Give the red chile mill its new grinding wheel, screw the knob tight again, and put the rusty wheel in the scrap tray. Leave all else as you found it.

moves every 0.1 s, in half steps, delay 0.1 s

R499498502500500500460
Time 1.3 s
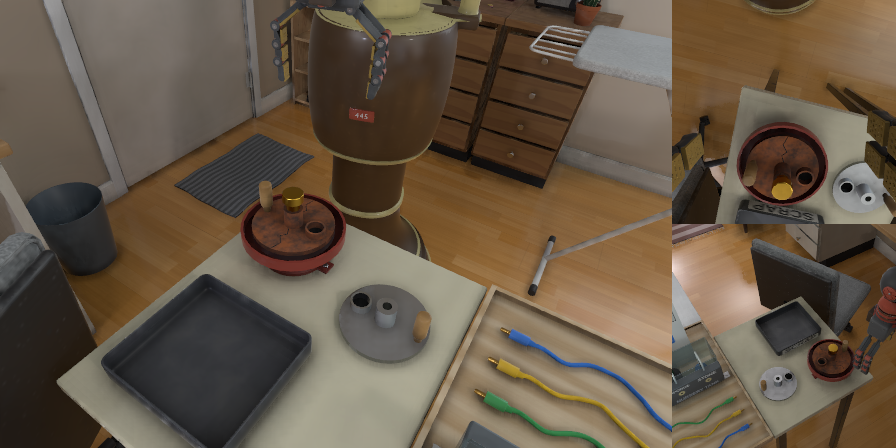C542 R501572411500600500596500472132e523429482

R496498495500512500460
R492500487500532500460
R489502475500556500500
R486504468500576500460
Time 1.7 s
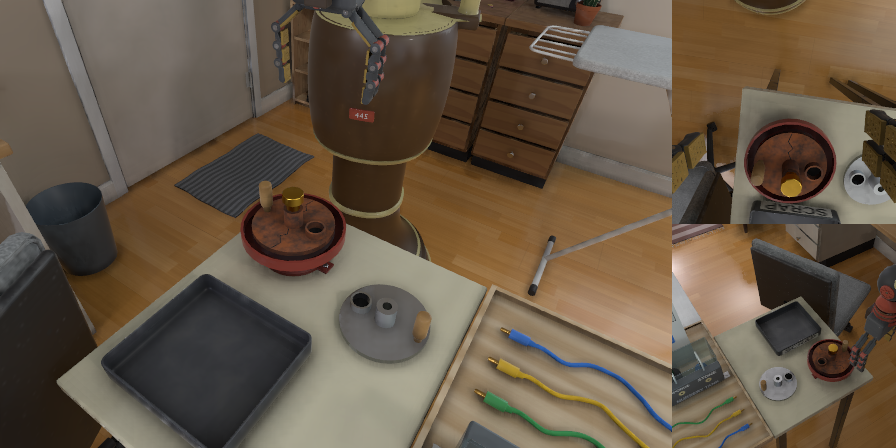C542 R500572408500600500588500452122e522430479

R482506457499588502460
R479508450499592502460
R479510448497592500460
R478512445498592499460
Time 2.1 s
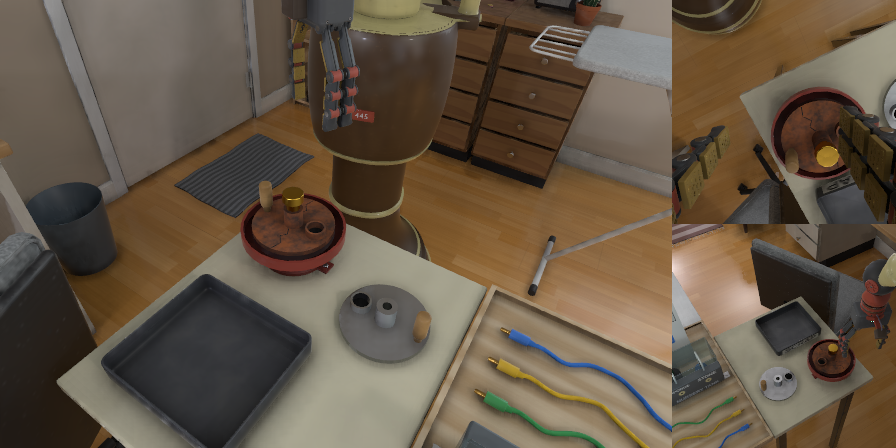C542 R497574399499600500548501412091e520433473

R478514445500592500460
R476516444499592502500
R479518448499592502500
R479516450497592500500
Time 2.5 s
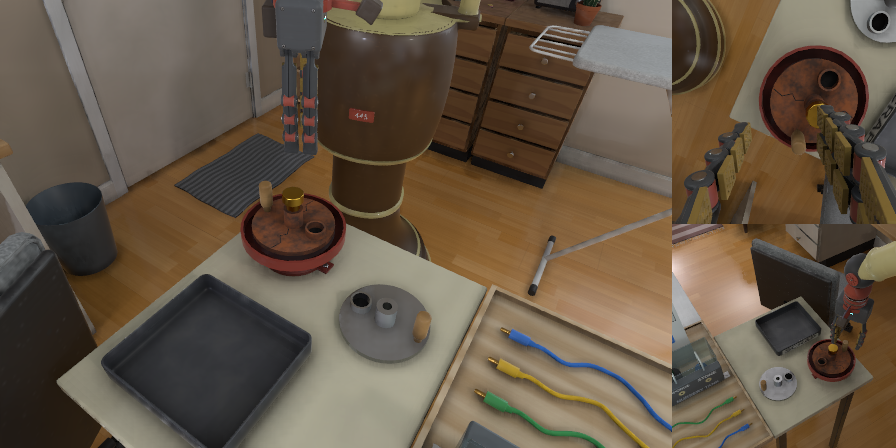C542 R492578386500600501476501403050e516441461

R482514460497582500500
R486514468499564502500
R491510481499542502500
hold
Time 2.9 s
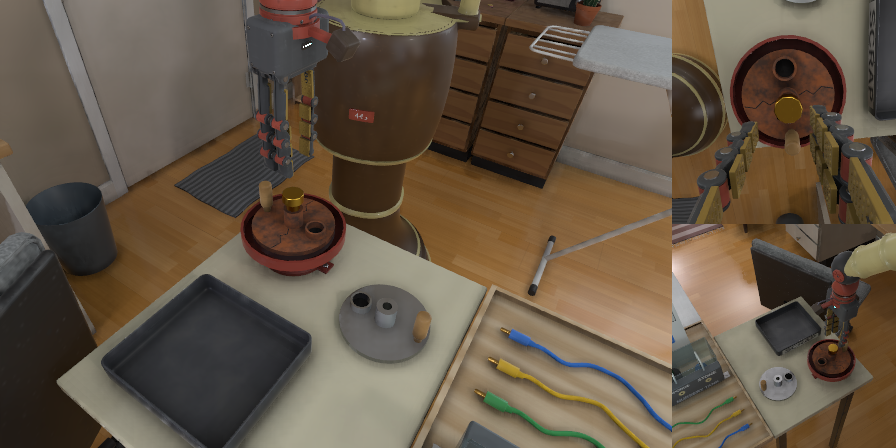C542 R489582378500600501434501424047e513446455

hold
R499496504
hold
hold
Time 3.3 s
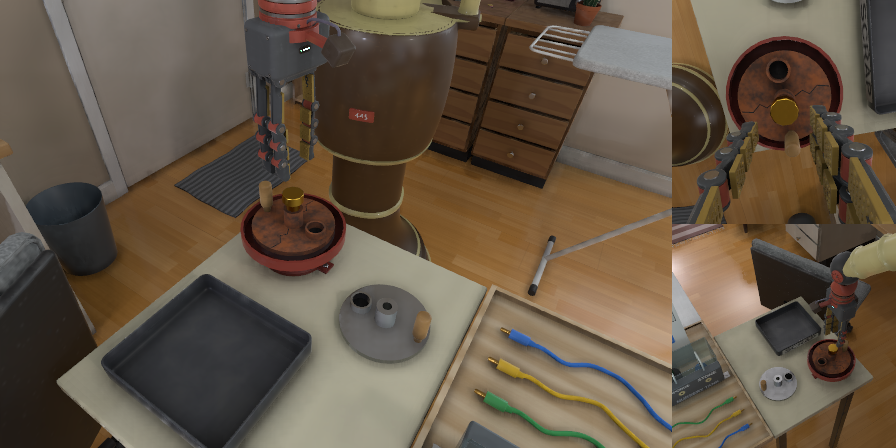C542 R489582378499600500433500426047e514446455

hold
R498494503
hold
hold
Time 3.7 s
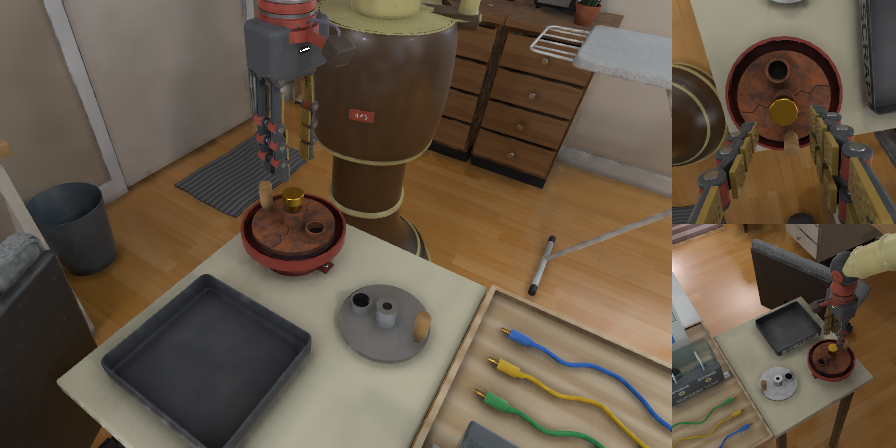C542 R489582378499600500433500425047e513446455

hold
R499500502500502500500
R499518502500514500500
R499540502500526500500
R500558503500532500500
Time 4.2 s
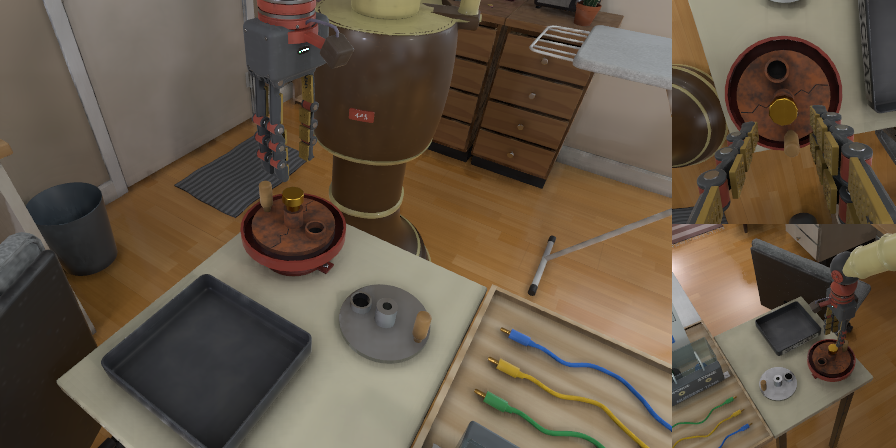C542 R489584378499600501429500430047e513448453

R499558502498532499500
R499548504498532499500
R499534504499530502500
R499516504499520502500
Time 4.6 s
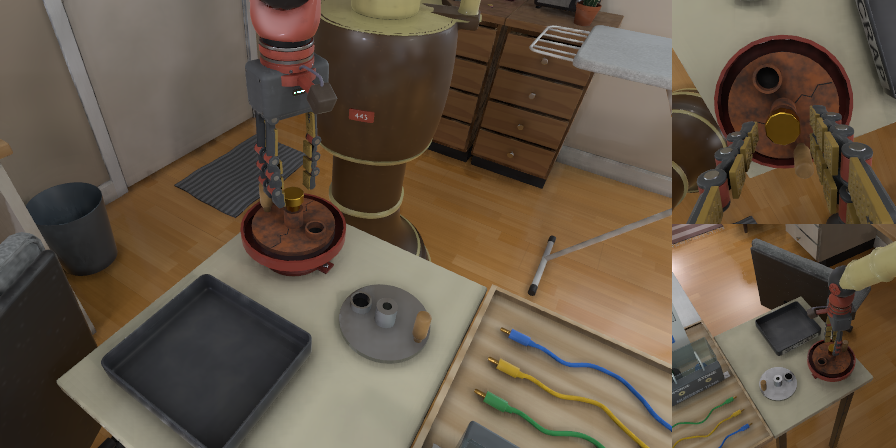C542 R489596378500600501415501448047e511453449

R500504503
R499496502
R499496502500500500472
hold
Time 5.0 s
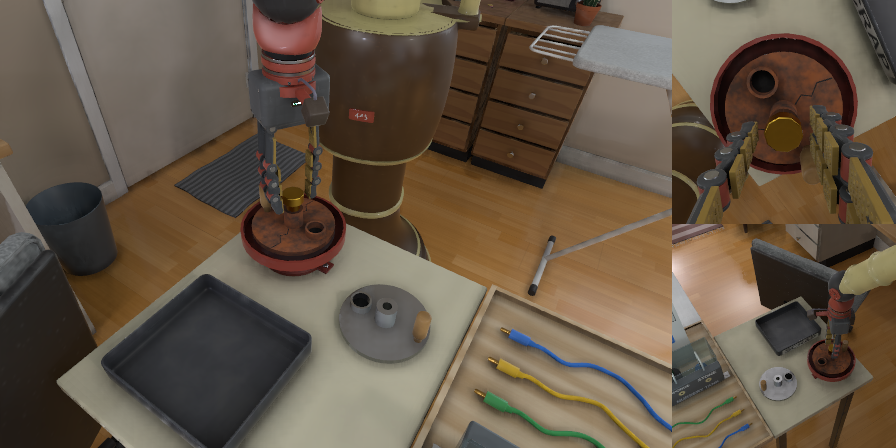C542 R489597378500600501412500453047e511454449

hold
hold
hold
hold
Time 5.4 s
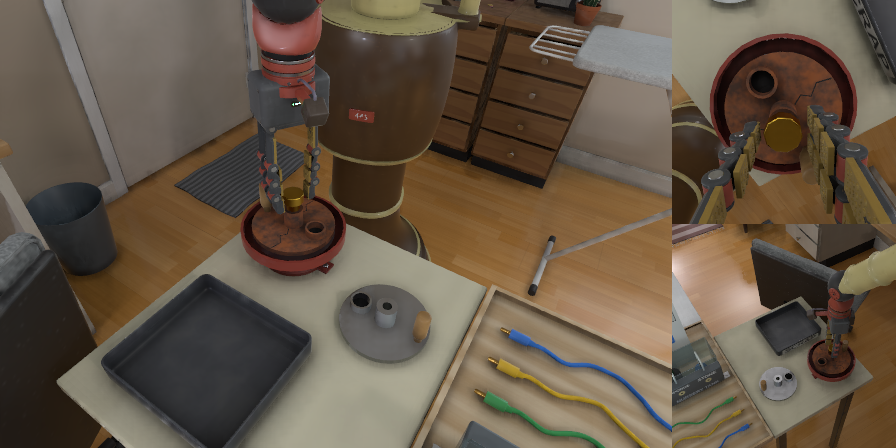C542 R489597378500600501412500453035e511454449

hold
hold
hold
hold
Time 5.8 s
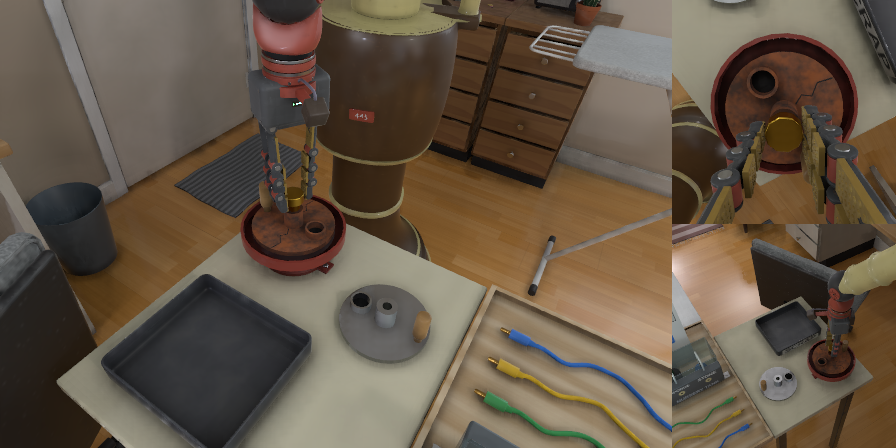C542 R489597378500600501411500454032e511454448

hold
hold
R499496502498454499500
R499496502498408499500
R499496502498386499500
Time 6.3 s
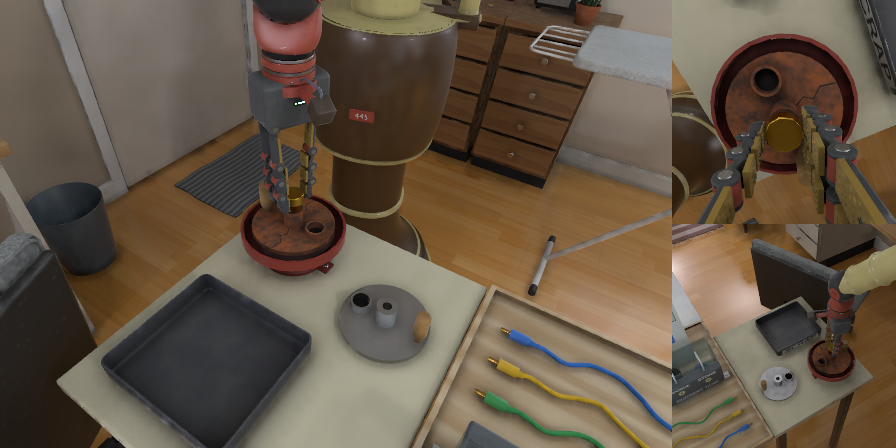C542 R489597378500600500422500437032e511454449

R499496502500384500500
R499496502500384500500
R499494502500386500500
R499494502500386500500
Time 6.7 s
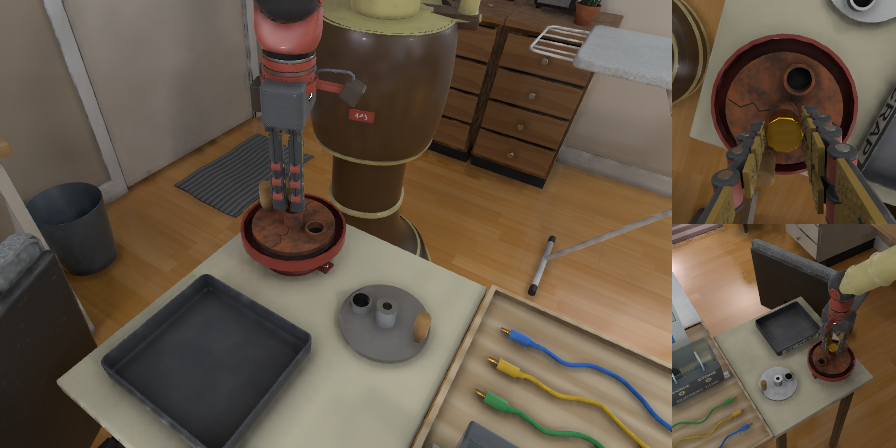C542 R489597378499600500493500400032e511453449

R498494503501386498500
R498494503501386498500
R498494503500386500500
R498494503500386500500
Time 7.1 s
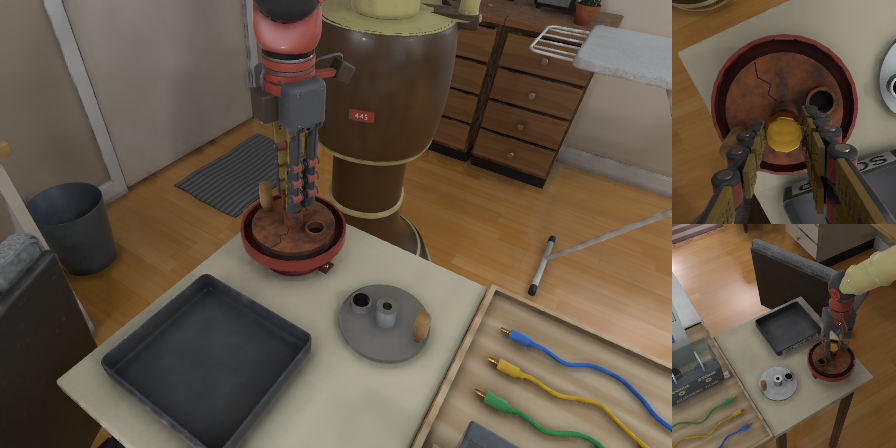C542 R489597378500600500567500426032e511453449

R498494503500386500500
R498494503501386498500
R498494503501386498500
R498492503500386500500
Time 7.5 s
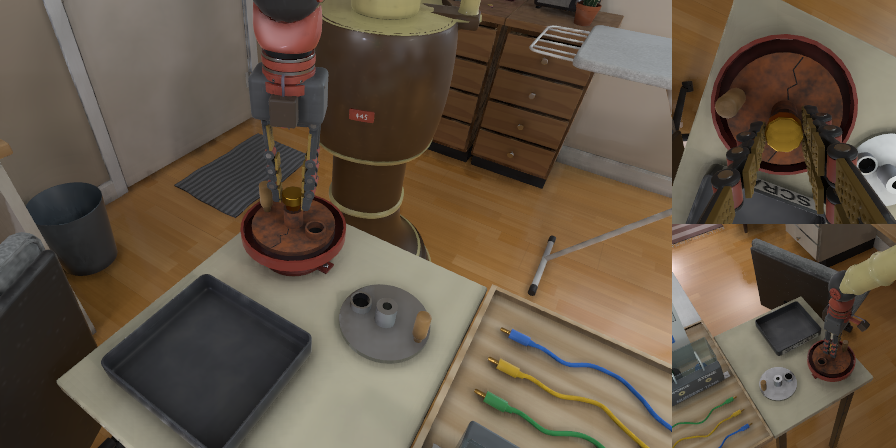C542 R489597378500600500600500508032e511453449

R498492503498386499500
R498492503501386498500
R498492503501386498500
R498492503500386500500
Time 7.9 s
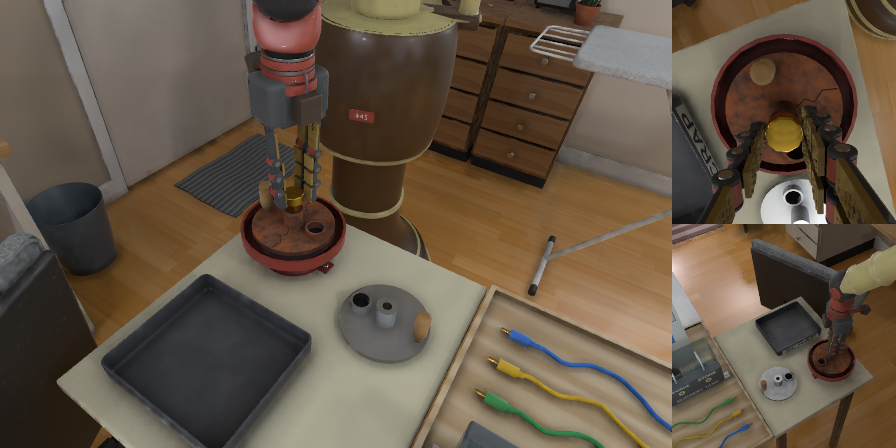C542 R489597378500600500570500571032e511453449

R498492503500386500500
R498492503500386500500
R498492503500386500500
R498492503500386500500
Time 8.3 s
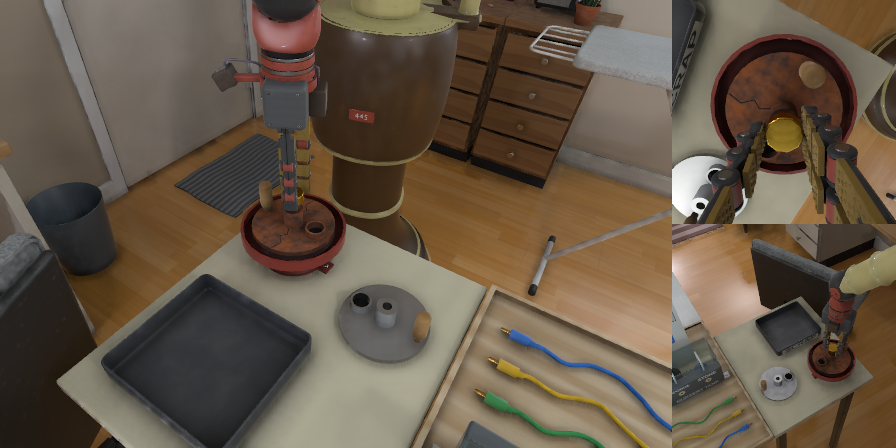C542 R489597378500600500487500599032e511453449

R498492503500386500500
R496490502500386500500
R496490502500392500500
R496490502500430500500
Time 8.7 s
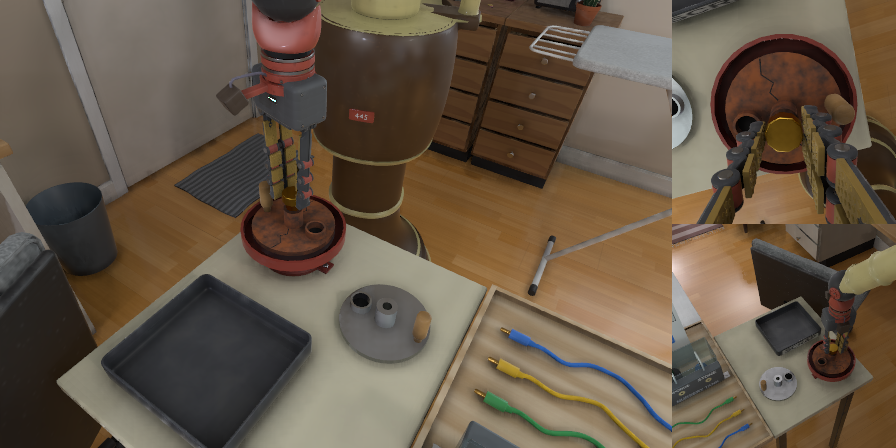C542 R489597378500600500420500560032e511454449

R496490502500472500500
hold
hold
R496490502500504500511
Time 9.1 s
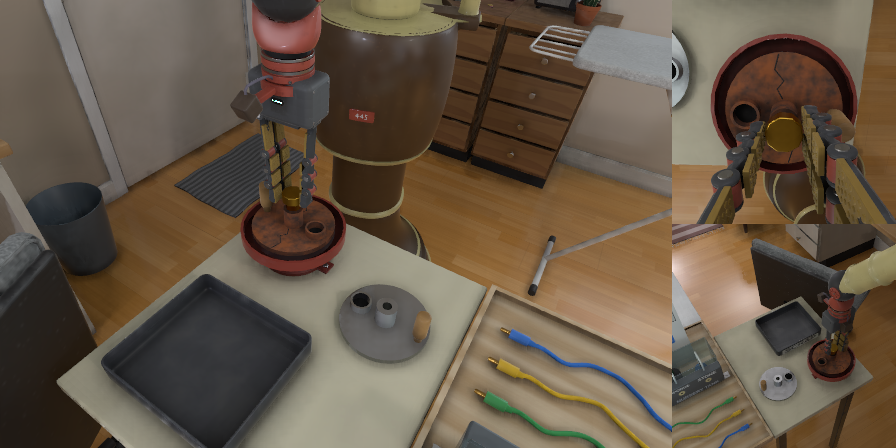C542 R489597378500600501413500549032e511454449

R496490502500508500500
R496490502500514500500
R496490502500526500500
R496492502499558502500
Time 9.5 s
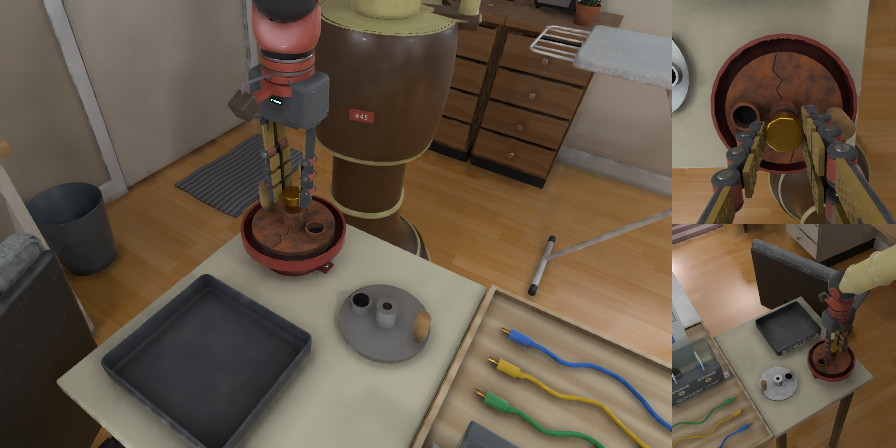C542 R489597378500600501418500557032e511454449

R496492502499592502500
R496492502500612500500
R498494503500616500500
R500498503500616500500
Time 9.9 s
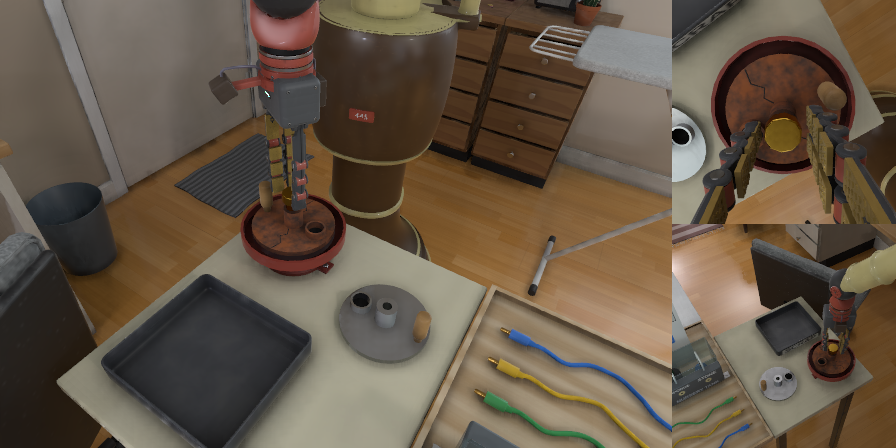C542 R489596378501600500466500594043e511453450

R502498501502614501500
R500498503500614500500
R499498502500614500500
R499498504500614500500
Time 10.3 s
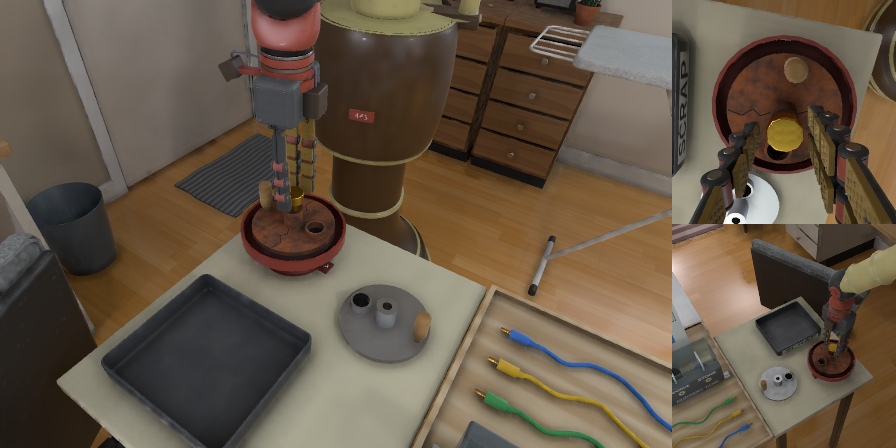C542 R489597378500600500554500584043e511453450

R499496502500614500500
R499496502500614500500
R499496502500614500500
R499498502500612500500
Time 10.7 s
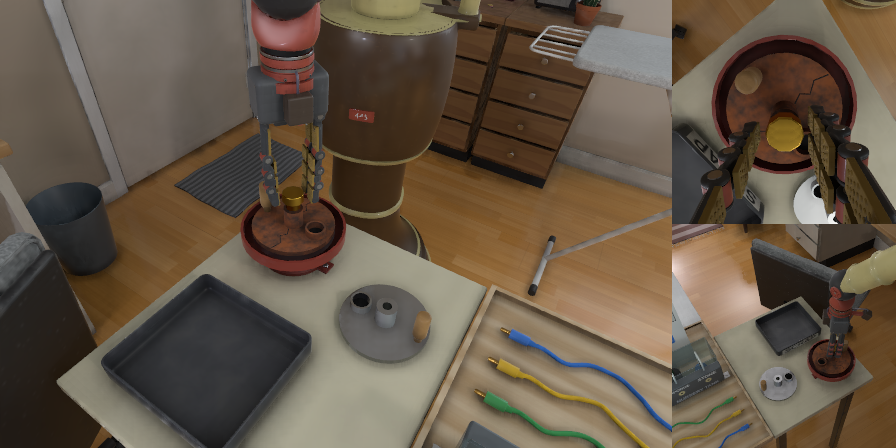C542 R489597378500600500598500519043e511453450

R500498503500612500500
R499498504500614500500
R498496503500614500500
R499496502500614500500
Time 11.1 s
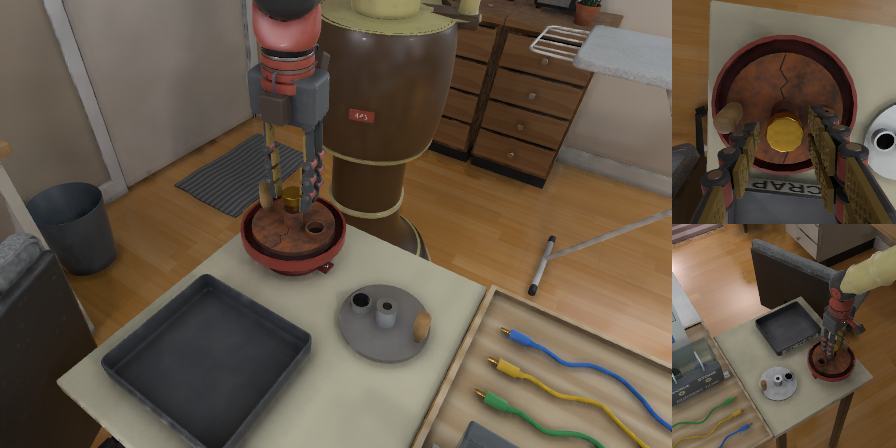C542 R489597378500600500582500442043e511453450

R499496502500614500500
R500498503500614500500
R500498503500614500500
R500498503500614500500
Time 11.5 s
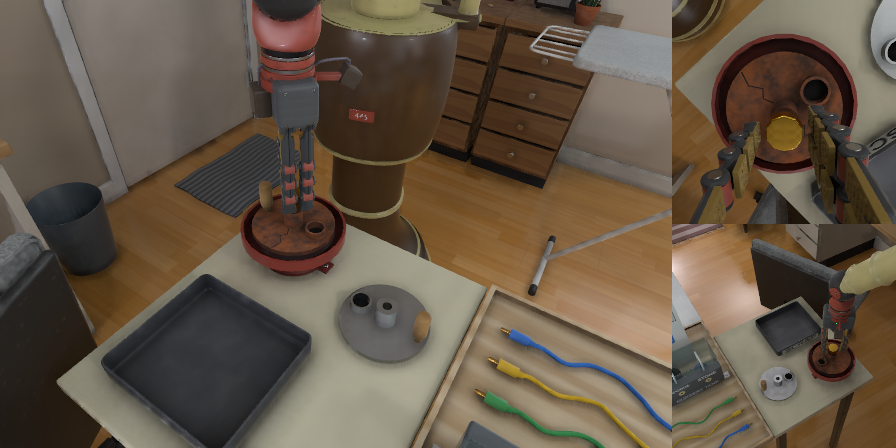C542 R489597378500600500524500403043e511454450

R498496503500612500500
R498496503500612500500
R499496502500608500476
R500498503500582500500
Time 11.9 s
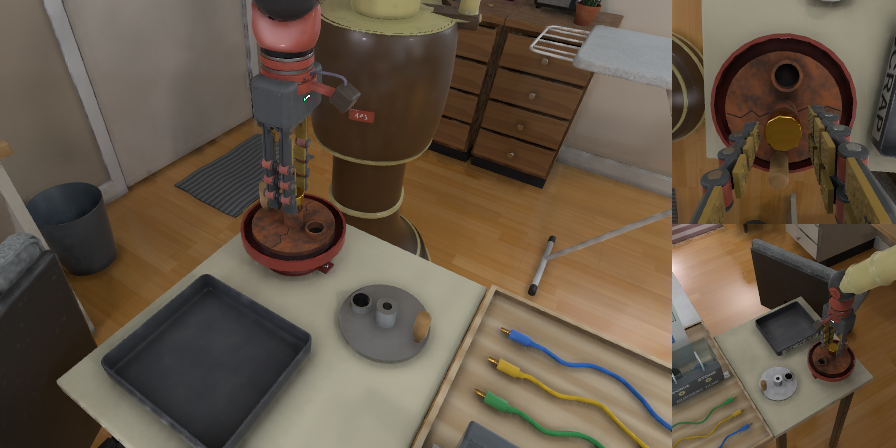C542 R489597378500600500440500420043e511454449

R500498503500552500500
R500498503500528500500
R499496502500514500500
R499496502500502500500
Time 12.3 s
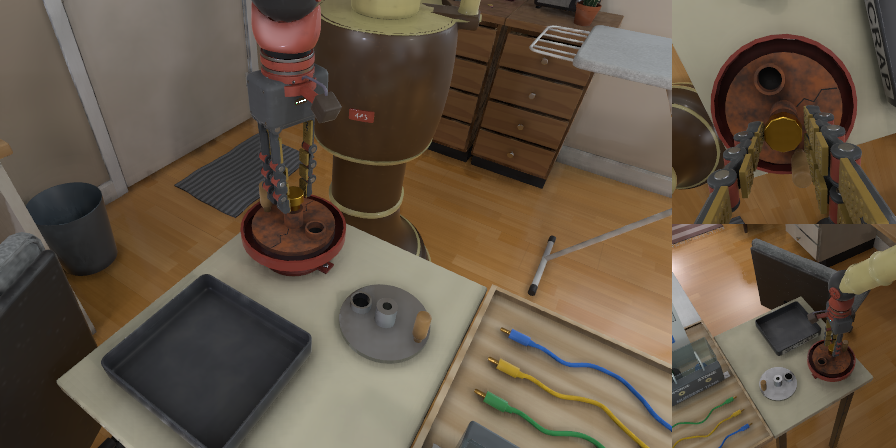C542 R489597378500600501421500439033e511454449

R499496502499488502500
R499496502499452502500
R499496502500414500500
R499496502500394500500
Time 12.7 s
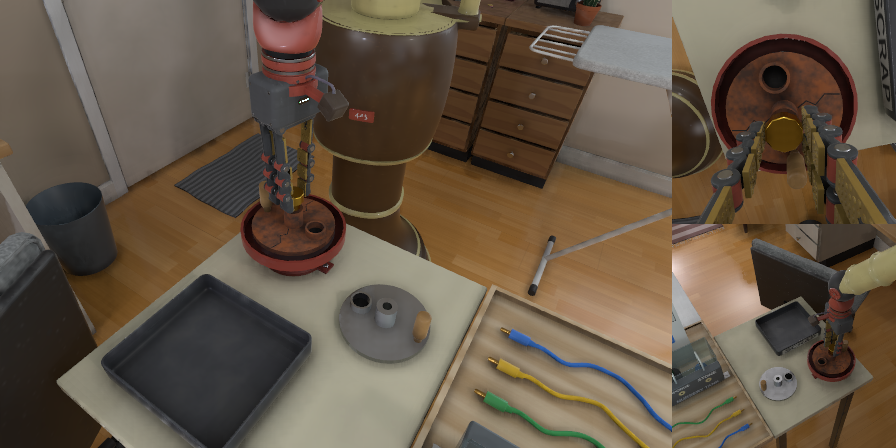C542 R489597378500600501444500417032e512454449

R499496502498390499500
R499494502498390499500
R499494502500390500500
R499494502500390500500
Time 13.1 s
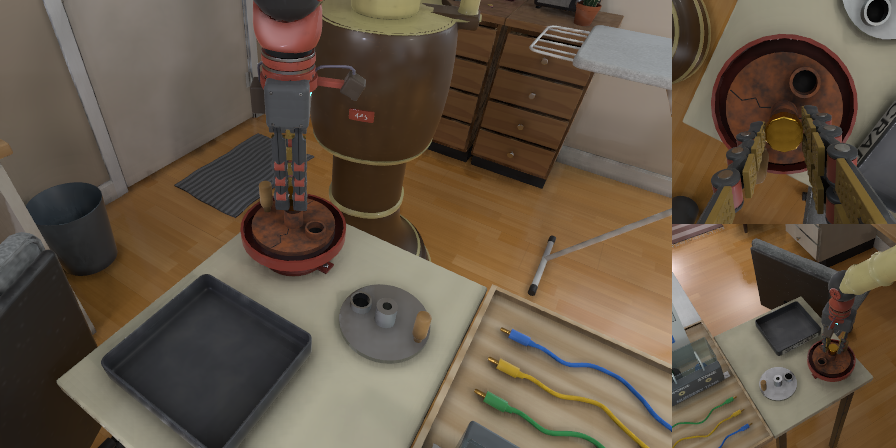C542 R489597378499600500518500402032e512454450

R499494502500390500500
R498494503500390500500
R498494503501390498500
R498494503501390498500
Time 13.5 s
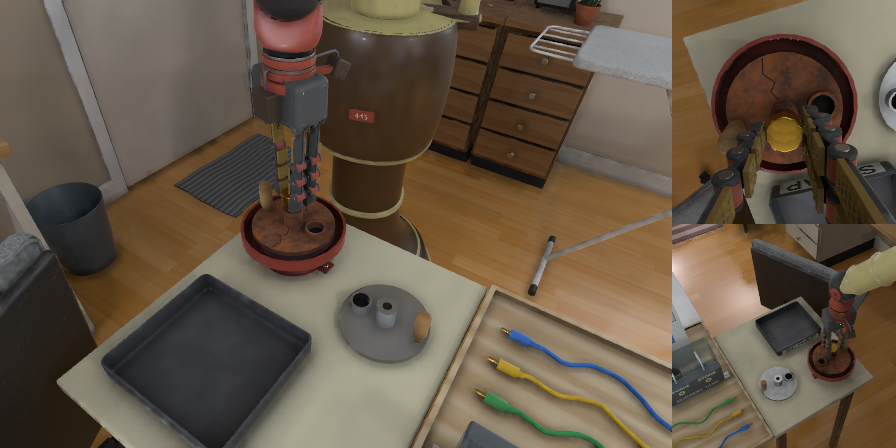C542 R489597378499600499576500435032e512454450

R498494503500390500500
R498494503498390499500
R498492503500390500500
R498492503501390498500
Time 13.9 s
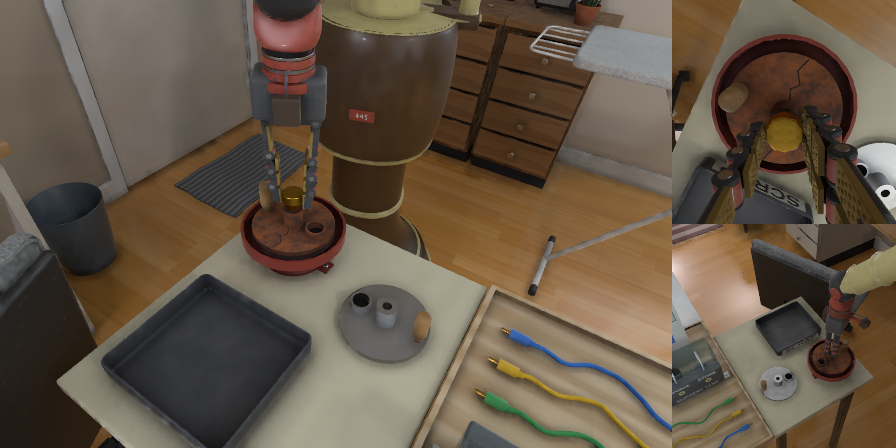C542 R489597378500600499600500508032e511454450

R498492503501390498500
R498492503500390500500
R498492503500390500500
R498492503500390500500
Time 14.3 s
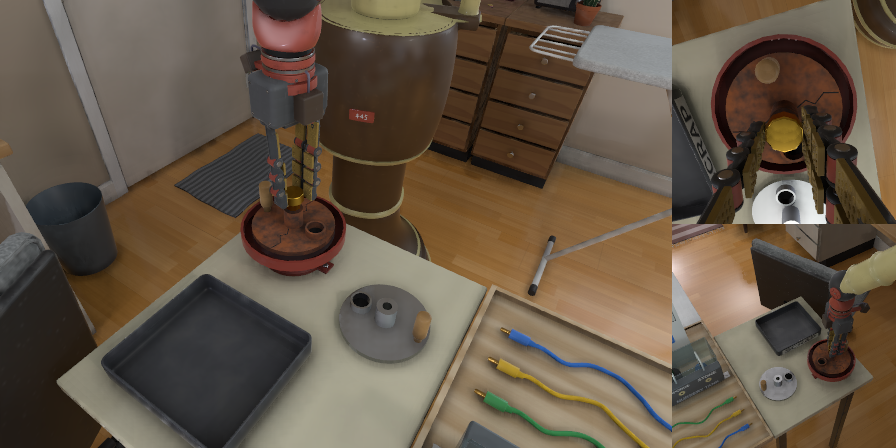C542 R489597378500600500565500576032e511454450

R498492503500390500500
R498492503500390500500
R498492503500390500500
R498492503500390500500
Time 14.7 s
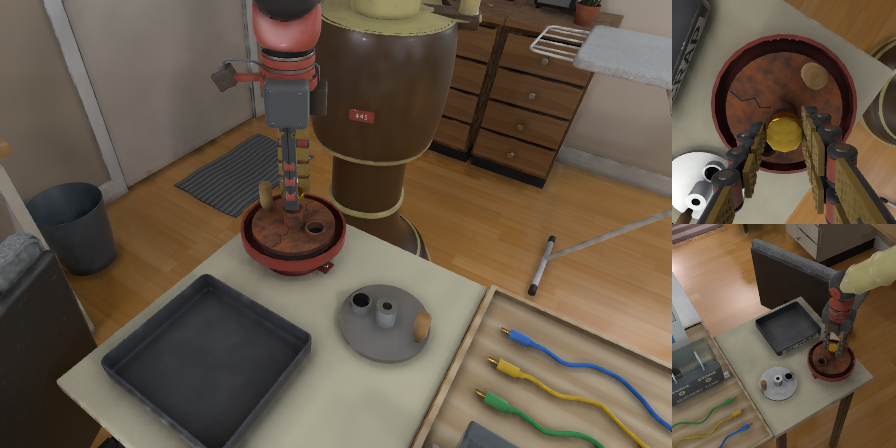C542 R489597378500600500483500599032e511454450

R496490502500390500500
R496490502500390500500
R496490502500398500500
R496490502500434500500
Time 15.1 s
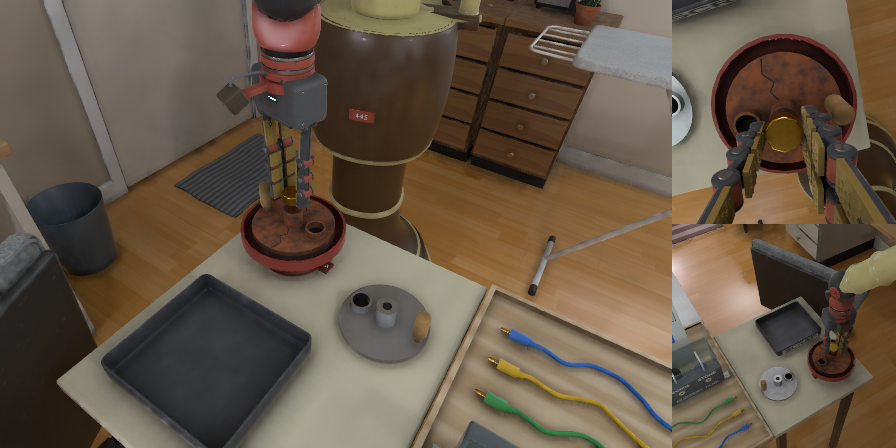C542 R489597378500600500420500560032e511454450

R496490502500474500500
hold
hold
R496490502500504500511
R496490502500508500500
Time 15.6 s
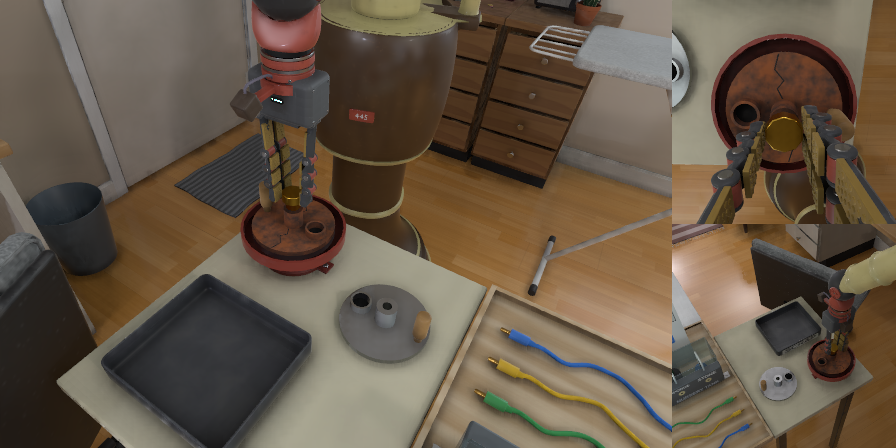C542 R489597378500600501413500550032e511454450

R496490502500514500500
R496490502500524500500
R498496503500558500500
R500500503500594500500
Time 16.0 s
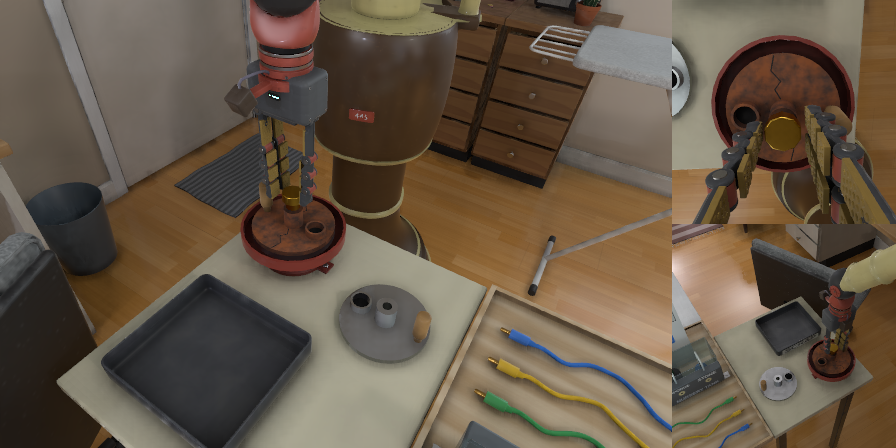C542 R489596378500600500418500558042e511453450

R502500501500612500500
R500498503502616501500
R499498502502616501500
R499496502499616502500
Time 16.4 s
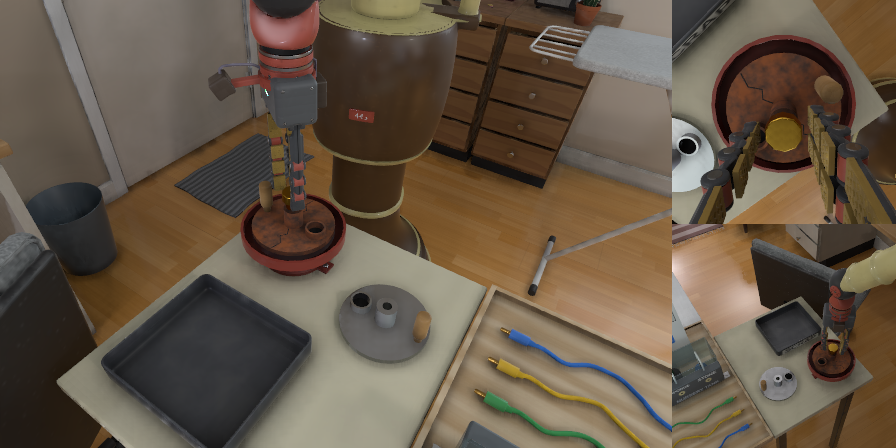C542 R489596378501600500477500597043e511454450

R499496502499616502500
R500496503500616500500
R500498503500616500500
R499498502500614500500
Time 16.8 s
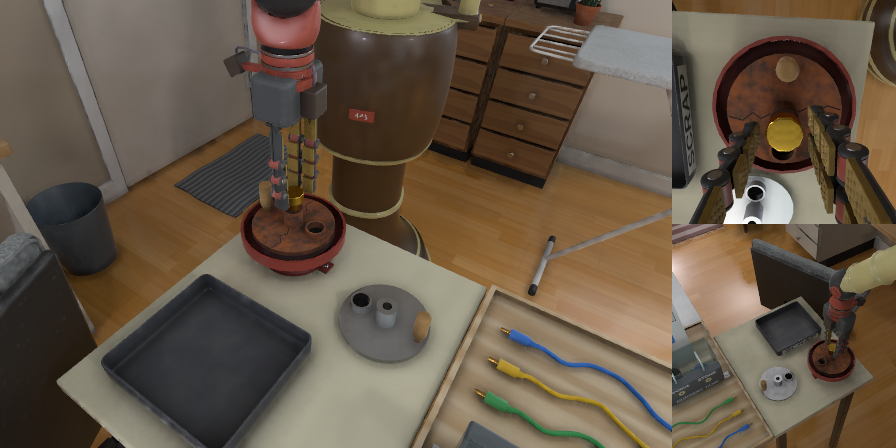C542 R489596378500600500556500583043e511454450

R498498503500614500500
R498496503500616500500
R499496504500616500500
R500496503500616500500
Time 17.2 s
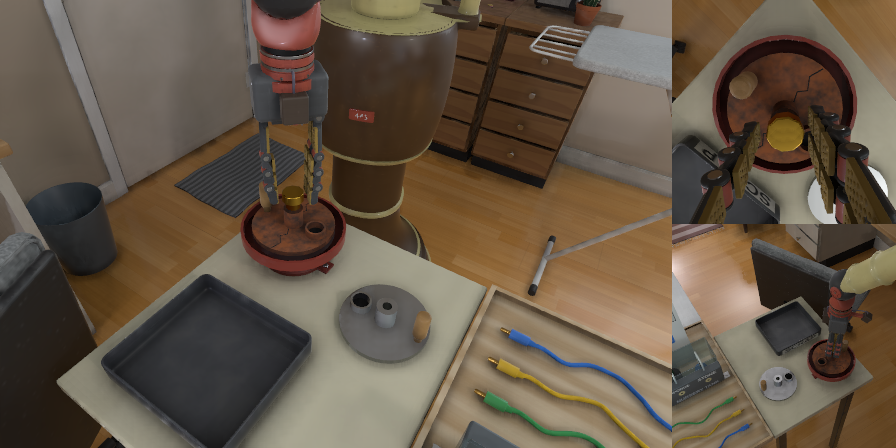C542 R489596378500600500599500515043e511454450

R500498503500616500500
R499498502500616500500
R499498502500616500500
R499496502500616500500
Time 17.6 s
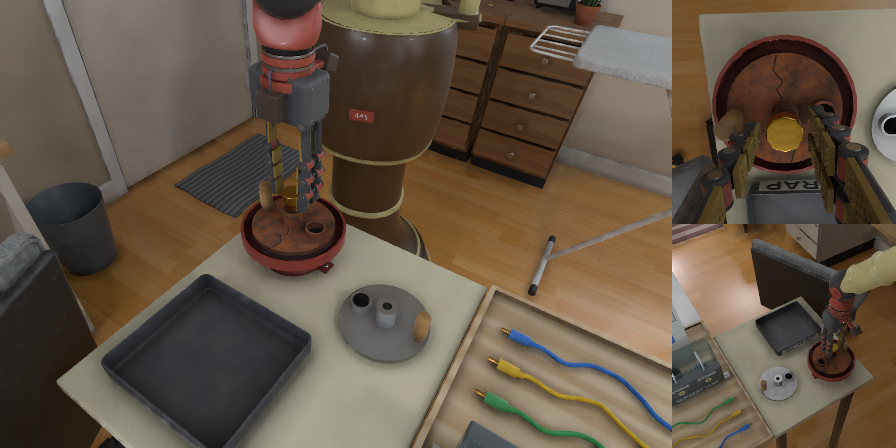C542 R489596378500600500578500438043e512454450

R499496502500616500500
R499496502500616500500
R499498504500614500500
R499498504500614500500
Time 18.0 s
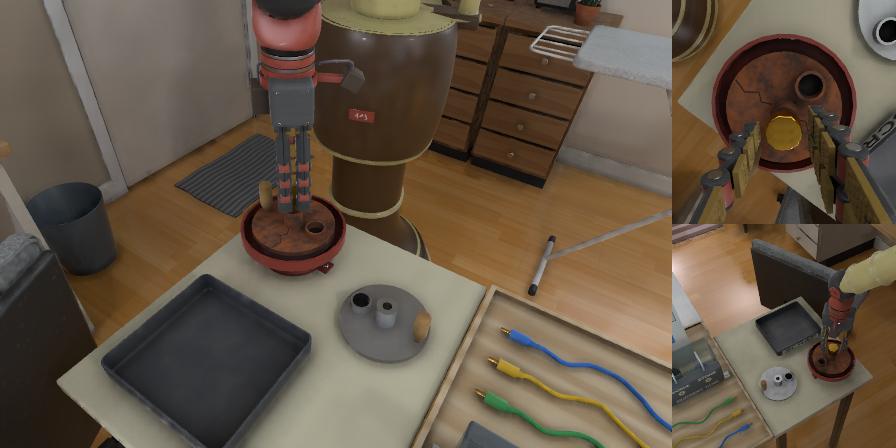C542 R489596378500600500507500400043e512454450

R500498503499616502500
R499496502499612502476
R499496502500584500500
R499496502500552500500
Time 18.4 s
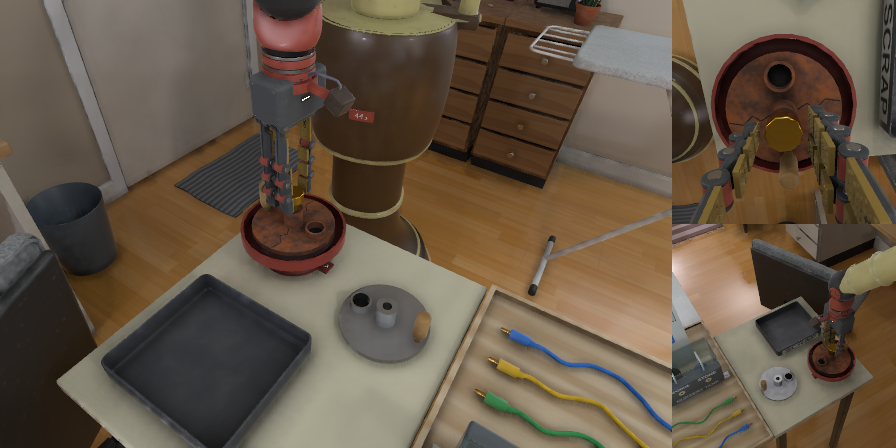C542 R489597378499600500427500432043e512454450

R499498502500526500500
R500498503500512500500
R499498502500502500500
R499498502500488500500
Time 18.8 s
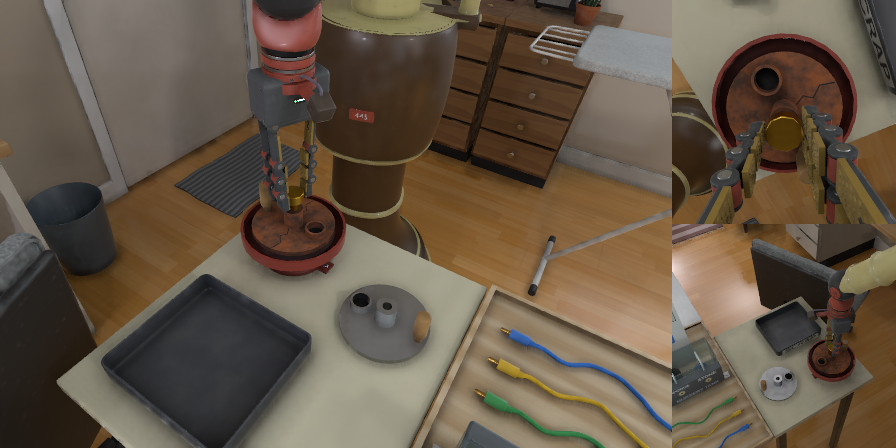C542 R489597378500600501416500446032e512454450

R499496502500450500500
R499496502498414499500
R499496502498394499500
R499496502498388499500
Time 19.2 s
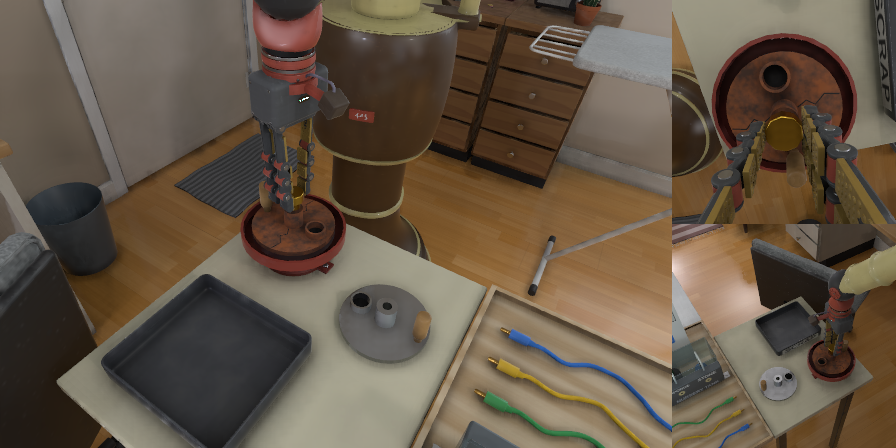C542 R489597378500600501437500422032e512454450

R499496502500388500500
R499496502500388500500
R499496502498388499500
R499496502501388498500
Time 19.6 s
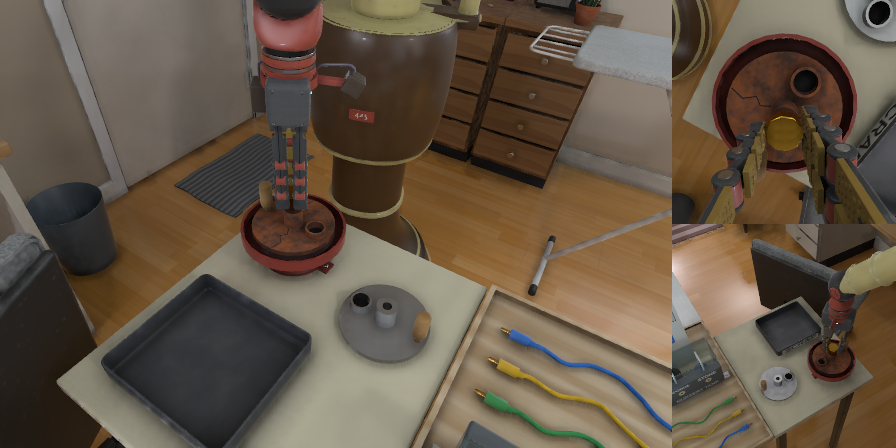C542 R489597378499600500521500402032e512454450

R499494502501388498500
R499494504498388499500
R499494504498388499500
R499494504500388500500
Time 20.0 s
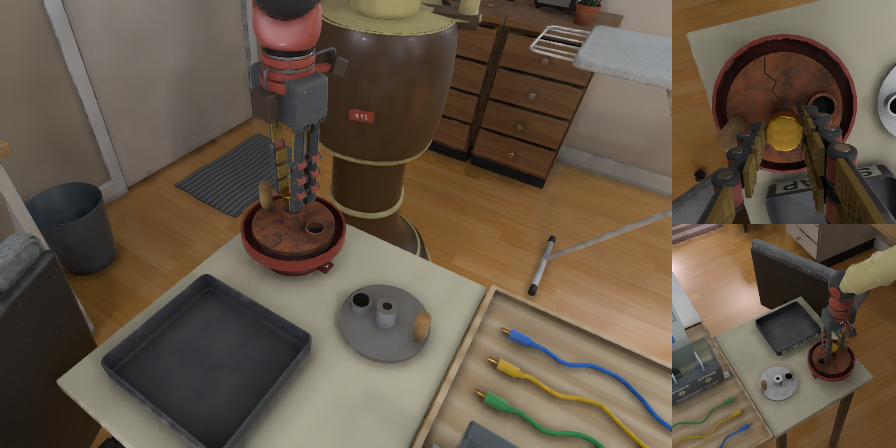C542 R489596378499600499585500447032e512454450

R498494503501390498500
R498494503501390498500
R498494503501388498500
R498494503501388498500
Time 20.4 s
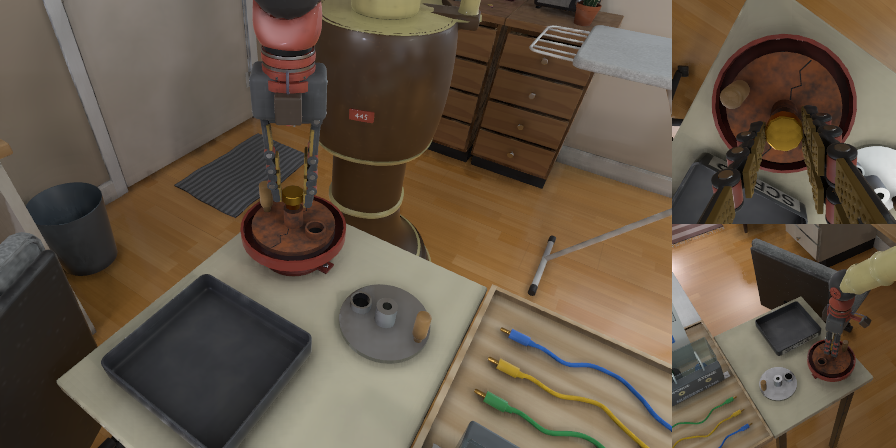C542 R489596378500600499599500513032e512454450

R498494503501388498500
R498492503501388498500
R498492503501388498500
R498492503501388498500
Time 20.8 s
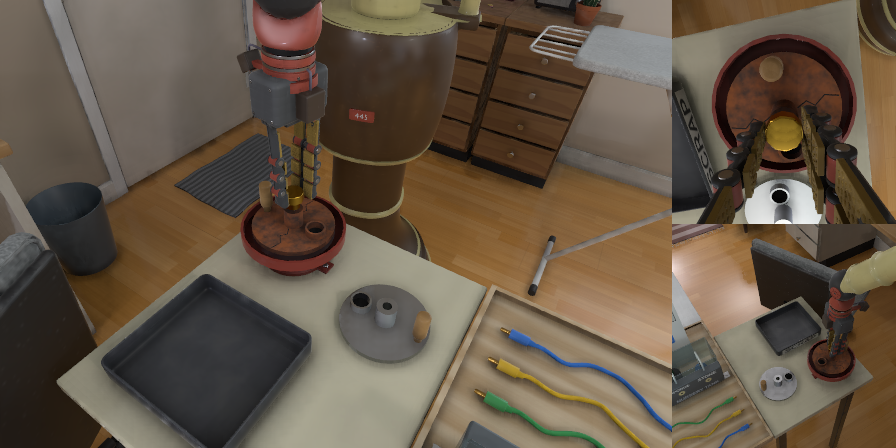C542 R489596378500600499560500580032e512454450

R498492503500388500500
R498492503500388500500
R496492502502388501500
R496492502500388500500
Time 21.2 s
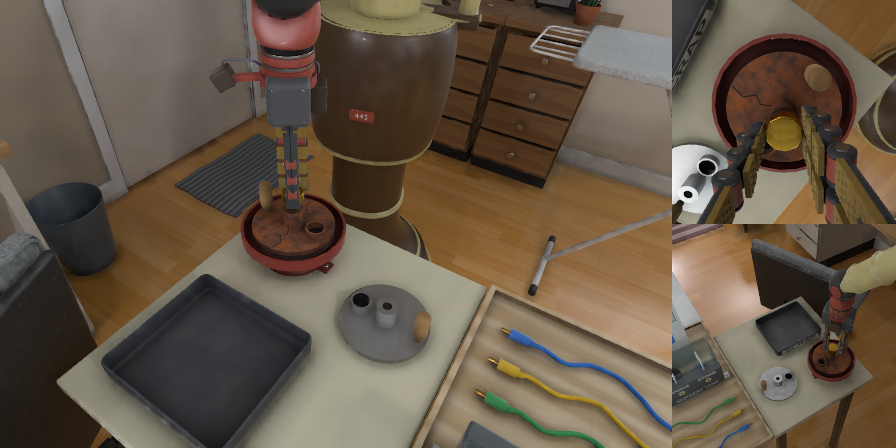C542 R489596378501600500485500599032e511454450

R496492502500388500500
R496492502500396500500
R496492502499432502500
hold
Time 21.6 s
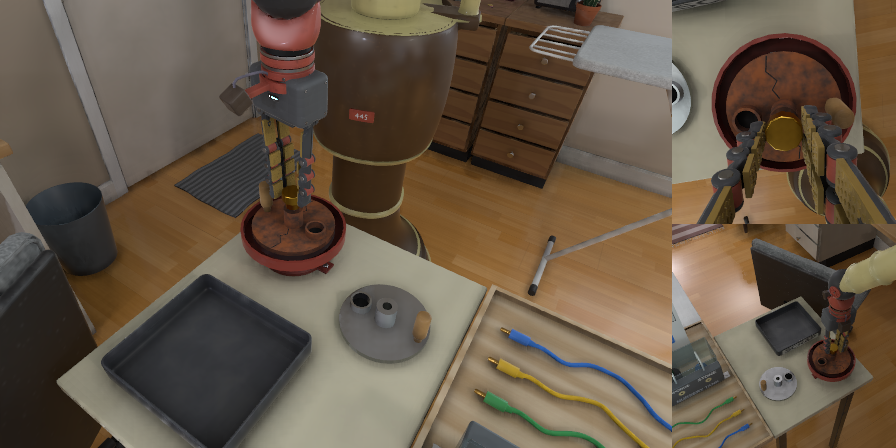C542 R489596378501600501420500560032e511454450

hold
hold
R496492502500504500511
R496492502500508500500
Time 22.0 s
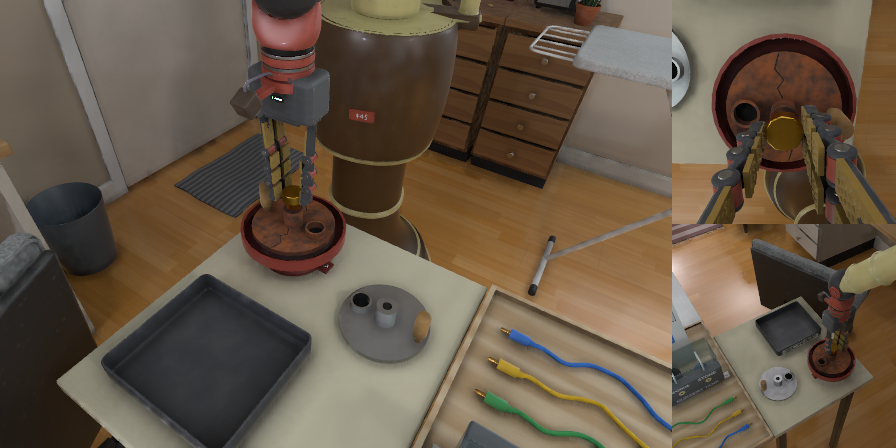C542 R489596378500600501413500550032e512454450

R496492502499514502500
R496492502499524502500
R496492502500560500500
R500498503500594500500
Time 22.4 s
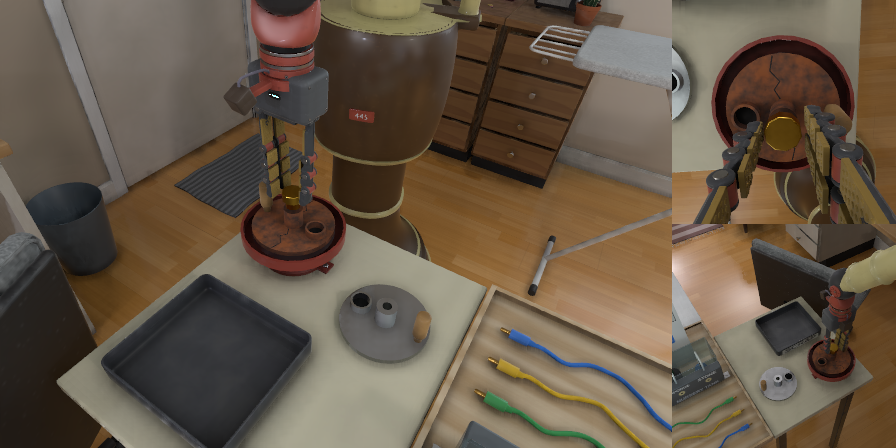C542 R489595378500600500426500567043e511454451

R502500501500612500500
R500498503500616500500
R499496502500616500500
R498496503502616501500
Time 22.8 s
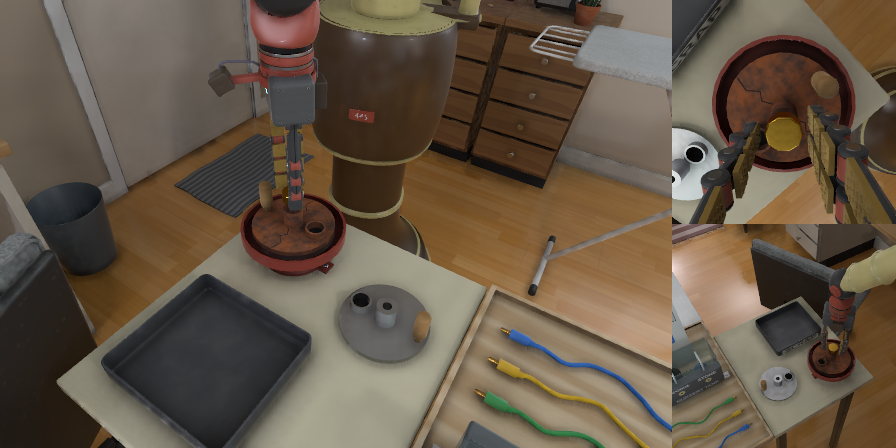C542 R489596378501600500488500599043e511454450

R499498502502616501500
R499498502499616502500
R500498503499616502500
R499496504500616500500
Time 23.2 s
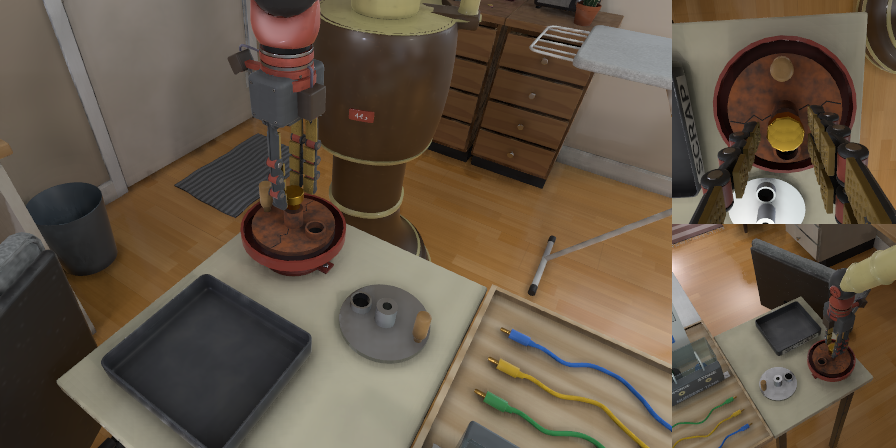C542 R489596378500600500572500569043e512454451

R500496503500616500500
R499498502500616500500
R499498502500616500500
R498498503500616500500
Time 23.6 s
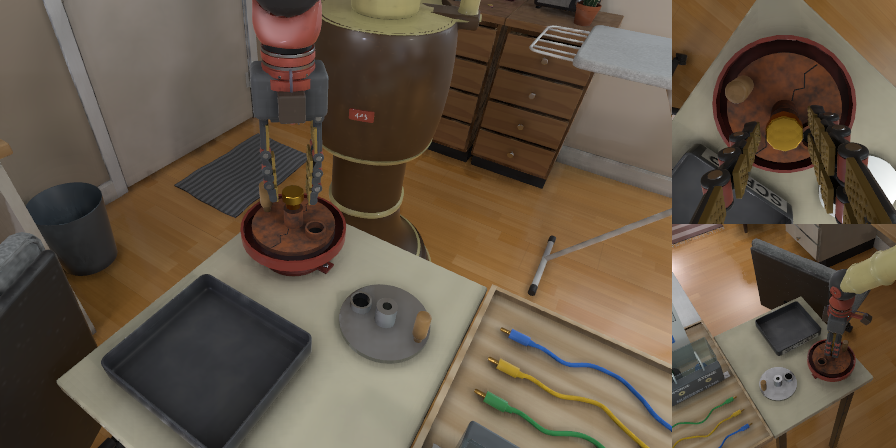C542 R489596378500600500600500494043e512454450

R498496503500616500500
R500496503500616500500
R500496503500616500500
R500498503500616500500
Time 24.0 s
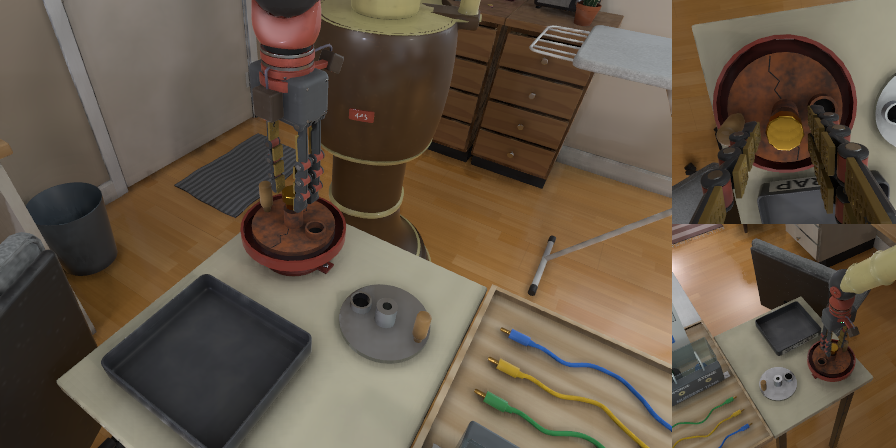C542 R489596378500600500571500430043e512454450

R499498502500616500500
R499498502499616502500
R498496503499616502500
R499496504500616500500
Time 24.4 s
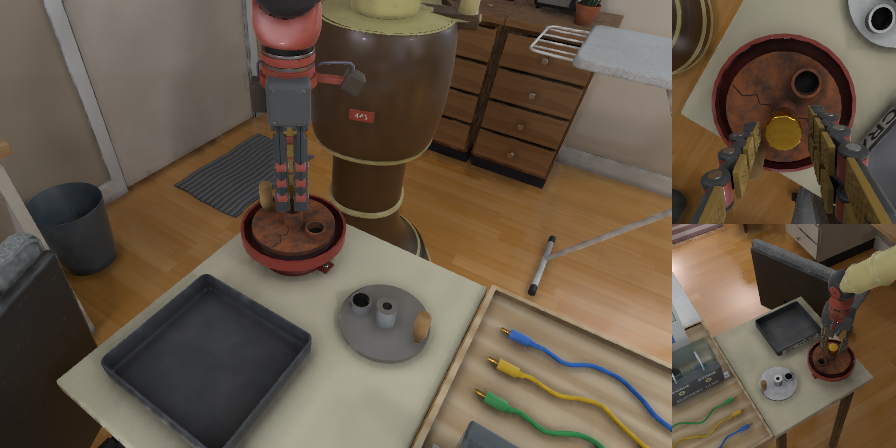C542 R489596378499600500486500401043e512454450

R500496503500616500500
R499498502500610500476
R499498502500582500500
R499498502500552500500
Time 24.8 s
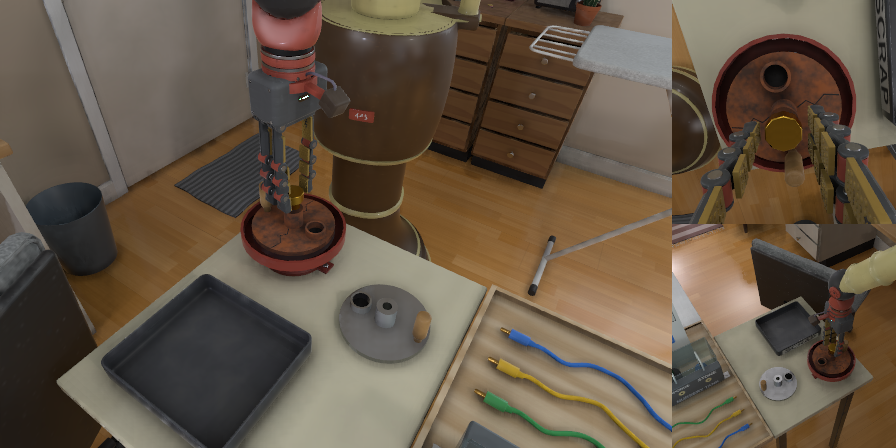C542 R489596378500600501423500436043e512454450

R500496503500528500500
R500496503500514500500
R500496503500502500500
R499498502500488500500
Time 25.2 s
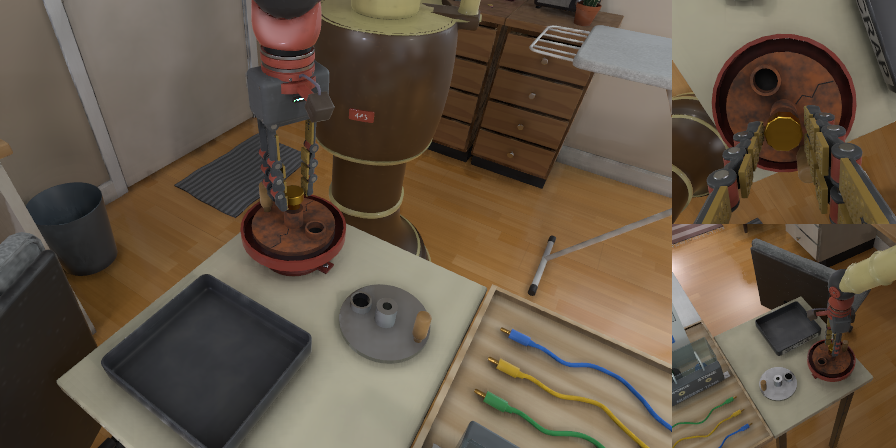C542 R489596378500600501415500447033e512454450

R499496502498450499500
R499496502498412499500
R499496502500392500500
R499496502500388500500
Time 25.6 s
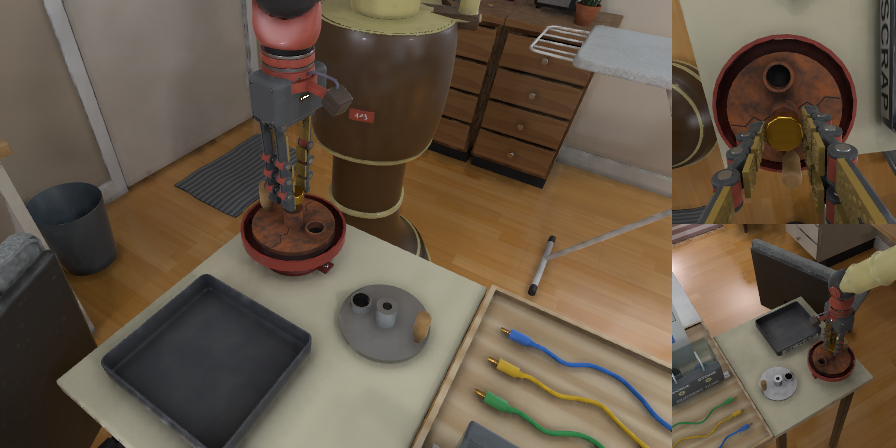C542 R489596378500600500444500417032e512454450

R499496502498388499500
R499496502498388499500
R498496503500388500500
R498496503500388500500
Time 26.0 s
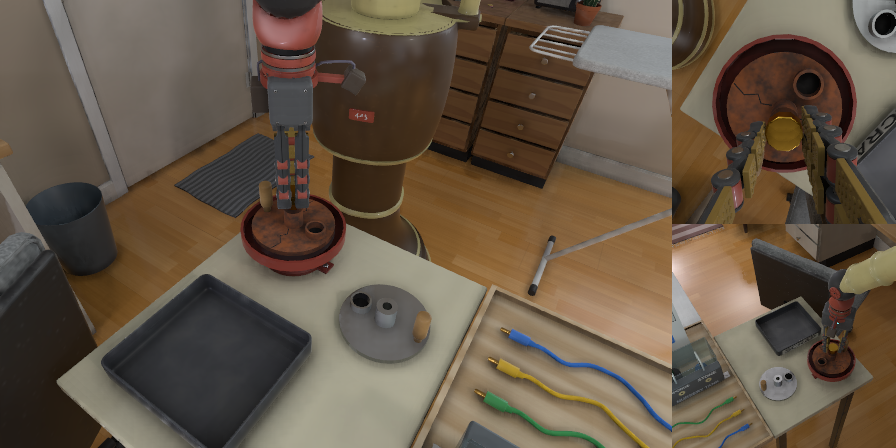C542 R489596378499600500521500402032e512454450

R498494503498388499500
R498494503498388499500
R498494503501388498500
R498494503501388498500
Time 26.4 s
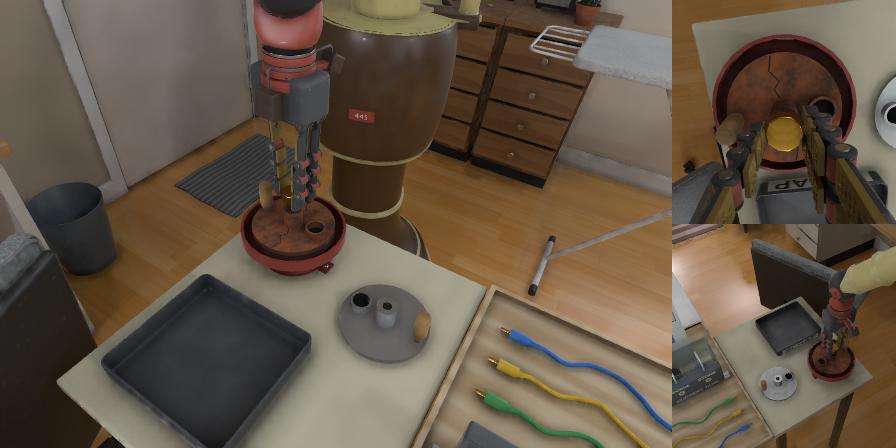C542 R489596378499600500589500455032e512454451

R498494503501388498500
R498494503498388499500
R498494503500388497500
R498494503501388498500
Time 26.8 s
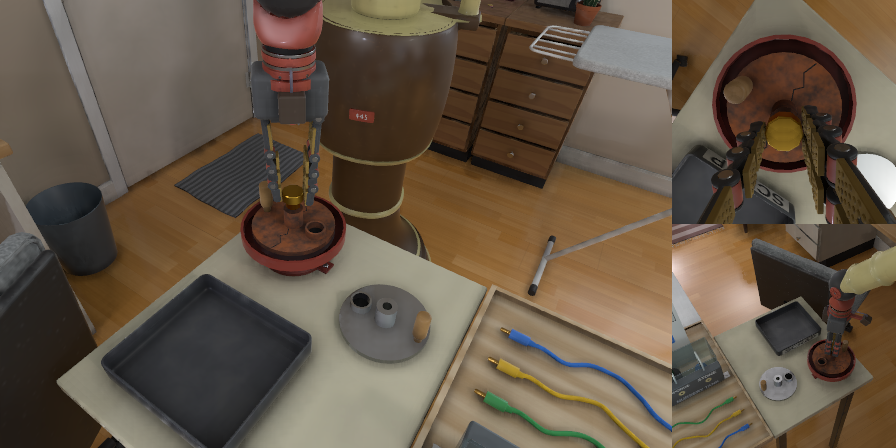C542 R489596378500600499595500532032e512454451

R498494503501388498500
R498494503501388498500
R498492503501388498500
R498492503500388500500
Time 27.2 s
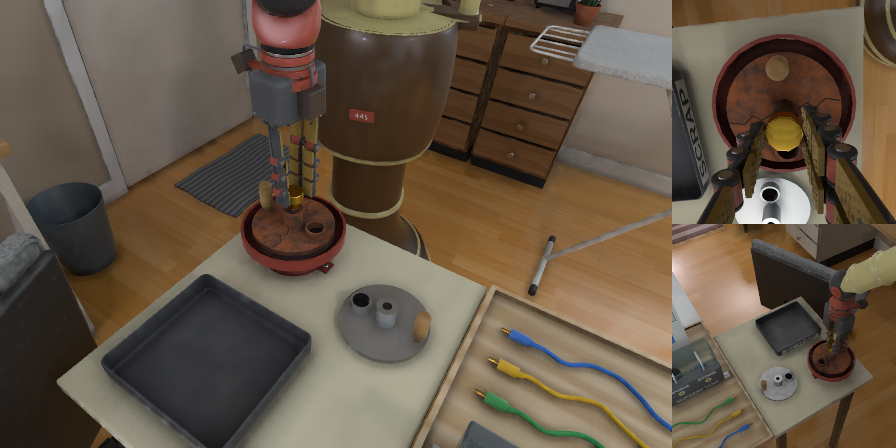C542 R489596378500600499552500585032e512454451

R498492503502388501500
R498492503502388501500
R498492503500388500500
R496492502500388500500
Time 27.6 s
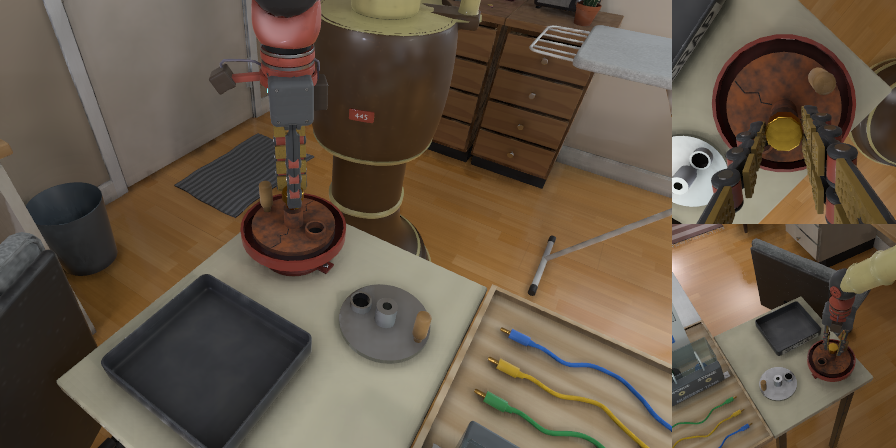C542 R489596378501600500475500597032e512454451

R496492502500388500500
R496492502500396500500
R496492502500432500500
hold
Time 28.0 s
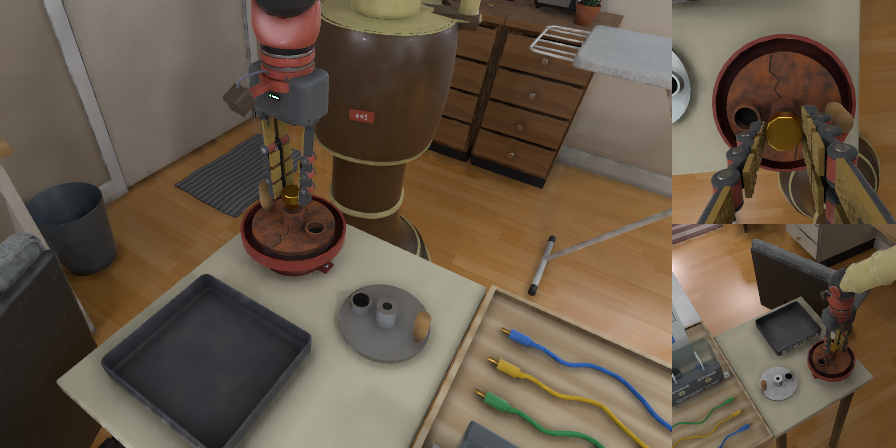C542 R489596378500600500416500554032e512454451

hold
hold
R496492502500504500511
R496492502500508500500
R496492502500514500500
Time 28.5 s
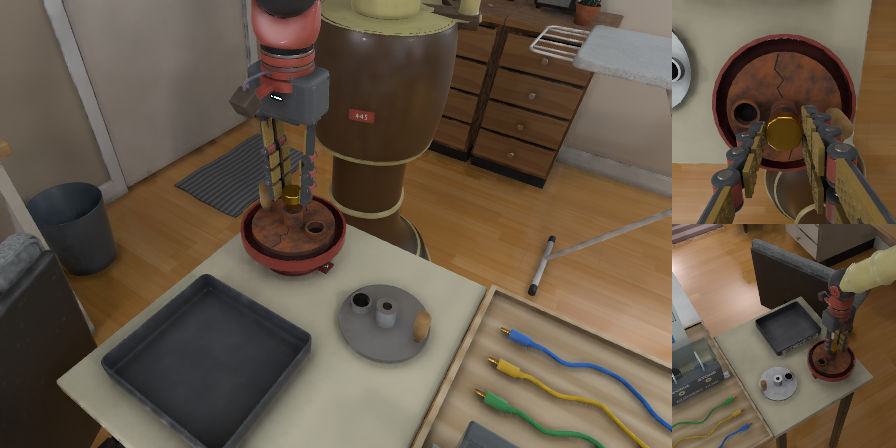C542 R489596378501600501414500550032e512454451

R498492503499524502500
R498492503499558502500
R500498503500594500500
R500500500500614500500
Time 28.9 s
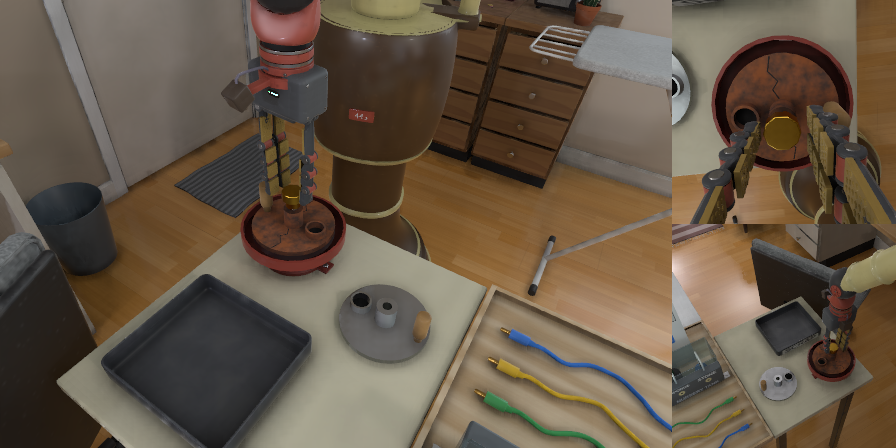C542 R489595378500600500432500574043e512454451

R500498500500616500500
R499496502500616500500
R499496504500616500500
R499498504500616500500
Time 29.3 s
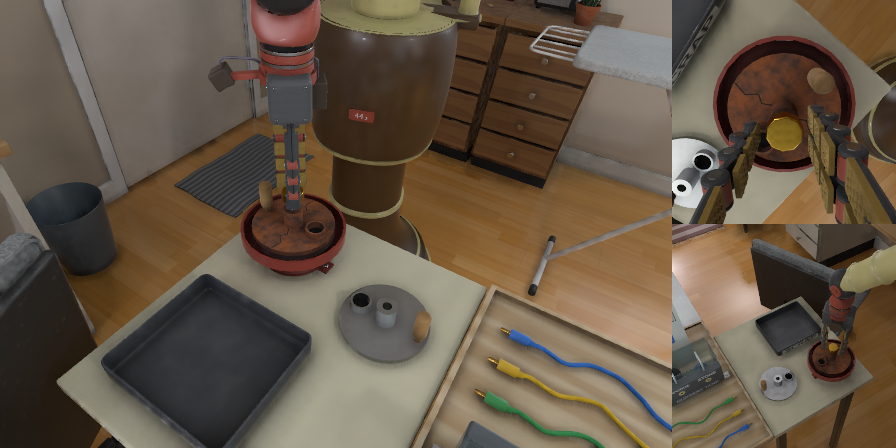C542 R489595378500600500508500600043e512454451

R499498502500616500500
R499498502500616500500
R499498502500616500500
R500496503500616500500
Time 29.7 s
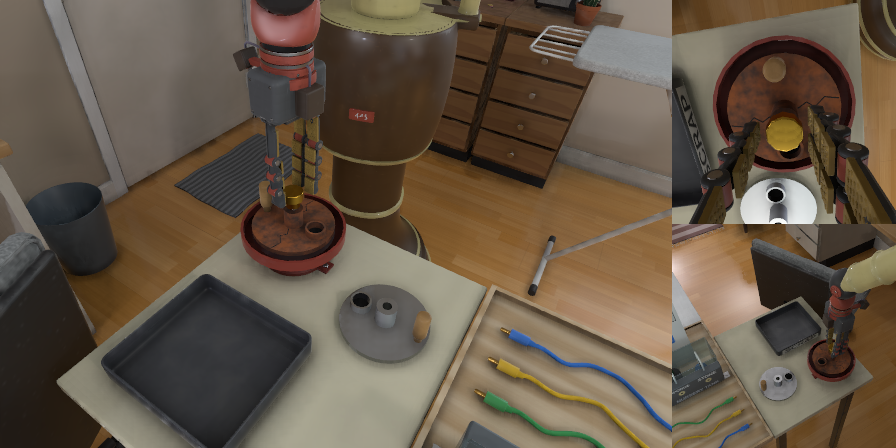C542 R489596378500600500579500562043e512454451

R500496503500616500500
R498496503500616500500
R498498503500616500500
R499498502500616500500
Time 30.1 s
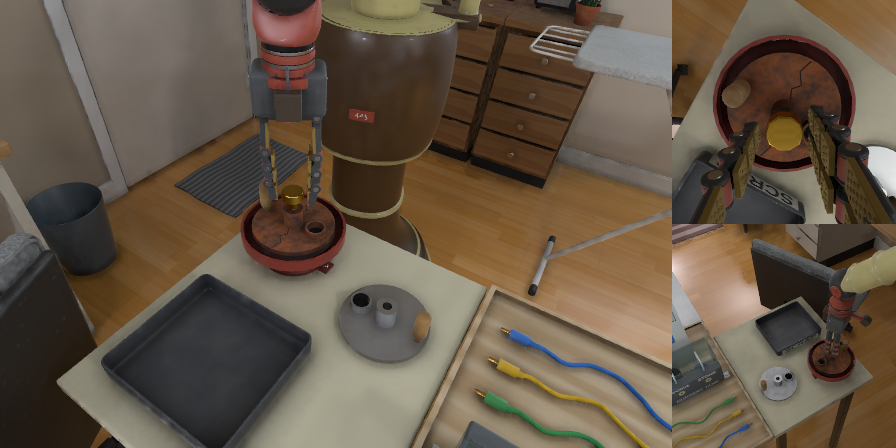C542 R489596378500600499600500494043e512454451

R500498503500616500500
R500496503500618500500
R499496502500618500500
R499496502500616500500
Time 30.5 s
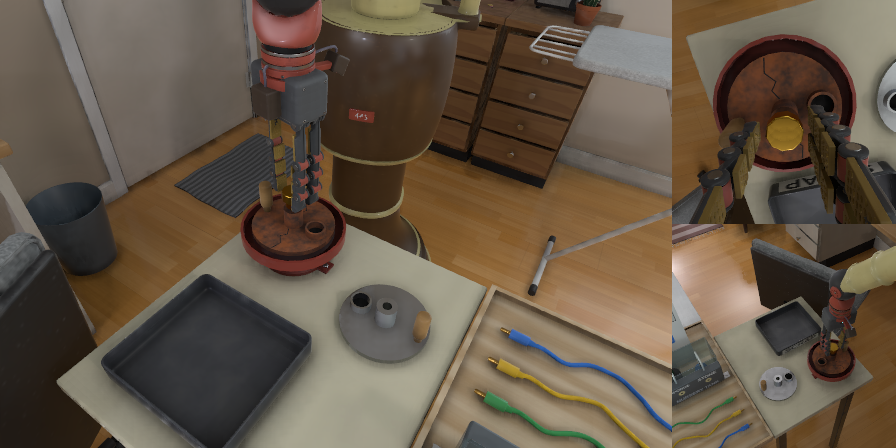C542 R489596378500600500554500416043e512454451

R498498503500616500500
R499498502500616500500
R500498503500616500500
R500496503499616502500
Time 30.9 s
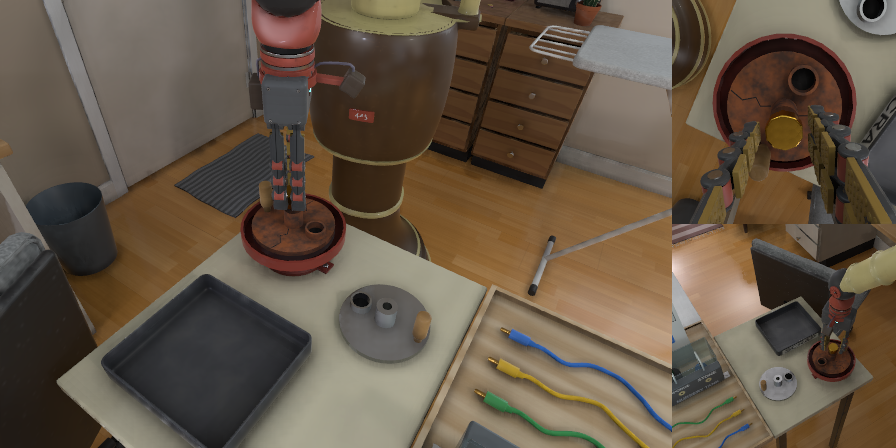C542 R489596378500600500475500403043e512454450

R500496503499610502476
R499496502500584500500
R499498502500552500500
R499498502500526500500
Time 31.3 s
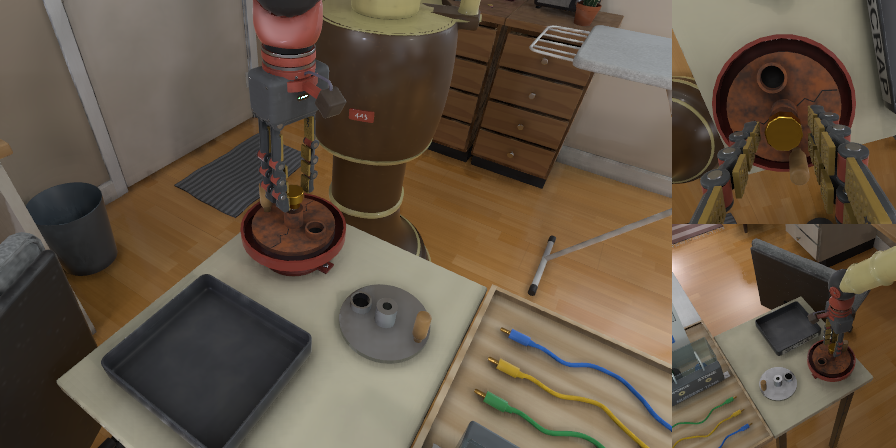C542 R489596378500600500422500437043e512454451

R499496502500512500500
hold
R499496502500490500500
R499494502498450499500
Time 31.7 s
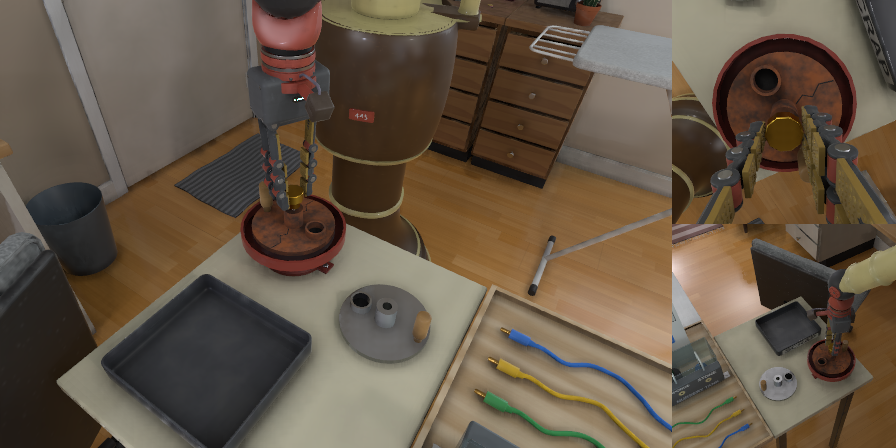C542 R489596378500600501415500448032e512454450

R499494502498412499500
R499494502498392499500
R499494502500388500500
R499494502500388500500
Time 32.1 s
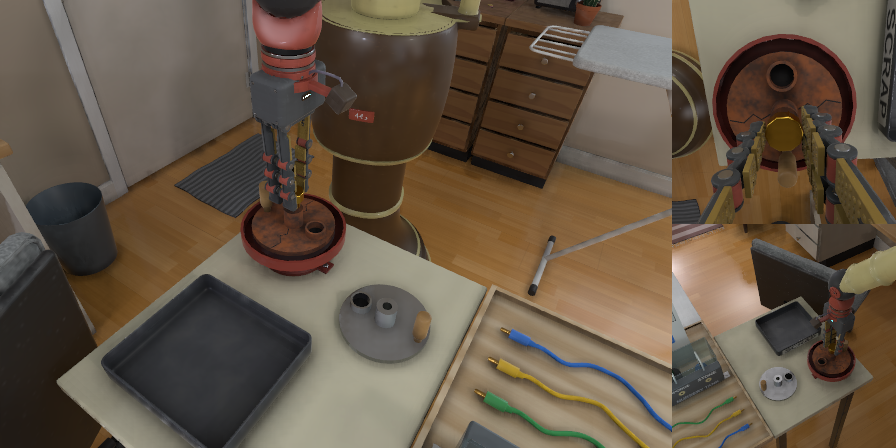C542 R489596378500600500461500408032e512454451

R499494502498388499500
R499494502498388499500
R499494502500388500500
R499494502500388500500
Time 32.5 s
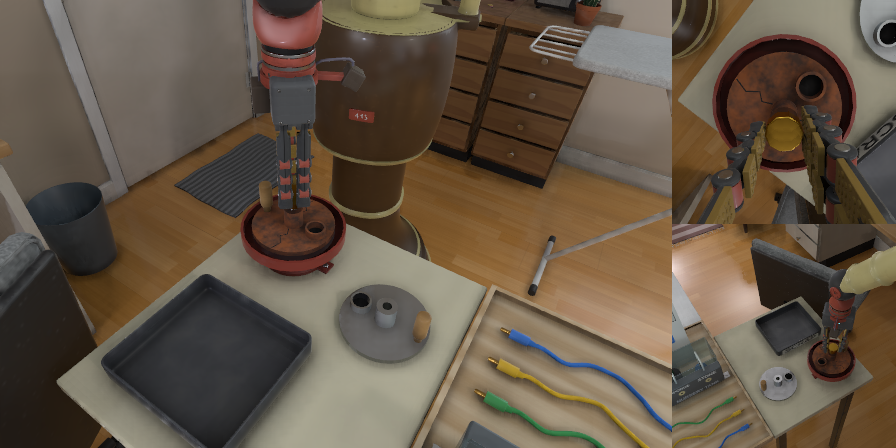C542 R489596378499600500529500404032e512454451

R498492503501388498500
R498492503501388498500
R498492503500388500500
R498492503498386499500
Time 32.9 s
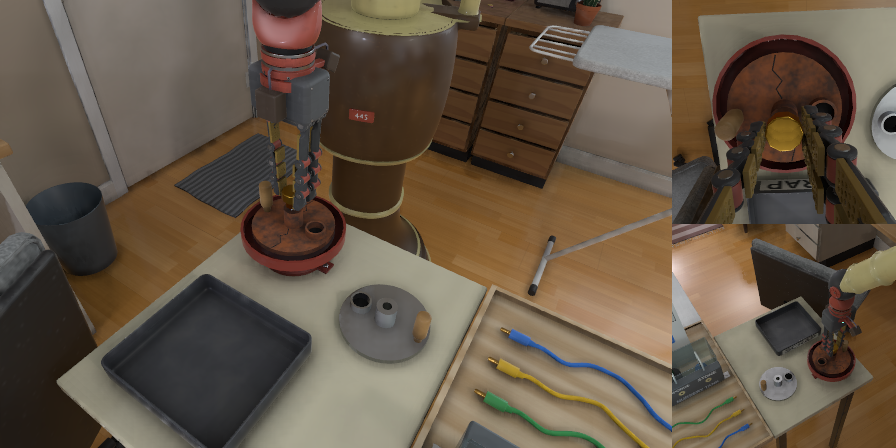C542 R489596378500600500593500463032e512454451

R498492503498386499500
R498492503500388500500
R498492503501388498500
R498492503501388498500
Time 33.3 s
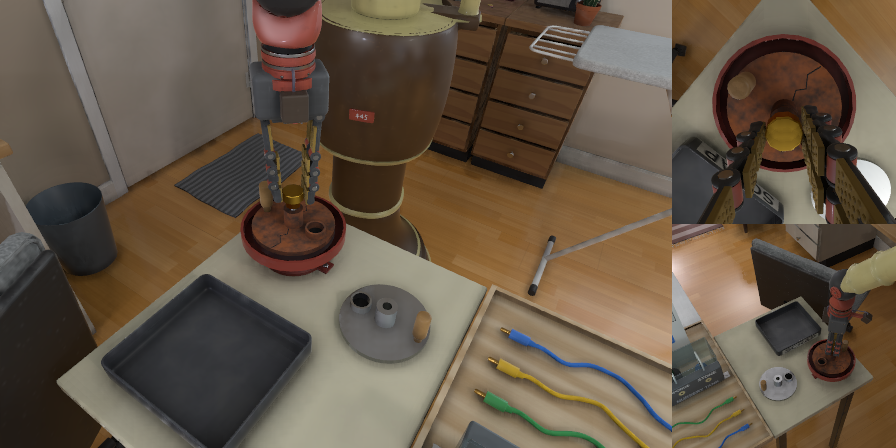C542 R489596378500600499591500541032e512454451

R498492503500388500500
R498490503500388500500
R498490503500388500500
R498490503500388500500
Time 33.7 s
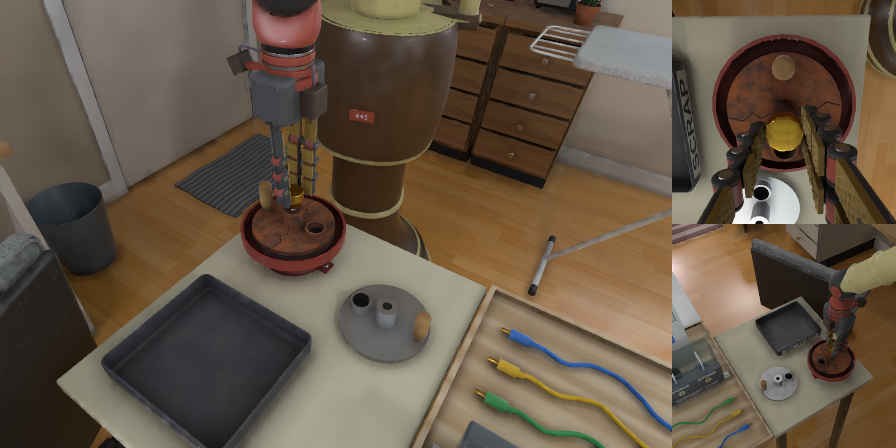C542 R489596378500600500535500594032e512454451

R498490503500388500500
R498490503500388500500
R496490502500388500500
R496490502500388500500
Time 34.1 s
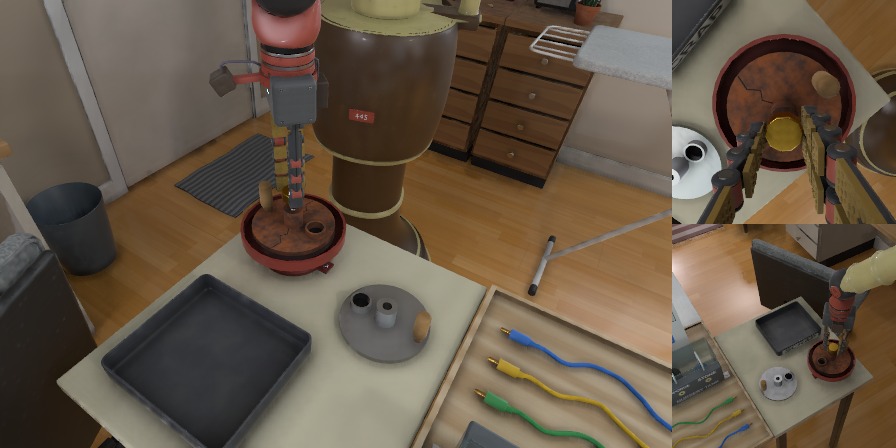C542 R489596378501600500457500590032e512454451

R496490502500394500500
R498492503500432500500
R498498503500472500500
hold
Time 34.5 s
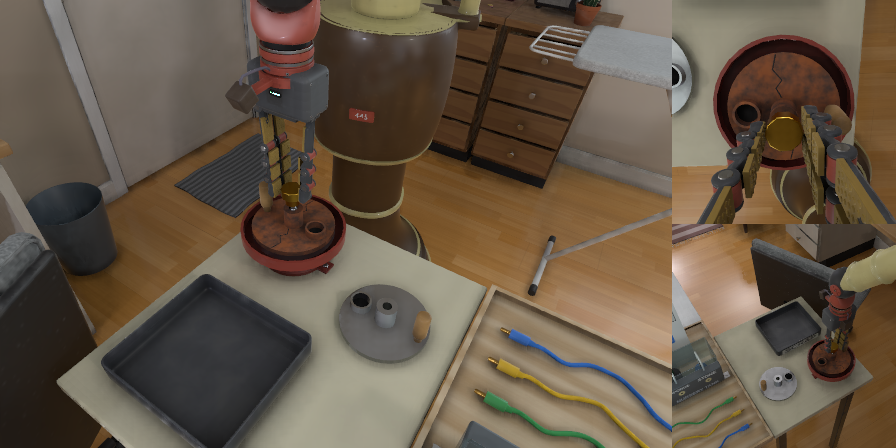C542 R489595378500600500414500551032e512454451

hold
R499486502
R503474502
R526460499499502502500
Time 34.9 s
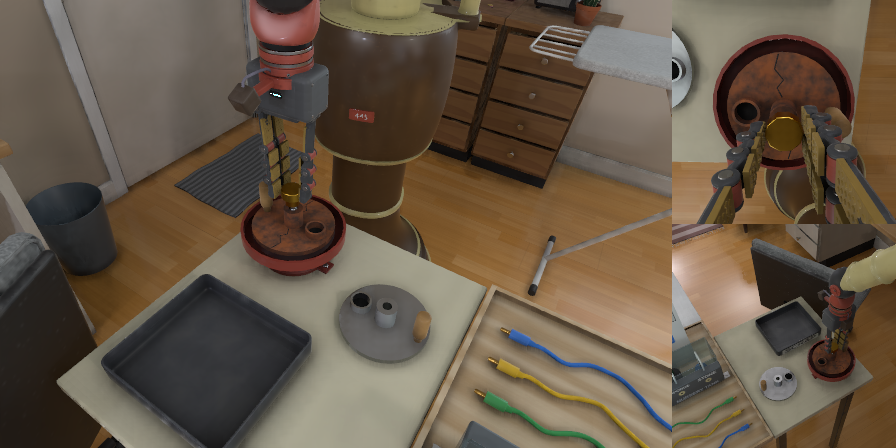C542 R489594378501600500413500550032e512453452

R554458497500504500500
R586468493500508500500
R603486490500510500500
R609508489500510500500
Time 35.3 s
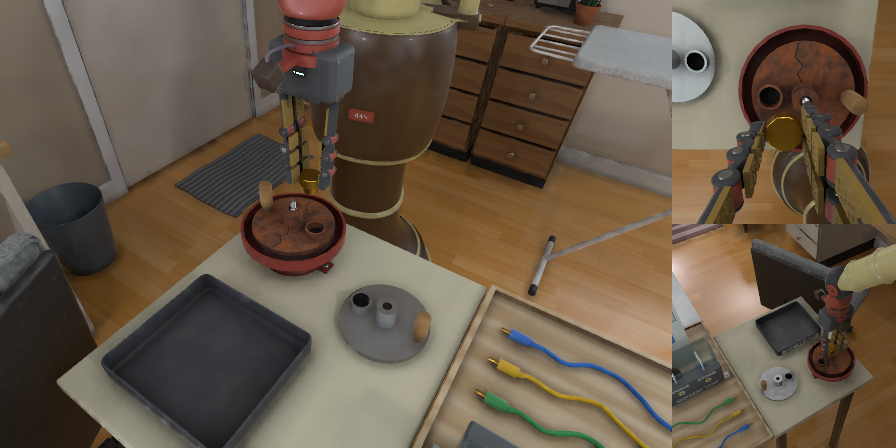C542 R502587377500600500415500553032e521449454

R601528489501508498500
R581556494501508498500
R555576495500510497500
R530586499500510497500
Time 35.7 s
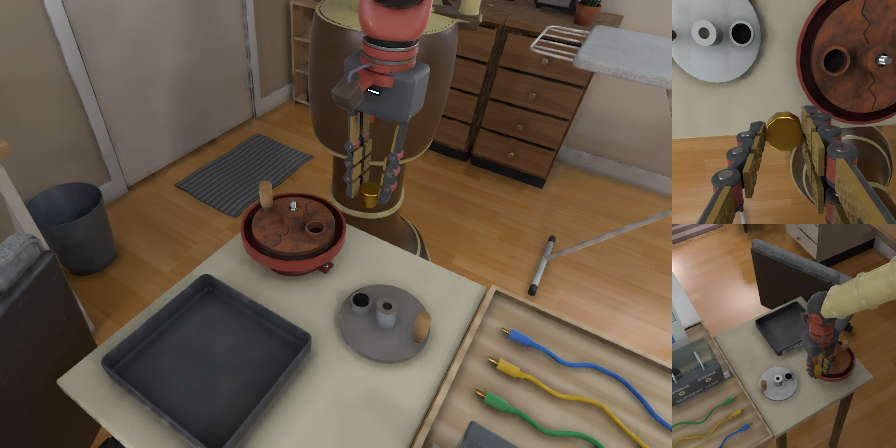C542 R521596374499600501419499558032e528454448

R512584501498510499500
R502574504498510499500
R499564504497510500500
R499552504497508500500
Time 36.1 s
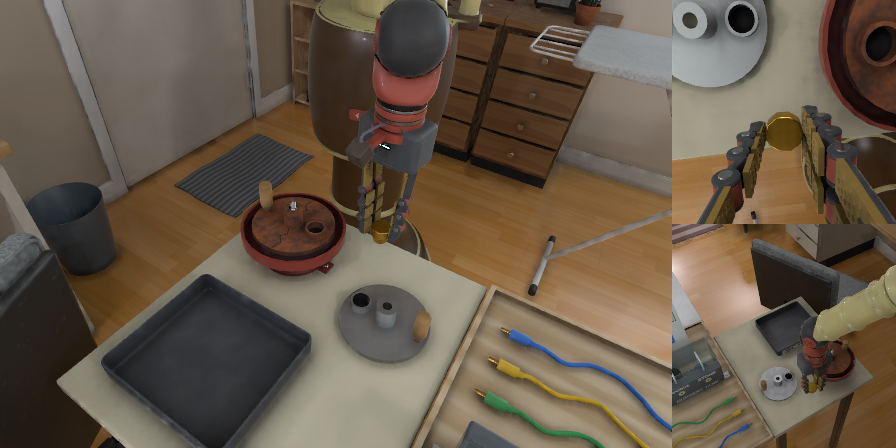C542 R524613374500600501423499564032e529464440

R499540504498508499500
R499526502498508499500
R498518503500506500516
hold
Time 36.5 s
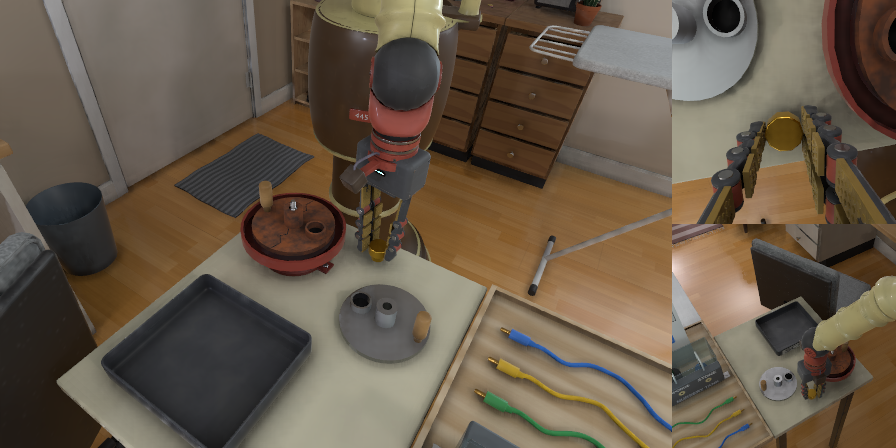C542 R524621374501600501427500568032e528469438

R499500502
hold
hold
hold
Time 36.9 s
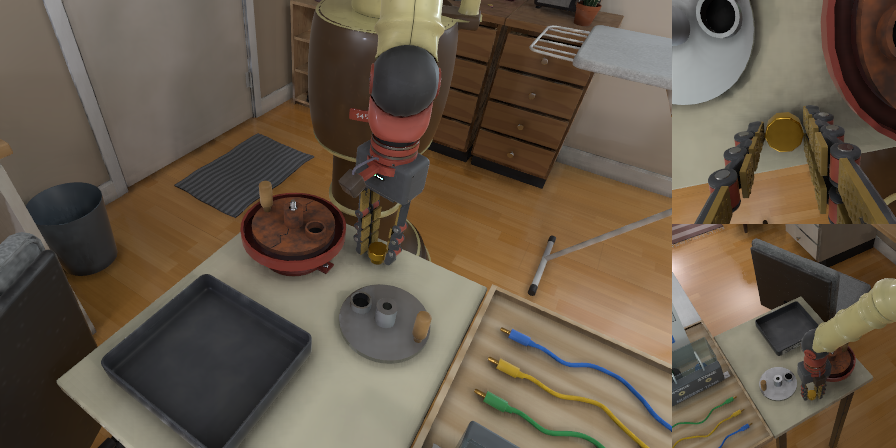C542 R524622374500600501427500569038e528469437

hold
hold
hold
hold
R499478502
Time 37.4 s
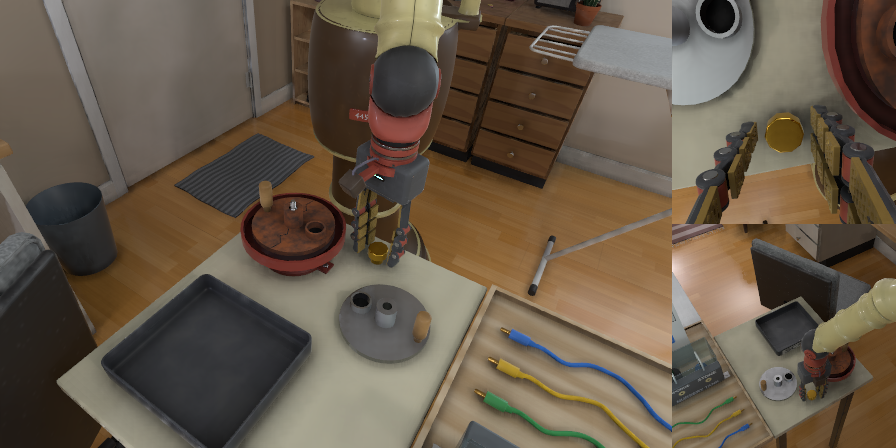C542 R524622374500600501427500569048e528469437

R499460502
R499436502
R498426503500504500500
R494414501500518500500
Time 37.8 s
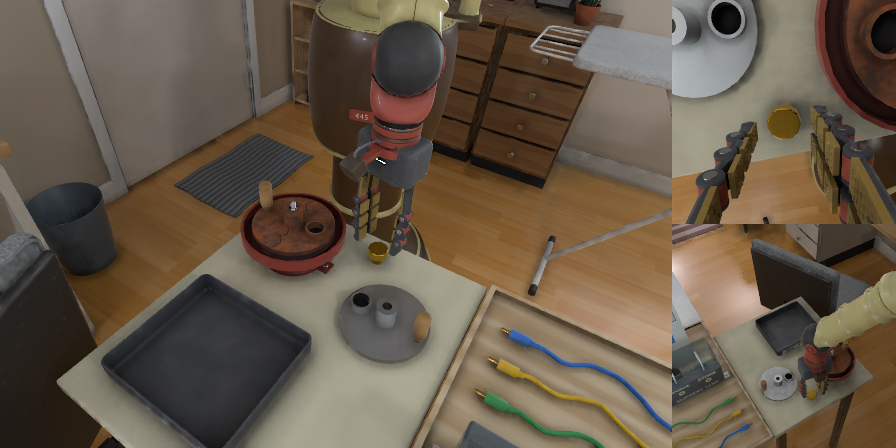C542 R524611374500600500428500569048e529462442

R489414502500534500500
R475418504500554500500
R458426507501568498500
R441440507501576498500
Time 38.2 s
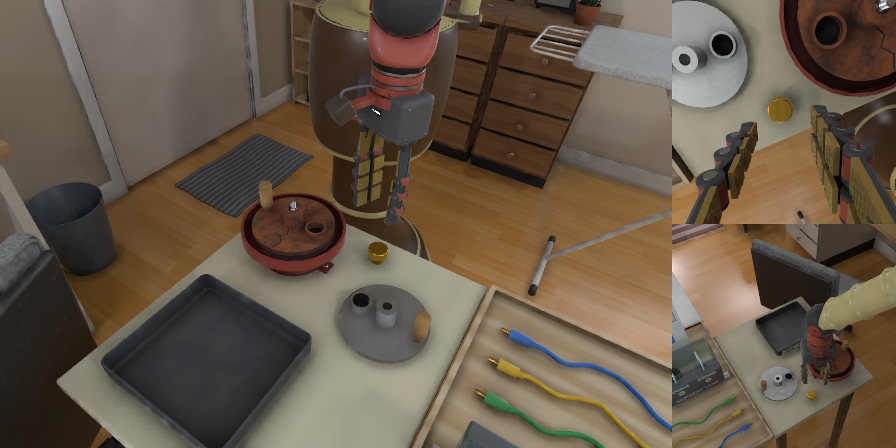C542 R519595375500600500456501590048e527452450

R427458509502578501500
R419478513502576501500
R416488511502576501500
R416498511500576500500
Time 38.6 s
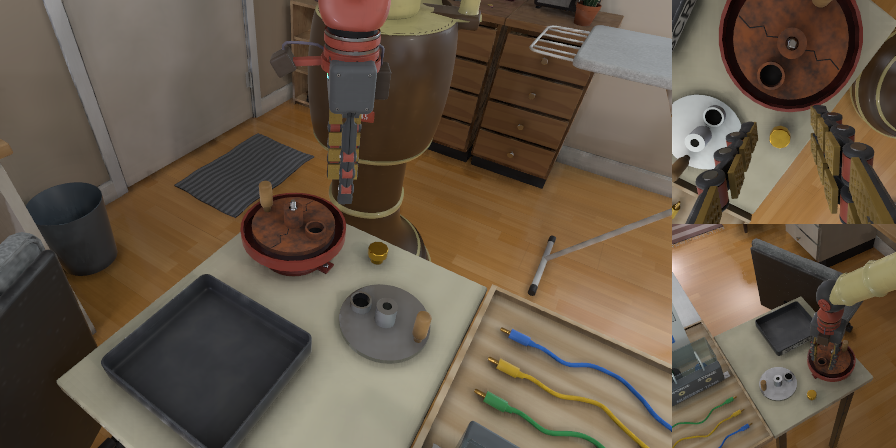C542 R506590376501600500503500600048e521450452

R421504510500574500500
R436510510499562502500
R454514509500548503500
R475510507500526503500
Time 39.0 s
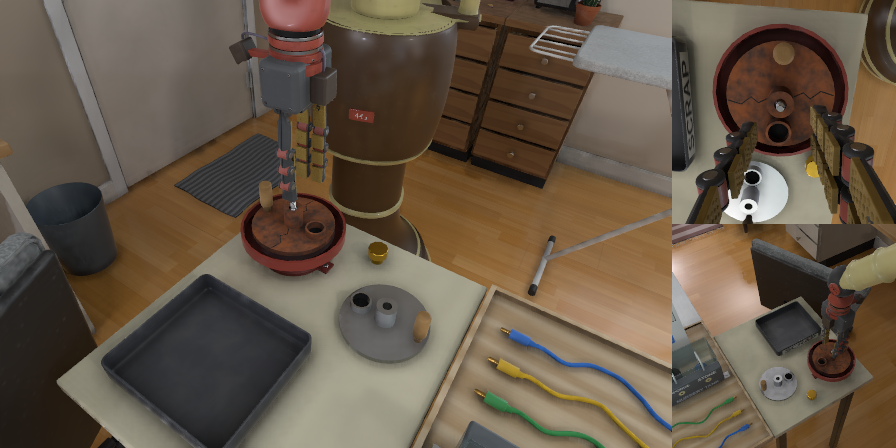C542 R490592378501600500552500585048e513452452

hold
hold
R500496503500500500500
R499500502
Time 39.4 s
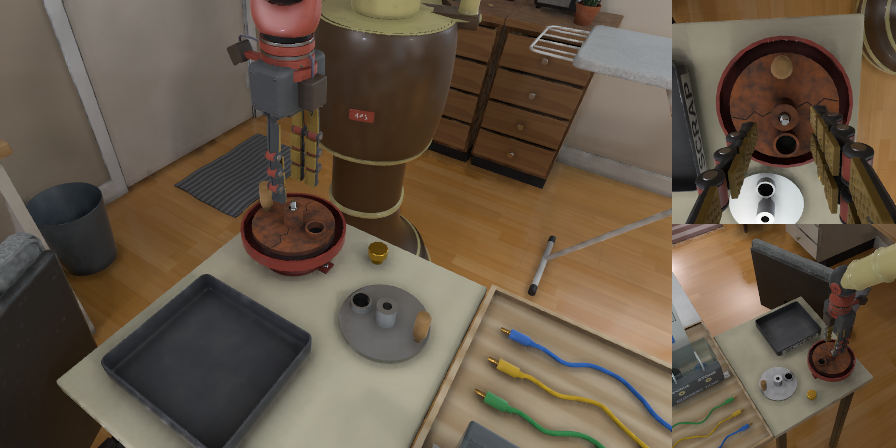C542 R489593378500600500556500583048e512452452

R499518502
R500536503
R500550503
R499548502
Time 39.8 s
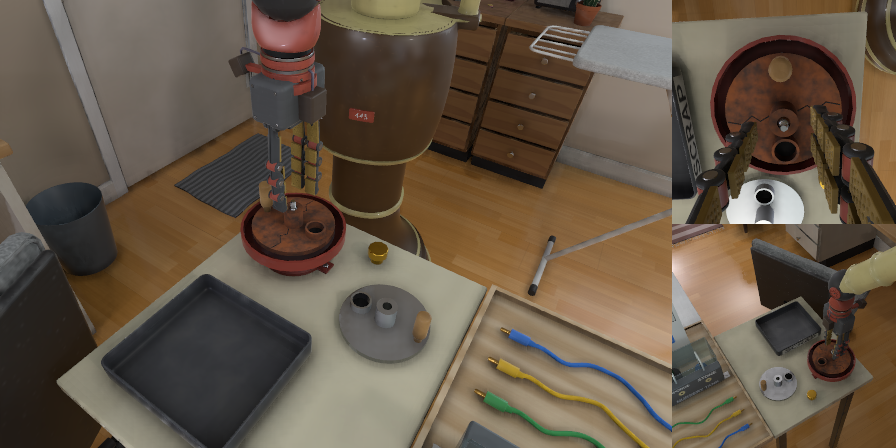C542 R489599378500600500556500583048e511456449

R499542504
R499530504
R500514503
hold
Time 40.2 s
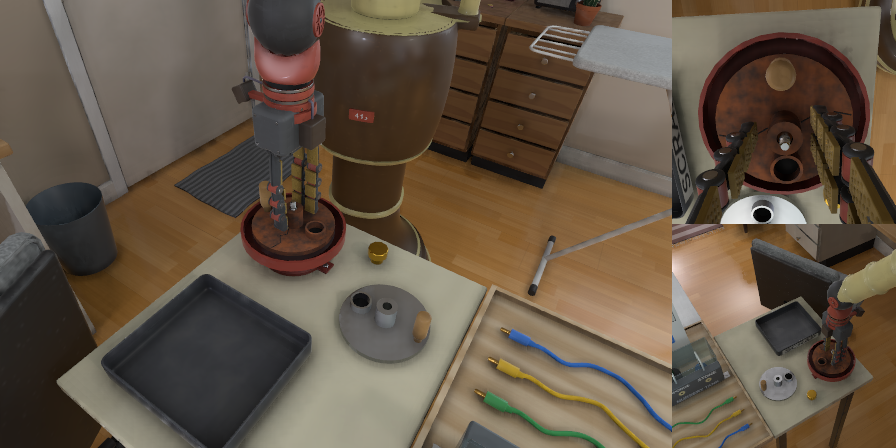C542 R489607378500600500556500583048e510460446

hold
R499496502500498500460
R499498502500498500460
R499498502500500500460
hold
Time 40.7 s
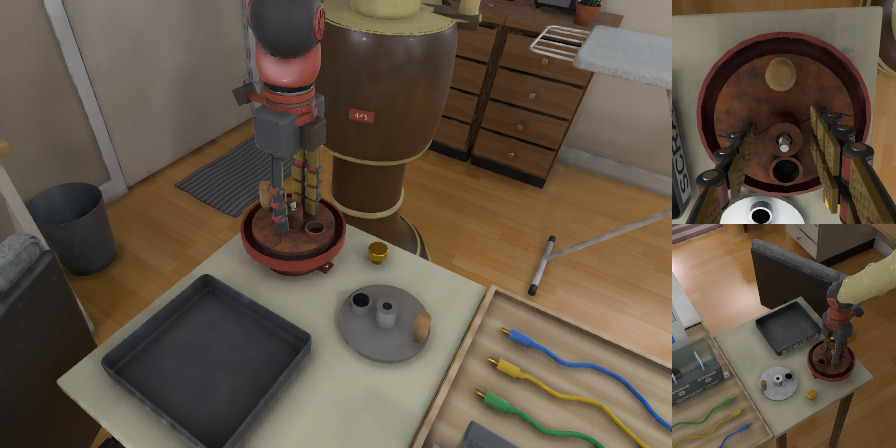C542 R489607378500600500555500583048e510461446

hold
R498496503498500499460
R498496503498500499462
R500496503500500500500
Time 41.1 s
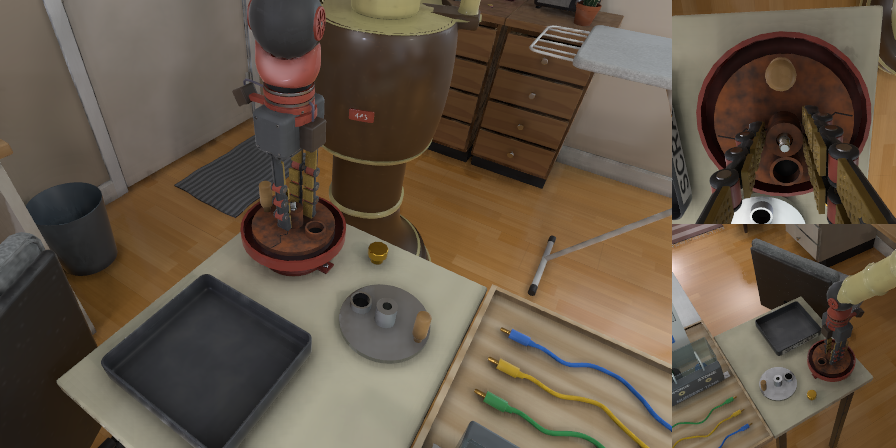C542 R489607378500600500555500583029e510461446

R500496503
hold
hold
hold
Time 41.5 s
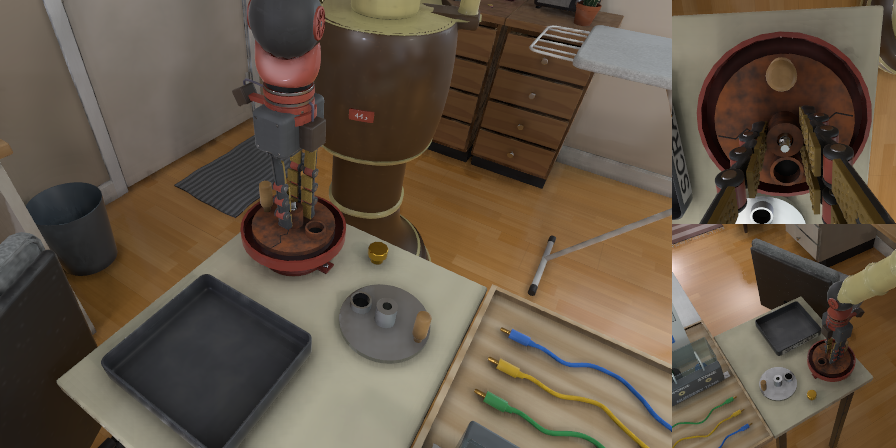C542 R489607378500600500555500583028e510460446

R500474503
R500450503
R499414502
R495398496
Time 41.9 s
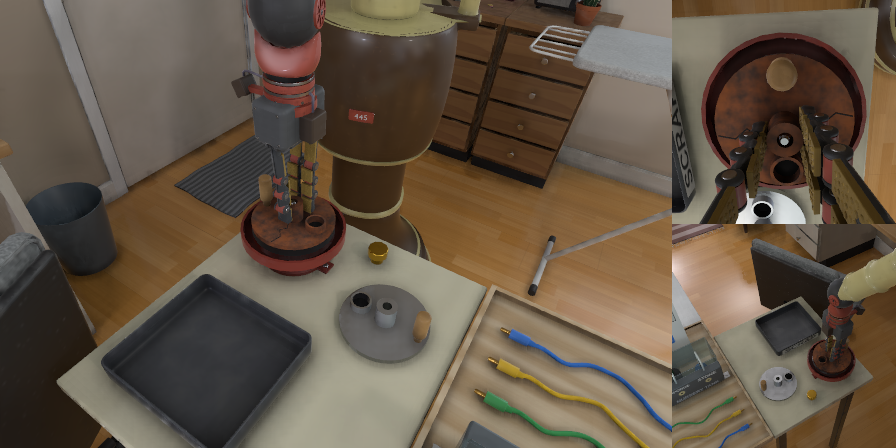C542 R489600378500600500555500583028e512456450

R485408467
R467440432
R456470404
R452488399
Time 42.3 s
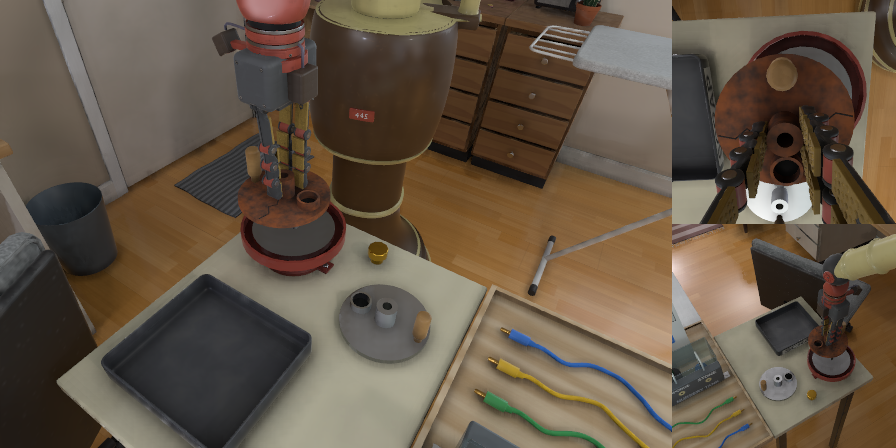C542 R484587366501600501555499583028e510457447

R454492403
R455488408
R455488408
R456496407
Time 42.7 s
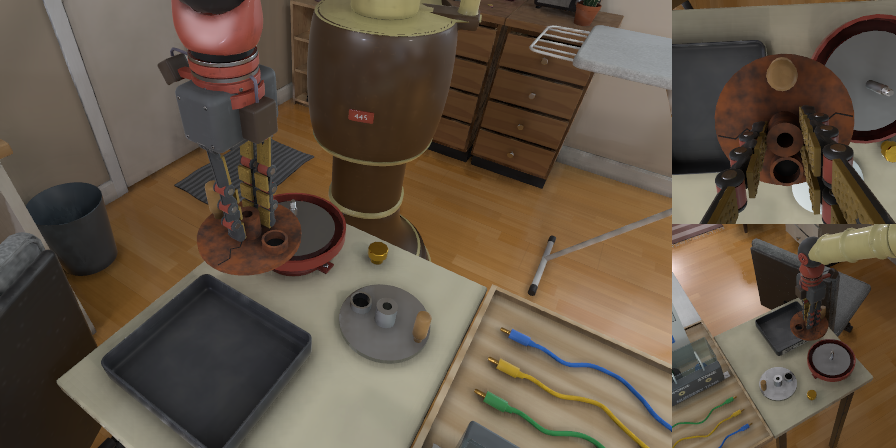C542 R476587349501600501555498583028e506466438

R457516410
R461536418
R470560439
R480576459
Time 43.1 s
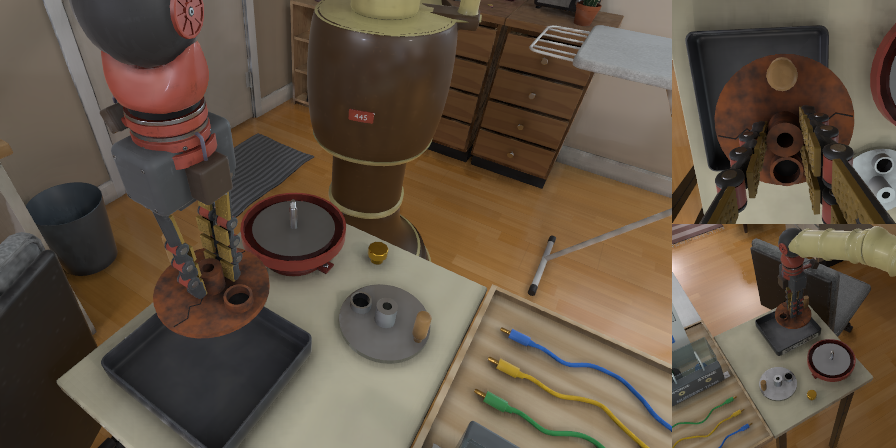C542 R467595329501600501555498583028e500493424

R490576483
R496558495
R499528502
hold
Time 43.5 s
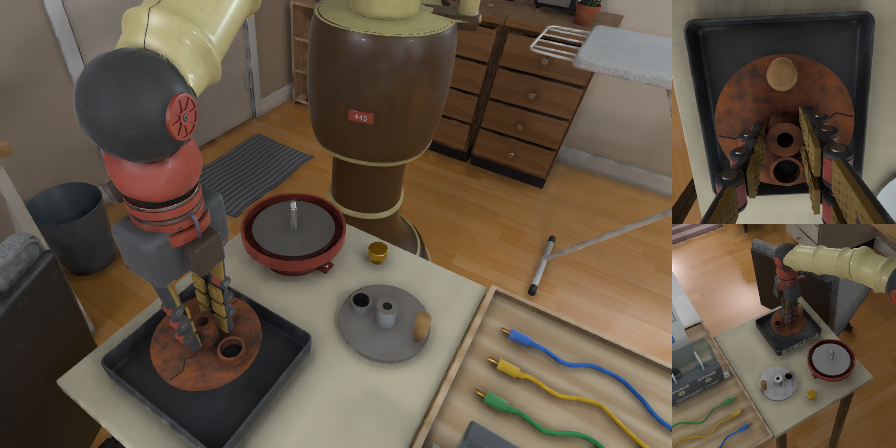C542 R466609326501600500555499583028e499504421

hold
hold
R501512506
R499532504
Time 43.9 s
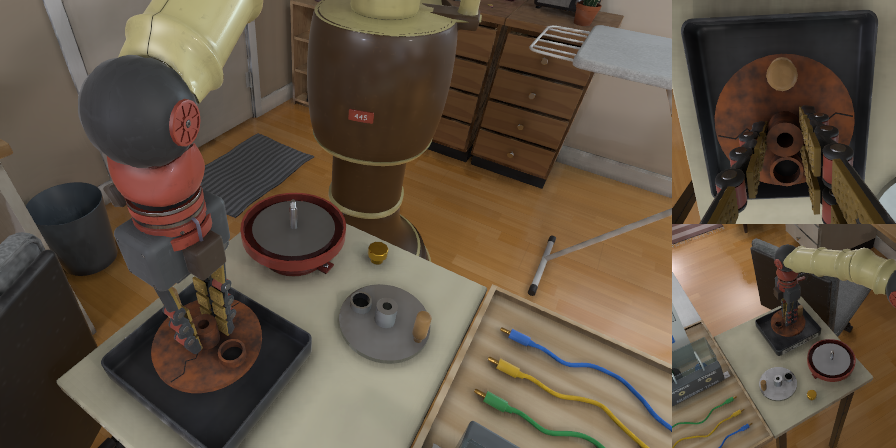C542 R466610326500600500555500583028e498506421

R501540506
R500532503
R502518504
R501516506500500500519
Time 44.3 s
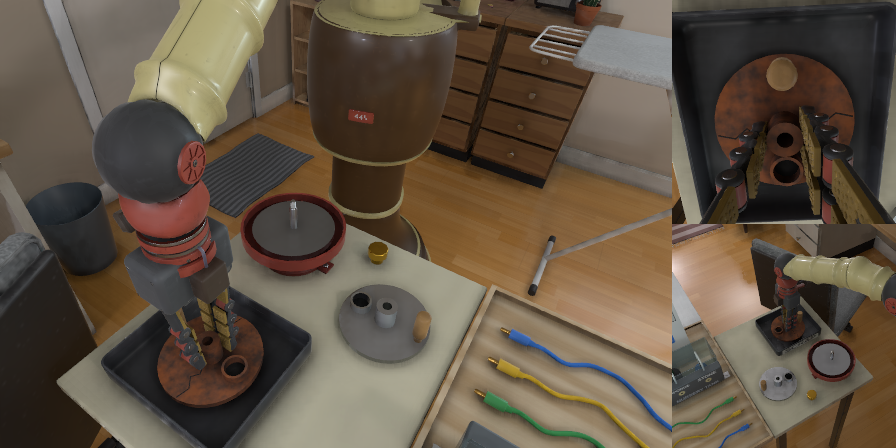C542 R466620326501600500555499583028e498512420

hold
hold
R501500506
hold
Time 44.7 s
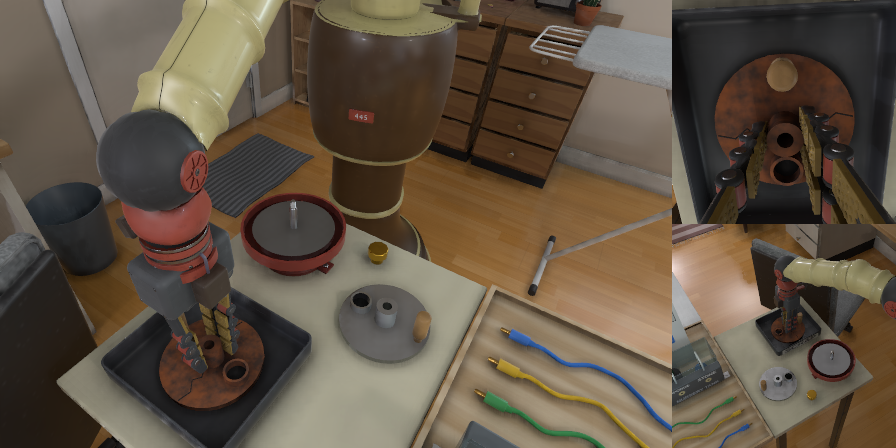C542 R466620325501600500555500583033e498514419

hold
hold
hold
hold
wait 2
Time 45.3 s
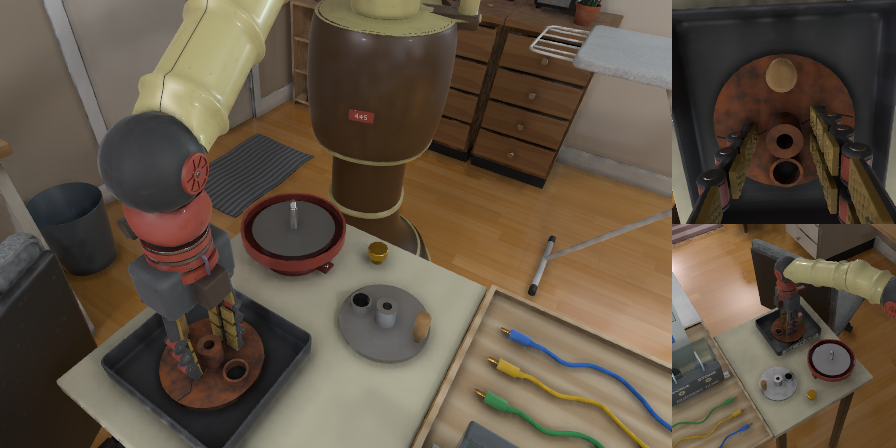C542 R466621326501600500555499583047e498514419

R501496506
R501494508
hold
R501494506
hold
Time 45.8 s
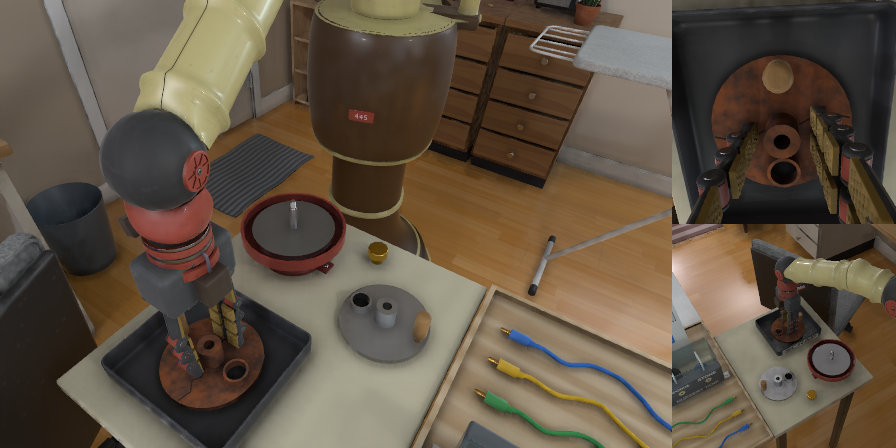C542 R466620326501600500555499583047e498513419

hold
R500478503
R500458503
R500434503
R507426507
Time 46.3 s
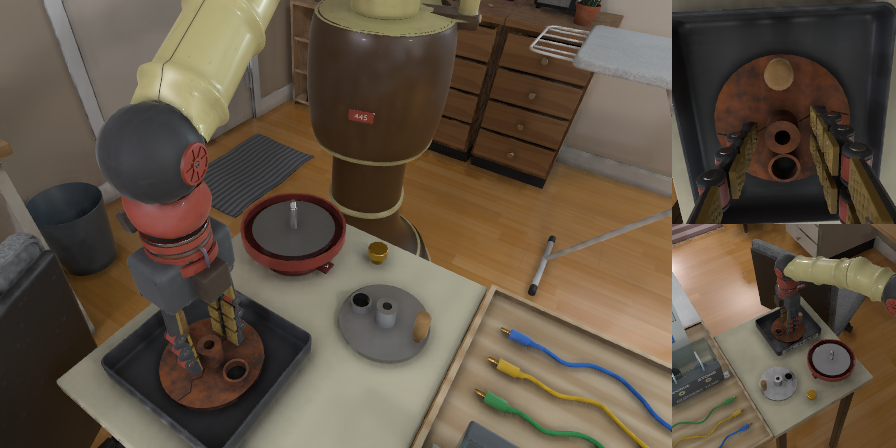C542 R466617326500600500555500583047e498511420

R534430515
R567442523500502500500
R594464531
R605478532500502500500
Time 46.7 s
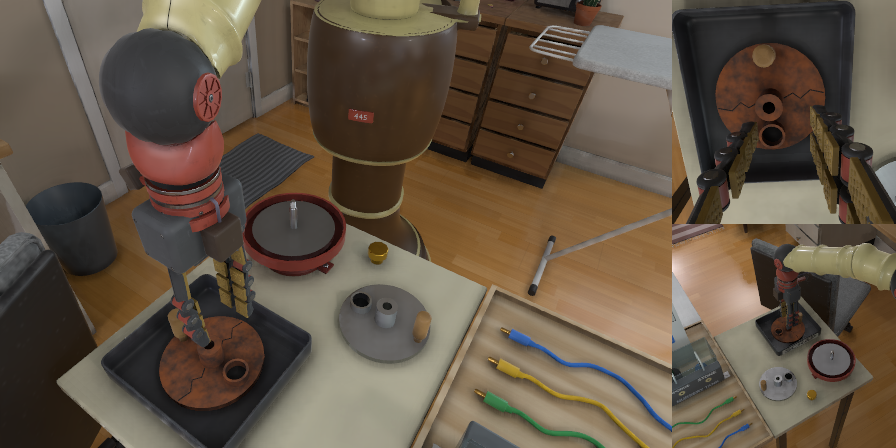C542 R475603329500600500556500583047e505491424

R607492533
R605496532501504498500
R604498533
R604496533501504498500
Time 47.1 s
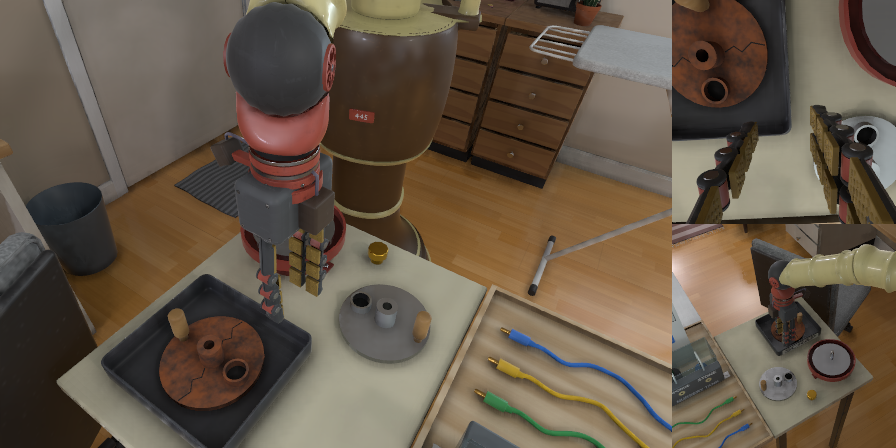C542 R497602335500600499558500582047e516481427

R604498533
R600504532500502500500
R583516528501502498500
R559522520501502498500
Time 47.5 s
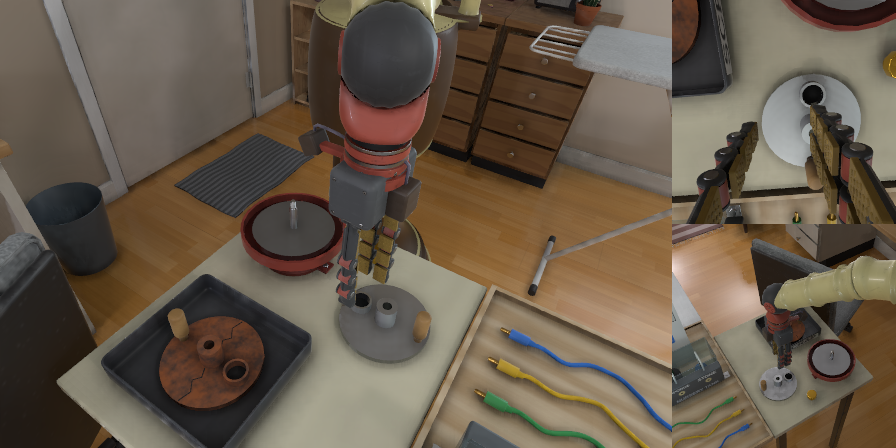C542 R516603341500600499559501581047e525476429

R529518511
hold
hold
R499494504
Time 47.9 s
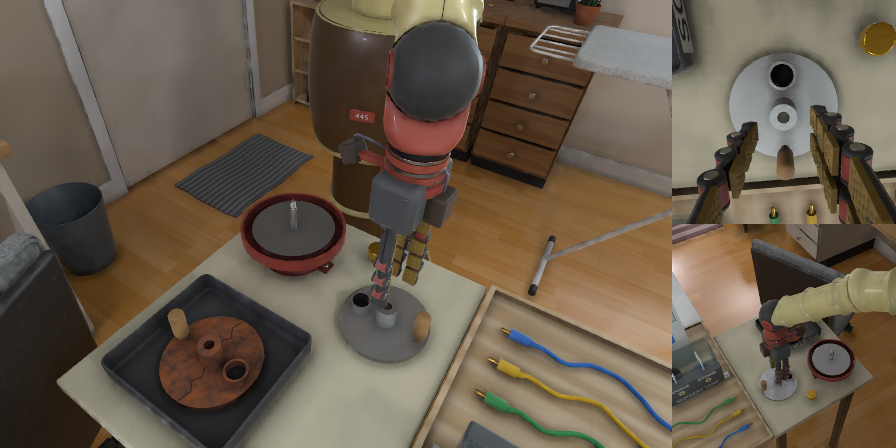C542 R524607343500600500560500580047e529476429

hold
hold
R497496500
R497496500
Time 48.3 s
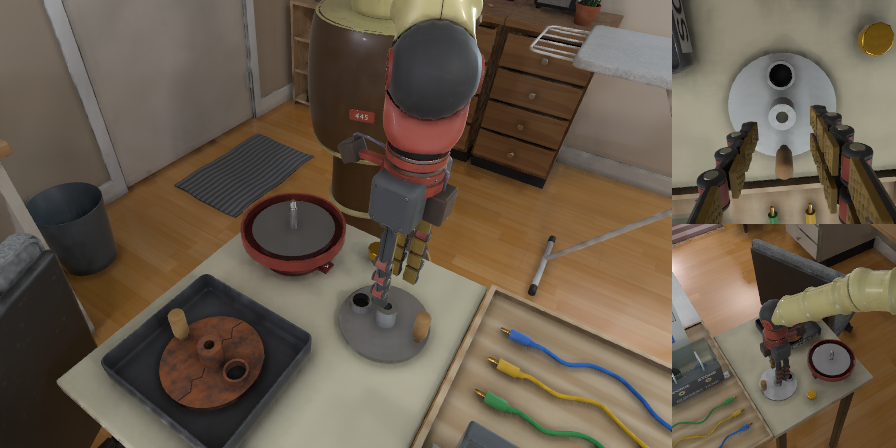C542 R524607343500600500560500580047e529476429

hold
hold
R499516502
R499538502500502500500
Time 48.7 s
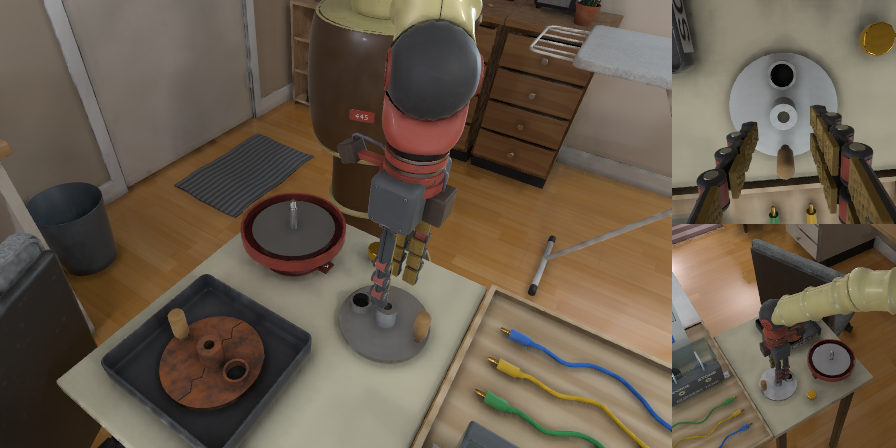C542 R524607343500600500560500580047e529476429

R499554502
R499554502
R500544503
R499530504498502499500
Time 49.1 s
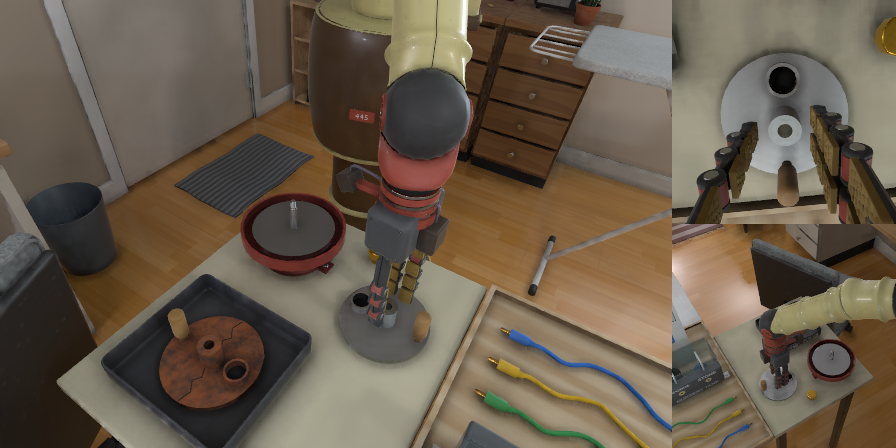C542 R524618342500600501560499580047e529483426

R499512502
hold
R499496502
R499496504499500502460
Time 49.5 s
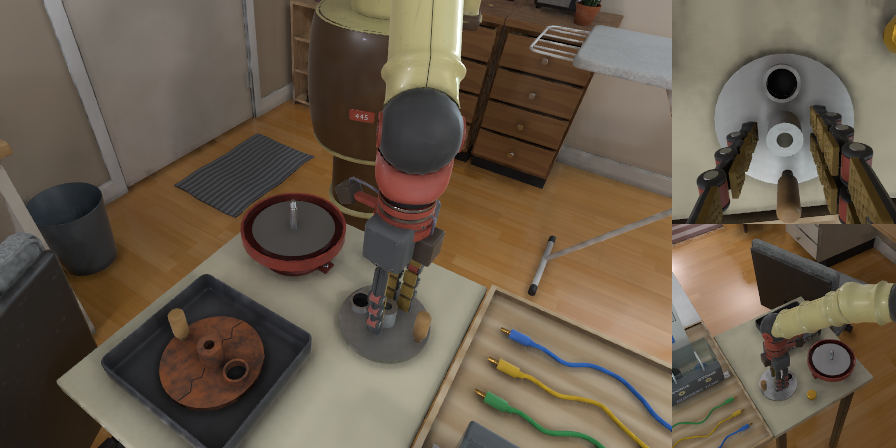C542 R524621342501600500561500579047e528486425

R499496504500500500460
R500496503500500500460
hold
R499496502
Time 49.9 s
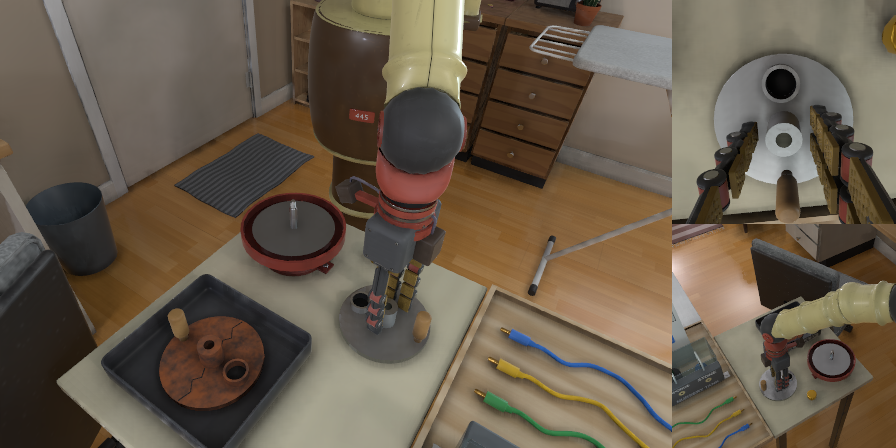C542 R524621343500600500561500579047e528485425

R499496502500500500460
R498496503500500500460
hold
hold
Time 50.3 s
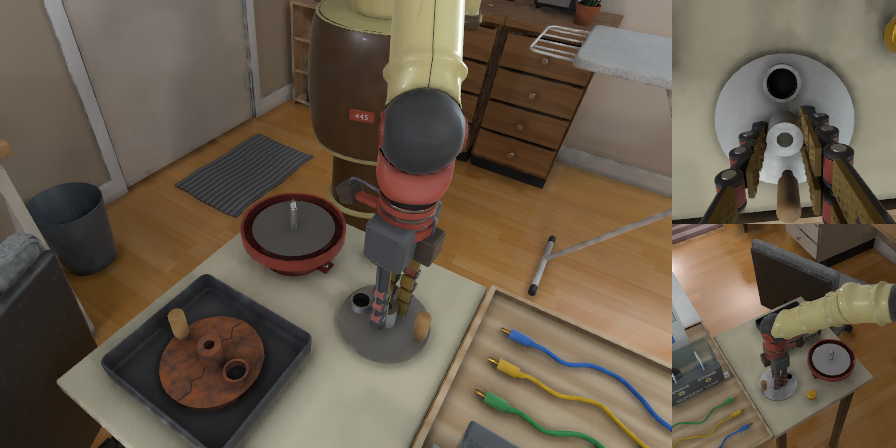C542 R524621342500600500561500579028e529486425

hold
hold
hold
R499476504
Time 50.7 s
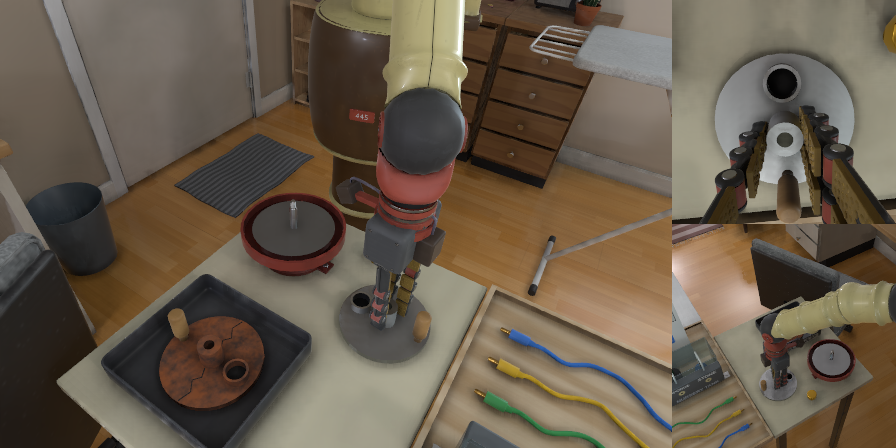C542 R524621342500600500561500579028e529485425

R499450504
R498414499
R497384498
R491376506
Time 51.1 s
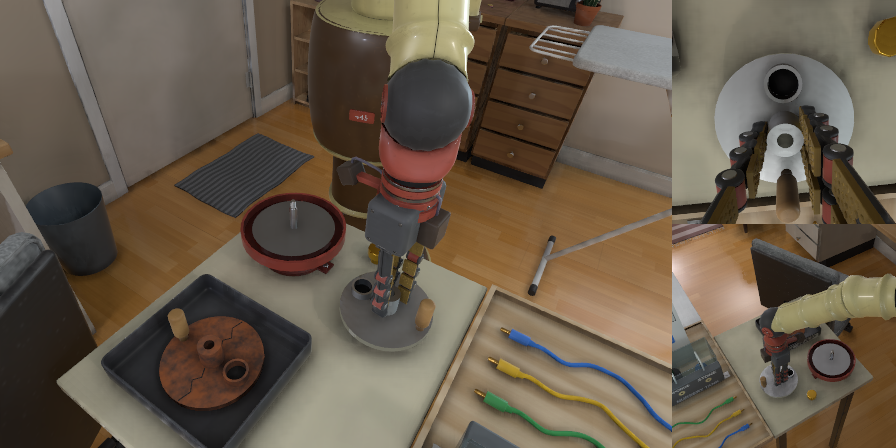C542 R524609343500600500561500579028e529477429

R483382517
R463406538
R443428555
R429456572
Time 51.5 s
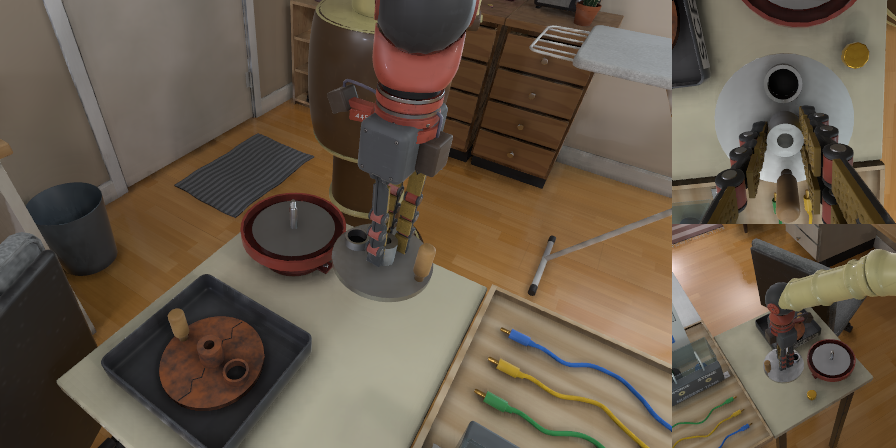C542 R519592348500600500561500579028e527466435

R425476577
R424488578
R426490579
R428492576
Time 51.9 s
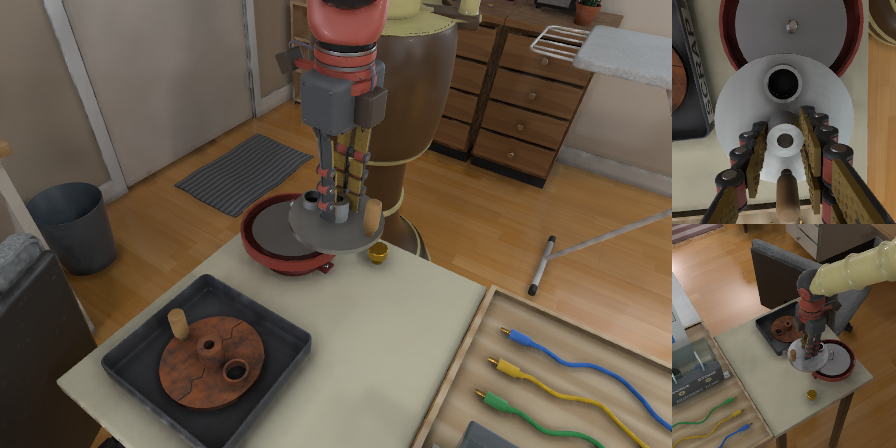C542 R504589363500600500561500579028e520456445

R431496571
R445500556
R461504541
R481502523
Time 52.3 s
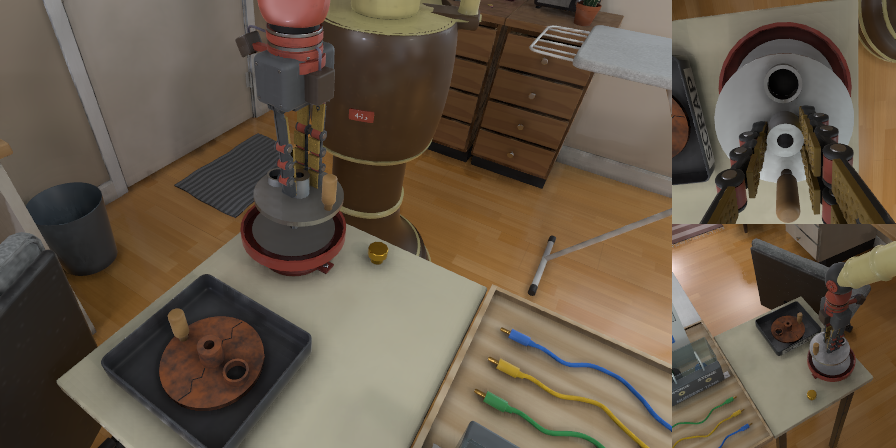C542 R491590376501600500561500579028e514452452

hold
hold
hold
R499498502498500496500
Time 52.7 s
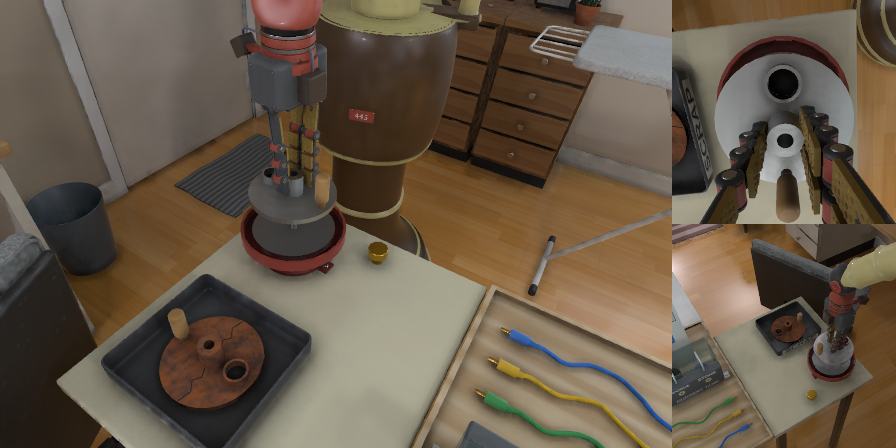C542 R489591378500600500561500579028e513451453

R497506500496500492500
R496516502
R496520502
R500528503
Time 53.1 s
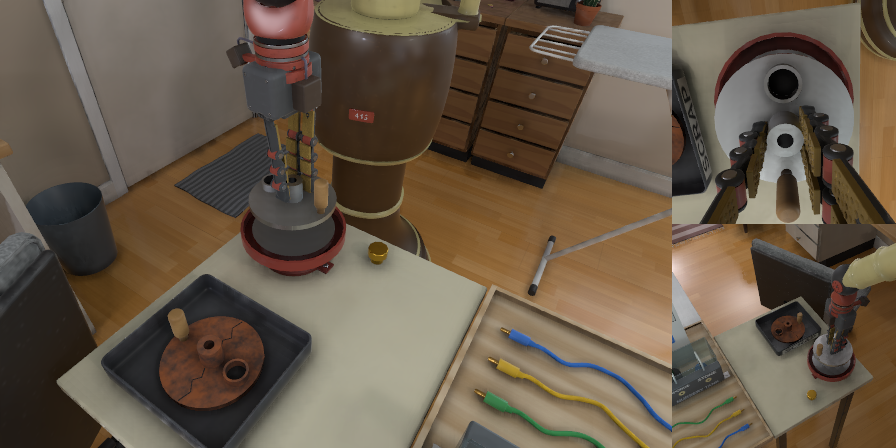C542 R489595378504600499561499579028e511454452

R500534503
R500536503
R499532502498500499500
R500524503
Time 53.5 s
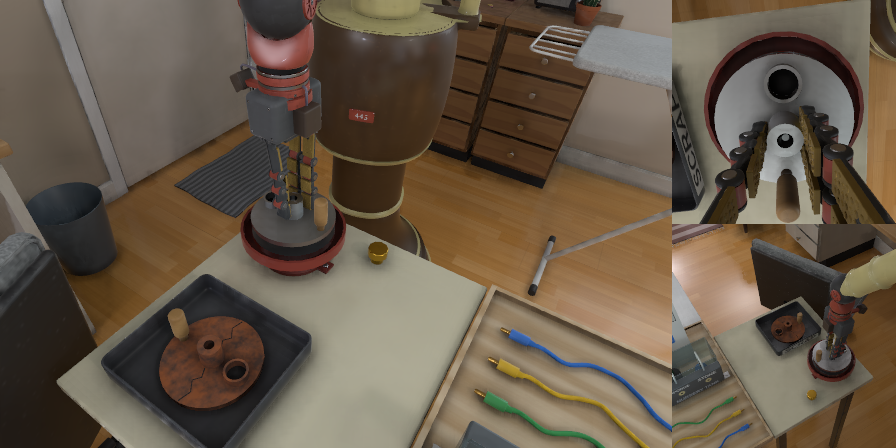C542 R489603378503600499561499579028e510458449

R499514504
hold
R499494502
hold
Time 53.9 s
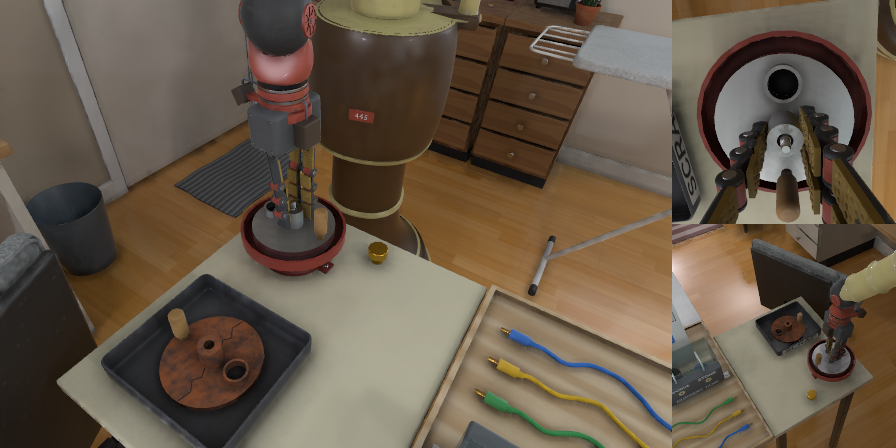C542 R489607378504600498561499579028e509460447

hold
hold
R500500503500500500519
hold
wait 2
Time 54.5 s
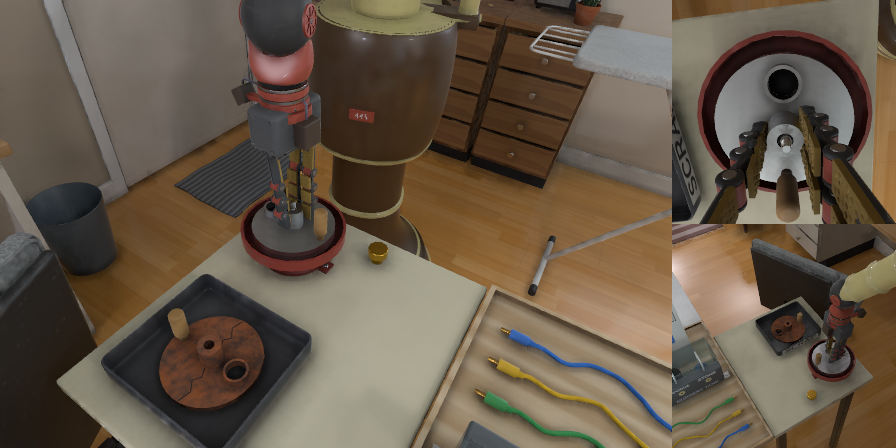C542 R489607378503600498561499579029e509461447

hold
R499496504
hold
hold
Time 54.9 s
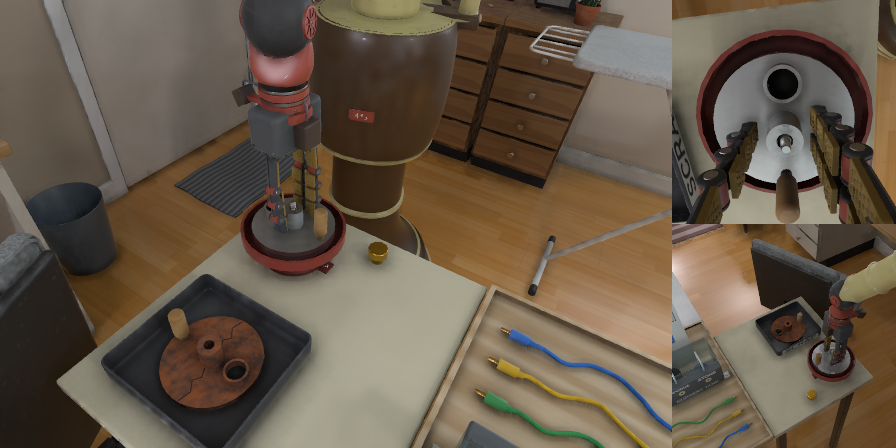C542 R489607378504600498561499579047e509461447

R499494502
R499480502
R499460502
R499438502
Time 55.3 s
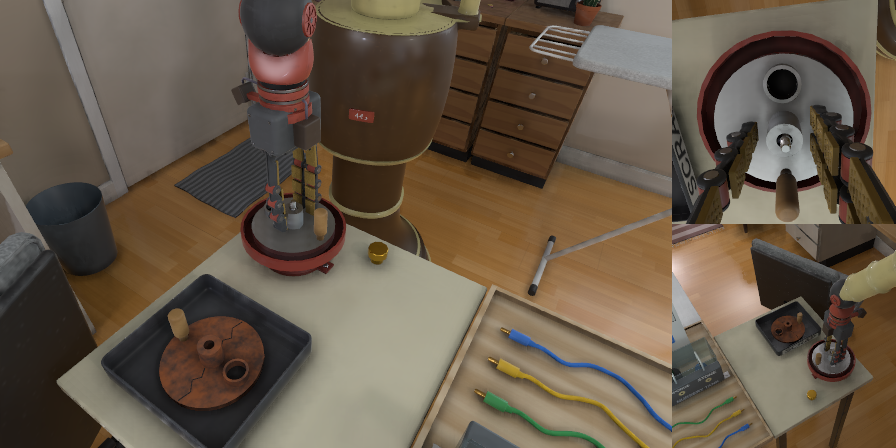C542 R489605378504600498561499579047e510459448

R503426502500498500503
R523436499500484500500
R547456497500466500500
R562478496503446502500
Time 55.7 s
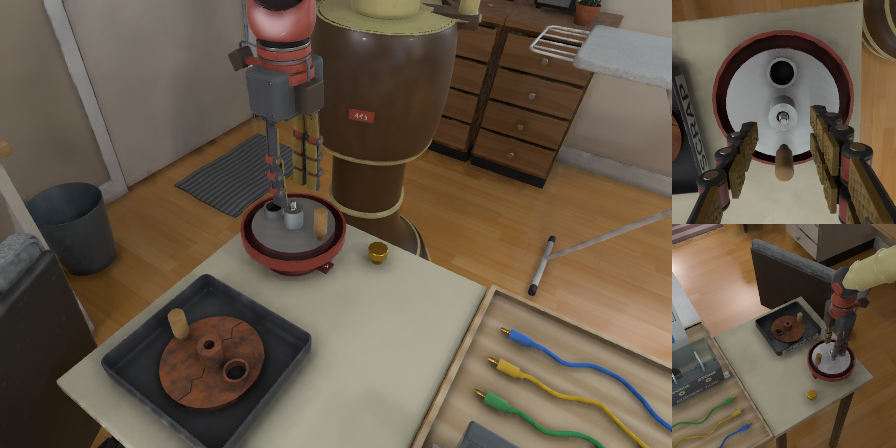C542 R492592377503600498555500583047e514452453

R568488495505434506500
R570494496504428505500
R570498496502426501500
R568504497500424500500
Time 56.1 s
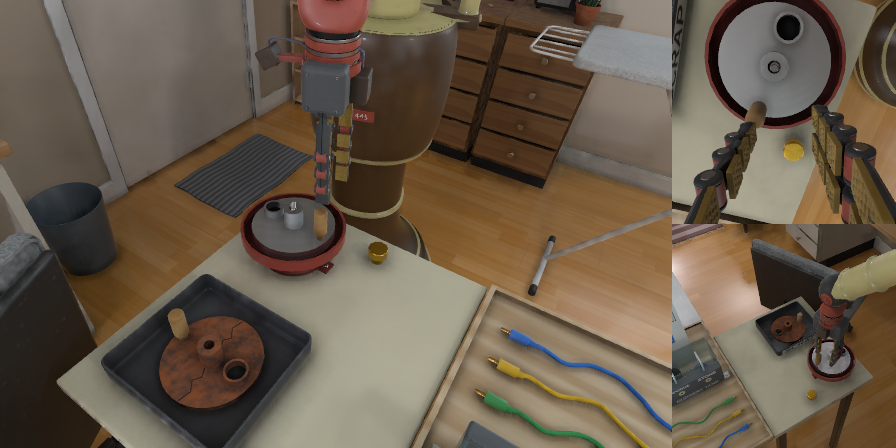C542 R506591376500600501511499599050e522451452

R565514495498426499500
R560528496500426497500
R550540496500426497500
R536550499501426498500
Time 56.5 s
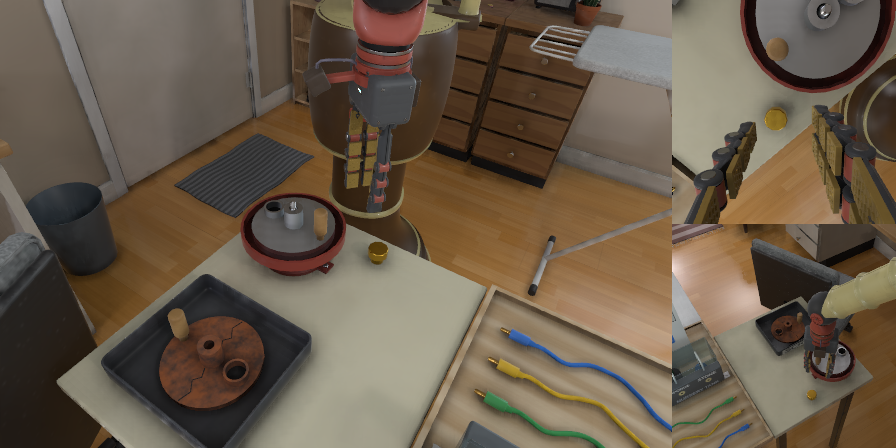C542 R519595375499600502459498591050e528454448

R523552499498428499500
R512546504498438499500
R505536504498454499500
R500518503498474499500
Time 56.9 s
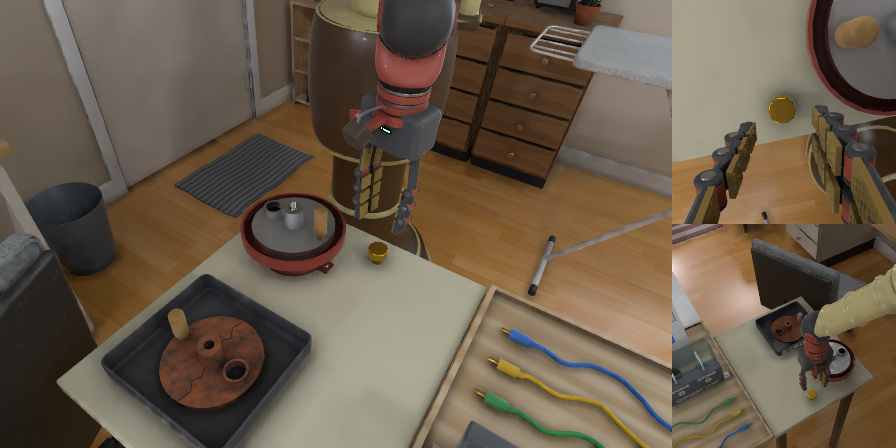C542 R524606374499600501422498562050e529459444

hold
hold
hold
hold
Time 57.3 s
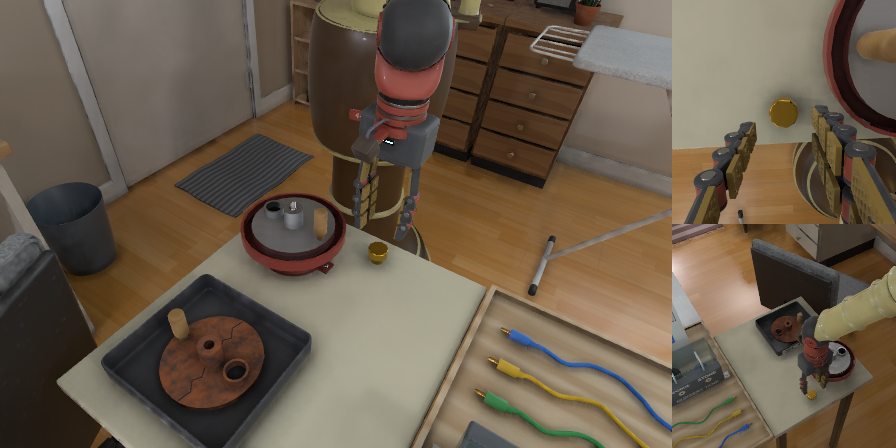C542 R524608374499600501417499556050e529460444

hold
R499498502
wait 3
R496516502
R496536502
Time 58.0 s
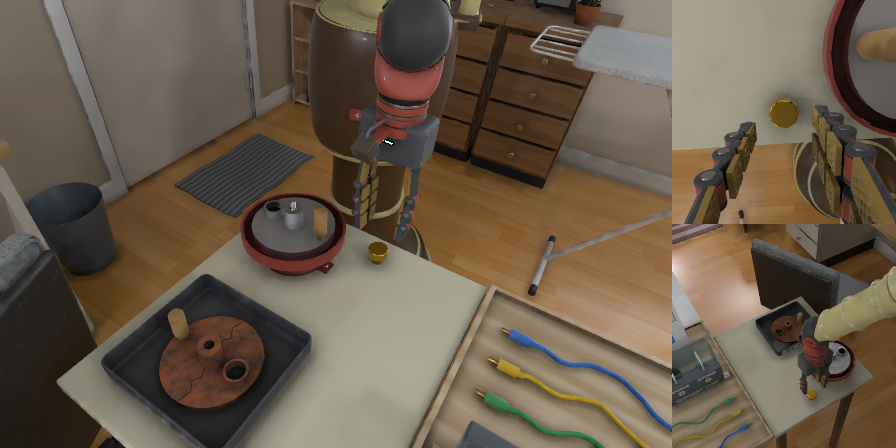C542 R524608374499600501417499556050e529460444

R498550503
R499550502500500500500
R500542503
R500530503
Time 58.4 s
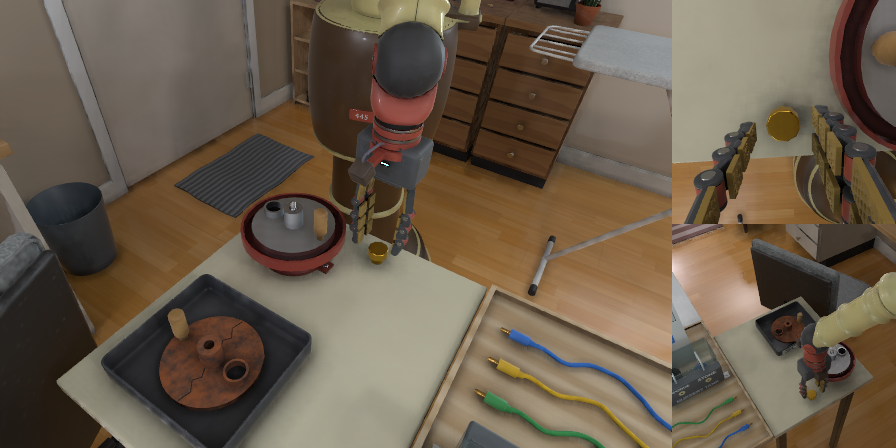C542 R524618374499600501417499556050e529468438

R500514503
hold
hold
R498494503500500500469
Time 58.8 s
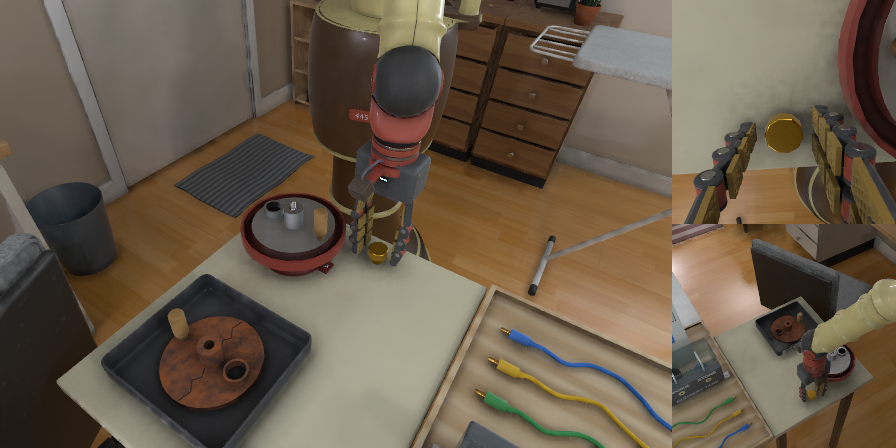C542 R524622374499600501417499556050e529469437

hold
R499496502
hold
hold
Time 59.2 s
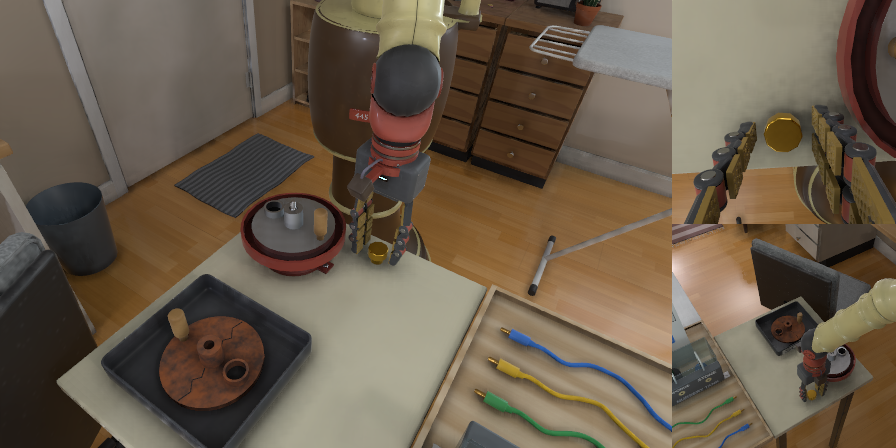C542 R524622374499600501417499556049e529469438

hold
hold
hold
hold
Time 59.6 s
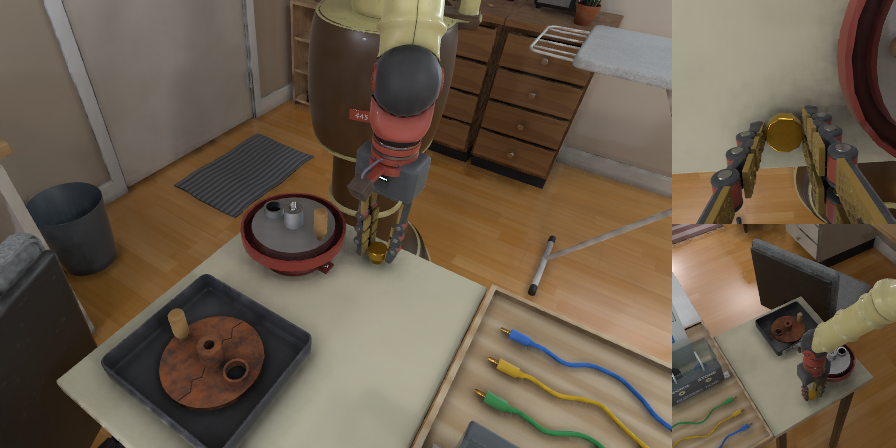C542 R524622374499600501417499556032e529469438

hold
hold
hold
R499480502
R499460502
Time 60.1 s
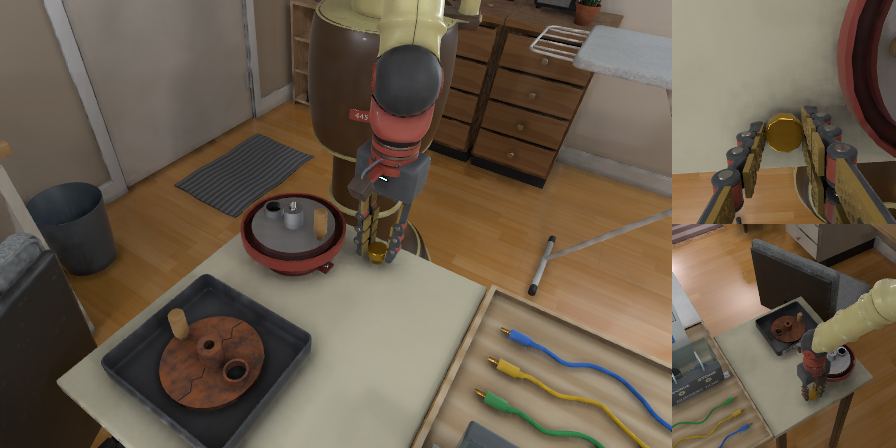C542 R524622374499600501417499556032e529469438

R499436502
R498424503
R494402501
R486388502500498500500
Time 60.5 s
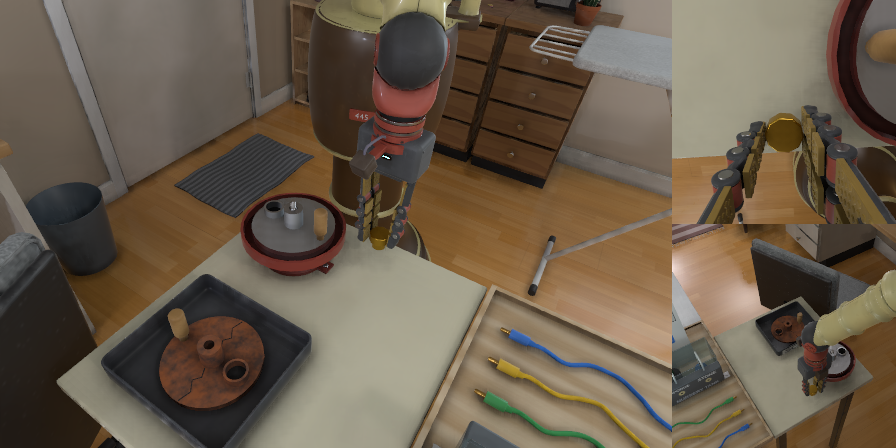C542 R524611374499600501417499556032e529462442

R465388504500496500500
R439404510501494498500
R409436511501494498500
R390466512503494500500
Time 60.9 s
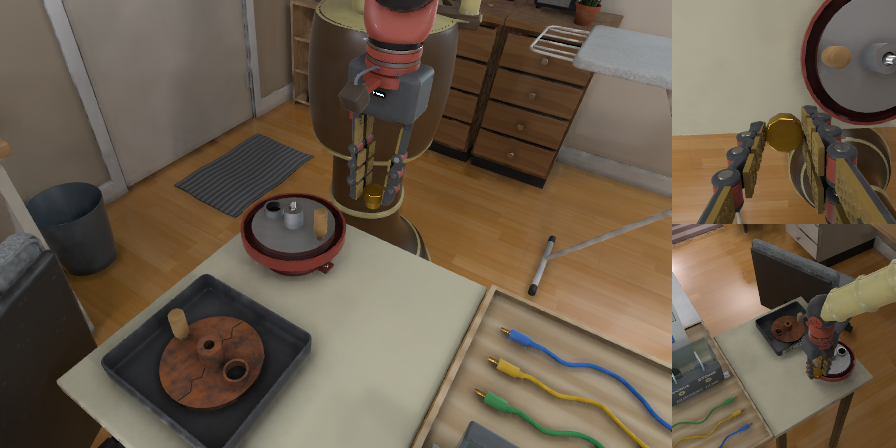C542 R517590375499600500416499554032e526450452

R385496516502494501500
R395510513499494502500
R422526513499496502500
R454532509499496502500
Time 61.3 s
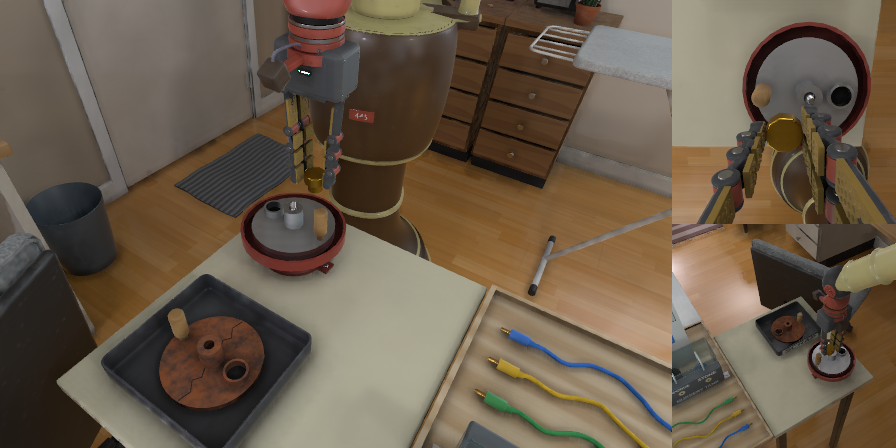C542 R493588377500600501413500550032e514451453

R481524506
R493506503
R499496502
hold
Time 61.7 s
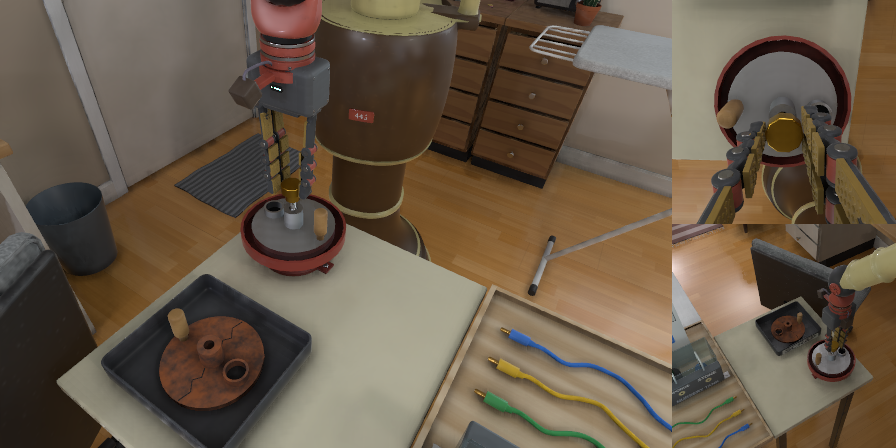C542 R489593378499600501413499549032e512453452

hold
hold
R502498501
R502502501
R500504503
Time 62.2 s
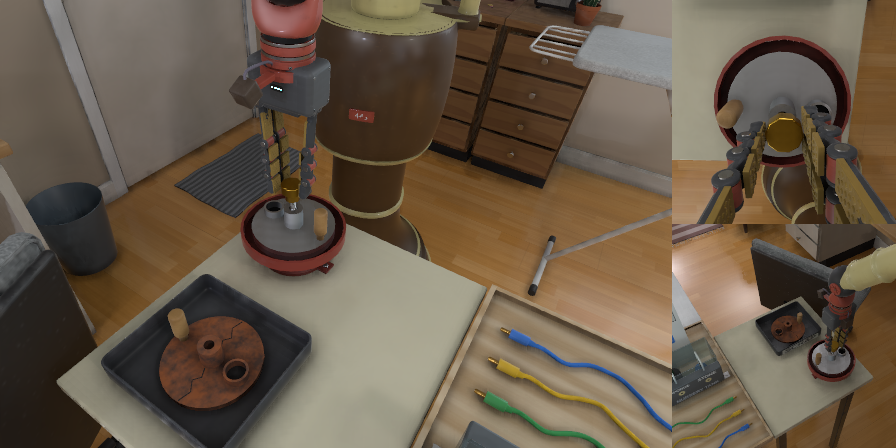C542 R489593378499600501413499549032e513453452

R499506502
R499504502
R499502504
hold
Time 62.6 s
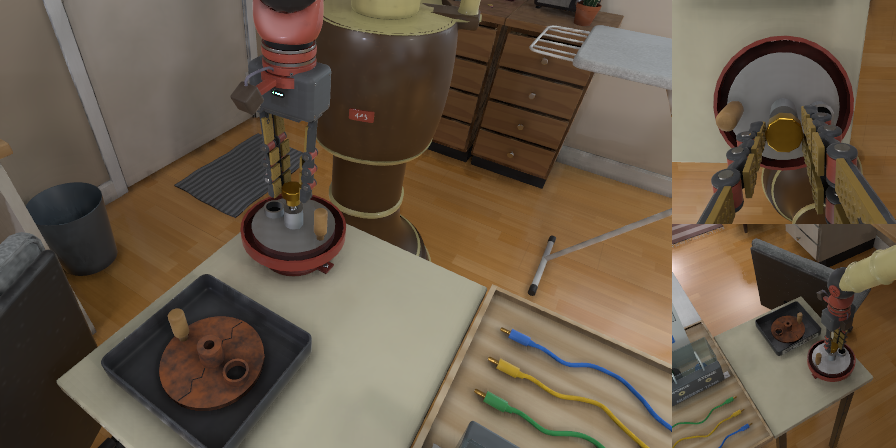C542 R489595378499600501413499549032e512454451

hold
hold
R499502502
R499506502500508500500
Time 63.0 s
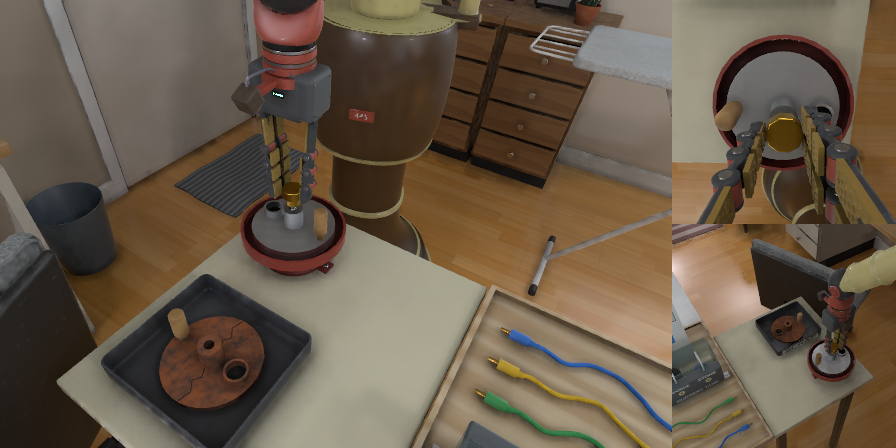C542 R489595378499600501413499549032e512454451

R499506502500546500500
R500500503500588500500
R500500503500614500500
R500500503500618500500
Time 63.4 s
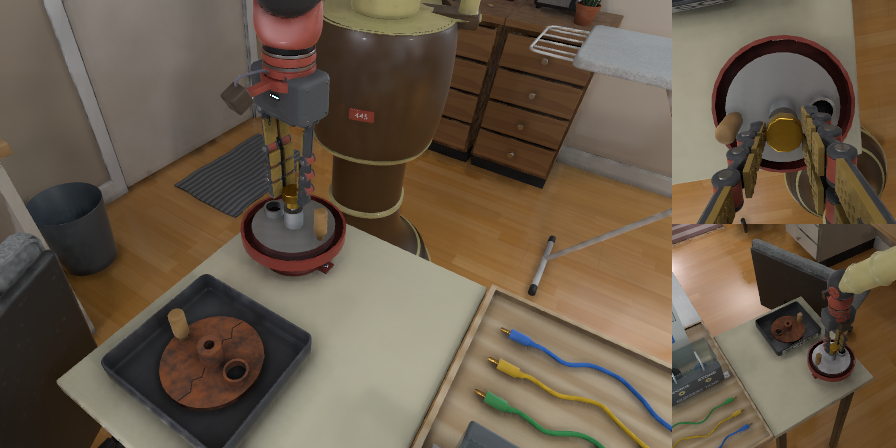C542 R489596378499600501431499573032e512455450

R500500503500618500500
R500502503500620500500
R500502503500620500500
R500502503500620500500
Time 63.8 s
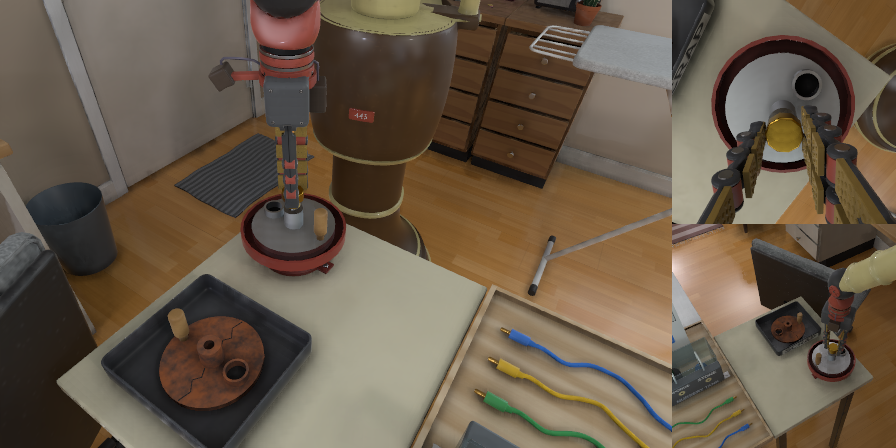C542 R489596378501600501519499598032e512455450

R502502501500618500500
R502502501500618500500
R502502501500618500500
R502502501500620500500
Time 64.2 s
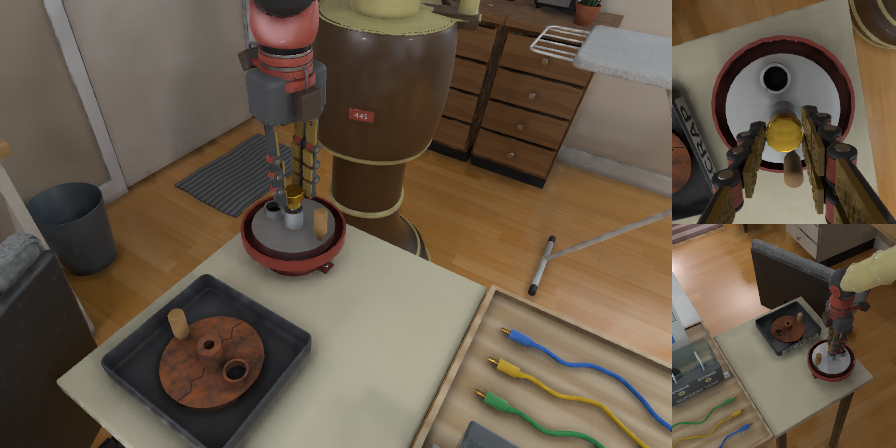C542 R489596378501600500585499553032e511455451

R502502501500620500500
R502502501500620500500
R502502501500618500500
R500502500500618500500
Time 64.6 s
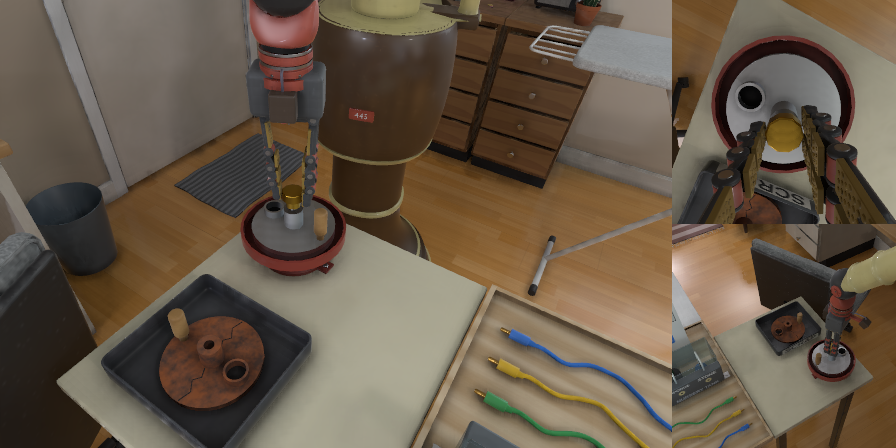C542 R489596378501600499598499482032e511454451

R500502500500618500500
R500502500500620500500
R500502500502620501500
R500502500502618501500
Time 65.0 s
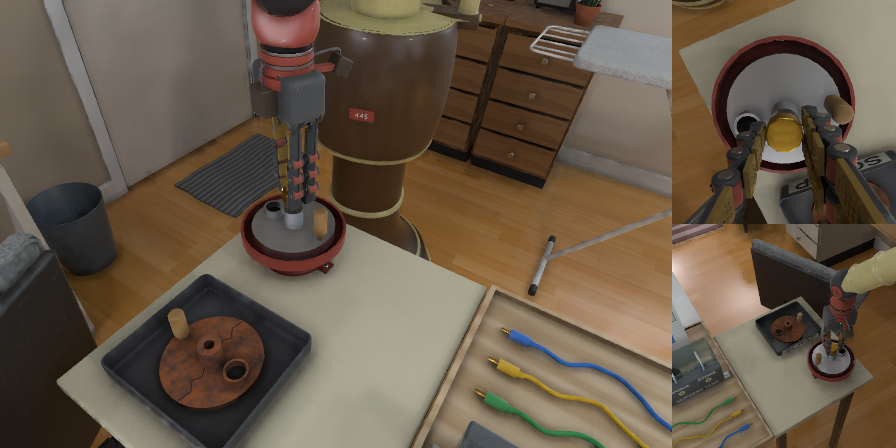C542 R489596378501600499544499410032e512454451

R500502500502618501500
R500502500500618500500
R500502500500620500500
R499502502500620500500
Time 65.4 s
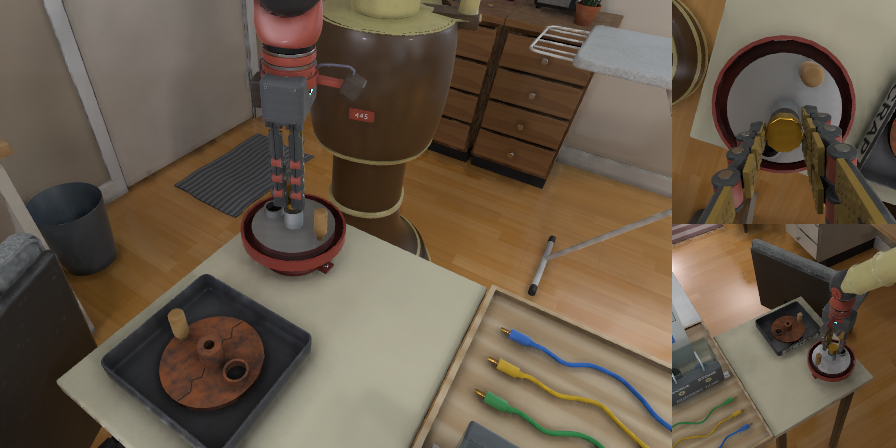C542 R489596378500600499473499404032e512454451

R499502502500618500500
R499502502502618501500
R499502502502620501500
R499502502500612500500
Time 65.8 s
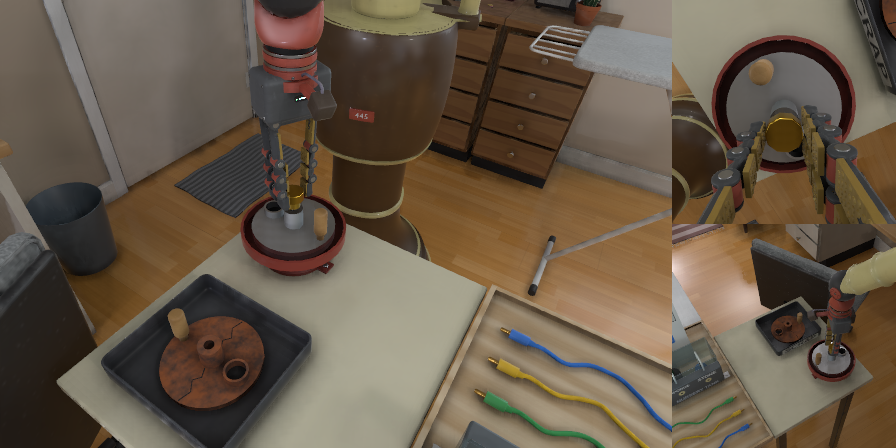C542 R489596378499600500410499455032e512454451

R499502502499572502500
R499502502499530502500
hold
hold
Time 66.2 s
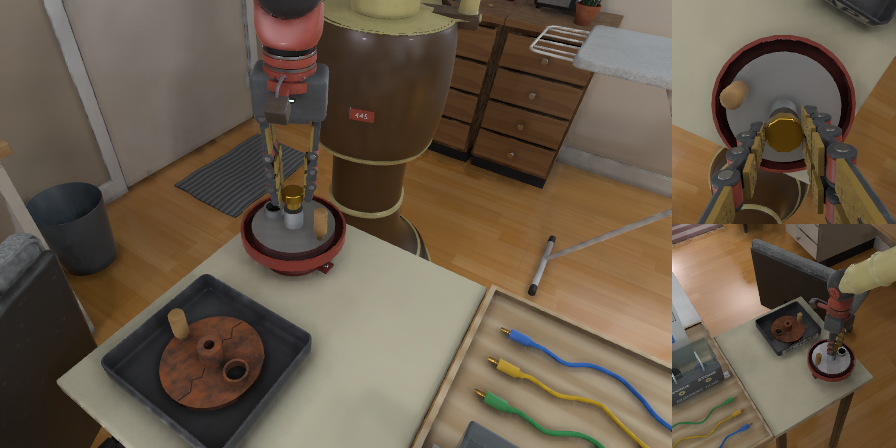C542 R489596378499600501400499507032e512455450

R499502502500496500511
R499502502500492500500
R499502502499488502500
R500502503499478502500
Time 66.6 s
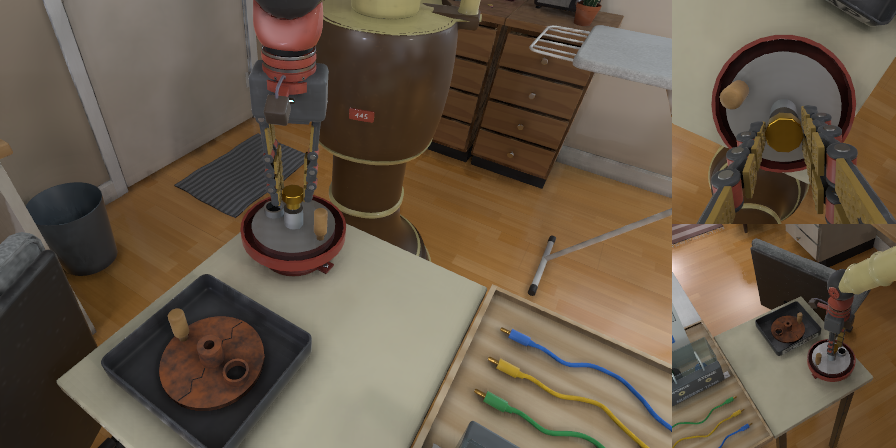C542 R489596378499600501400499505032e512455450

R499502502500444500500
R500500503500412500500
R499494504498394499500
R499492504498390499500
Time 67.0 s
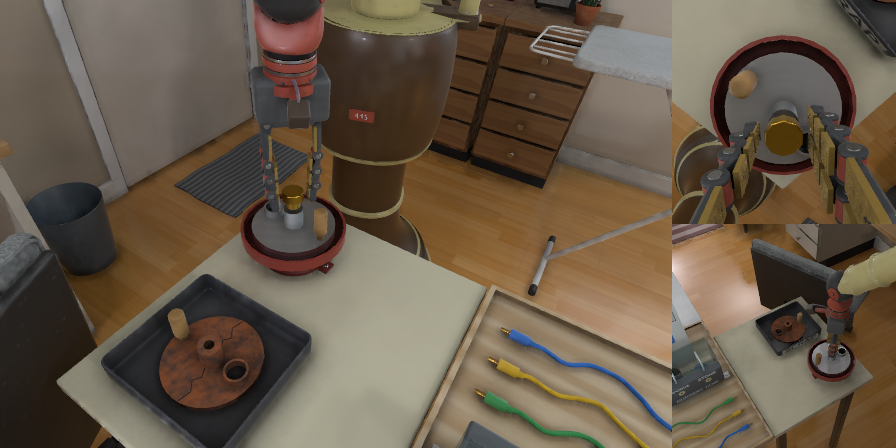C542 R489597377499600501405499469043e512455450

R498494503498390499500
R499496502500392500500
R499498502500392500500
R499496502500390500500
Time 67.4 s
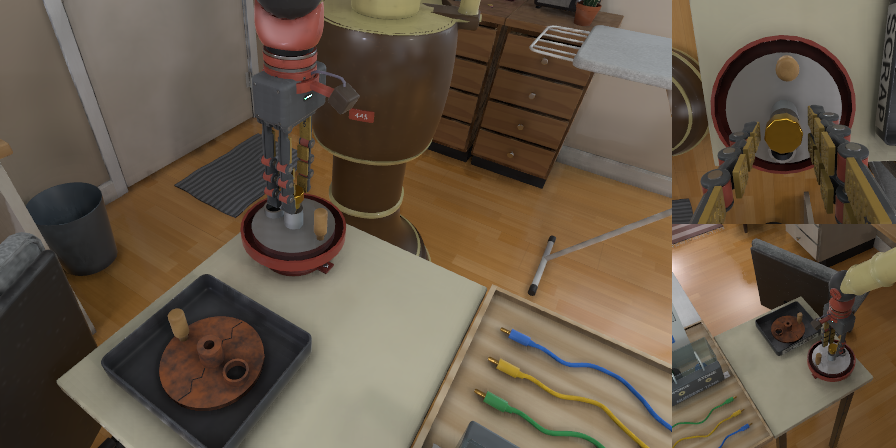C542 R489596378499600499463499407043e512454451

R499496504500390500500
R499496504501390498500
R500498503501390498500
R499498502498392499500
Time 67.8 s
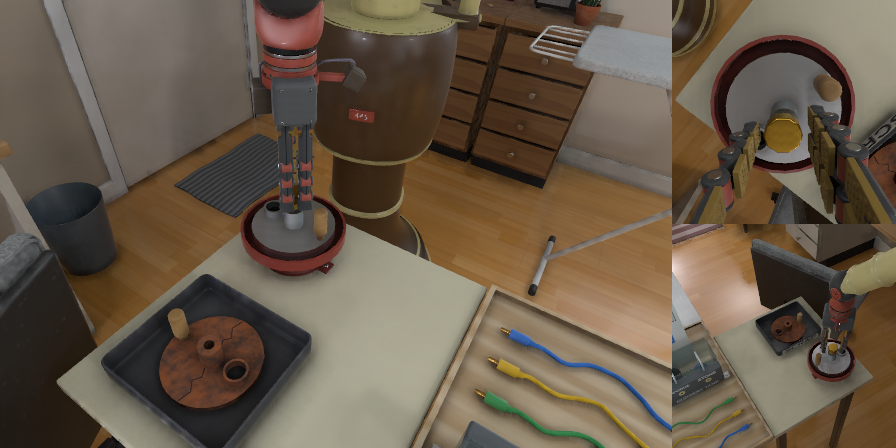C542 R489596378500600499539499408043e512454451

R499496502498392499500
R498496503500390500500
R498496503500390500500
R499496502500390500500
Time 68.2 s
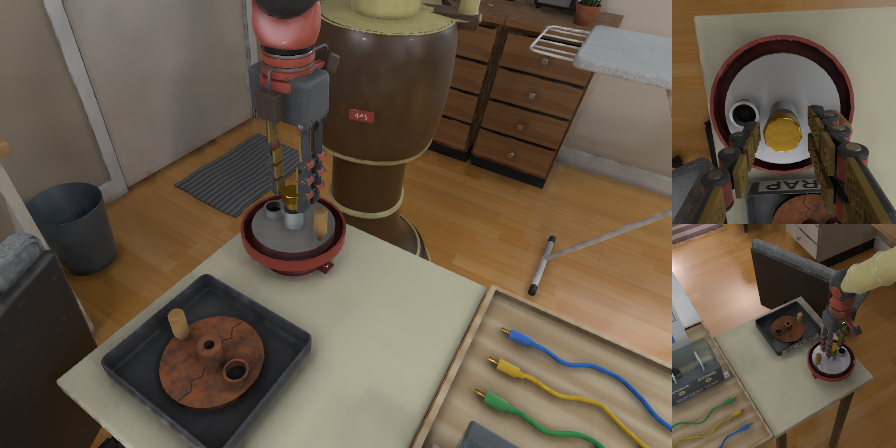C542 R489596378501600499588499453043e512454451

R499496502500390500500
R499496502500390500500
R500496503500392500500
R499496502500392500500
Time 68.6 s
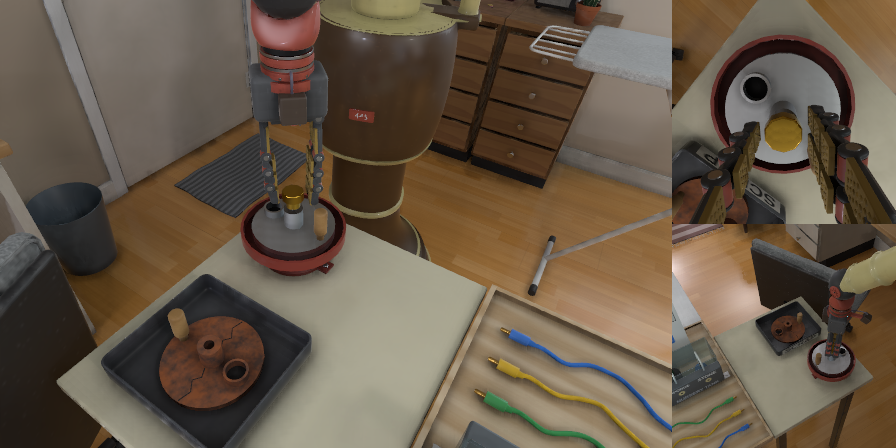C542 R489596378501600500592499538043e512455451

R500496503500390500500
R500496503500390497500
R500496503500390497500
R498498503500396500476
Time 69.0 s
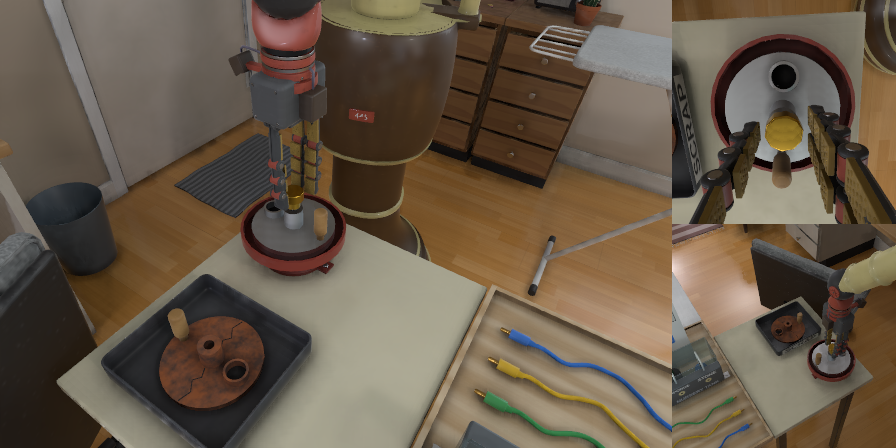C542 R490596378501600501539499592043e512455450

R498498503500422500500
R500496503500450500500
R499496502500474500500
R499496502500486500500
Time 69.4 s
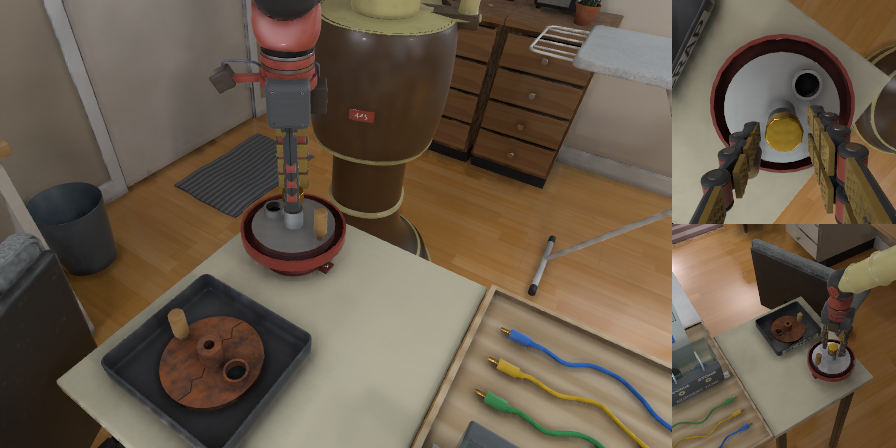C542 R489596378500600502492498600042e512455450

R499496502498498499500
R499496502498512499500
R499496502499550502500
R500496503499590502500
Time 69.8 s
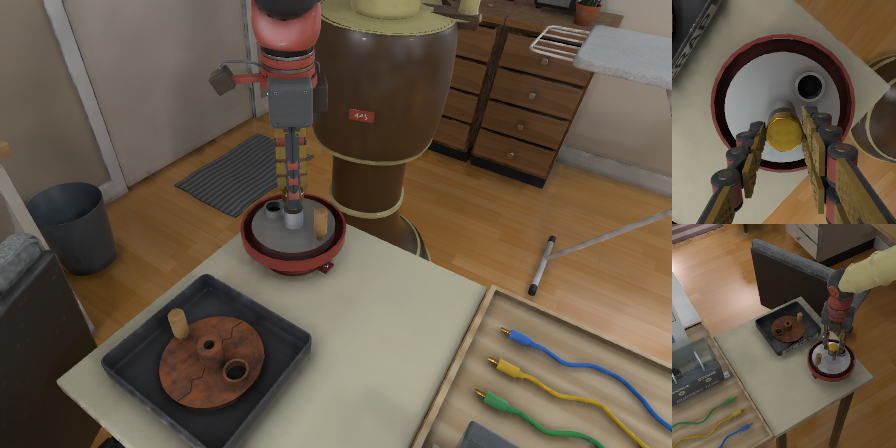C542 R489596378501600501490499599032e512455450

R500496503500610500500
R500496503500614500500
R500496503500614500500
R500496503500616500500
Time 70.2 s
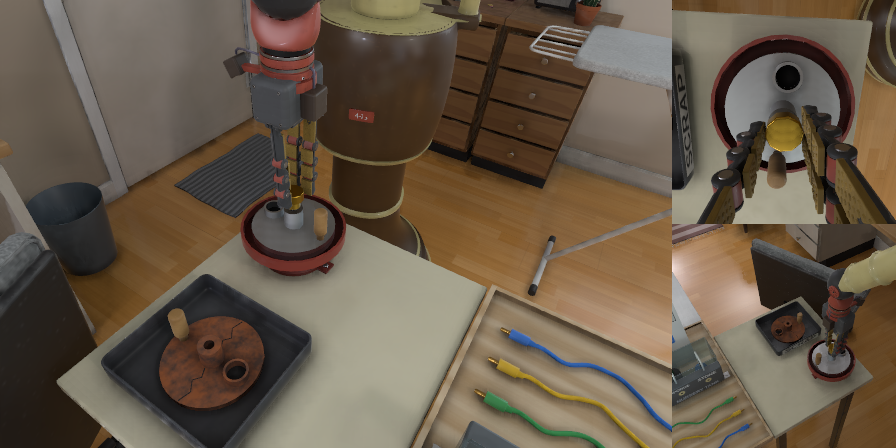C542 R489596378501600501564499577032e512455450

R500496503499616502500
R500496503499614502500
R500496503499614502500
R500496503499614502500
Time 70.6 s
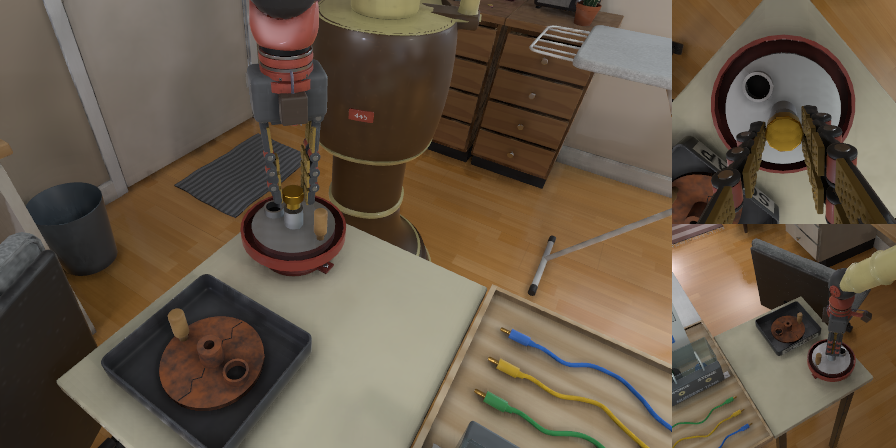C542 R489596378501600500599499516032e511455451

R500496503499616502500
R502496501500616500500
R502496501502614501500
R502496501502614501500
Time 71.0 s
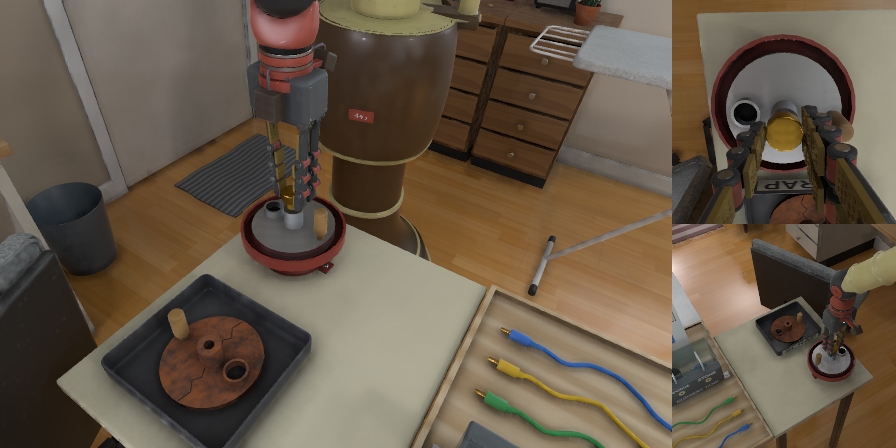C542 R489596378501600499572499431032e512454451

R502498501502614501500
R502498501500614500500
R502498501502614501500
R502498501502616501500
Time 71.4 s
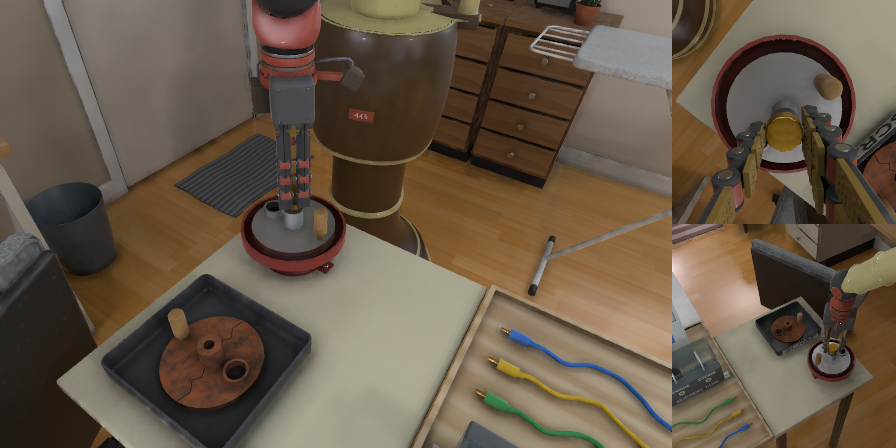C542 R489596378500600499500499400032e512454451

R500498500500616500500
R500498500500614500500
R500498500500614500500
R500498500500614500500
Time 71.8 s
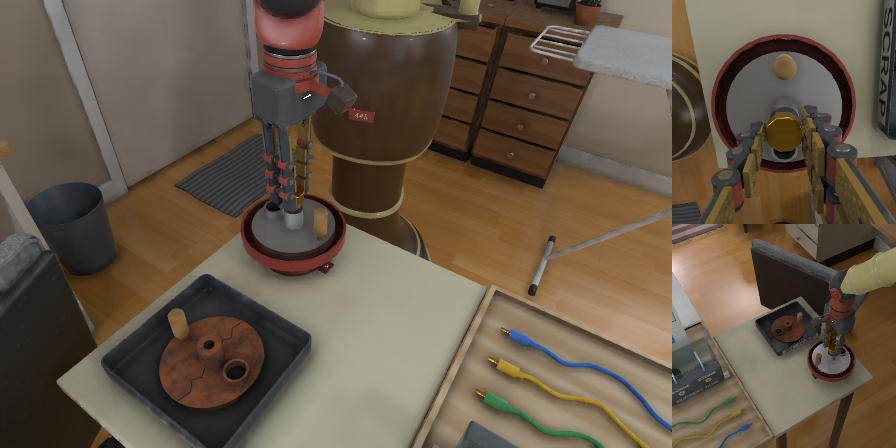C542 R489596378499600499434499425032e512454451

R500498500500616500500
R500498500500608500500
R500498500500570500500
hold
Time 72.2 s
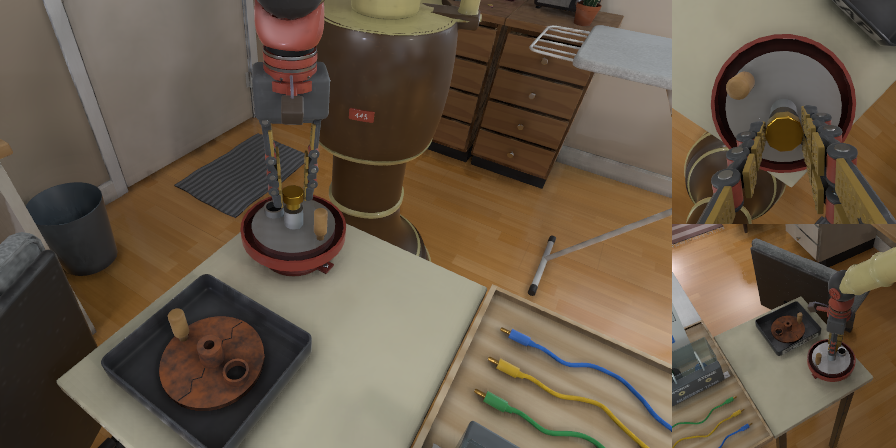C542 R489596378499600500400499495032e512455450

R499498502500504500500
hold
R499498502500498500511
R499498502500496500500
R499498502500492500500
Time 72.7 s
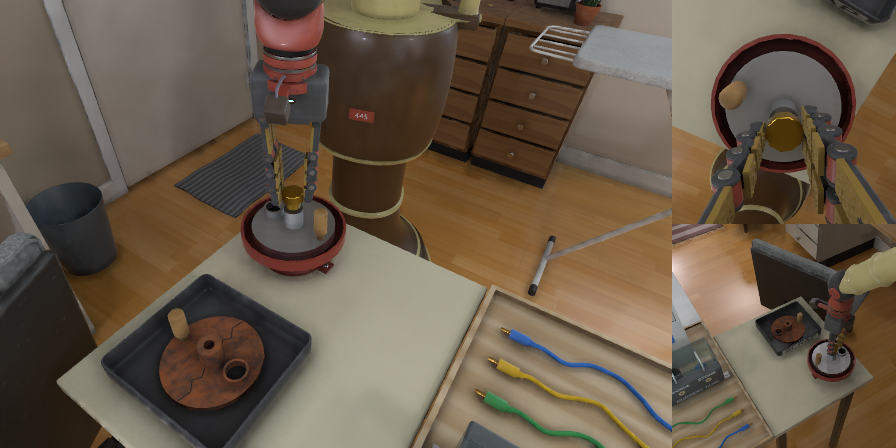C542 R489596378499600501400499507032e512455450

R499498502500488500500
R499498502500478500500
R499496502500444500500
R500496503500412500500
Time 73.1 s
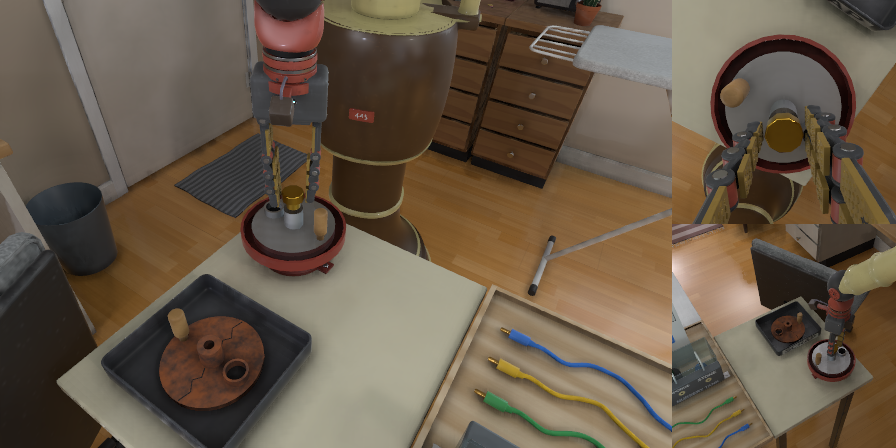C542 R489597378499600501400499498041e512455450

R500496503498394499500
R500496503498390499500
R498496503500390500500
R498496503500390500500
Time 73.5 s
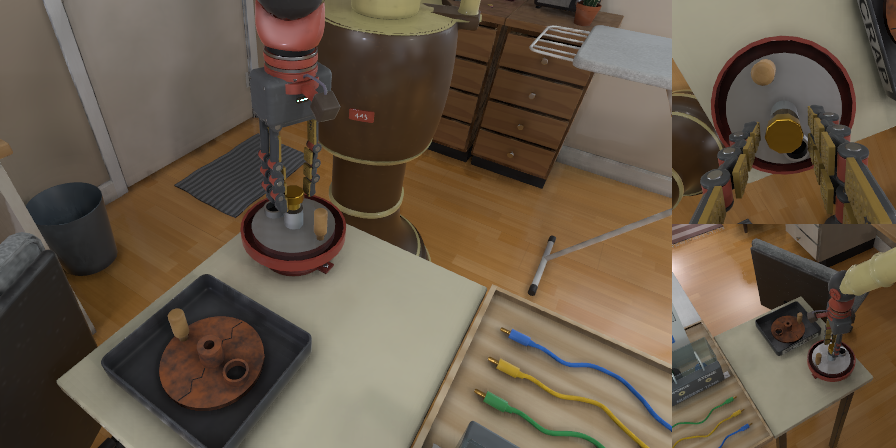C542 R489596378499600499431499428043e512454451

R499498502501390498500
R499496502501390498500
R499498502500390500500
R500496503498390499500
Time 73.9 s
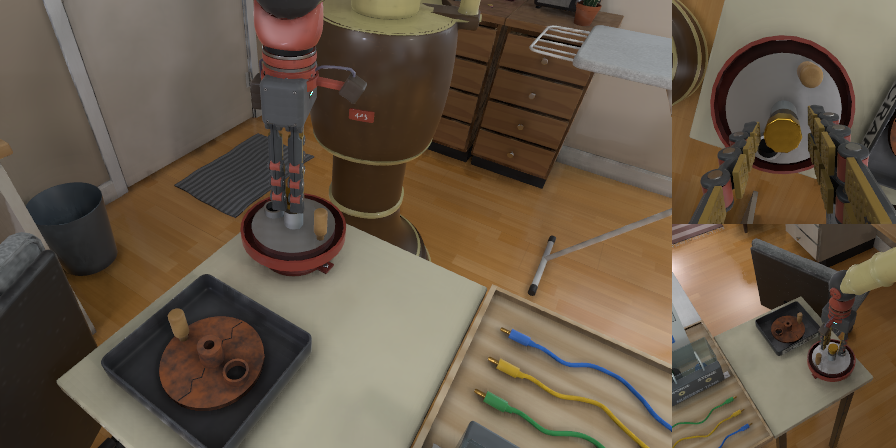C542 R489596378500600499492499400043e512454451

R499496504500390500500
R498496503500392500500
R499498502500392500500
R499498502501390498500
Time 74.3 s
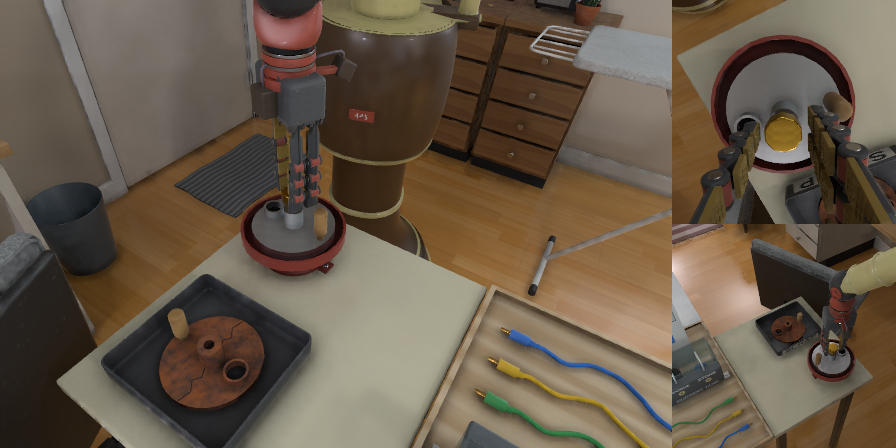C542 R489596378500600499571499430043e512454451

R499496502500390500500
R498496503498390499500
R499496504498390499500
R499496504500390500500
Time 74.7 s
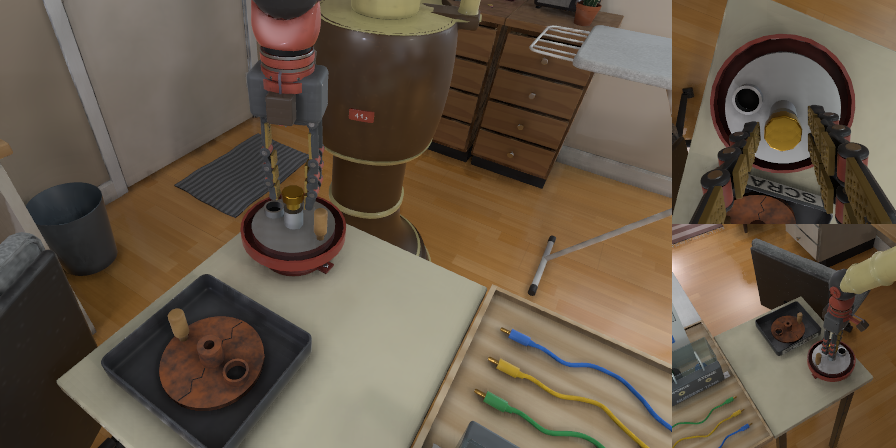C542 R489596378501600500600499491043e512454451

R499496502500390500500
R500498500500390500500
R499498502500390500500
R500498503500390500500
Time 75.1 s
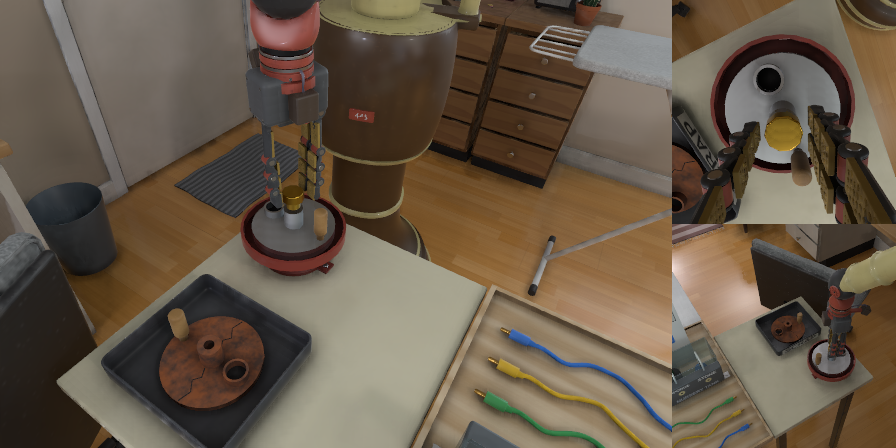C542 R489596378501600501570499571043e512455450

R499496504500390500500
R500496503500396500476
R499496502500422500500
R499496502498450499500
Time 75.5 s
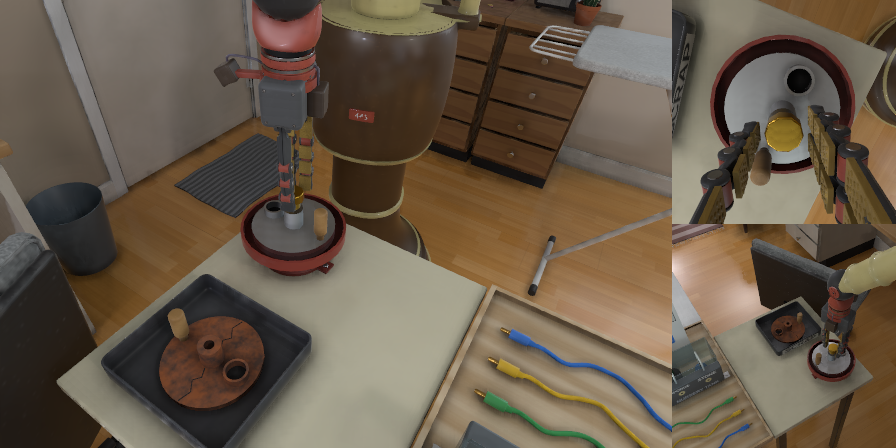C542 R489596378500600501503499600043e512455450

R498496503498474499500
R499496504500486500500
R500498503500498500500
R500498503500512500500
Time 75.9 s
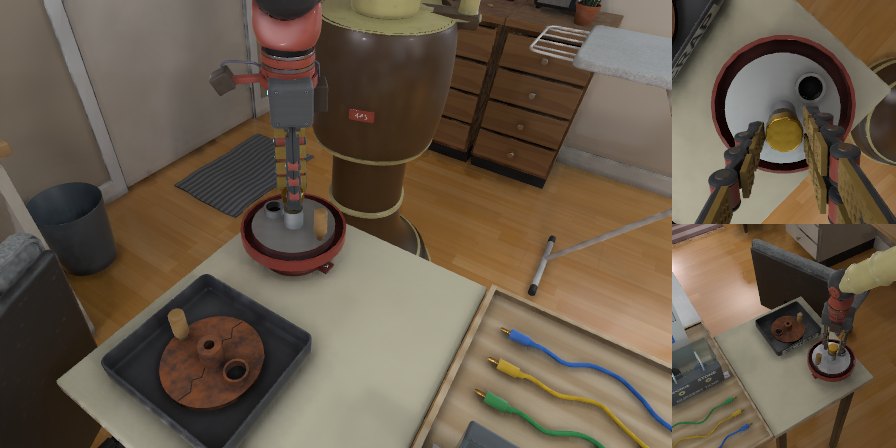C542 R489596378500600501485499599033e512455450

R500498503500550500500
R500498503500590500500
R500498503500612500500
R500498503500614500500
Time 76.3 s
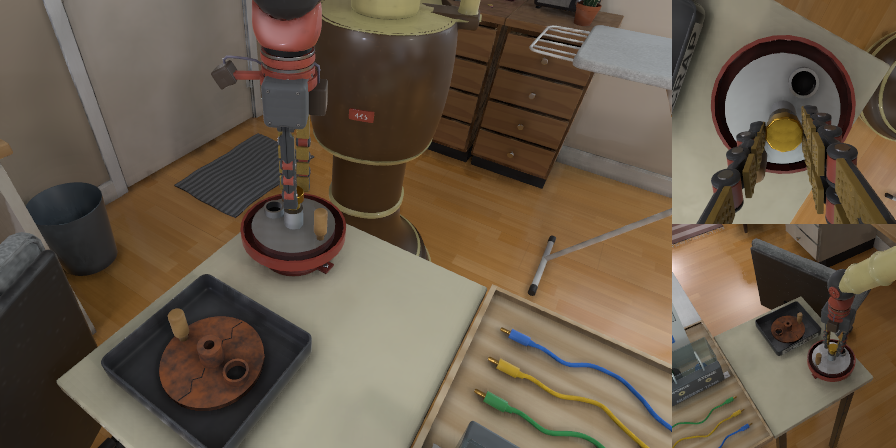C542 R489596378500600501528499596032e512455450

R500498503500614500500
R500498503500616500500
R500498503500616500500
R502498501500614500500
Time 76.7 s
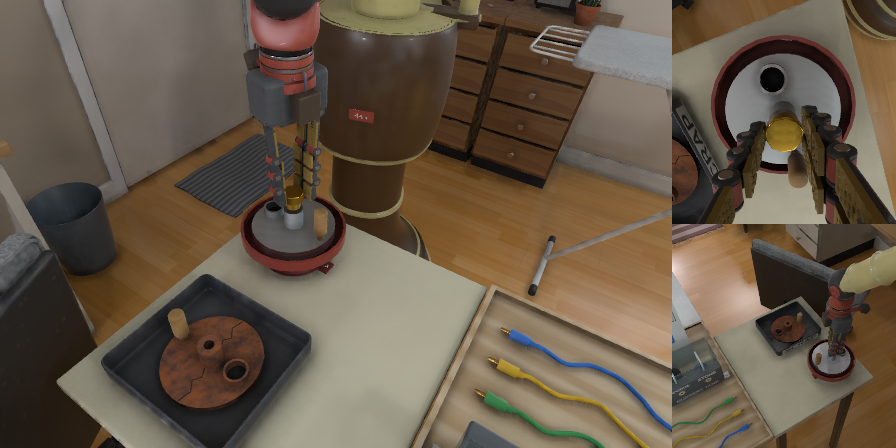C542 R489596378501600500584499554032e512455451

R502498501500614500500
R502498501500616500500
R502498501500616500500
R502498501500616500500
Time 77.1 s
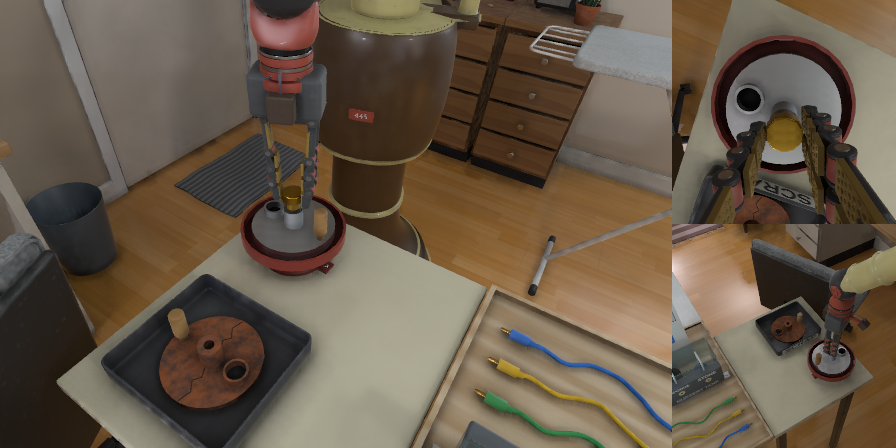C542 R489596378501600500597499476032e511455451

R502498501500614500500
R500498500500614500500
R500498500502614501500
R500498500502616501500
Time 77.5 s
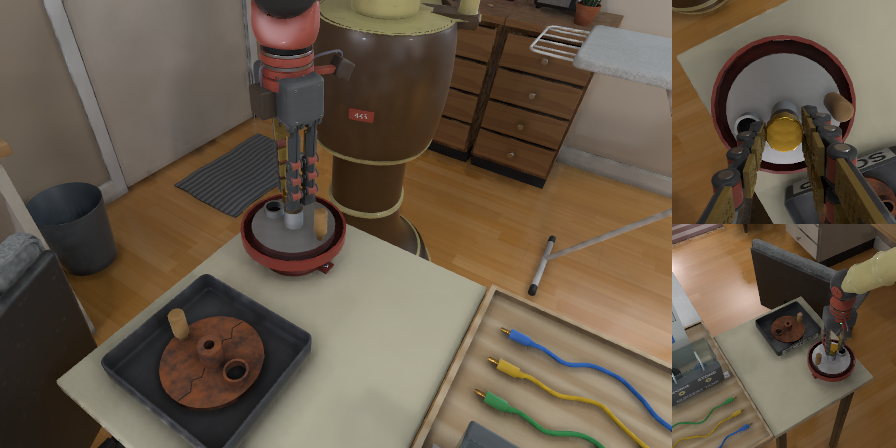C542 R489596378501600499549499413032e512454451

R500498500502616501500
R500498500502616501500
R500498500502614501500
R500498500500614500500
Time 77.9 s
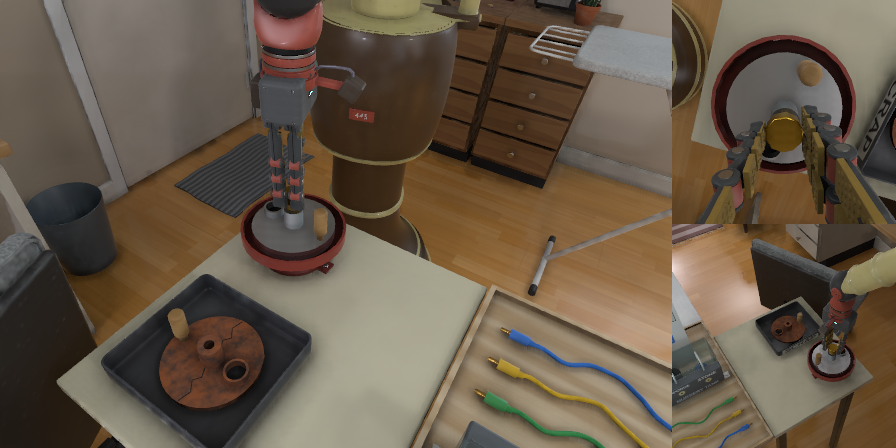C542 R489597378499600499469499405032e512454451

R500498500500614500500
R499498502500616500500
R499498502500616500500
R499498502500608500500
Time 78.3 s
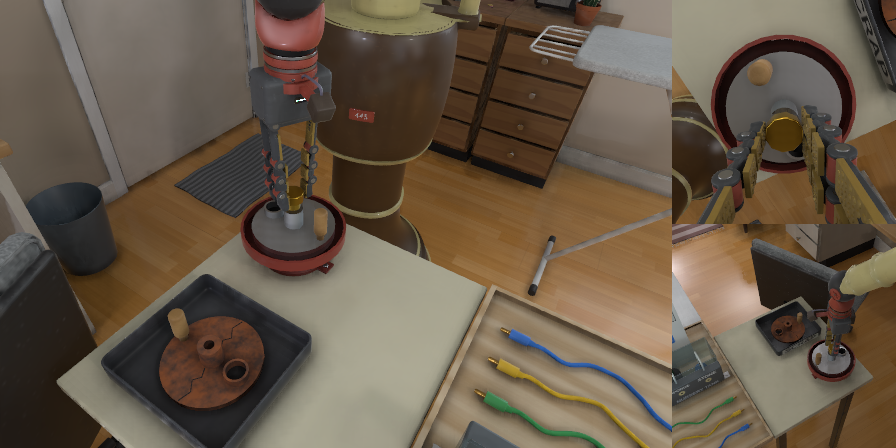C542 R489597378499600500406499467032e512455451

R499498502500570500500
hold
R499498502500504500500
hold
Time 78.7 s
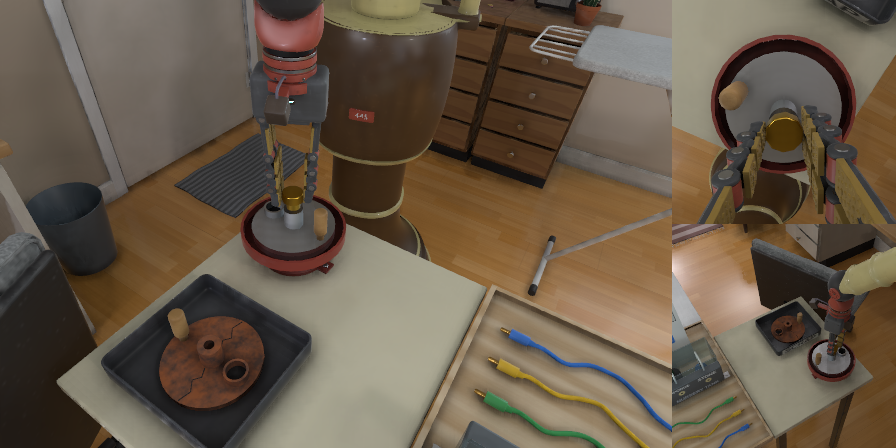C542 R489597378499600500400499507032e512455450

R499498502500500500511
R499498502500496500500
R499498502500492500500
R499498502500488500500
R499498502500478500500
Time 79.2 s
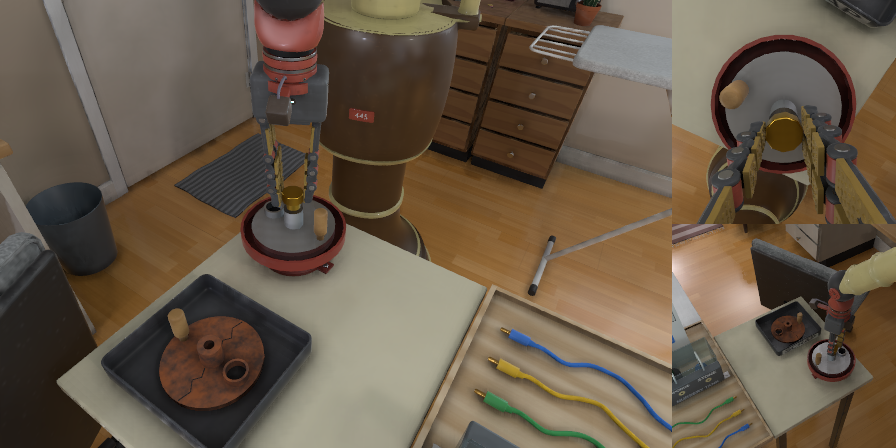C542 R489597378499600500400499504033e512455450

R500496503500444500500
R500496503500412500500
R499496504500394500500
R498496503500390500500
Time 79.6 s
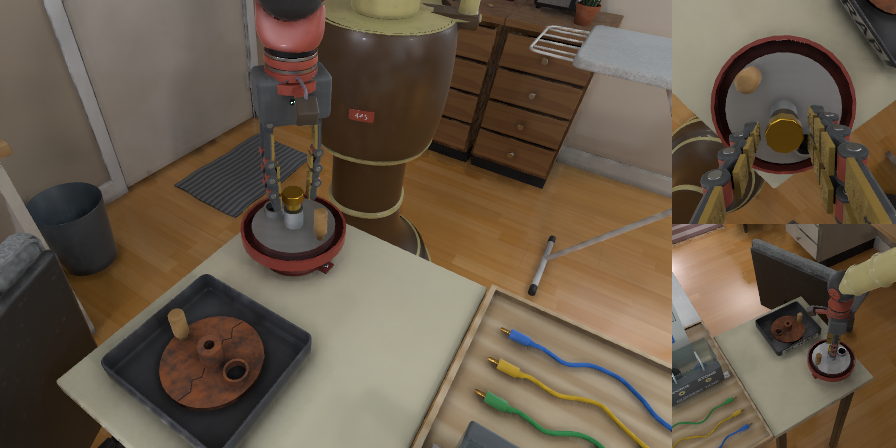C542 R489597378499600500408499460043e512455450

R499496502498390499500
R499498502500390497500
R499498504501390498500
R499496502500390500500
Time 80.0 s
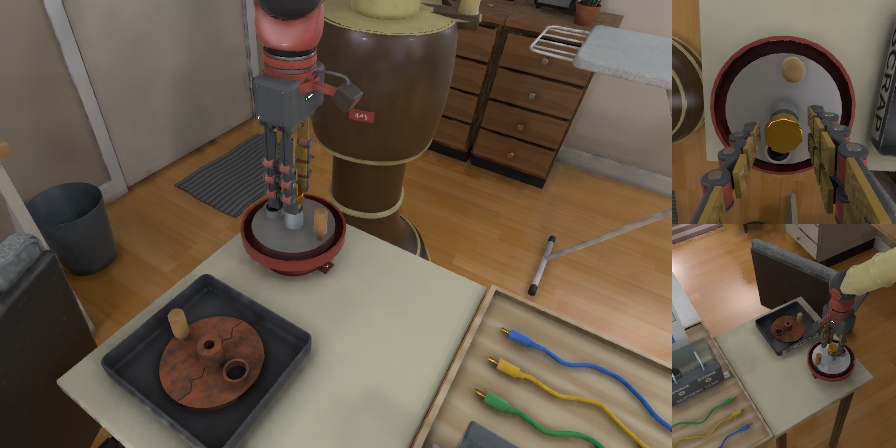C542 R489597378500600499473499404043e512455451

R499496502500390500500
R500496503500390500500
R499498504500390500500
R499496502498390499500
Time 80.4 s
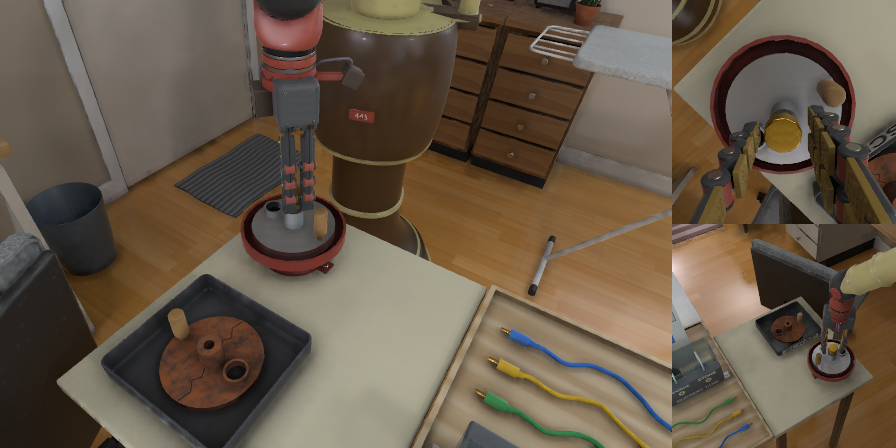C542 R490597378500600499540499408043e512454451

R498498503501392498500
R499496502500392500500
R499498502500390500500
R499496502498390499500
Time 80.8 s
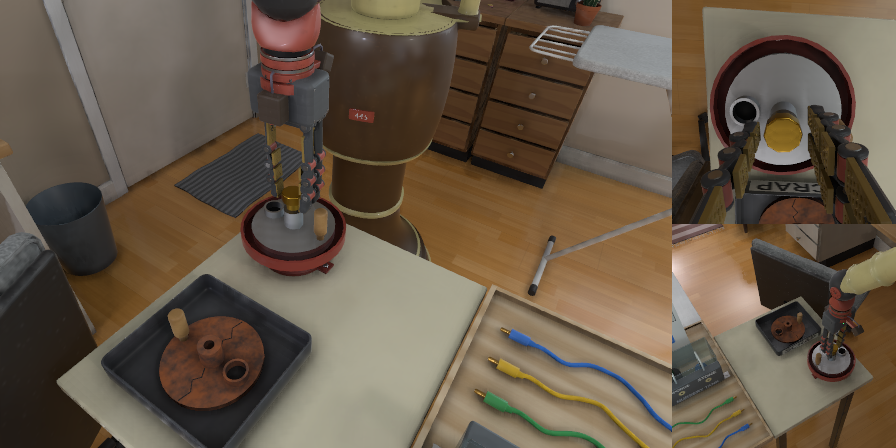C542 R489597378501600499596499472043e512455451

R498496503500390500500
R498496503500390500500
R500496503500390500500
R500498503500390500500
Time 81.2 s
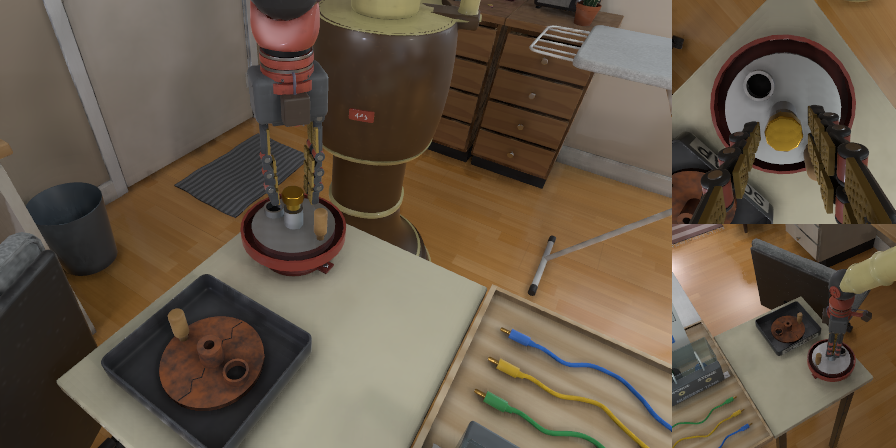C542 R489597378501600500588499548043e511455450

R500498503500390500500
R499498502500390500500
R499496502500390497500
R499496502500396497476
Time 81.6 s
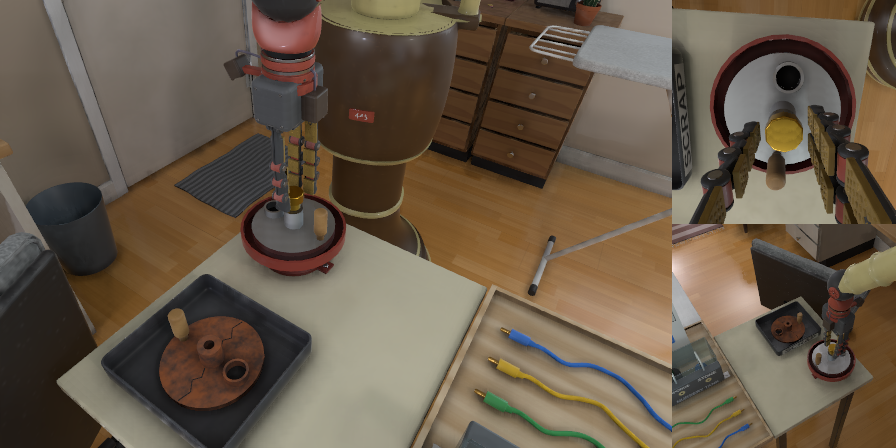C542 R489597378501600501528499596043e512455450

R499496504500420500500
R499496504499450502500
R500496503500474500500
R499496502500486500500
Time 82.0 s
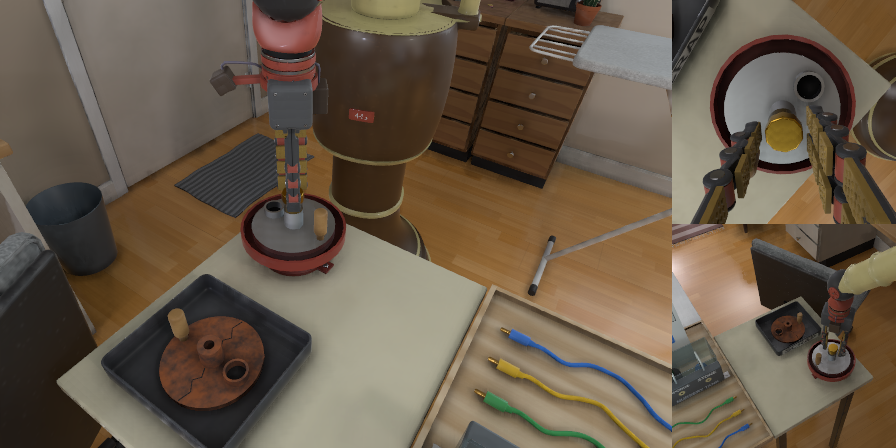C542 R489597378500600501488499599038e512455450

R499498502500498500500
R499498502500512500500
R499498502500550500500
R499498502500590500500
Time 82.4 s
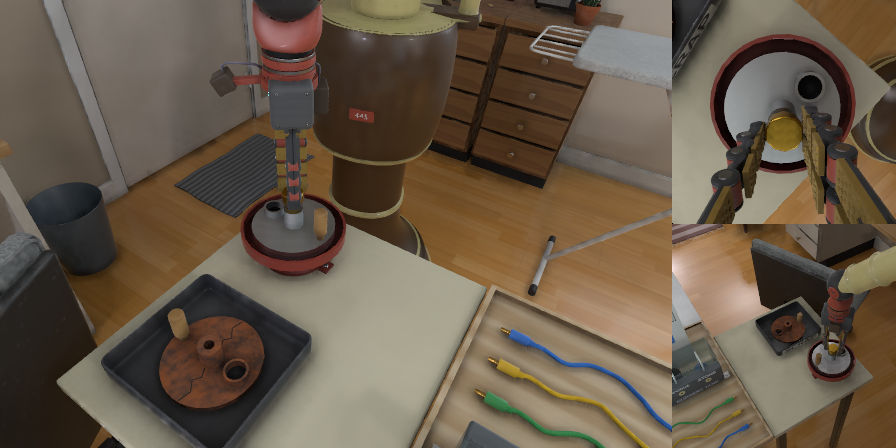C542 R489597378500600501498499600032e512455450

R499498502500612500500
R499498502500614500500
R500498503500614500500
R500498503499616502500
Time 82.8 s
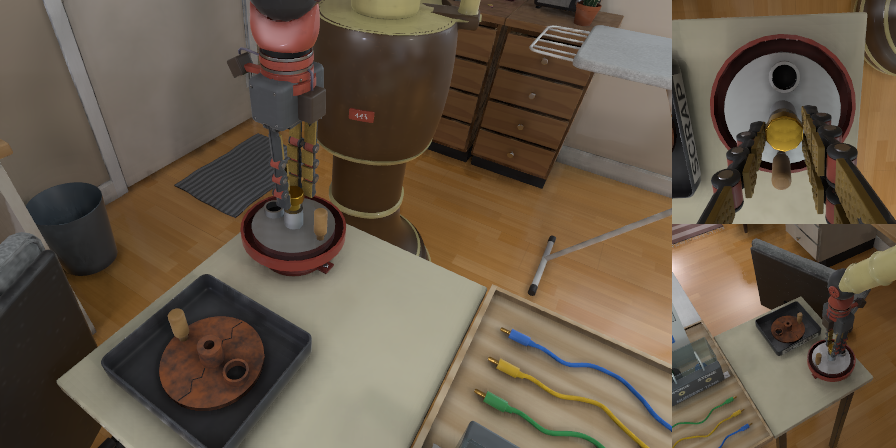C542 R489597378501600501563499578032e511455450

R500498503500616500500
R500498503500616500500
R500498503499614502500
R500498503500616500500
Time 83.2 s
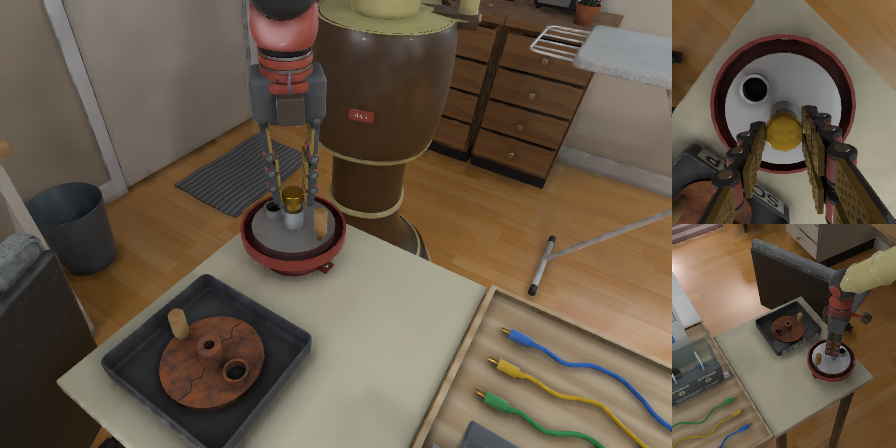C542 R489597378501600500600499497032e511455451

R500498503502616501500
R500498503502616501500
R502498501502614501500
R502498501500614503500
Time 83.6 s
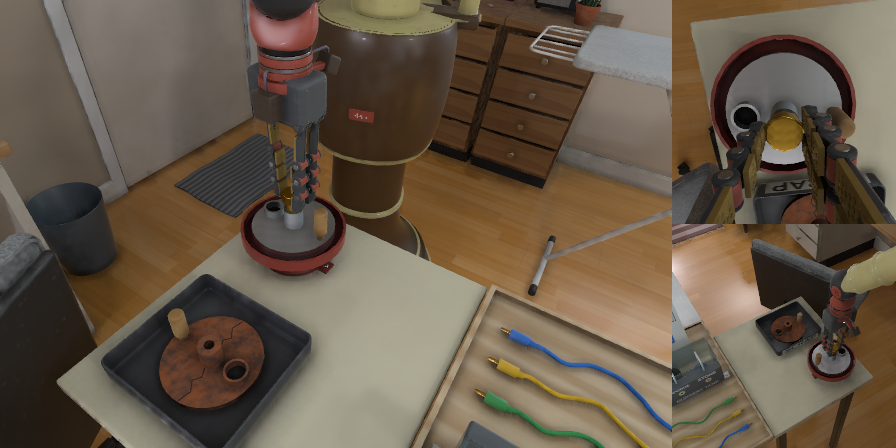C542 R489597378501600499566498425032e511455451

R502498501500616503500
R502498501502616501500
R502498501500616500500
R502498501500616500500
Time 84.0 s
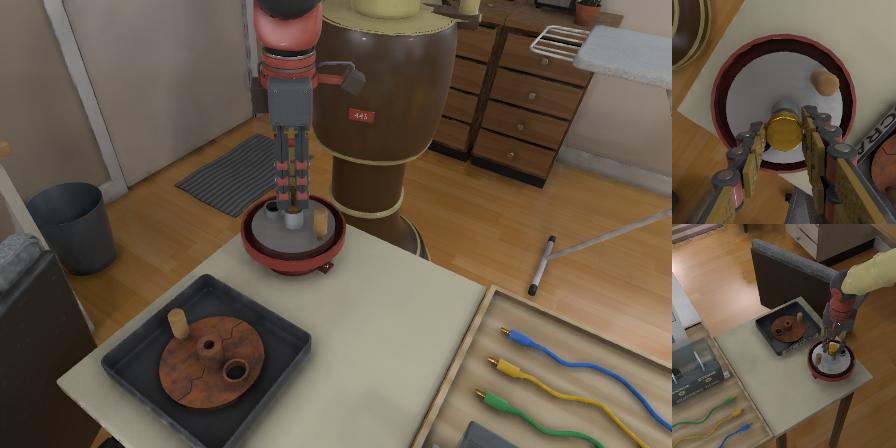C542 R489597378499600499500499400032e512454451

R500498500500616500500
R500498500500614500500
R500498500500614500500
R500498500500616500500
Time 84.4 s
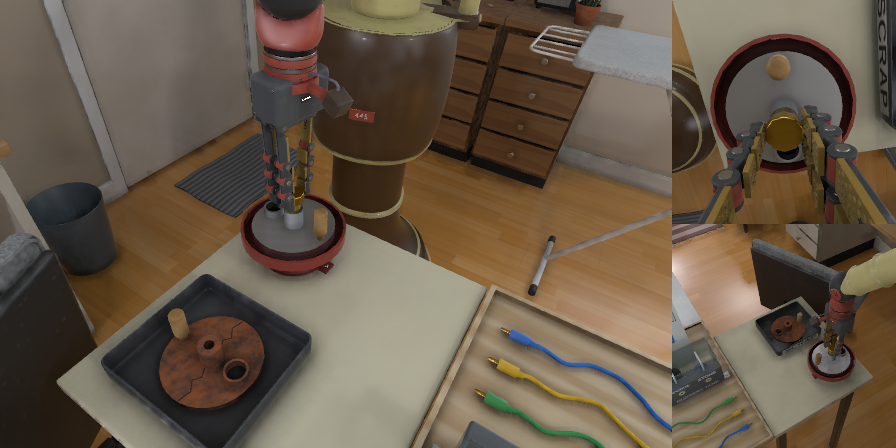C542 R489597378499600500420499439032e512455451

R500498500500616500500
R500498500500608500500
R500498500500570500500
hold
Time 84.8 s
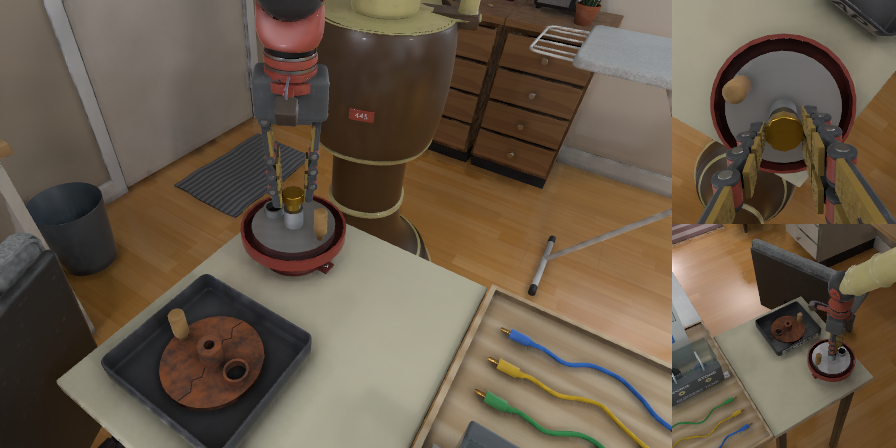C542 R489597378499600500400499502032e512455450

hold
hold
R500498500500496500511
R499498502500492500500
R499498502500486500500
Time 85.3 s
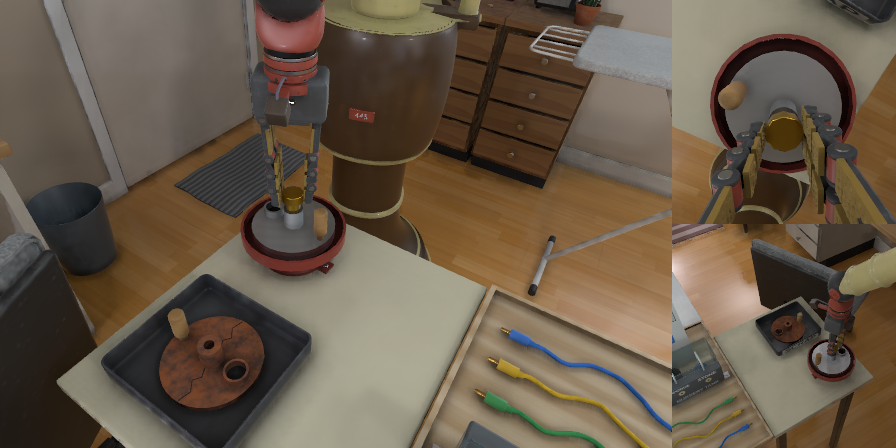C542 R489597378499600501400499506032e512455450

R499498502500476500500
R499496502498444499500
R499496502498410499500
R499496502500390500500
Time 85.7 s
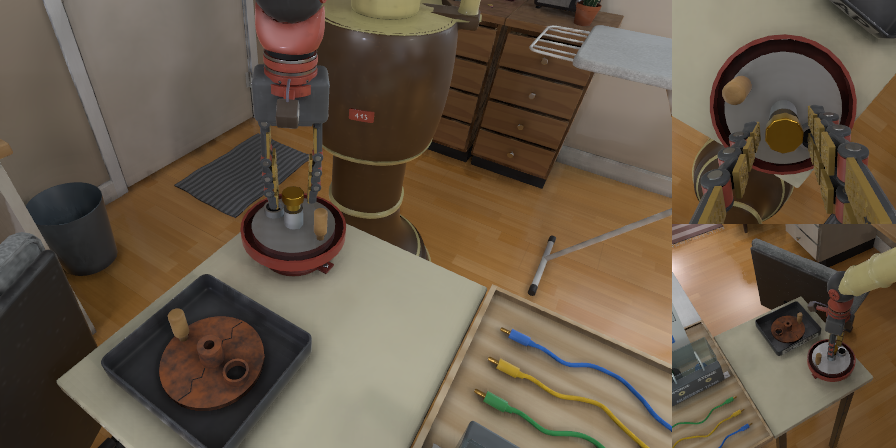C542 R489597378499600500401499486043e512455450

R500496503500386500500
R500496503500386500500
R498496503500388500500
R498498503501388498500
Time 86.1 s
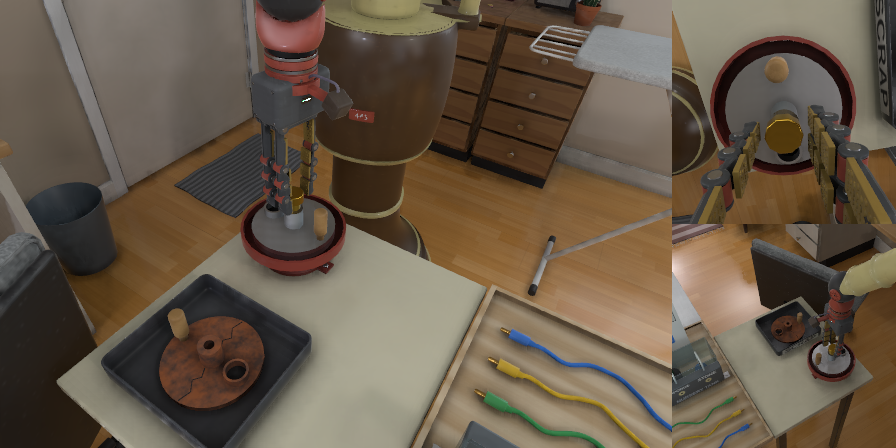C542 R490597378499600499449499414043e512454451

R499498502501386498500
R499498502500386500500
R499496502498386499500
R499496504498388499500
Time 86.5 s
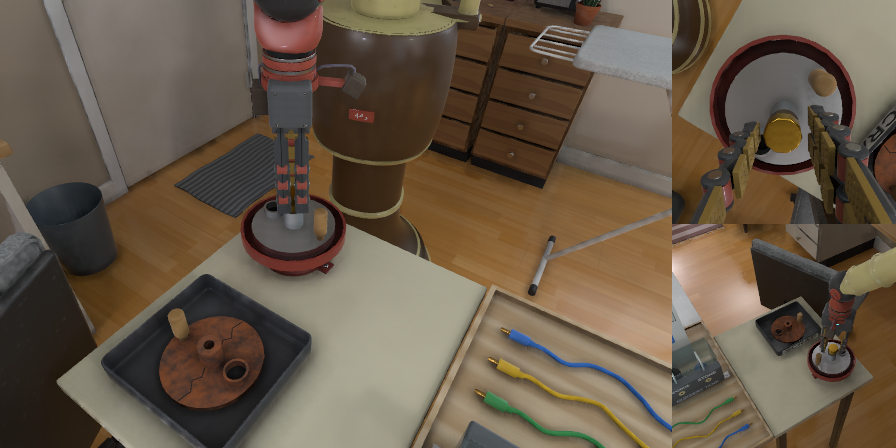C542 R489597378499600499517499401043e512455451

R499496504500388500500
R499496502500386500500
R499496502500386500500
R499498502500388500500
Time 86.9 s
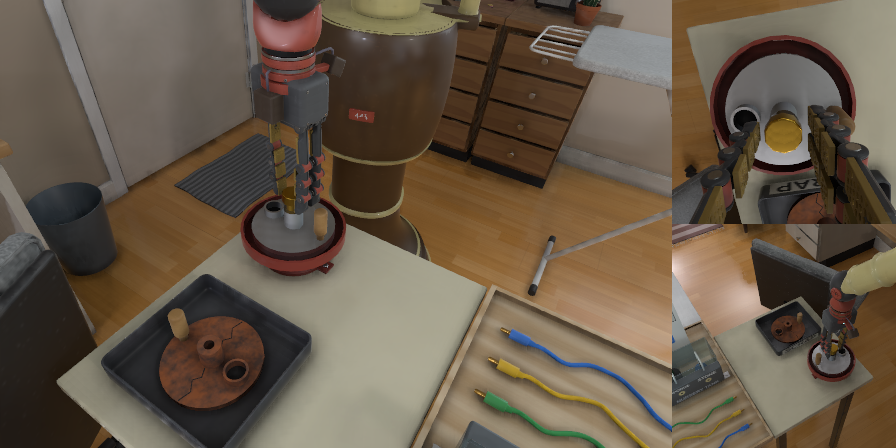C542 R489597378501600499588499452043e512455451

R499498504500388500500
R499496502500386500500
R499496502500386500500
R499496502500386500500
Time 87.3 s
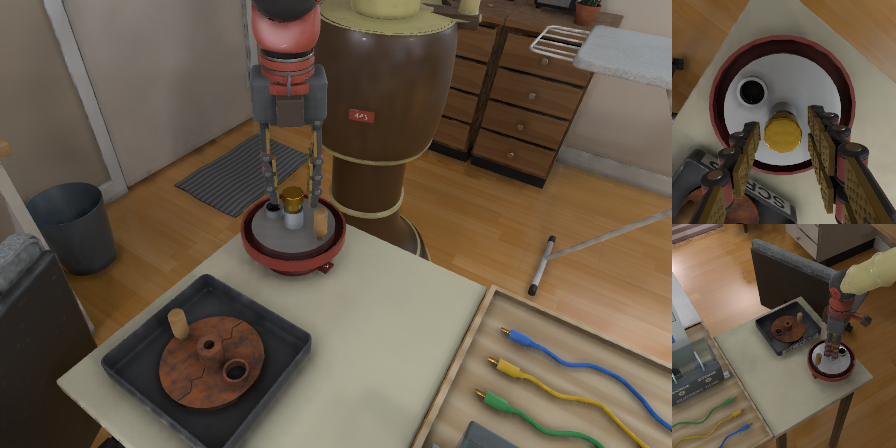C542 R489597378501600500598499521043e511455450

R500498503500388500500
R499496502500388500500
R499496504501386498500
R499496502501386498500
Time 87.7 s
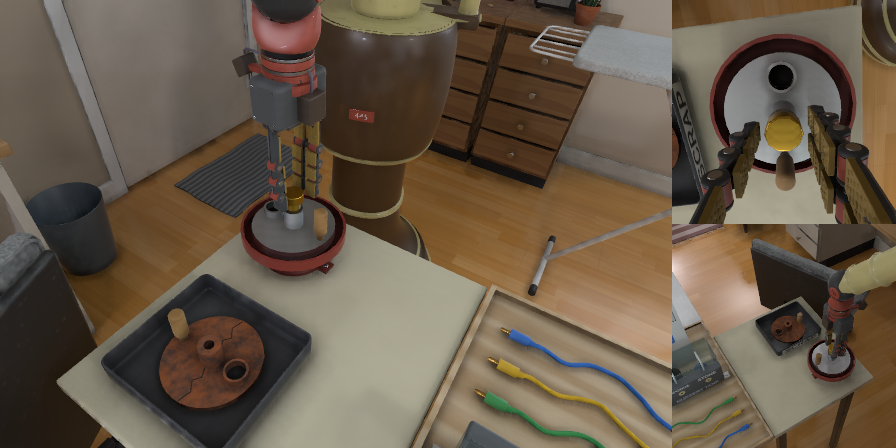C542 R489597378500600501553499585043e512455450

R500498503498394499500
R500498503498432499500
R499496504
R498496503500496500500
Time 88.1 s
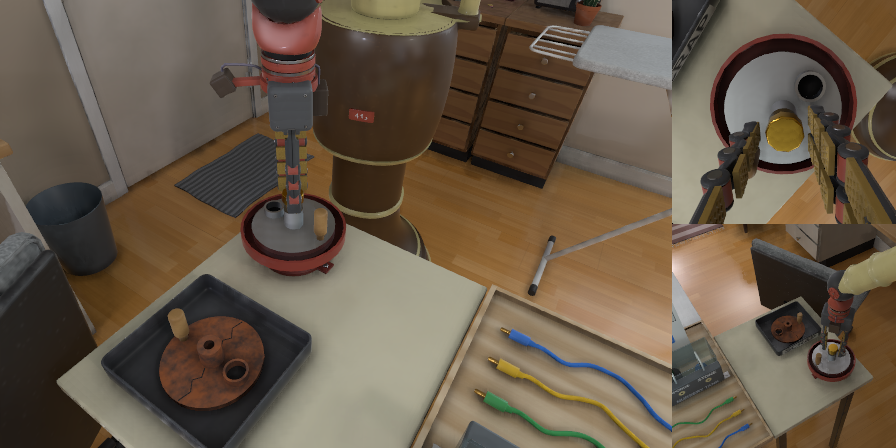C542 R490597378500600501487499599043e512455450

R499496502500500500476
hold
hold
hold
hold
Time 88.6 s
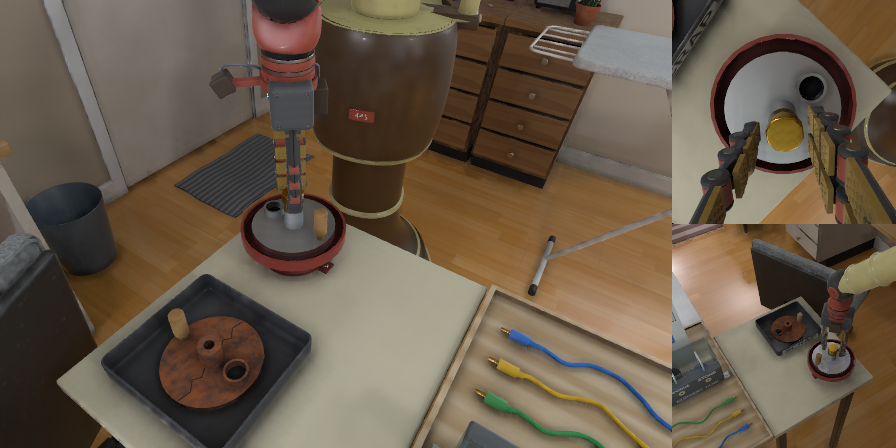C542 R489597378500600501485499599040e512455450

hold
hold
hold
R499498502500508500500
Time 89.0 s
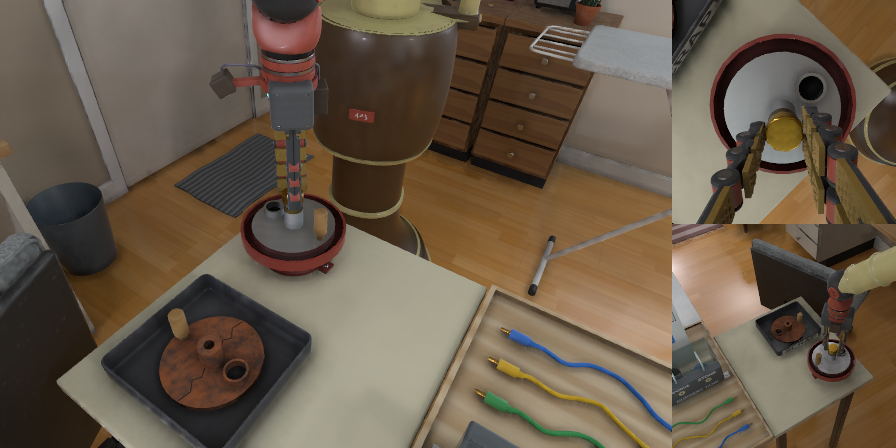C542 R489597378500600501485499599032e512455450

R499498502500546500500
R499498502499588502500
R499498502499610502500
R499498502500614500500
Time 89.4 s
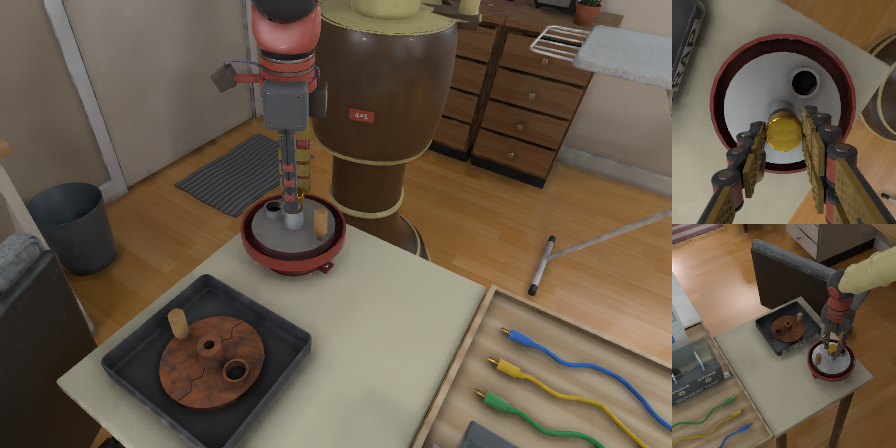C542 R489597378500600501526499597032e512455450

R500498503500616500500
R500498503500616500500
R500498503500616500500
R500498503500616500500
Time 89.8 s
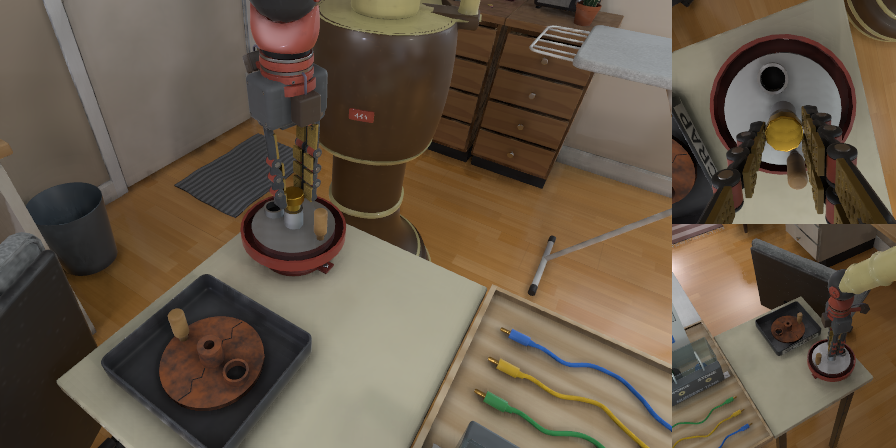C542 R489597378501600500588499547032e511455450

R500498503500616500500
R500498503500616500500
R500498503500616500500
R500498503502616501500
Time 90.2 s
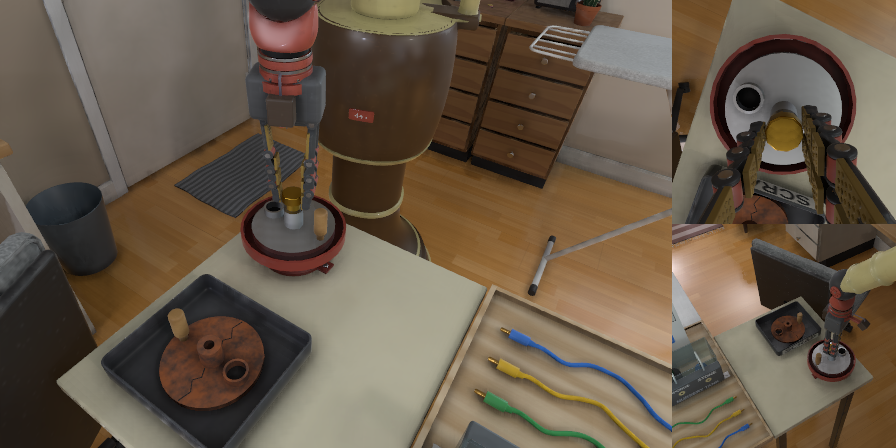C542 R489597378501600499597498477032e511455451

R502498501502616501500
R502498501502616501500
R502498501500616503500
R502498501500616503500
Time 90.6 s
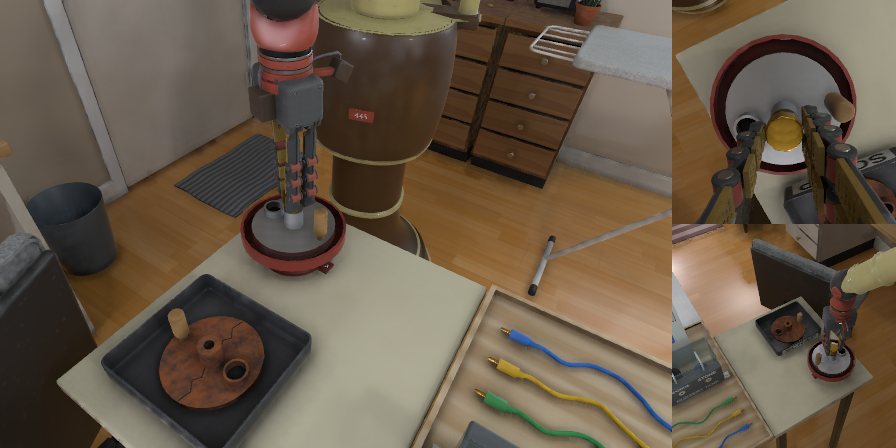C542 R489597378501600499549498413032e511455451

R502498501502614501500
R502498501500614500500
R502498501500616500500
R500498500500616500500
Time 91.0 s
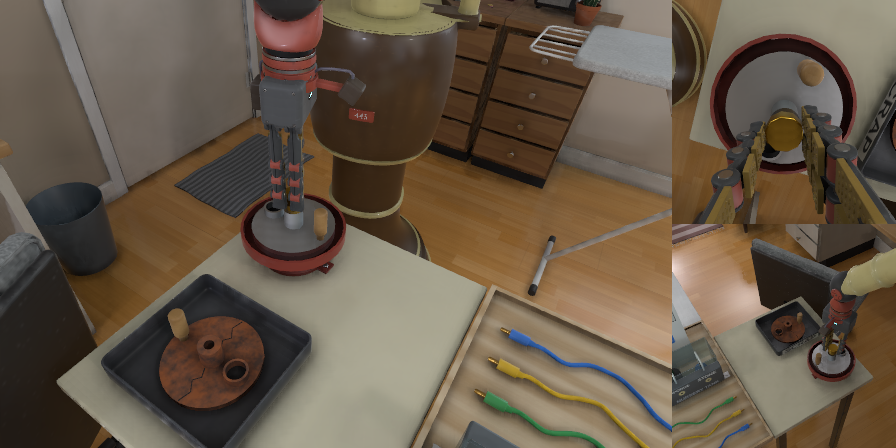C542 R489597378499600499461498408032e512455451

R500498500500616500500
R500498500500616500500
R500498500500616500500
R500498500500608500500
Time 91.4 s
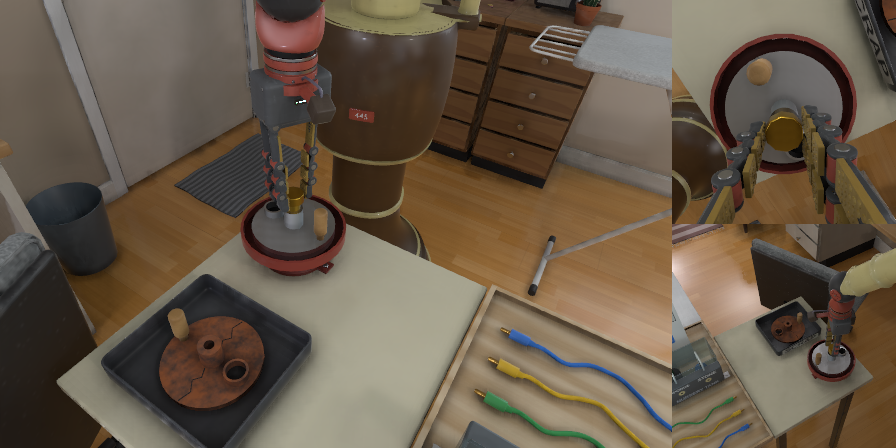C542 R489597378499600500406499466032e512455450

R500498500500572500500
hold
hold
hold
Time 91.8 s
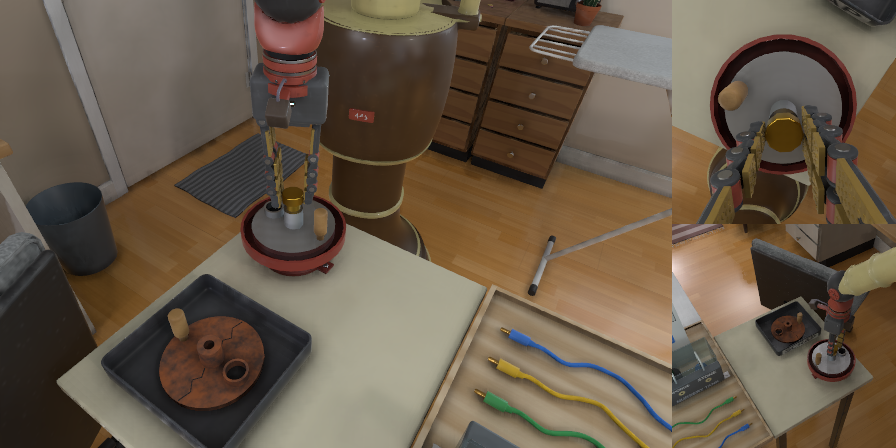C542 R489597378499600501400499506032e512455450

R499498502500502500511
hold
hold
hold
hold
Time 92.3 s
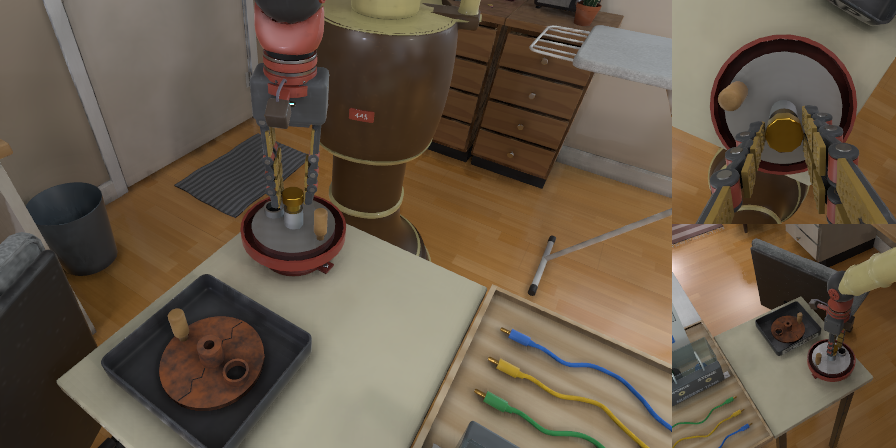C542 R489597378499600501400499507039e512455450

hold
R500486503
R500468503
R499440502500500500540
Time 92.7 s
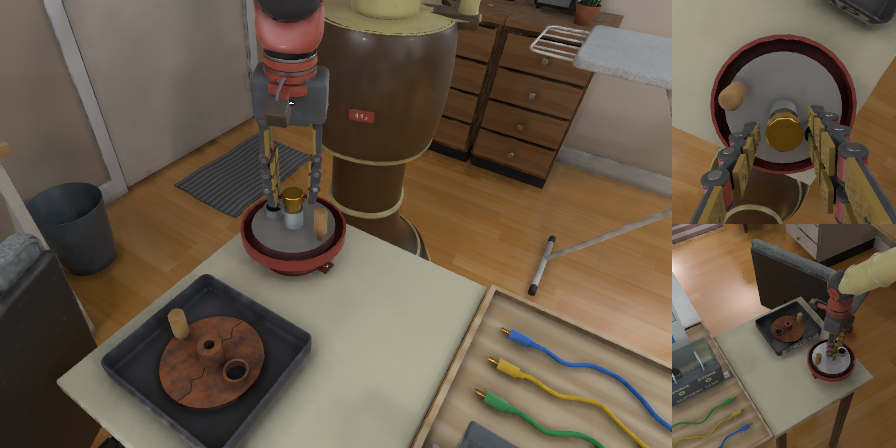C542 R489595378499600501400499507043e513454451

R498418503500500500540
R499404502500500500540
R499400502500500500540
R499410502500500500540
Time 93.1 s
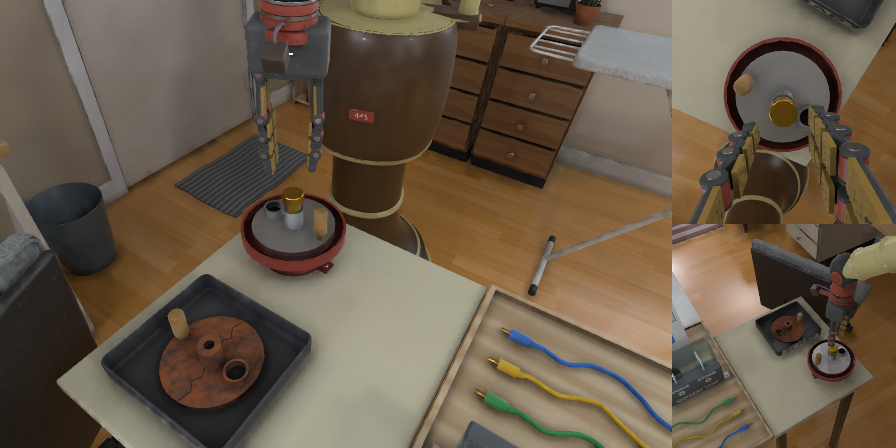C542 R489577378499600500400499507050e515445459

R499428502500500500540
R499456502
R499480502
R499494502501500498500
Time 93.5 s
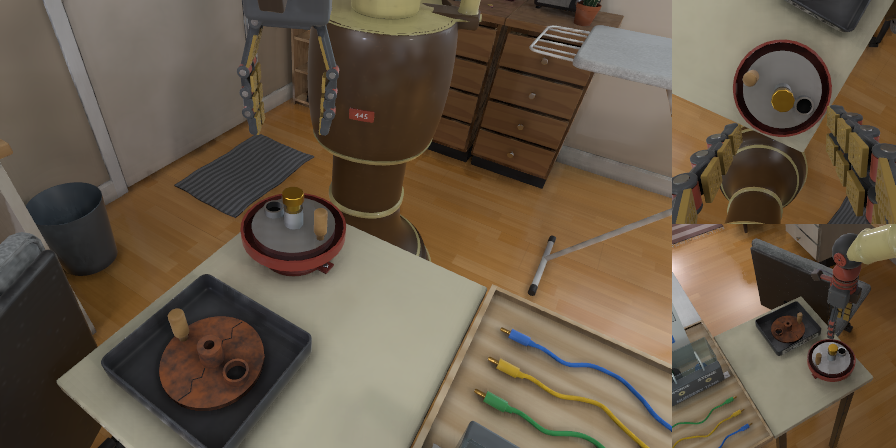C542 R489567378498600500400498507085e516441462

hold
hold
R499496504
hold
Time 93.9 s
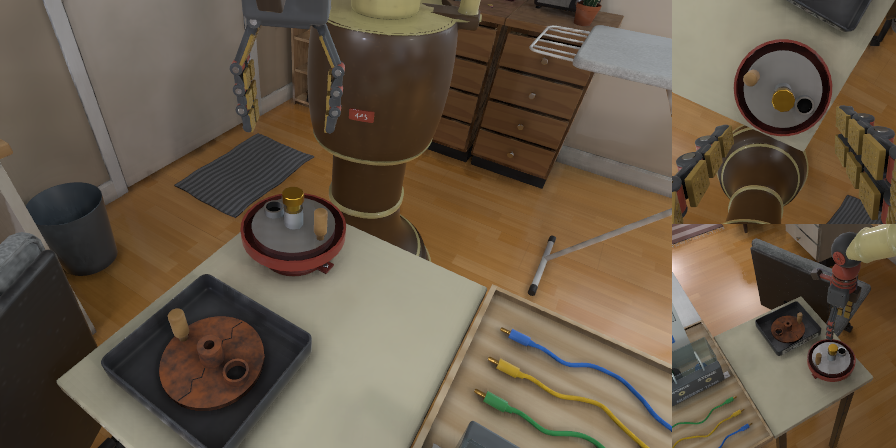C542 R489567378499600500400499507090e516441462

hold
hold
hold
hold
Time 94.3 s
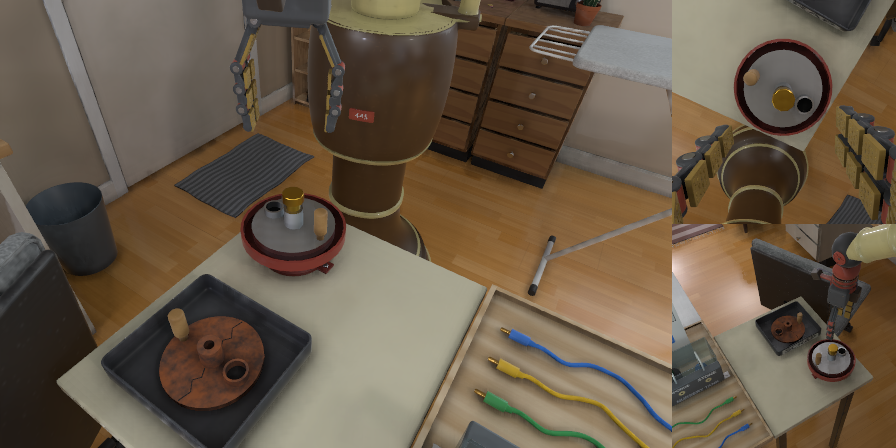C542 R489567378499600500400499507090e516441462

hold
hold
hold
hold
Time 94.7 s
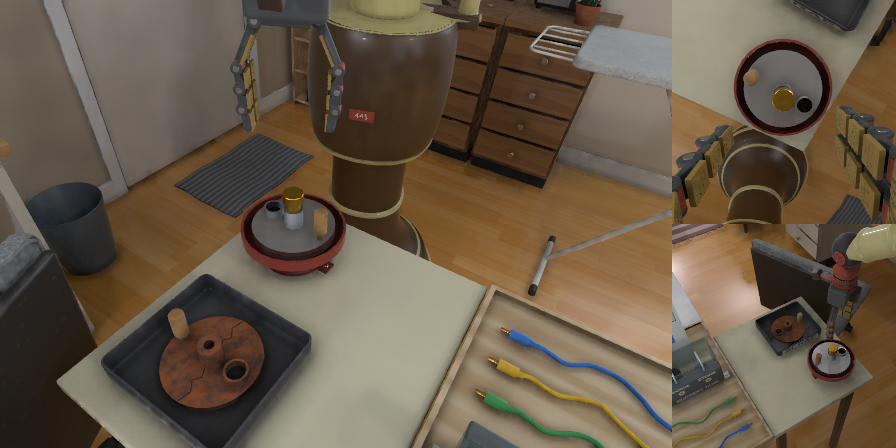C542 R489567378499600500400499507090e516441462

done
